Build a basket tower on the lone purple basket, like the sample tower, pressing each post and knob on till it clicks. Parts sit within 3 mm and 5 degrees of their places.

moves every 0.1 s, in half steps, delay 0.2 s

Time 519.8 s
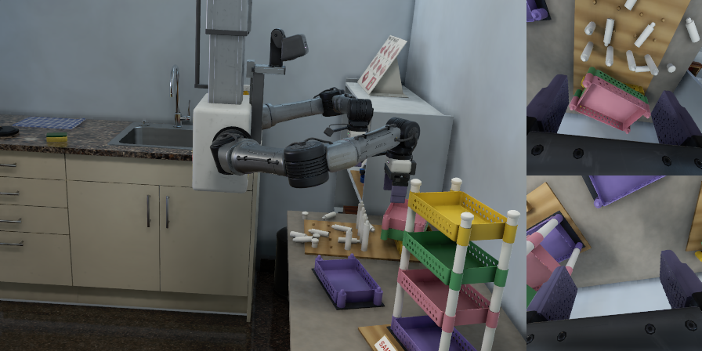C518 R600628620500600500504500600094e532594576 L587631714500600500504500600094e576595794

hold
R500496500 L500496500
R500488500e500488500 L500488500e500488500
R500478500e500476500 L500478500e500476500
R500468500e500466500 L500468500e500466500
R500458500e500462500 L500458500e500460500
R500448500e500454502 L500448500e500454500
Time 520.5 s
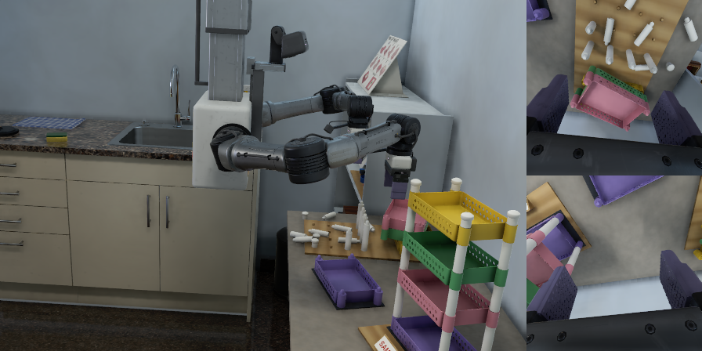C518 R600623620500600500504500600094e532590576 L587627714500600500504500600094e576590794

R500448500e500454502 L502448500e500454498
R500458500e500460500 L500458500e500460500
R500462500e500462500 L500462500e500460500
R500462500e500460500 L500464500e500460500
R500460500e500460500 L500460500e500460500
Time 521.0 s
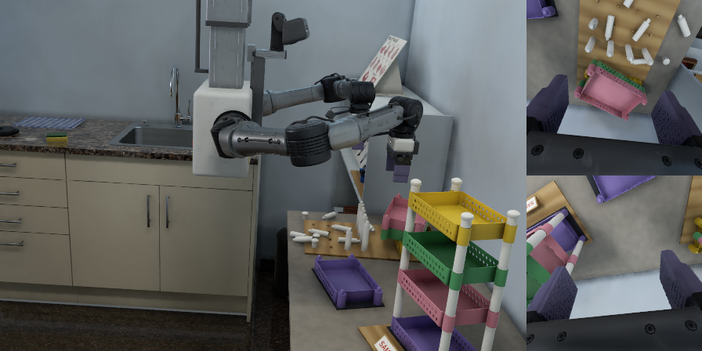C518 R599611620500600500504500600094e532579576 L587615714500600500504500600094e576579794

R500460500e500460500 L500460500e500462500
R500462500e500462500 L500462500e500462500
R500462500e500462500 L500464500e500462500
R500464500e500462500 L500462500e500462500
R500464500e500462500 L500462500e500462500
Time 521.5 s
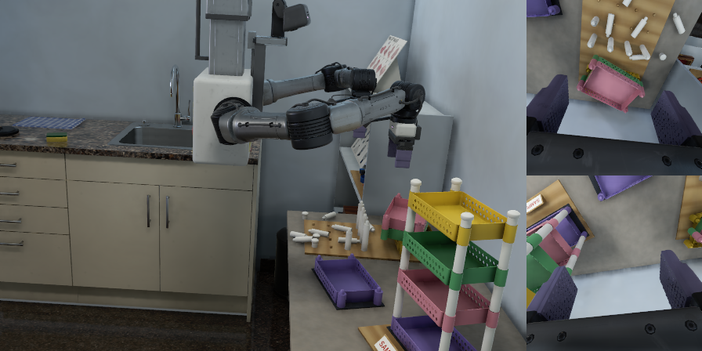C518 R599601620500600500504500600094e532569576 L587604714500600500504500600094e576569794

R500460500e500462500 L500460500e500462500
R500460500e500462500 L500462500e500462500
R500462500e500462500 L500462500e500462500
R500464500e500462500 L500462500e500462500
R500464500e500462500 L500464500e500462500
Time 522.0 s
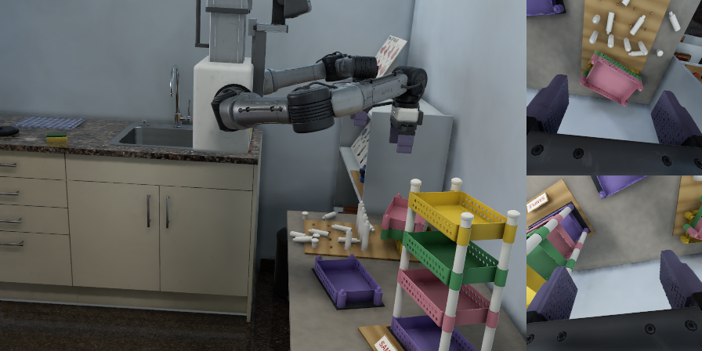C518 R600591620500600500504500600094e532559576 L587594714500600500504500600094e576559794

R500464500e500462500 L500464500e500462500
R500462500e500462500 L500464500e500462500
R500462500e500462500 L500462500e500464500
R500466500e500466500 L500466500e500466500
R500476500e500470498 L500476500e500472502
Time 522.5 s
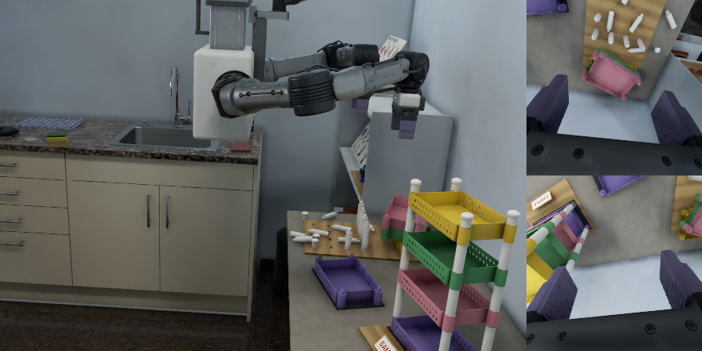C518 R600581620500600500504500600094e532549576 L587584714500600500504500600094e576549794

R500488500e500480498 L500488500e501482504
hold
hold
hold
L500498500
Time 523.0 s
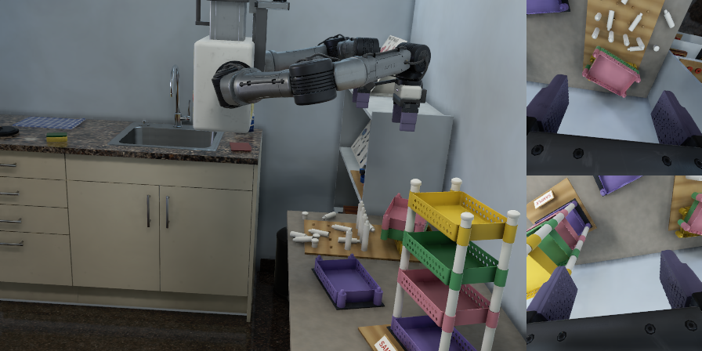C518 R599578620500600500504500600094e532544576 L587581714500600500504500600094e576545794

hold
B500500497
B498500490
B497500480
B495500470
R499500498 B494500461
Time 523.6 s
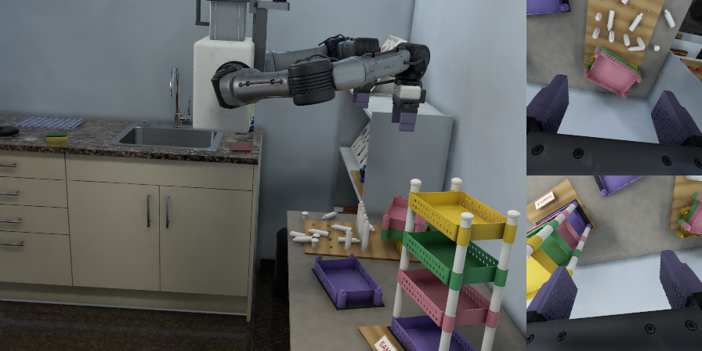C518 R598578618500600500505500600094e528544574 L586581712500600500506500600094e578545791

B492500452
B491499444
B490498437
B489498431
B488498426
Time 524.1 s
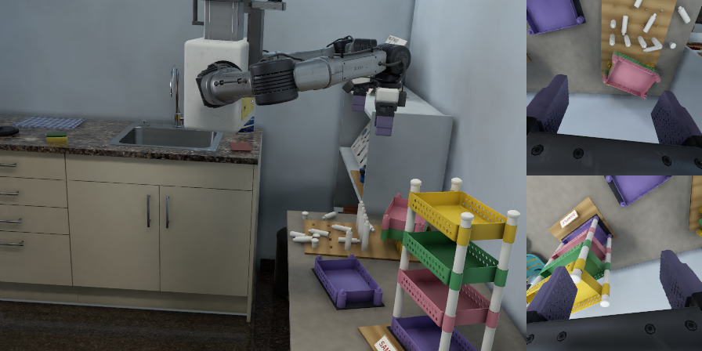C518 R576578598500600500522500598094e497544567 L581581693500600500522500598094e586545771

B487497421
B487496418
B487494417
B487493416
B487493416
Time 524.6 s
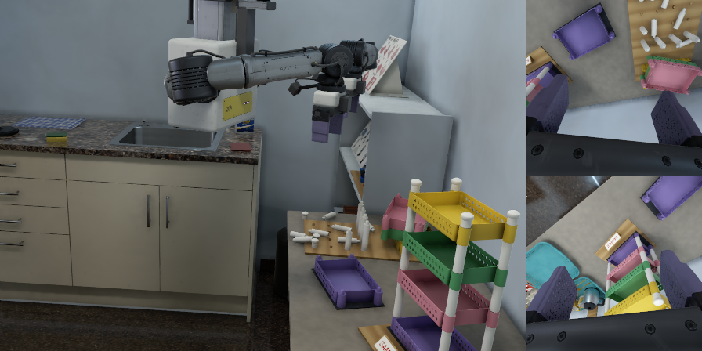C518 R533578574500600500548500588094e448544565 L564581664500600500548500588094e591545736

B487493418
B489492421
B490492425
B491492429
B493492435
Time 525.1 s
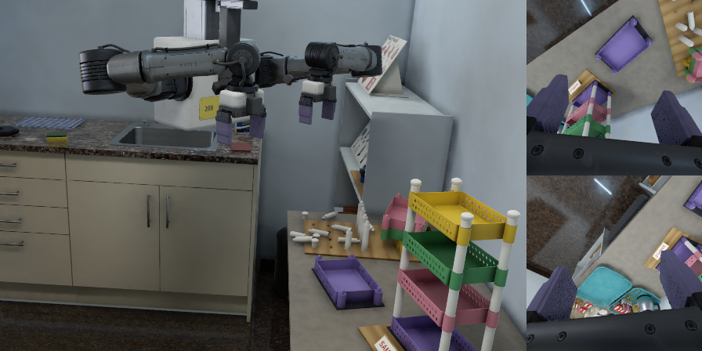C518 R482578560500600500572500569094e398544576 L538581636500600500572500569094e585545698

B494493442
B495494450
B496495459
B497496467
B498497477
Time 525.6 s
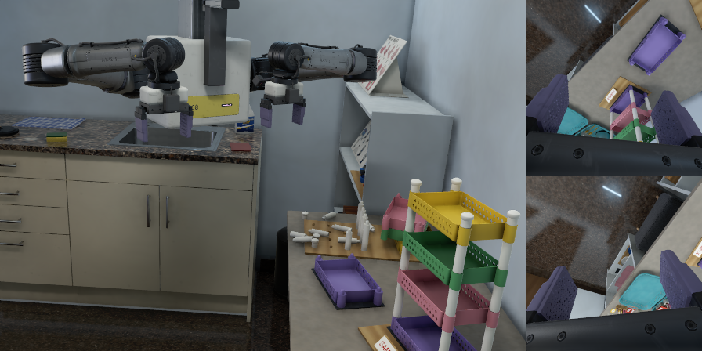C518 R443578558500600500585500552094e367544591 L514581621500600500585500552094e574545673

B499498487
hold
hold
hold
hold
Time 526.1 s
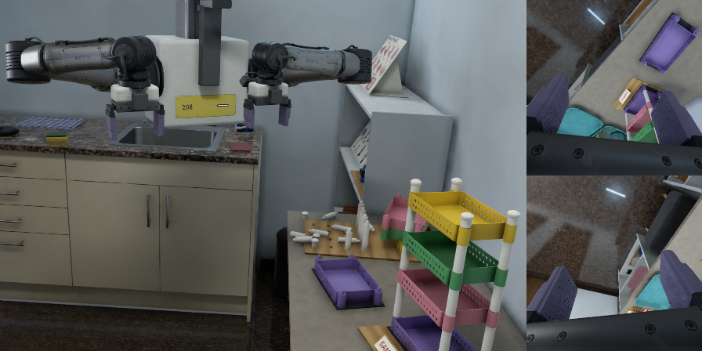C518 R433578559500600500588500547094e361544595 L507581617500600500588500547094e572545667

hold
L522500523500502500460
L548504548500504500460
L574520574500504500460
L583536585500504500500
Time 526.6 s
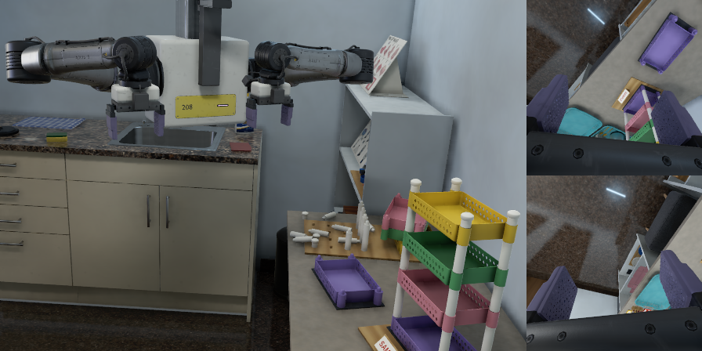C518 R433578559500600500588500547094e361544595 L512581622500600500589500546094e576545672

L588548591500506500500
L588552589502506501460
L588556589502506501462e558534626
L586558588501506498500e549532631
L586562588501506498500e535532634
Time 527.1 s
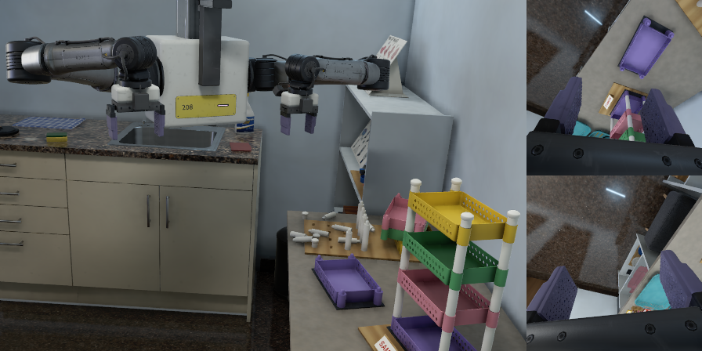C518 R433578559500600500588500547094e361544595 L535593645499600500591501542058e594555701

L585564586502506501500
L585566586502506501500
L583566585501506498500
L582570583501506498500
L580572582500506500500
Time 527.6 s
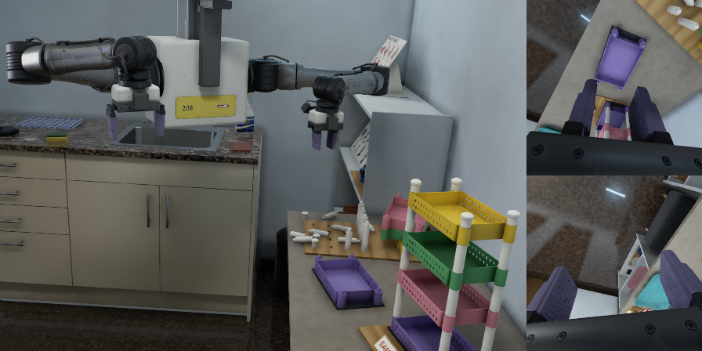C518 R433578559500600500588500547094e361545595 L557610667500600500593500536038e600563737

L580574580500506500500
L579576580500506500500
L579580578501506498500
L575582577501506498500
L572586574500506500500
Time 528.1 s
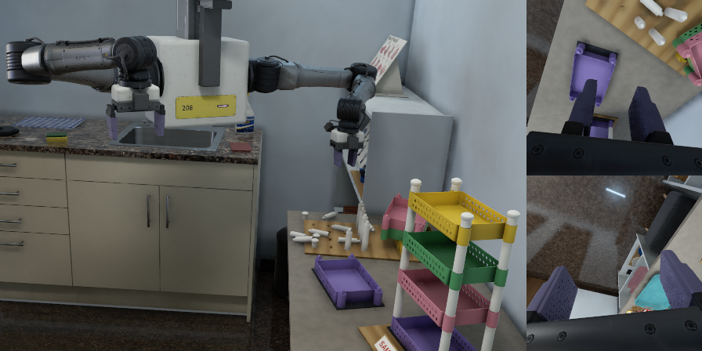C518 R433578559500600500588500547094e361545595 L578630688500600500595500531038e593566767

L570592573500506500500
L567596568
L561600562501504498500
L550604550500506500500
L539602539498506499500
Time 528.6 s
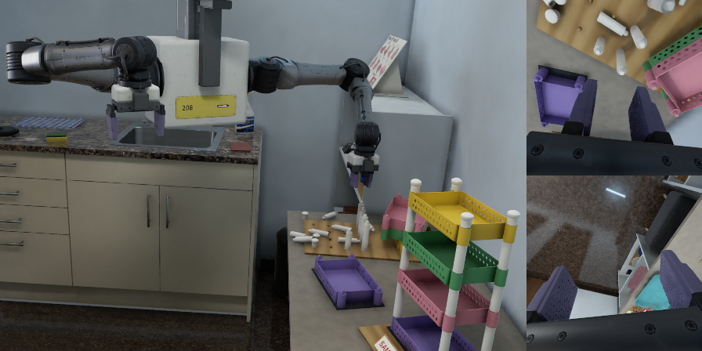C518 R433578559500600500588500547094e361545595 L596655707500600500596500527038e589565776

L524586524498504499500
L511566512501504498500
L503536503
L500512500500500500500
hold
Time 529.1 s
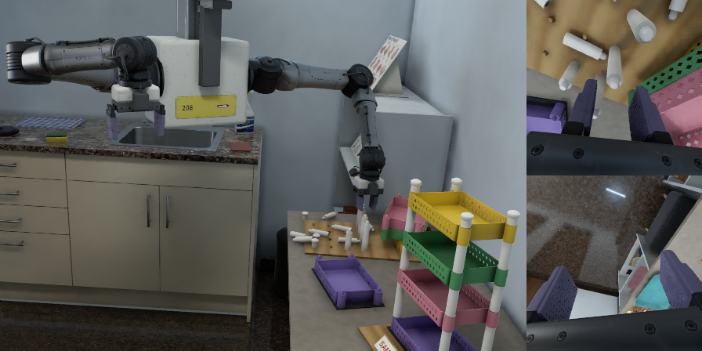C518 R433578559500600500588500547094e361545595 L602675713500600500597500523038e592570769

hold
L501526498e511506478
L501554496e514518458
L504564495e513526456
L500562500
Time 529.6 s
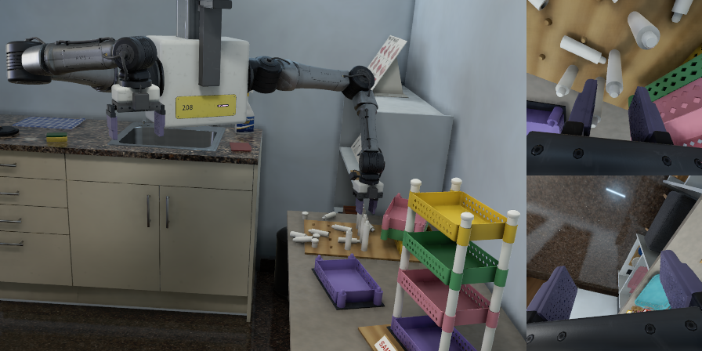C518 R433578559500600500588500547094e361544595 L602680713500600500597500523038e594572765

L499548504
L500532500500500500462
L500514500
hold
hold
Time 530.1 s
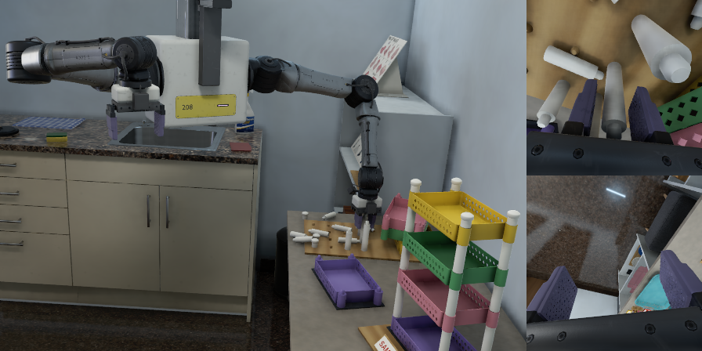C518 R433578559500600500588500547094e361544595 L602691712499600500597501523038e595578758

hold
hold
hold
hold
L500496500
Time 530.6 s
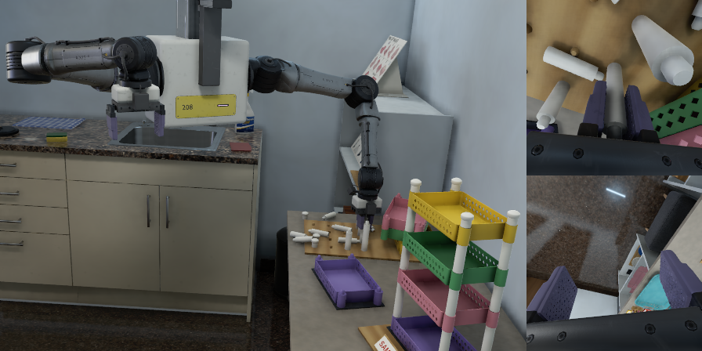C518 R433578559500600500588500547094e361544595 L602691713500600500597500523020e595577758

L500476500
L501452498500498500500
L497432495500492500500
L490422485500484500500
L471416464500476500500
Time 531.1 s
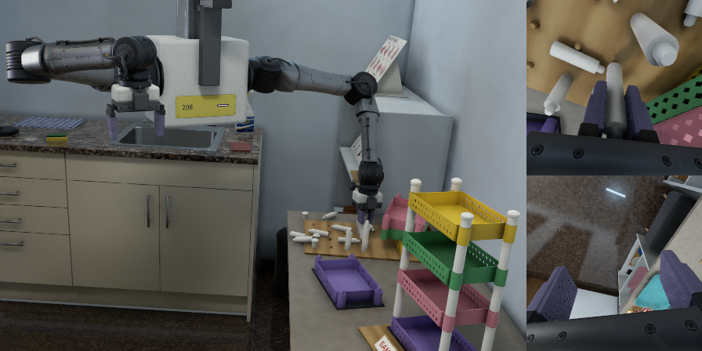C518 R433578559500600500588500547094e361544595 L602683712500600500597500525020e594573764

L454420445500470500500
L439436425500468500500
L430454414500470500500
L424474406499470502500
L424488406499468502500e522524413
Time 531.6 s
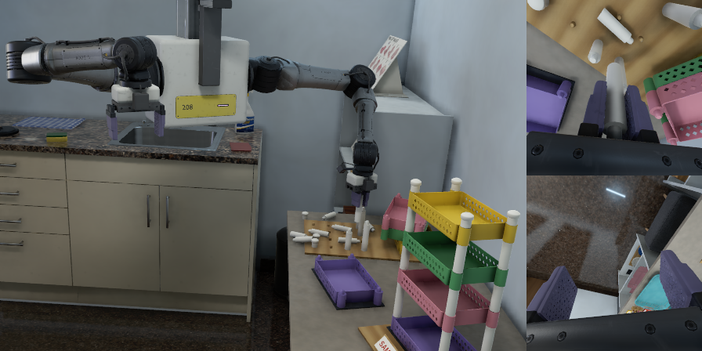C518 R433578559500600500588500547094e361544595 L589664697500600500587500549020e594571764

L424502406500468500500
L426508405500468500500
L423520408499468502500
L424530411500470500500
L434540420500472500500
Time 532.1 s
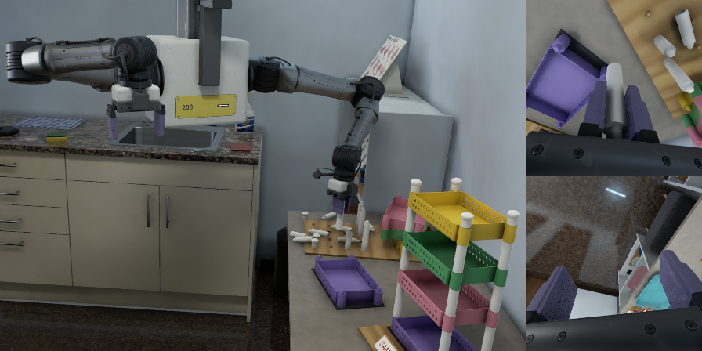C518 R433578559500600500588500547094e361544595 L569665673500600500570500571020e598579738

L443546431500474500500
L461548455500478500500
L478544475498484499500e487528461
L492526491
L499508498
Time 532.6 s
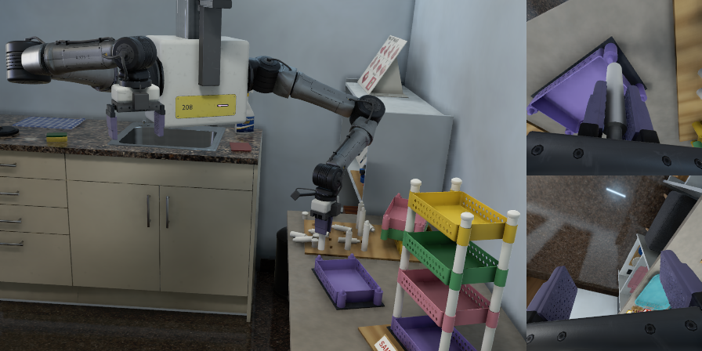C518 R433578559500600500588500547094e361544595 L556676657500600500553500585020e595591718

hold
hold
L502506501501500502500
L502512501
L502518501
L500522500
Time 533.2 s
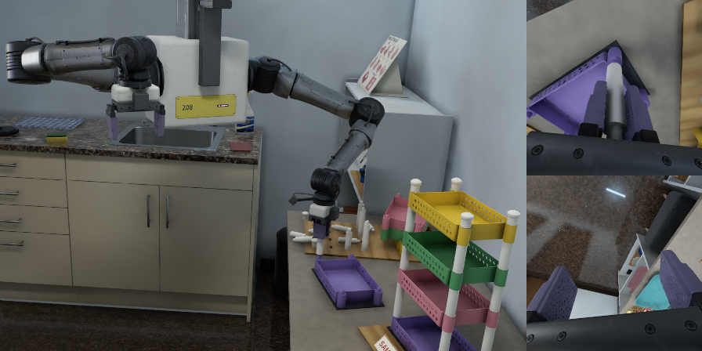C518 R433578559500600500588500547094e361544595 L556678657499600500553500585020e594592717

L499522502
L499518502
L499516504
L498522508502500501500
L497526510
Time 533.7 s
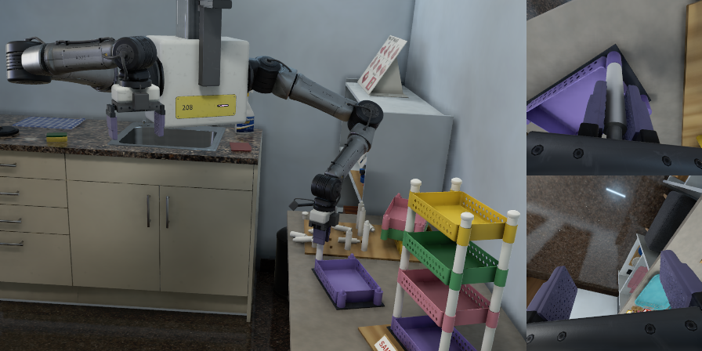C518 R433578559500600500588500547094e361544595 L556682657499600500553500585020e593594717

L497530512
L495532511
L497530510
L498522508
L499512504
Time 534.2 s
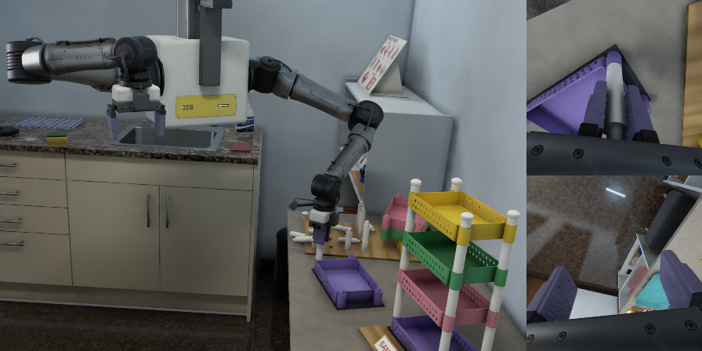C518 R433578559500600500588500547094e361545595 L556682657499600500553500585020e593594717

L500504500500500500500
L501496498
L501494498
hold
hold
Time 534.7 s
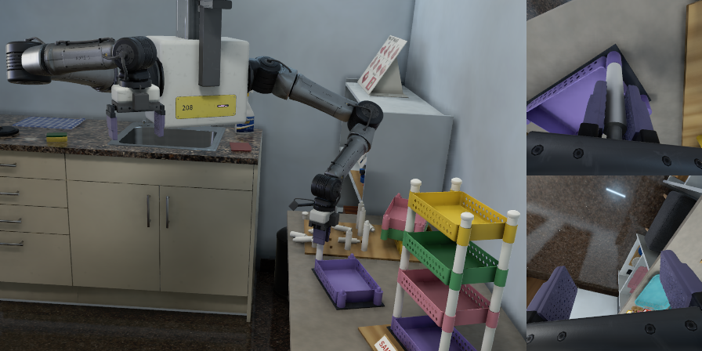C518 R433578559500600500588500547094e361545595 L556682657499600500553500585020e593594717

hold
L500480500
L503460497500498500500
L519450477500488500500e509472498
L540454451500476500500e505474483
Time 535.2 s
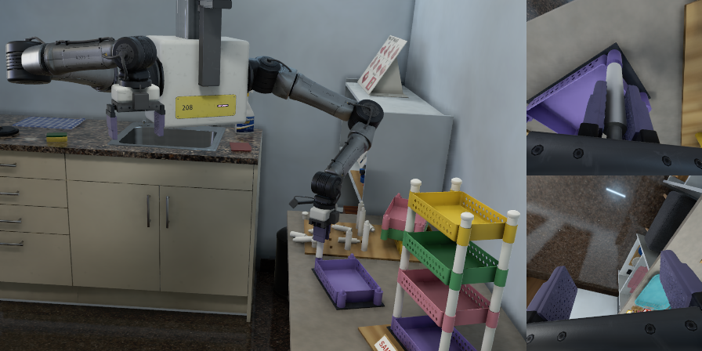C518 R433578559500600500588500547094e361544595 L557678657499600500552500585020e594592718

L560464424500466500500e499482468
L573478409500458500500e492494456
L579488403500456500500e486502444
L580496401499456498500e480506435
L580502401499456498500e472512425
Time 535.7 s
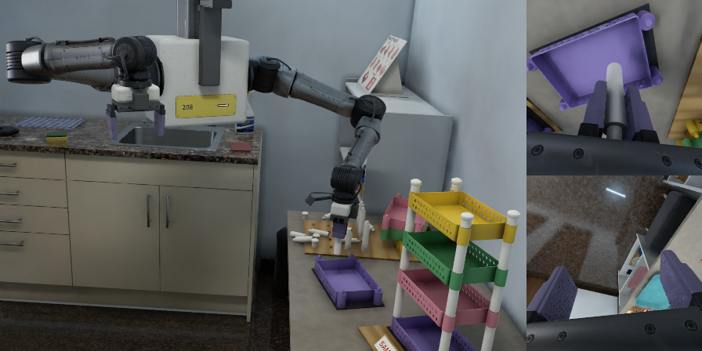C518 R433578559500600500588500547094e361544595 L572670638499600501524500597020e593588709

L580508401499456498500e463518420
L574516407499458498500e455522414
L564526419499462498500
L544536444498472499500
L526540468500482500500
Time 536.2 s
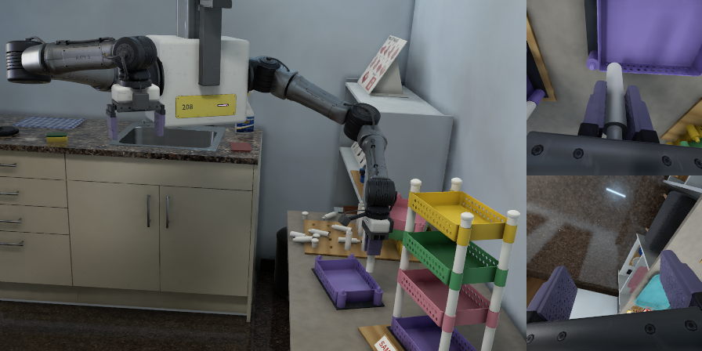C518 R433578559500600500588500547094e361544595 L592672613499600500485500599020e583593688

L512534487501490498500
L503524497
L502520501
L501522502
L497524503
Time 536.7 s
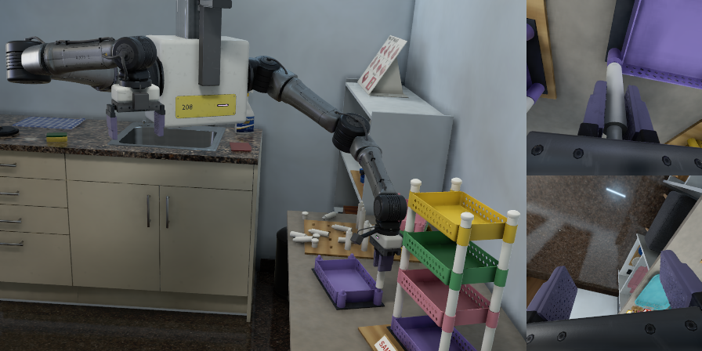C518 R433578559500600500588500547094e361544595 L595680609500600500476500597020e575599680

L496526505
L495526509502500501500
L494536513
L491544516502502499500
L490548518504502501500
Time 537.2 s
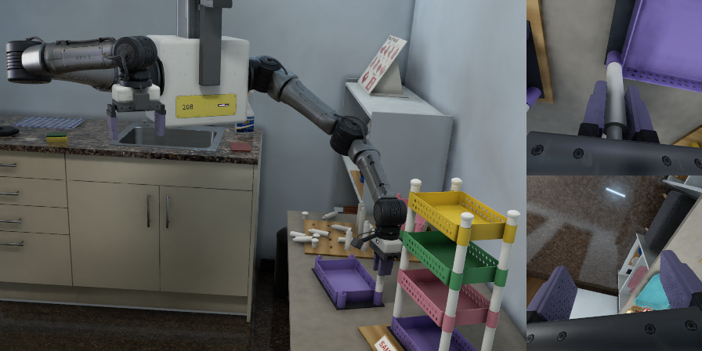C518 R433578558500600500588500547094e361544595 L595682609500600500476500597020e574600680

L490550520
L490546518
L494534513502500501500
L496520507500500500500
L499508504
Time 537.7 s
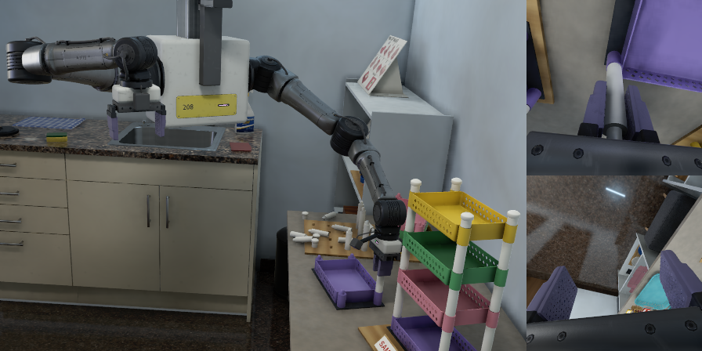C518 R433578558500600500588500547094e361544595 L595683609500600500477500597020e574601680

L499498502498500499500
L502496501
hold
L501494498
hold
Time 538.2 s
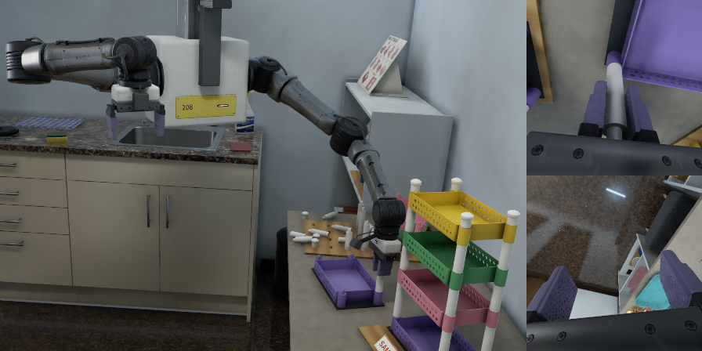C518 R433578559500600500588500547094e361544595 L595683609500600500477500597020e574601680

hold
L501498498
L501502498500500500513
hold
hold
hold
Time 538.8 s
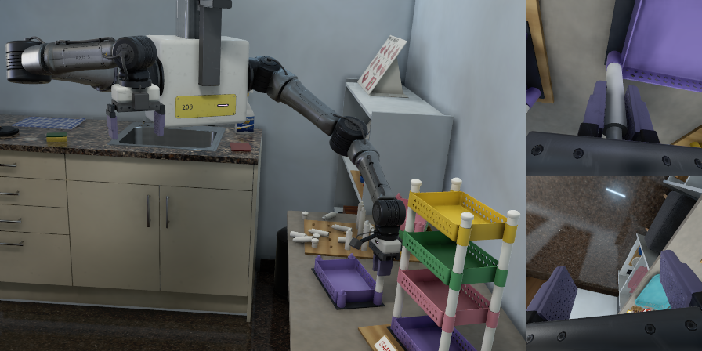C518 R433578559500600500588500547094e361544595 L595683609500600500477500597020e574600680

hold
hold
L502498501
L502474501e517480507
L500448500e531464515
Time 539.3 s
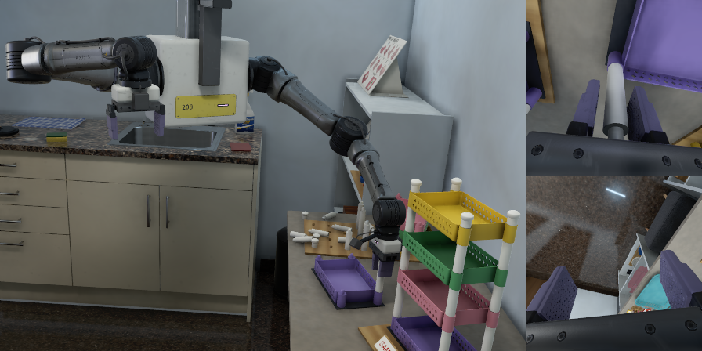C518 R433578559500600500588500547094e361544595 L595682609500600500477500597033e574600680

L502434501
L501436504499500502505
L502444530
L505456562
L508472598
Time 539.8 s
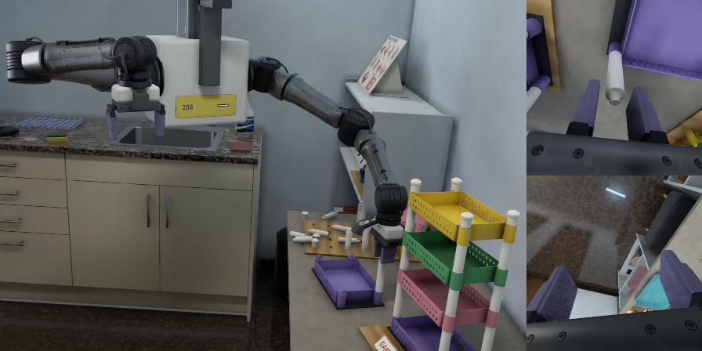C518 R433578559500600500588500547094e361544595 L595669610500600499477501597033e583591687

L507482617e556470615
L508492628e547472616
L508498628e535478615
L508504628e525482614
L508506628e516478613
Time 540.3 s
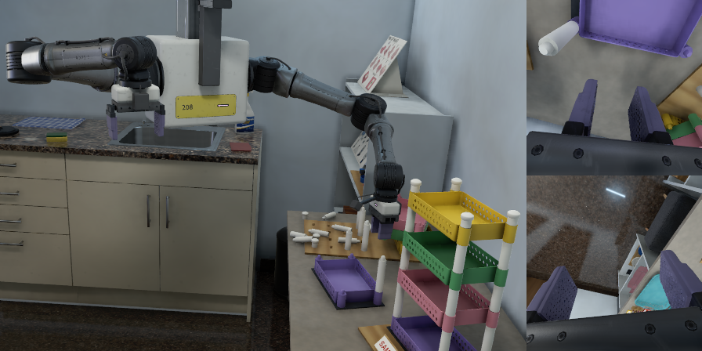C518 R433578559500600500588500547094e361544595 L597663637500600499477501597038e596584716

L508510628
L508512628
L508518626
L510522622
L508530613502498499500
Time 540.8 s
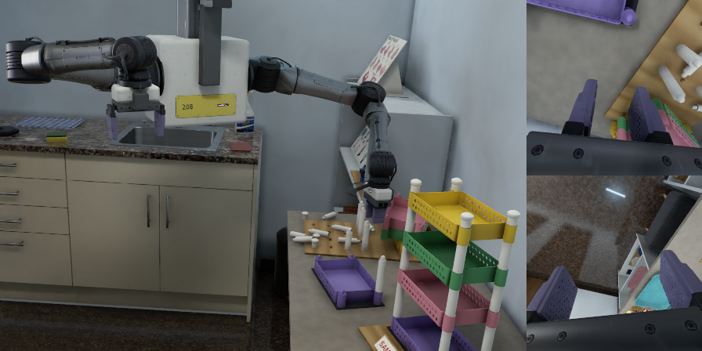C518 R433578559500600500588500547094e361544595 L599665670500600499477501597038e598578745

L506534598
L504540570500500500500
L504538543
L501526519
L500510506
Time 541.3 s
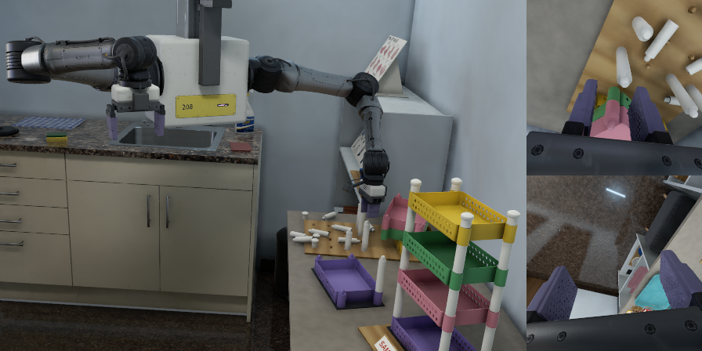C518 R433578559500600500588500547094e361544595 L601673695500600499477501597038e595576759

hold
hold
L498526499
L498552499
L498564499
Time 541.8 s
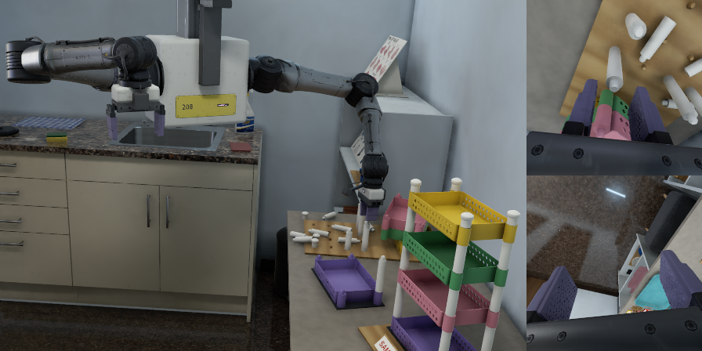C518 R433578559500600500588500547094e361544595 L601676697500600499477501597038e595577758

L501560498e504524466
L500546500e502520471
L501528498500502500462
L499514502
hold
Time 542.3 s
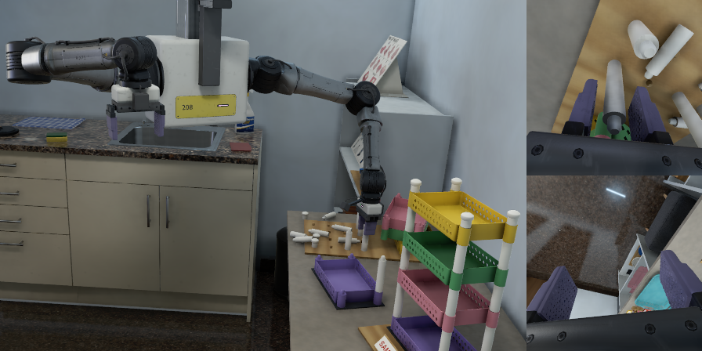C518 R433577559500600500588500547094e361544595 L601690696500600500477500597038e596583751

hold
hold
hold
hold
hold
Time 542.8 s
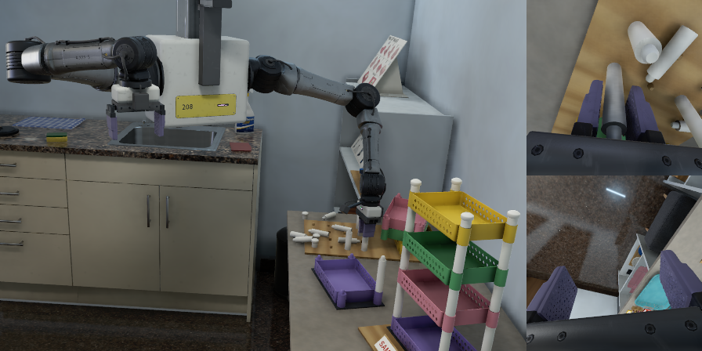C518 R433578559500600500588500547094e361544595 L601691697500600500478500597021e596584750

L500496500
L500476500
L499454496
L488440476
L476438449
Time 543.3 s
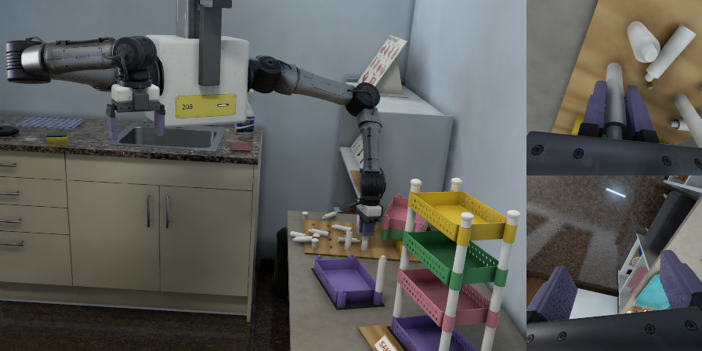C518 R433578559500600500588500547094e361544595 L601688696500600500478500597020e596581753

L458450417
L447464397
L443480389
L449492397e503526413
L461510422e499524425
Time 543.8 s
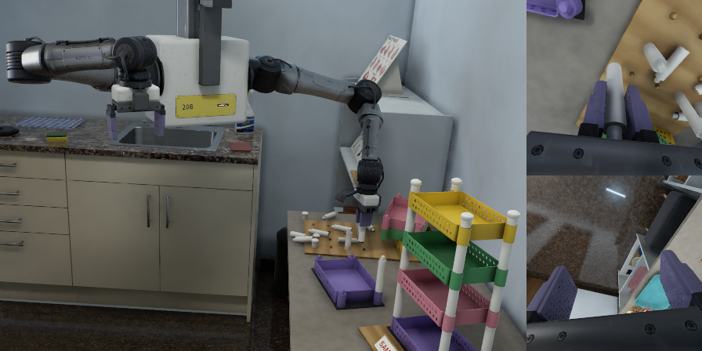C518 R433578559500600500588500547094e361544595 L591675678500600500478500597020e597583743

L472518446
L485514475
L494504492
hold
hold
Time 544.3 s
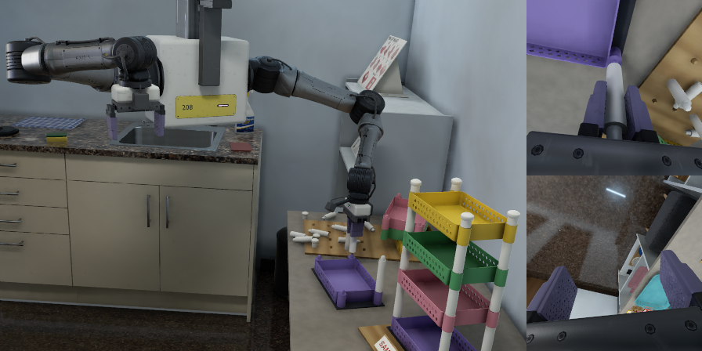C518 R433578559500600500588500547094e361544595 L583677663500600500478500597020e597587731

L501508502
L503514503
L501520502
L499522502
L499522502
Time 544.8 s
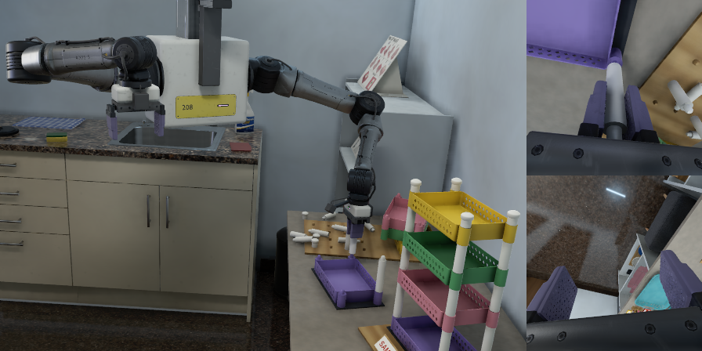C518 R433578559500600500588500547094e361544595 L584679663500600500478500597020e596588730

L499520504
L498518506502500501500
L495526509
L493530510
L494534513
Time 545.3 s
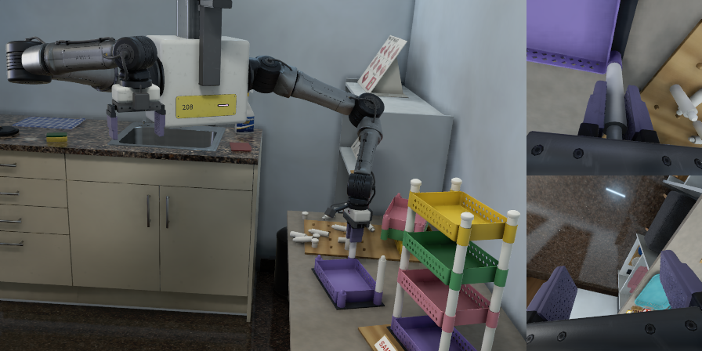C518 R433578559500600500588500547094e361544595 L584682663500600500478500597020e596590730

L494534513504500501500
hold
L495524509502500501500
L498514506
L499506504500500500500
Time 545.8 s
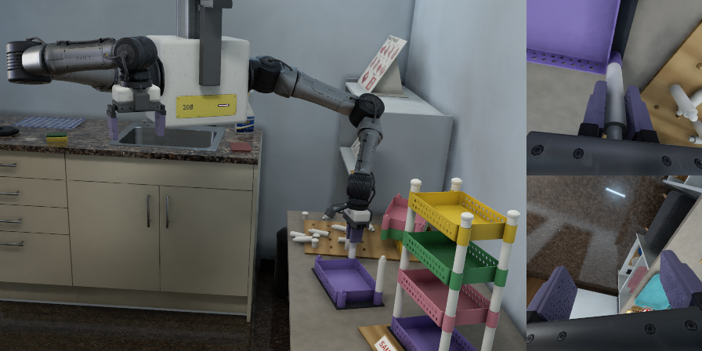C518 R433578559500600500588500547094e361544595 L584682663500600500478500597020e596590730

L501498502
L502496501
hold
hold
L502498501
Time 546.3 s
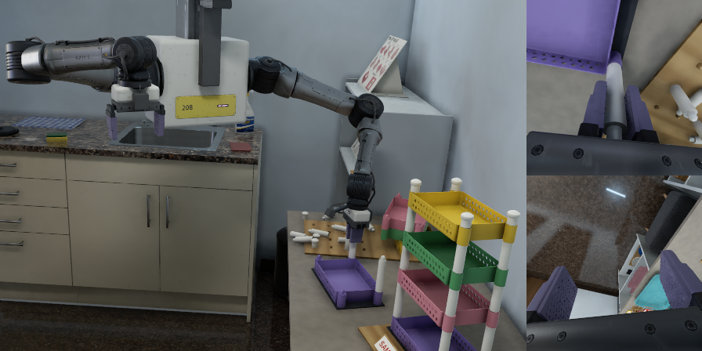C518 R433577559500600500588500547094e361544595 L584682663500600500478500597020e596590730

L502500501500500500513
hold
hold
hold
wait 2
L498496499
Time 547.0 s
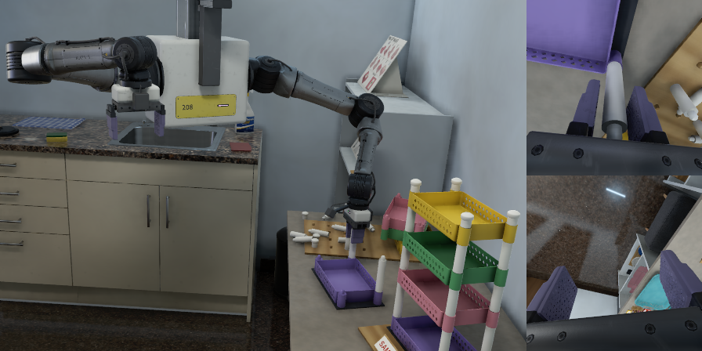C518 R433578559500600500588500547094e361544595 L584682663500600500478500597033e596590730

L500474500
L500448500500500500505e509470513
L502434501
L501434502
L507444525500502500500
L515456555500506500500
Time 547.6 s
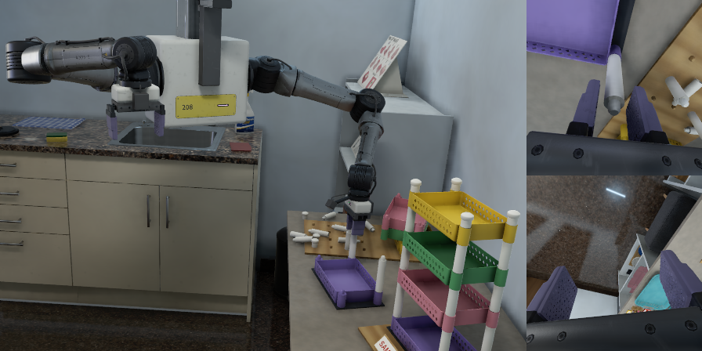C518 R433578559500600500588500547094e361544595 L584671663500600500478500597037e598584734

L525470585500508500500
L532482603500510500500
L533494614502512501500
L532502616502514501500
L533506614500512500500
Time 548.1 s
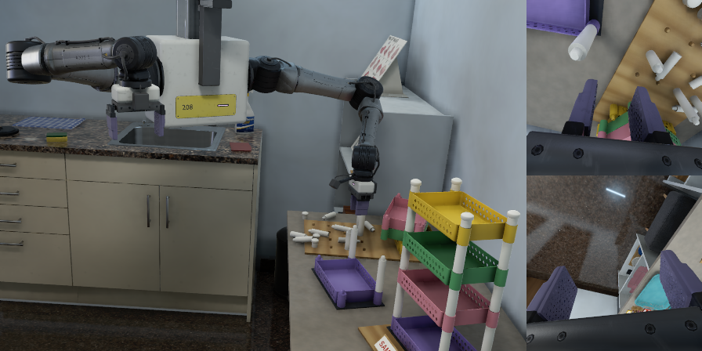C518 R433578559500600500588500547094e361544595 L590662682500600500484500599038e596574755

L535512615500512500500
L533518614500512500500
L532524610500512500500
L530532601500512500500
L526538587500510500500
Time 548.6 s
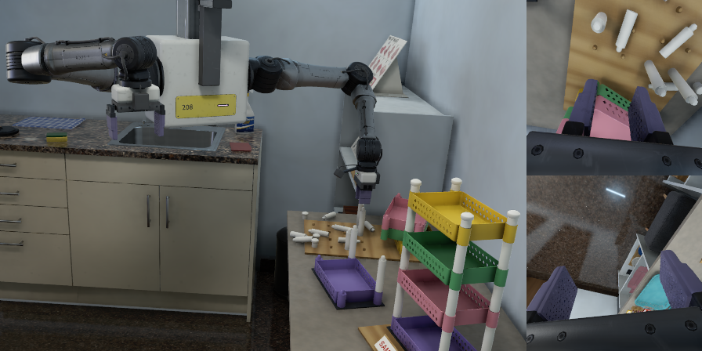C518 R433578559500600500588500547094e361544595 L598665712500600500496500600038e590565775

L518542560500508500500
L511540534501506498500
L503526511
hold
L500500500
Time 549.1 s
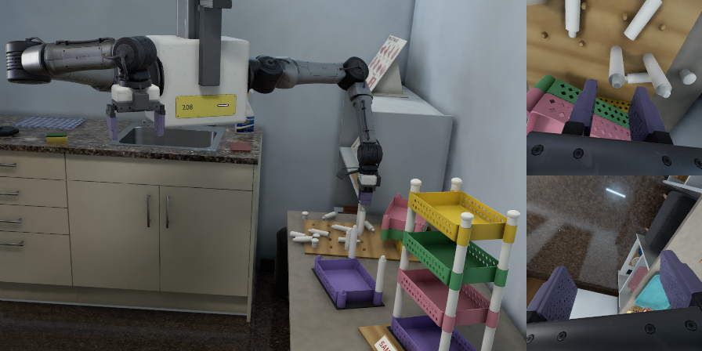C518 R433578559500600500588500547094e361544595 L603675729500600500503500600038e589565777

hold
L500504500
L498526499501500502500
L498550499
L499562498
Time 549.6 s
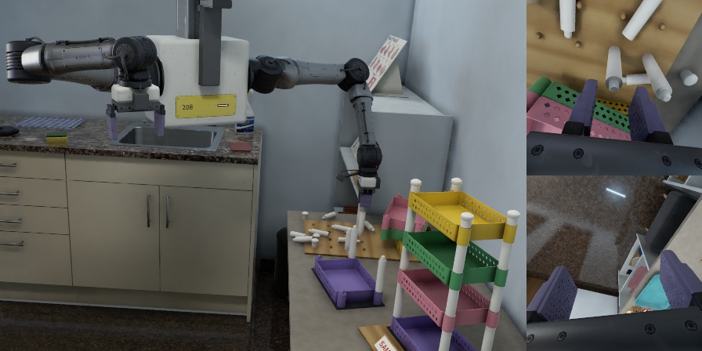C518 R433578559500600500588500547094e361544595 L603678729500600500503500600038e589566776

L500560500
L500546500
L500530500500500500462
L500514500
hold
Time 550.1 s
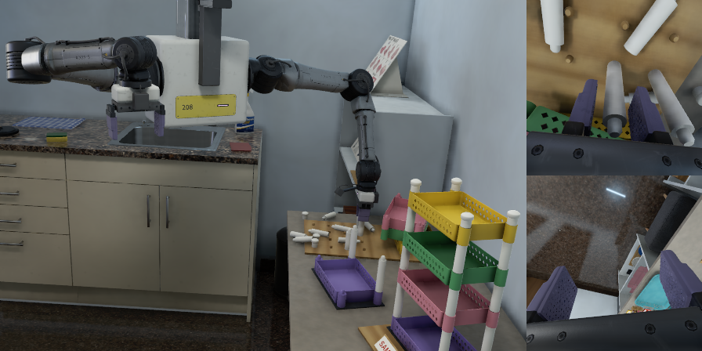C518 R433578559500600500588500547094e361544595 L603691729499600500503500600038e592574768

hold
hold
hold
L500496500
L500476500
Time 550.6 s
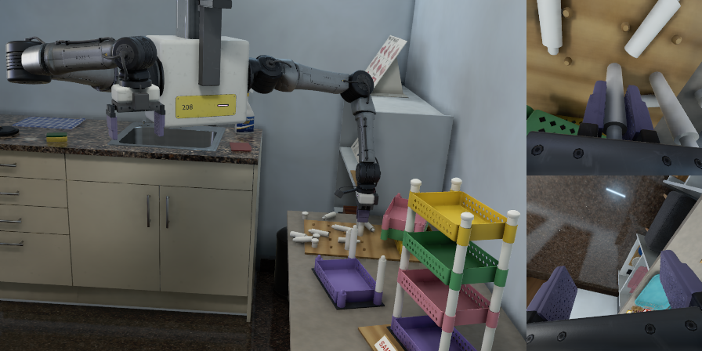C518 R433578559500600500588500547094e361544595 L603691729499600500503500600020e592574768

L499452498
L492432485
L479426465
L458432437
L443442412
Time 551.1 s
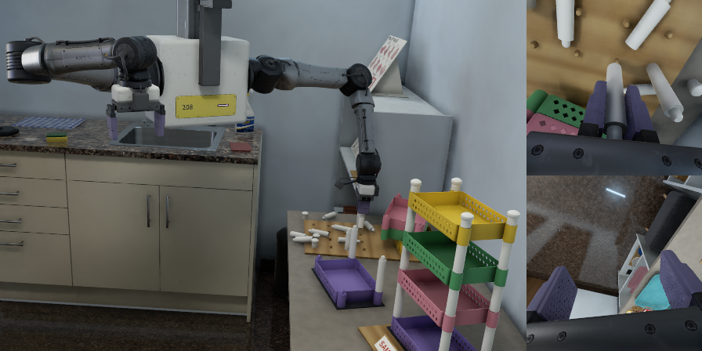C518 R433578559500600500588500547094e361544595 L601679726500600500503500600020e590567774

L434456399
L432466392
L430478392e524536432
L429484389e526538414
L429492389e523540401
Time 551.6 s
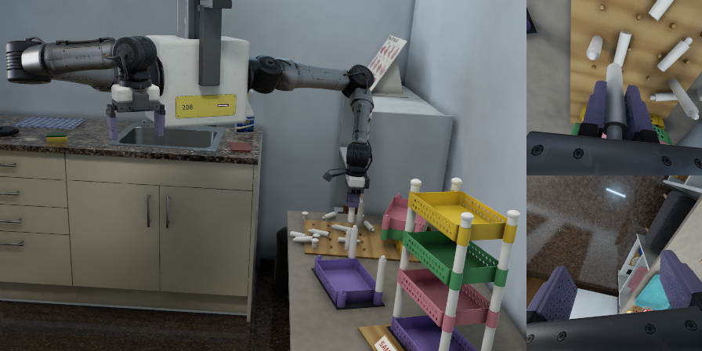C518 R433578559500600500588500547094e361544595 L584667700499600500503500600020e594572765

L426500390e518544391
L428508391
L429514393
L434526401
L442536414
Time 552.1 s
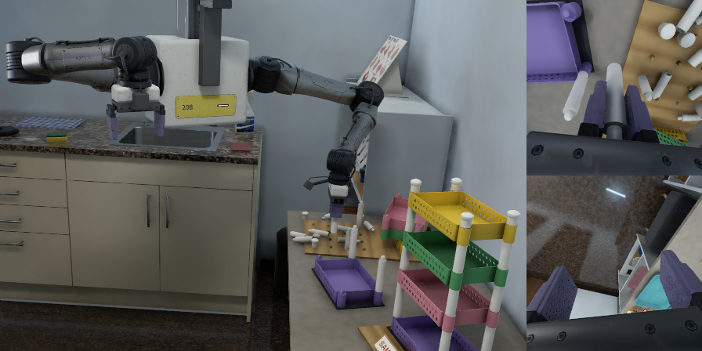C518 R433578559500600500588500547094e361544595 L566668672500600501503499600020e598584736

L459544440
L477544464e485528452
L491528487e493512475
L499510498
hold
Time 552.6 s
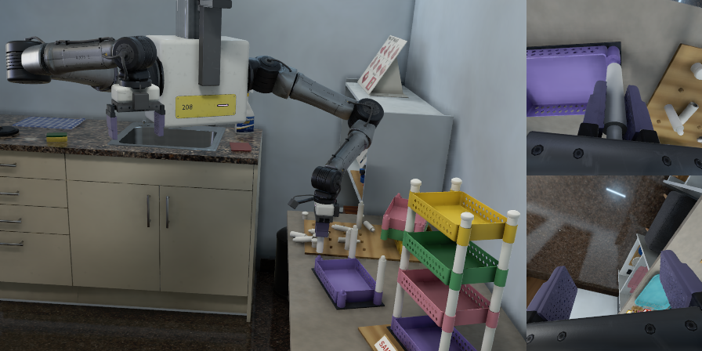C518 R433578559500600500588500547094e361544595 L556677657500600501503499600020e594593719

hold
L502506501
L502512501498500499500
L502518501
L502522501
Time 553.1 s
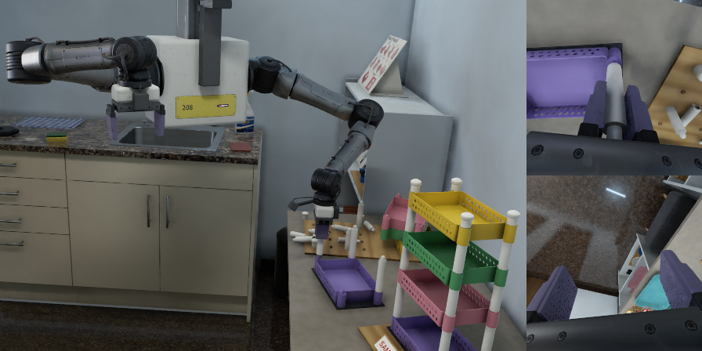C518 R433578559500600500588500547094e361544595 L556679657500600500503500600020e594593719

L499522502
L499518504
L498518506502500501500
L498524508
L497528512
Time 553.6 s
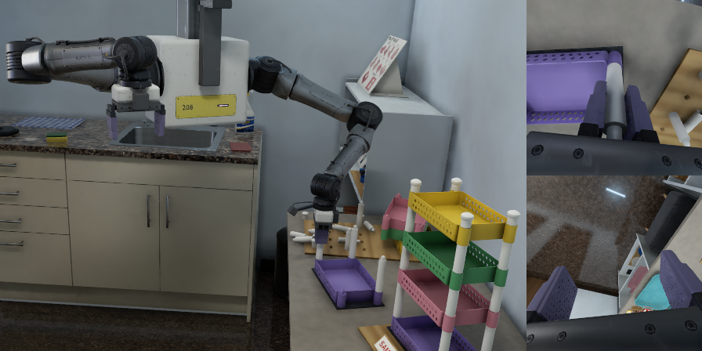C518 R433578559500600500588500547094e361544595 L556682658499600500503500600020e593595719

L496532513502500501500
L496532513
L496530513
L497522510
L498512506502500501500
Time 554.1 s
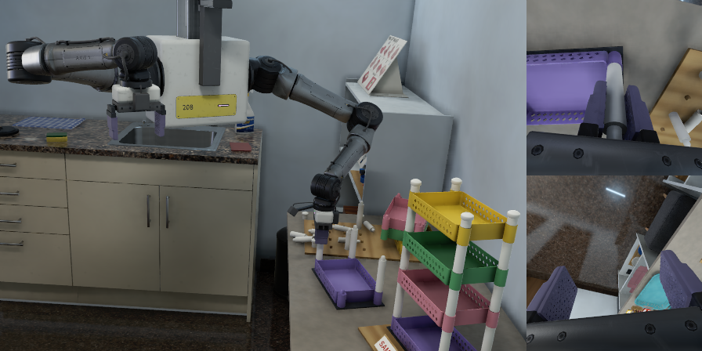C518 R433578558500600500588500547094e361544595 L556682658500600500504500600020e593596719

L499504502500500500500
L500496500
hold
hold
L500498500
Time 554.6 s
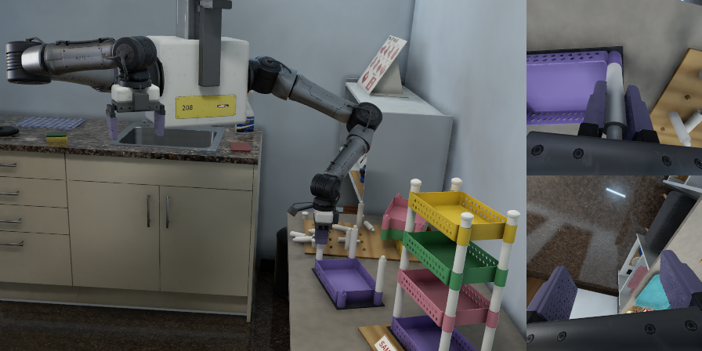C518 R433578559500600500588500547094e361545595 L556682658500600500504500600020e593596719

L500500500499500502513
hold
hold
hold
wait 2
L502496501
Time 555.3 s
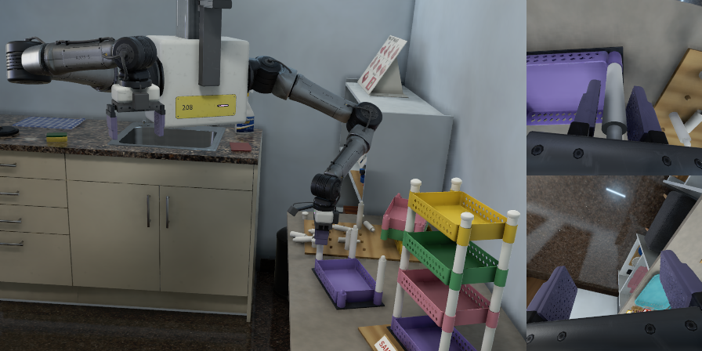C518 R433578559500600500588500547094e361544595 L556682658499600499504501600033e593596719

L502474501
L500448500
L500436500e512464508
L503436505500500500505
L515446527
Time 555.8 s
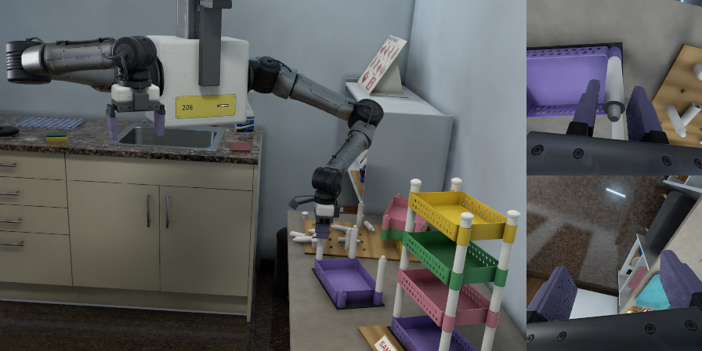C518 R433578559500600500588500547094e361544595 L556673658499600499504501600033e595591721

L530458555
L546472585
L556482600
L557490609
L559494609501500498500
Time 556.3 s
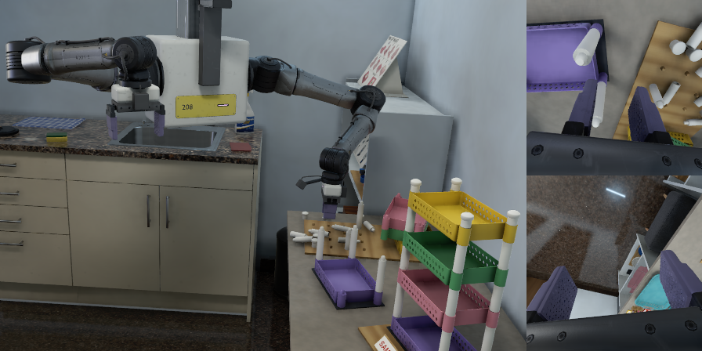C518 R433578559500600500588500547094e361544595 L565663673499600499504501600038e598581740

L559500609
L559504609
L559506609
L559506609
L559510609
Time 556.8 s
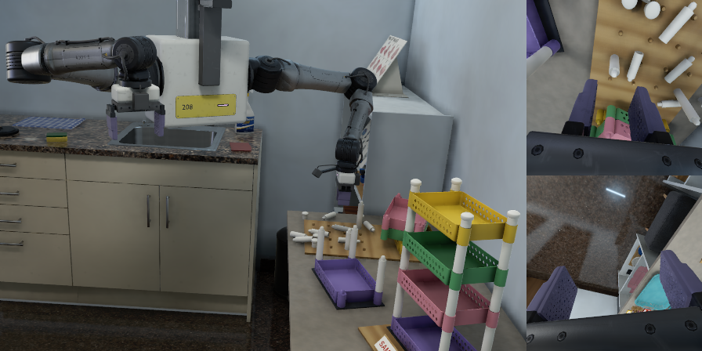C518 R433578559500600500588500547094e361544595 L581663702500600499504501600038e593569768

L559514609
L560518608e469468555
L558522607e472476546
L554526598e481482528
L548532585e492490512
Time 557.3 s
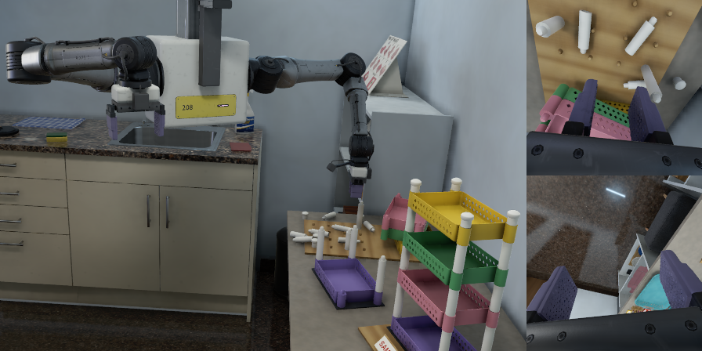C518 R433578559500600500588500547094e361545595 L596667731500600499504501600038e584560784

L534538560e500504500
L520538537
L509524517
hold
hold
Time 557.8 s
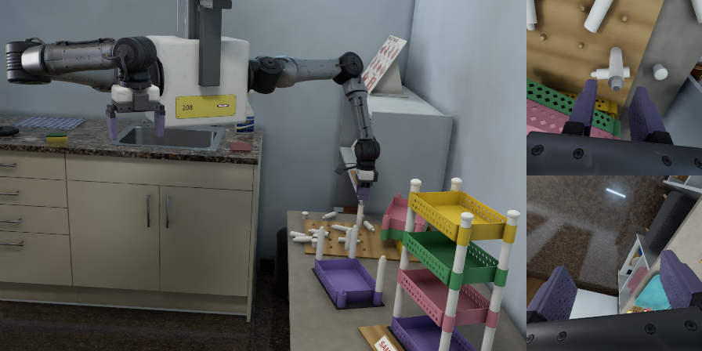C518 R433578559500600500588500547094e361545595 L604675745500600499504501600038e584560785

L498500499
L498504499
L498528499
L499552498502500499500
L497564497
L498560499
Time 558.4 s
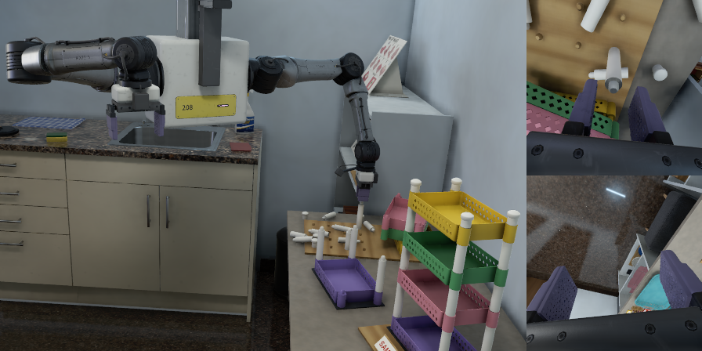C518 R433578559500600500588500547094e361545595 L604679745500600500503500600038e586563781

L499546502
L500530500500500500462
L501514498
hold
hold
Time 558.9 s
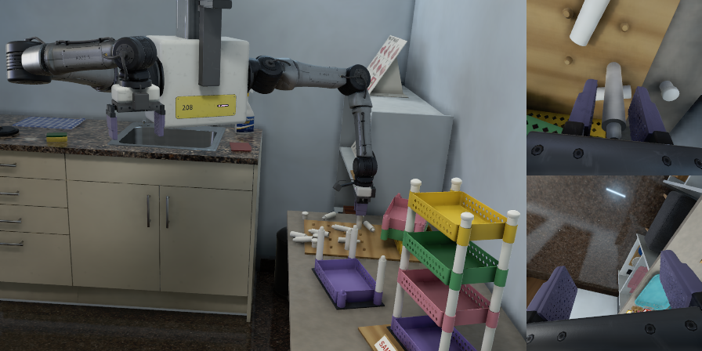C518 R433578559500600500588500547094e361544595 L604691745500600500504500600038e590570774

hold
L500500500
L500496500
L500476500
L498452499
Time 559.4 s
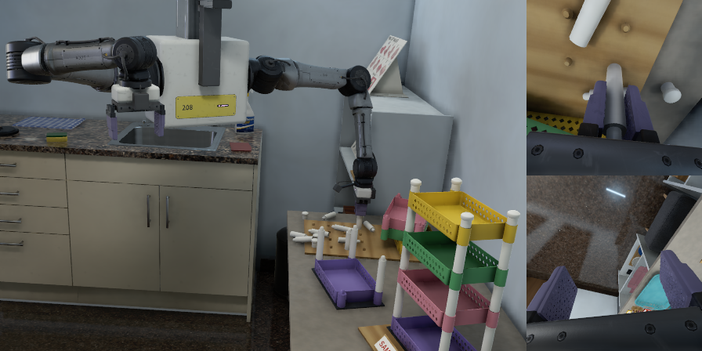C518 R433578559500600500588500547094e361545595 L604691745500600500504500600020e590570774

L488432498
L471420491
L454412474
L443410452e467466547
L440418428
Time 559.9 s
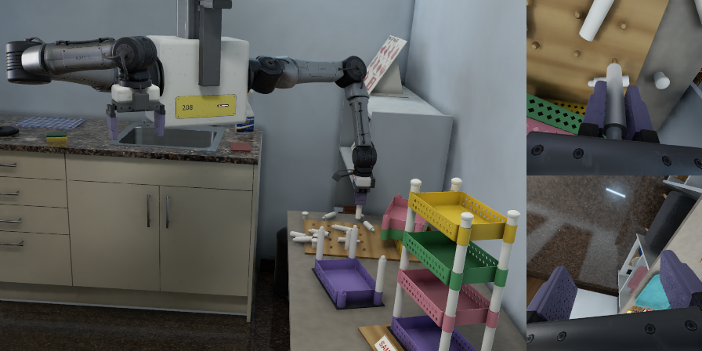C518 R433578559500600500588500547094e361545595 L600676744501600500503500600020e584559785

L439432411
L442448399
L445458392
L446468386
L449476383
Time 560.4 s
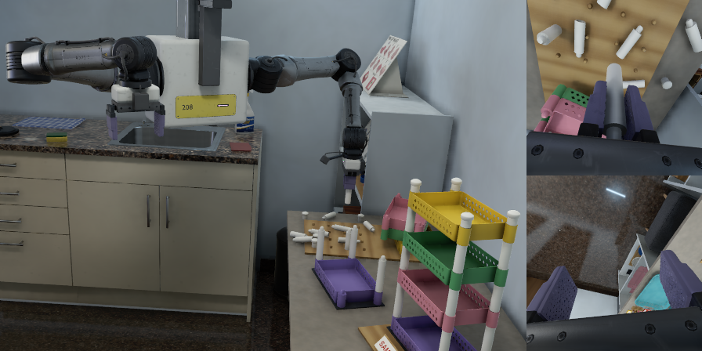C518 R433578559500600500588500547094e361544595 L585657723501600501503499600020e585560784

L454484380
L457490379
L461496378
L464500377e531540376
L468504378
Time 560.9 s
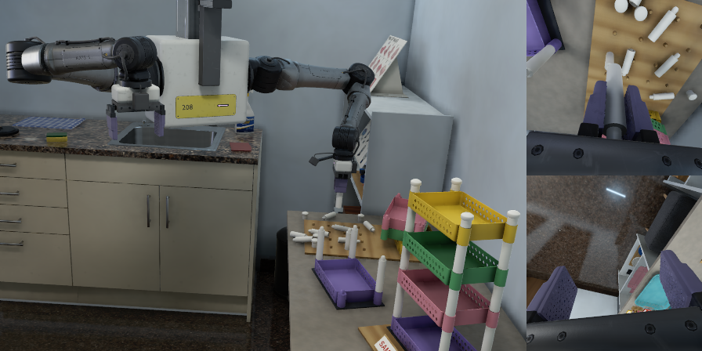C518 R433578559500600500588500547094e361544595 L572652692500600501504499600020e596573759

L471508374498500499500
L472514377
L476516376
L481518375
L483522376e475526380
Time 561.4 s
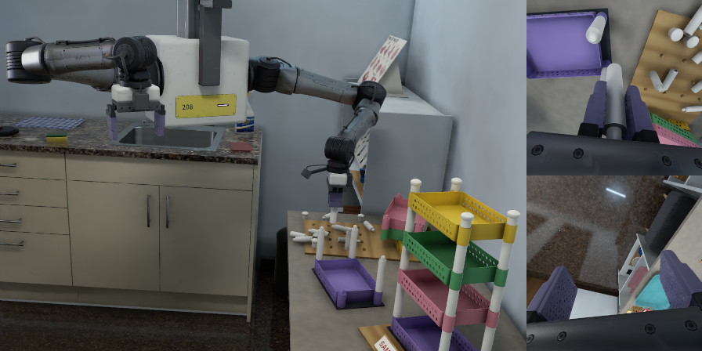C518 R433578559500600500588500547094e361544595 L564655659500600500503500600020e598582726

L488530378
L495534377
L500540381
L505546385
L514554396e441530411
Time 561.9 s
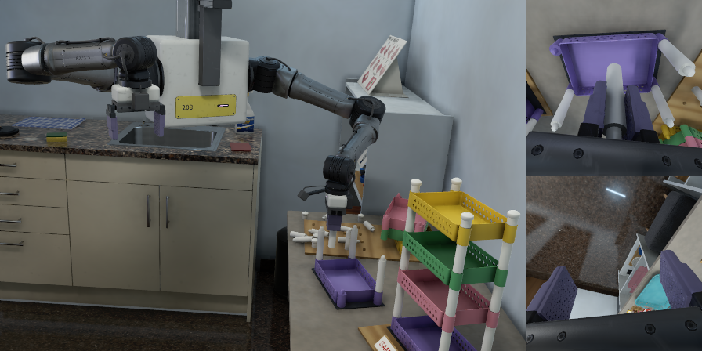C518 R433578559500600500588500547094e361544595 L561662627500600500503500600020e588590696

L524558413e441528424
L530554442
L528546469
L520528489
hold
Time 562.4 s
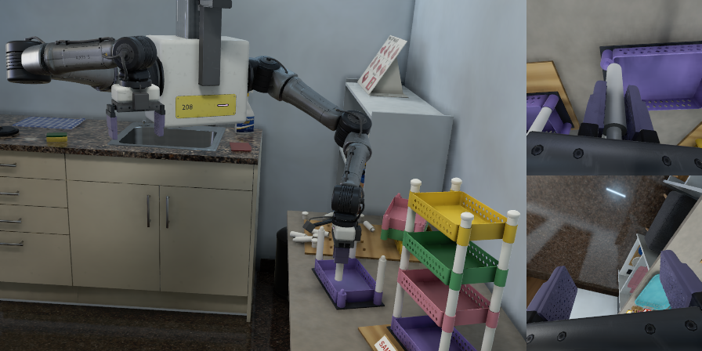C518 R433578559500600500588500547094e361544595 L565675604500600500503500600020e575598679

hold
hold
hold
hold
L502508501
L504514501
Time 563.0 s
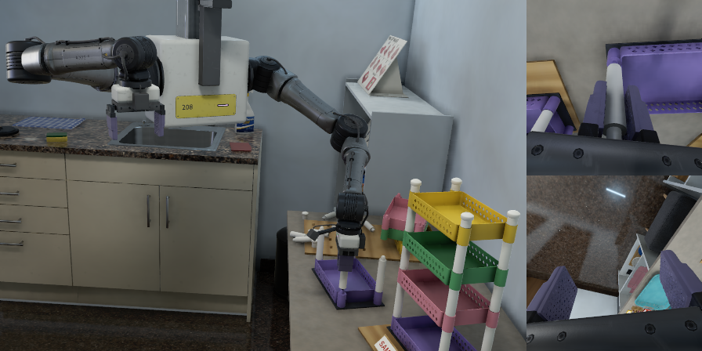C518 R433578559500600500588500547094e361544595 L567677604500600500504500600020e574598678

L502520501
L500522500
L498524501
L496522505501500502500
L497524510
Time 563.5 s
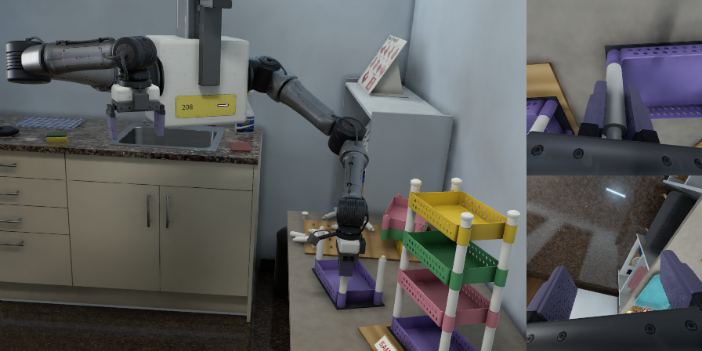C518 R433578559500600500588500547094e361544595 L567682604500600500503500600020e572601678

L496532513503500503500
L495540517
L494546519
L494548519505500504500
L494546519
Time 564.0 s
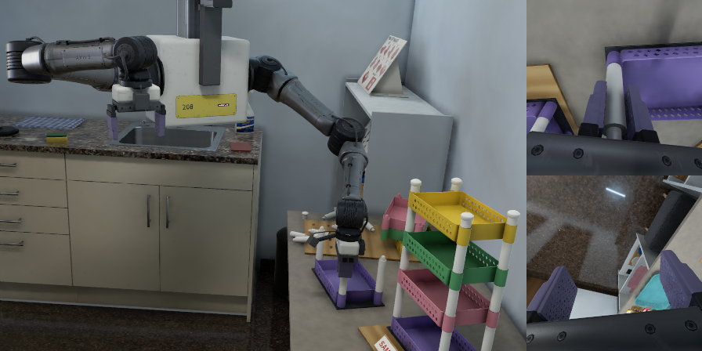C518 R433578558500600500588500547094e361544595 L567682604501600500503500600020e572602678

L496532513501500502500
L498520508
L501508504500500500500
L502498501
L502496501
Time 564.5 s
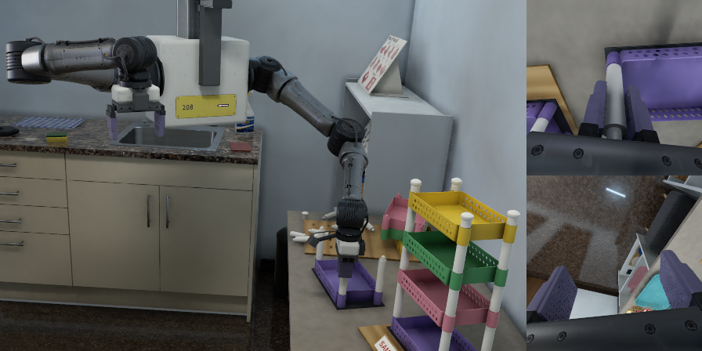C518 R433578559500600500588500547094e361545595 L567682604500600500504500600020e572602678

hold
hold
L502498501
L502502501500500500513
hold
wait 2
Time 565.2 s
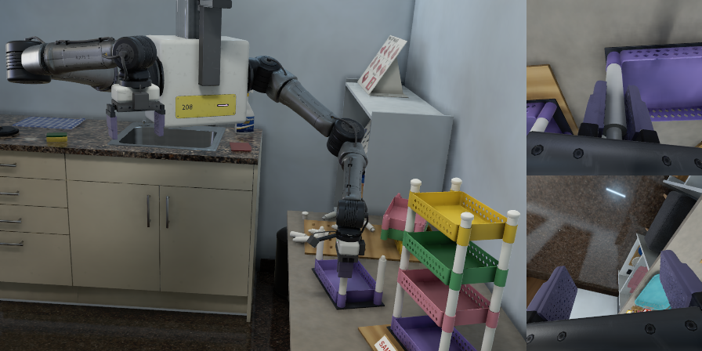C518 R433578559500600500588500547094e361544595 L567682604500600500504500600020e572602678

hold
hold
L498496499
L500474500e514480502
L500448500500500500497e524468505
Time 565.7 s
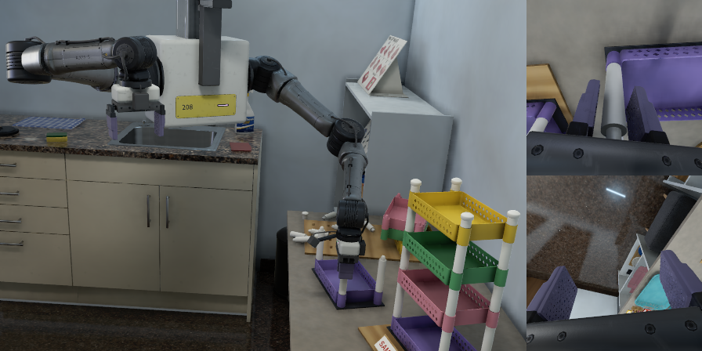C518 R433578559500600500588500547094e361544595 L567682604500600500504500600033e572602678

L502434499e526462510
L505436504500502500500e527464514
L521446527499514502500
L546458555499528502500
L569472583501542502500
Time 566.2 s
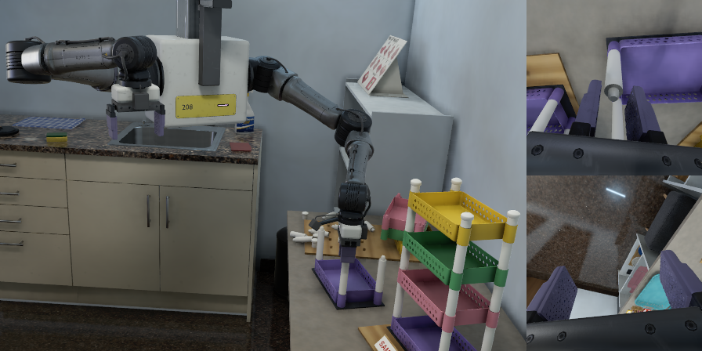C518 R433578559500600500588500547094e361544595 L569668606500600499507501600030e579593682

L580480597501550502500
L584486602499552502500e552472599
L586492603500552500500e543470594
L586494603502554501500
L586496603501554502500
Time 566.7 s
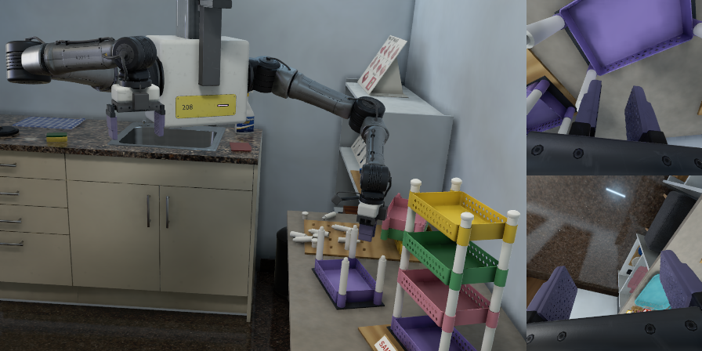C518 R433578559500600500588500547094e361544595 L590662630499600500548501588030e593586706

L588498605501554502500
L586498605501554502500
L586500603502554501500
L586502605502554501500e506478571
L588504605502554501500
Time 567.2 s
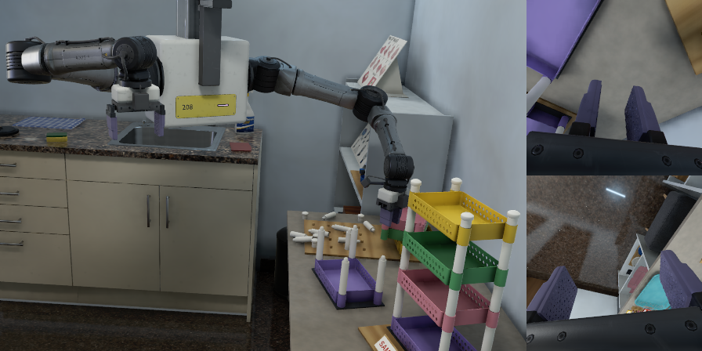C518 R433578559500600500588500547094e361544595 L612662657497600502584501555030e598581729

L588504603500554500500
L586506603502554501500
L586508603502554501500
L586510603502554501500
L584512602502554501500
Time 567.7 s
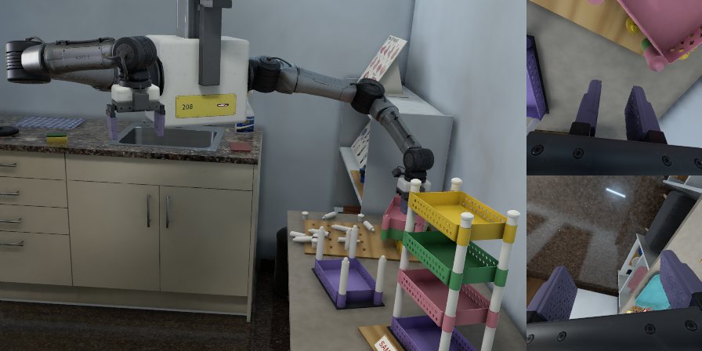C518 R433578559500600500588500547094e361544595 L635663685498600504600502509030e598578744

L582516597502552501500
L574520589501548498500
L557526569501538498500
L538528547502528499500e501518482
L519520520502516499500
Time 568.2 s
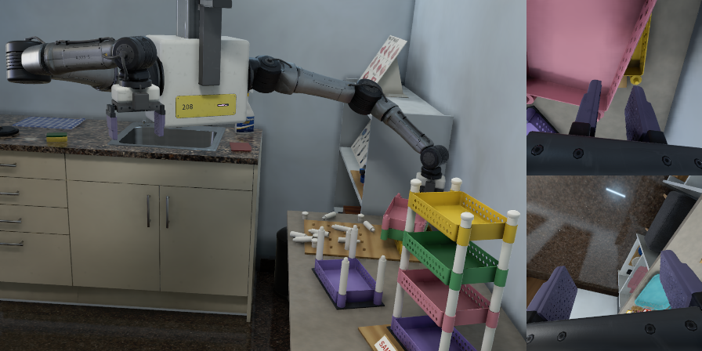C518 R433578559500600500588500547094e361544595 L655668709499600505594502467030e597581747

hold
hold
L500500500500500500500
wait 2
L498532499
L498560499498500501500
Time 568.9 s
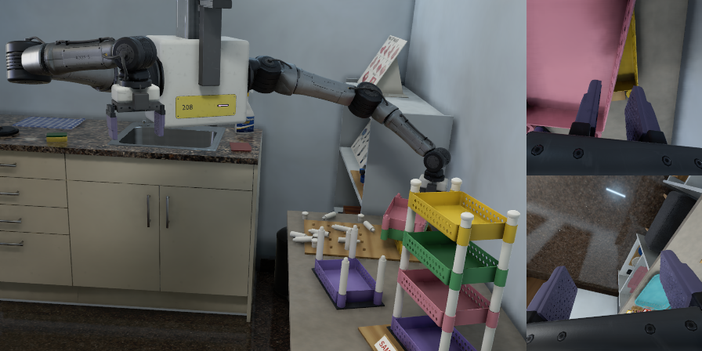C518 R433578559500600500588500547094e361544595 L657670712500600506592502460030e597582745

L496564501
L498544501500500500470
L501522502
hold
hold
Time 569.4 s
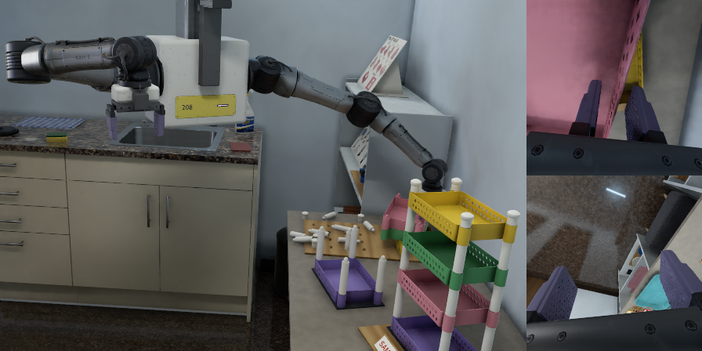C518 R433578559500600500588500547094e361544595 L657682712500600505592503460030e595591739

hold
hold
hold
hold
L500496500
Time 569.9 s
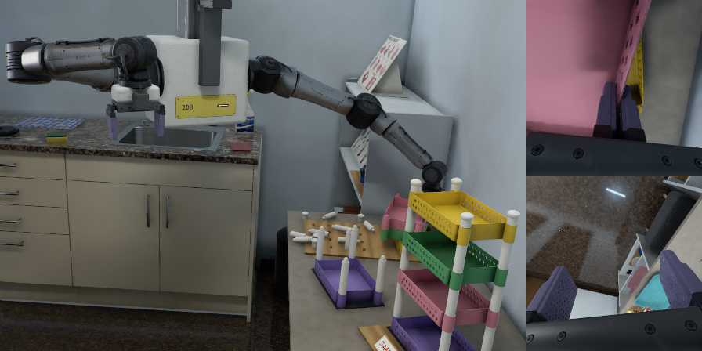C518 R433578559500600500588500547094e361544595 L657682712500600505592502460003e595591739

L501474498
L497448495
L487432481500496500500
L470434462498490501500
L448446436498484501500
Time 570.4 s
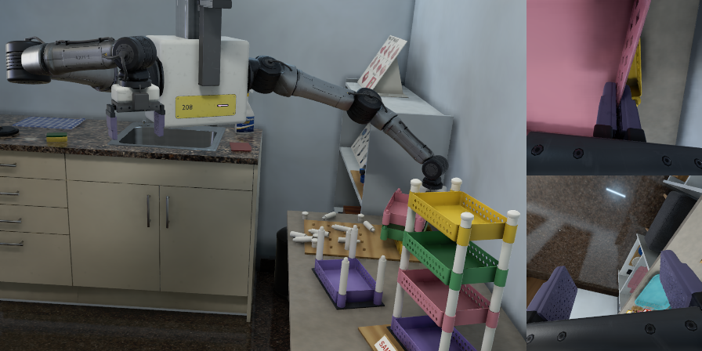C518 R433578559500600500588500547094e361544595 L656673710500600505592502461002e597584744

L430456419498480501500e505466510
L421466410498478501500
L421472408498478501500
L419480407499478502500
L418484405499480502500
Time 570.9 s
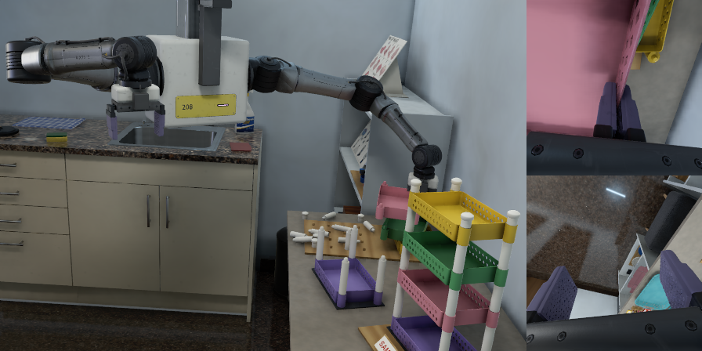C518 R433578559500600500588500547094e361544595 L639662690500600503598501478002e598576747

L418486403498480501500
L418490405498478499500e504504451
L417494406498478499500e502508444
L418494405498478501500e500510437
L419498407498478501500e497514432
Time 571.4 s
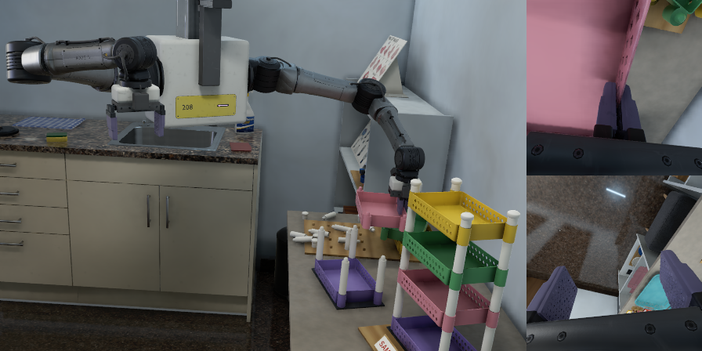C518 R433578559500600500588500547094e361544595 L617659665500600502600500497002e599578736

L419504407498480499500e494516429
L423510415498482499500e490518428
L432514421498482501500
L451520441498486499500
L466524461498490499500
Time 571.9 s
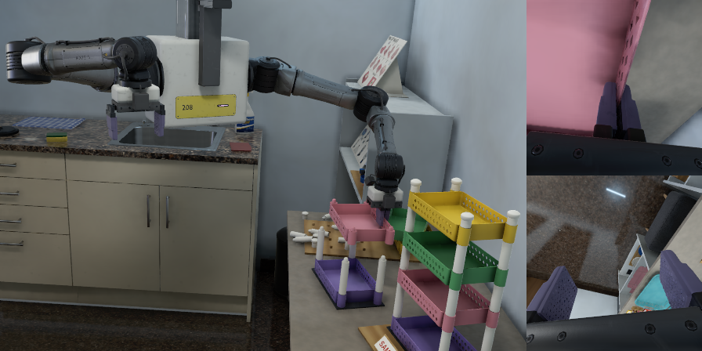C518 R433578559500600500588500547094e361544595 L597661642500600500599500515002e597583717

L484518483
L495506494499498502500
hold
hold
L502504501
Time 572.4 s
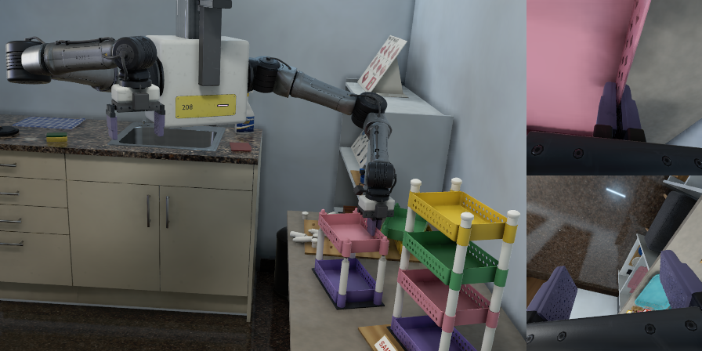C518 R433578559500600500588500547094e361544595 L592664637500600499598500520002e595585712

L504510501502500501500
L502516501
L500518500
L499518502
L500514500
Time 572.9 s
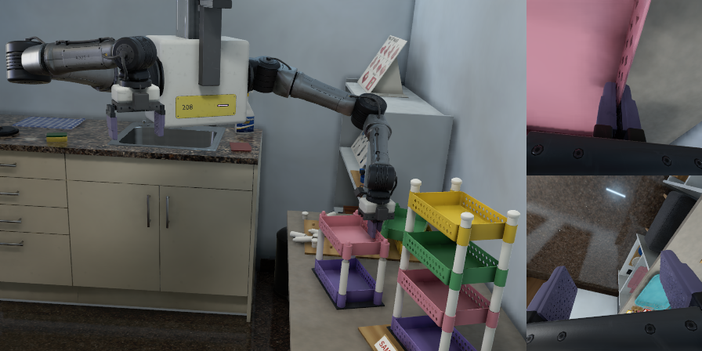C518 R433578559500600500588500547094e361544595 L593667637500600500598500520002e594587711

L500508500
hold
hold
L500502500500500500513
hold
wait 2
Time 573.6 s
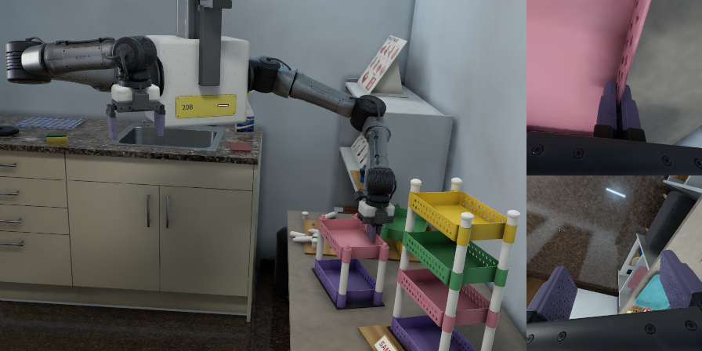C518 R433578559500600500588500547094e361544595 L593669637500600500598500520002e594588711

hold
hold
L500482500
L500450500
L502430501
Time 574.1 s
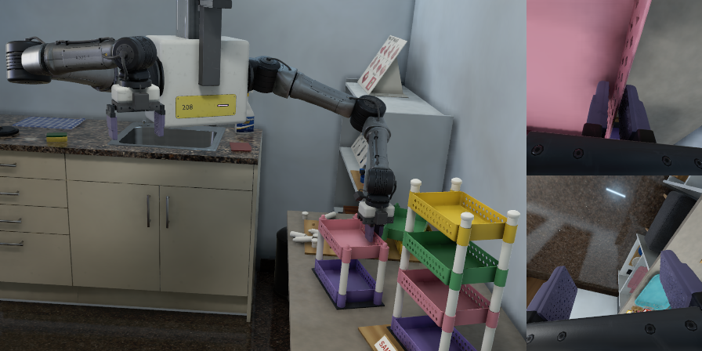C518 R433578559500600500588500547094e361544595 L592668637500600500598500520015e594588711

L502430501
L500450500
L498476499
hold
hold
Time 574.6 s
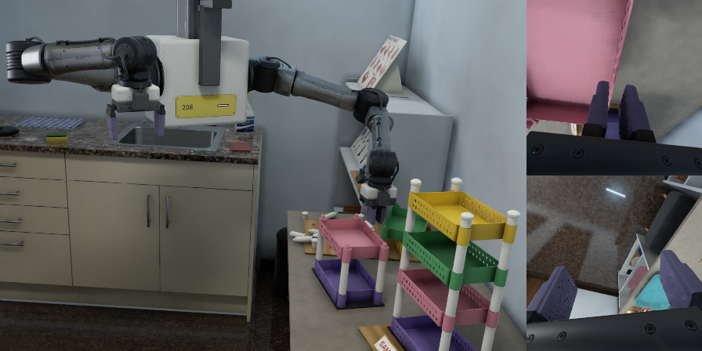C518 R433578559500600500588500547094e361544595 L593654637500600500598500520015e596582714

hold
R500496500 L500496500e501488496
R500482500e500482500 L500482500e501476498
R500464500e500464500 L502464501e501462498
R500454500e500454500 L502454501e500456500
R500454500e500454500 L500454500e500454500
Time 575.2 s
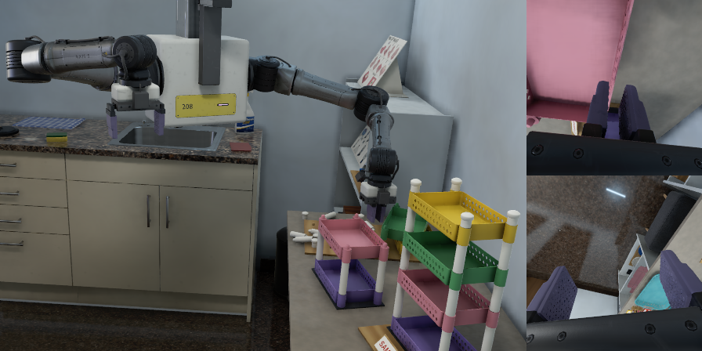C518 R433575559500600500588500547094e361541595 L592652637500600500598500520015e596577714

R500460500e500458500 L500460500e499456498
R500472500e500470500 L500472500e499470498
hold
hold
hold
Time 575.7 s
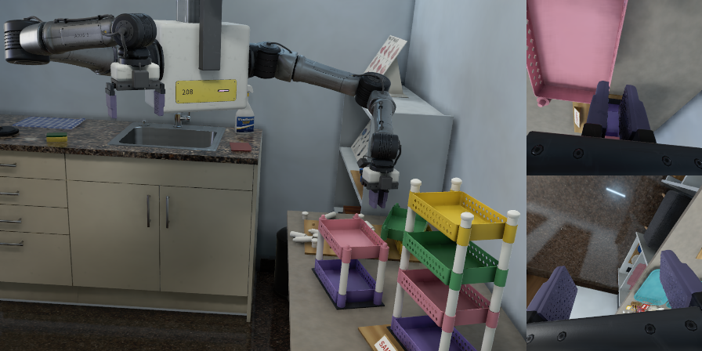C518 R433565559500600500588500547094e361532595 L593642637500600500598500520015e596568714

hold
hold
B500500503
B500500516
B500500534
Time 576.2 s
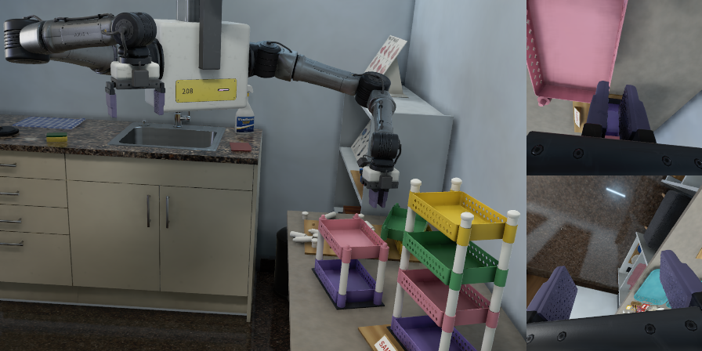C518 R433565559500600500588500547094e361532595 L593642637500600500598500520015e596568714

B500500550
B500500557
B500500555
B500500543
B500500524
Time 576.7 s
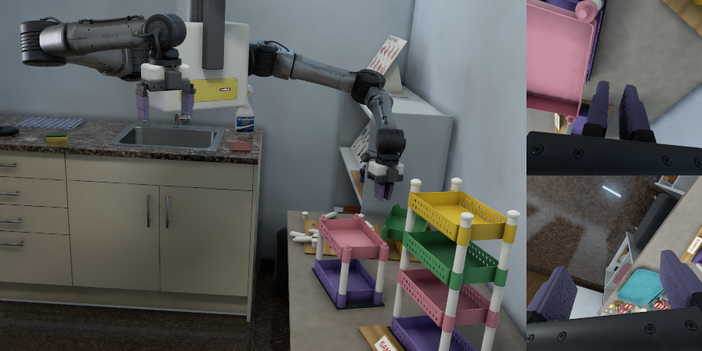C518 R456565558500600500580500560094e382532581 L603642659500600500594500535015e594568739

hold
hold
hold
hold
L498502504500500500522
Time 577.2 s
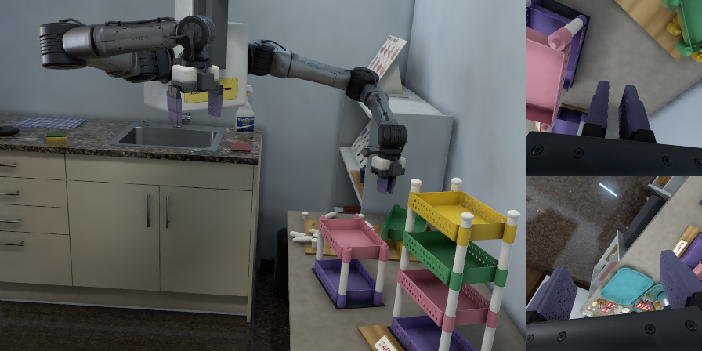C518 R465565559500600500576500565094e387532579 L605642669500600500592500540015e593568745

L482512524
L466528550
L453558574
L449580581
L447598580
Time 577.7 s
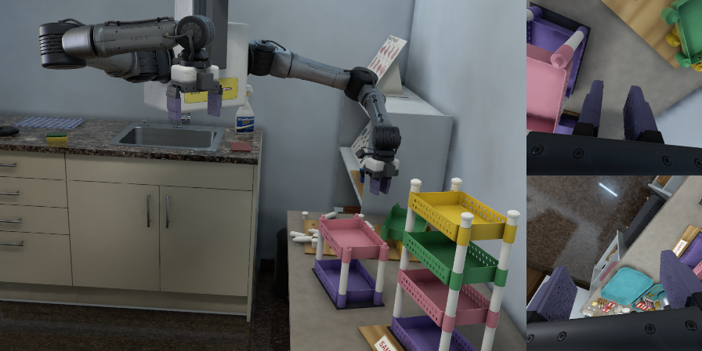C518 R466565559500600500576500565094e387532579 L600648678500600500592500540035e592570753

L451604573e486530534
L459606562e488532518
L467602548
L478588531
L489568517
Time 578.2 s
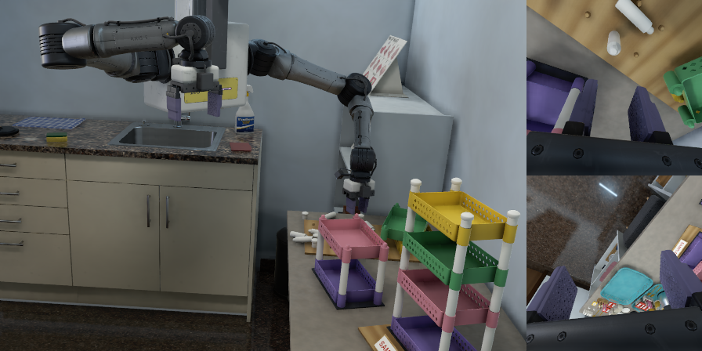C518 R466565559500600500576500565094e387532579 L588675695500600500592500540037e589579760

L497538505
hold
hold
hold
hold
L501524498
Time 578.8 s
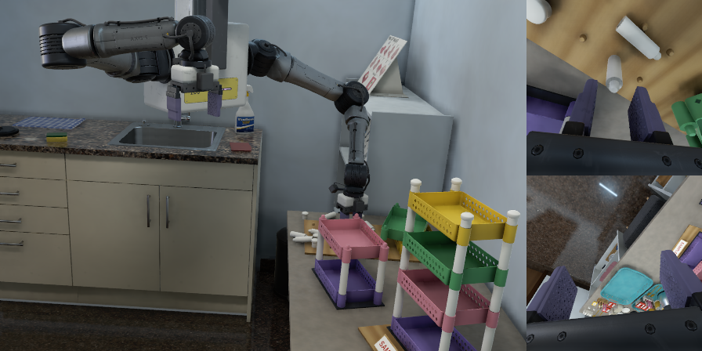C518 R466565559500600500576500565094e387532579 L586684698500600500592500540037e587584759

L501548498
L498560499
L500556500
L500542500
L500528500500500500463
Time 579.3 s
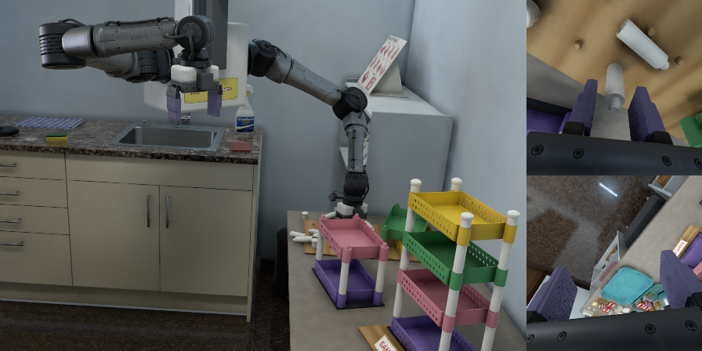C518 R465565559500600500576500565094e387532579 L586695697500600500591500540037e585590755

L500514500
hold
hold
hold
hold
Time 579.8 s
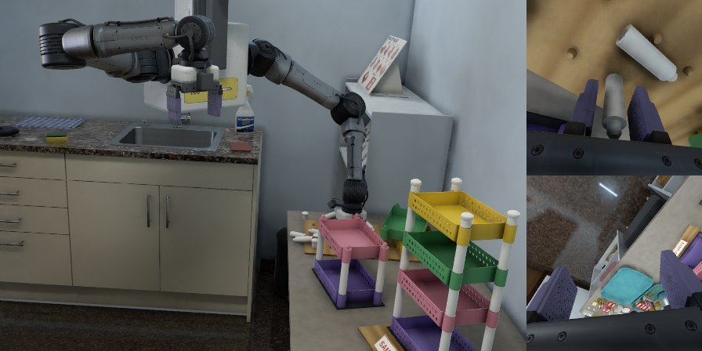C518 R466565559500600500576500565094e387532579 L586699697500600500591500540027e584593753

hold
hold
L500496500
L500476500e508480507
L501450498e515466515
L502426492e518456521
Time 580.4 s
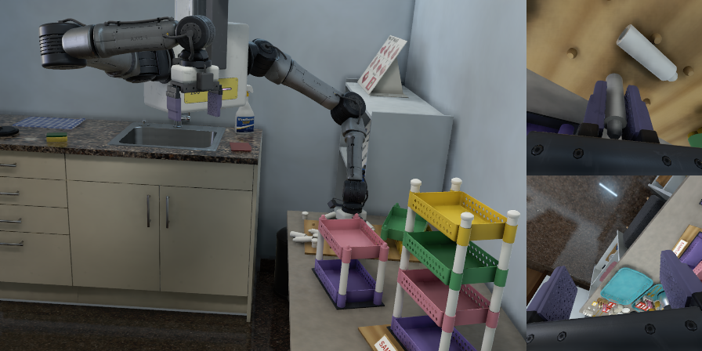C518 R465565559500600500576500565094e387532579 L586698697500600500592500540020e585591754

L499410481
L498396458500500500500
L496390436
L496392420
L492398414e514470453
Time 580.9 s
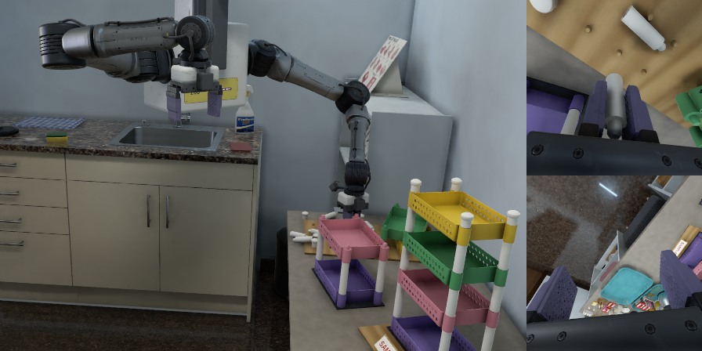C518 R466565559500600500576500565094e387532579 L586676691500600499592500540020e589580757

L493410409e513472443
L494422410
L494448424
L495472443
L497490469
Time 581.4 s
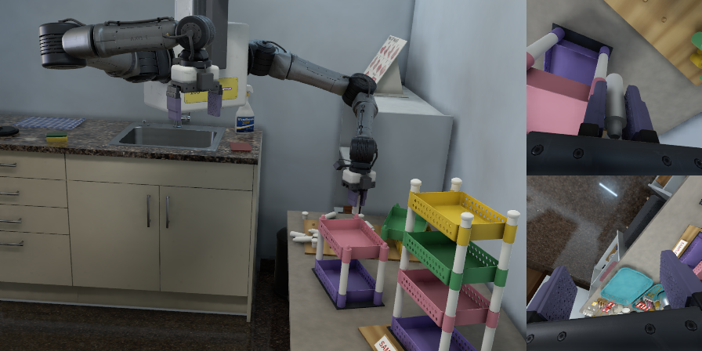C518 R466565559500600500576500565094e387532579 L584652669500600500592500540020e592574743

hold
hold
hold
L500508500
L502514501501500498500
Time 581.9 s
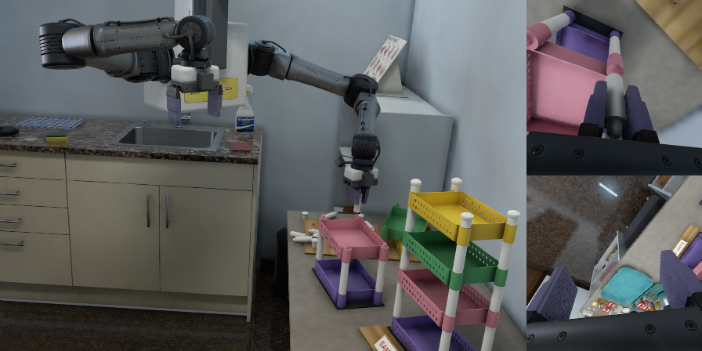C518 R466565559500600500576500565094e387532579 L584650663500600500592500540020e591574739

L501520503
L499520502
L499522502
L499520502
L497520505502500501500
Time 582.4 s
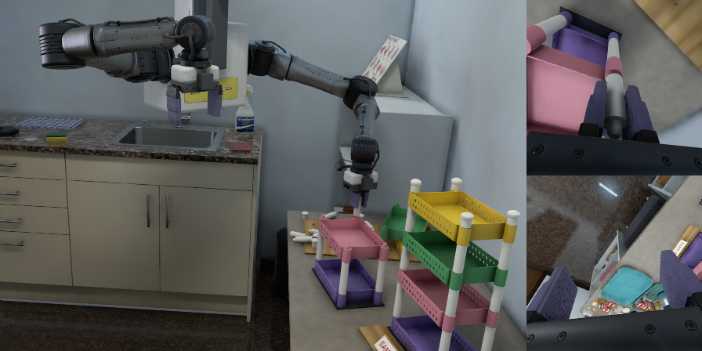C518 R466565559500600500576500565094e387532579 L584654663501600500592499540020e591577739

L493528508
L492534510
L492538511504500502500
hold
L492536511
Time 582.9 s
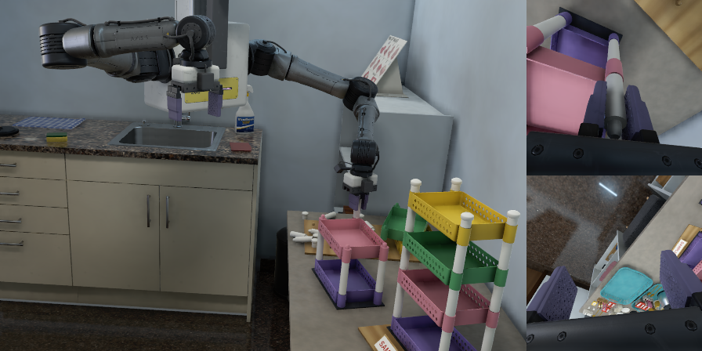C518 R466565559500600500576500565094e387532579 L584655663500600500591500540020e591577738

L493526508503500499500
L497516505501500498500
L499506502
L500498500
L501496498498500499500
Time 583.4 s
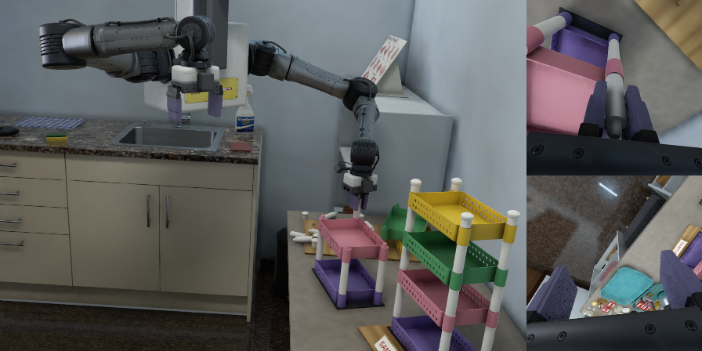C518 R466565559500600500576500565094e387532579 L584655663500600500591500540020e591577739

hold
L500496500
L500498500500500500500
hold
hold
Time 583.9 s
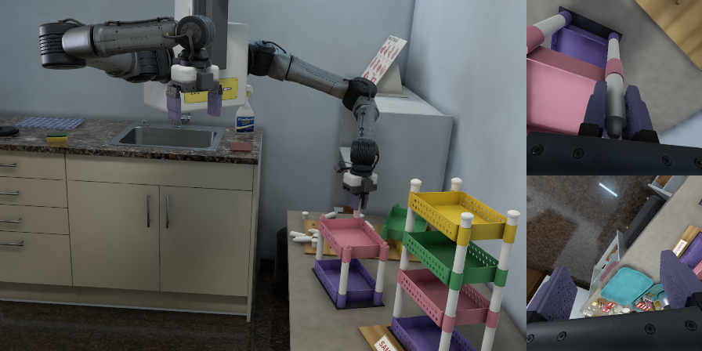C518 R466565559500600500576500565094e387532579 L584654663501600500591499540020e591577739

L500502500
L500504500500500500513
Le502494496
hold
hold
hold
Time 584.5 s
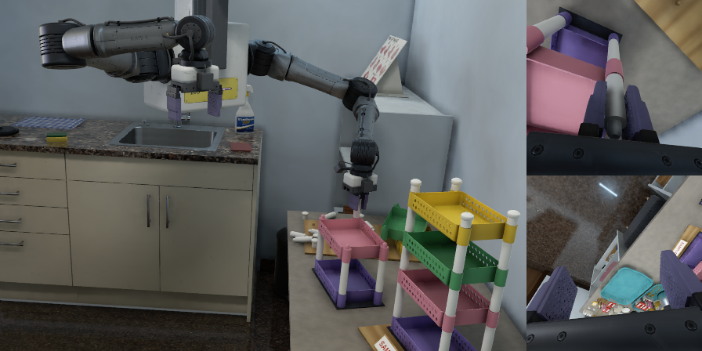C518 R466565559500600500576500565094e387532579 L584655663500600500591500540020e591576738

hold
L500496500
L500476500
L500454500
L503442499
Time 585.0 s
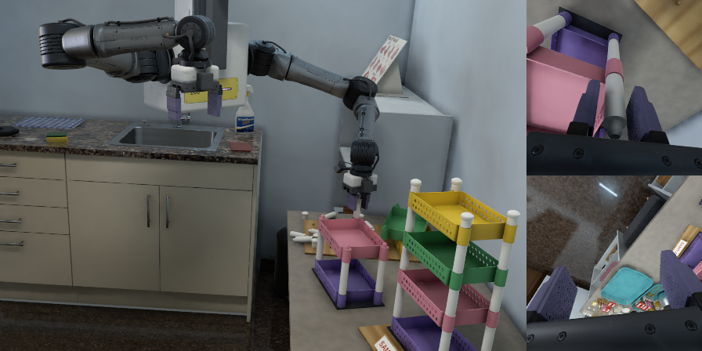C518 R465565559500600500576500565094e387532579 L584654663501600500591499540033e591575739

L502444505
L501462535496492498500
L500488571493484496500
L501518603491478495500
L500540616489474494500
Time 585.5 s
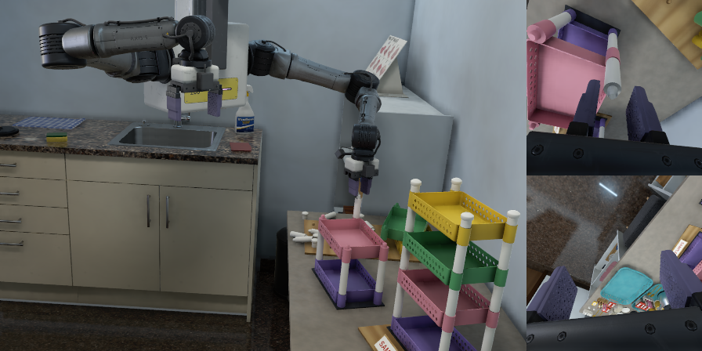C518 R466565558500600500576500565094e387532579 L584642668502600498590499544033e593570749

L502554622488472493500
L503560620488472493500
L503566616490472492500e474490586
L503570611490472492500
L503576607490474490500
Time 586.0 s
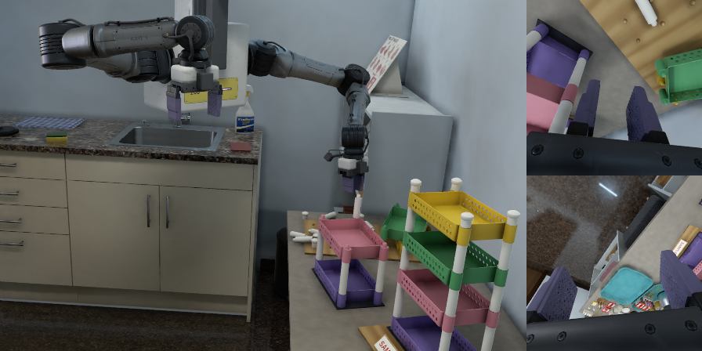C518 R466565559500600500576500565094e387532579 L585654698509599490577500564033e587569776

L503582607490472490500
L504588600491472491500
L504592593492472489500
L502596579492474489500
L500596562494476490500
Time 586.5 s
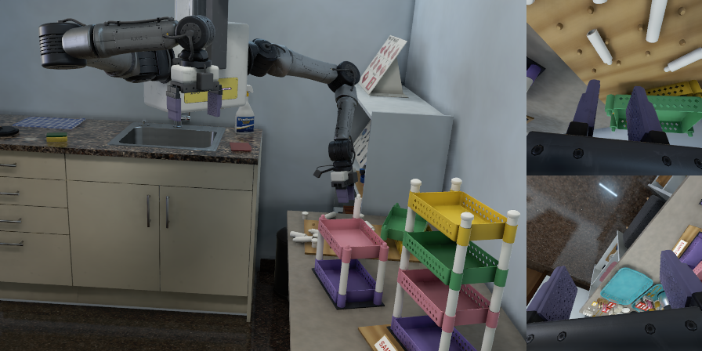C518 R466565559500600500576500565094e387532579 L586675725521597485558500581033e581571788

L502582538496480491500
L502564517497486494500
L502534505497492496500e499524486
L502512501
hold
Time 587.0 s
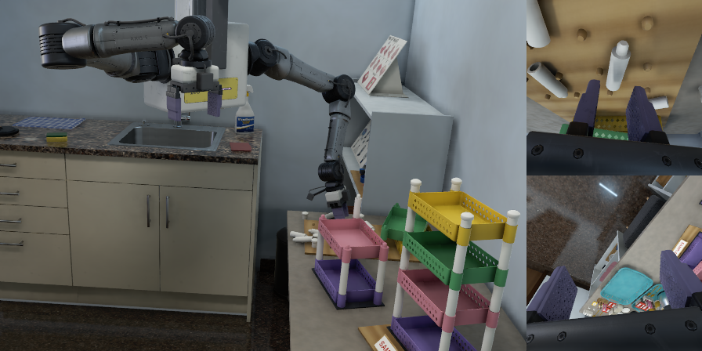C518 R465565559500600500576500565094e387532579 L586696737531594485543500590033e578583785

hold
L498518499
L498536499
L496536498
L498522499
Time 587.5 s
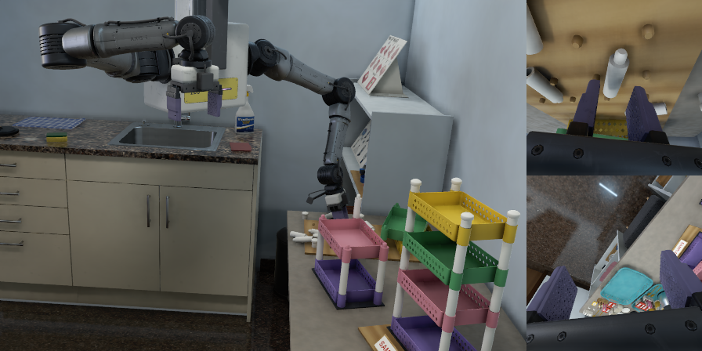C518 R466565559500600500576500565094e387532579 L586699737531594485543500590033e578585784

L502512501
L502510501502500501467
hold
hold
hold
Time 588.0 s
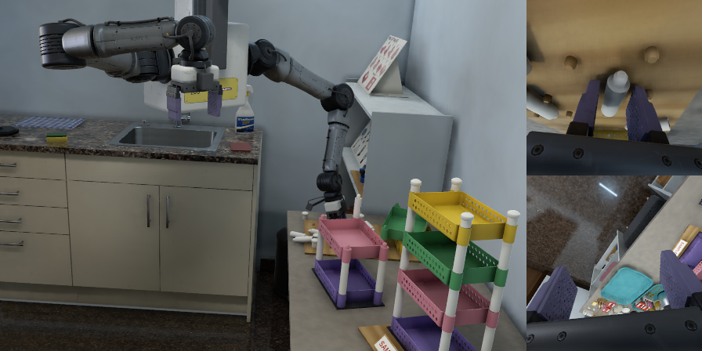C518 R466565559500600500576500565094e387532579 L586704737531594486543500590033e578588782

hold
hold
L500496500
L500480500
L501462498500498500500
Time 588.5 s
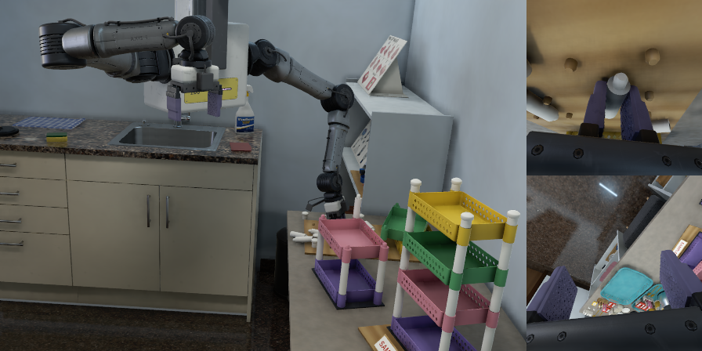C518 R466565559500600500576500565094e387532579 L586704737531594486543500590019e578588782

L498440492505488512500
L491428484511476526500
L482422465512468536500
L473422449513462543500
L467426436511462547500
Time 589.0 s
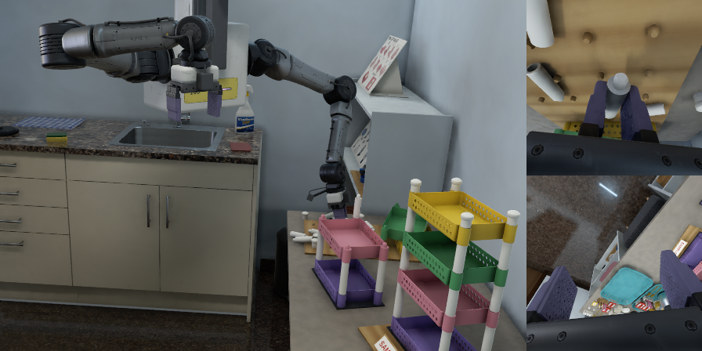C518 R466565559500600500576500565094e387532579 L585690735521598493532500595019e581577784

L467430427505462549500e519478474
L465434422503462549500
L465438417501460548500
L463444414496460548500
L463446409493462546500
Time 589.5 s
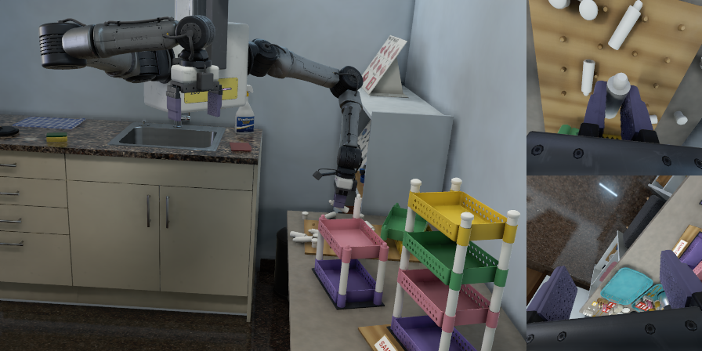C518 R466565559500600500576500565094e387532579 L576672717480598500498500600019e585573778

L466448408488462546500
L465448406487462545500
L465452406485460544500
L466454404480460544500
L467458402477460542500
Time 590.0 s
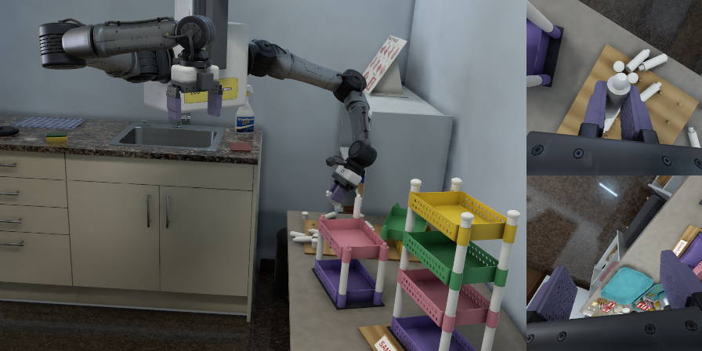C518 R466565559500600500576500565094e387532579 L567658693445581479464500593019e587577771

L468460400474462538500
L469466399471462537500e490540476
L471472402470462534500
L477490421474468527500
L484506446481476519500
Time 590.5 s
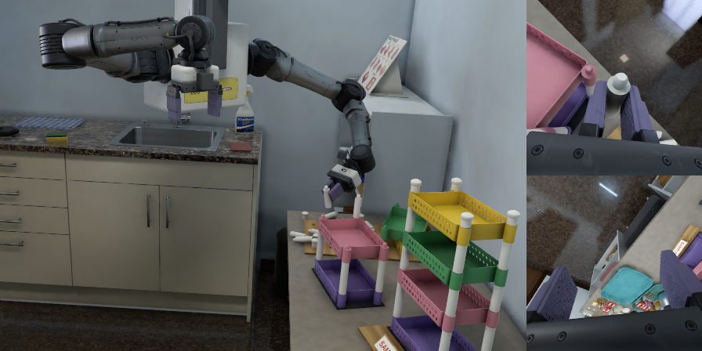C518 R466565559500600500576500565094e387532579 L559647667435550443434500575019e585587765

L492508473488486509500
L499504490
hold
L500500500500500500500
hold
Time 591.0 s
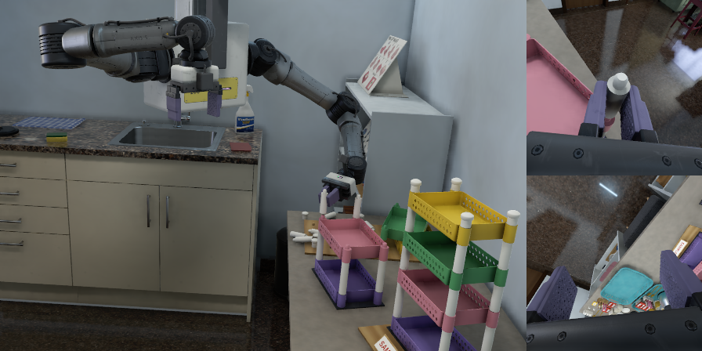C518 R466565559500600500576500565094e387532579 L556647657439534428424500564019e581594763

L501504503e493512505
L502508505e489516508
L500510504e490516506
L500508500
L500514500
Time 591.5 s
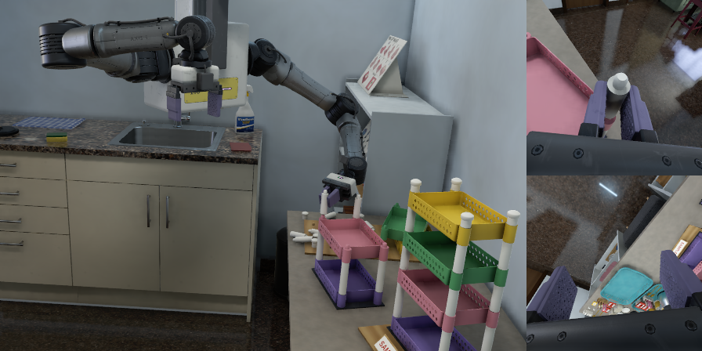C518 R465565559500600500576500565094e387532579 L556648658439534428424500565019e579597764

L500518500
L499522502
L498520504501500498500
L497516505504500497500
L496520507
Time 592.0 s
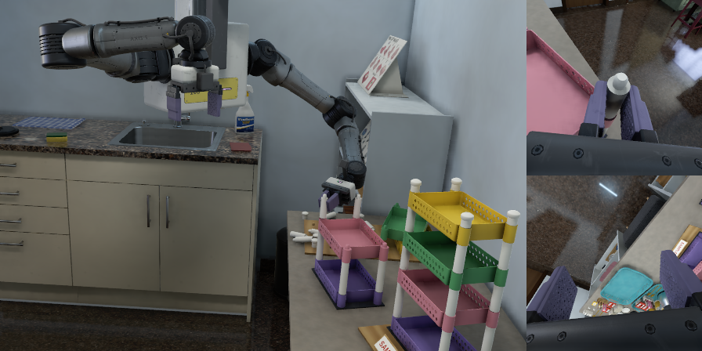C518 R466565559500600500576500565094e387532579 L556652658439534428424500565019e578599764

L496526507506500497500
L495528509507500495500
L495530509
L495528509
L496520507506500497500
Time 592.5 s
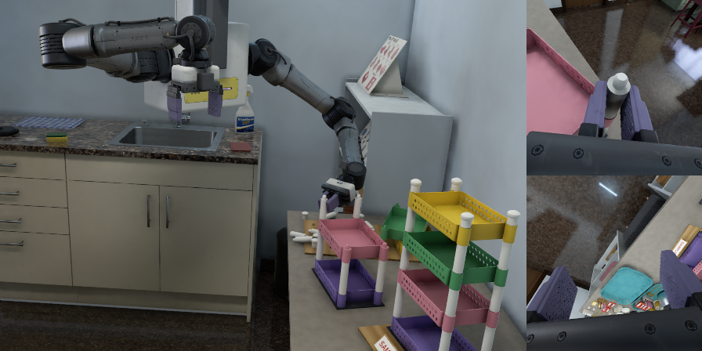C518 R466565558500600500576500565094e387532579 L556652658439534428424500565019e578600764

L498512504504500497500
L499502502501500498500
L500496500500500500500
L501494498
L501494498
hold
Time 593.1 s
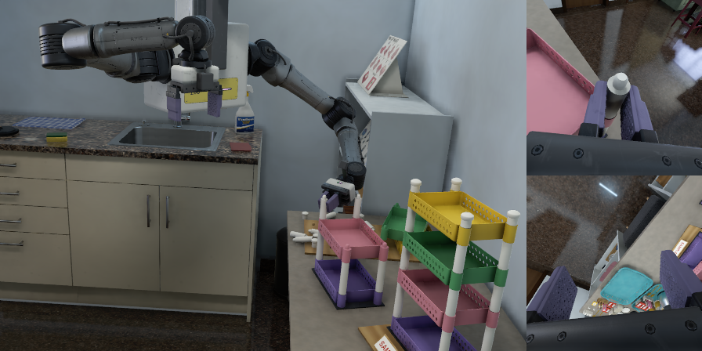C518 R465565559500600500576500565094e387532579 L556652658439534428424500565019e578600764

hold
L500478500
L502456496
L506438481
L510436457
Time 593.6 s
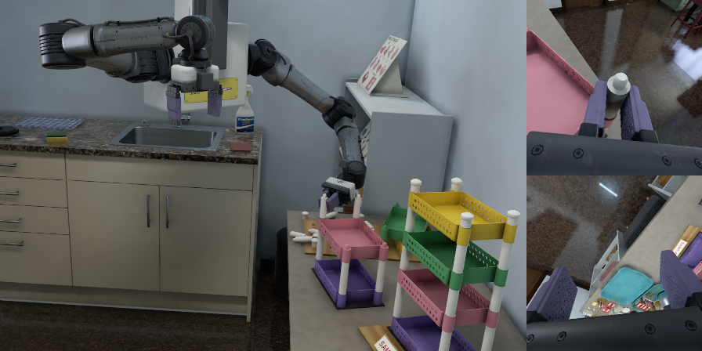C518 R465565559500600500576500565094e387532579 L556648657439534428424500565019e579597765

L514444424
L521458395
L525474379e508506390
L524490376e498508383
L525506379e487514379
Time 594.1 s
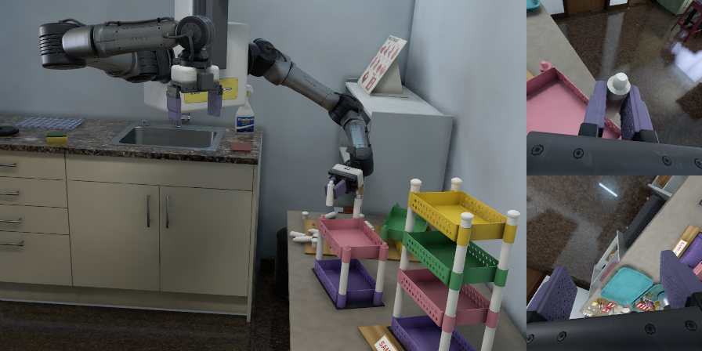C518 R466565559500600500576500565094e387532579 L560635640439534428424500565019e583595747

L524518381500498500500e474518376
L522534393e463522380
L518546409e453522390
L511554442e456522419
L505554473
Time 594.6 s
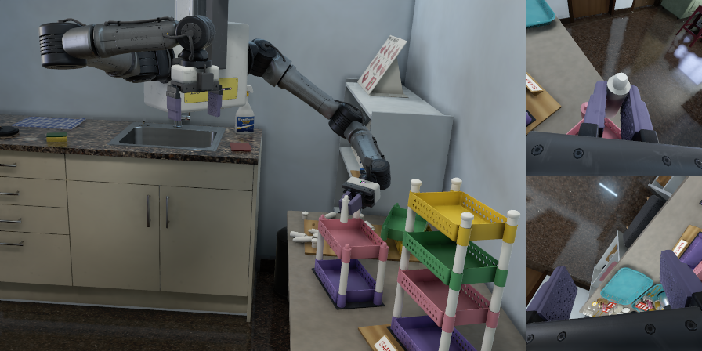C518 R466565559500600500576500565094e387532579 L566639610439533428424500565019e576599716

L503544495
L502528501
L501520498
L500522500
L498524504
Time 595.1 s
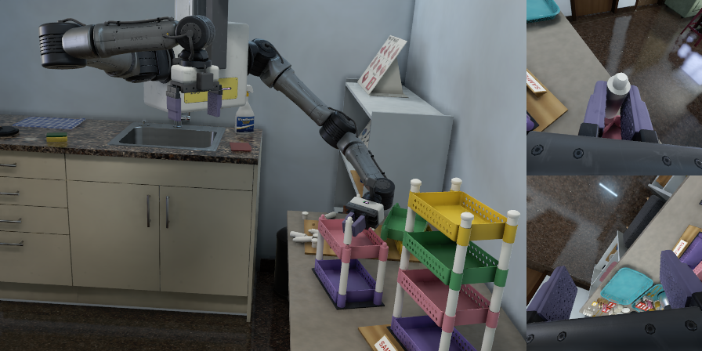C518 R466565559500600500576500565094e387532579 L567649604439533428424500565019e569603708

L499524506503500499500
L496524507505500498500
L494532511507500495500
L494540515508500493500
L493542517510500494500
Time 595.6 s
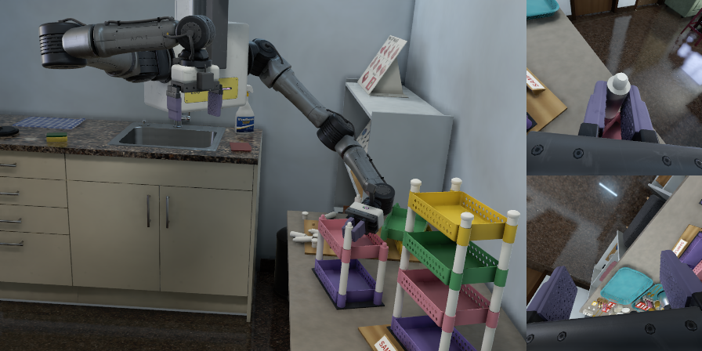C518 R466565558500600500576500565094e387532579 L567652604439533428424500565019e568604707

L493544517
L493542517
L496530511506500497500
L496516507504500497500
L498504504501500498500
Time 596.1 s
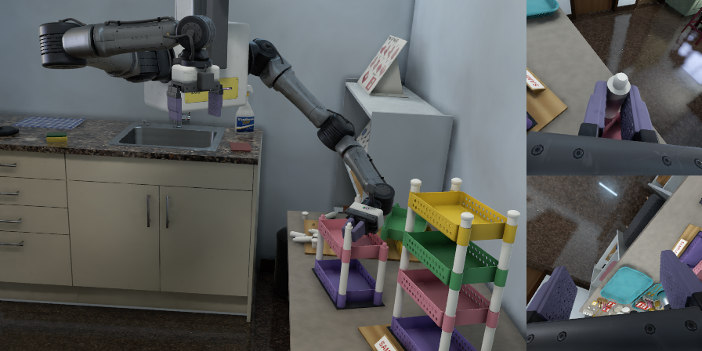C518 R466565558500600500576500565094e387532579 L567652604439534428424500565019e568605707

L499494502500500500500
L500492500
hold
hold
hold
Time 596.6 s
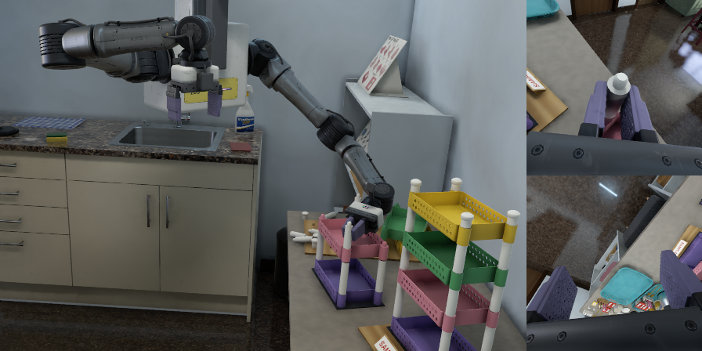C518 R466565559500600500576500565094e387532579 L567651604439533428424501565019e568604708

hold
L500504500
L500506500500500500514
L500506500
hold
hold
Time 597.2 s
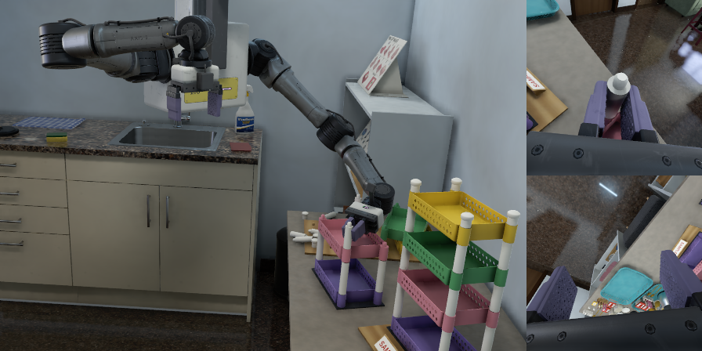C518 R466565559500600500576500565094e387532579 L567652604439533428424501565019e568605707

hold
hold
L503496504
L514476517
L526454535503502499500e543474546
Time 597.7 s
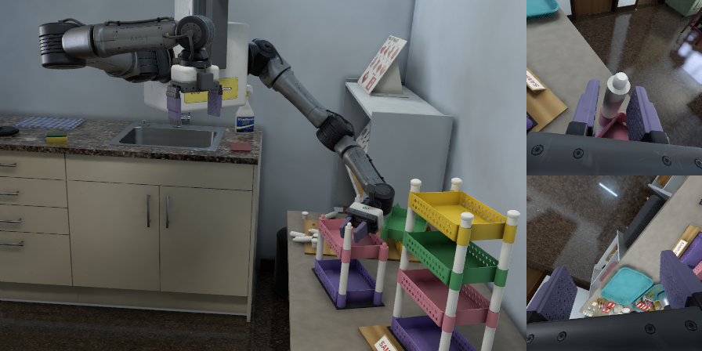C518 R466565559500600500576500565094e387532579 L567652604439533428424501565033e568605707

L527438551508508493500e560452558
L517436564516518484500e565434561
L502448592522528476500e565426572
L496468623527534471500e560424583
L493490642527536467500
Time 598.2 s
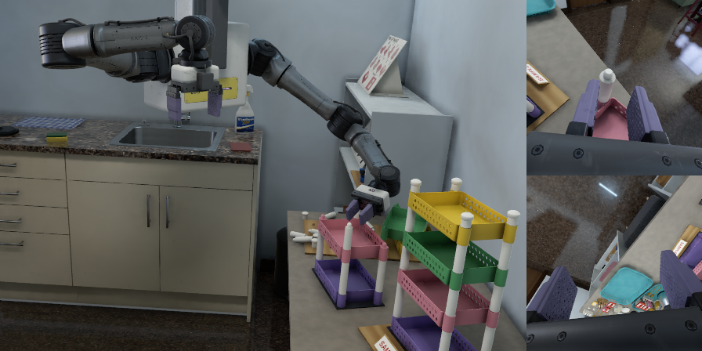C518 R466565559500600500576500565094e387532579 L572639616436544436430501571033e582592723

L490506643526538464500
L486520643525538463500
L489530642521536461500
L489538640518536459500
L489544637515538460500e506466569
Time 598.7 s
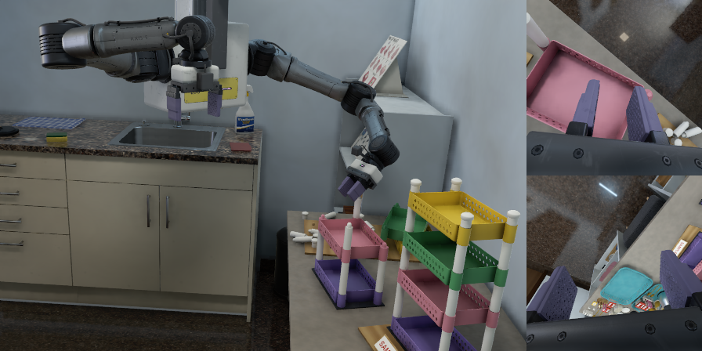C518 R466565559500600500576500565094e387532579 L569639652440574470455501589033e591577745

L489552633513538459500
L490558631511536458500
L490564627508536456500
L491568621505536457500
L492574614502536458500
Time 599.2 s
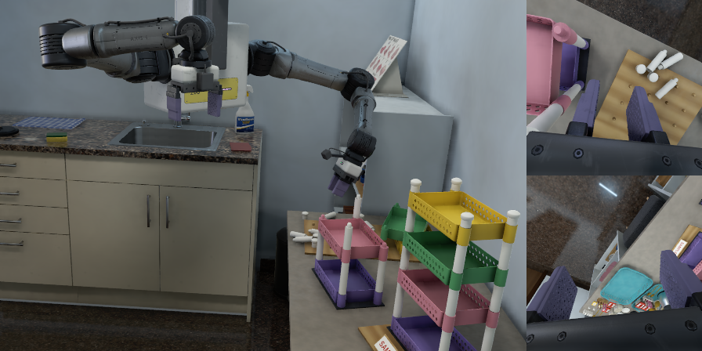C518 R466565559500600500576500565094e387532579 L567652687467594494486501599033e590571764

L493582608499536456500
L493592596496536457500
L495600584493536458500e482536520
L499604564491534458500e482548504
L500602546489530462500e480560496
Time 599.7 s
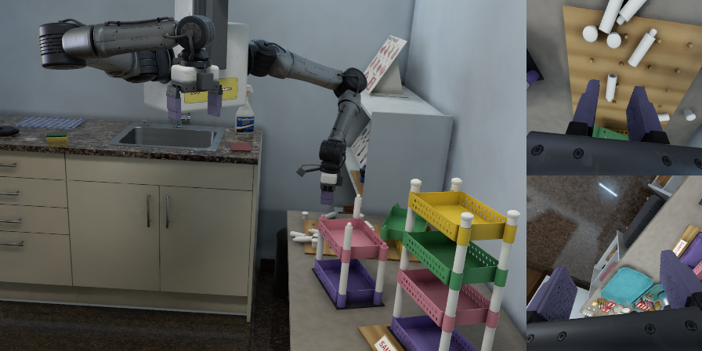C518 R466565559500600500576500565094e387532579 L565673715504600499519500598033e585577775

L499586527489526471500e480558491
L501564510491520479500
L504534502495510488500
L501512498
hold
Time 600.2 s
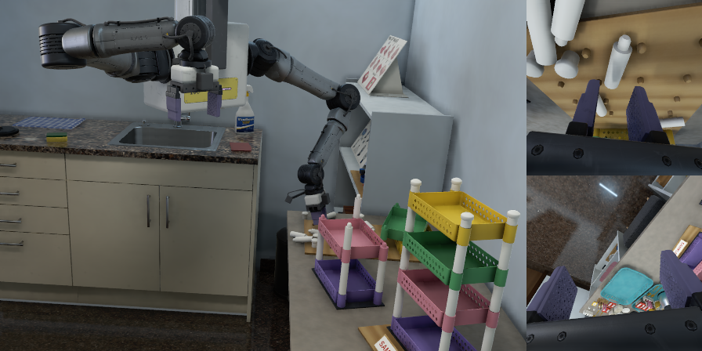C518 R465565559500600500576500565094e387532579 L565695724529595487541500591033e581589773

hold
hold
hold
L502522501499502497500
L502540501
L498538499499500497500
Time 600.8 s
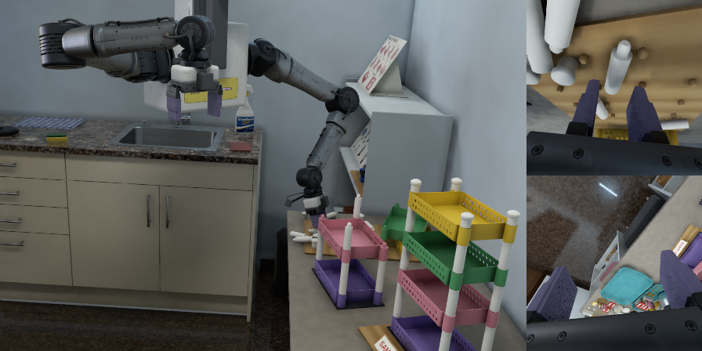C518 R466565559500600500576500565094e387532579 L565696724530595486541500591033e581590772

L499522497
L502514501
L499510502500500500467
hold
L500502500
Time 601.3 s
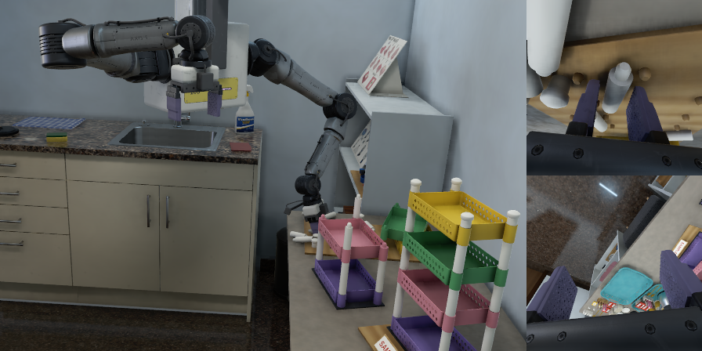C518 R466565559500600500576500565094e387532579 L565704724531594486542500591033e579595770

hold
hold
hold
hold
hold
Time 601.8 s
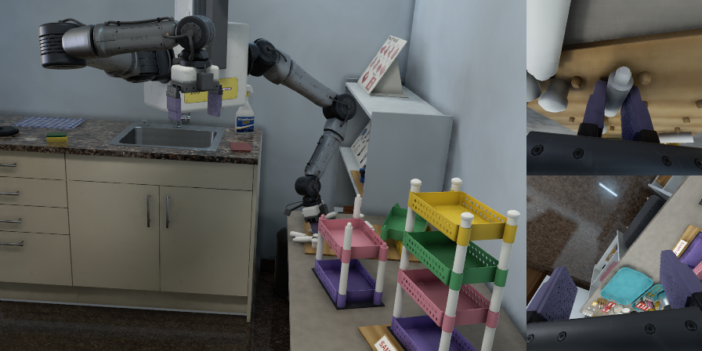C518 R466565559500600500576500565094e387532579 L565704724531594486542500591020e579595770

L500496500
L500480500
L500462500501498503500
L498444495506488515500e520456509
L496434486511476526500e526446503
L494428474512468536500e526444498
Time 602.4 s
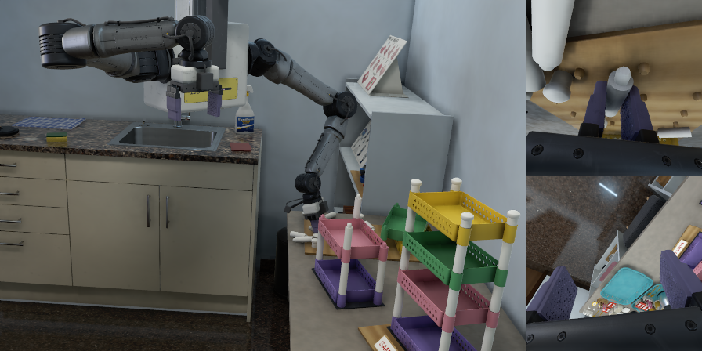C518 R465565559500600500576500565094e387532579 L565699724530595487540500592019e581590772

L490430465511464542500
L489432453509462546500
L488436443506462547500
L486440438502462547500
L487444436499462547500
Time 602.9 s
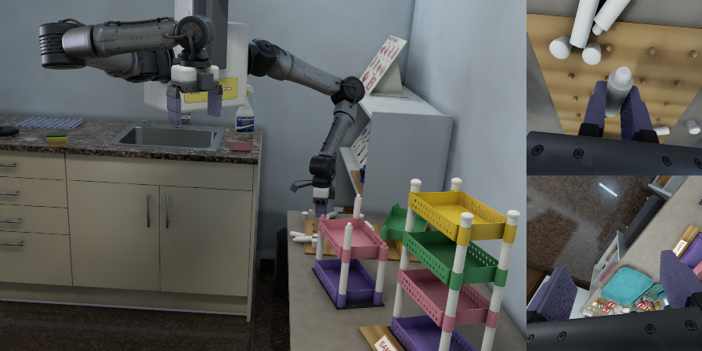C518 R466565559500600500576500565094e387532579 L562681715497600500511500599019e586578770

L488446434497462546500
L487446429493462546500
L487448424489462544500
L489452424487462545500
L489454421483462543500
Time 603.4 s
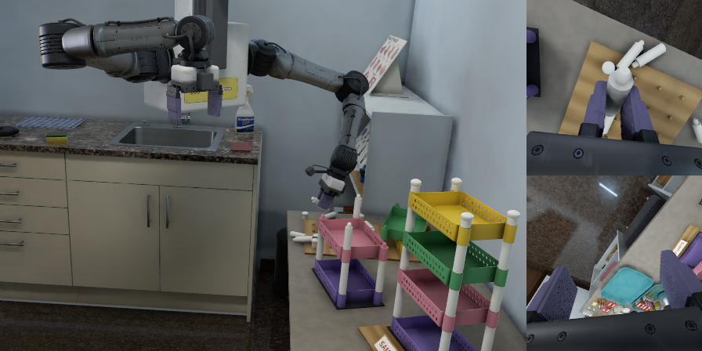C518 R466565559500600500576500565094e387532579 L559666697458590489476501597019e588576767

L490454419481462542500
L491456417478462540500
L493460417474462538500
L494464415473462537500
L496470416471462537500
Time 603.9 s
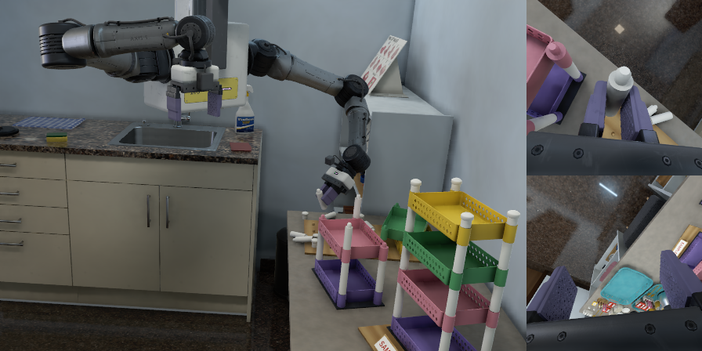C518 R466565559500600500576500565094e387532579 L557654676437565458445501584019e587582765

L496486427473466529500
L498500446477474522500
L497506471486484513500
L499504490
hold
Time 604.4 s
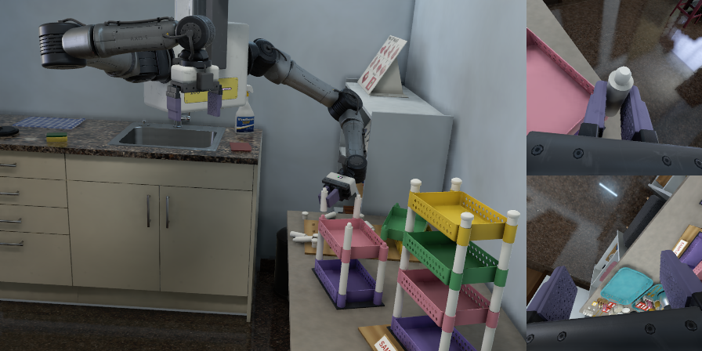C518 R465565559500600500576500565094e387532579 L556649658439535429424500565019e581595763

hold
L500506500e494510503
L500512500499500497500e489518503
L497520501e487520502
L499522502e488520498
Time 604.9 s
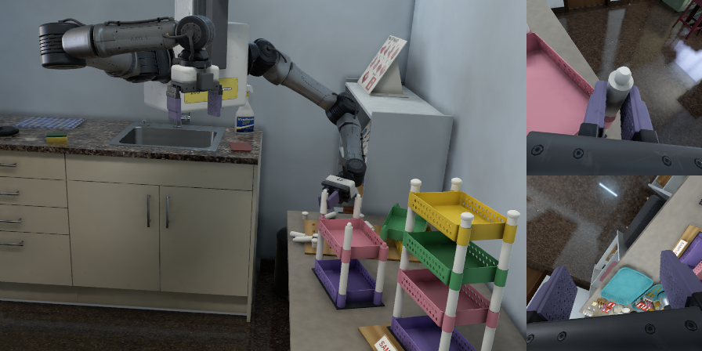C518 R466565559500600500576500565094e387532579 L556650658440534427423500564019e580597763

L499522502e489518499
L498518504503500499500e491514500
L498516504504500497500e493510501
L496522507506500497500e495508502
L495526509
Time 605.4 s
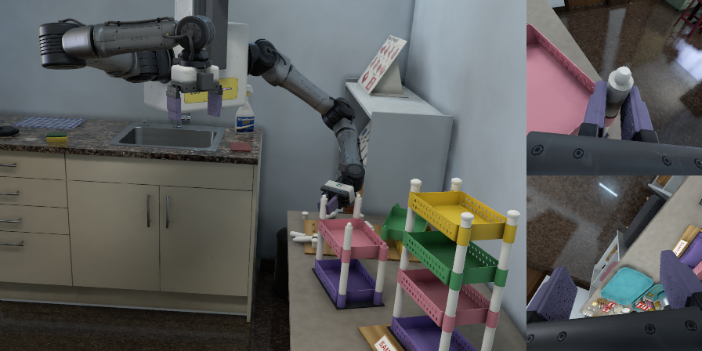C518 R466565559500600500576500565094e387532579 L556654658441535427423501564019e577601764

L494530511509500496500
hold
L494528511507500495500
L496520507505500496500
L498512504504500497500
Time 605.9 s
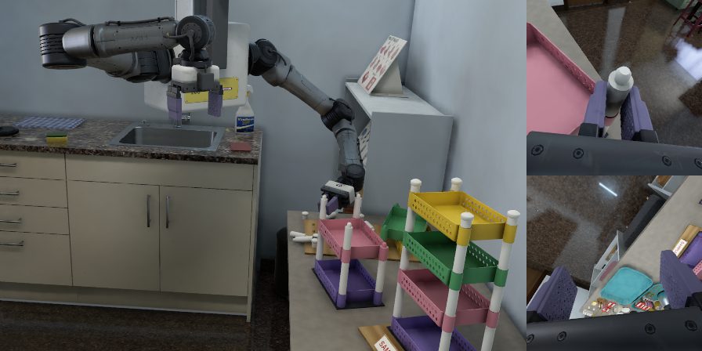C518 R466565558500600500576500565094e387532579 L556655658440535428423500564019e577601764

L499502502501500498500
L500494500500500500500
hold
L502494501
hold
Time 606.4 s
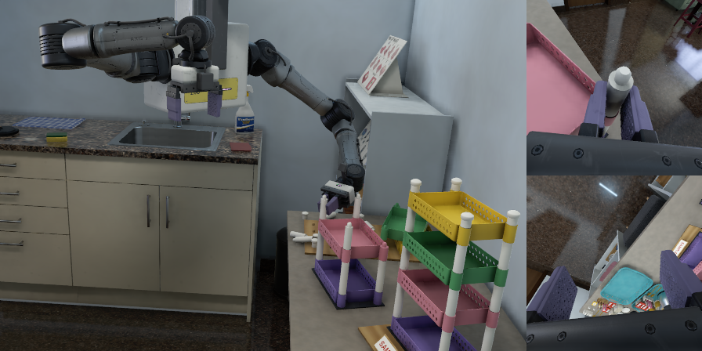C518 R465565559500600500576500565094e387532579 L556654657440534427423500563019e577601764

hold
hold
L500502500
L500506500498500499514
hold
hold
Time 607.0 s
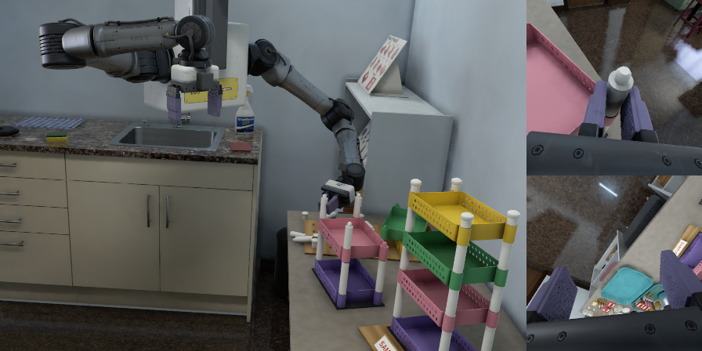C518 R466565559500600500576500565094e387532579 L556654658440534427423500564019e577601764

hold
hold
hold
L503496504
L514478517
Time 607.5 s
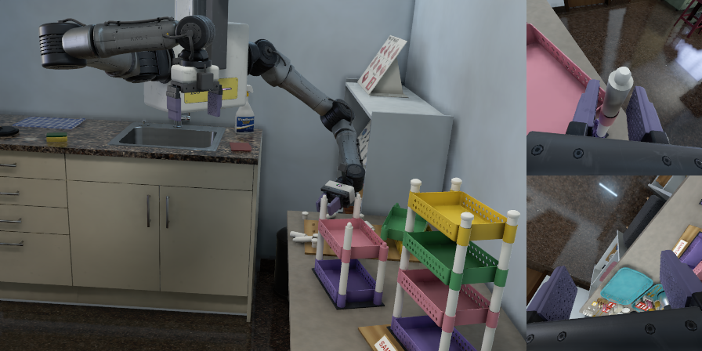C518 R466565559500600500576500565094e387532579 L556654658440534427423501564033e577602764

L528460536503502499500
L540470556512512491500
L547496569519524481500
L553528579526534473500
L557550588529540468500
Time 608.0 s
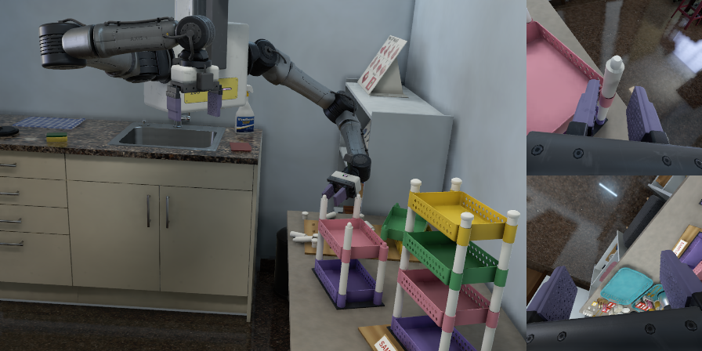C518 R466565559500600500576500565094e387532579 L564649668437543435428501570033e581592770

L558564589529542463500
L558570589527544460500
L557576584523544458500e509488487
L556580581519542458500e508494486
L555584575515542456500
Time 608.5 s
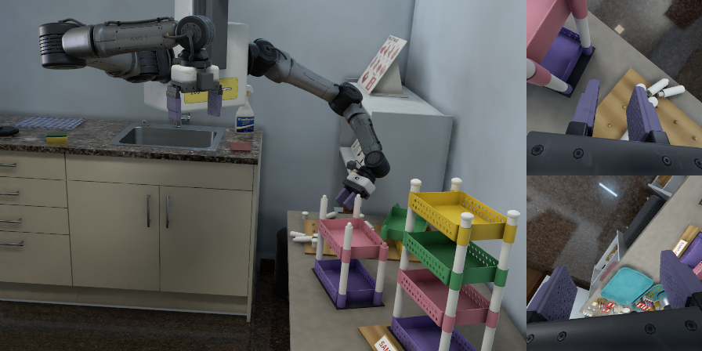C518 R466565559500600500576500565094e387532579 L579665691440576473459501591033e584586769

L551590569513544455500
L545594559509542455500
L537594545505540457500
L525582530502532462500
L513564514499524472500
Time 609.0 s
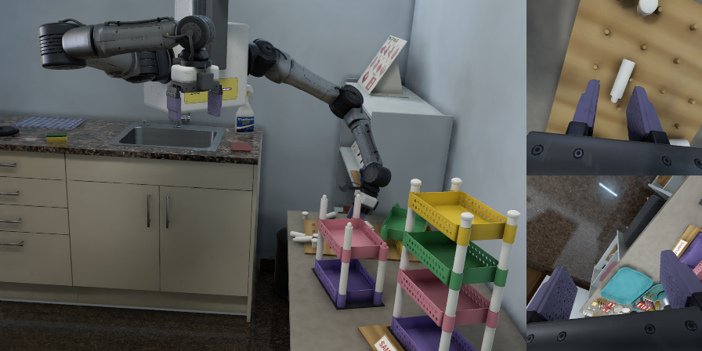C518 R466565559500600500576500565094e387532579 L592688708469595498496500600033e583590765

L505536503498514483500
L502514501
hold
hold
L498522499
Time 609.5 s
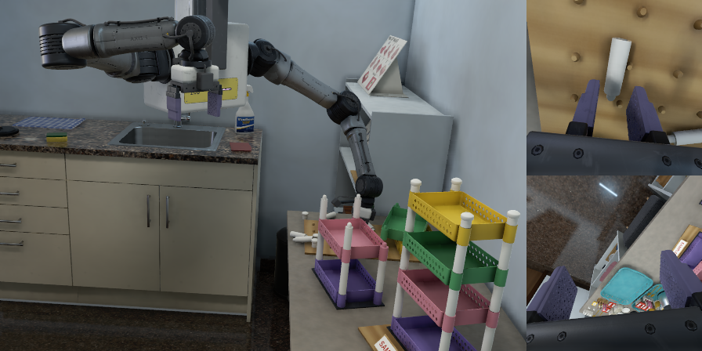C518 R466565559500600500576500565094e387532579 L594697710483598501507500600033e582593763

L498540499502498501500
L496538498
L499522497
L502512501
L500510500500500500467
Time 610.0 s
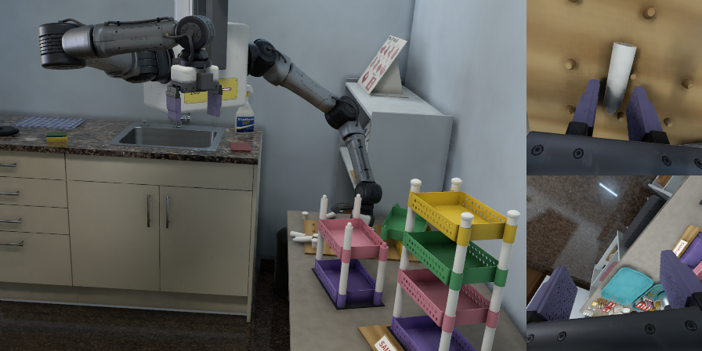C518 R465565559500600500576500565094e387532579 L593704709482598501506500600033e580598760

L500506500
hold
hold
hold
hold
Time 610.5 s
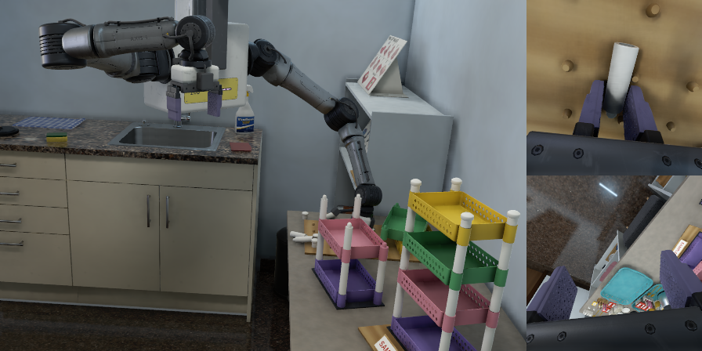C518 R466565559500600500576500565094e387532579 L593705709482598501506500600020e579599759

L500498500
L500480500
L502462501500502496500e514468517
L510452499498504478500
L516450495497508460500
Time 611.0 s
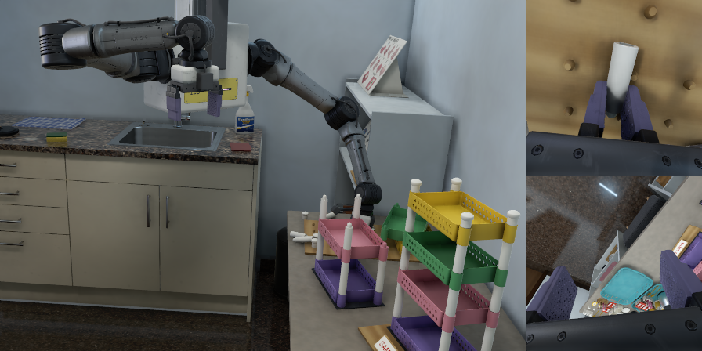C518 R465565559500600500576500565094e387532579 L593701710483599502507499600019e581596761

L520452493496512445500
L528452490494514440500
L534454487492512439500
L538452484491512438500
L537452482489512437500
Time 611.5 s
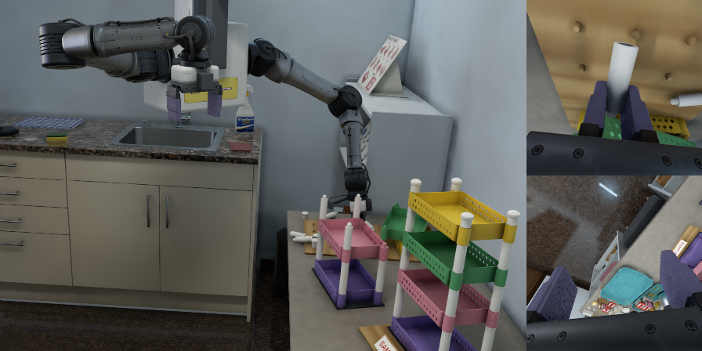C518 R466565559500600500576500565094e387532579 L600688708529596497516498599019e583588769

L539452483489512437500
L540452481487512436500
L541454479487514436500
L541456479486514438500e493518492
L541456479485512439500e494520485
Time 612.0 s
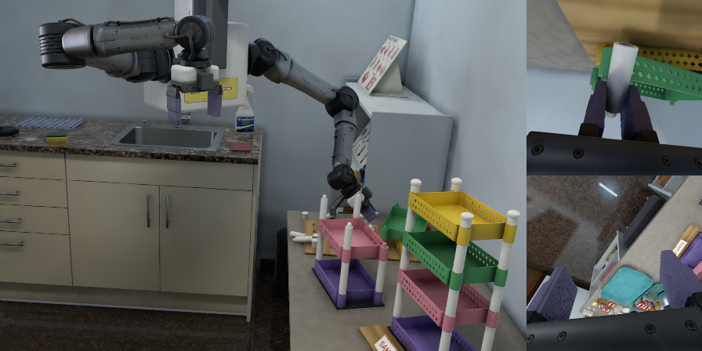C518 R466565559500600500576500565094e387532579 L610676703575564482526497597019e580591772

L539460478484510441500e492526482
L536468481485510444500e489530478
L521482486490508465500
hold
L502500501501500498500
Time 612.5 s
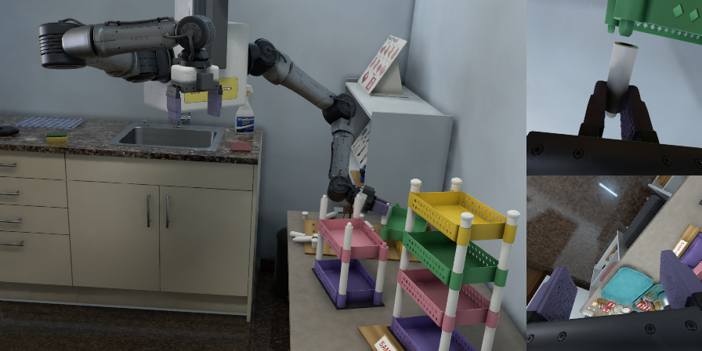C518 R465565559500600500576500565094e387532579 L619667698593521469532495594019e578597767

hold
hold
L500506500
L501514503
L501520503
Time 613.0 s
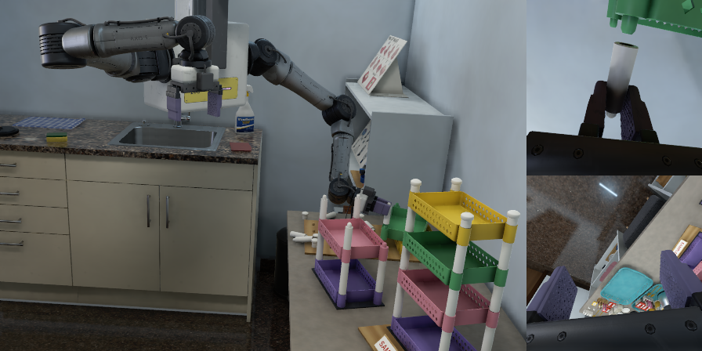C518 R466565559500600500576500565094e387532579 L619668698593520469532495594019e578598767

L499520502
L500516500
L499512502502500501514
hold
hold
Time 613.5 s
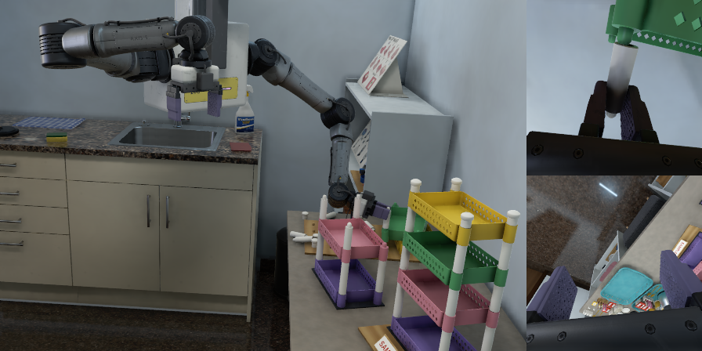C518 R465565559500600500576500565094e387532579 L619672698593520469532495594019e577600766

hold
hold
hold
L497496501
L478480506
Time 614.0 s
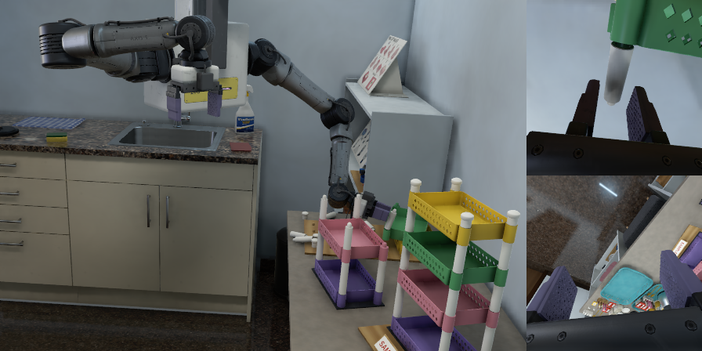C518 R466565559500600500576500565094e387532579 L619672699593520469532494594033e577600766

L464464512501500503505
L471464511506498519500
L492474502511498538500
L507484495515498552500
L511492497518498558500e526438514
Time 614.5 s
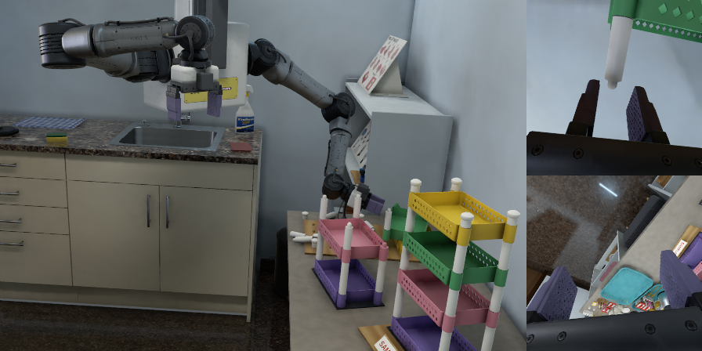C518 R465565559500600500576500565094e387532579 L613665701590534471532495595033e579593772

L511494497520498559500
L512494495520498559500
L510498494519496561500
L512500495519496561500
L512498495520496559500
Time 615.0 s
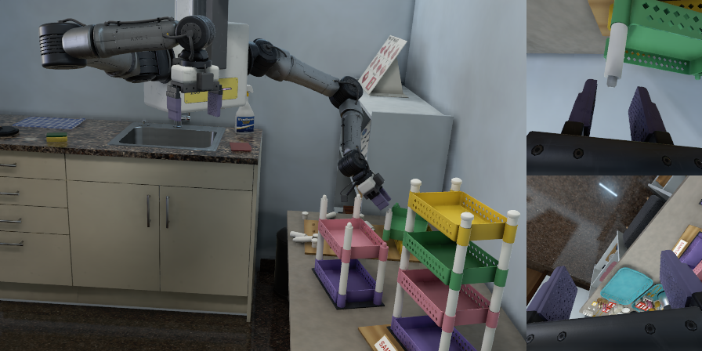C518 R466565559500600500576500565094e387532579 L616664699560578483533495594038e585580773

L509498496520496559500
L507498495522496560500
L509498496522498560500
L509498496522498560500
L509500496522496560500
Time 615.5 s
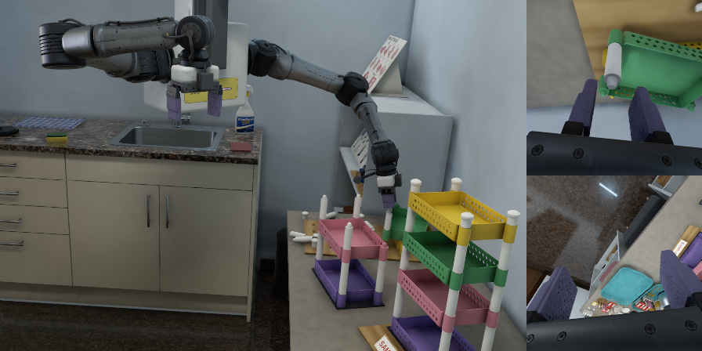C518 R466565559500600500576500565094e387532579 L620663698511599502532495594038e589577764

L507500495520496559500
L506502494520498554500
L504502497513500534500
L501502498506500515500
hold
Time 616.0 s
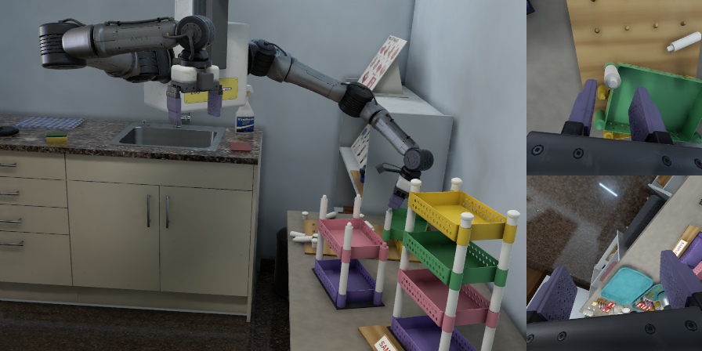C518 R466565558500600500576500565094e387532579 L621663697465592518533495594038e589584742

L501500503
L500500500
L505500498499500497500
L509502496497500496500
hold
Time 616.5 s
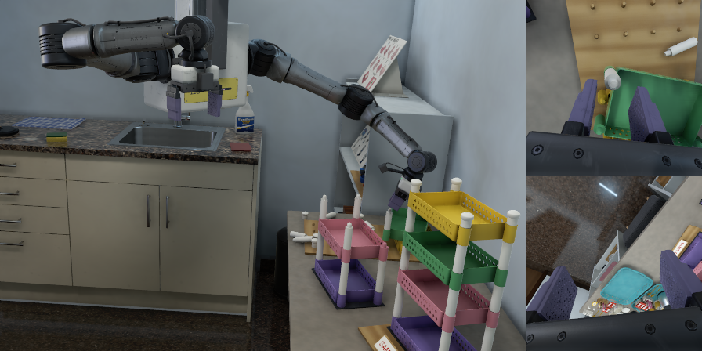C518 R466565559500600500576500565094e387532579 L622663697464592518533494594038e588584742

hold
L500500500501500498500
hold
hold
L491524504499500502500
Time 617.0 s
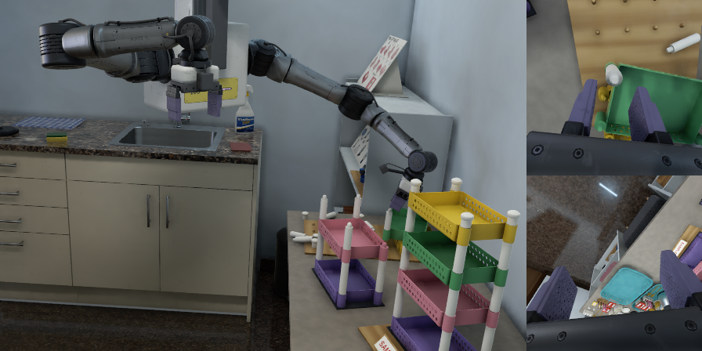C518 R466565559500600500576500565094e387532579 L623664697466592518533494594038e588584741

L482548508
L475562512e491526491
L478556511
L486542508500500500500
L488528505500500500462
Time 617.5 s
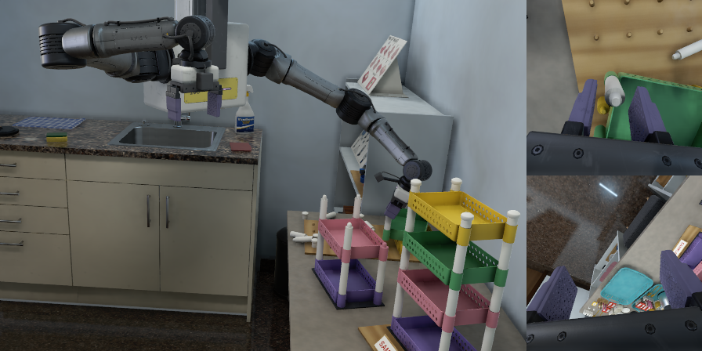C518 R465565559500600500576500565094e387532579 L619674698465592517533495594038e586588740

L495514502
hold
hold
hold
hold
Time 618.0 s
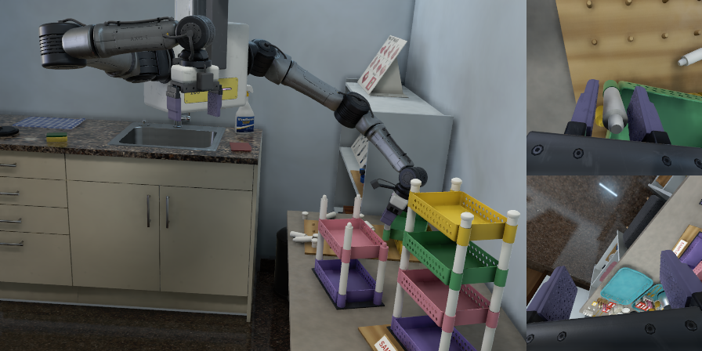C518 R466565559500600500576500565094e387532579 L617678699465592517533495594026e585591740

hold
hold
L500496500
L501476498
L499452493500498500500
L496434475500484500500
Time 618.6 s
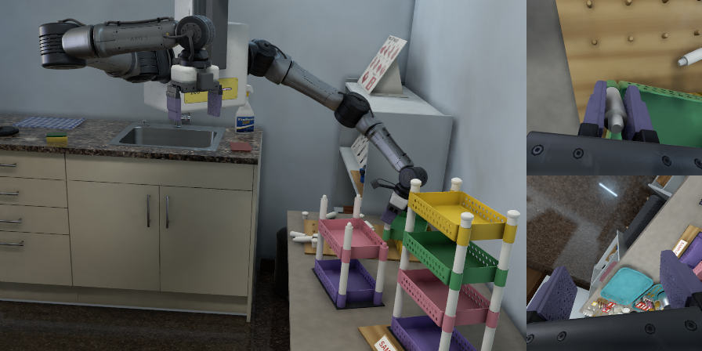C518 R465565559500600500576500565094e387532579 L617678699465592517533495594020e586590741

L487428449499466502500
L476430414497452501500
L469438390497444501500
L466448374497440501500e503486461
L465456372497438501500e503486454
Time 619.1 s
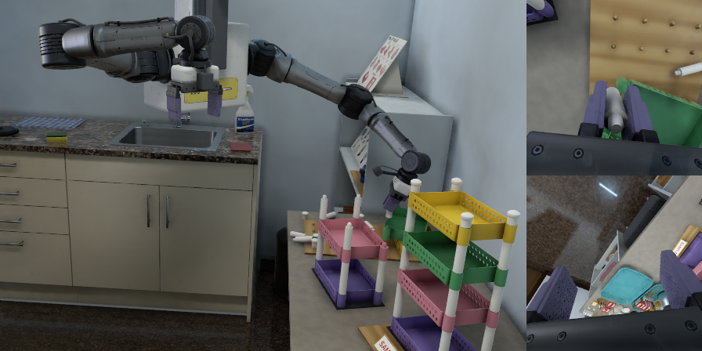C518 R466565559500600500576500565094e387532579 L614661686462592507507496600020e589583742

L466462370498438499500e497492451
L466468370498436499500
L468472366496438498500
L468476366496438498500
L468480366499438497500
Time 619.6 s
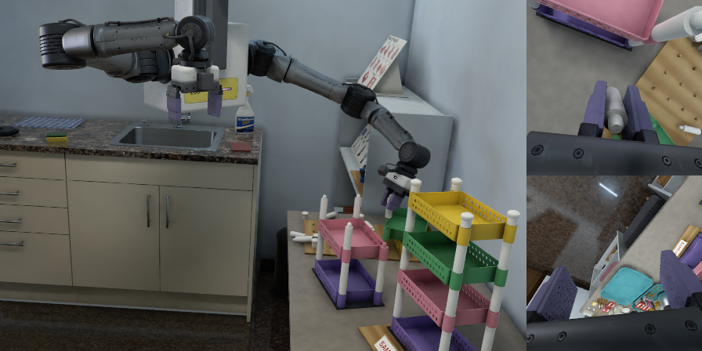C518 R466565559500600500576500565094e387532579 L605650652465592484453497588020e588582728

L469486369499438497500
L470494376499440497500e470496413
L473502387499446497500e465496415
L480512412499456497500e464502428
L487520440499468497500
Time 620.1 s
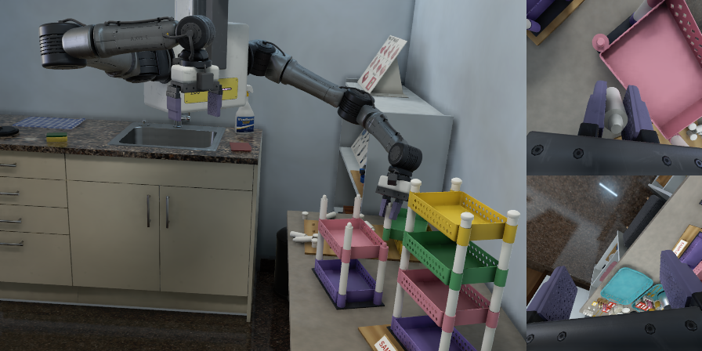C518 R466565559500600500576500565094e387532579 L597646618480593468414499551020e581582706

L495516472498482499500
hold
hold
hold
L499508502501500498500
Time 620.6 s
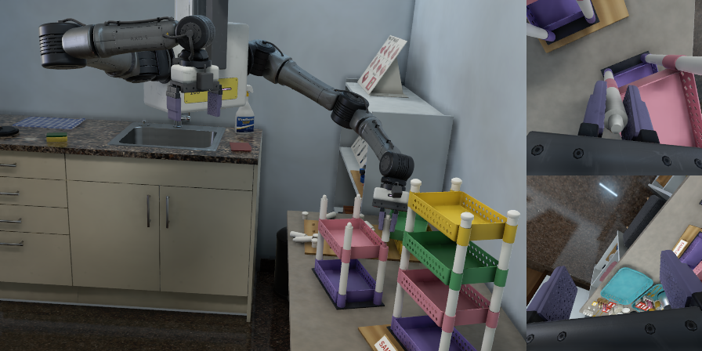C518 R466565559500600500576500565094e387532579 L594649607487592464406500533020e576583699

L501514503503500499500
L501520503
L499522502
L496524503
L496526503503500499500
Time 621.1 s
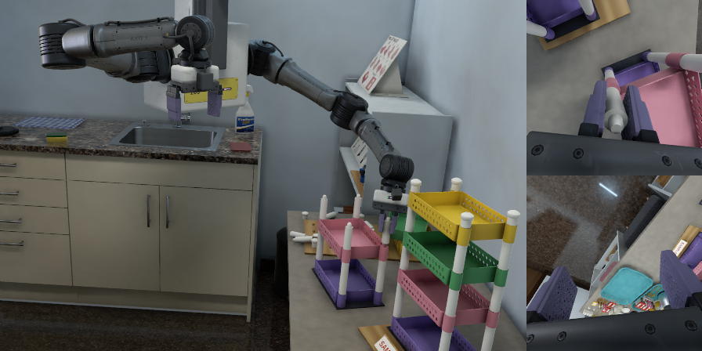C518 R466565559500600500576500565094e387532579 L594652608488593465406500533020e575585698

L496526507
L493538512504500500500
L492546514
L490550515506500501500
L489552517
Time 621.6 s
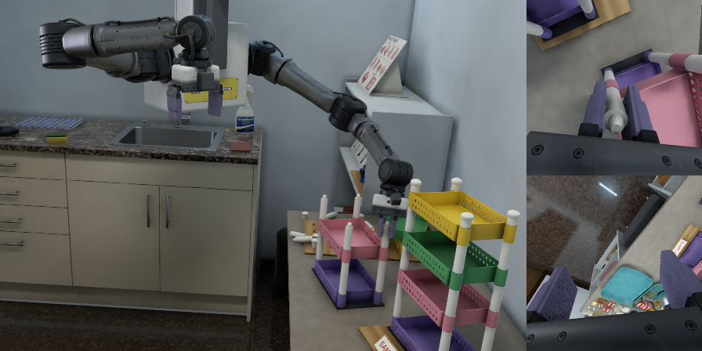C518 R466565558500600500576500565094e387532579 L594654608488593465406500533020e574586697

L489550517
L493536512503500499500
L496520507501500498500
L498506504
L500496500501500498500
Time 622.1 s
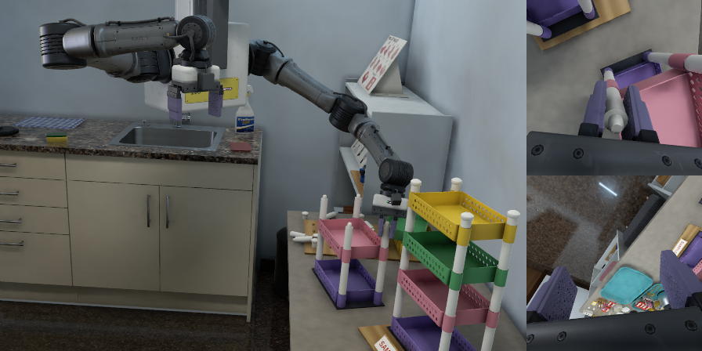C518 R466565558500600500576500565094e387532579 L594654608488593465406500533020e574586698

L500494500
hold
L502496501
hold
hold
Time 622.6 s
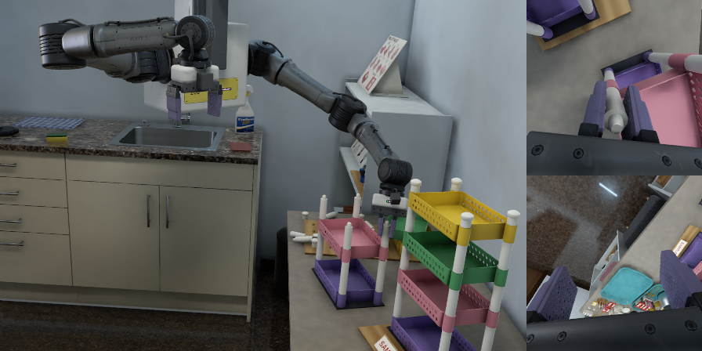C518 R466565559500600500576500565094e387532579 L594654608489593465406501533020e575586698

L500502500
L500506500502500501513
hold
hold
L500502500500500500500
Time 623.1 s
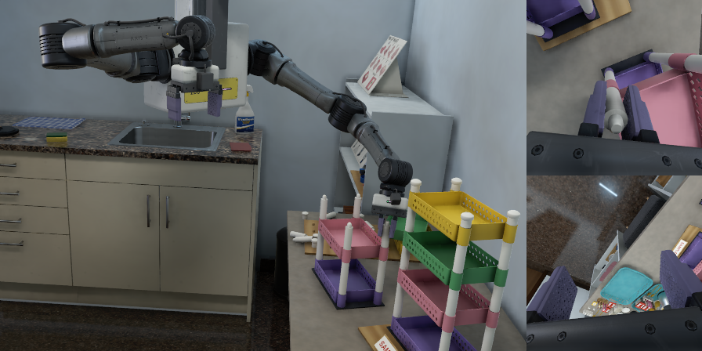C518 R466565559500600500576500565094e387532579 L594654608488593465406500533026e574586697

L502496501
L504476509e518482517
L508452518e532470533
L510440524e536464542
L510442528500500500497
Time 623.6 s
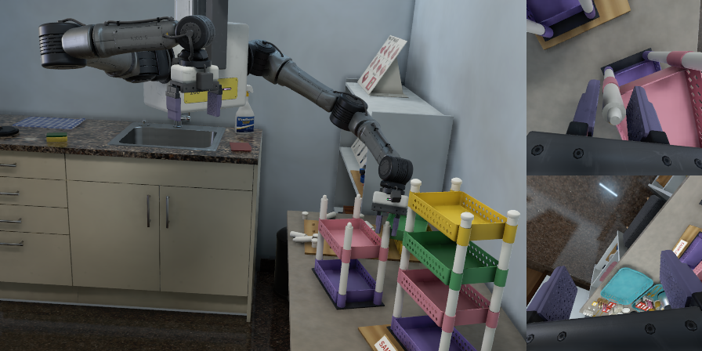C518 R465565559500600500576500565094e387532579 L595649610488593465406501533033e578583701

L513456551503500499500
L521472578507502499500
L529494605511502497500
L532508620513502498500
L534520630513500498500e527486601
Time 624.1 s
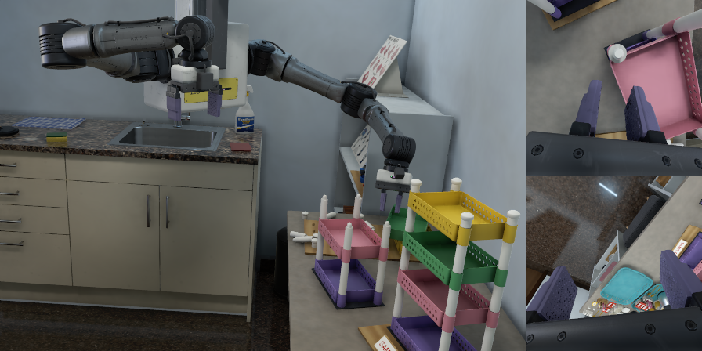C518 R466565559500600500576500565094e387532579 L600640626490594469406501534030e587576718

L535522631514500496500
L535526628514502496500
L535530628514502496500
L535534628514502496500
L534534626514502496500
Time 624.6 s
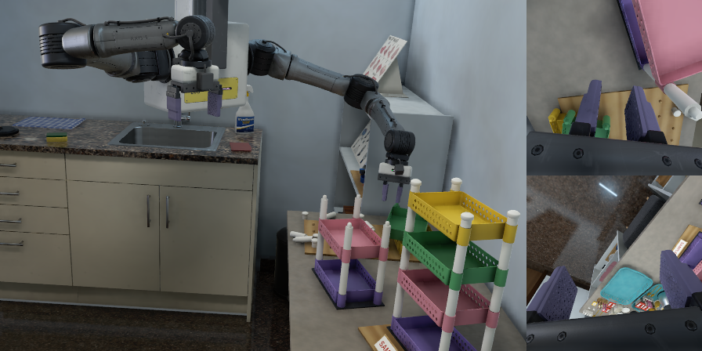C518 R466565559500600500576500565094e387532579 L609646660493598480406500535030e592574743

L532538625514500496500e496488573
L534542626514500496500
L535544624514500496500
L533548623514502496500
L532554620514502496500
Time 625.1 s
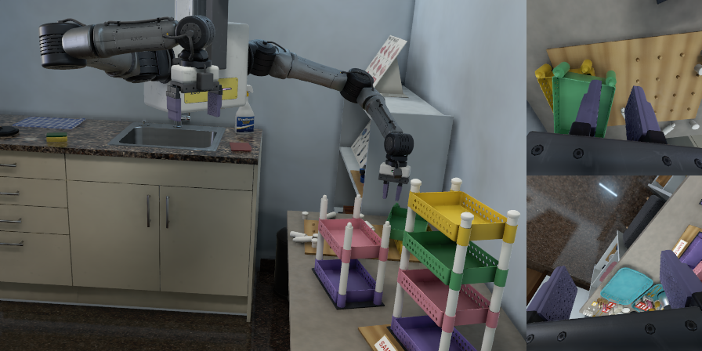C518 R466565559500600500576500565094e387532579 L618656693497600492406500535030e590572763

L531560615514502496500
L528566604511500497500
L523568588509500496500
L517564561509500496500e498520492
L510554533508500498500
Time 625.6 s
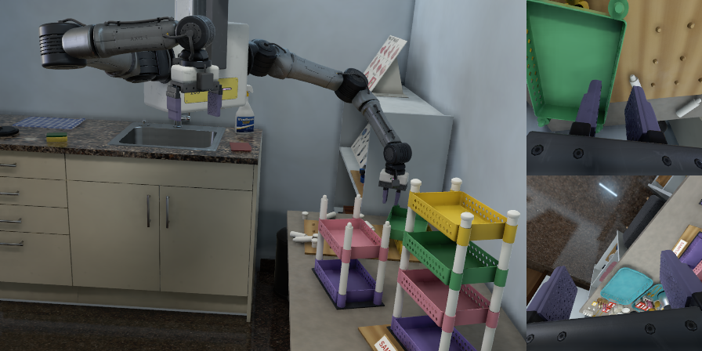C518 R466565559500600500576500565094e387532579 L625672721500600503407499536030e587575771

L506532510
hold
hold
hold
hold
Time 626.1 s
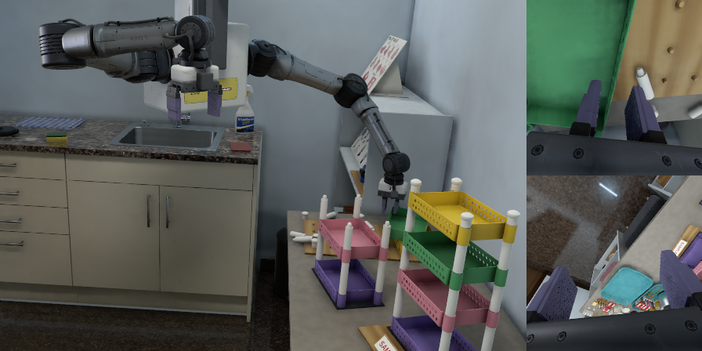C518 R466565559500600500576500565094e387532579 L627680726501600506407498536030e587578769

hold
L497530501
L497560501498502499500
L495564502
L499544502
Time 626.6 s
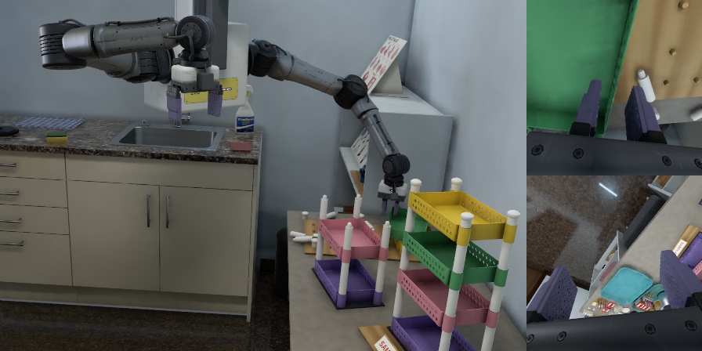C518 R466565559500600500576500565094e387532579 L626685726501600506407499537030e586582766

L504522502
hold
hold
L500498500500500500470
hold
hold
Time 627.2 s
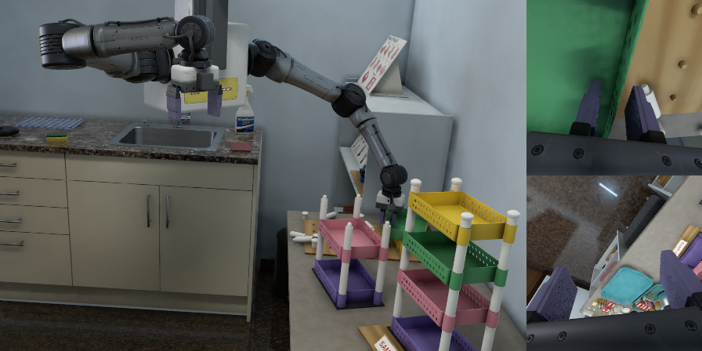C518 R466565559500600500576500565094e387532579 L626692726501600505407499537030e585586763

hold
hold
hold
hold
hold
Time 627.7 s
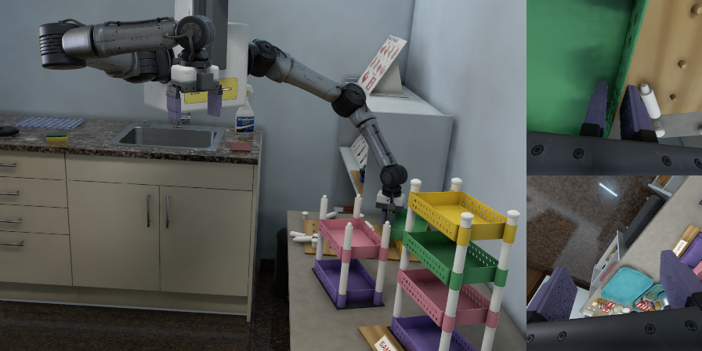C518 R466565559500600500576500565094e387532579 L626691726501600505407499537009e585586763

hold
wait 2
L500494500
L500486500
L502480501
L502478501
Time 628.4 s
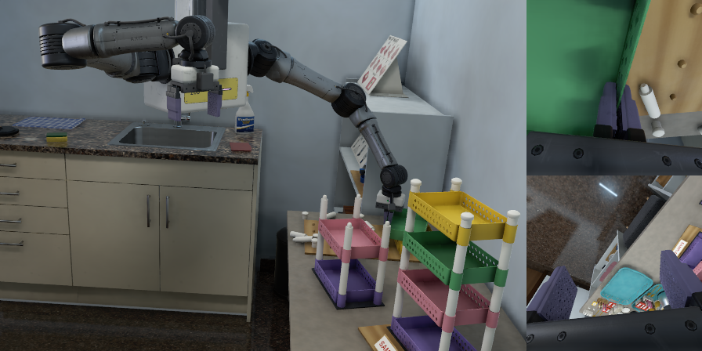C518 R465565559500600500576500565094e387532579 L626691726501600505407499537002e586585764

L500484500
hold
hold
hold
L500488500
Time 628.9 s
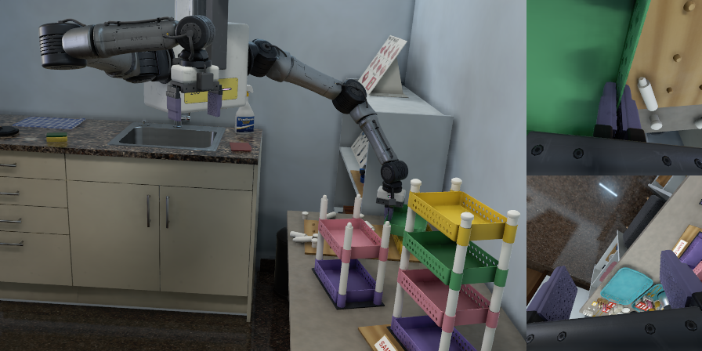C518 R465565559500600500576500565094e387532579 L626687726501600505407499537002e586583766

L501474498500504500500
L501458498500522500500
L500448496500542500500
L497442494498554499500
L494442490500560500500e503460524
L493444487500562500500e502464522
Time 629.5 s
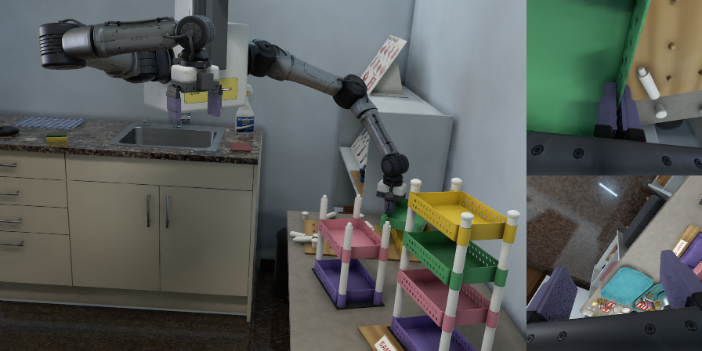C518 R465565559500600500576500565094e387532579 L626678725502600505417499555002e587576771

L492446482500562500500e501468519
L487448482499562502500e501472519
L486446479499562502500
L486448476500562500500
L483450473500562500500
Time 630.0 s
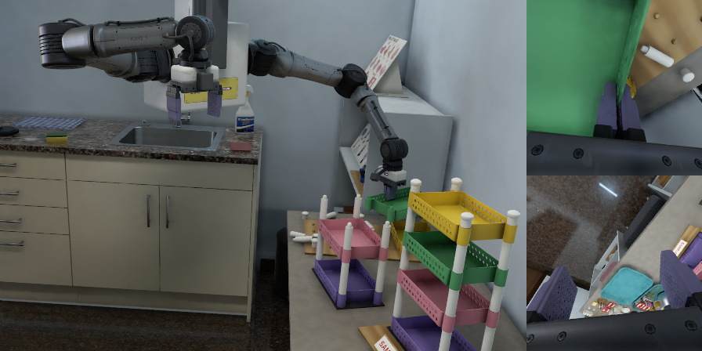C518 R465565559500600500576500565094e387532579 L623664721504600503460499591002e587568776

L481454472499562502500
L481456469499562502500
L477458467500562500500
L476460464500564500500
L475462463499564502500
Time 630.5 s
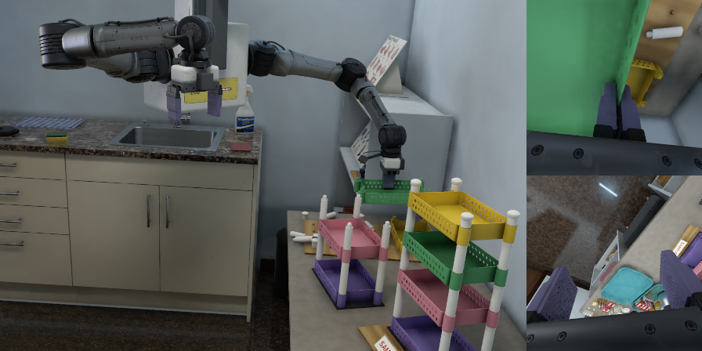C518 R466565559500600500576500565094e387532579 L619651714504600500516499599002e587564778

L474464463499562502500
L474464461500562500500e507488488
L472468460500562500500
L473468458499562502500
L470472459501562503500
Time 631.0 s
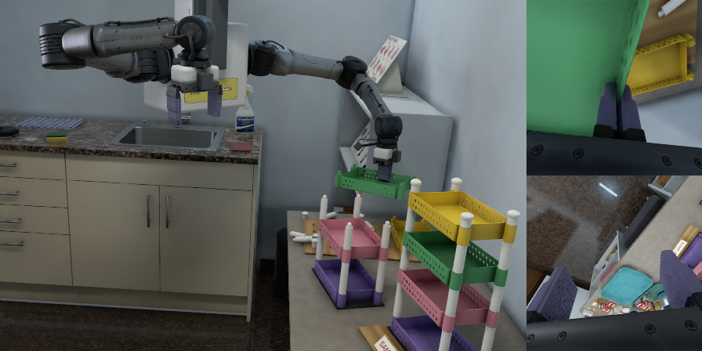C518 R465565559500600500576500565094e387532579 L612641704504600498567499574002e588562776

L470472459502562501500
L469474456500562500500
L469476456500562500500
L469478456500562500500
L469478456501562503500e510494465
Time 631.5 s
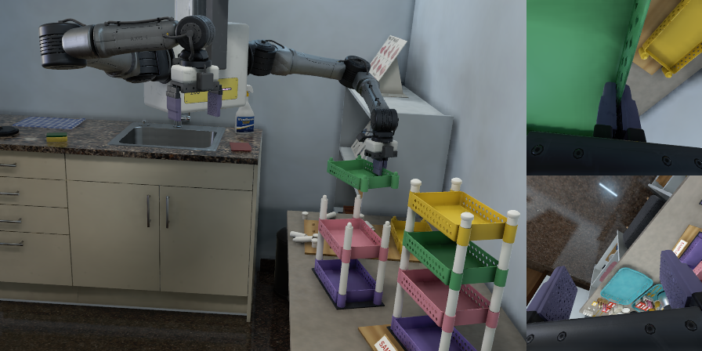C518 R466565559500600500576500565094e387532579 L604634693502600497597499526002e590562770

L469480456501562503500e510492460
L469482456500562500500
L468484455500562500500
L466486454500562500500
L467486452502562501500
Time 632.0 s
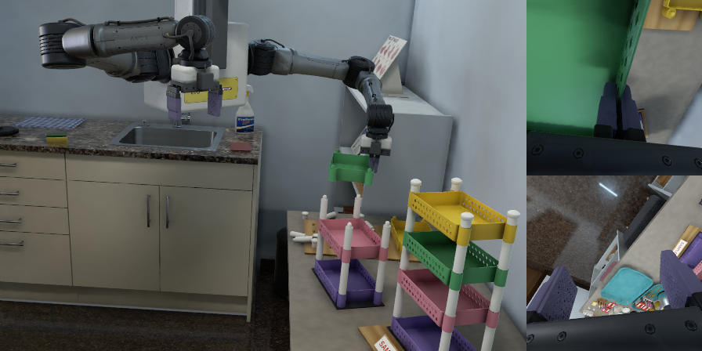C518 R466565559500600500576500565094e387532579 L596629682500600497595499469002e593561761

L466488454502564501500
L467488452500564500500
L468490455500562500500
L469492453500562500500e503496449
L467492452500562500500e502492446
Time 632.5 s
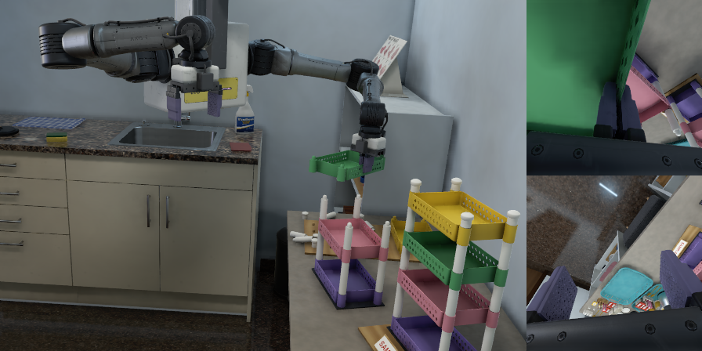C518 R466565559500600500576500565094e387532579 L587626669499600498563499422002e594562749

L467494452500562500500
L466496454502562501500
L466498454500562500500
L467498452500562500500
L467502452501562498500
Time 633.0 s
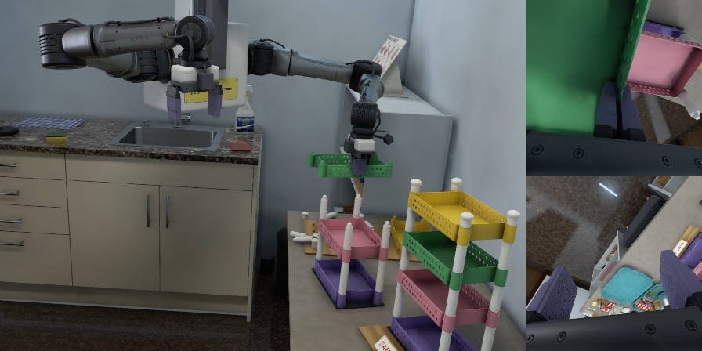C518 R466565559500600500576500565094e387532579 L578625657498600500510500401002e594561735

L467502452501562498500
L466506454500564500500e490496444
L468508455500564500500
L468510455498562499500
L468514455498562499500
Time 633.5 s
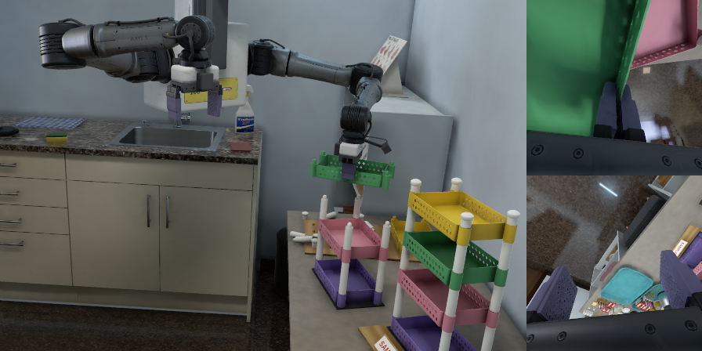C518 R466565559500600500576500565094e387532579 L569626645499600500454500411002e591561720

L470518459500558500500
L482512474501536498500
hold
L502500501500502500500
hold
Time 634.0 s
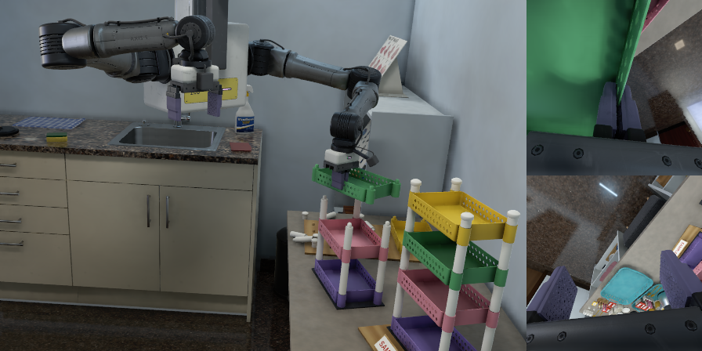C518 R465565559500600500576500565094e387532579 L563629635500600500420500440002e588563711

hold
L490514485501526498500
L481528472499550497500
L478540470498560499500
L487540482500554500500
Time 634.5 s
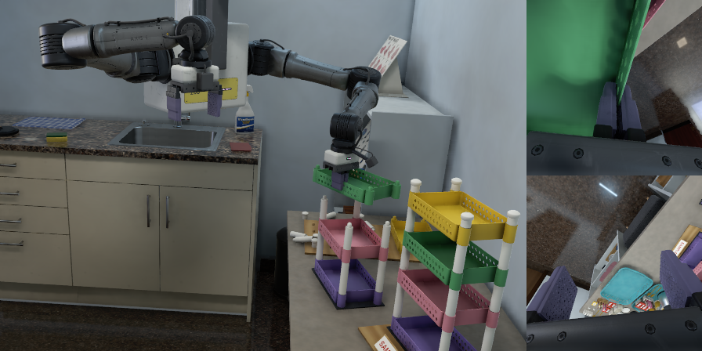C518 R466565559500600500576500565094e387532579 L562631634500600500413500450002e586565708

L495528493500534500500e492508486
Le497500494
hold
hold
L499506502
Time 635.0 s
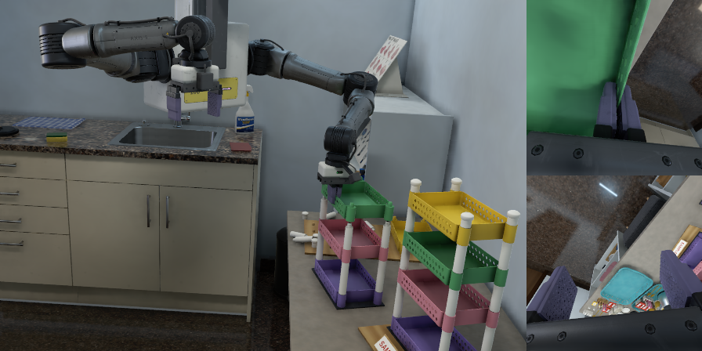C518 R466565559500600500576500565094e387532579 L559638630499600500402499480002e584568704

L499512502499500497500
L500516500
L500516500
L500516500
L500516500
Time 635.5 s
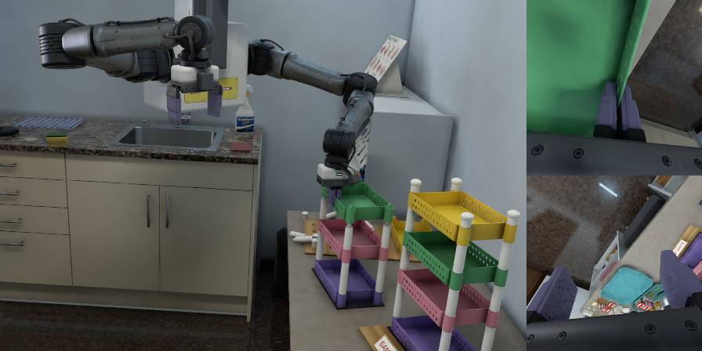C518 R465565559500600500576500565094e387532579 L559640630500600500402500480002e584569704

L500510500
hold
hold
L500502500500500500513
hold
hold
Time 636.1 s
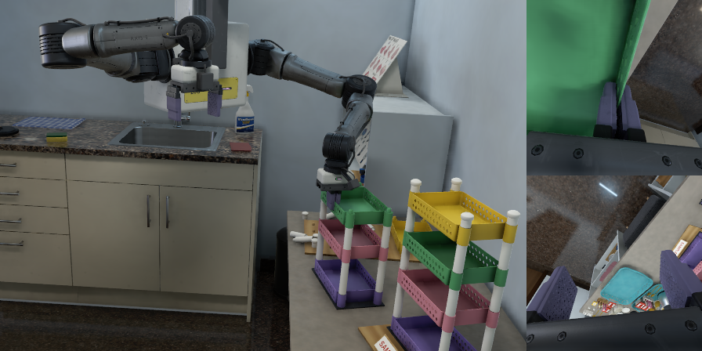C518 R466565559500600500576500565094e387532579 L559643630500600500402500480002e583570704

hold
L500494500500500500518
L500460500
L500428504
L498428529497494501500e525454534
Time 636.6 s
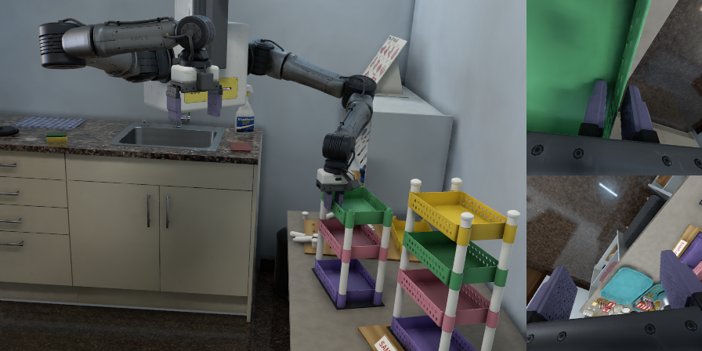C518 R465565559500600500576500565094e387532579 L559642630500600500402500480029e584569704

L491452561494490503500e532468563
L487476595491484504500
L484490612489482503500
L482506620487480502500
L481516622487480502500
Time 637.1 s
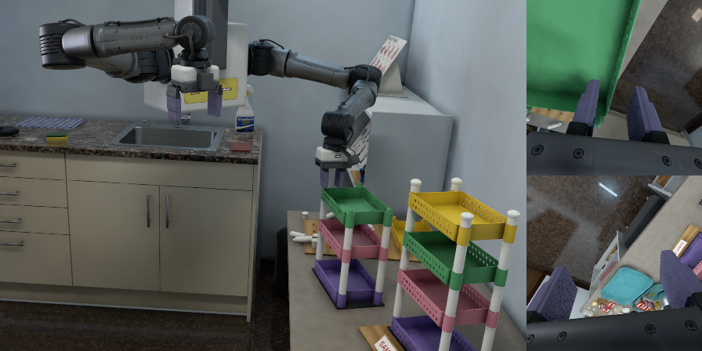C518 R466565559500600500576500565094e387532579 L557628645499600494404497471033e592562722

L481526622487482502500
L483532618487482502500
L483542614487482502500
L484550612488482500500
L484560608488482500500
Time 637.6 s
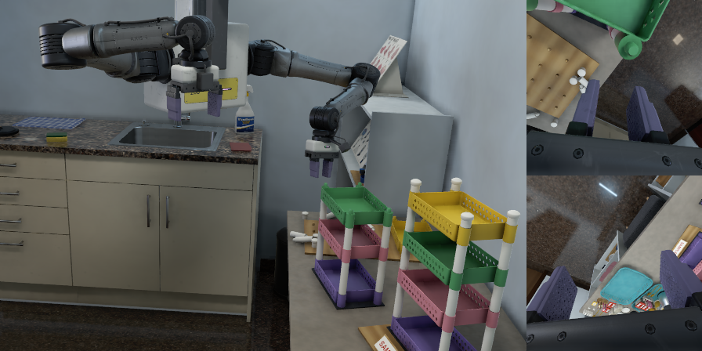C518 R466565559500600500576500565094e387532579 L552634676500598482411491456033e593567755

L486568602488480500500
L489578592487482500500
L490586586487482500500
L491596575487482500500
L492604564488482498500
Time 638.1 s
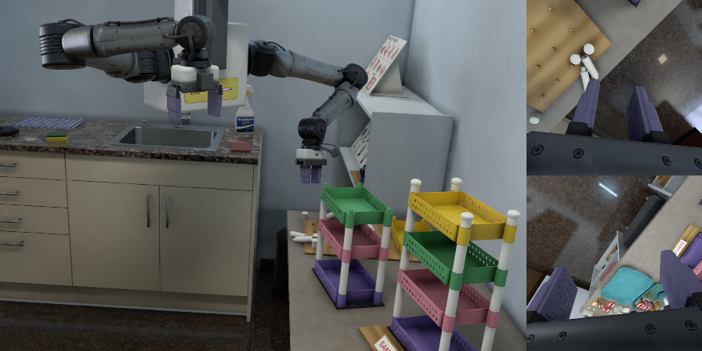C518 R466565559500600500576500565094e387532579 L549652703503596471419485443033e585571780

L495612552488484498500e482546508
L496614541488484498500e482556495
L496610528488484498500e480566487
L498602517489484496500
L500582509490488497500
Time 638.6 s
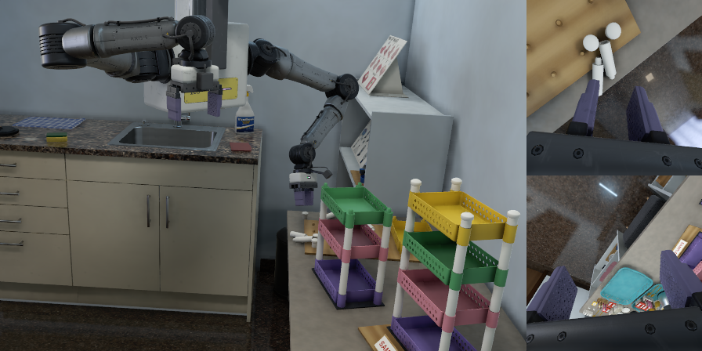C518 R466565559500600500576500565094e387532579 L547680717510592461429479433033e579584782

L501560503495492497500
L503532499496494498500
hold
L502500501500500500500
hold
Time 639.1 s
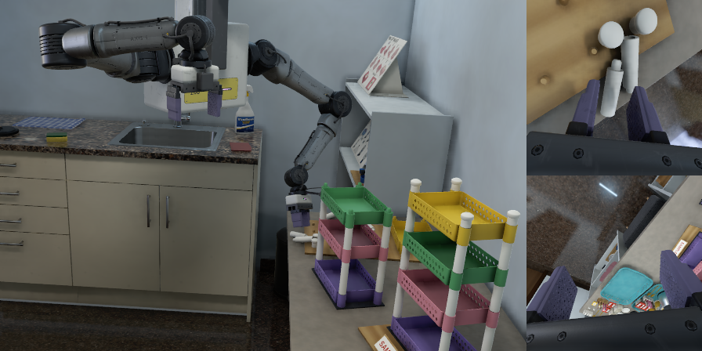C518 R465565559500600500576500565094e387532579 L547697719515589456435476428033e575594780

L501502498
L499518493
L500536488
L499534490
L498522495
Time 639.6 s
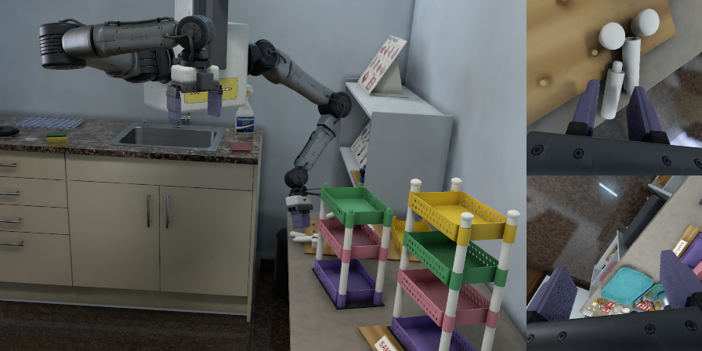C518 R466565559500600500576500565094e387532579 L547699718515589457434476428033e575597778

L501512498
L501508498500502500467
L498504499
hold
hold
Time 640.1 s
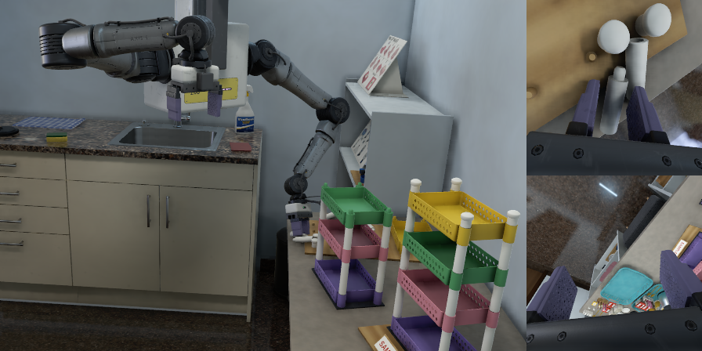C518 R466565559500600500576500565094e387532579 L547704717515589456434476429033e574600776

hold
hold
L500498500
L500482500
L501458498499500497500
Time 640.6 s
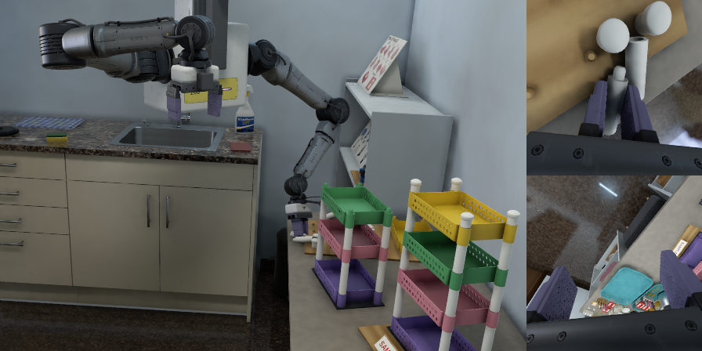C518 R466565559500600500576500565094e387532579 L547704717515589456434476429019e574600776

L508430493493498487500
L515408485484498475500
L523388470474500463500
L532376454469498456500e506470519
L542372441467496452500
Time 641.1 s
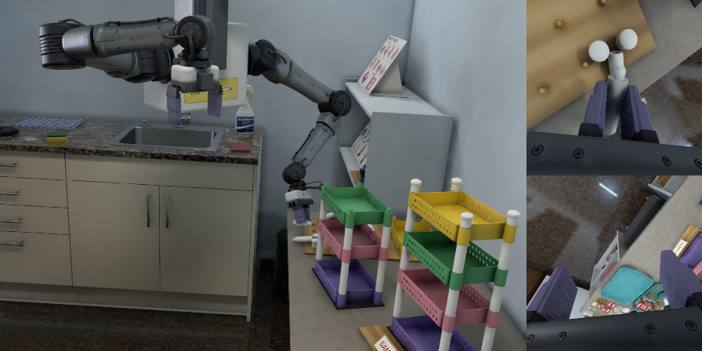C518 R465565559500600500576500565094e387532579 L549685714528581448431480431019e575591783

L548376433465496451500
L554380427466496450500
L556384423467494452500
L557386417467494452500
L558390415464492453500e513512459
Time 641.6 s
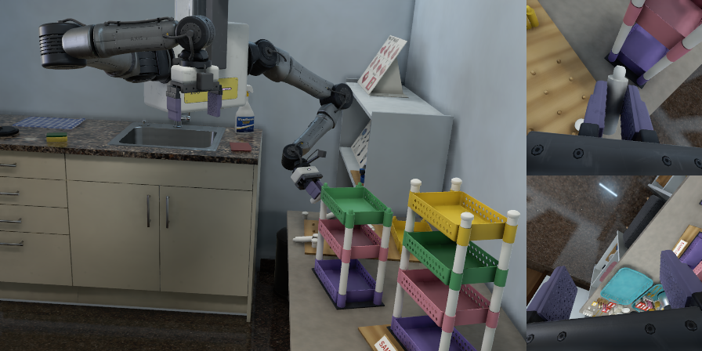C518 R466565559500600500576500565094e387532579 L562653697558544431427491432019e577588783

L559396414464492453500
L560400412464492453500
L558412415467492457500
L553424420468492462500
L544452433473494469500
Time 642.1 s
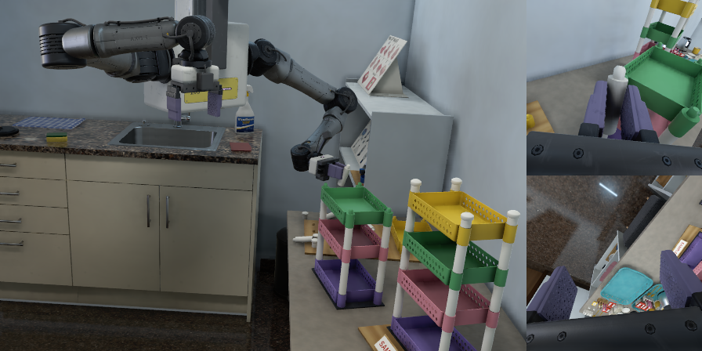C518 R466565559500600500576500565094e387532579 L577626674571495430430499429019e580592771

L531480451480496478500e502518451
L516496475491498488500
hold
L500502500500500500500
L499502502
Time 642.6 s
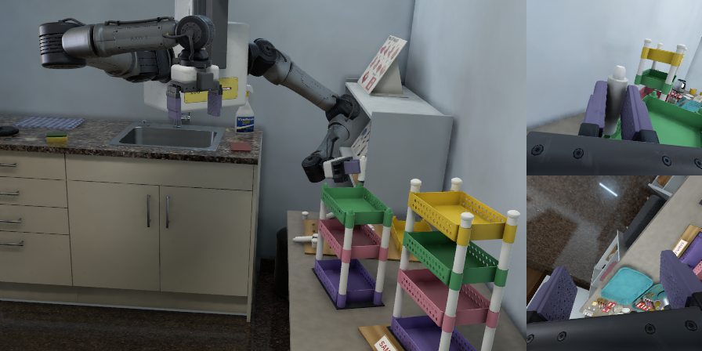C518 R466565559500600500576500565094e387532579 L584620663571473435432501426019e581596761

hold
L498504504499500502500
L496508503497500501500
L496508503
L498510499
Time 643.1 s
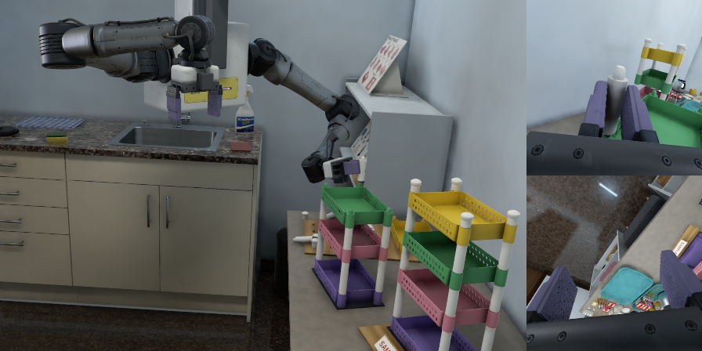C518 R466565559500600500576500565094e387532579 L584621664571472435432499426019e580597761

L500514500
L500520500
L499522502501500503500
L498520504503500504500
L498520504504500505500
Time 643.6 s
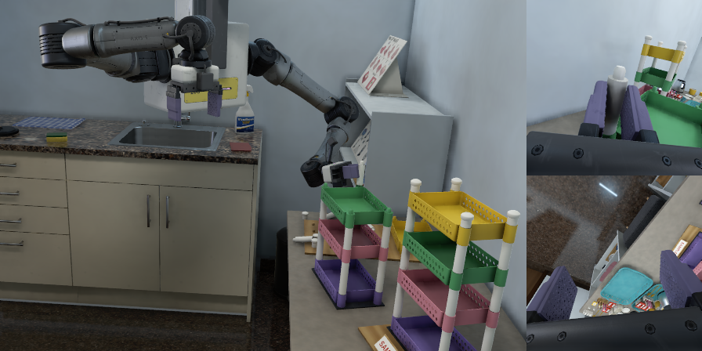C518 R466565559500600500576500565094e387532579 L583625664571472435432499426019e579599760

L494528506508500507500
L492532507511500508500
L491536509
L491536509510500510500
hold
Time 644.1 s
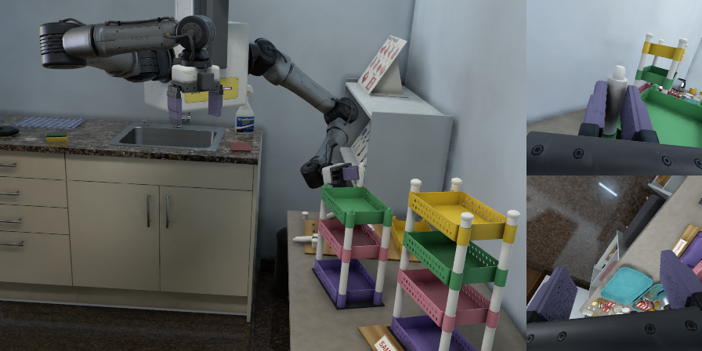C518 R466565558500600500576500565094e387532579 L584625664571473435432499426019e579599760

L493526505508500507500
L495514504504500502500
L496504503502500501500
L499496502500500500500
L500494500
hold
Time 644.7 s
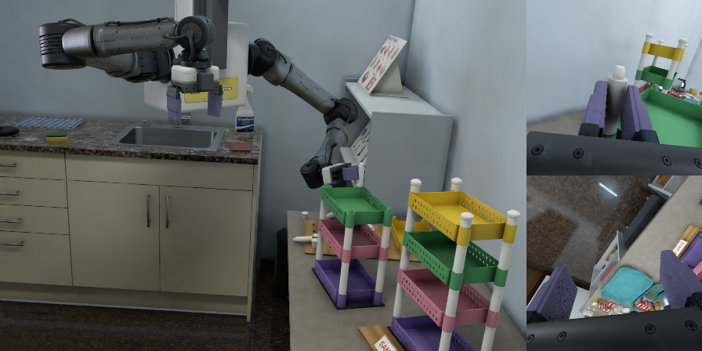C518 R466565559500600500576500565094e387532579 L583625664571472435432499426019e579599760

hold
hold
L500502500
L500504500498500499514
L500504500
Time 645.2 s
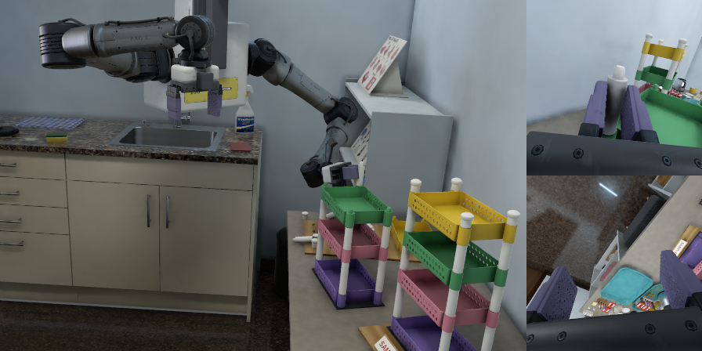C518 R466565559500600500576500565094e387532579 L583624664571473435432499426019e579599760

hold
hold
hold
hold
L498500504
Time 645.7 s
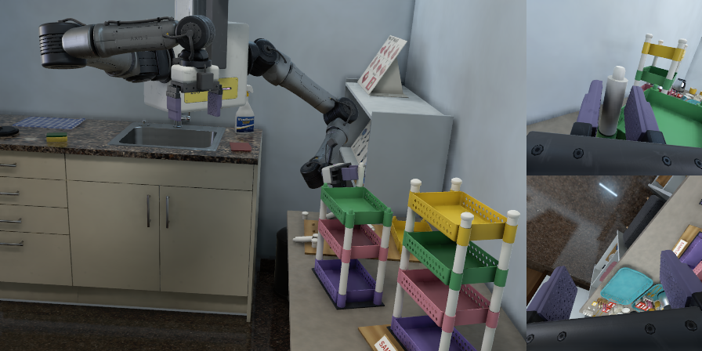C518 R466565559500600500576500565094e387532579 L583625664571472435432499426033e579599760

L485492515
L471480528e503490515
L477458522
L491436509
L501412498
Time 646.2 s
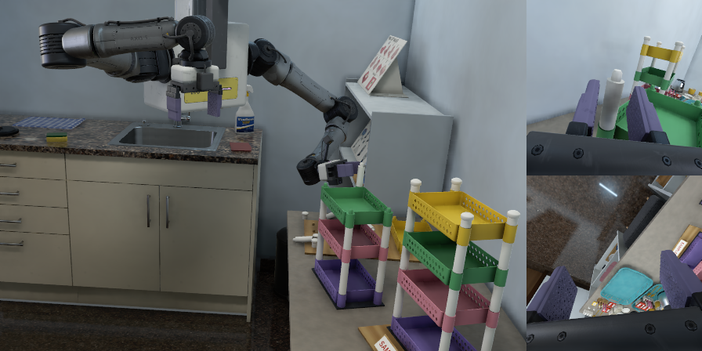C518 R465565559500600500576500565094e387532579 L579621668571472435432499426033e580597763

L501400498
L500402500e518456512
L500414500e517460507
L500432500
L500450500
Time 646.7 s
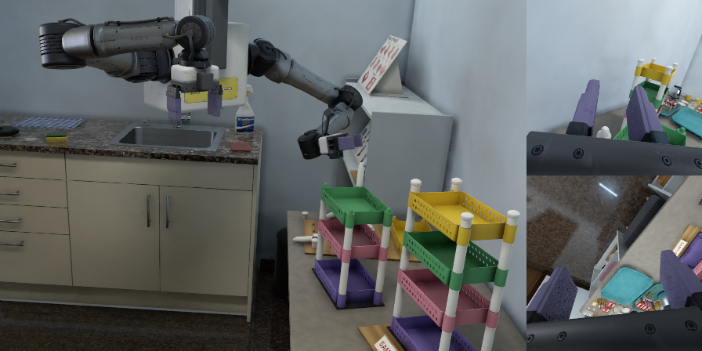C518 R466565559500600500576500565094e387532579 L579597668571472435432499426033e584587767

L500472500
hold
hold
hold
hold
L502502501498500504500
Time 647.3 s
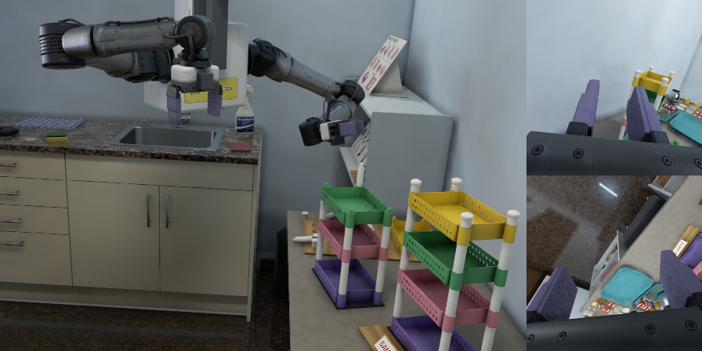C518 R466565559500600500576500565094e387532579 L579590668571472435432499426033e585584768

L504506500496500507500
L509510500495500509500
L515514501494498515500
L520518502492498519500
L524524502490498522500
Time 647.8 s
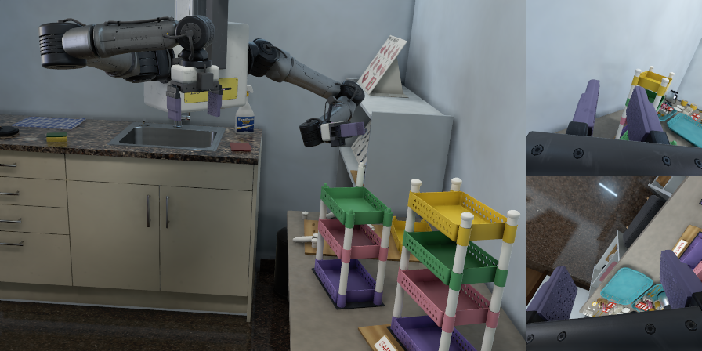C518 R466565559500600500576500565094e387532579 L581592668573475436433492426033e585585768

L528528504487498527500
L530530507483496532500
L532534508481494535500
L536540508477492538500
L539542512475490541500
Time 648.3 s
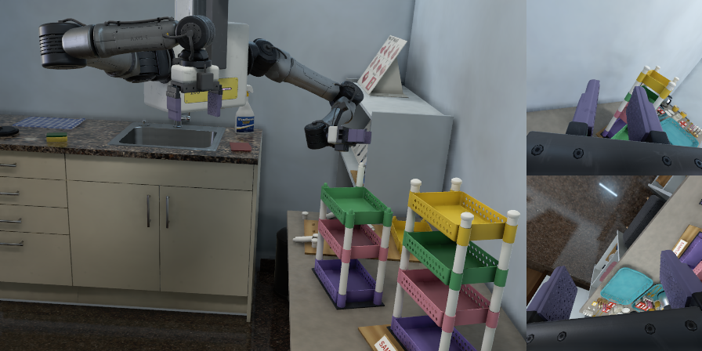C518 R466565559500600500576500565094e387532579 L589599669580486441441466427033e584586769

L541546516472488544500
L544550520469484545500
L545552522465482547500
L545554527462478548500
L545556531459474550500
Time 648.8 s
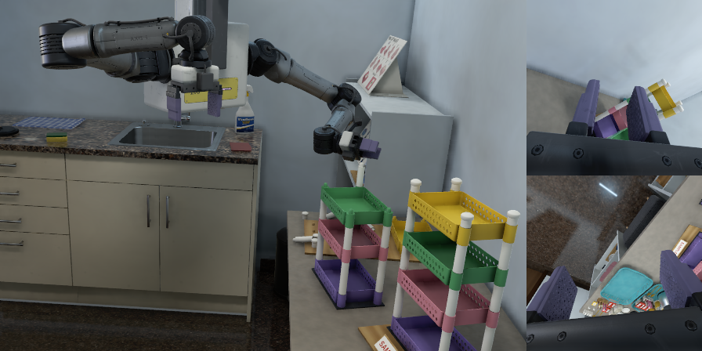C518 R466565559500600500576500565094e387532579 L600612673588505453470429437033e582588771

L543560535456468551500e495504509
L542560539453464549500e495504509
L542560544451460548500e494504511
L538562548449456547500e491508513
L534562550446450545500e491508513
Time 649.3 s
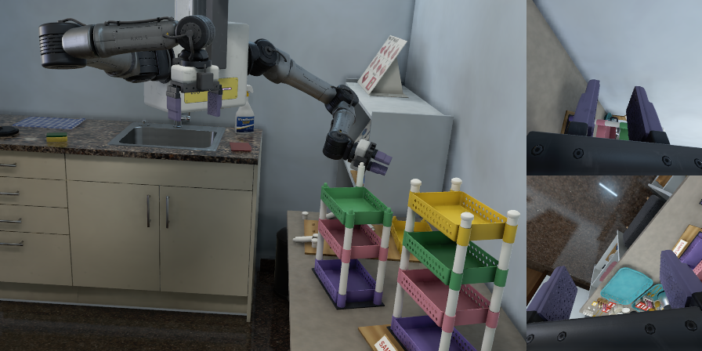C518 R466565559500600500576500565094e387532579 L611627683591531472522407471033e580590774

L530562553445444543500e492508511
L526562557444440540500e491508513
L523560558445436538500e491506513
L517558560445432534500e491506513
L515554561447428530500e491506513
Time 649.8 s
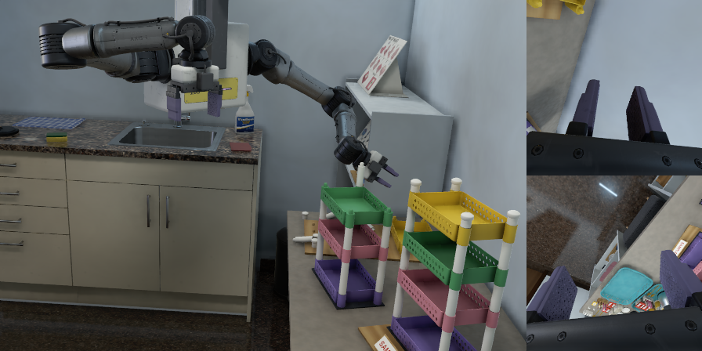C518 R466565559500600500576500565094e387532579 L619644697583556495554424537033e578592777

L510552560448424529500e490506515
L507548558450422525500e490506515
L503546557453420520500e490506515
L499544556456418517500e491504513
L498540554459418516500e492502514
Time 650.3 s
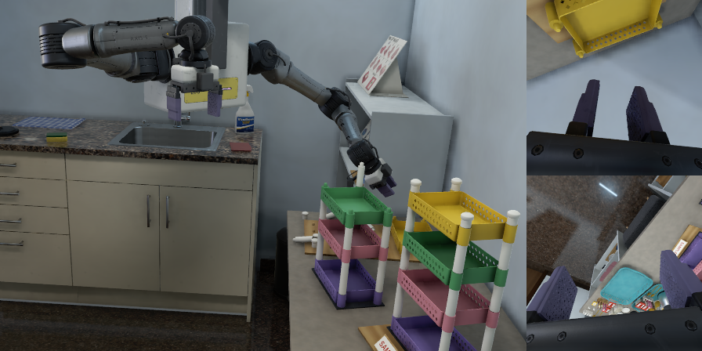C518 R466565559500600500576500565094e387532579 L622657713563577515520466592033e575594781

L495536552460418515500e491502516
L492532548464418512500e490504515
L491530545469420511500e491502513
L491526541475422509500e492502511
L491522538477424508500e492502511
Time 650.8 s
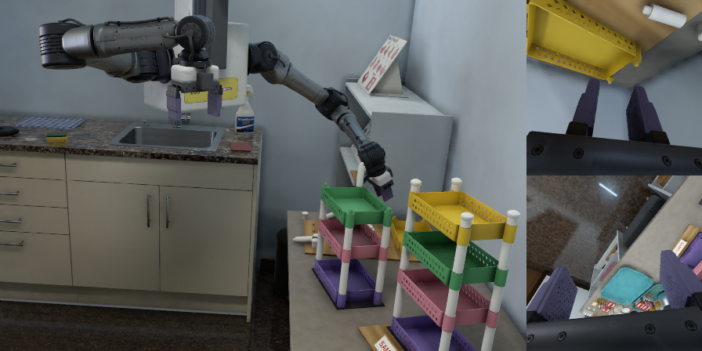C518 R466565559500600500576500565094e387532579 L620667726537590523451497587033e573594785

L490520535480426507500e492502511
L489518533483430507500e494500511
L489514528484434505500e494500511
L491512525486438504500e494500511
L493510521488444505500e493502508
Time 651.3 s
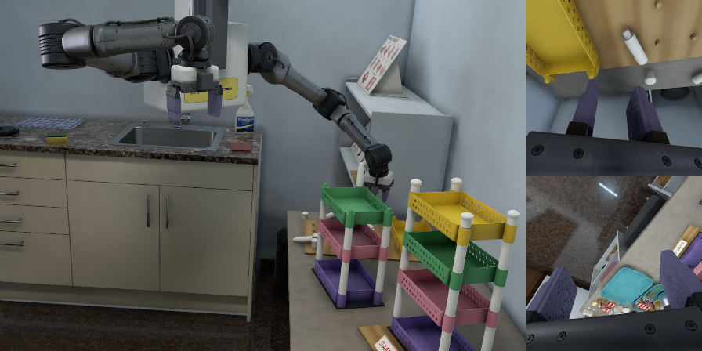C518 R466565559500600500576500565094e387532579 L617672735515596524408505539033e571595788

L492508519491448504500e494502506
L493506517493454505500e496500507
L492506514495460504500e497500505
L496504511496466503500e497500505
L498504508496474503500
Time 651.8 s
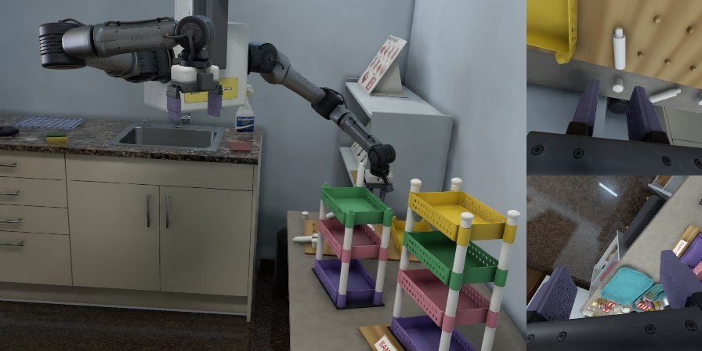C518 R465565559500600500576500565094e387532579 L615674740501598520400502494033e569595790

L496504507496480503500
L497500505499486502500
L501500503500492500500
hold
L500500500
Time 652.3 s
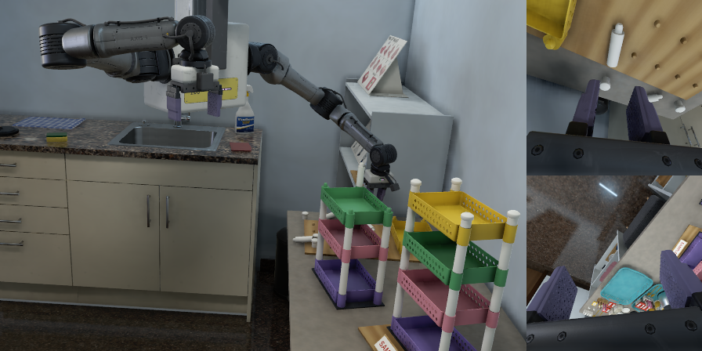C518 R466565559500600500576500565094e387532579 L615674742496598518403500477033e569595790

hold
hold
L500528500
L500558500
L496582498
L498586499
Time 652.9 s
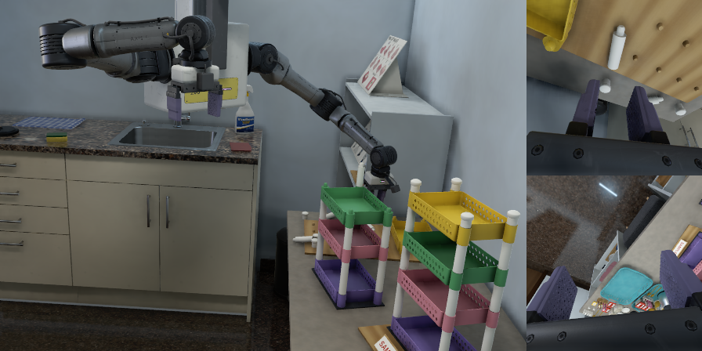C518 R466565559500600500576500565094e387532579 L615680742496598517403500477033e567599788

L500574500500500500500
L500556500
L502530501
hold
hold
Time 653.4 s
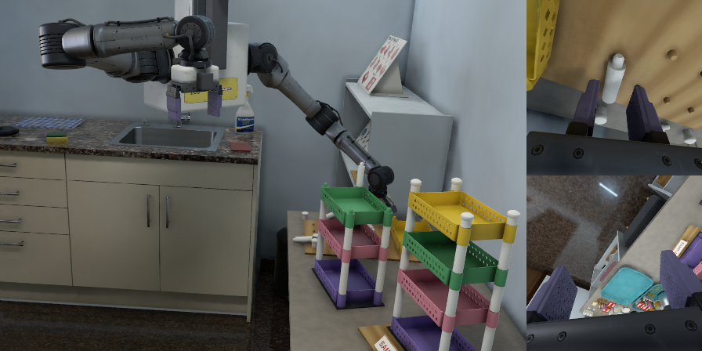C518 R465565559500600500576500565094e387532579 L615697741496598517403500476033e564609780

hold
L498522499
L498540499
L496538498
L501522498
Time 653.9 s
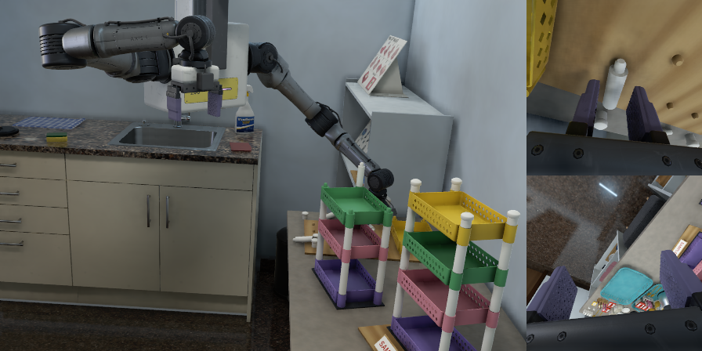C518 R466565559500600500576500565094e387532579 L615701742496598517403500476033e563611777

L504512502
L500510500500500500467
hold
hold
hold
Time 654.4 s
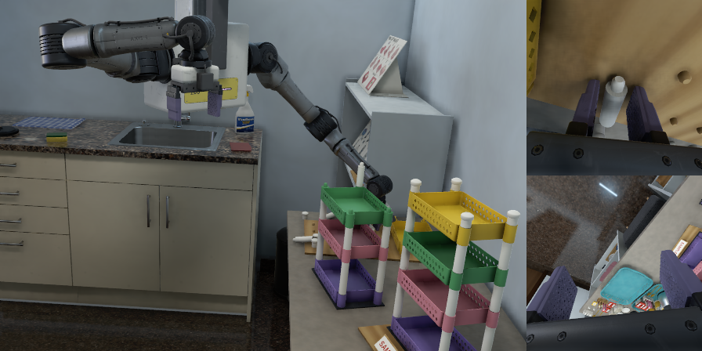C518 R465565559500600500576500565094e387532579 L615705741496598517403500476033e563613774

hold
hold
L500496500
L502480501
L501460498498500499500e511472531
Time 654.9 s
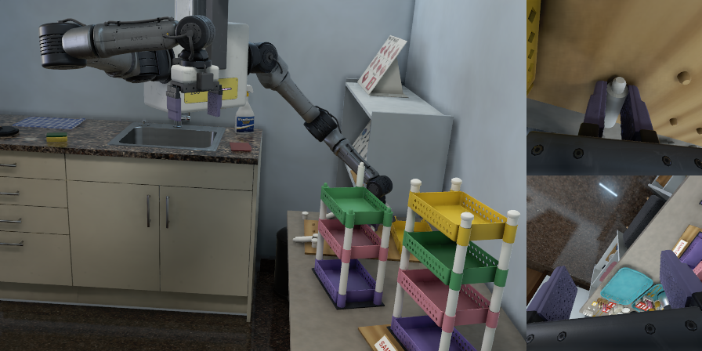C518 R466565559500600500576500565094e387532579 L615705741496598517403500476019e563613775

L498434492488506498500
L490412481475512496500
L478396461462518495500
L465390440455522496500
L453390424452524496500
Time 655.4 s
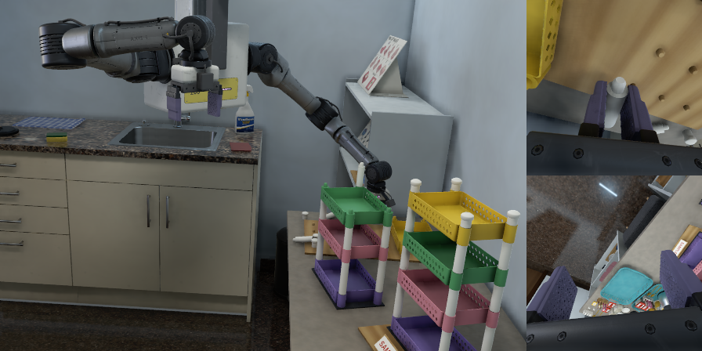C518 R466565559500600500576500565094e387532579 L613686737500600502401500484019e564601790

L448394417451524498500
L442400409450524500500e501448535
L438404405449526502500
L435408403450524504500
L433412402451524507500
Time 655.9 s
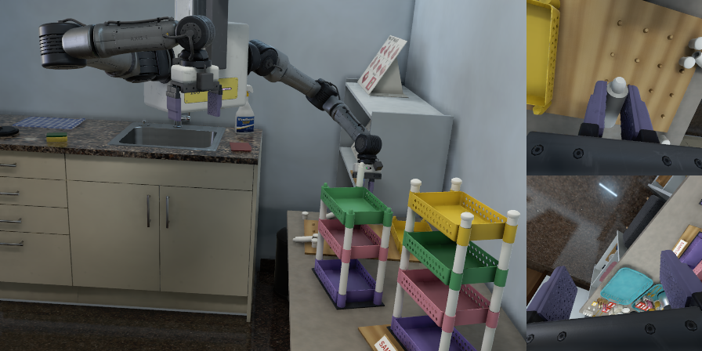C518 R466565559500600500576500565094e387532579 L599659716498592460400500506019e565587802

L432416399451524507500
L430418398450524509500
L426420398452524513500
L426422398453524515500
L425426395453524515500
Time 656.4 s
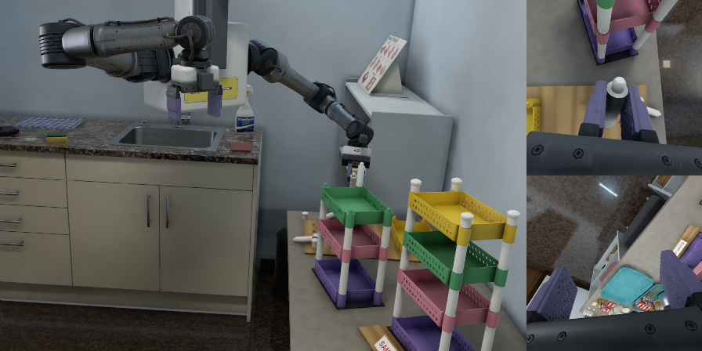C518 R466565559500600500576500565094e387532579 L580637690479566428404500527019e562594799

L424432397454524518500
L425440400457522520500
L431450410462520520500
L444470428469518515500
L460490448477512513500
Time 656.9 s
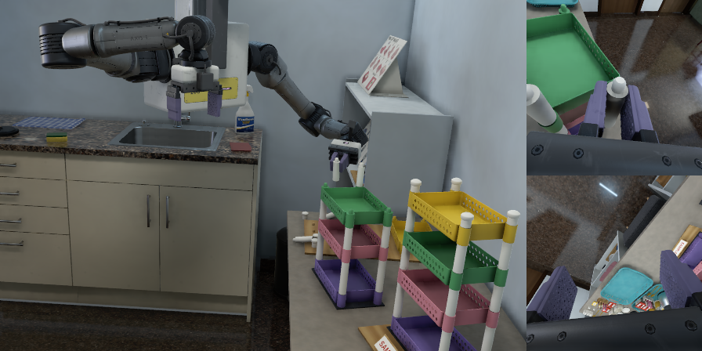C518 R466565559500600500576500565094e387532579 L561620664455529416412499547019e557615781

L479502472487506507500
hold
hold
L502500501
hold
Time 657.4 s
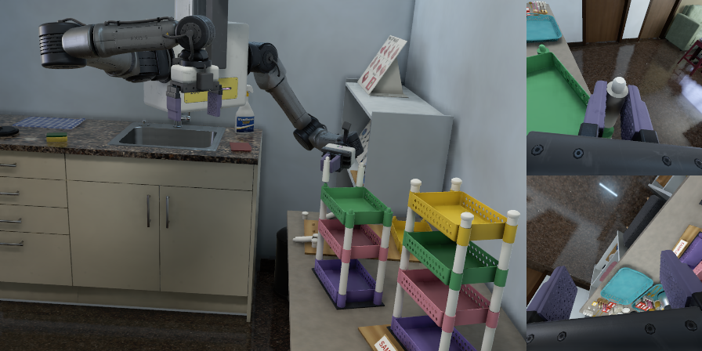C518 R466565559500600500576500565094e387532579 L556619657449517416415500552019e553622773

L501502503
L504506505503500499500
L503508504
L502510501
L500514500
L500520500
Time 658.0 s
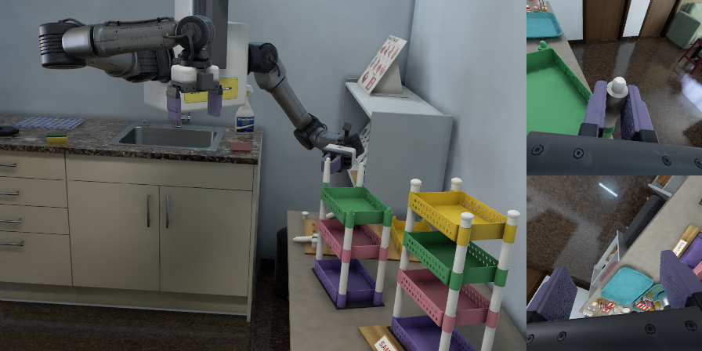C518 R466565559500600500576500565094e387532579 L556621657449518416414500552019e553622773

L499520502
L496520503503500499500
L496518503505500498500
L496520503508502498500
L495526504
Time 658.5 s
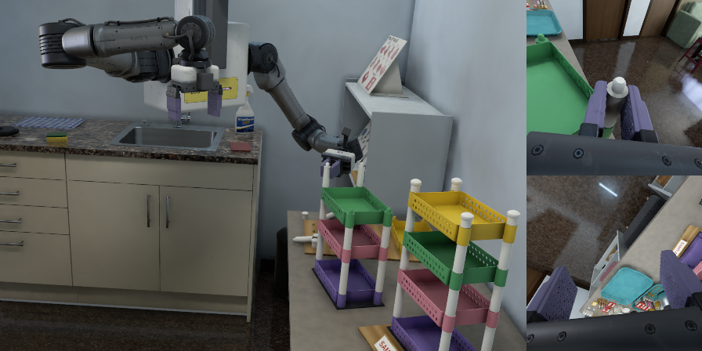C518 R466565559500600500576500565094e387532579 L556624657449518416414500552019e552623773

L494530506509500496500
hold
hold
L496520503508500498500
L499512502505500498500
L500502500503500499500
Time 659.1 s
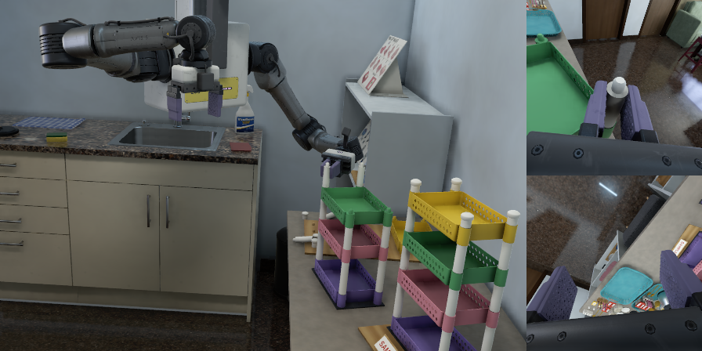C518 R466565558500600500576500565094e387532579 L556624657449518416415500552019e552623773

L500494500500500500500
hold
hold
L500498500
hold
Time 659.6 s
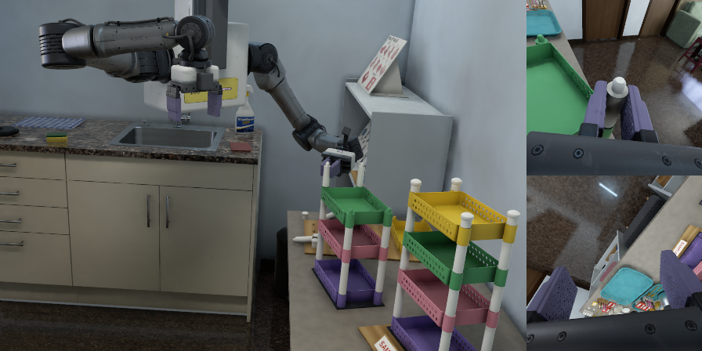C518 R466565559500600500576500565094e387532579 L556623657449518416415500552019e552622773

L500496500
L500478500
L502456496500498500500
L507440479500492500500
L511436456500484500500
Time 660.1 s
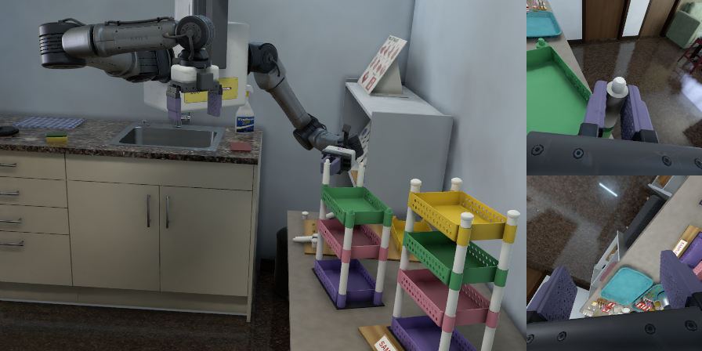C518 R465565559500600500576500565094e387532579 L556619657449518416414500552019e554621773

L515444422500478500500e526502439
L521458395498472499500
L523474378497470501500
L525490375500468500500
L527506376500468500500
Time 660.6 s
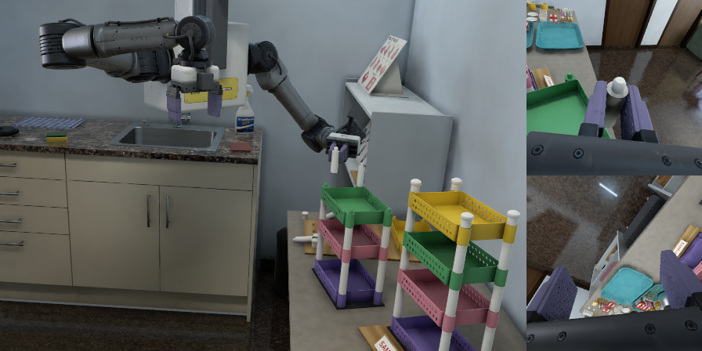C518 R466565559500600500576500565094e387532579 L560606636467518407406500534019e560621756

L525518379500470500500
L522536393500472500500
L519550410500474500500
L513556443500480500500
L505556473501486498500
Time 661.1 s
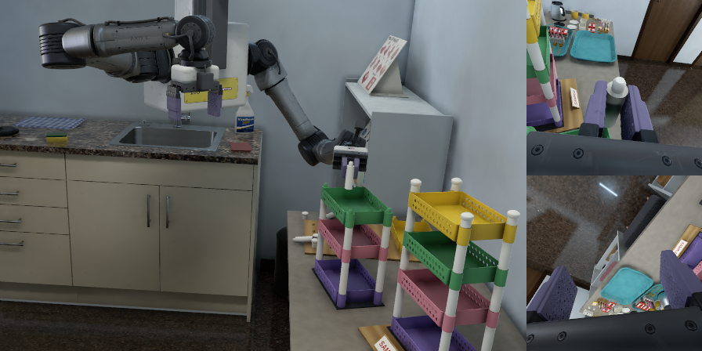C518 R466565559500600500576500565094e387532579 L567612607491517402400500509019e553627729

L504544493503492499500
L503528499
L503520499
L499522502
L498524504
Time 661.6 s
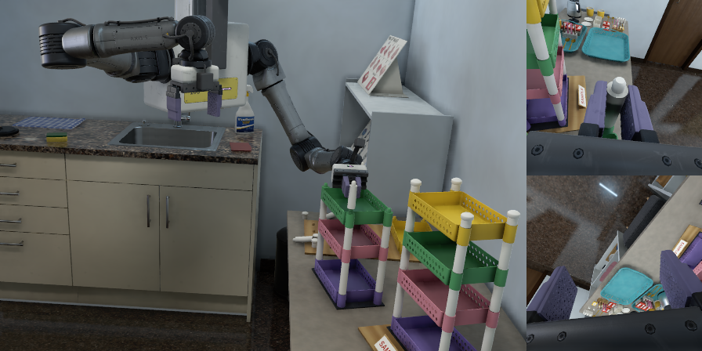C518 R466565559500600500576500565094e387532579 L568621603498518402400500502019e548629726

L498526504504500500500
L498526504506500501500
L496534507511500501500
L495540509513500500500
L494546511515500501500
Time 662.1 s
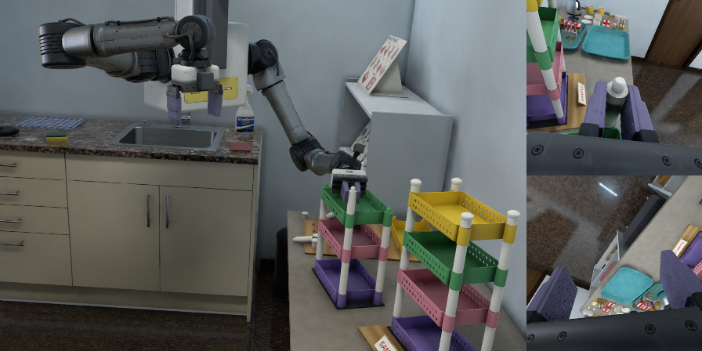C518 R466565558500600500576500565094e387532579 L567624603498518402400500502019e547630727

L494548511
L494546511
L496534507511500501500e507498504
L498518504506500501500e509496500
L499506502503500499500e504498497
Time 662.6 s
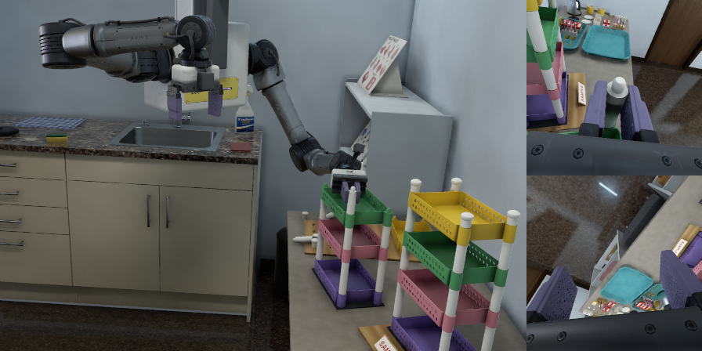C518 R466565558500600500576500565094e387532579 L567624603498518402400500502019e547630727

L500494500500500500500e500500496
L500492500e499498497
Le501498498
hold
hold
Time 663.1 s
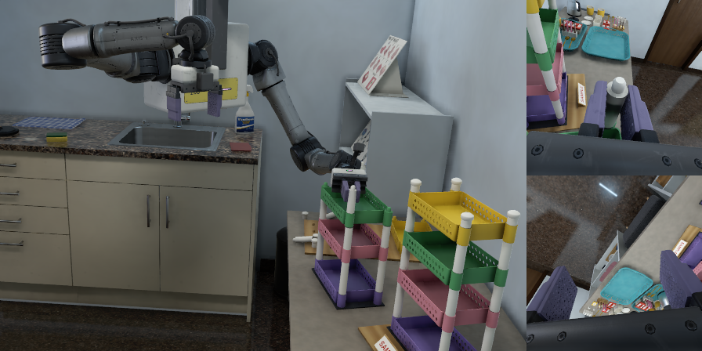C518 R466565559500600500576500565094e387532579 L567623603498518402400500502019e548629727

L502502501
L503506499501500498514
hold
L500502500
hold
hold
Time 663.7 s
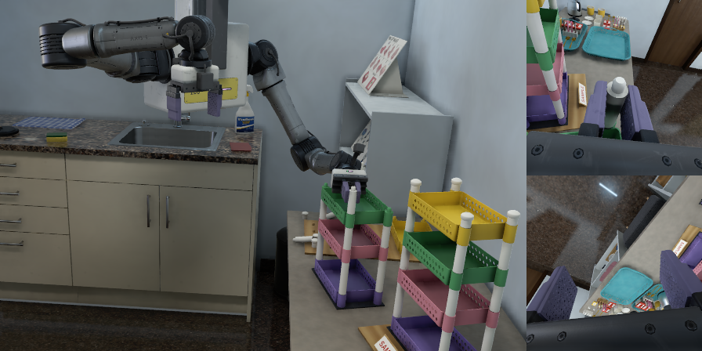C518 R466565559500600500576500565094e387532579 L568624603498518402400500502019e548629727

L500502500
L500498504
L499482522
L500464546502502501500e493510530
L491462566513514500500e505502541
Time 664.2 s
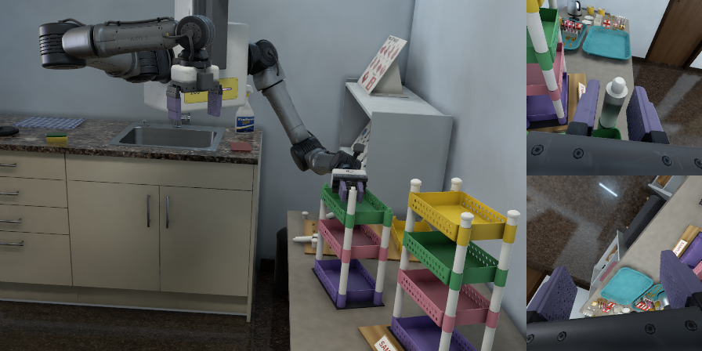C518 R466565559500600500576500565094e387532579 L567623604498518402400500502033e548630728

L482470579526526498500
L474482593535536494500
L471496607542542491500
L467510614543544487500
L466518616543544485500
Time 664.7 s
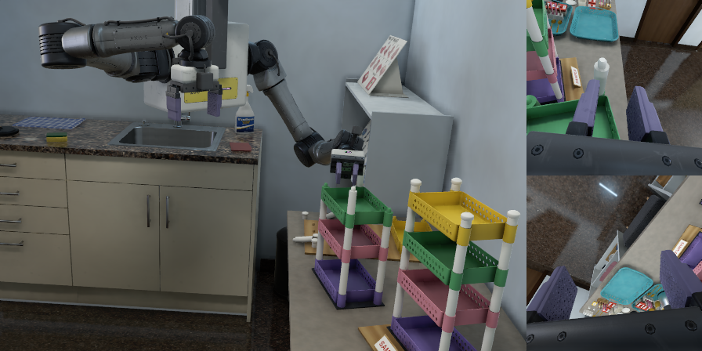C518 R466565559500600500576500565094e387532579 L563616624480537409402500521033e558624743

L466524616542546482500
L469530615541546479500
L472538614538546475500
L473544613536546472500
L475550609535544469500
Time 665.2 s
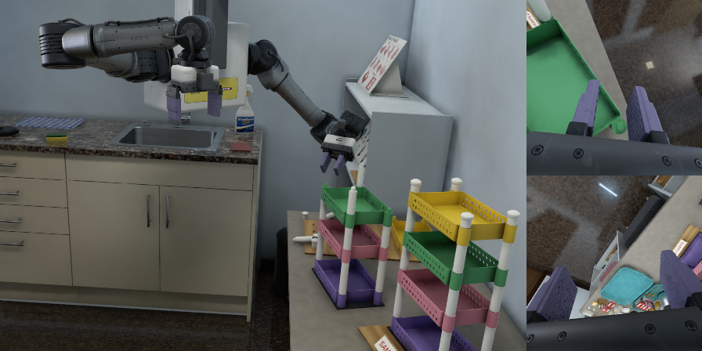C518 R466565559500600500576500565094e387532579 L555622654460571442418501557033e570611761

L478556607532544467500
L480564603529546463500
L482570600527544463500
L484576592524544461500
L486580584519544460500
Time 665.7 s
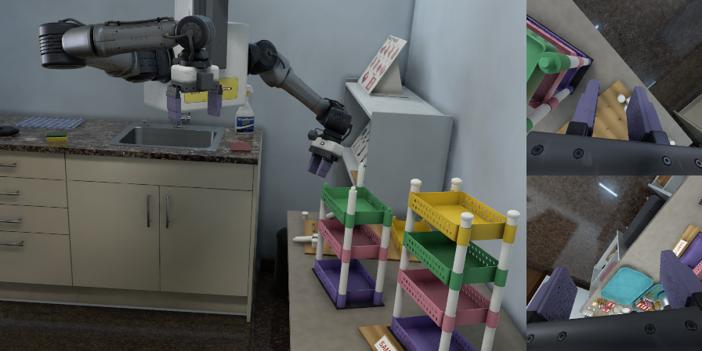C518 R466565559500600500576500565094e387532579 L549636682470593480448501585033e573602772

L489586574514544458500
L492592564512544457500
L494596556509544455500
L496600545504542455500
L499602536500542454500e472528510
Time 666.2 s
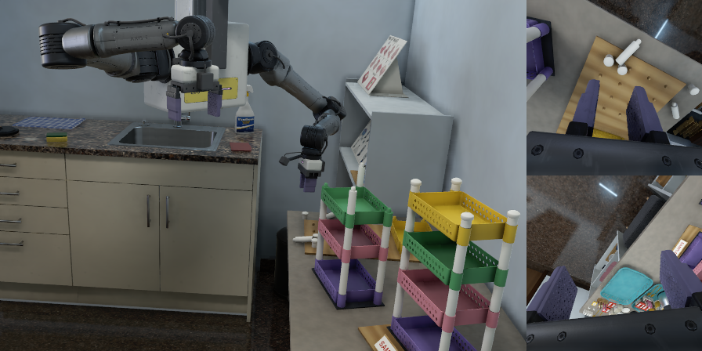C518 R466565559500600500576500565094e387532579 L546658702504600500485500599033e569604779

L502604526497542455500e470530504
L503602515494542456500e467534502
L503598511491540458500e463536500
L503580504489534466500
L503560499491526475500
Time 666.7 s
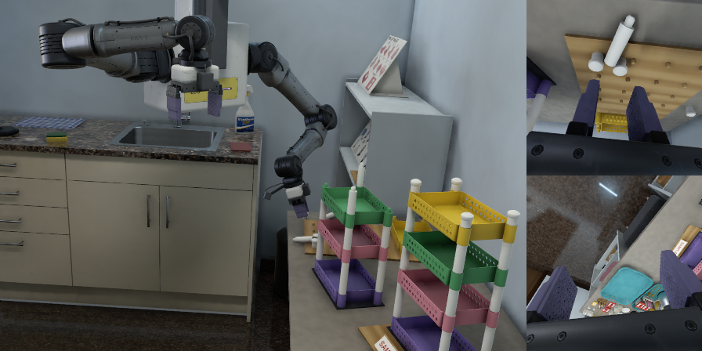C518 R466565559500600500576500565094e387532579 L546686709541590490523500597033e560612781

L504532497494514485500
hold
hold
hold
L505522498
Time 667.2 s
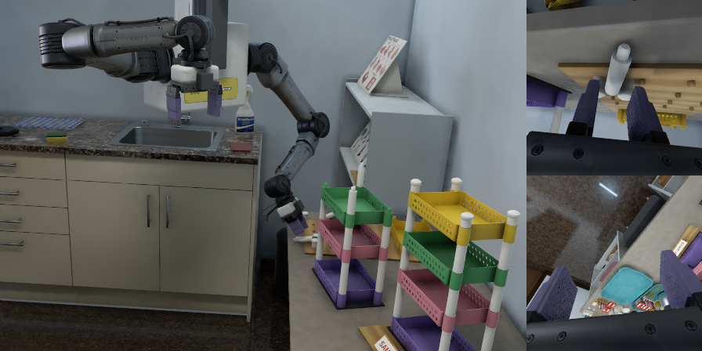C518 R466565559500600500576500565094e387532579 L546696709552582478539500592033e557616780

L511540497
L508536498
L505522498
L503514499
L503510499500500500467
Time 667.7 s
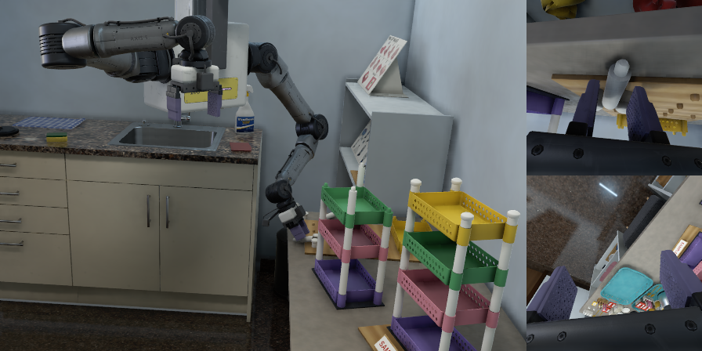C518 R465565559500600500576500565094e387532579 L548702709552582478538501592033e555618779

L501504498
hold
hold
hold
hold
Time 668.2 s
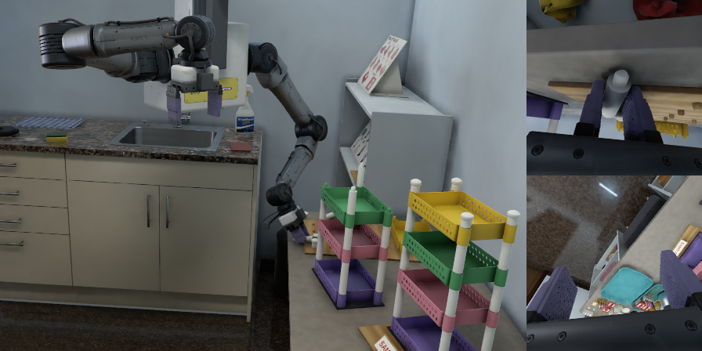C518 R466565559500600500576500565094e387532579 L549704709552582478538500592020e555619778

L500496500
L500480500
L500462500502504501500e521480507
L501442498507518508500
L501428494509536516500
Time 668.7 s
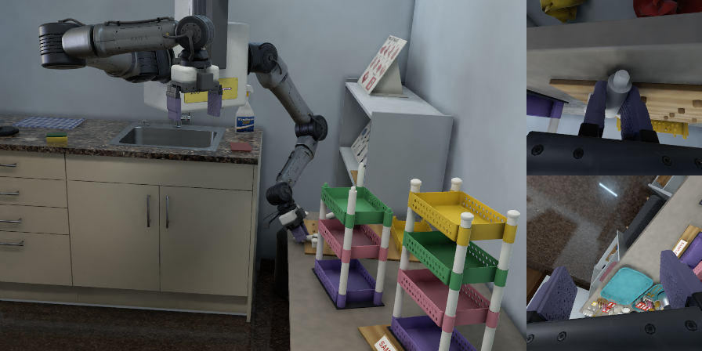C518 R465565559500600500576500565094e387532579 L548701709552582478539501592019e556617779

L501418489514548521500
L499416486517554523500
L502416480522556523500
L504418477522558521500e557428483
L508418473526558519500
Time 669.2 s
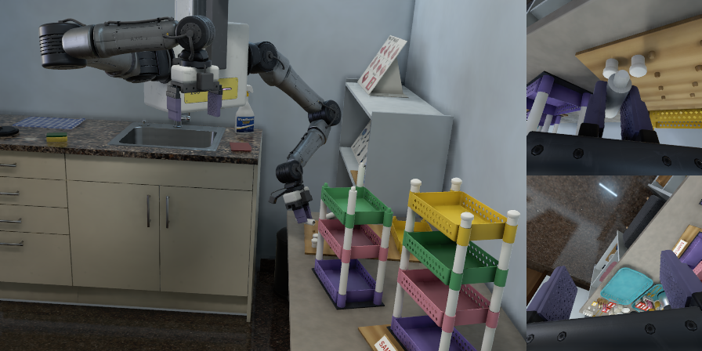C518 R466565559500600500576500565094e387532579 L548682706529592473570499572019e571599782

L511420467527556517500
L513424464529556514500
L517426461529558509500
L521428457530558507500
L523432453530556503500
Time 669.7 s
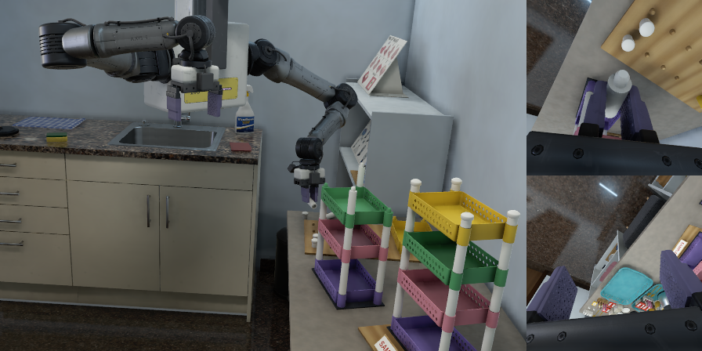C518 R466565559500600500576500565094e387532579 L551661698504599488596500528019e582587772

L525434450530556500500
L526438448531556497500
L531440444531556494500
L534444441530556491500e514478398
L535446440527556488500
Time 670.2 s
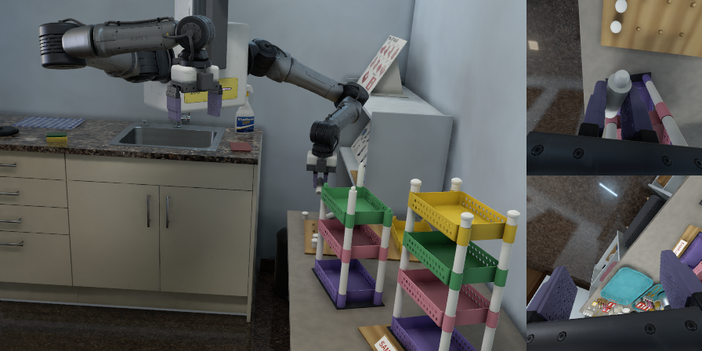C518 R466565559500600500576500565094e387532579 L557643686504599515597500477019e588583751

L536448438527556485500e509458400
L536452433526556482500e508436397
L541452429523556478500e505412395
L542456427520558477500e497400398
L543460426518558476500e488410409
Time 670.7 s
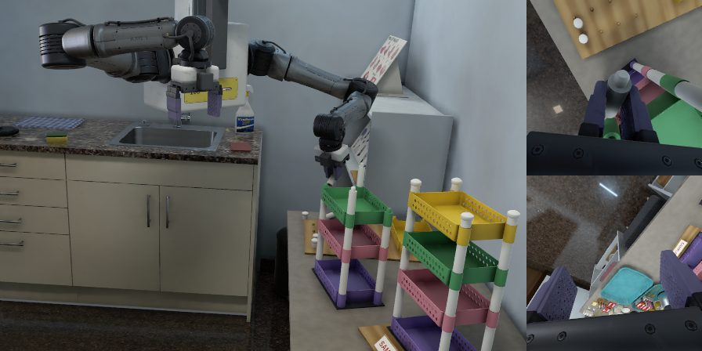C518 R466565559500600500576500565094e387532579 L567629669528591531573500432019e591569724

L542462423514556474500e483438427
L541464420513556473500e482458442
L541470420509556471500e481466451
L542472416505556471500
L541478413503556470500
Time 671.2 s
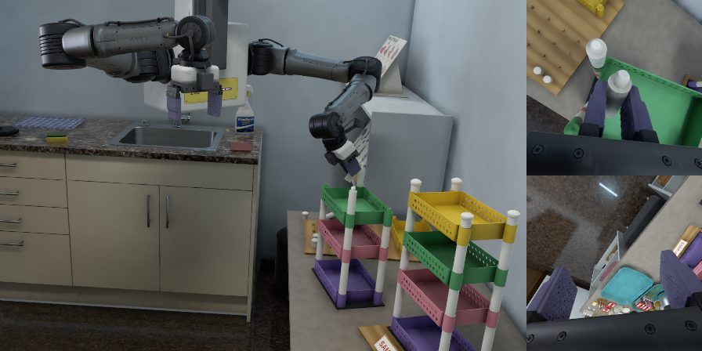C518 R466565559500600500576500565094e387532579 L578619649562576520530500405019e586553705

L541484413500558470500e488490475
L540490410496558470500
L539496412493558471500
L536508410491558470500
L532524417488556473500
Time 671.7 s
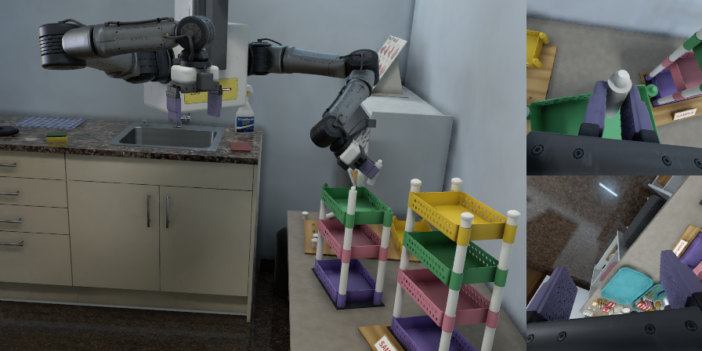C518 R466565559500600500576500565094e387532579 L589614626581556483480500402019e583549698

L519540440487550477500e502548508
L508546464489542483500e507556520
L502534483491526491500e504538514
L500516496
hold
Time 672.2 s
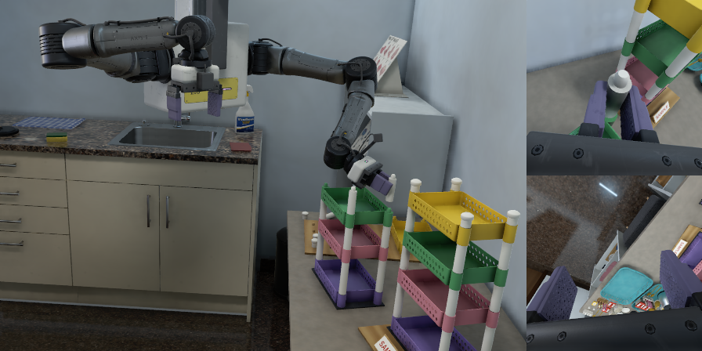C518 R466565559500600500576500565094e387532579 L595622610575535444440501420019e583558698

hold
hold
hold
L500506500
L501514503
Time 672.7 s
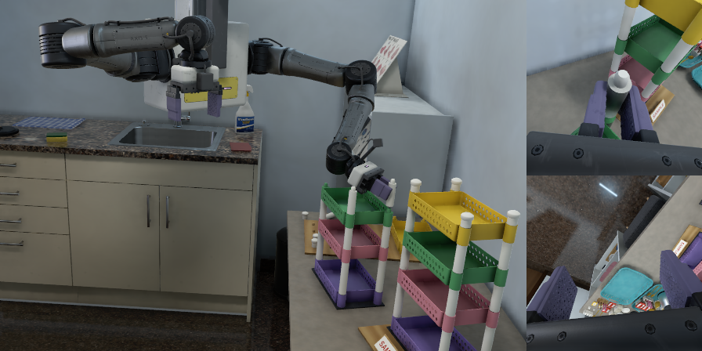C518 R466565559500600500576500565094e387532579 L595622610574534442439500421019e583559699

L499518502
L500520500
L500522500501500503500
L498526504503500504500
L497526505504500505500
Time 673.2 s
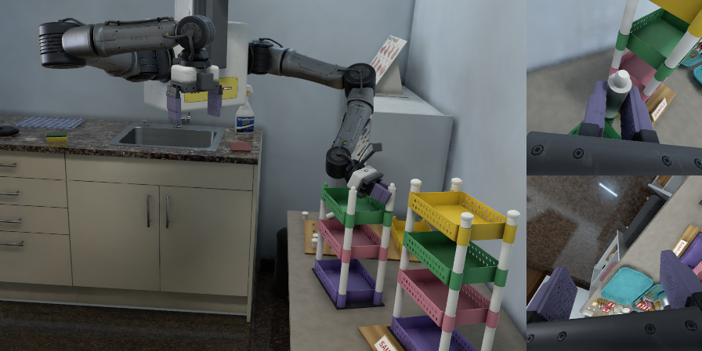C518 R466565559500600500576500565094e387532579 L595627610574535443439500421019e582562698

L493536508507500508500
L492542511509500509500
L491548513509500512500
L490550515
L491548513
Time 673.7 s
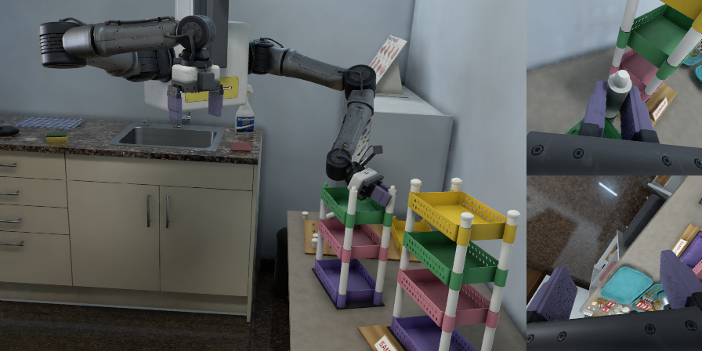C518 R466565558500600500576500565094e387531579 L596627609574535443439500421019e582563698

L492534510508500507500
L494520506504500505500
L498506504502500501500
L499496502500500500500
L500494500
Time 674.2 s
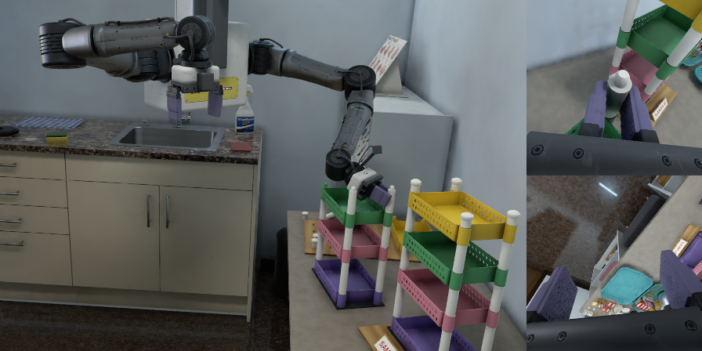C518 R466565558500600500576500565094e387532579 L595627610575534443439500421019e582563698

hold
hold
L500496500
hold
hold
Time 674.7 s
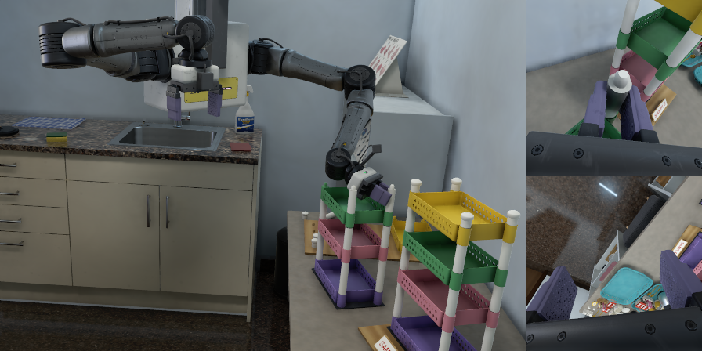C518 R466565559500600500576500565094e387532579 L595626610575534443439500421019e582562698

hold
L500504500
L500508500500500500514
hold
hold
hold
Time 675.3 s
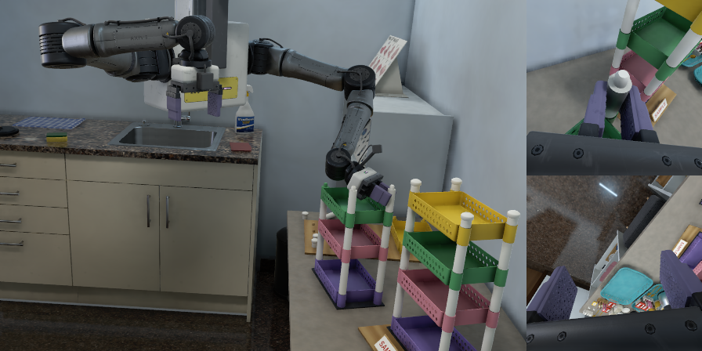C518 R466565559500600500576500565094e387532579 L595627610575534443439500421019e582563698

L500502500
hold
L496498503
L483476514e508476507
L470454529502500501500
L476444548503492504500
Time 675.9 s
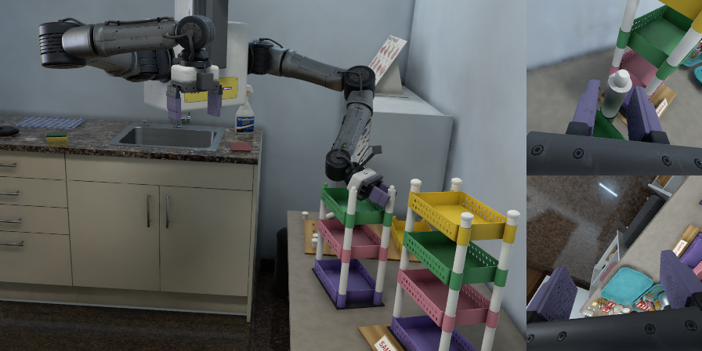C518 R466565559500600500576500565094e387532579 L595627610575534443439500421033e583561699

L490446565505480507500
L502452592508470511500
L509460617508466514500
L512474632508462514500e529474575
L513484635506462515500e526482578
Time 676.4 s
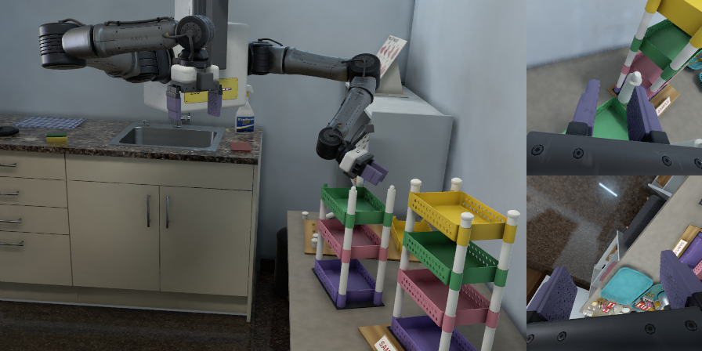C518 R466565558500600500576500565094e387532579 L591613627580541456452500412033e589552711

Re500498500 L514492633506462515500e522490585
L515498636505462516500e519498590
Re500500500 L515508636503460515500e514504595
L515516636502460517500e511506597
L513526635502462517500
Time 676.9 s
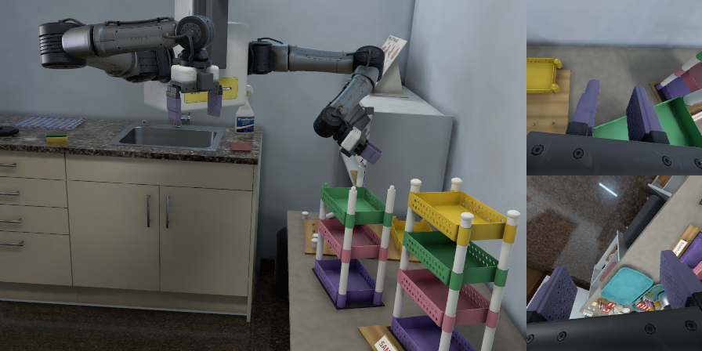C518 R466565559500600500576500565094e387531579 L594610662583553485483499402033e594549734

L514532633500462516500
L512544628500462516500
L512554623499462515500
L510568615498462517500
L509580605496462516500
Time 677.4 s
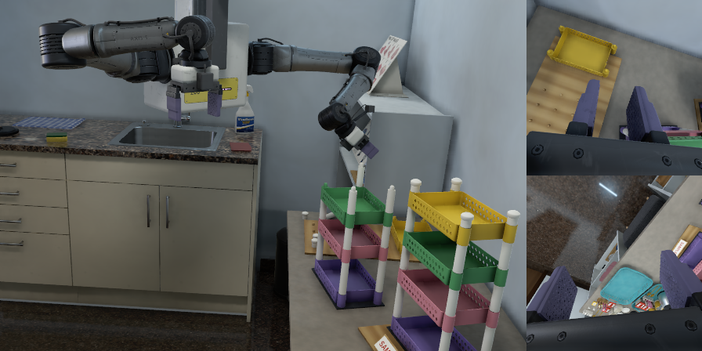C518 R466565559500600500576500565094e387532579 L598619696575565512517500401033e593554760

L506592590494464515500e487522541
L504602575494464515500
L504612559492464514500
L500618546492464514500
L498612529492466511500
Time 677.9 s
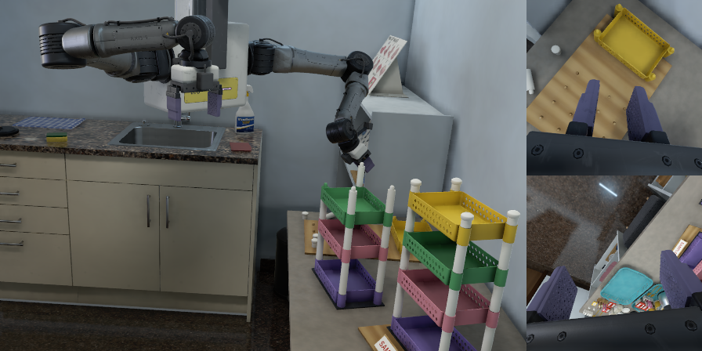C518 R466565559500600500576500565094e387532579 L600642720557576532548500413033e590561770

L498596512492472511500
L498558504494484506500
L497520501
Le503494495
L500498500500500500500
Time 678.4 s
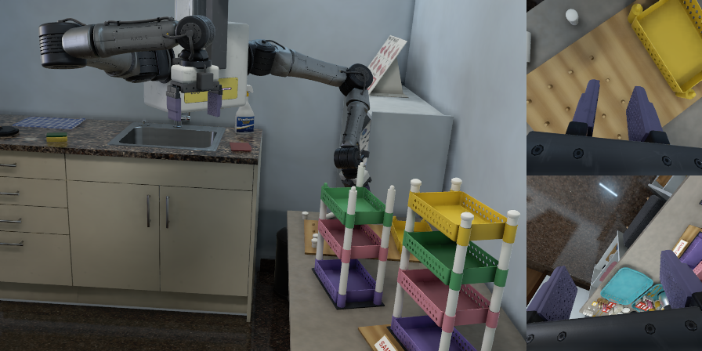C518 R465565559500600500576500565094e387532579 L599665726543582539567500426033e590569765

hold
hold
L500500500
L497502496497498501500
L494506494496494500500
L490510492493492501500
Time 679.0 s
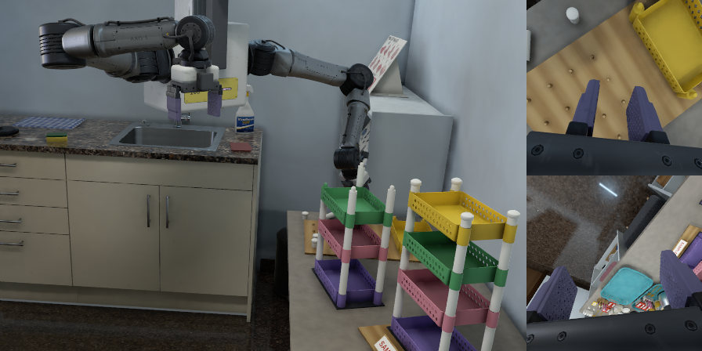C518 R466565559500600500576500565094e387532579 L599665726543582539568500426033e591568764

L487512491491490500500e495516504
L482516488489488499500e493522508
L477518488487484500500e493524505
L476520485484482500500e494522503
L475522484484478500500e493524505
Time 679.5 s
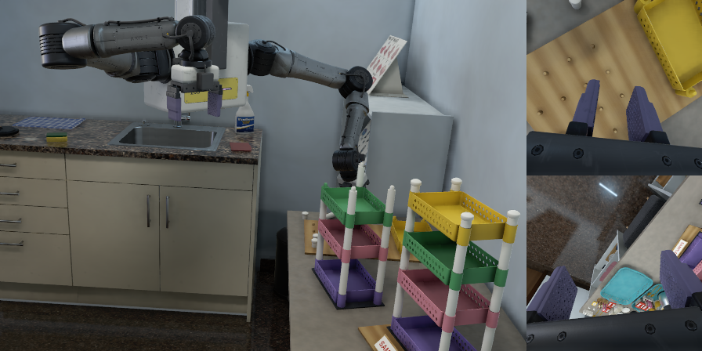C518 R466565559500600500576500565094e387532579 L596668723540585536574494433033e590573764

L470526484481474501500e490530506
L467526482479472500500e488530509
L464526483479468500500e485534510
L461528483478466502500e484534512
L460530485478462502500e481538515
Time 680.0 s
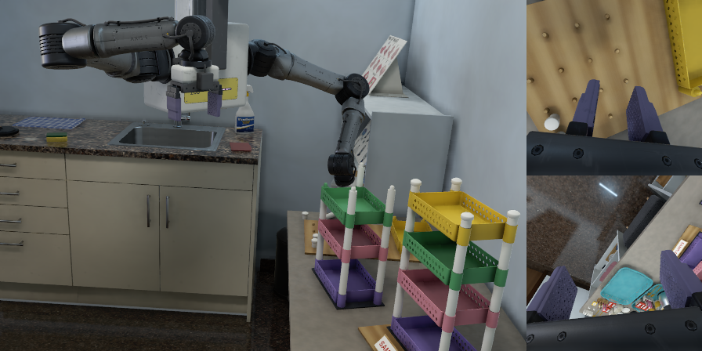C518 R466565559500600500576500565094e387532579 L588674719532590529587484453033e587580766

L463528489478458502500e479538518
L463528489478454502500e477538522
L464526492478452502500e475538525
L463526496480448503500e471536528
L465526501480446503500e469534531
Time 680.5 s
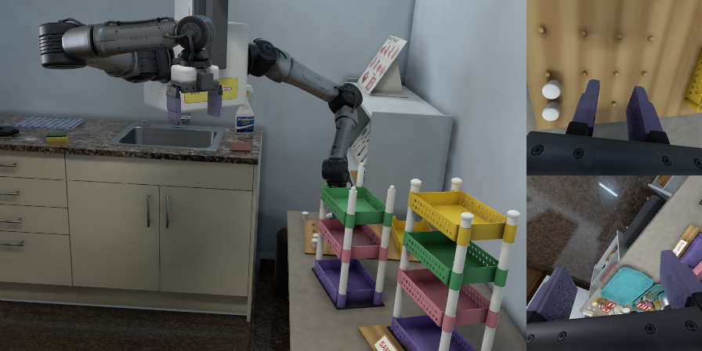C518 R466565559500600500576500565094e387532579 L578682715521595521598480492033e581590771

L470524504480444503500e467532535
L472522510483442502500e465532538
L476520514485438503500e463528539
L481520519487438502500e462524541
L486518526488436500500e461520542
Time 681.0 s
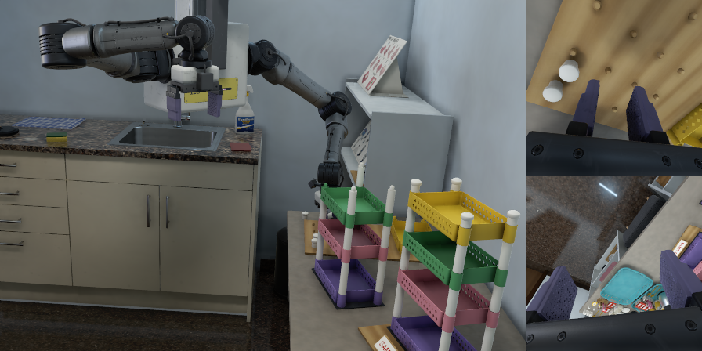C518 R466565559500600500576500565094e387532579 L570688716510599513588485544033e572599780

L489518533488436500500e460518544
L493516537491436500500e459512546
L498514542494436499500e459508546
L502510547495436497500e459504546
L505508553495438497500e461500547
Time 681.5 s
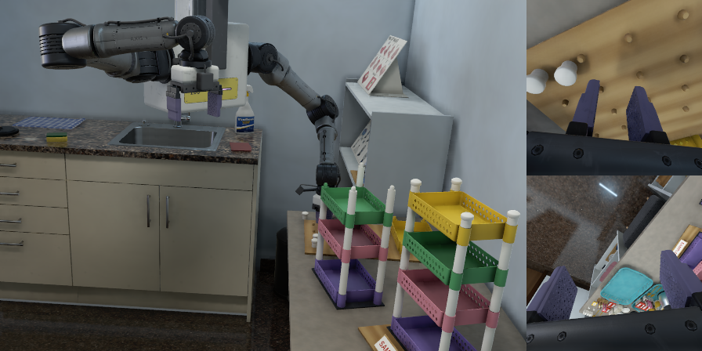C518 R466565559500600500576500565094e387532579 L567692724503600507549492587033e562603791

L508506557497440496500e462496545
L510504558497442496500e463494543
L511502559498444495500e464490542
L514500562499448493500e466486541
L516498563501450494500e468484537
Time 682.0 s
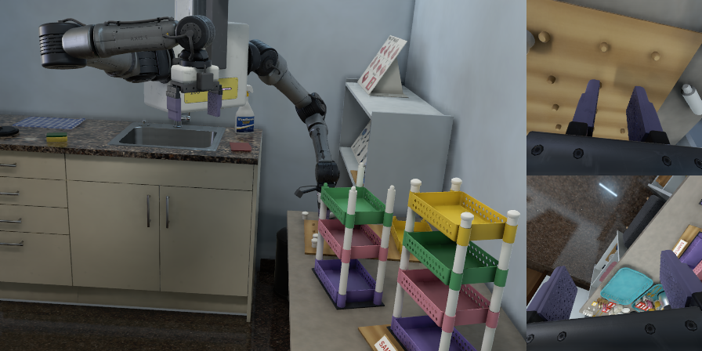C518 R466565559500600500576500565094e387532579 L569694738503600505495495600033e552601803

L515496561501454494500e470484534
L515494561502456492500e473482533
L514492558502460492500e475482530
L514490553502464492500
L514490546501470494500
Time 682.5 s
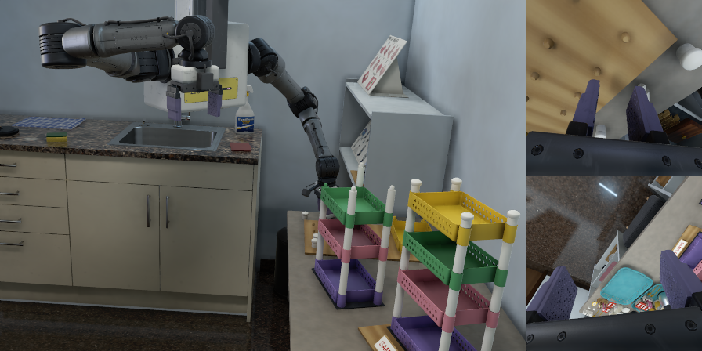C518 R466565559500600500576500565094e387532579 L572693755507599508453496588033e544597812

L511492542501474494500
L511492538501476494500
L510492533501480494500
L507492524500486496500
L504494518502490496500
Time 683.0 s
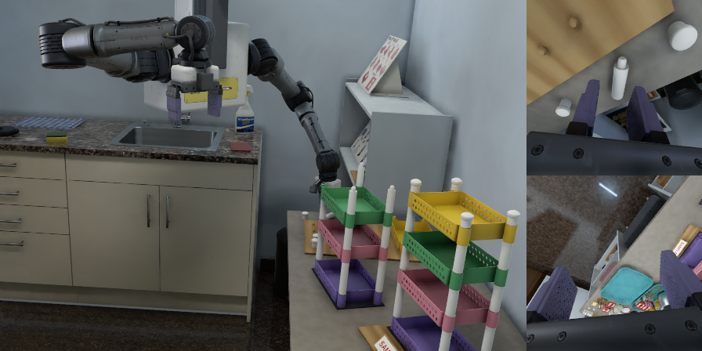C518 R466565559500600500576500565094e387532579 L576691766510599511432499573033e540593817

L503498511501494498500
hold
hold
hold
L500518500
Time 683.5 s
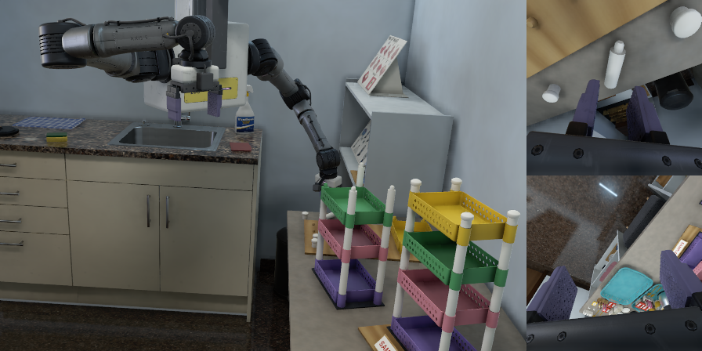C518 R466565559500600500576500565094e387532579 L577690770511599512427500569033e539592818

L500536500
L498544499
L500536500
L499522502
hold
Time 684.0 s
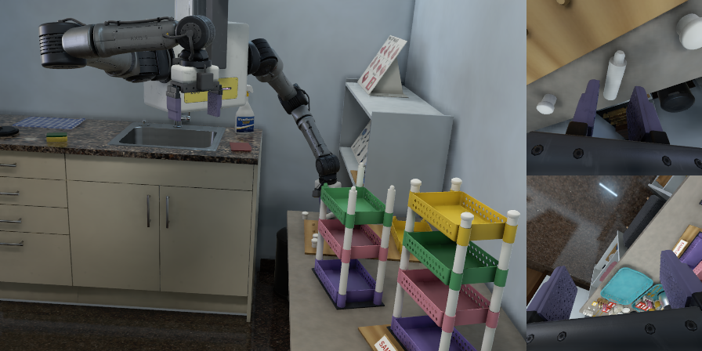C518 R465565559500600500576500565094e387532579 L577697770511599512427500569033e537598815

hold
hold
L501520498501500498500e500514491
L501540498e495528484
L499538497e493528485
L500522500e494516490
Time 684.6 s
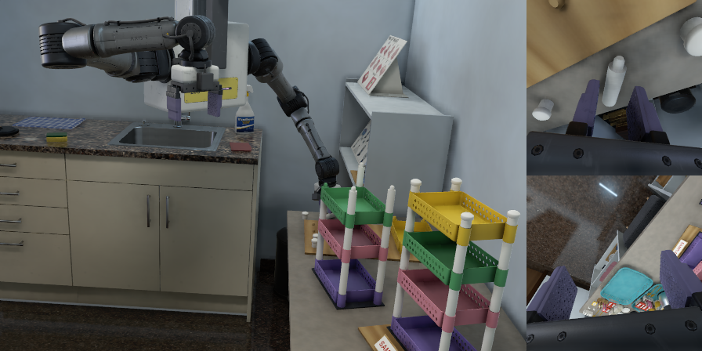C518 R466565559500600500576500565094e387532579 L577701770512599512427500569033e536602813

L502512501e497510494
L502510501501500498467e497506496
hold
hold
L500500500
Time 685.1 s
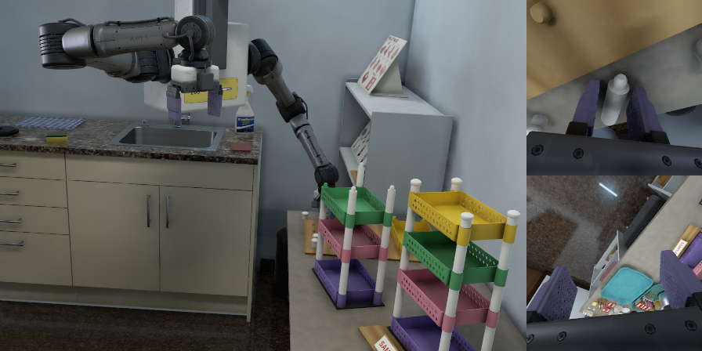C518 R466565559500600500576500565094e387532579 L577706770512598513427500569033e535605811

hold
hold
hold
hold
L500496500
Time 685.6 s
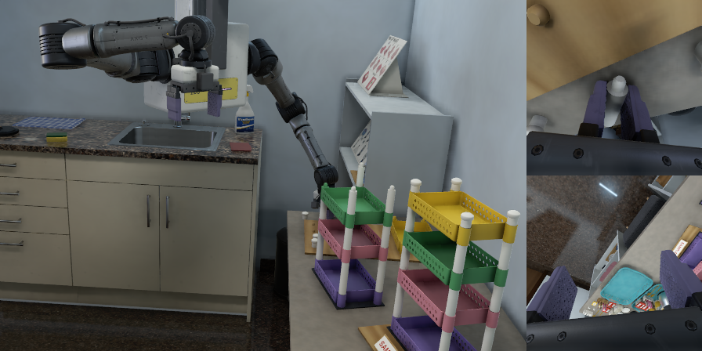C518 R466565559500600500576500565094e387532579 L577706770512598513427500569019e535605811

L500480500
L499460497497500501500
L499436490491500509500
L495416479484500516500
L491400454476500523500
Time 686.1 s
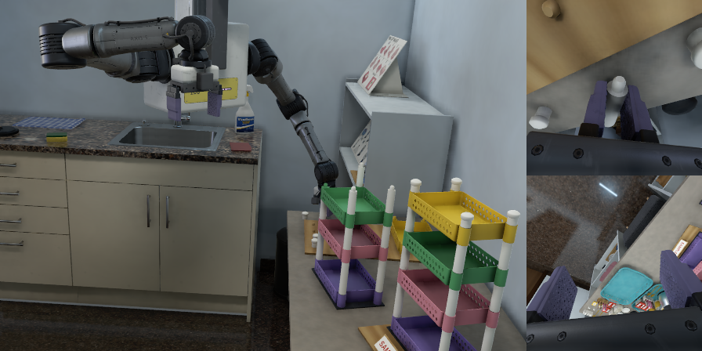C518 R465565559500600500576500565094e387532579 L576699769510599510427501569019e537599815

L485394432471500528500e549422515
L482394413469500531500
L482400404467500532500
L480406395467500532500
L477410392468500530500
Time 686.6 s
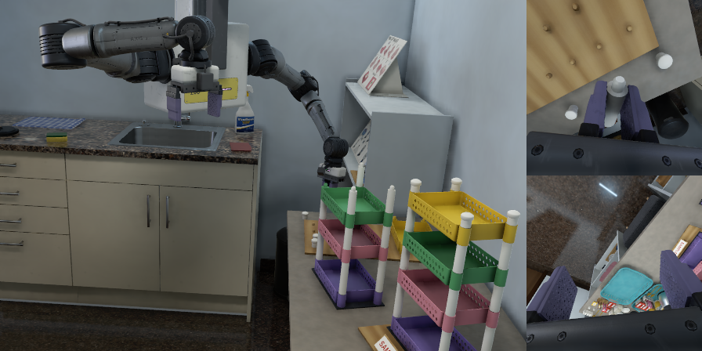C518 R466565559500600500576500565094e387532579 L573672751487598485427500568019e548582818

L480414386468500530500
L479418384467500532500
L479422384467500532500
L478422381468500530500
L478424381468500530500
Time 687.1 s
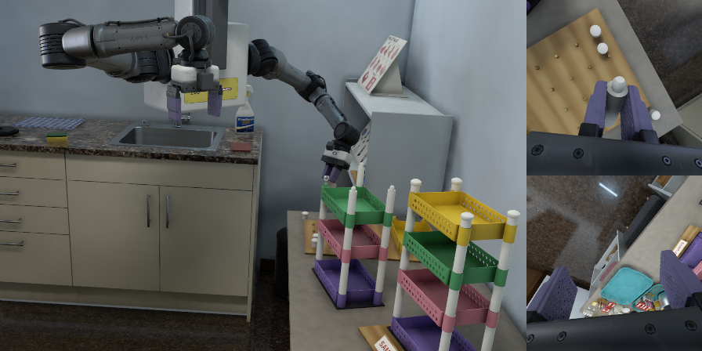C518 R466565559500600500576500565094e387532579 L567650722461583459427500568019e555585812

L479428379468498530500
L479430377467498532500
L480432375467500532500
L480436375468500530500
L480440375469500528500
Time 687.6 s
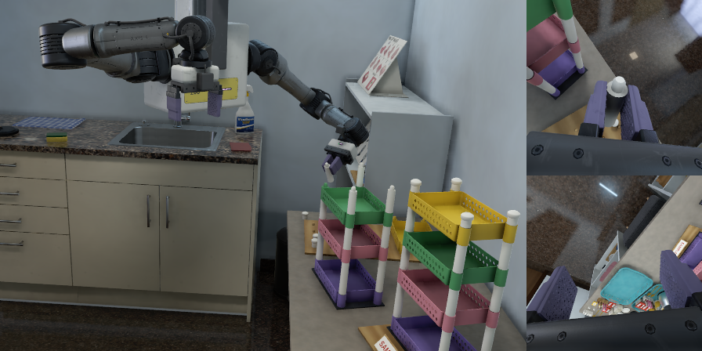C518 R466565559500600500576500565094e387532579 L561631691442554439427499568019e560602795

L478448381470500529500
L483458390472500526500
L486476413478498520500
L491494438483498514500
L495502468491498509500
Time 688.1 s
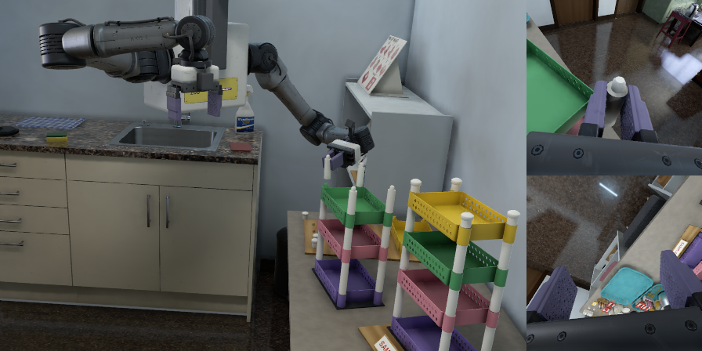C518 R466565558500600500576500565094e387532579 L557619661433523430428500569019e558620769

hold
hold
L501502503
hold
hold
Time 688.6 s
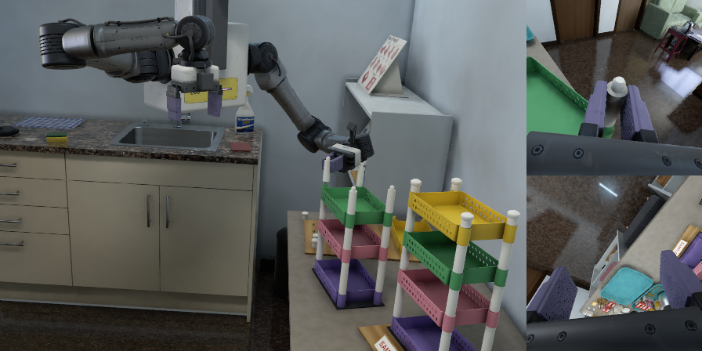C518 R466565559500600500576500565094e387532579 L556619657433517428427500568019e557622765

L501506503
L501514503
L499520502
L497522501
L499520502501500498500
L499518502502500496500
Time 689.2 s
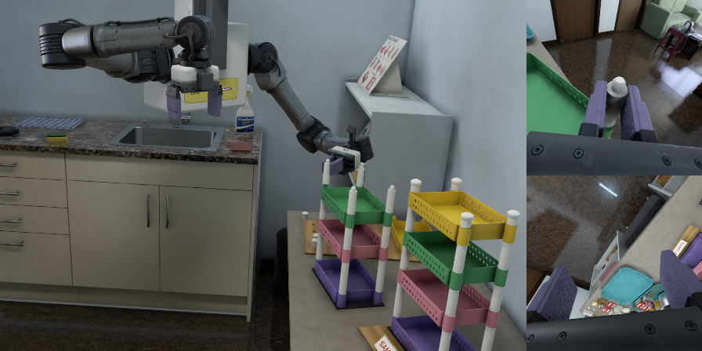C518 R466565559500600500576500565094e387532579 L556622658433517428427500568019e555623766

L499520502505500496500
L498526504507500495500
L497530505507500495500
L496532507510500494500
hold
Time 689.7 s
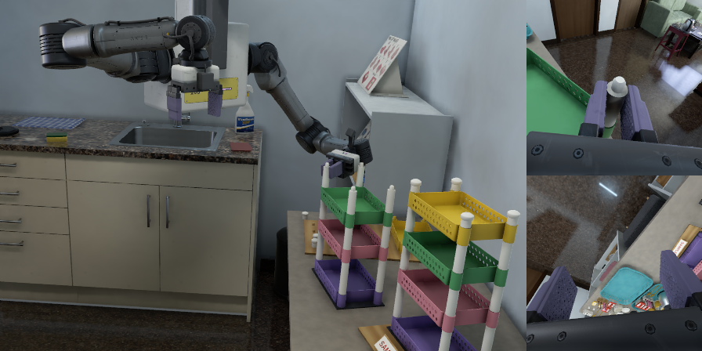C518 R466565558500600500576500565094e387532579 L556624658433518428427500569019e555623766

hold
L497522505506500497500
L499512502503500499500
L500502500500500500500
L502494501
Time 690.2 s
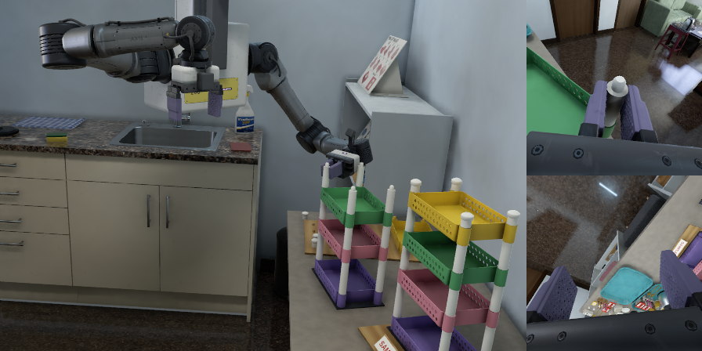C518 R466565558500600500576500565094e387532579 L556624658432518429427500569019e555623766

L502492501499500502500
Le493504496
L500498500
hold
L500500500
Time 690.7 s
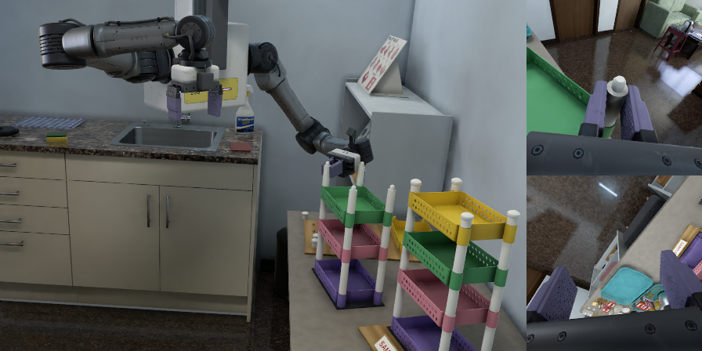C518 R466565559500600500576500565094e387532579 L556623658432518428427499569019e555624765

hold
L500504500
L500508500498500499514
hold
L500504500
hold
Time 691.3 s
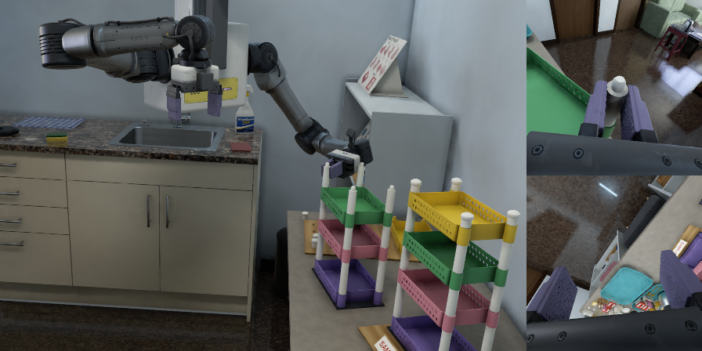C518 R466565559500600500576500565094e387532579 L556624658432518428427500569019e554624765

hold
hold
L503496504500500500497
L515480518
L525464534501502498500
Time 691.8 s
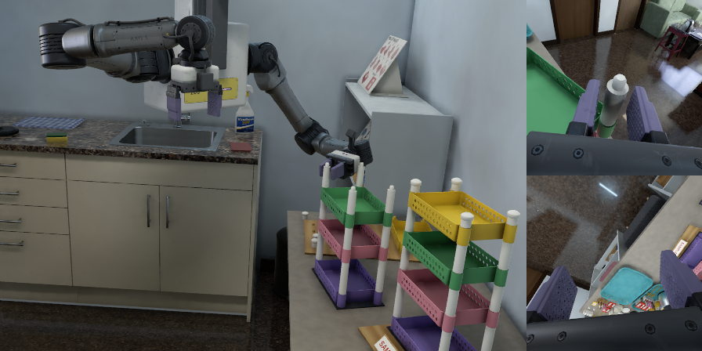C518 R465565559500600500576500565094e387532579 L556624658432517428427500569033e554624765

L512460552507516492500
L492468569512534486500
L503482582516546479500
L530496591516554475500
L555508592514556474500
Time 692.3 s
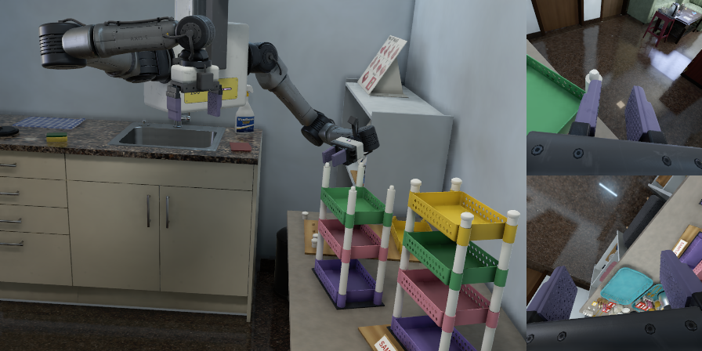C518 R465565559500600500576500565094e387532579 L558616672422529445442501582030e563614773

L565518586513556473500
L570528580510556469500e551436489
L574534577508556468500e555424491
L581540574504556468500e551424489
L580546566501556469500e542434486
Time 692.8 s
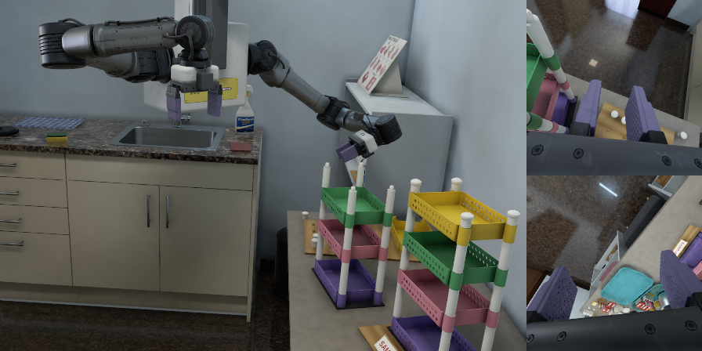C518 R465565559500600500576500565094e387532579 L575622694417555490489501599030e577597772

L578550561497556469500e534444484
L579554555494556469500e527452485
L580560550491556470500e521460486
L580564546487556470500e512478491
L577568542484556471500e504494497
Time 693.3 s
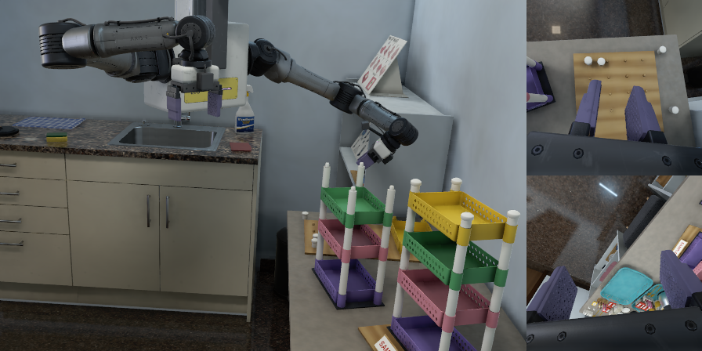C518 R466565559500600500576500565094e387532579 L596635710439575525538501593030e585583769

L574574536483554473500
L571578528479554475500
L567582523476556478500
L563586518473556478500
L559590514472556480500
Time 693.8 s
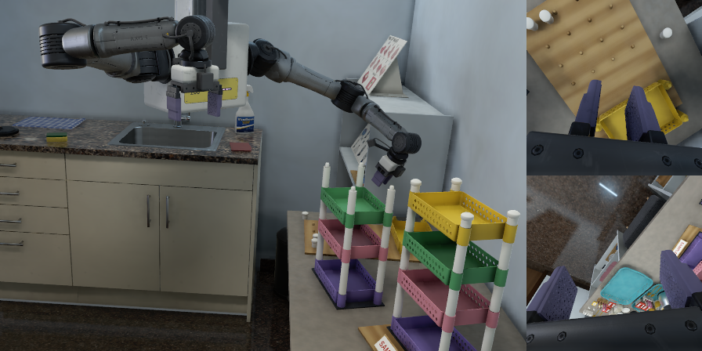C518 R466565559500600500576500565094e387532579 L615654719473591533577501563030e585584768

L554592509470556484500
L548596504470556488500
L541596500468554492500
L535594494469552494500
L524582493472544496500
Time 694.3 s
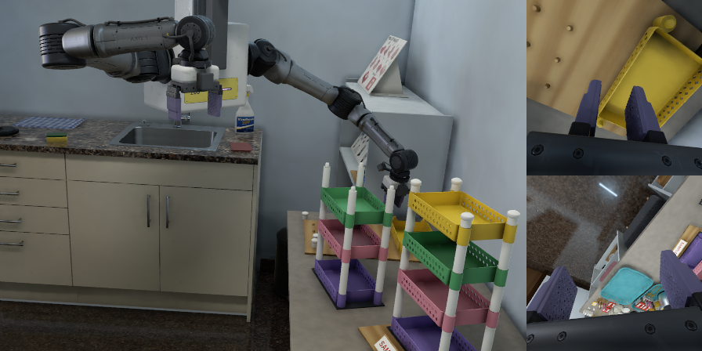C518 R466565559500600500576500565094e387532579 L629678722496599515598501518030e582592767

L516564491478534499500
L507538492487520500500
L502514496
hold
hold
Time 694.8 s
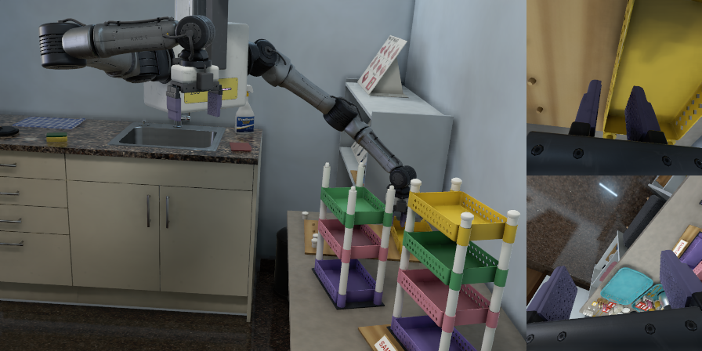C518 R465565559500600500576500565094e387532579 L633691721500600501600500492030e579599761

L499532497498498499500
L497560496
L494564494
L496544498500500500470
L502522501
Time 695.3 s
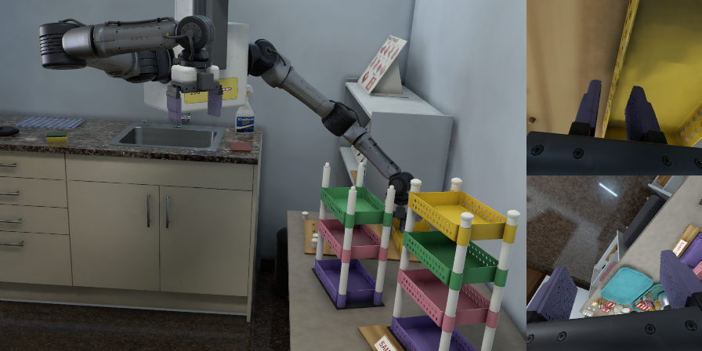C518 R465565559500600500576500565094e387532579 L633700721500600500600500493030e576605754

hold
hold
hold
hold
hold
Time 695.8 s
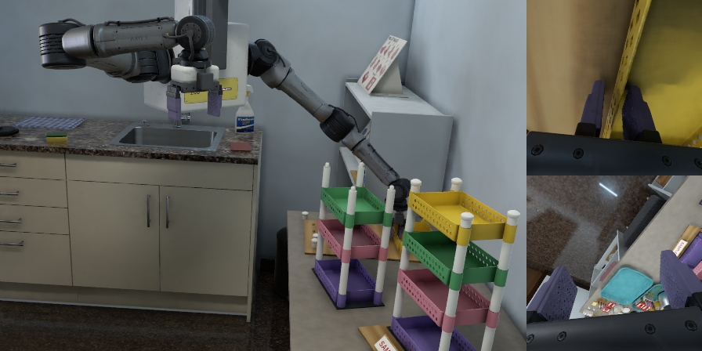C518 R466565559500600500576500565094e387532579 L633703721500600500600500493014e575607750

hold
L500496500
L500474500
L502446501498498499500
L502420501
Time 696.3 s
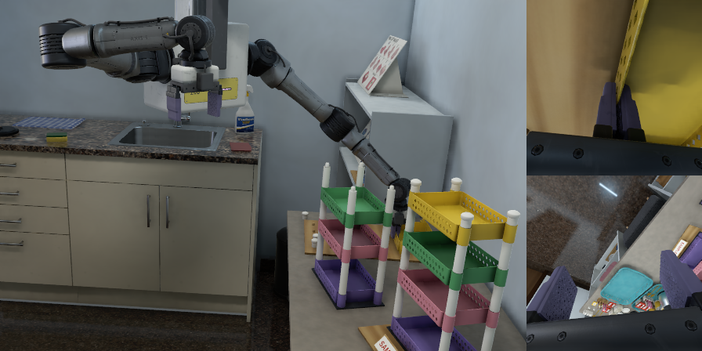C518 R465565559500600500576500565094e387532579 L632701721500600500600500493002e576606753

L499404497500496500500
L492388489499494502500
L489376483499494502500
L481370476500494500500e520426552
L475370466500494500500e517430539
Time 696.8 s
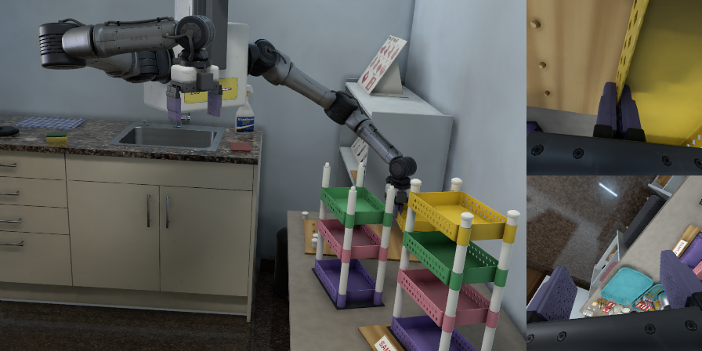C518 R466565559500600500576500565094e387532579 L631676719500600500600500497002e581591771

L467376457499494502500
L462382449499494502500
L455388441499494502500
L448394433500494500500
L442404427500494500500
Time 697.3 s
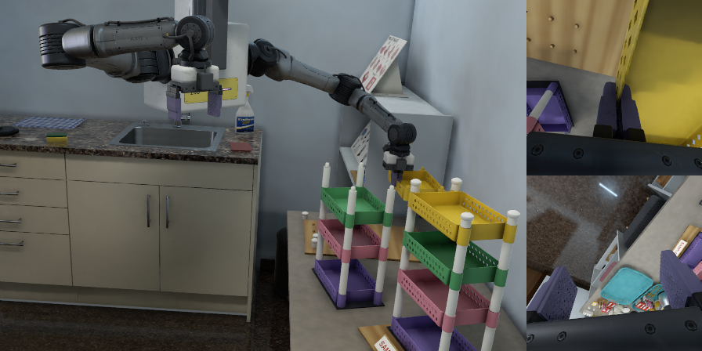C518 R466565559500600500576500565094e387532579 L622644708500600500600500502002e584577777

L437412420497494501500
L432420415499494502500
L429426409500494500500
L427436405500494500500
L423446403500494500500e513514414
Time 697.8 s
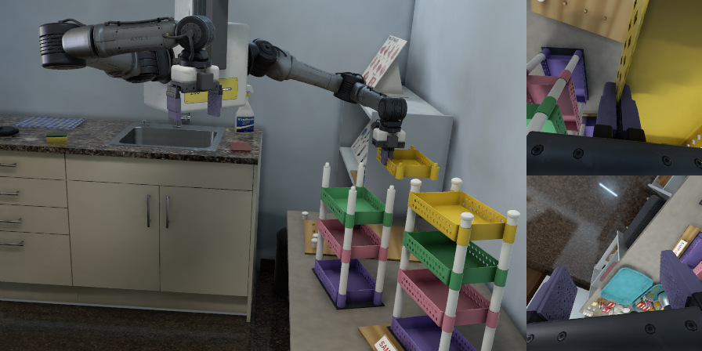C518 R466565559500600500576500565094e387532579 L606622687500600500600500508002e588577767

L420454404500494500500
L420460401498494499500
L419468399499494502500e503502394
L417474398499494502500e504480393
L417480398500494500500e499474390
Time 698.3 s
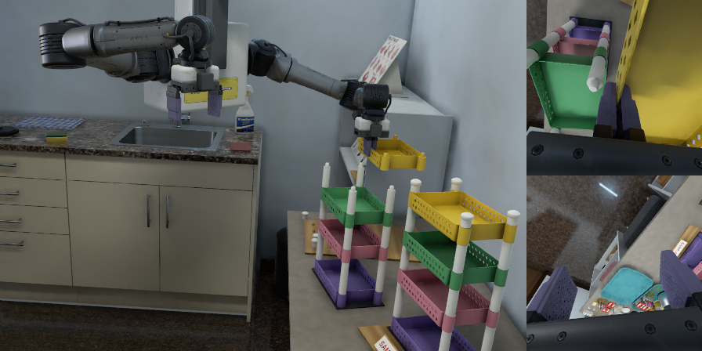C518 R465565559500600500576500565094e387532579 L585610662500600499599500514002e590580742

L418490400498494499500e487486390
L420500404498494499500e481486396
L429508413500494500500e475490404
L446516432500496500500
L461524454
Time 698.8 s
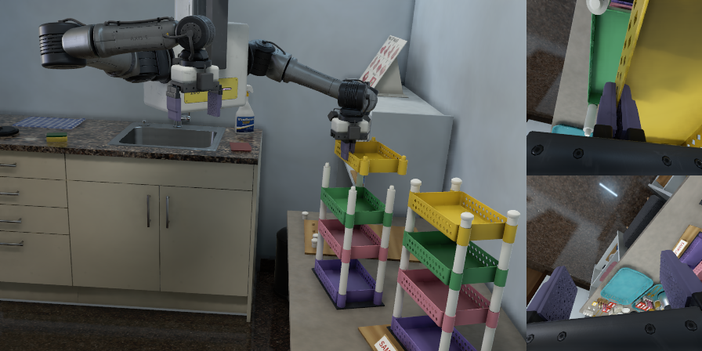C518 R466565559500600500576500565094e387532579 L564608637500600500598500520002e586576714

L480518478500498500500
hold
hold
L502500501
hold
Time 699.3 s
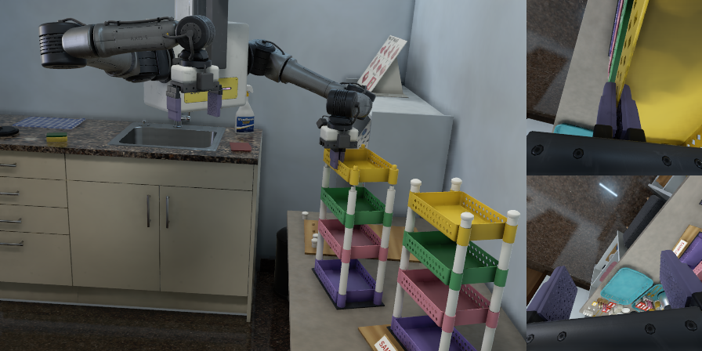C518 R466565559500600500576500565094e387532579 L559611630500600499598500521002e583578708

L502506501499502497500
L503512504
L501518503501502498500
L502518501
L501516498
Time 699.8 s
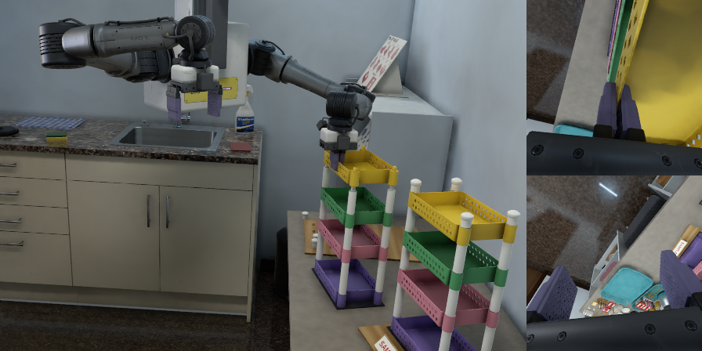C518 R466565559500600500576500565094e387532579 L559614631501600499598499520002e583579708

L500514500
L500510500
hold
hold
L500506500498500499514
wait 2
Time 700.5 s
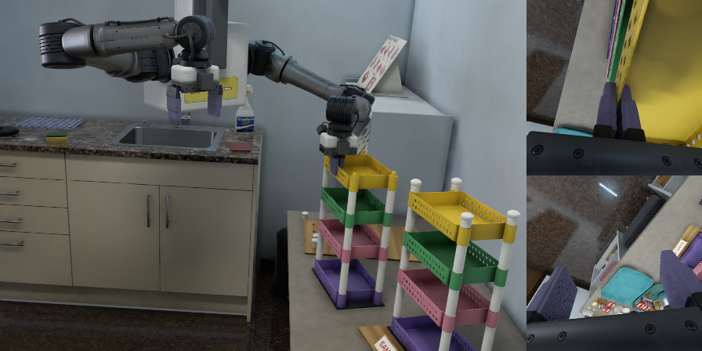C518 R466565559500600500576500565094e387532579 L559616631501600500598499520002e582580708

hold
hold
hold
L500478500
L500442500
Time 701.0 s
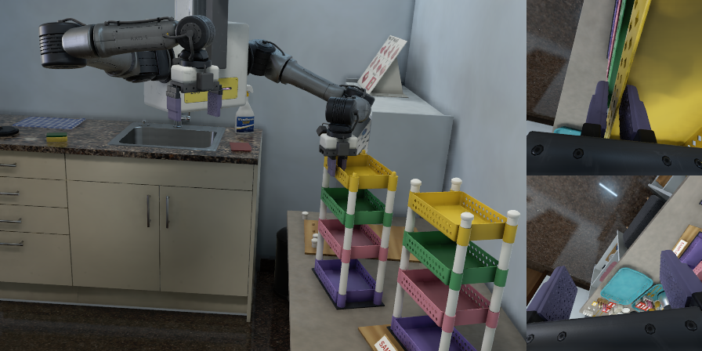C518 R466565559500600500576500565094e387532579 L559617631501600499598499520016e582580709

L500418512500502500526e515458501
L499418536500508500500e529436523
L497442572500514500500e536448556
L500468605500518500500e534474587
L498502624502522501500
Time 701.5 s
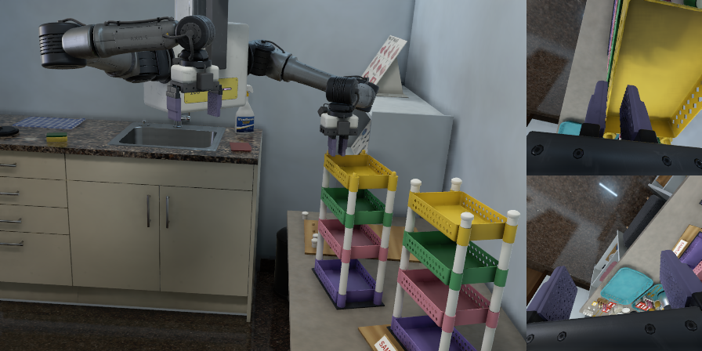C518 R466565559500600500576500565094e387532579 L559600638501600499599499515027e588569713

L498530629502522501500
L496554623502522501500
L497572614502522501500
L496588603502522501500
L498600592502522501500
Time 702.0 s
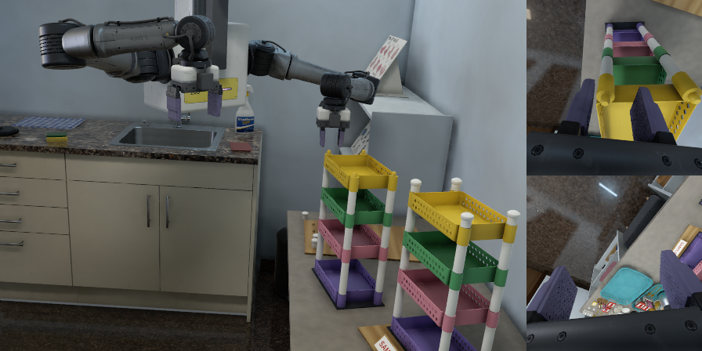C518 R466565559500600500576500565094e387532579 L558609669501600499600499495042e592572743

L497606580500522500500
L498614570500522500500
L500618559500520500500
L500624550502520501500
L499626540500522500500
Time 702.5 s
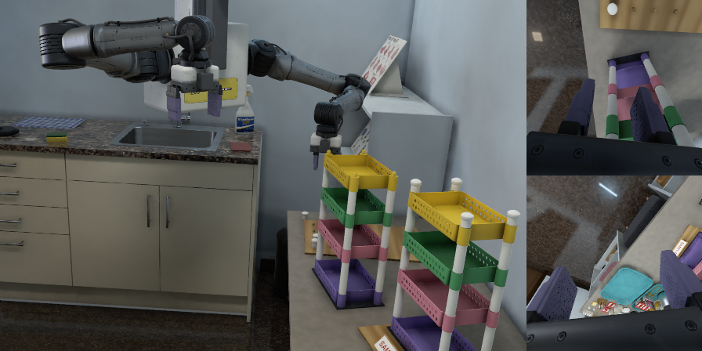C518 R466565559500600500576500565094e387532579 L558637690501600499597499476042e588578765

L498628533500522500500
L499628527500522500500
L500630521500522500500
L500628516500520500500
L499620511500518500500
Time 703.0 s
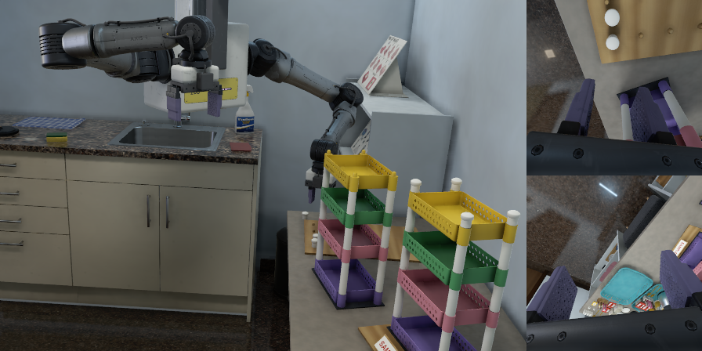C518 R466565559500600500576500565094e387532579 L558671698500600500590500457042e583589767

L500602504500516500500
L499580502500514500500
L502550501498508499500e492520482
L502522501
L502502501500500500500
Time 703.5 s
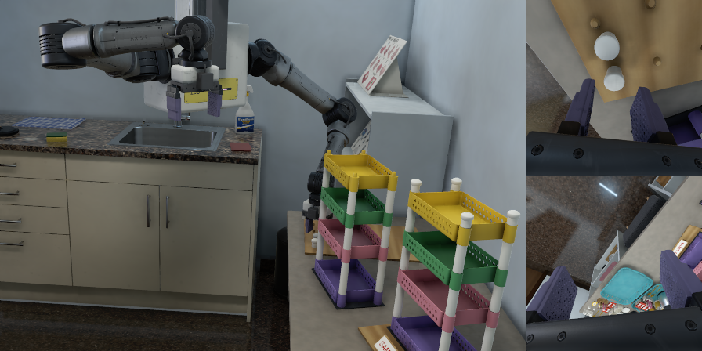C518 R465565559500600500576500565094e387532579 L557696700500600500584500445042e578600762

L500498500
hold
L500510500
L498528499
L496536498
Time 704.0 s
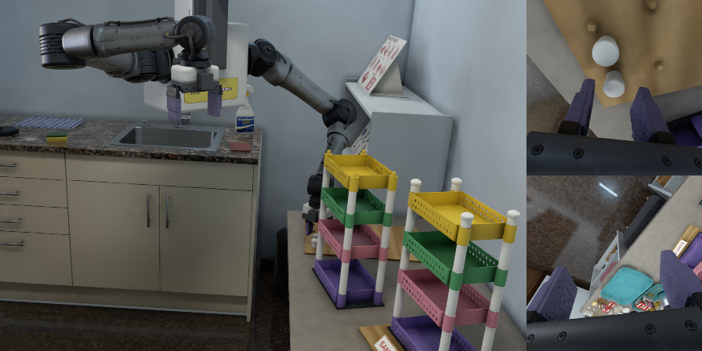C518 R466565559500600500576500565094e387532579 L558697700500600500584500445042e578601761

L498530499
L500518500501500498460
L500508500501500498460
L500502500500500500460
L500500500500500500460
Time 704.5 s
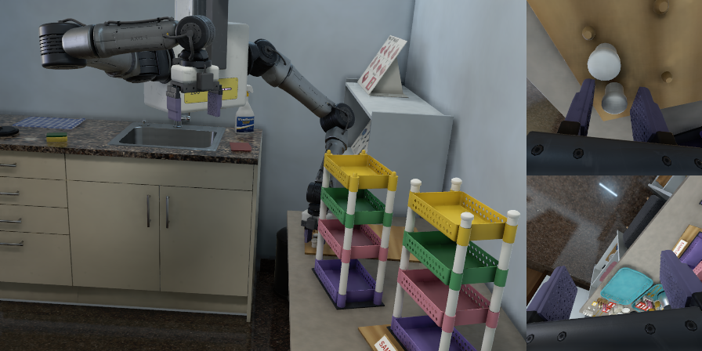C518 R466565559500600500576500565094e387532579 L557703699500600500584500445041e576604759

hold
hold
hold
hold
L500486500
L500464500
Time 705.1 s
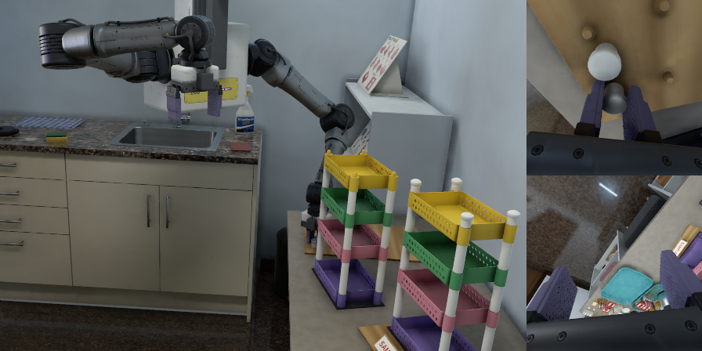C518 R466565559500600500576500565094e387532579 L557703699500600500584500445024e576604759

L503438499500504500500
L504418497500512500500
L506398494500518500500
L508382489500522500500
L513372484500526500500
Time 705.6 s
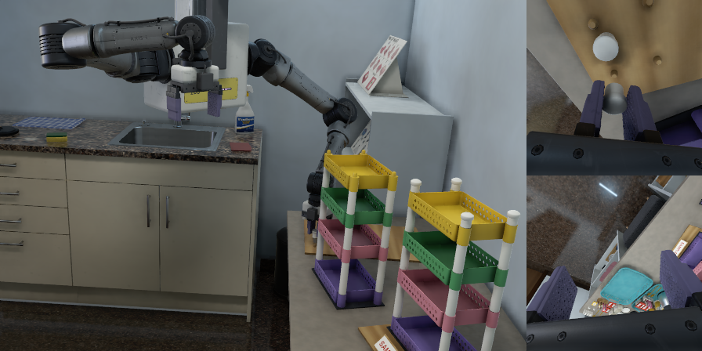C518 R466565559500600500576500565094e387532579 L557689699500600500581500441024e581595764

L516370479501528503500e527434508
L519372474501528503500e526436503
L523372467500528500500e523442496
L527376463500526500500e519448490
L530378457502526501500
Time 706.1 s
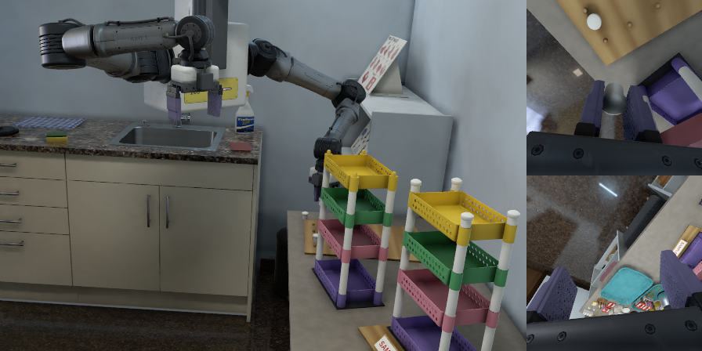C518 R466565559500600500576500565094e387532579 L561656694500600499565500424024e587579766

L535378453502528501500
L538382448500528500500
L540386444500528500500
L543390439500526500500
L546398436500526500500
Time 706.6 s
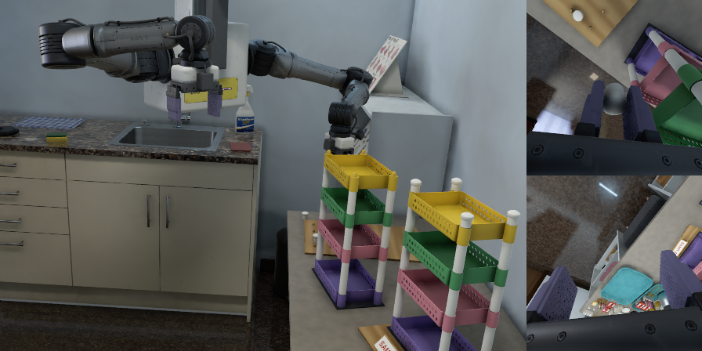C518 R466565559500600500576500565094e387532579 L570624682500600500544500410024e592568760

L549410436500524500500
L543436442500520500500e508472447
L535470453500516500500
L523494470498510499500
L509504487
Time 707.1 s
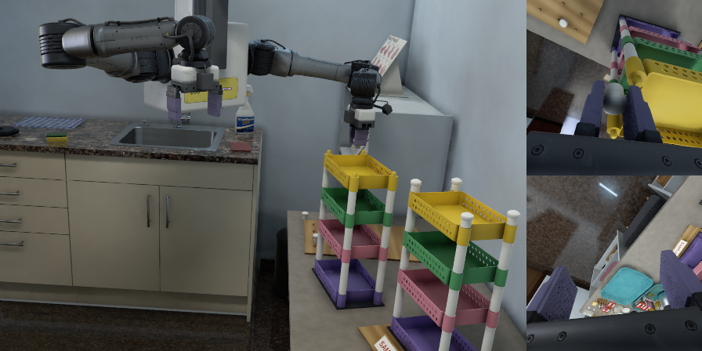C518 R466565559500600500576500565094e387532579 L581602666499600500524500403024e594561746

L502502496500502500500
hold
hold
L502508501
L502514501499500497500
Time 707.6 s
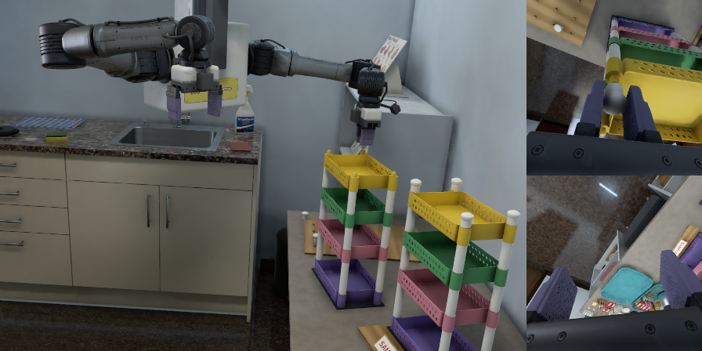C518 R466565559500600500576500565094e387532579 L584602664499600500520500402024e594561745

L502520501
L500520500
L500522500502500501500
L499522502
L498520504502500501500
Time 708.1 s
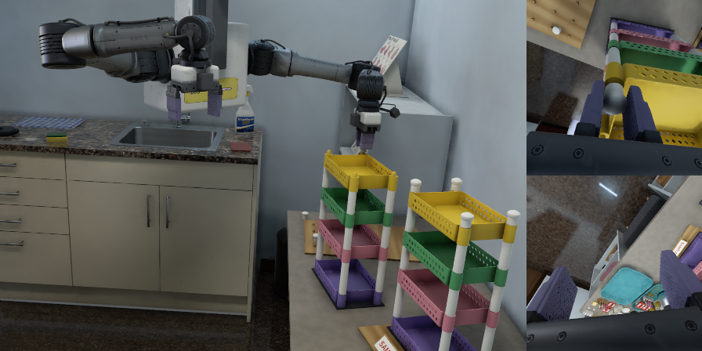C518 R466565559500600500576500565094e387532579 L584606664500600500520500402024e594563745

L497526505
L495532504504500502500
L494538506
hold
hold
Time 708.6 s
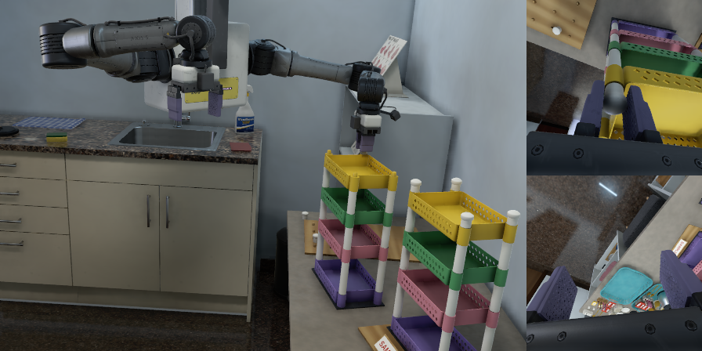C518 R466565559500600500576500565094e387532579 L584607664500600500520501402024e594563745

L494528503502500501500
L496516503500500500500
L497506501
L500498500498500499500
L500496500
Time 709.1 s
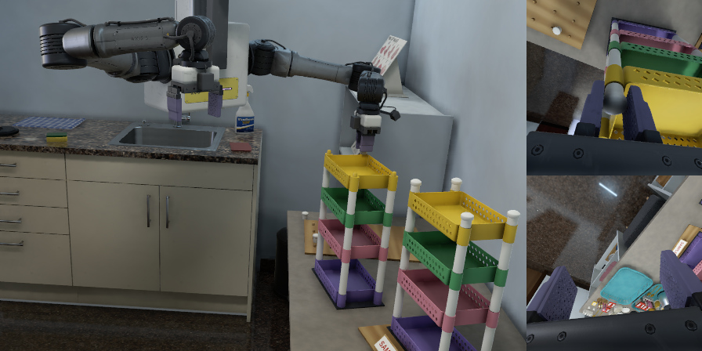C518 R466565559500600500576500565094e387532579 L584607664500600500520500402024e594563745

hold
hold
hold
L500476500
L498454495
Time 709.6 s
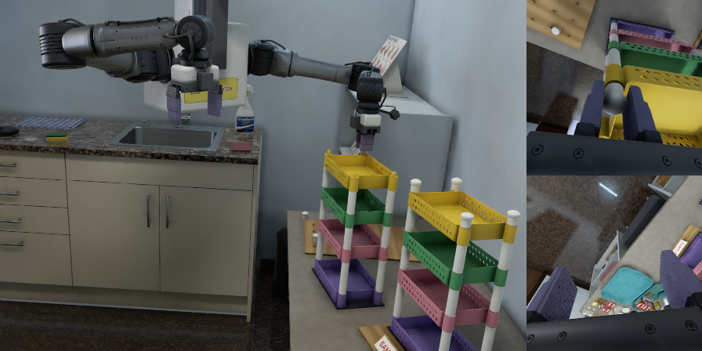C518 R466565559500600500576500565094e387532579 L584606664500600500520500402024e594563745

L494446469500506500500
L483454439502516501500
L473466408502524501500e494482399
L470476388502528501500
L468488380500528500500
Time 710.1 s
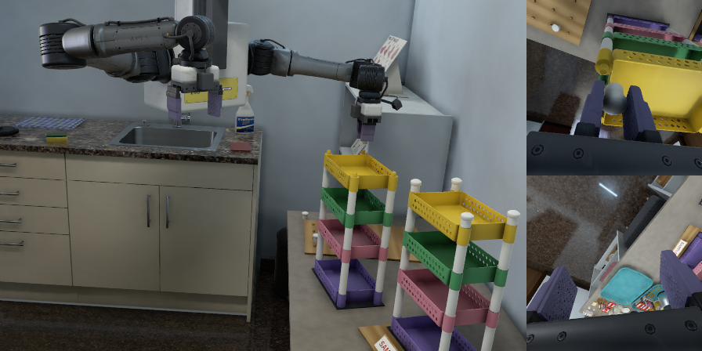C518 R466565559500600500576500565094e387532579 L582596655500600500513500401024e594559732

L465496376500530500500
L465504376501530498500
L467510377501530498500
L469518385498528499500
L473526399498524499500
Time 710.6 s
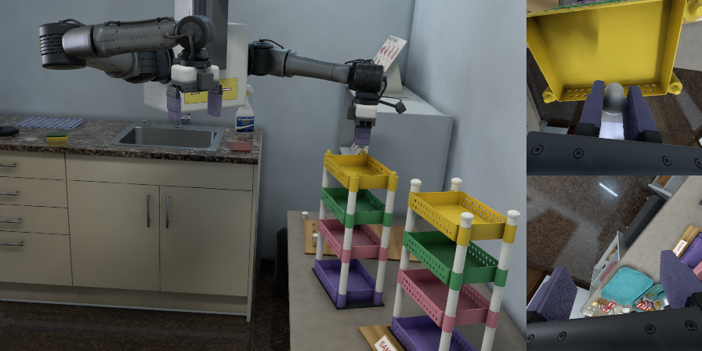C518 R466565559500600500576500565094e387532579 L573594624500600502486502401024e584557700

L481534430498518499500
L488540459498512499500
L498536483500506500500
L500526496e496504495
L503520499
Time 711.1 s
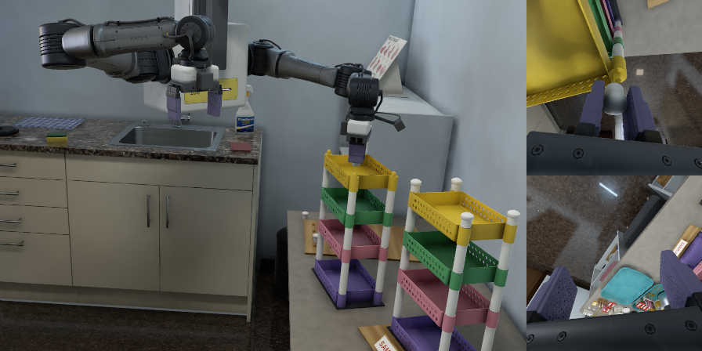C518 R466565559500600500576500565094e387532579 L567601604500600502469502405024e573560685

L502520501
L499524502
L498524504
L498524504502500501500
L498534508
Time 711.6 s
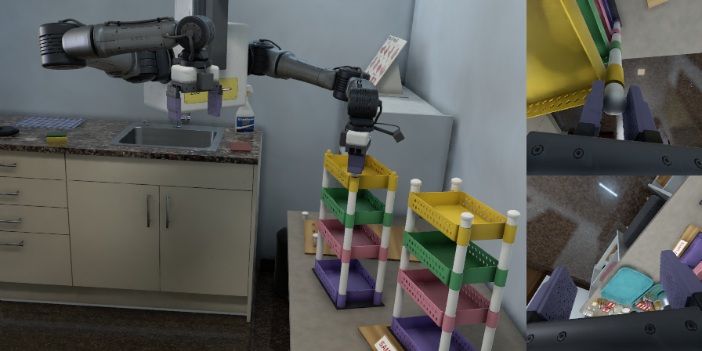C518 R466565559500600500576500565094e387532579 L568606604500600502469502405024e573562685

L497542510504500502500
L496546511
L494546511
L495544509
L496532507
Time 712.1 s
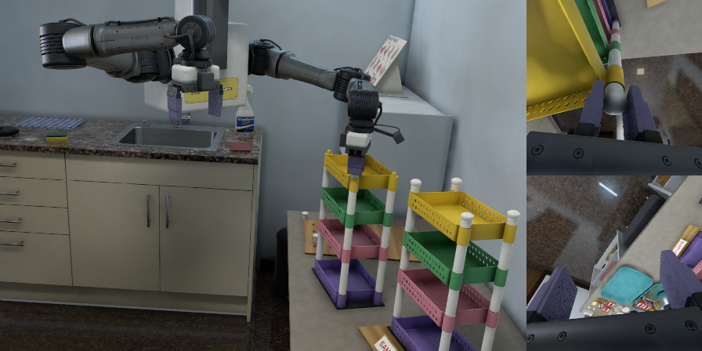C518 R466565558500600500576500565094e387532579 L568607604500600501469501405024e573562685

L497518505503500499500
L498506504501500498500
L499496502
L502494501500500500500
hold
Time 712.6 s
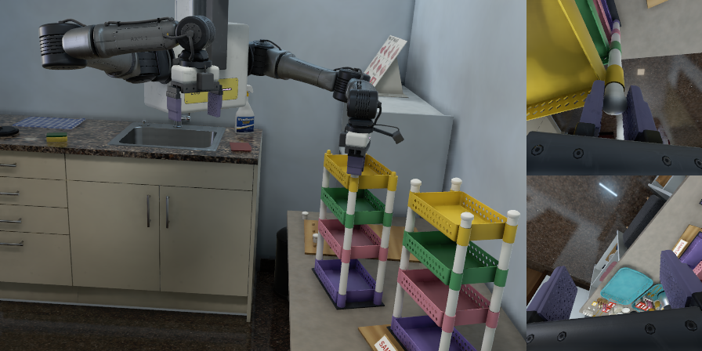C518 R466565559500600500576500565094e387532579 L567607604501600502469502405024e573562685

hold
L500498500
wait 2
L500502500
L500504500501500498513
L500504500
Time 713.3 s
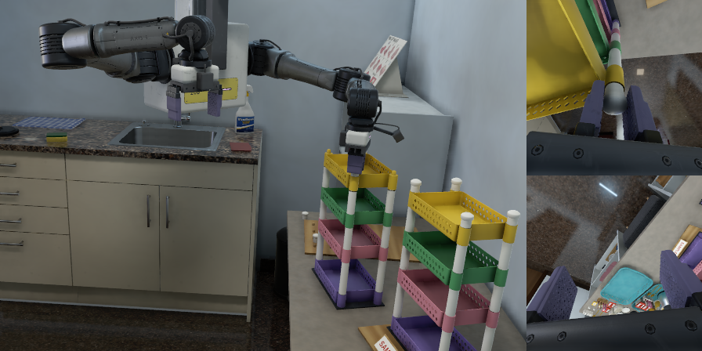C518 R466565559500600500576500565094e387532579 L568606604500600501469501405024e573562685

L500502500502500501500
hold
hold
hold
L500496500
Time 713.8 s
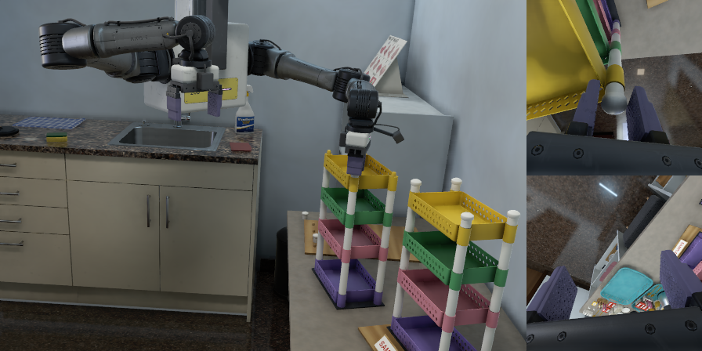C518 R466565559500600500576500565094e387532579 L568607604500600502469502405037e573562685

L500478500
L500458504500500500505
L498444524498496499500
L497444555500490500500
L494454590500486500500e554484577
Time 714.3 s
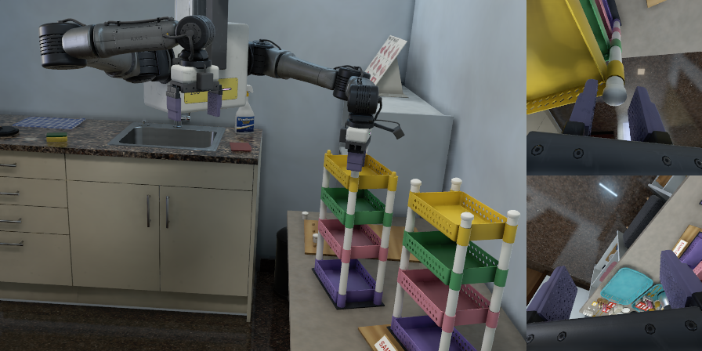C518 R465565559500600500576500565094e387532579 L567601605500600502469502405038e575559687

L492466614500484500500e559488596
L490482627502484501500
L490498631502484501500
L488512630501484503500
L491522629501482503500
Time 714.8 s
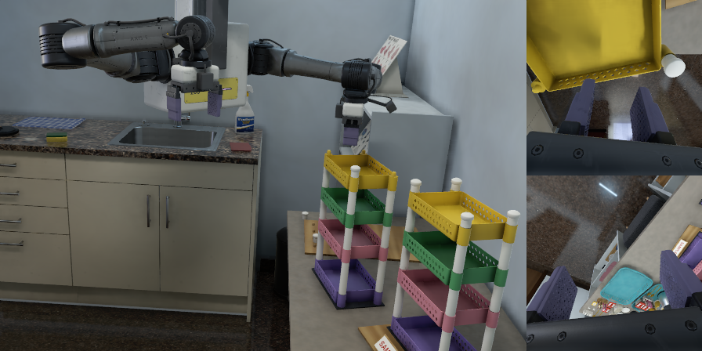C518 R466565559500600500576500565094e387532579 L566591631501600501481501402042e589557711

L490534627502482501500
L489544624502484501500
L490558618500484500500
L492568614500482500500e498518615
L491578604502482501500e493516608
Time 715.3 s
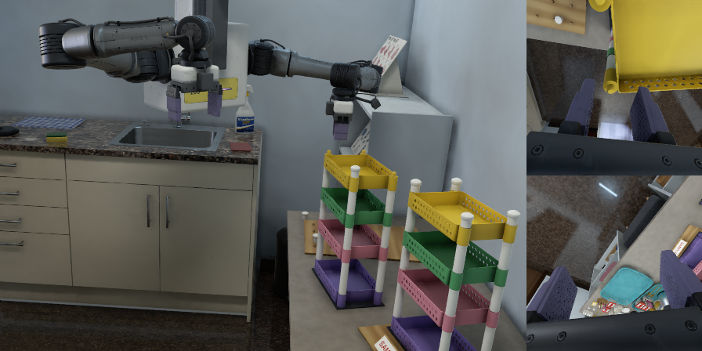C518 R466565559500600500576500565094e387532579 L563599664500600501496501400042e594563741

L492586598501484503500e485518599
L492596589501484503500e481522592
L494602581500484500500e479520580
L494608570500484500500
L495612563500484500500
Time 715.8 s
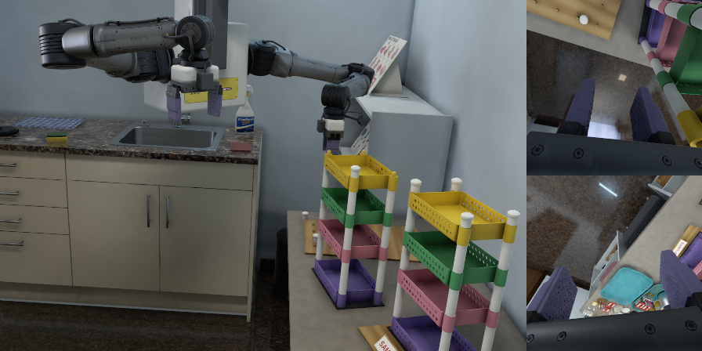C518 R466565559500600500576500565094e387532579 L561621690499600501512501401042e590568767

L495618554500484500500
L497620546500482500500
L498622538500482500500
L497624530500484500500
L498626524498484499500
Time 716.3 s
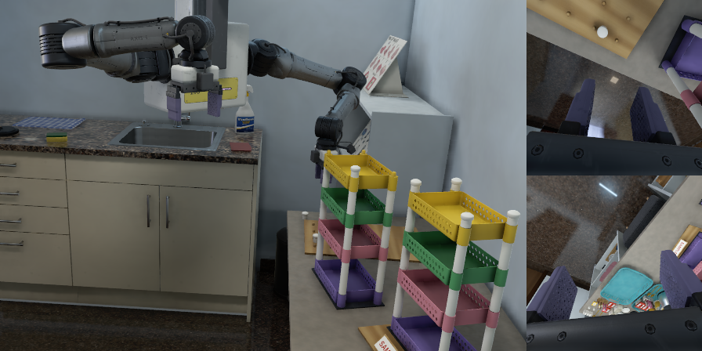C518 R466565559500600500576500565094e387532579 L560652704499600501527501404042e585576775

L498624517498484499500e487552477
L500620513501484498500
L501608507500486500500
L499588506500490500500
L498564504498492499500
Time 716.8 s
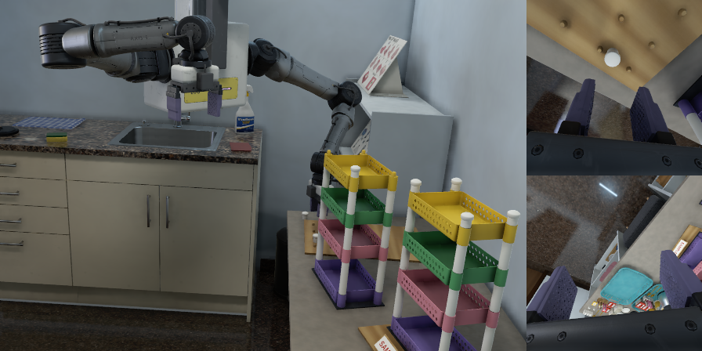C518 R466565559500600500576500565094e387532579 L560685709500600501541501409042e581590770

L500534500
hold
hold
hold
L500518500
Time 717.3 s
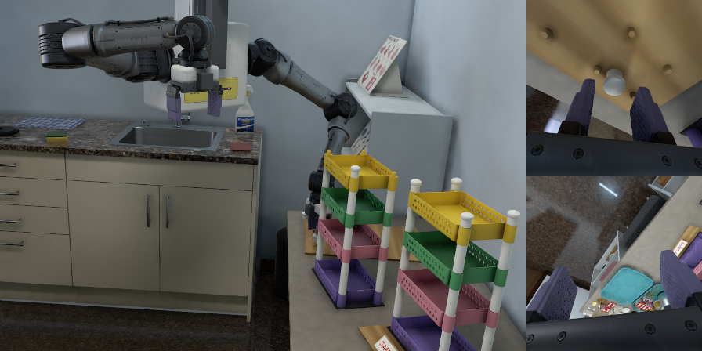C518 R466565559500600500576500565094e387532579 L559696710500600500545500411042e579595768

L500538500
L497540501
L500526500501500498460
L502512501501500498460
L502504501500500500460
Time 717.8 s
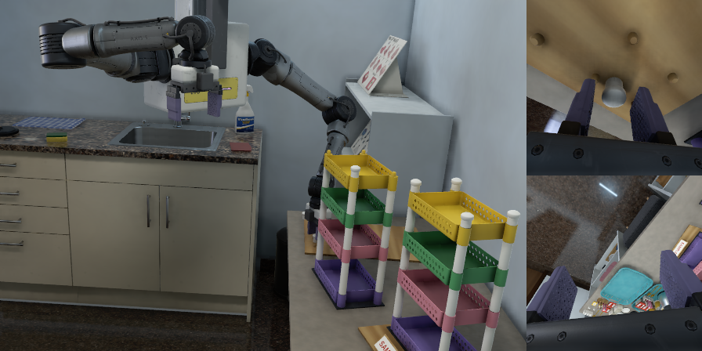C518 R465565559500600500576500565094e387532579 L559702710500600500545500411042e578599765

L500500500500500500463
hold
hold
L500496500
L500476500
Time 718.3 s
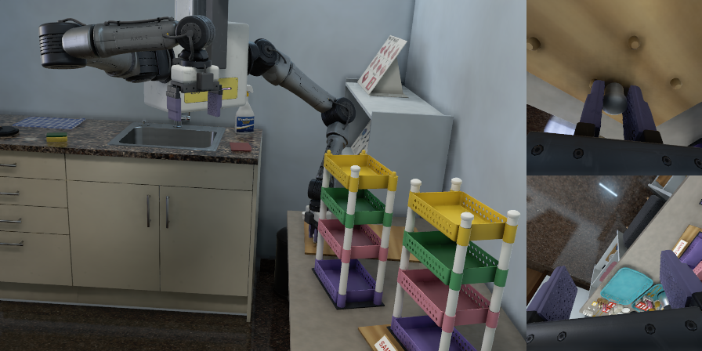C518 R466565559500600500576500565094e387532579 L560703710500600500545500411024e578600765

L500452500
L501430498500506500500
L501416494502514501500
L500400487502520501500
L500386479500522500500
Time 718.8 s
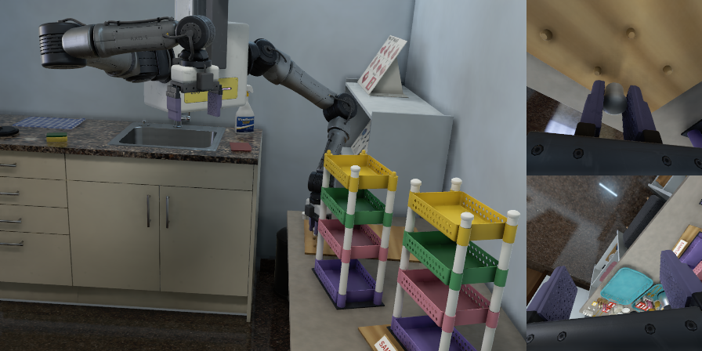C518 R466565559500600500576500565094e387532579 L559692710500600500542500409023e581592769

L497382471499524502500
L497382464499524502500e522450498
L498384458500524500500e521454486
L498384453500524500500
L498386449502524501500
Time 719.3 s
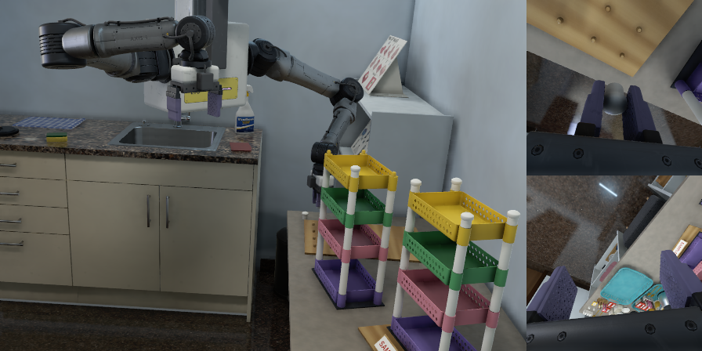C518 R465565559500600500576500565094e387532579 L559662703500600500523500403023e586579771

L497390443502526501500
L495392438500526500500
L496394436500524500500
L496396432500524500500
L496398427500524500500
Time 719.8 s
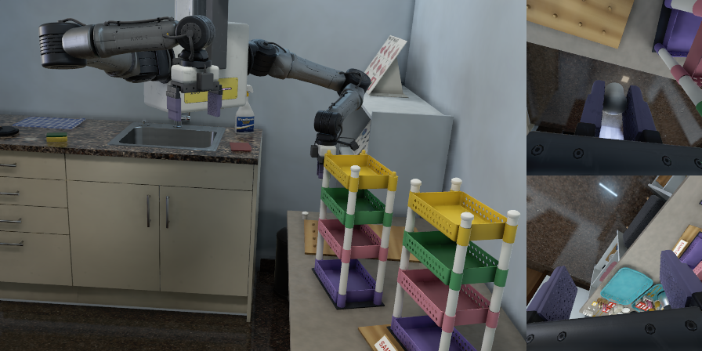C518 R466565559500600500576500565094e387532579 L558633689500600500501500400023e591571761

L496400425500524500500
L497404423500524500500e511462417
L497418423500522500500
L496434425500520500500
L494468440499516502500
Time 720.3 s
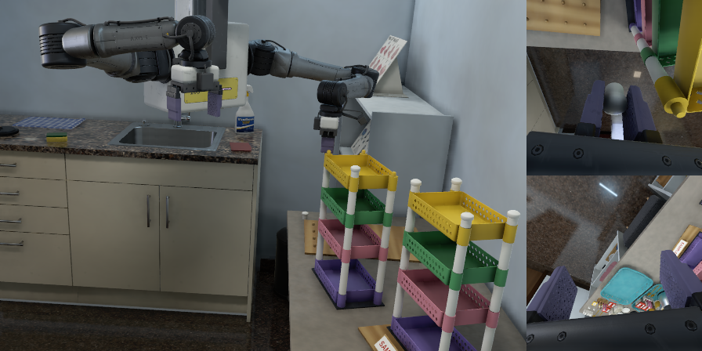C518 R466565559500600500576500565094e387532579 L557607670501600500479500402023e594563741

L496496457499512502500
L499508477500506500500
hold
hold
hold
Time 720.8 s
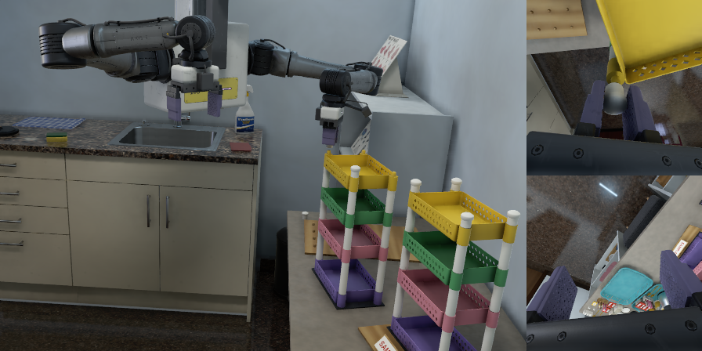C518 R466565559500600500576500565094e387532579 L556602658500600501468500405023e593562730

L501508503
L501514503497500501500
L499520502
L500520500
L500522500
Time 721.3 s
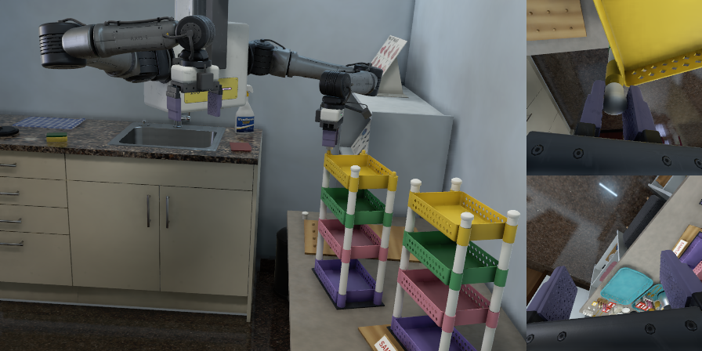C518 R466565559500600500576500565094e387532579 L557604658500600499468499405023e593563732

L499520502502500501500
L498520504
L497526505
L497532505504500502500
L496534507
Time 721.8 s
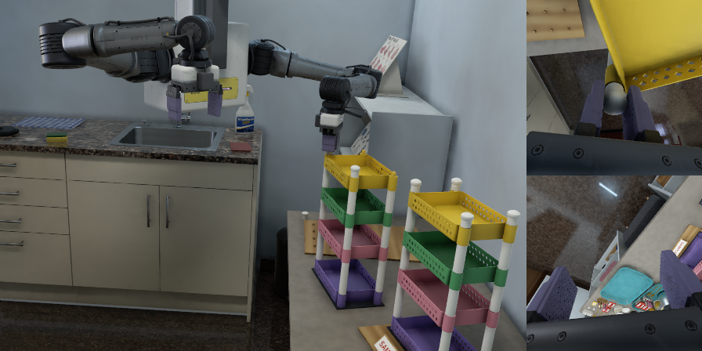C518 R466565559500600500576500565094e387532579 L557607658500600499468499405023e593565732

L496534507
hold
L497524505503500499500
L498514504
L501504503501500498500
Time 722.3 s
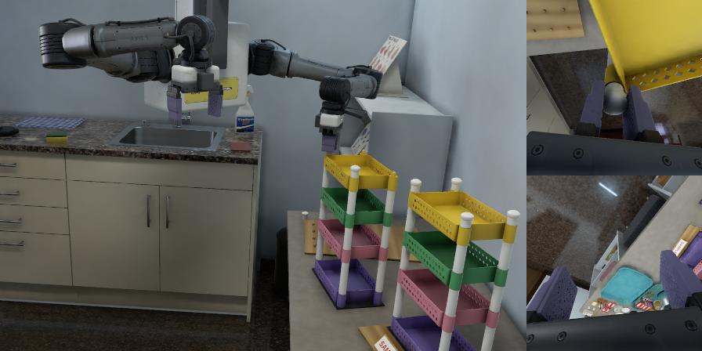C518 R466565558500600500576500565094e387532579 L556607658499600499468499405023e593565732

L502496501
L500494500
L500494500500500500500
hold
hold
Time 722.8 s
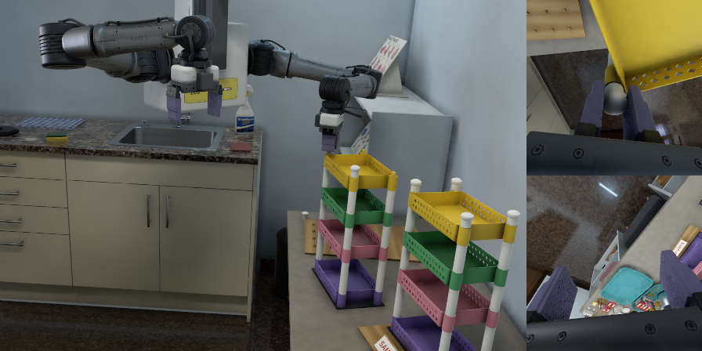C518 R466565559500600500576500565094e387532579 L556606658500600500468500405023e593565731

L501476498
L505454496
L520446477
L538454452
L557466424498500499500e495472451
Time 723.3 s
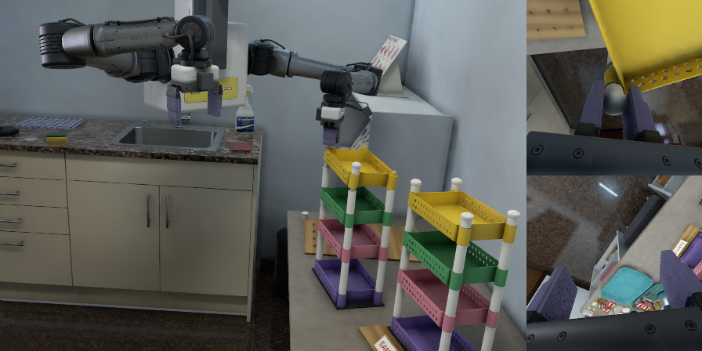C518 R466565559500600500576500565094e387532579 L558599657500600500468500405024e593561730

L571476407e490476440
L580488400497500496500
L580498396
L583518395
L581530398
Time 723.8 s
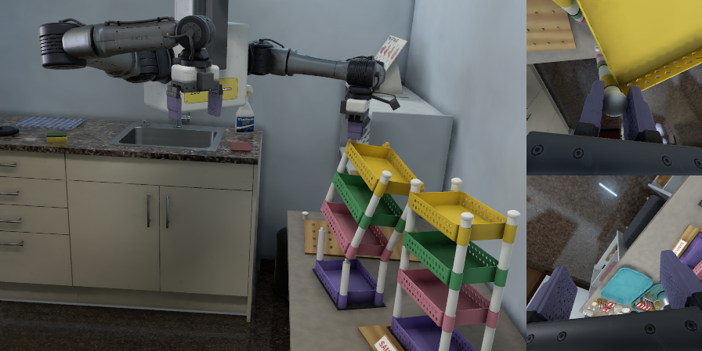C518 R466565559500600500576500565094e387532579 L576591634500600500468500405024e590555714

L576534407
L569536415
L551548437497498496500
L528562461
L511560483
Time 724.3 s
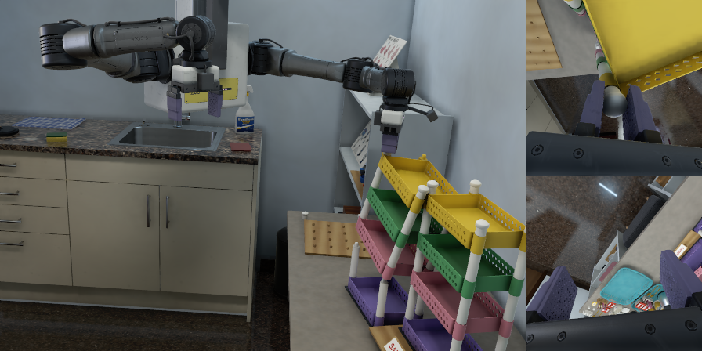C518 R466565559500600500576500565094e387532579 L593595612500600499468499405024e580555693

L504546493
L499542497
L498544499
L500546500
L500548500e495514493
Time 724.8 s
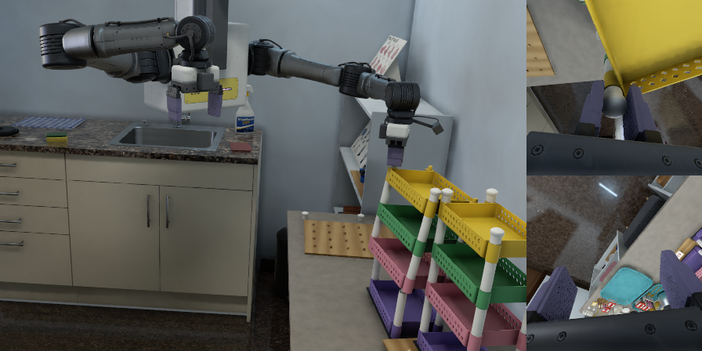C518 R466565559500600500576500565094e387532579 L594603610501600498469498405024e578559691

L501550503504500500500e494514490
L501546503506500501500
L500540504
L497536501
L495530497
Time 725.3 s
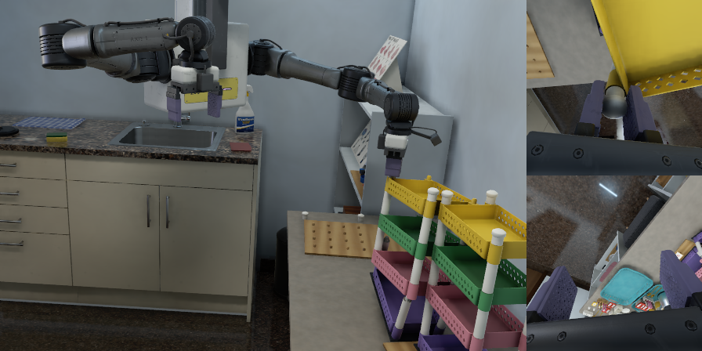C518 R466565559500600500576500565094e387532579 L595610611500600500469500405024e578561691

L496526495
L499506493
L503488490499502497500
L501478489
L502478492496500498500
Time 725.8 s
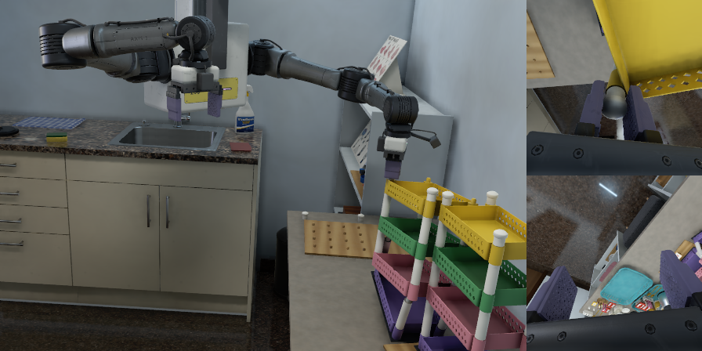C518 R465565559500600500576500565094e387532579 L595609611500600500469500405024e578561691

L502490492
L503502495
hold
hold
L504510497
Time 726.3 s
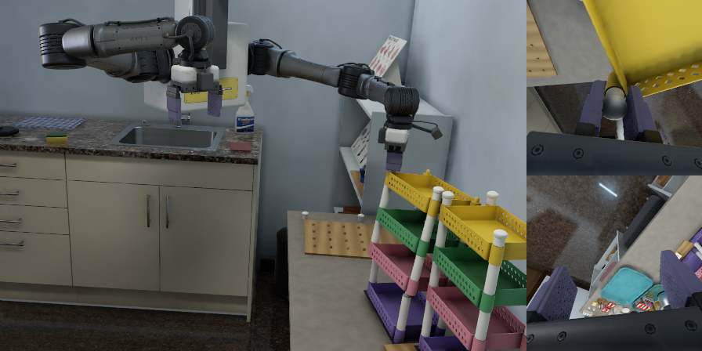C518 R466565559500600500576500565094e387532579 L594605611501600500468501405024e578559690

L504508502
L503508504
L503508504
L503506504
L504506505
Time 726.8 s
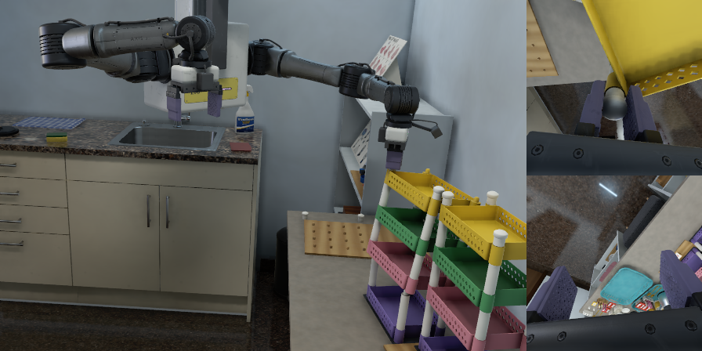C518 R466565559500600500576500565094e387532579 L595604612501600500468501405024e579559692

L503506504
hold
L501504498498500499500
L501504498
hold
L500502500500500500500
L501500503501502498500
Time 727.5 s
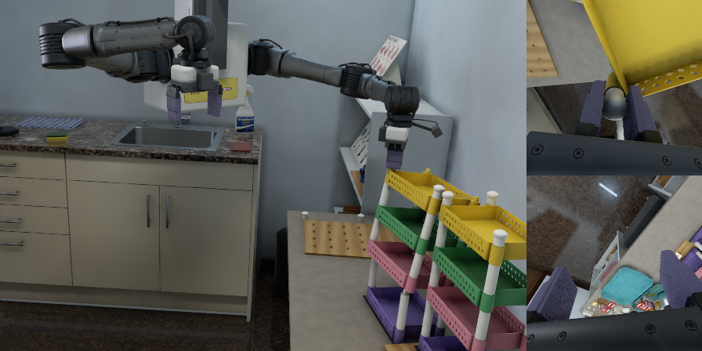C518 R465565559500600500576500565094e387532579 L595604613501600500468500405024e580559693

L501498503503502499500
L500496504
L501494503504500500500
L501496503504502500500
hold
hold
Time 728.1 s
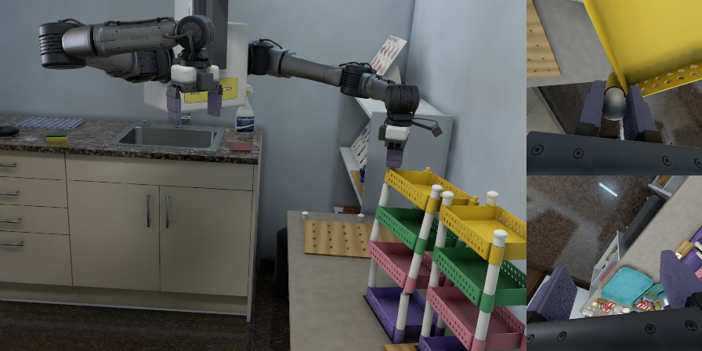C518 R466565559500600500576500565094e387532579 L595603614501600502467503406024e580558693

L502500501
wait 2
L501502498
L500504496499500497500
L501504494497500496500
L502504492496500498500
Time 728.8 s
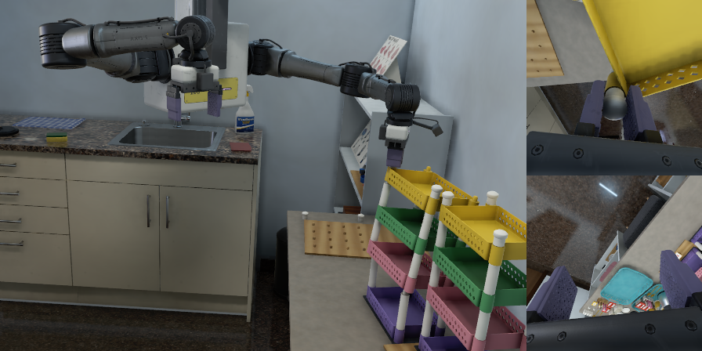C518 R466565559500600500576500565094e387532579 L595603614502600502467503406024e580558693

L504500493498500499500
L504496493500502500500
L506494494
L506494494503502499500
L506496494
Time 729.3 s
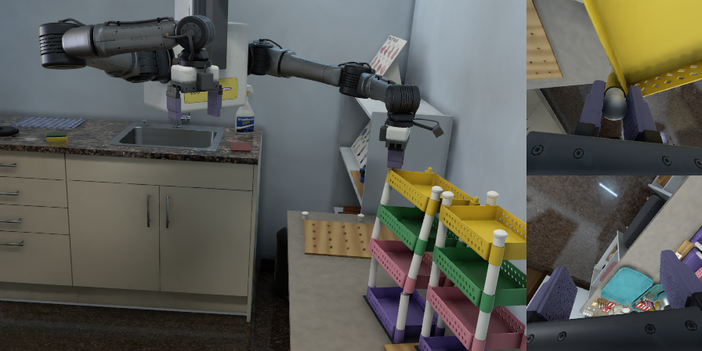C518 R465565559500600500576500565094e387532579 L596603612502600502466503406024e578558691

L504496493
L505496496501502498500
L505496496
L505498496500502500500
L504498497500500500500
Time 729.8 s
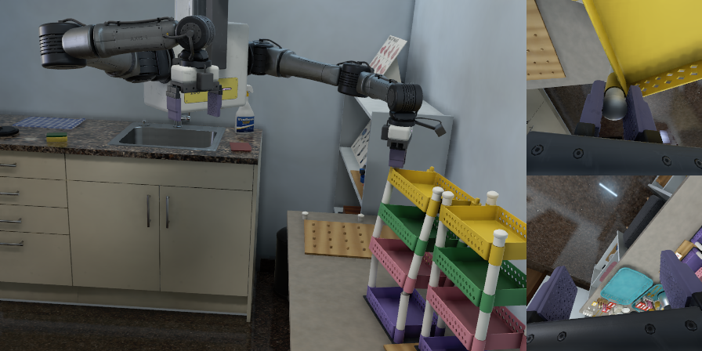C518 R465565559500600500576500565094e387532579 L597602611502600504464505407024e577557689

hold
hold
L503500499498502499500
L504500500
L508500502500504500500
L508500502500504500500
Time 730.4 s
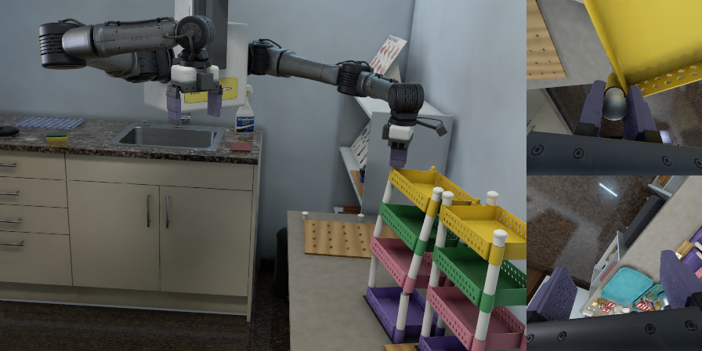C518 R465565559500600500576500565094e387532579 L597602611502600505463505407024e577557689

L508500502500504500500
L508500502498506499500
L507500504498506499500
L507502504
L506500501500502500500
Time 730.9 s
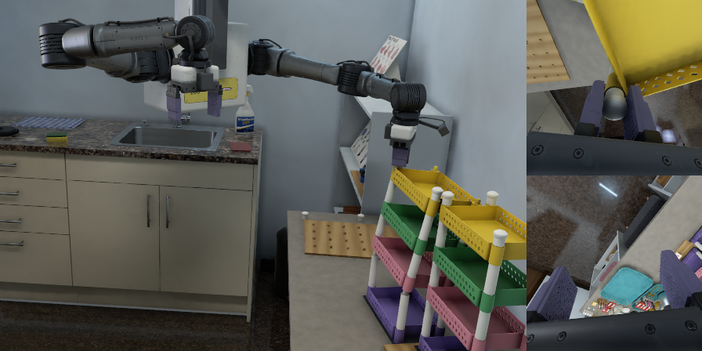C518 R466565559500600500576500565094e387532579 L599602612502600505460505409024e577557689

L504500500500502500500
hold
hold
hold
L496504500499500497500
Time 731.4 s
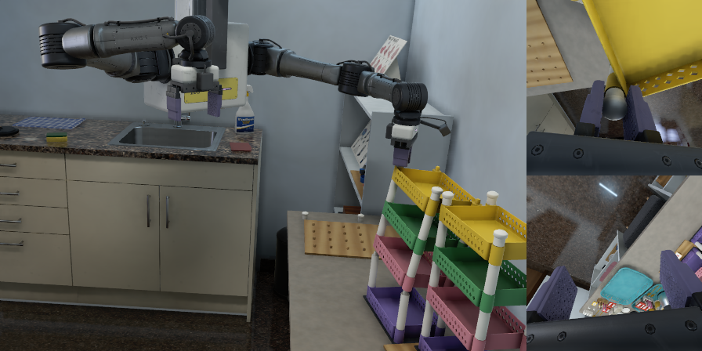C518 R466565559500600500576500565094e387532579 L600602613502600505458505409024e577557689

L490506501498500495500
L489508503498500495500
L489508503498502495500
L487508502497500494500
L487510502497500494500
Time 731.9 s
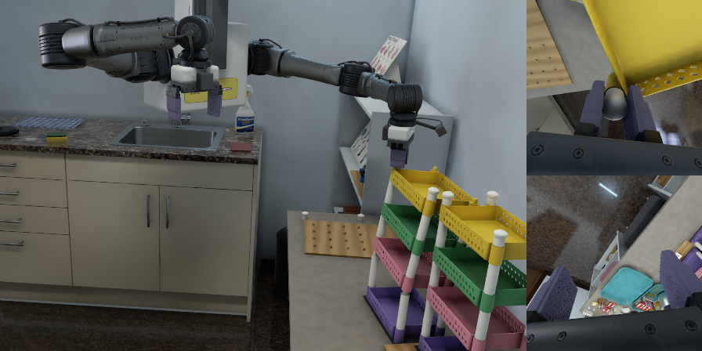C518 R466565559500600500576500565094e387532579 L598603613506600504458506410024e579558692

L487510502498500495500
L487510502498500495500
L488510505497500494500
L490512506496500495500
L492512507496500495500
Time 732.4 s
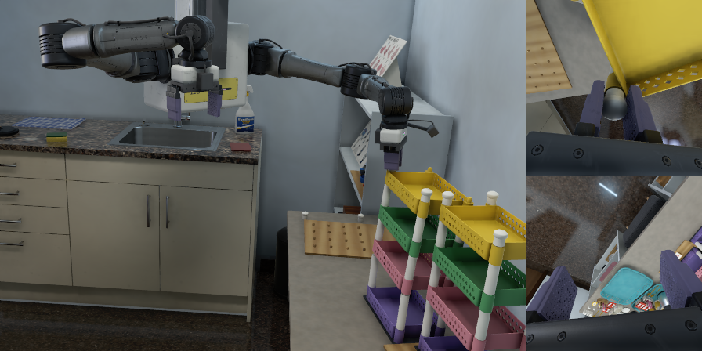C518 R465565559500600500576500565094e387532579 L594606614512599502458507410024e581559695

L493510505
L494506503497500496500e505498507
Le504492502
hold
hold
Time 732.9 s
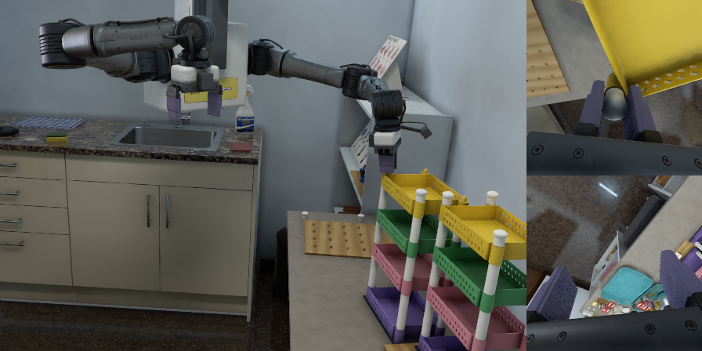C518 R465565559500600500576500565094e387532579 L592608616514599500458506409024e582560697

L501500498500500500513
hold
hold
hold
hold
hold
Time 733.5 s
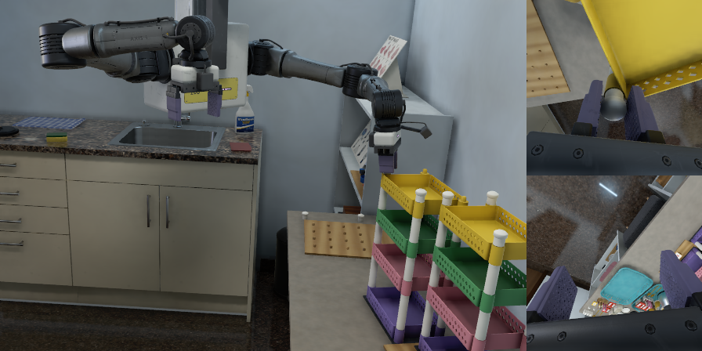C518 R466565559500600500576500565094e387532579 L593608616514599500458506409036e582559697

L499496502
L497478501
L491462504500500500513
L466468525494506490500
L441490550488512480500
L424520572483518473500
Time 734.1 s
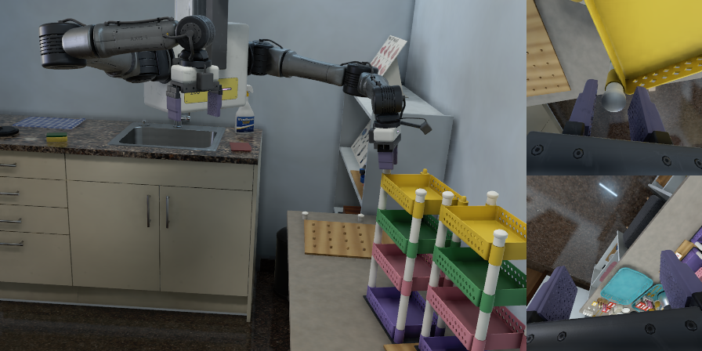C518 R466565559500600500576500565094e387532579 L591603616515599500458506410037e584557700

L423544579479520468500
L443578567476522464500
L472608546474524465500
L497622521471524466500
L511620504470524468500
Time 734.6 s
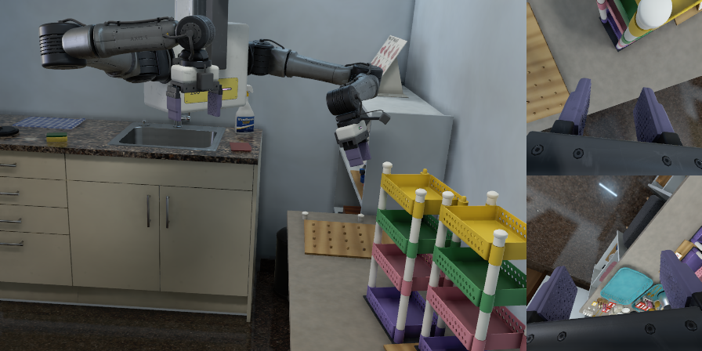C518 R466565559500600500576500565094e387532579 L575613633540589478444504417050e590566719

L520620493470524468500
L524620486467524468500e481572519
L527620480466524470500
L527618476463526471500
L528620474463526471500
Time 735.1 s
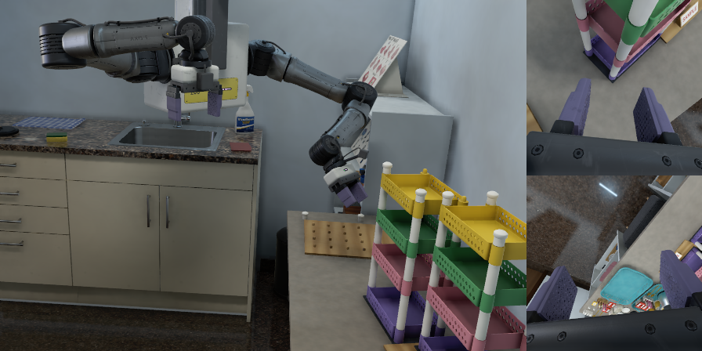C518 R466565559500600500576500565094e387532579 L579645633555564446429501430050e586585725

L528618474463524473500
L527606471465522476500e437588477
L525594470469520481500e433576461
L522572473476516485500e438558455
L514552483482512490500e447542460
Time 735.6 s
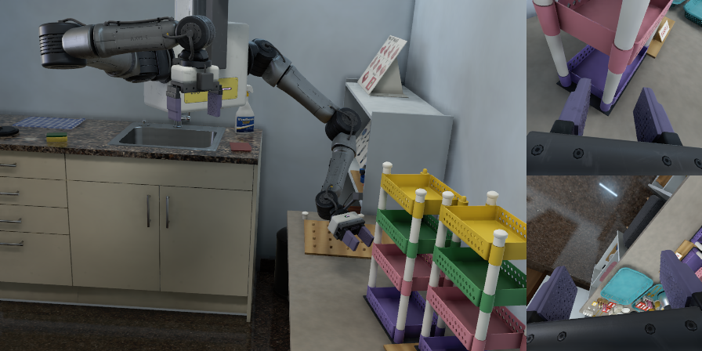C518 R465565559500600500576500565094e387532579 L586674626551529419415500447050e571608722

L510528490489506494500
hold
hold
hold
L500500500500500500500
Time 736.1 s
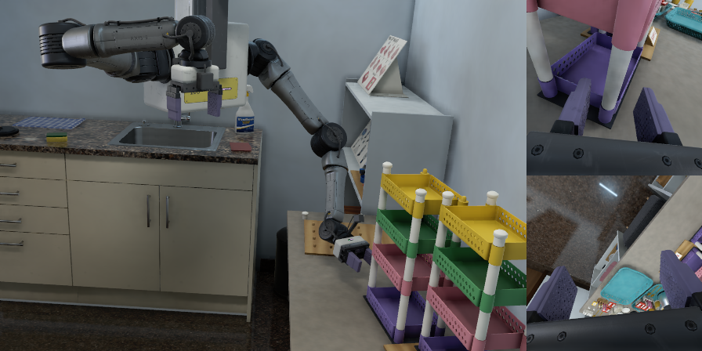C518 R466565559500600500576500565094e387532579 L588684622546517413412500453050e564614716

hold
L509508484
L521520461500500500484
L525524450
L520522454
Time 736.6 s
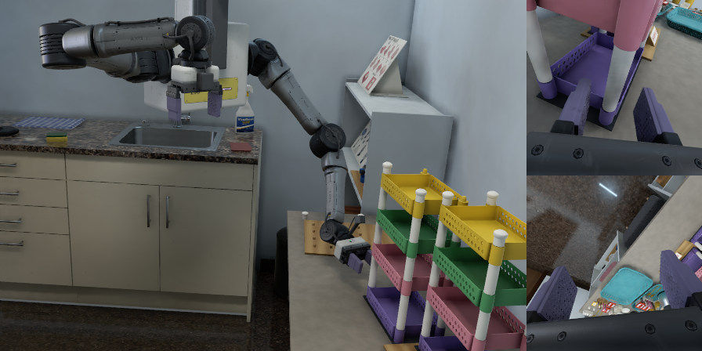C518 R466565559500600500576500565094e387532579 L590686619546517413411500454050e560615711

L515514472
L507504488502498501500
L504500497
L504500502500500500466
L500500500500500500500
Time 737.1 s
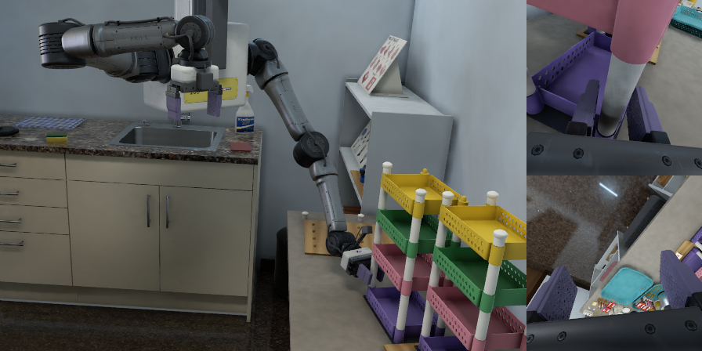C518 R466565559500600500576500565094e387532579 L594688613546517413412500453034e548618699

L498500499
hold
hold
L499500502
L497500505
L492502511
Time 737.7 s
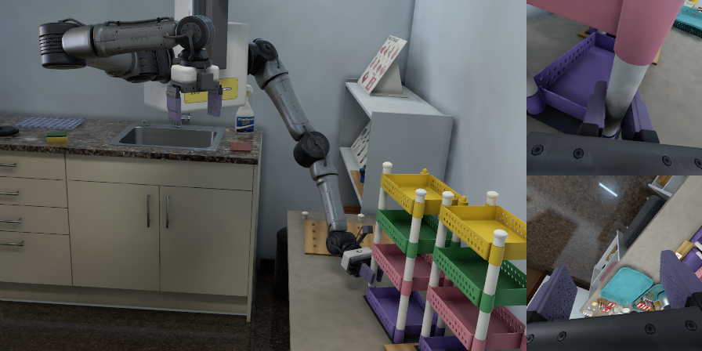C518 R466565559500600500576500565094e387532579 L593689612546517413412500453020e548618699

L486502517
L479502525
L473502533500498500500
L468500537
L467500539
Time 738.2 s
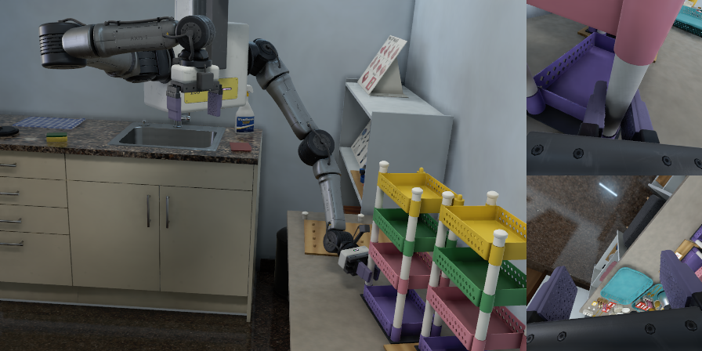C518 R466565558500600500576500565094e387532579 L590689616547517413412500453020e555617707

L467500539500500500500
L468500537
L466500536500498500500
L466500536
L468500537e513498530
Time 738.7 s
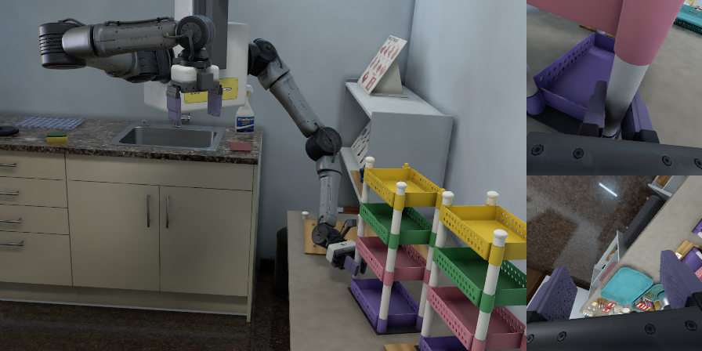C518 R466565559500600500576500565094e387532579 L582689626548517414413500452020e561618719

L468500537500500500500
L468500537500498500500
L467500539
L467500539
L468500537500498500500
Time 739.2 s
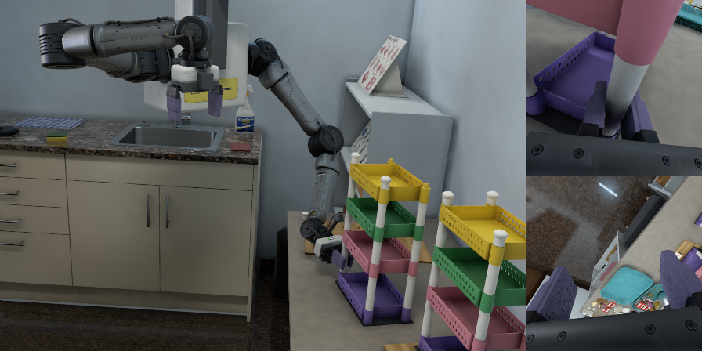C518 R466565559500600500576500565094e387532579 L573689636549517415413500450020e563618728

L468500537
L468500537
L468500537
L468500537500498500500
L471500532e500502516
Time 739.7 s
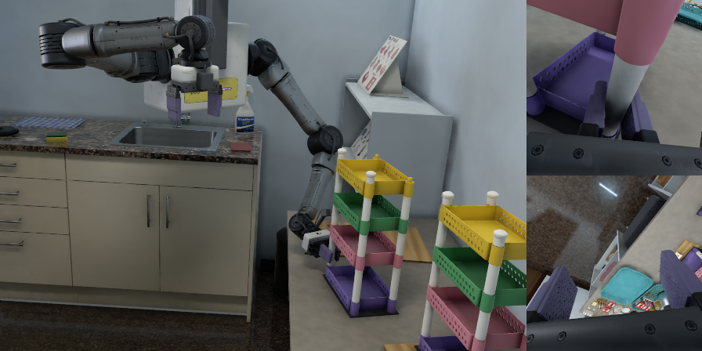C518 R466565559500600500576500565094e387532579 L565689645550517415414500449020e563620735

L477500526
L485500519
L489500512
L493500508
hold
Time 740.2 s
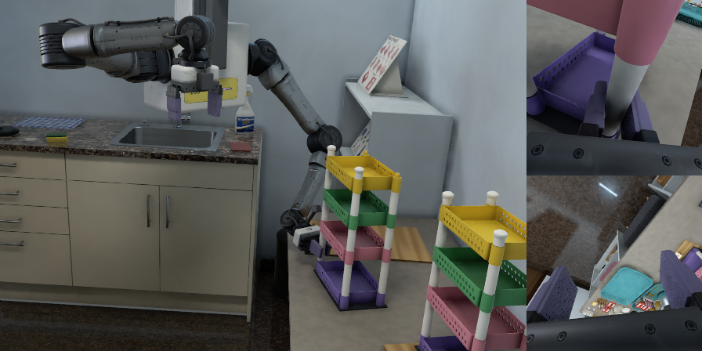C518 R466565559500600500576500565094e387532579 L559689652551517416414500448020e563620739

hold
L498500504500500500518
hold
L497498505
L484494525
L472492546500500500512
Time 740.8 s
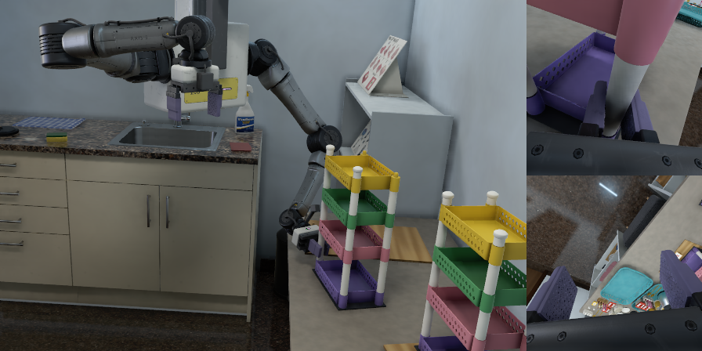C518 R466565559500600500576500565094e387532579 L559688653551517416414500448026e563620739

L465490560
L466486561502500501500
L477482567511496506500
L490478577520490513500e528466557
L501484598530486521500e534454567
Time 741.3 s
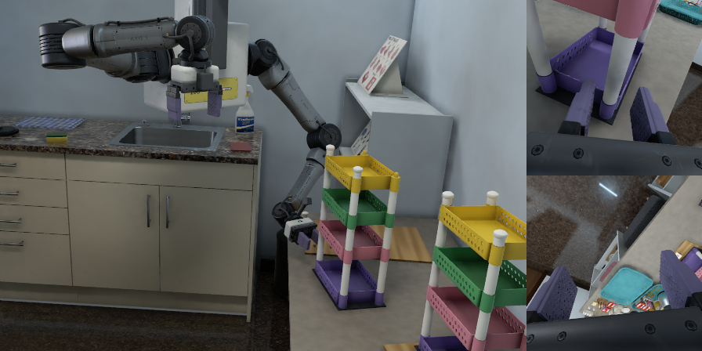C518 R465565559500600500576500565094e387532579 L552686666551519416415500448042e565618751

L506490615536484526500e533448577
L505500628539482528500e528444579
L507502629538482530500
L509506626536482531500
L508508627535482533500
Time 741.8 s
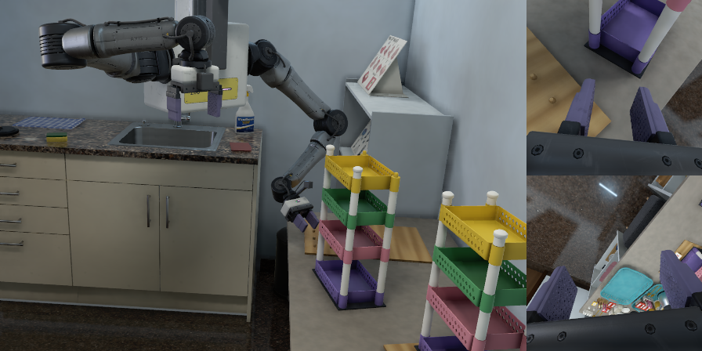C518 R466565559500600500576500565094e387532579 L552683694554553434423500437042e573604770

L504512630534482534500
L505512628534482534500
L506514626533482536500
L506516626532482538500
L503520627531482540500
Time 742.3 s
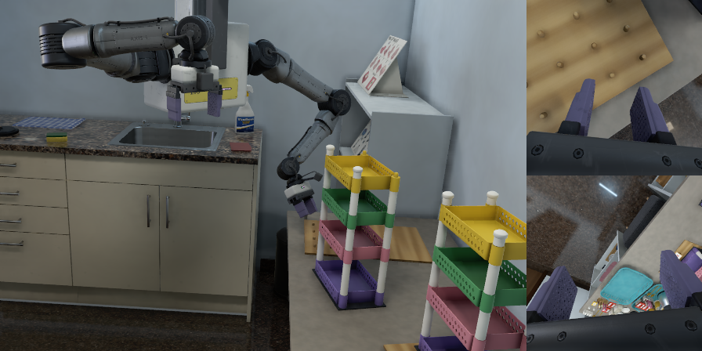C518 R466565559500600500576500565094e387532579 L553685728541584464434500425042e576587786

L503524625529482539500
L502530613526482537500
L504534598523484533500
L502538572517488527500
L498536545512492520500
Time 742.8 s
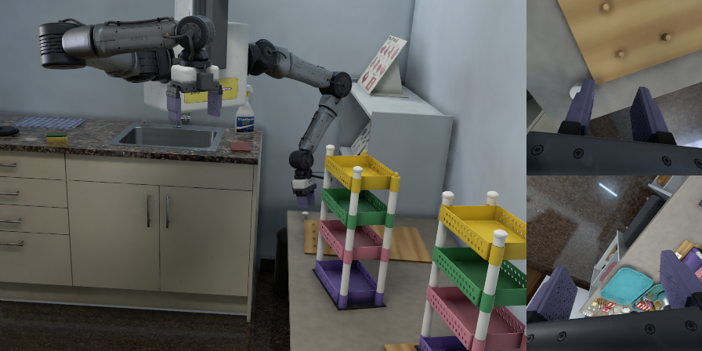C518 R466565559500600500576500565094e387532579 L554692759512599492448500415042e576575794

L497524519508496511500
L500508504
hold
L499500502500500500500
hold
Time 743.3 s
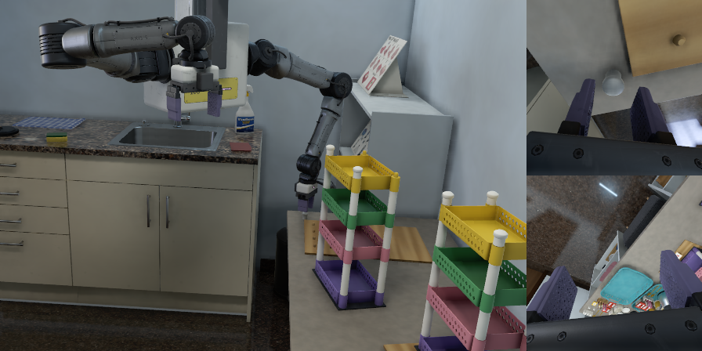C518 R466565559500600500576500565094e387532579 L554698768500600500452500412042e576577793

L500504500
L501520498e504516484
L500538500499500502500
L499538497
L500528500500500500460
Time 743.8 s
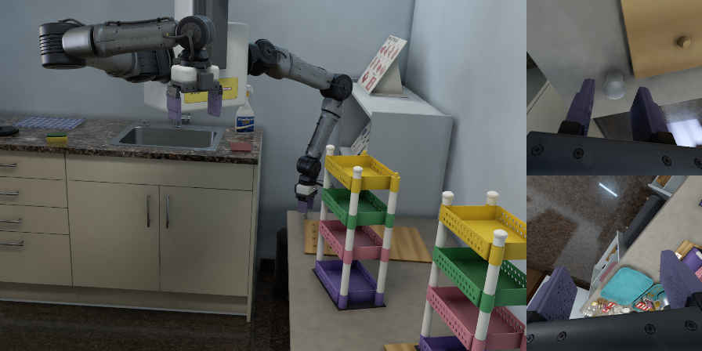C518 R466565559500600500576500565094e387532579 L554702768500600499452499412042e577580790

L500514500500500500460
L500504500500500500460
hold
L502498501500500500465
L500500500
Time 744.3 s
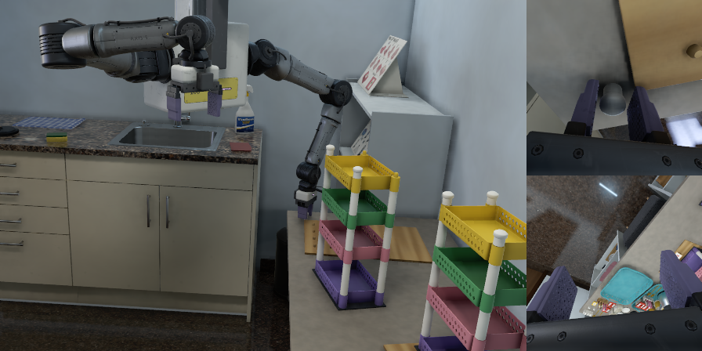C518 R466565559500600500576500565094e387532579 L554706768500600499452499412026e576583788

hold
hold
L500496500
L500476500
L501450498
L503426495
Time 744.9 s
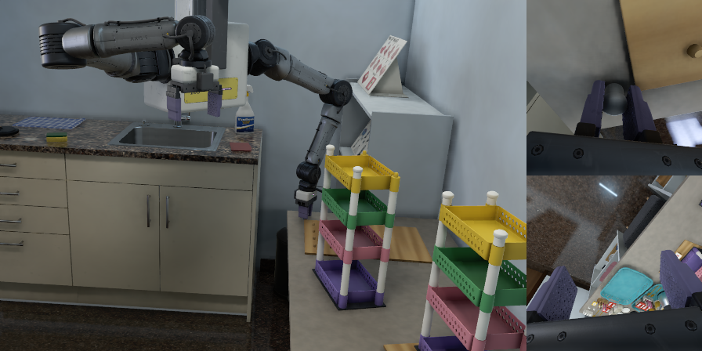C518 R465565559500600500576500565094e387532579 L554705768499600499452499412024e576582789

L506412485
L508398468
L513388450500500500500
L519386435
L521390427
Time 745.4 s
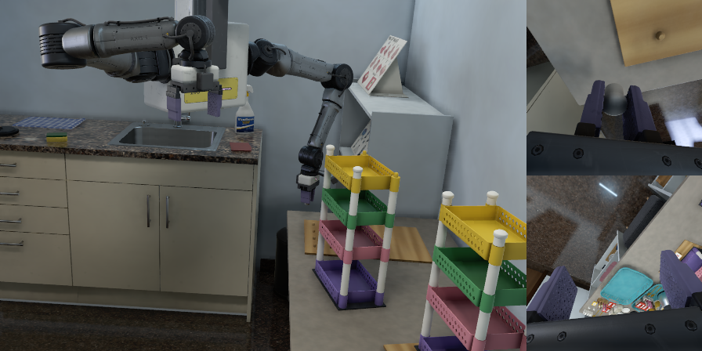C518 R466565559500600500576500565094e387532579 L555683763500600499452499412023e576563798

L522396418500500500500
L523402412
L526406407
L527408405
L529412402
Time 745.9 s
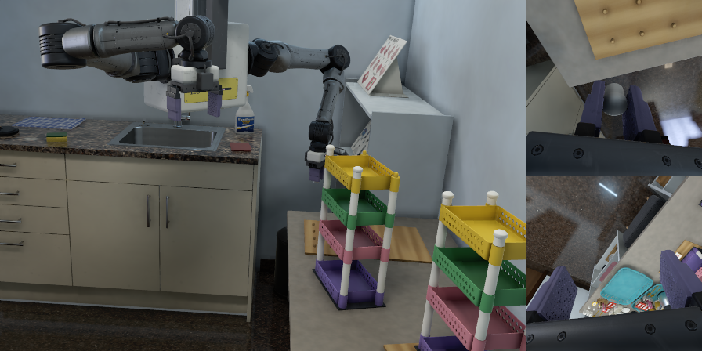C518 R466565559500600500576500565094e387532579 L561655743500600500452500412023e574554802

L530414400
L530418395
L531420394
L531422394e543512421
L531424394
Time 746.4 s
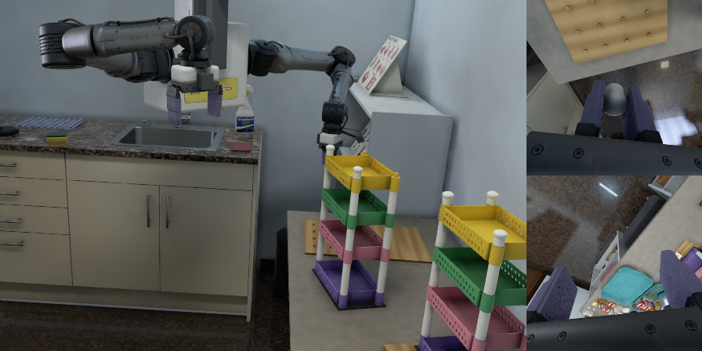C518 R466565559500600500576500565094e387532579 L568632717500600500452500412023e581558791

L532428392
L530432391
L531434389
L532436388
L530444391
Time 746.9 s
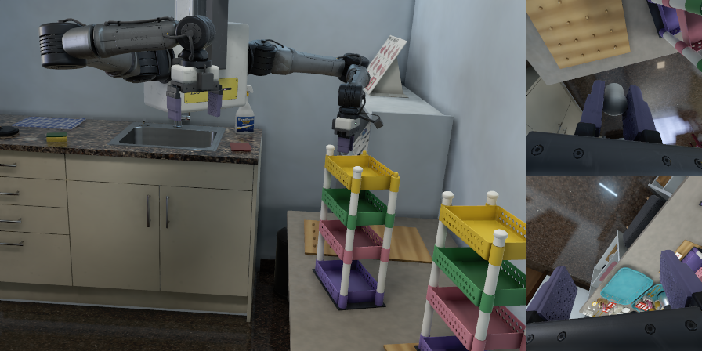C518 R466565559500600500576500565094e387532579 L576613689500600500452500412023e591559767

L528454399e513486405
L524474419
L518492442
L507502470
L503502490
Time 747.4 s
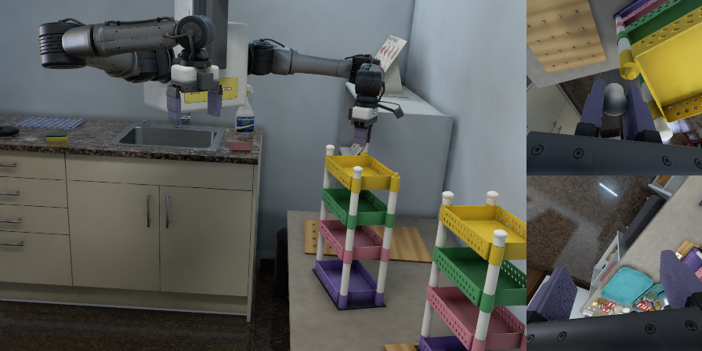C518 R466565559500600500576500565094e387532579 L584602664500600500452500412023e595557744

hold
hold
L499506502
L500514504
L501520503
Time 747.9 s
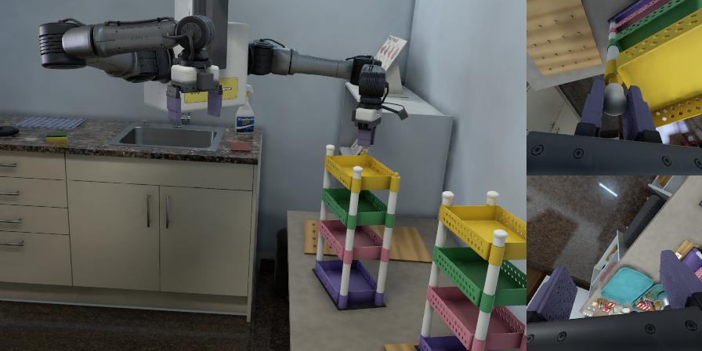C518 R466565559500600500576500565094e387532579 L584602662500600500452500412023e595557743

L499522502
L498522499
L499520502
L499520502
L497526505502500501500
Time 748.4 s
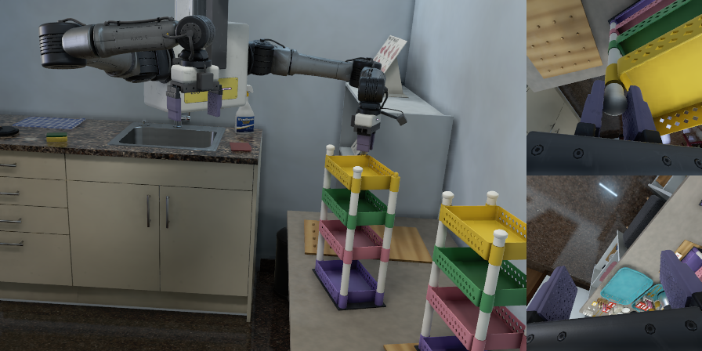C518 R466565559500600500576500565094e387532579 L584607662500600500452500412024e594559744

L494532506
L494538506504500502500
hold
L494536506
L495526504
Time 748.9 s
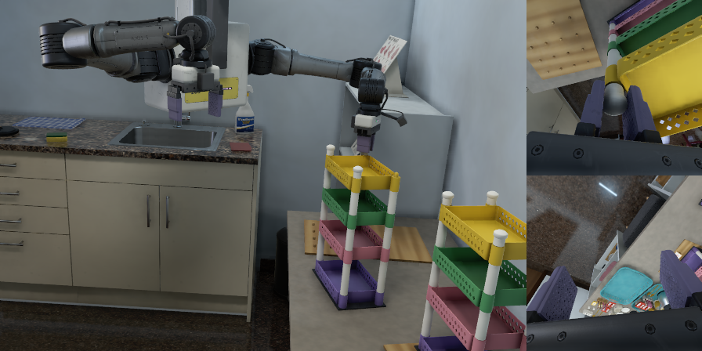C518 R466565559500600500576500565094e387532579 L585607662500600499452499412024e594560744

L496514503502500501500
L497500501500500500500
L498490499
L501488498
hold
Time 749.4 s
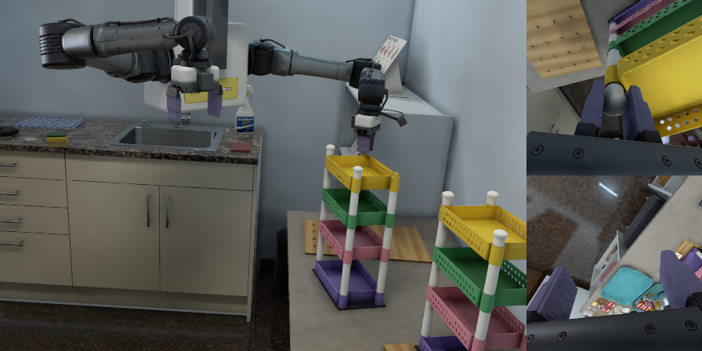C518 R465565559500600500576500565094e387532579 L584607662500600499452499412023e594560744

hold
hold
L500482500
L500462496
L506454476500496500500
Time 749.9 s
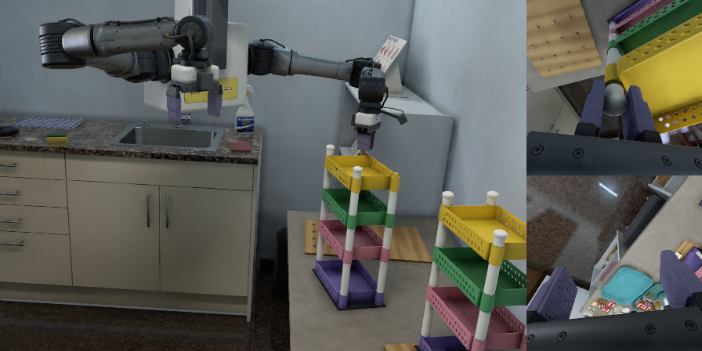C518 R466565559500600500576500565094e387532579 L584605662500600499452499412023e594559744

L513460448500492500500
L518470417500488500500e495482417
L522480398500486500500
L523488387499484497500
L524496385499484497500
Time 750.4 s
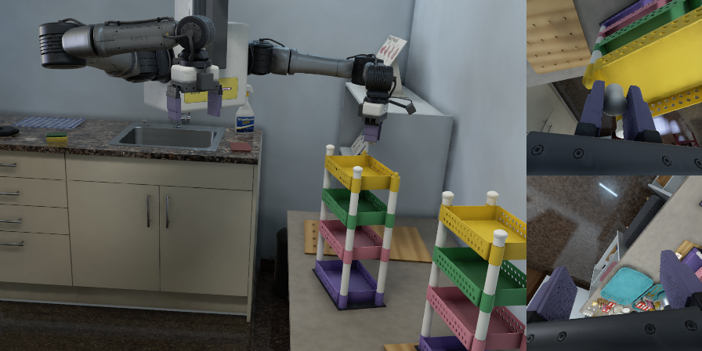C518 R466565559500600500576500565094e387532579 L588595646499600500459499409023e593555728

L524504385498484499500
L525510388498484499500
L523516396498486499500
L519522410498488499500
L515530440499492497500
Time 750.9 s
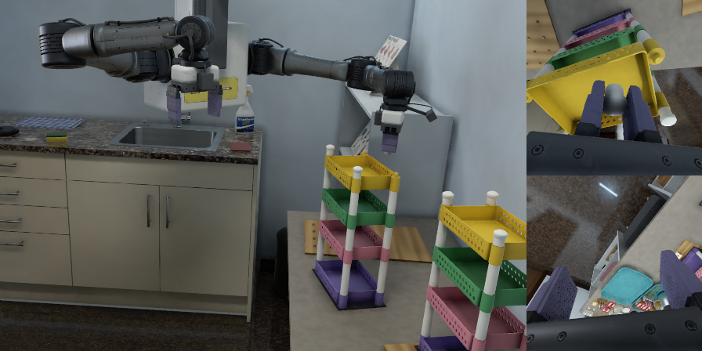C518 R466565559500600500576500565094e387532579 L594596617499600499472499404023e583555699

L509536466499494497500
L505532487
L502524496
L500520500
L500522500
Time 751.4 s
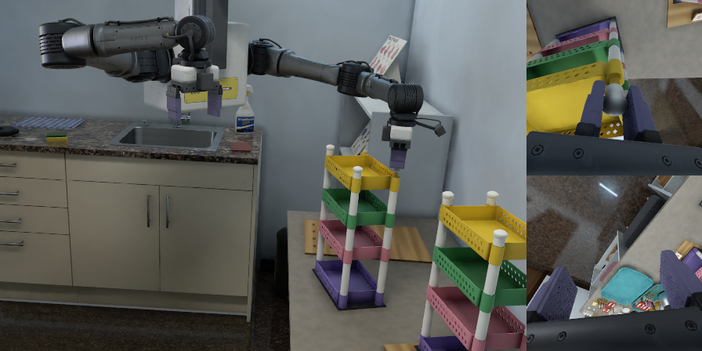C518 R466565559500600500576500565094e387532579 L596603609500600499477499403023e577558689

L499524502e501506498
L498526504502500501500e500504500
L498526504
L496538507504500502500
L495546509
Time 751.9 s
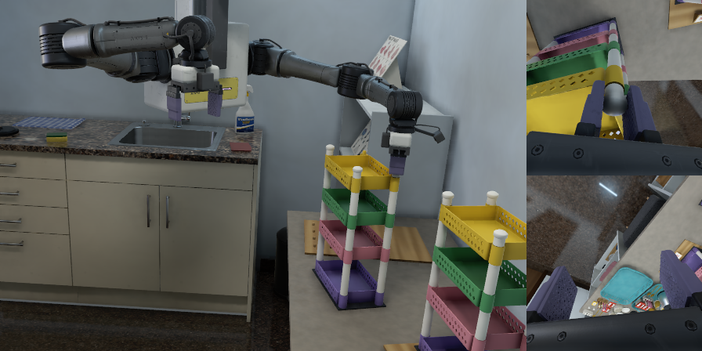C518 R466565558500600500576500565094e387532579 L596607608500600499476499403023e576558689

L492552510504500502500
L492552511
L493548512
L495530509
L497514505502500501500
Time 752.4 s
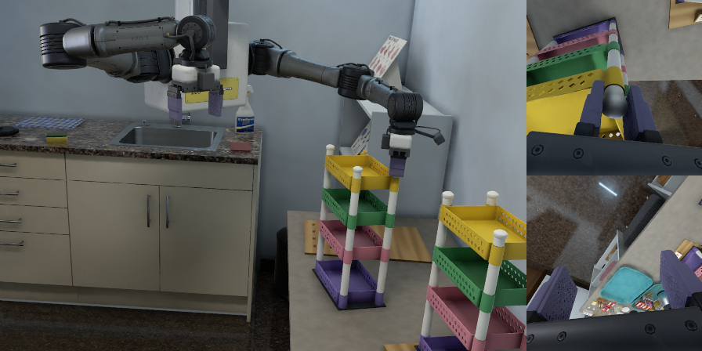C518 R466565558500600500576500565094e387532579 L596608608500600499476499403024e577559689

L498498504501500498500
L500486500
L501484498500500500500
L501488498
hold
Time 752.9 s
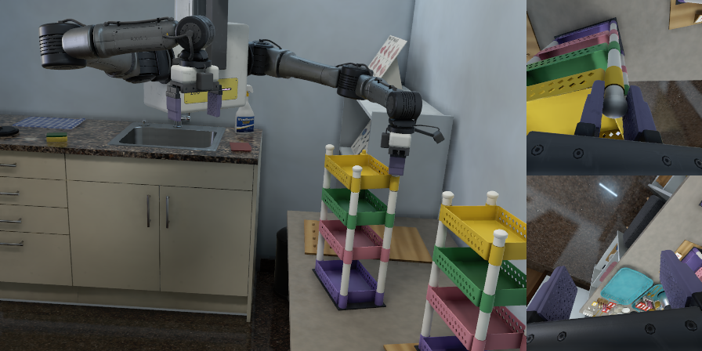C518 R465565559500600500576500565094e387532579 L596606608501600499476499403024e576558688

hold
hold
L500506500
L500512500500500500513
L500510500
L500504500
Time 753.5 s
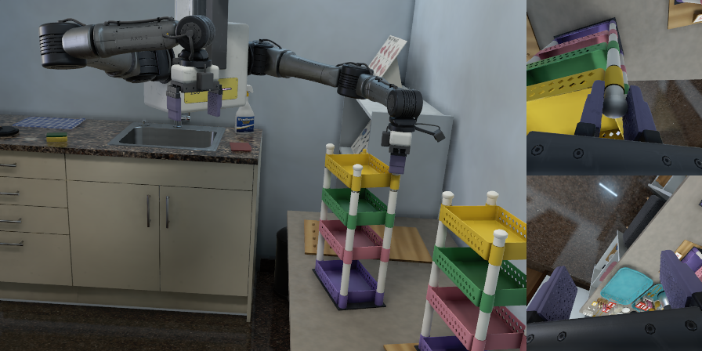C518 R466565559500600500576500565094e387532579 L596607609500600499476499403024e577559689

hold
hold
hold
L500496500500500500505
L500480500
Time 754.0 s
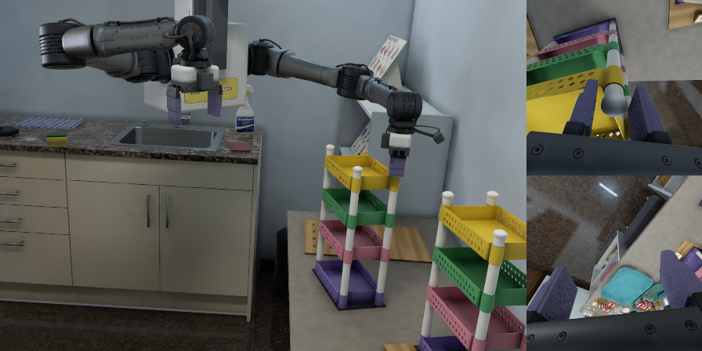C518 R466565559500600500576500565094e387532579 L596607608500600499476499403037e576559689

L501460507500498500500
L503458536500488500500
L507470570500478500500
L511496604502468501500e559502610
L512516625502462501500e558508627
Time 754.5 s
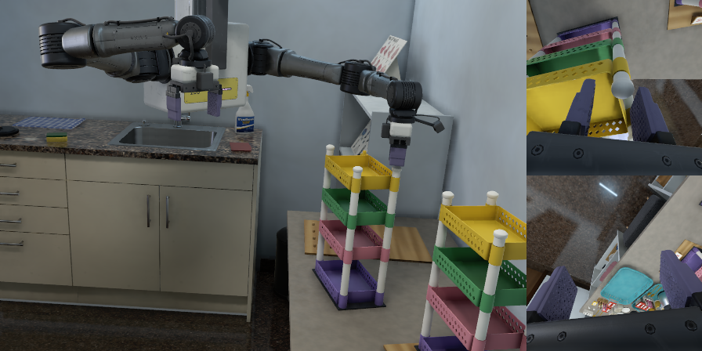C518 R466565559500600500576500565094e387532579 L597600615501600498484499401042e582556697

L512534632502458501500e548518638
L511540634500458500500e536522634
L511544629499458502500e525520630
L511548629501458503500e515514627
L511552629502458501500
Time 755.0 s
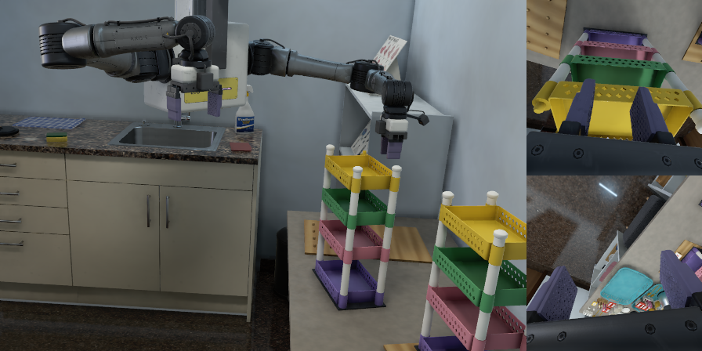C518 R466565559500600500576500565094e387532579 L600607648501600498520498402042e593560731

L511552627502460501500
L510554624502460501500
L510556624502460501500
L511558622500458500500
L511560622500458500500
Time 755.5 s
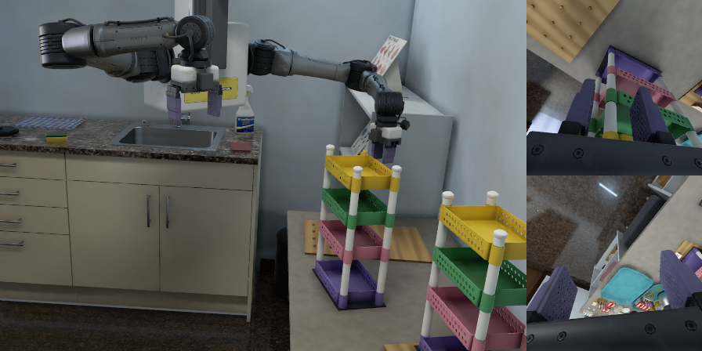C518 R466565559500600500576500565094e387532579 L602621681501600500555499416042e592563762

L510562619500460500500
L511564618500460500500
L511566618501460503500
L511568618502460501500
L511572613500460500500
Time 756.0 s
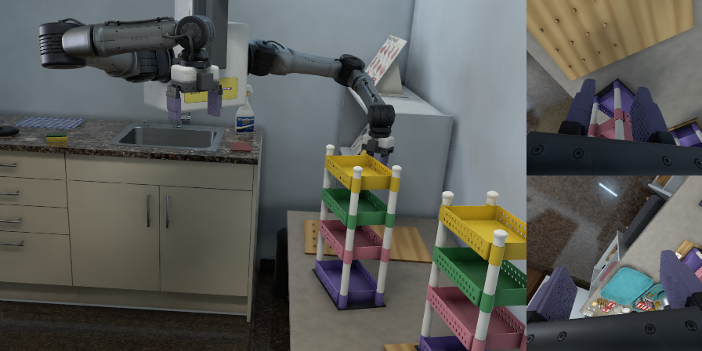C518 R466565559500600500576500565094e387532579 L605637713501600500582500442042e584561786

L509576610500458500500
L509578610500458500500
L509582608500460500500
L510586603500460500500
L509590596500460500500
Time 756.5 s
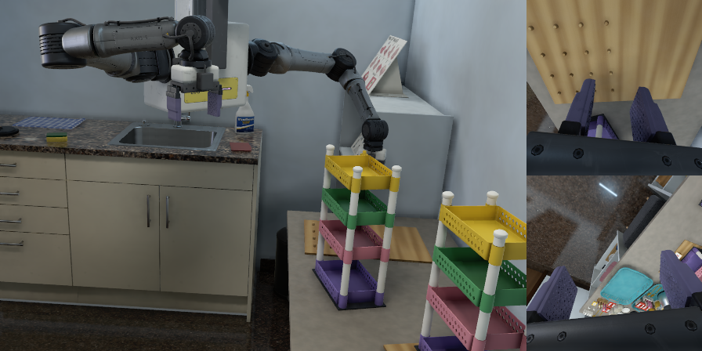C518 R466565559500600500576500565094e387532579 L608658742500600500597500476042e578558796

L507596588500460500500
L505602583500460500500
L504606568500462500500e511554467
L504602550501464498500
L505586528501472498500
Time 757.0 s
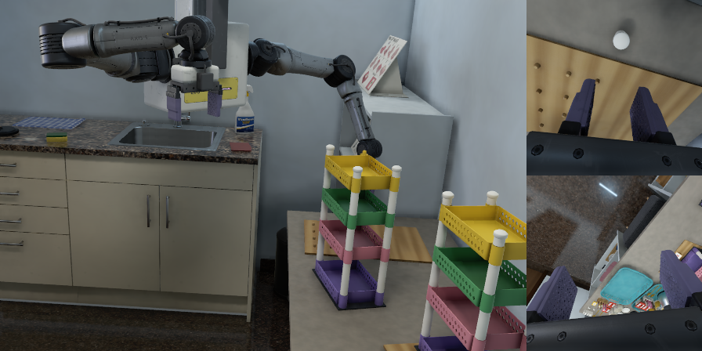C518 R466565559500600500576500565094e387532579 L609684765499600500599501512042e579567793

L501566514502480501500
L502536505500488500500
hold
hold
hold
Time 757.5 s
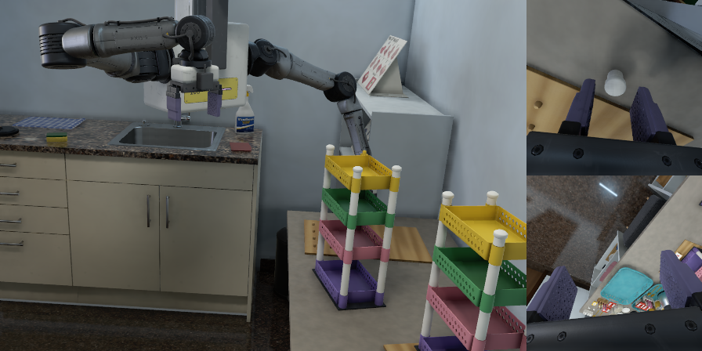C518 R466565559500600500576500565094e387532579 L610698769500600500596500529042e580578787

hold
hold
L500520500
L501540498500502500500
L497542496
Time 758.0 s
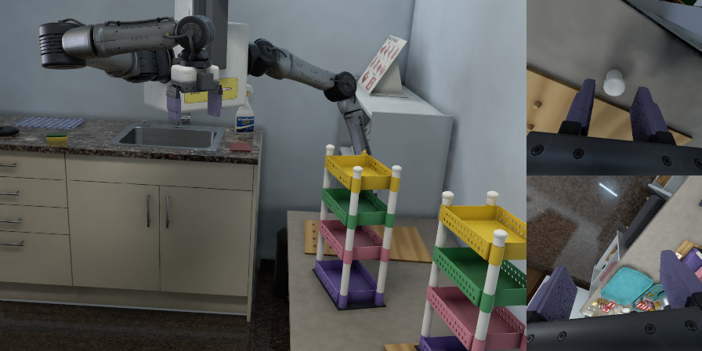C518 R466565559500600500576500565094e387532579 L610699769500600500596500528042e580579786

L499528497500500500460
L502514501500500500460
L502504501500500500460
hold
L500500500500500500462
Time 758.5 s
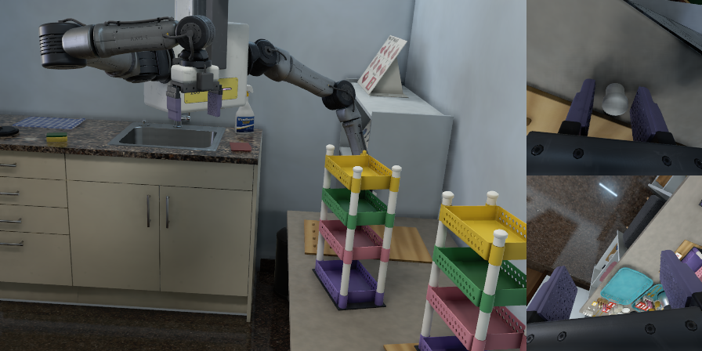C518 R466565559500600500576500565094e387532579 L610706768500600500596500528038e579585783

hold
hold
hold
L500496500
L500476500
L501450498
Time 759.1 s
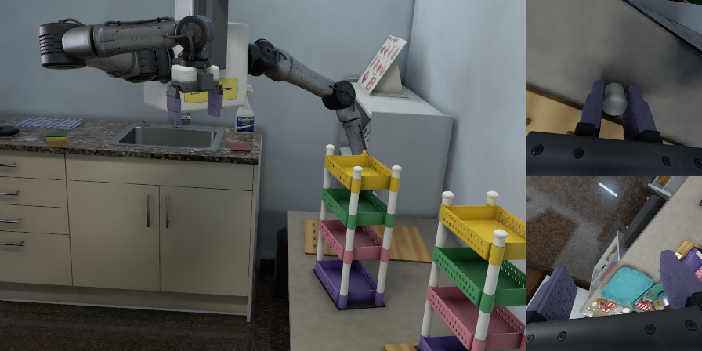C518 R466565559500600500576500565094e387532579 L610706768500600500596500528024e579585783

L501426494
L496412486
L490396467
L487388452
L485386435
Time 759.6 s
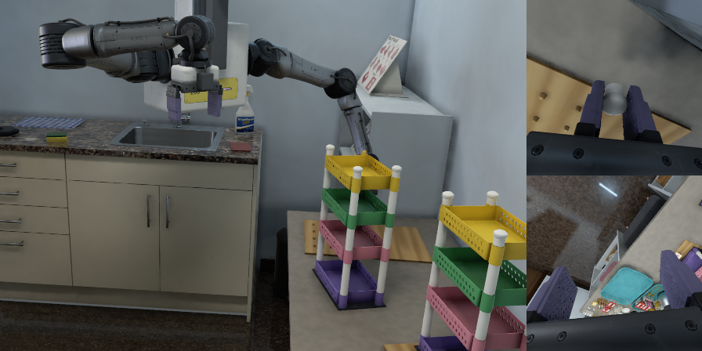C518 R466565559500600500576500565094e387532579 L609689766500600500596500528024e579568792

L481392426
L479398418
L479402413
L477406408
L478408403
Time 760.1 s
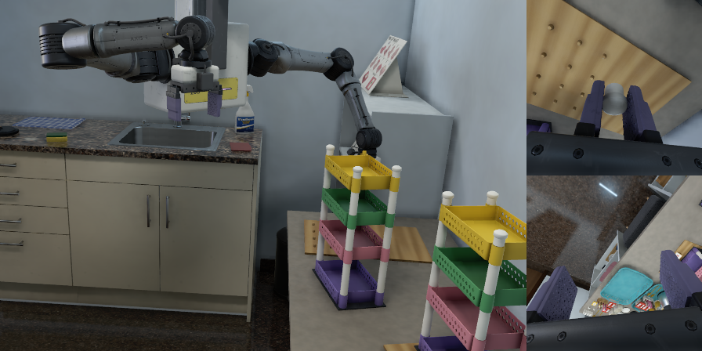C518 R466565559500600500576500565094e387532579 L605660748500600500596500528024e576556799

L477412401
L476416398
L474418397
L475420395e531510451
L475424395
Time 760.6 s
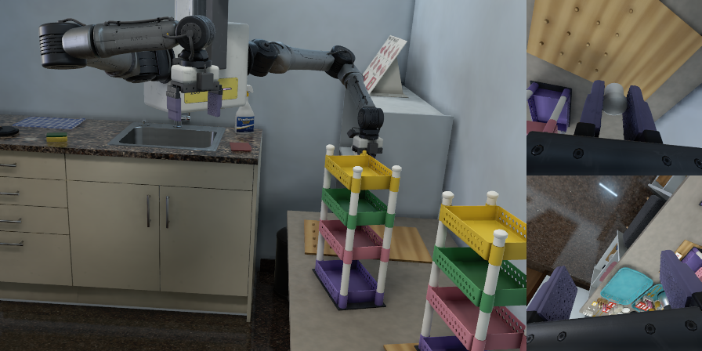C518 R466565559500600500576500565094e387532579 L599637723500600500596500528024e580557794

L474424393
L473430392
L474432390
L475434388
L475436388e528498395
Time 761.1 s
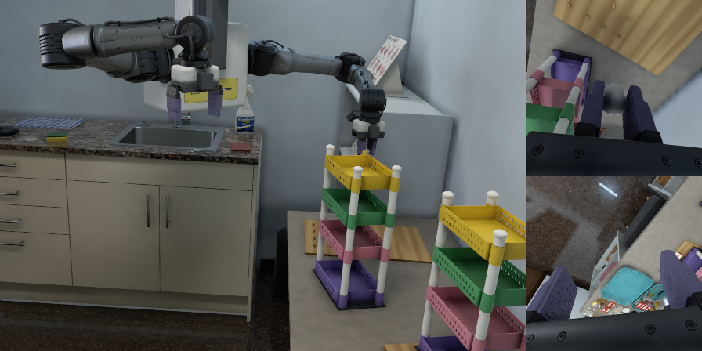C518 R466565559500600500576500565094e387532579 L592617695500600500596500528024e589560774

L474444393e522492393
L475454400
L479474418
L485492439
L494502469
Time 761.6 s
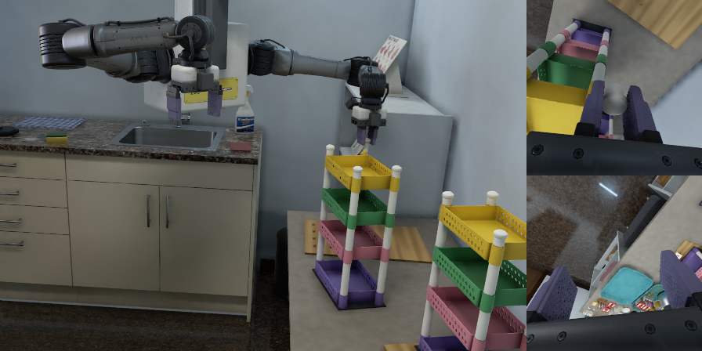C518 R466565559500600500576500565094e387532579 L586602668500600500596500528024e594559747

hold
L500502500
hold
hold
hold
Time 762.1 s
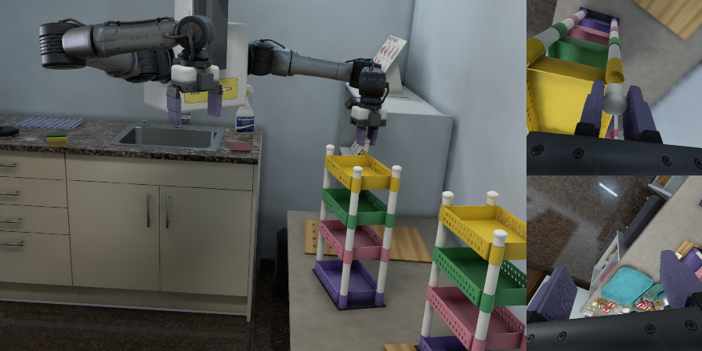C518 R466565559500600500576500565094e387532579 L584602662500600500596500528024e594560743

L501506503
L500512504
L500518504
L500520500
L500522500
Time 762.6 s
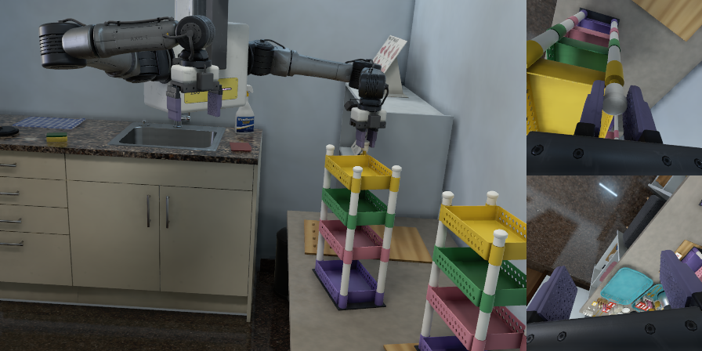C518 R466565559500600500576500565094e387532579 L584604662500600500596500528024e594561743

L499520502
L498520504
L495528504502500501500
L494534506504500502500
L494536506
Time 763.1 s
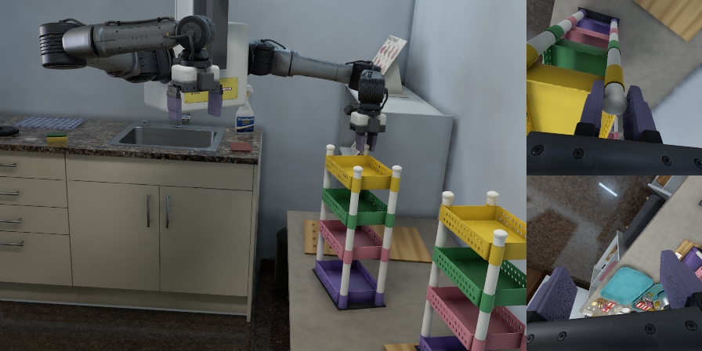C518 R466565559500600500576500565094e387532579 L584607662500600500596500528024e594562744

L493538508
L492536507
L495526504
L496514503502500501500
L497502501500500500500
L497492501
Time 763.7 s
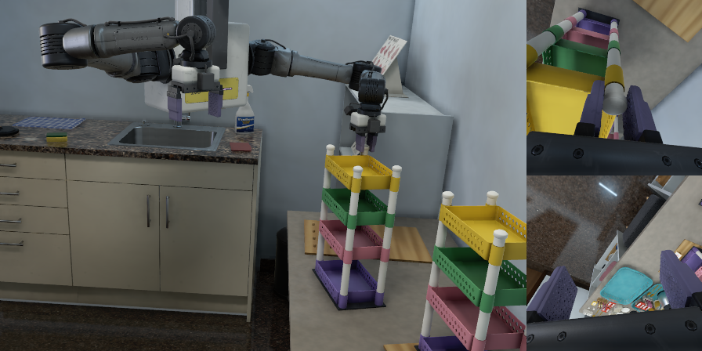C518 R466565558500600500576500565094e387532579 L585607662500600500596500528024e594562744

L500490500
hold
L501496498
hold
hold
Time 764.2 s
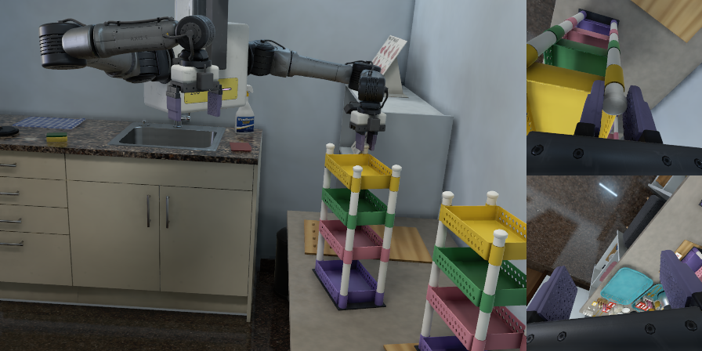C518 R466565559500600500576500565094e387532579 L584606662500600501596500528024e594562743

hold
hold
L500504500
L500508500498500499513
L500508500
hold
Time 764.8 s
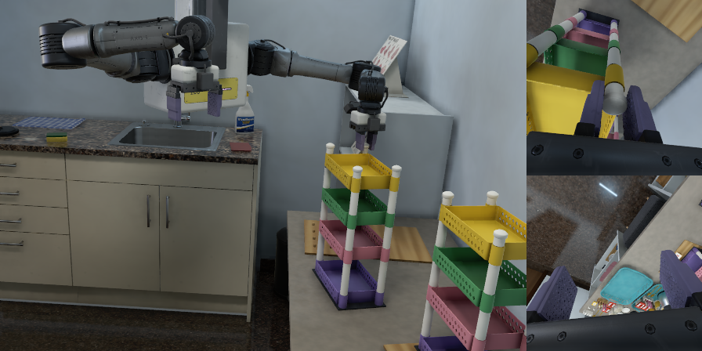C518 R466565559500600500576500565094e387532579 L584606662500600500596500528024e594562743

hold
hold
hold
L500496500
L500478500
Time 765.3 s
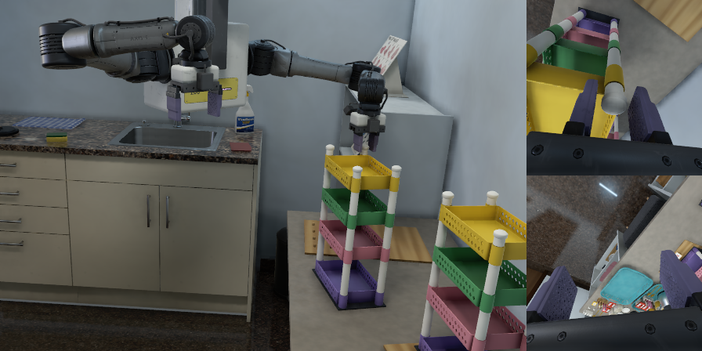C518 R466565559500600500576500565094e387532579 L584607662500600500596500528037e594562744

L503462495500500500493
L513460464500502500500e501480464
L524474427499504502500e498482428
L532492399499506502500
L534510396500508500500
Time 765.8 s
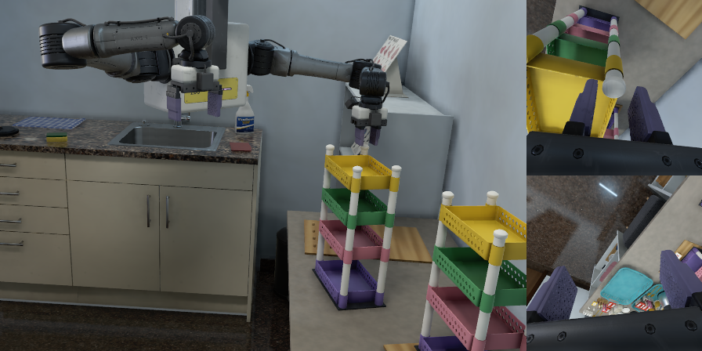C518 R466565559500600500576500565094e387532579 L586600658500600500596500527037e594559736

L528526415
L520532443498504499500
L511524472
hold
hold
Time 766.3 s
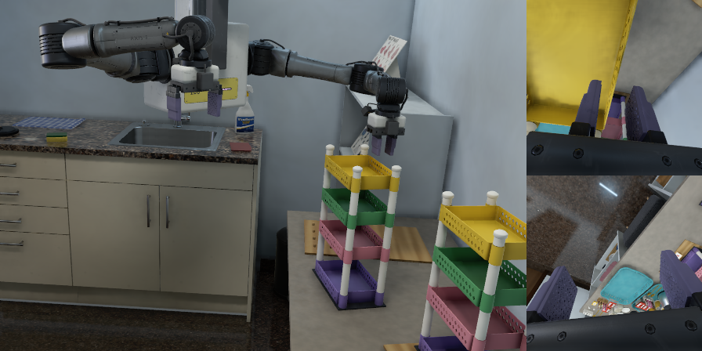C518 R466565559500600500576500565094e387532579 L593604637499600500598501522030e591561718

hold
L502532501501502498500
L502562501
L499566502
L499544502500500500470
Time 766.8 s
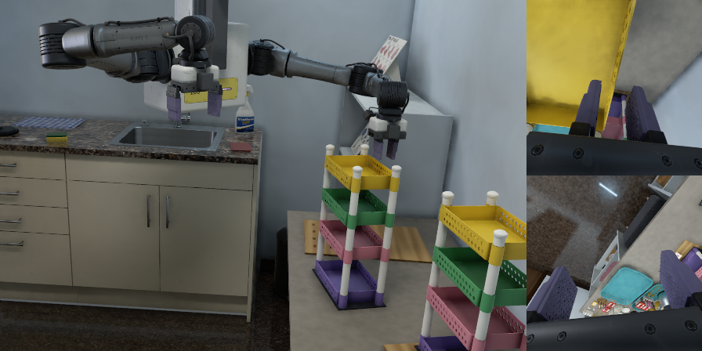C518 R466565559500600500576500565094e387532579 L594609636500600500598500521030e590564718

L500522500
hold
hold
hold
L500500500
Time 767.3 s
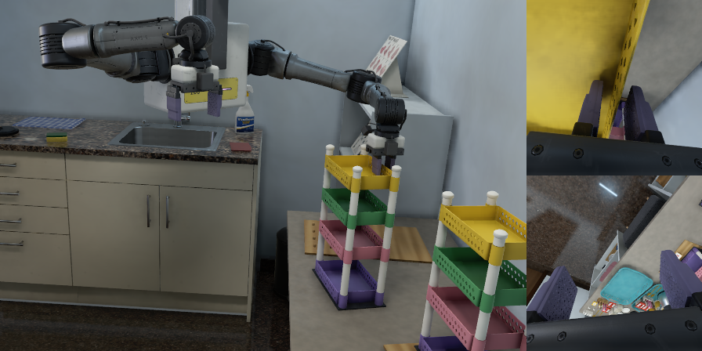C518 R466565559500600500576500565094e387532579 L593617636500600500598500521018e590567718

hold
hold
L500496500
L500474500
L498450499498504499500
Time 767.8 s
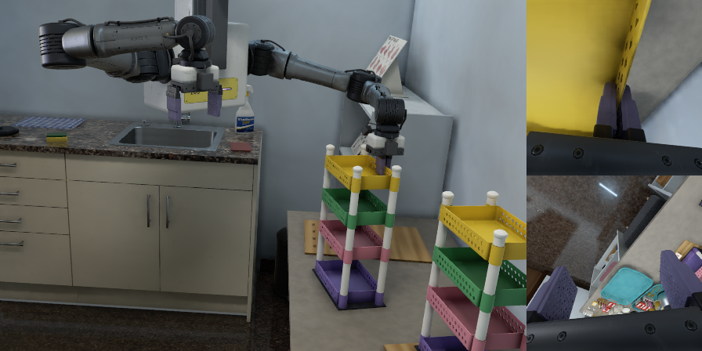C518 R466565559500600500576500565094e387532579 L593617636500600500598500521002e590567718

L493450496500522500500e504468500
L484468496500540500500e502480496
L478484495500554500500e500490496
L475492496500560500500e499494493
L476494494501562503500
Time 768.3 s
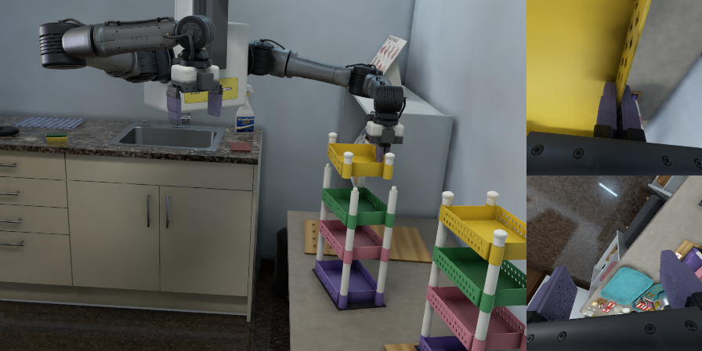C518 R466565559500600500576500565094e387532579 L590607636501600499600499496002e590562718

L476494494501560503500
L476496494500560500500
L477496496500560500500
L478498495500562500500
L476498494499562502500
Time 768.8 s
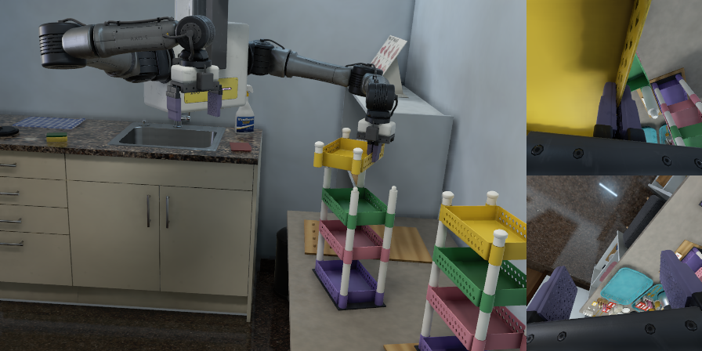C518 R465565559500600500576500565094e387532579 L584606634500600499582499443002e590561716

L476498494502562501500
L475498496502560501500e498494492
L475500496500560500500e499490490
L475500496500562500500
L475500496502562501500
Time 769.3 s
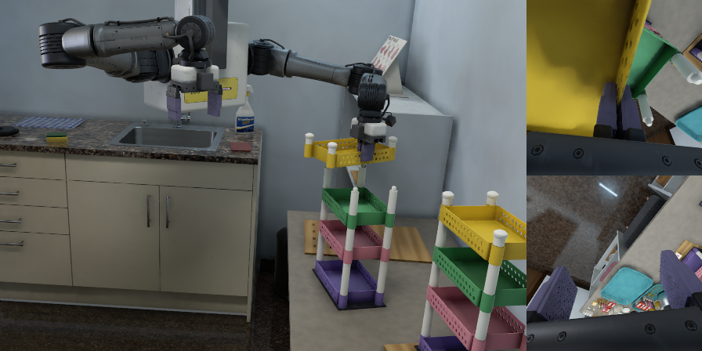C518 R466565559500600500576500565094e387532579 L578606633500600499539500408002e589560714

L476500494502562501500
L476502494500562500500
L476502494500562500500
L476502494500560500500
L476502494500560500500
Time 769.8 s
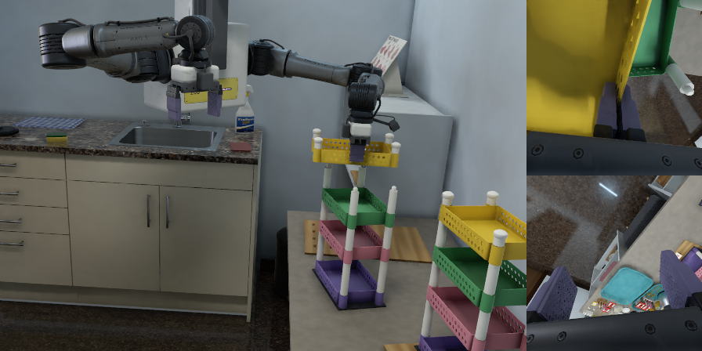C518 R466565559500600500576500565094e387532579 L571607631500600500483500402002e589561711

L477504496500562500500e498492492
L477504496502562501500
L478504495500560500500
L476506494500560500500
L477508496501562498500
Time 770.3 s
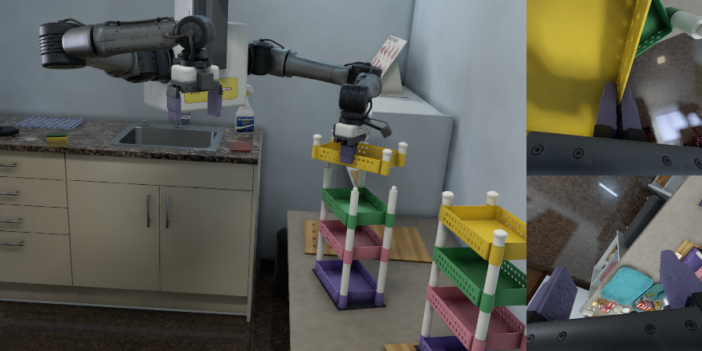C518 R466565559500600500576500565094e387532579 L565608630499600500433499426002e588560709

L480510496501562498500
L482512495500562500500
L486514497500556500500
L492510498500536500500
hold
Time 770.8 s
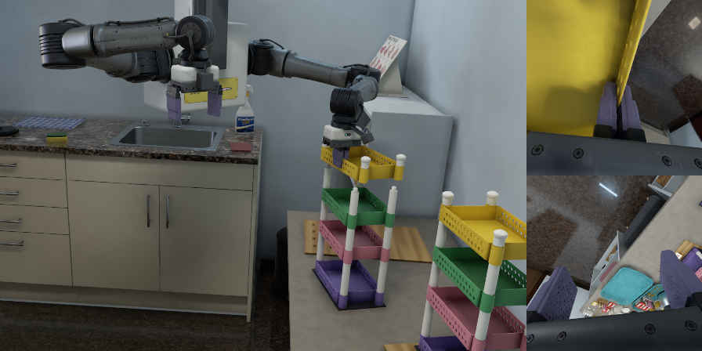C518 R466565559500600500576500565094e387532579 L560611629500600500404500473002e586562706

L500500500
L500500500501500498500
hold
L502506501
L502512501
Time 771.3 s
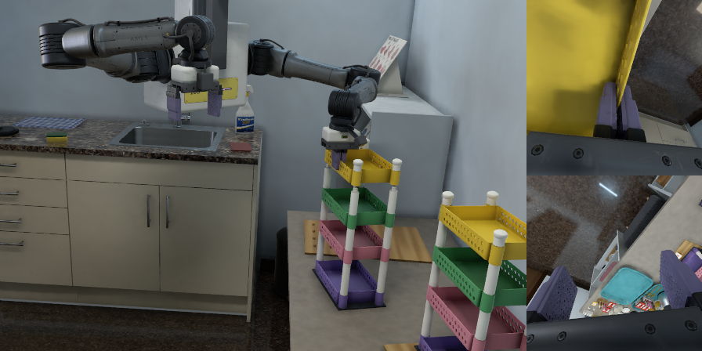C518 R465565559500600500576500565094e387532579 L559612629500600501402500479002e586562706

L502516501
L501516498499500497500
L501516498
L500516500
hold
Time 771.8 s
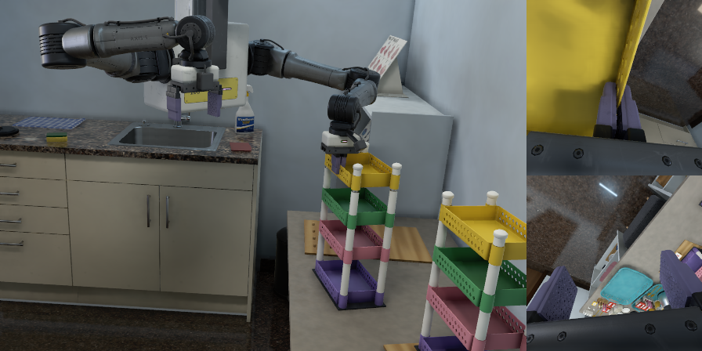C518 R466565559500600500576500565094e387532579 L560616629501600500402501479002e586564706

hold
L500504500500500500513
hold
hold
hold
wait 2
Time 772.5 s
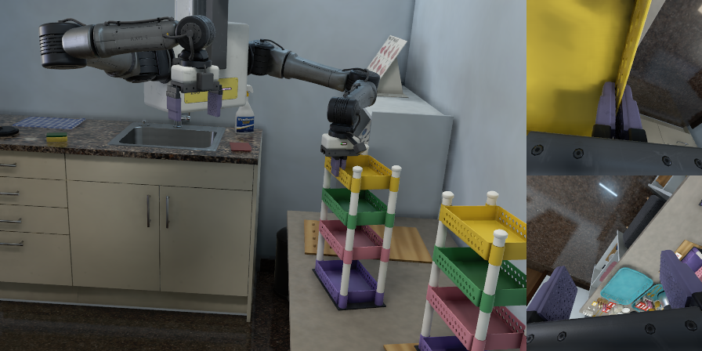C518 R466565559500600500576500565094e387532579 L560617629500600501402501479013e586565706

L500494500
L500466500e504474500
L500430500
L503396499
L500378500
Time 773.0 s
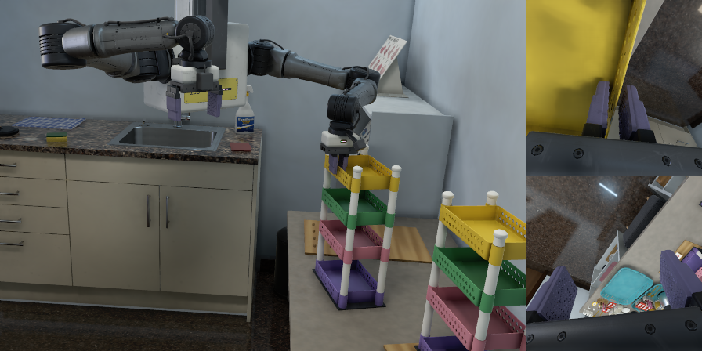C518 R465565559500600500576500565094e387532579 L560610629501600500402501479015e586560706

L500368500
L500368500
L500376500e496432495
L498386499
L500408500
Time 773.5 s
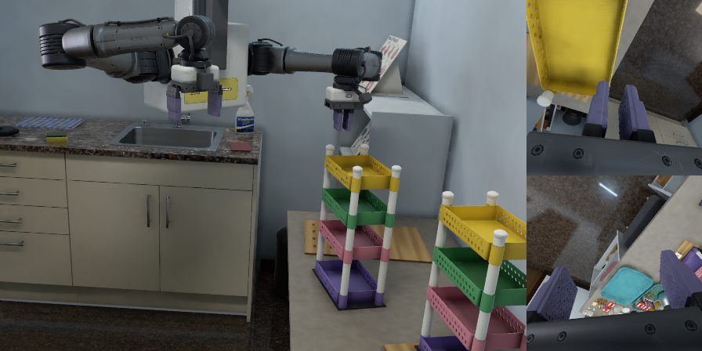C518 R466565559500600500576500565094e387532579 L560577629501600500402501479015e586544705

L500434500
L500464500
hold
hold
hold
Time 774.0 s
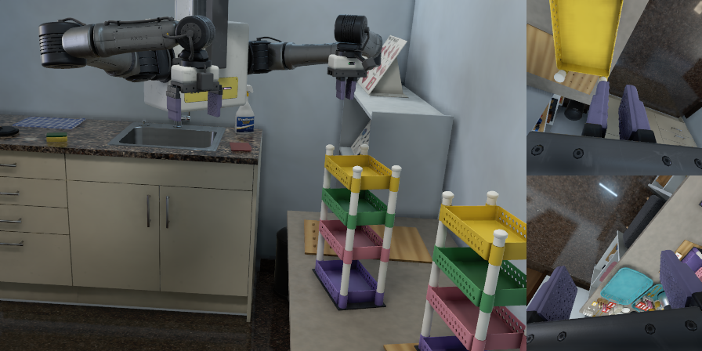C518 R466565559500600500576500565094e387532579 L560562629501600500402501479015e585536704

hold
B500501501
B505505508
B513513523
B522524539
L505496503500500500500 B531532554
L503498502 B538537564
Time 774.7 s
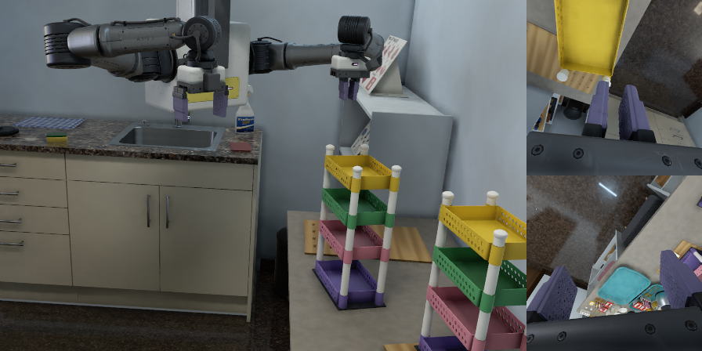C518 R476565559500600500573500568094e402532575 L567563633501600500403501475015e592536712

B544539570
B547538571
B546534569
B543528562
B536520551
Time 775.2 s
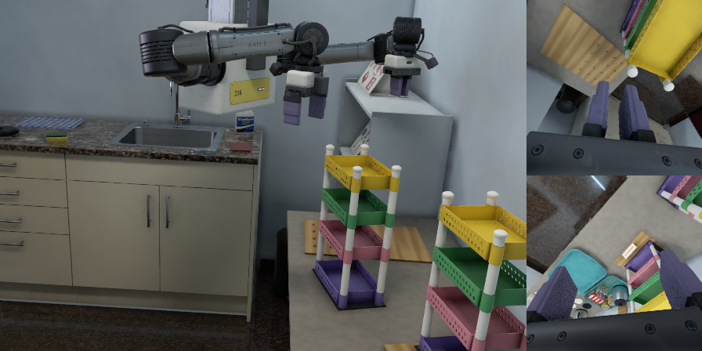C518 R542565568500600500555500583094e468531565 L613562661500600500412501452015e618536744

B526514537
B514507520
hold
hold
hold
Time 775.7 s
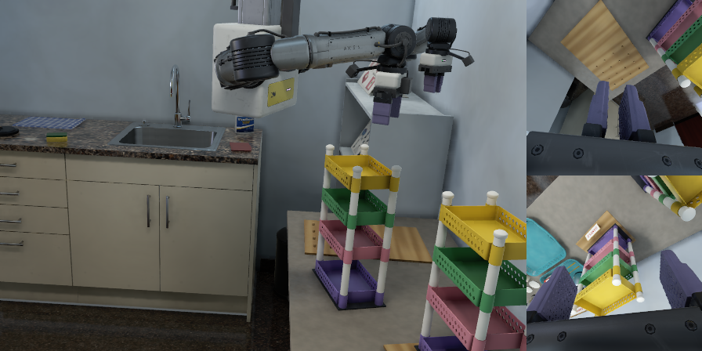C518 R578565577500600500543500590094e499531563 L635562680500600500420501440015e627536758

hold
hold
hold
hold
R500504500 L500504500
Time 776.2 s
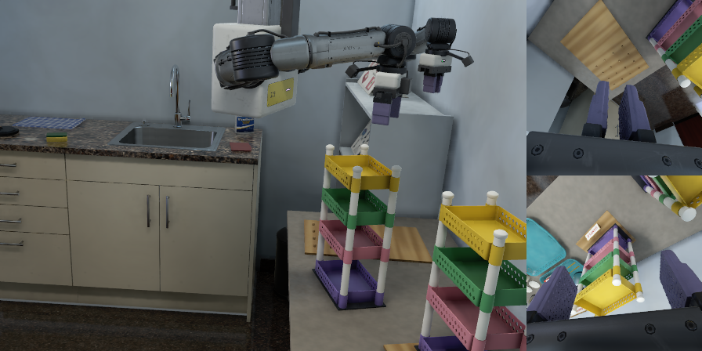C518 R577565577500600500543500590094e498531563 L634562679500600501420501441015e627536758

R500514500e500514500 L500514500e500514500
R500530500e500532500 L500530500e500532500
R500546500e500544500 L500546500e500544500
R500554500e499548498 L500554500e501550502
R500546500e499542498 L500548500e501544502
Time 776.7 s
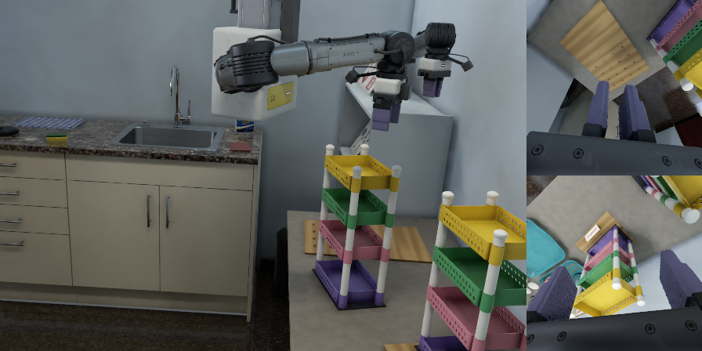C518 R577571577500600500543500590094e498537563 L634568679500600501420501441015e627542758

R500536500e500536500 L500536500e500536500
R500534500e500536500 L500534500e500534500
R500534500e500536500 L500534500e500534500
R500534500e500534500 L500534500e500534500
R500536500e500534500 L500534500e500534500
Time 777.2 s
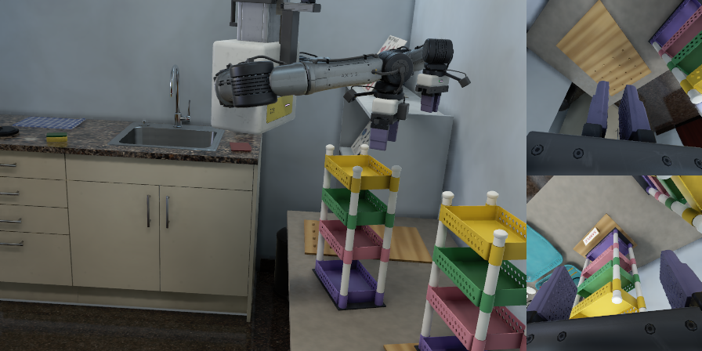C518 R577582577500600500543500590094e498547563 L634579679500600501420501441015e627552758

R500534500e500534500 L500534500e500534500
R500532500e500534500 L500532500e500534500
R500524500e501530502 L500524500e499530498
Re501518502 Le498516497
R500502500 L500502500
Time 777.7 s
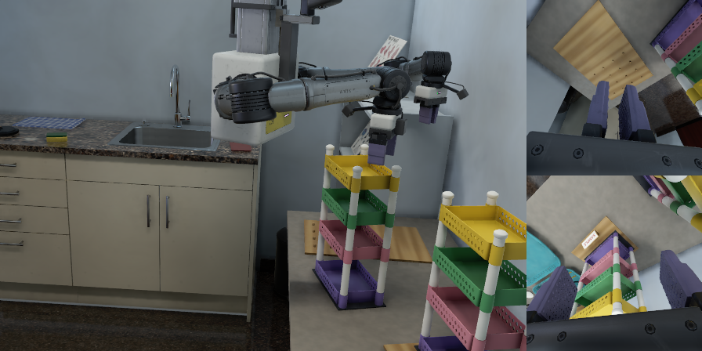C518 R577590577500600500543500590094e498556563 L634587679500600501420501441015e627561758

hold
hold
hold
R500526483496498495460
R499554466494498489460
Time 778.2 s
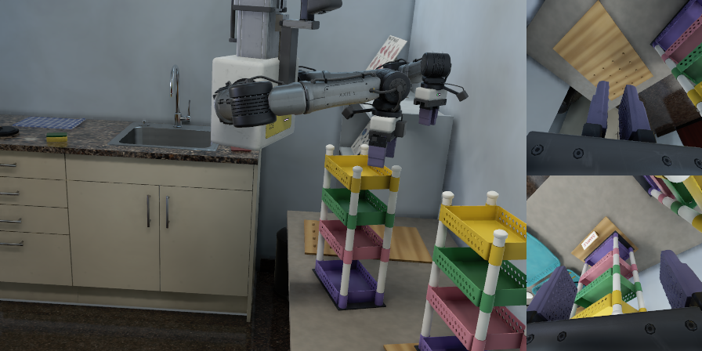C518 R577591577500600500543500590094e498557563 L634588679500600501420501441015e627562758

R499586456491496479460
R502604453487492470460
R505614456485490464500
R508616464484490462500e445548494
R511618472484492459500e453542498
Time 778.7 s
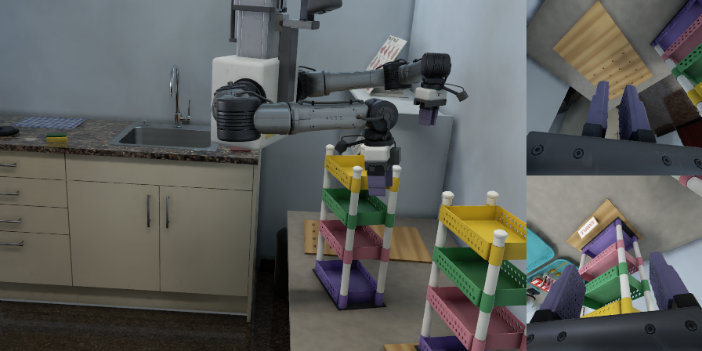C518 R578613566520598492538500592064e487568561 L634588679500600501420501441015e627562758

R515618476485492461500
R520618480485490461500
R527616482487490460500
R534616485487490460500
R540612487489492458500
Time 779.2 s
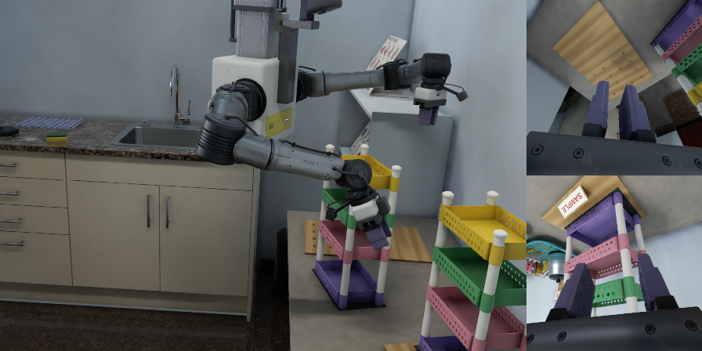C518 R582643560553583482531500595051e480580561 L634588679500600501420501441015e627562758

R550604490490490460500
R556594490491490464500
R563582490492492466500
R569574488493494468500
R562562488495496476500
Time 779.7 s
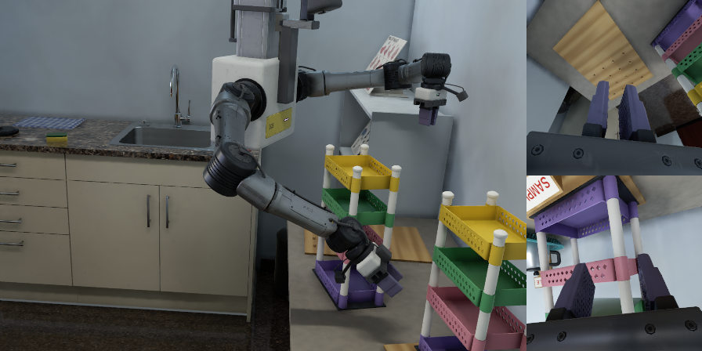C518 R596669556579559481523500597051e488602564 L634588679500600501420501441015e627562758

R550546490
R532524493
R516508495
hold
hold
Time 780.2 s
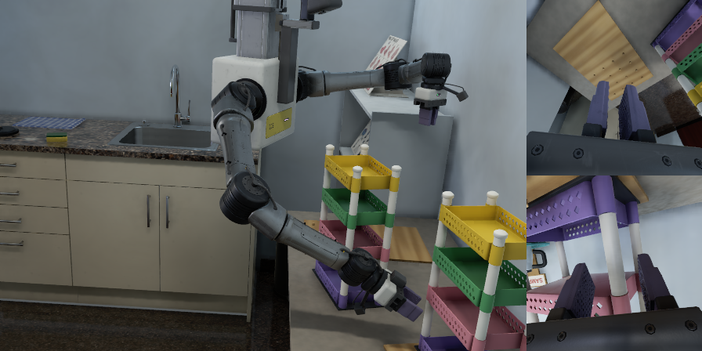C518 R606679554585550482521500598051e496617571 L635588679500600501420501441015e627562758

R524514495
R547526489502500499483
R554528492
R541522491
R521512494
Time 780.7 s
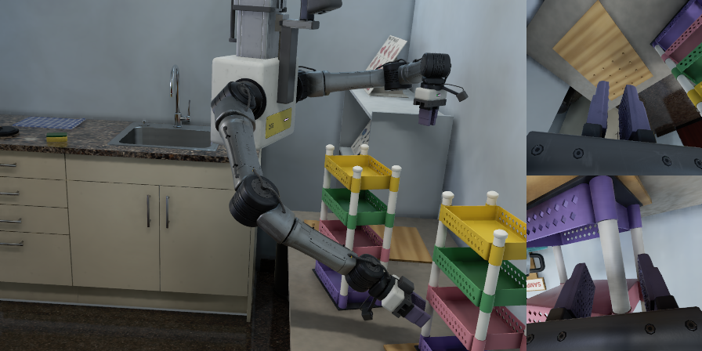C518 R614683553585550482521499598051e505620575 L635588679500600501420501441015e627562758

hold
hold
hold
R499502498500500500460
R500502500500500500461
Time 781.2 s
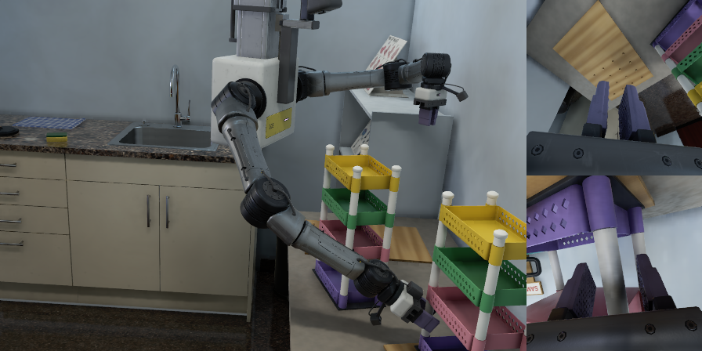C518 R616685552585550482521500598039e508621576 L634588679500600501420501441015e627562758

R500500500
hold
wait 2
R498500501
R496500505
R493500510500498500500
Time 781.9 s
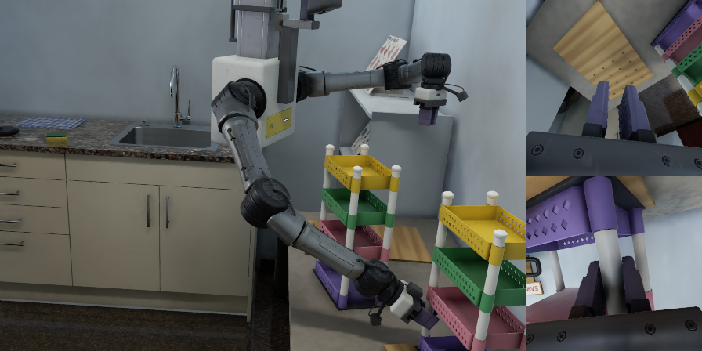C518 R616685552585550482521500598021e508621576 L634588679500600501420501441015e627562758

R489500518
R483500528500496500500
R479500536
R476500541500496500500
R479500541500494500500
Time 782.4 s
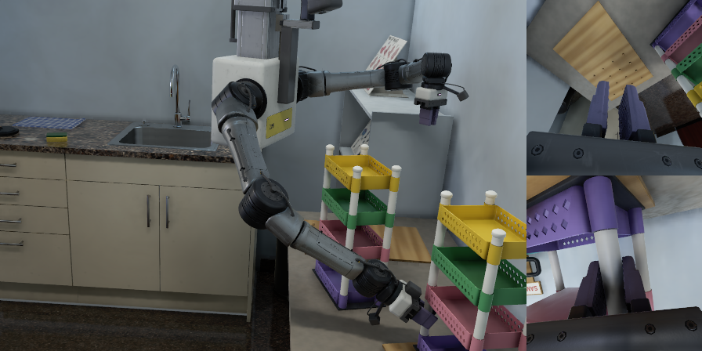C518 R615685554585550483520500598021e505621576 L635587679500600500420501441015e627562758

R480498540
R480498540
R481498542500494497500
R480498540
R479498541499494498500e476500495
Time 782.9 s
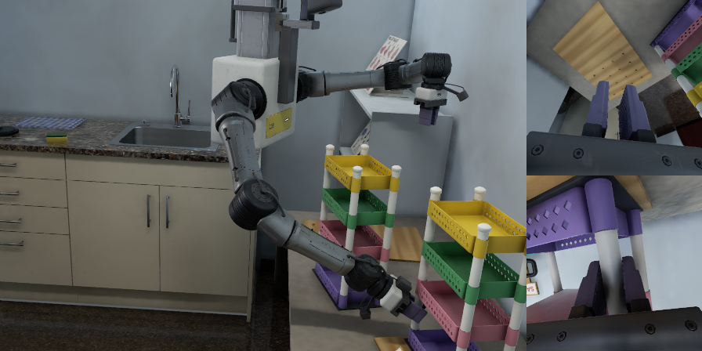C518 R610685561585550484518500598021e499623575 L635588679500600500420501441015e627562758

R480498543500494500500
R480498540500494500500
R482498539500494500500
R482498536
R484498535500494497500
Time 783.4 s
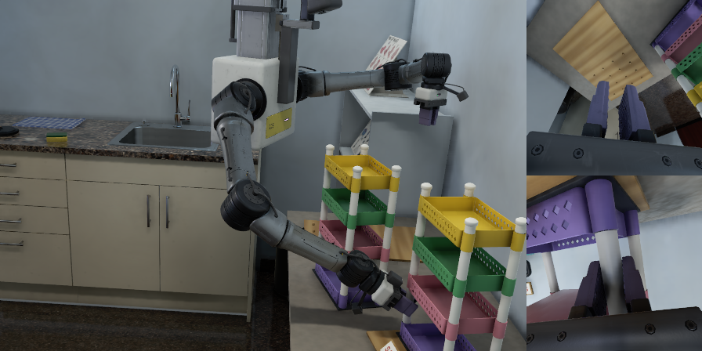C518 R606685568585551487515500599021e495622574 L635588679500600500420501441015e627562758

R486498528
R490498523
hold
hold
hold
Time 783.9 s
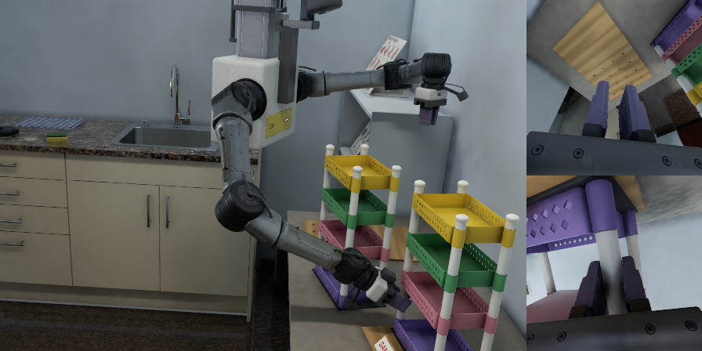C518 R604685572586550489513500599021e492623574 L635588679500600500420501441015e627562758

hold
R499498506
R501500502500500500531
R500500500
hold
hold
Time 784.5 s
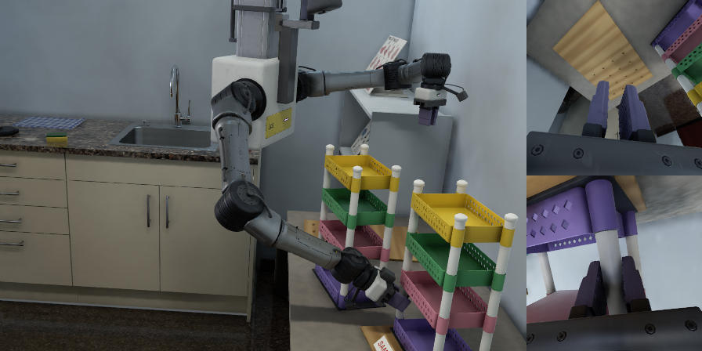C518 R604685572586550489513500599021e492623574 L634588679500600501420501441015e627562758

hold
hold
hold
hold
R497496500
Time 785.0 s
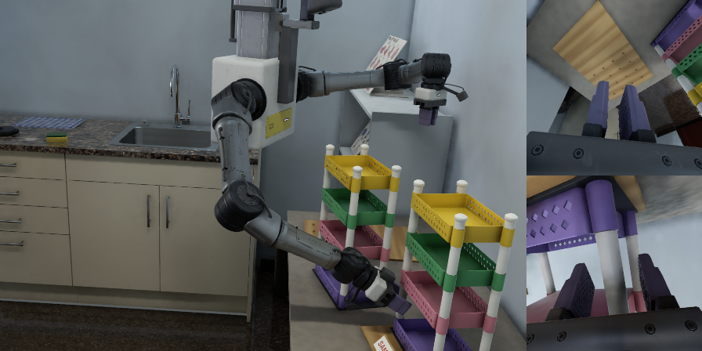C518 R604685572586550489513500599052e492623574 L634588679500600501420501441015e627562758

R480486503
R454472505
R422456509
R403440508500500500528
R409424496
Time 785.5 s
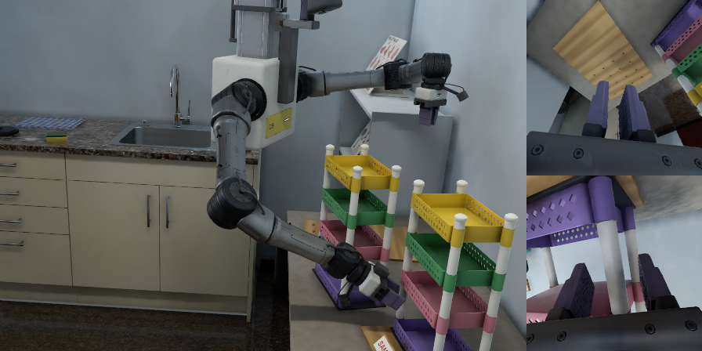C518 R595679573586550489513500599052e483619571 L635588679500600501420501441015e627562758

R430416480
R452426476
R465444481
R481470492
hold
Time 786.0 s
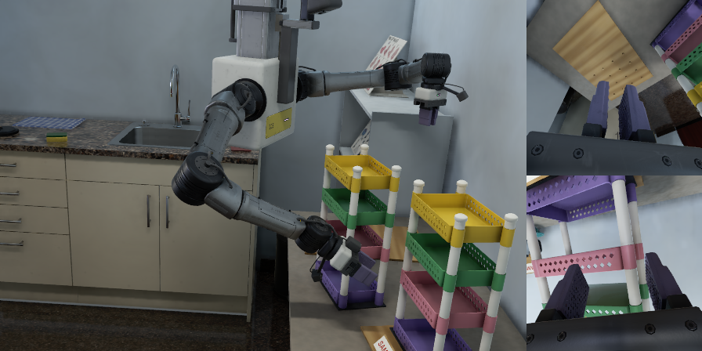C518 R577661570586550489513500599074e465601566 L634588679500600500420500441015e627562758

hold
hold
L500500500500500500540
L500500500500500500540
L500500500500500500540
L500500500500500500540
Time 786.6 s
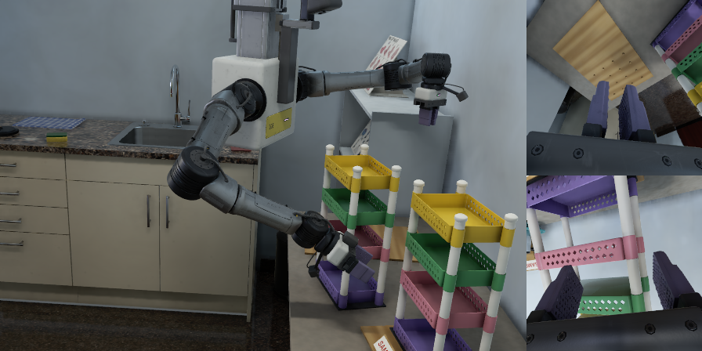C518 R577660570586550489513500599080e464600566 L634588679500600501420501441015e627562758

L500500500500500500540
L500500500500500500540
L500500500500500500540
L500500500500500500535
hold
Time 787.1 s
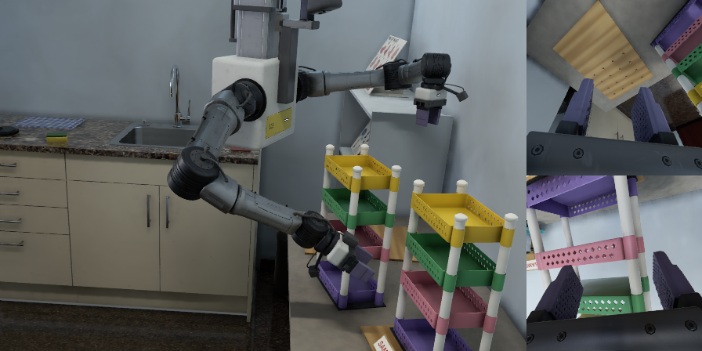C518 R577660570586550489513500599080e464600566 L634588679500600501420501441054e627562758

hold
hold
hold
hold
hold
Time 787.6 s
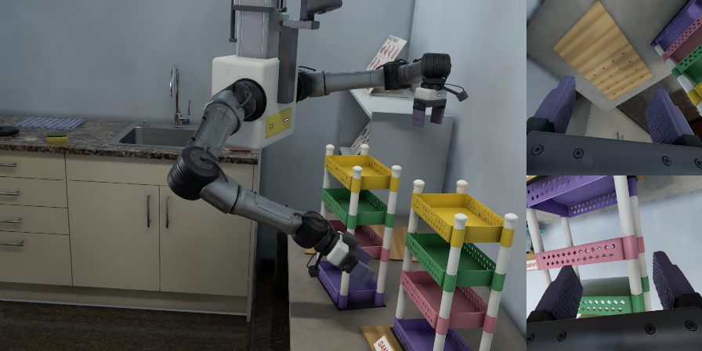C518 R577660570586550489513500599080e465600566 L634588679500600501420501441080e627562758

hold
hold
hold
hold
hold
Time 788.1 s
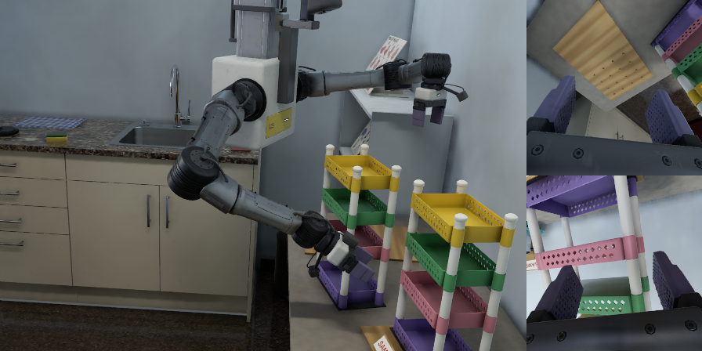C518 R577660570586550489513500599080e465600566 L634588679500600501420501441080e627562758

hold
hold
hold
hold
hold
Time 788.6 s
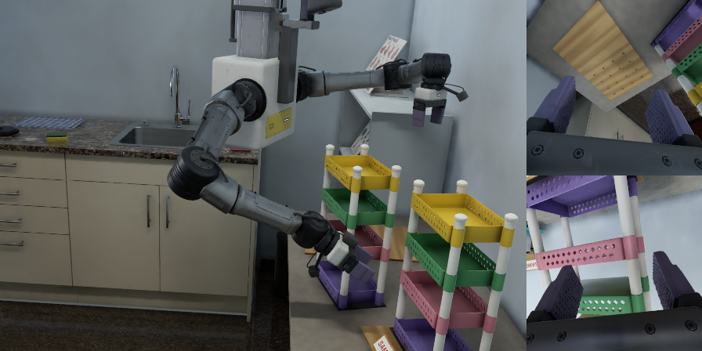C518 R577660570586550489513500599080e465600566 L634588679500600501420501441080e627562758

done
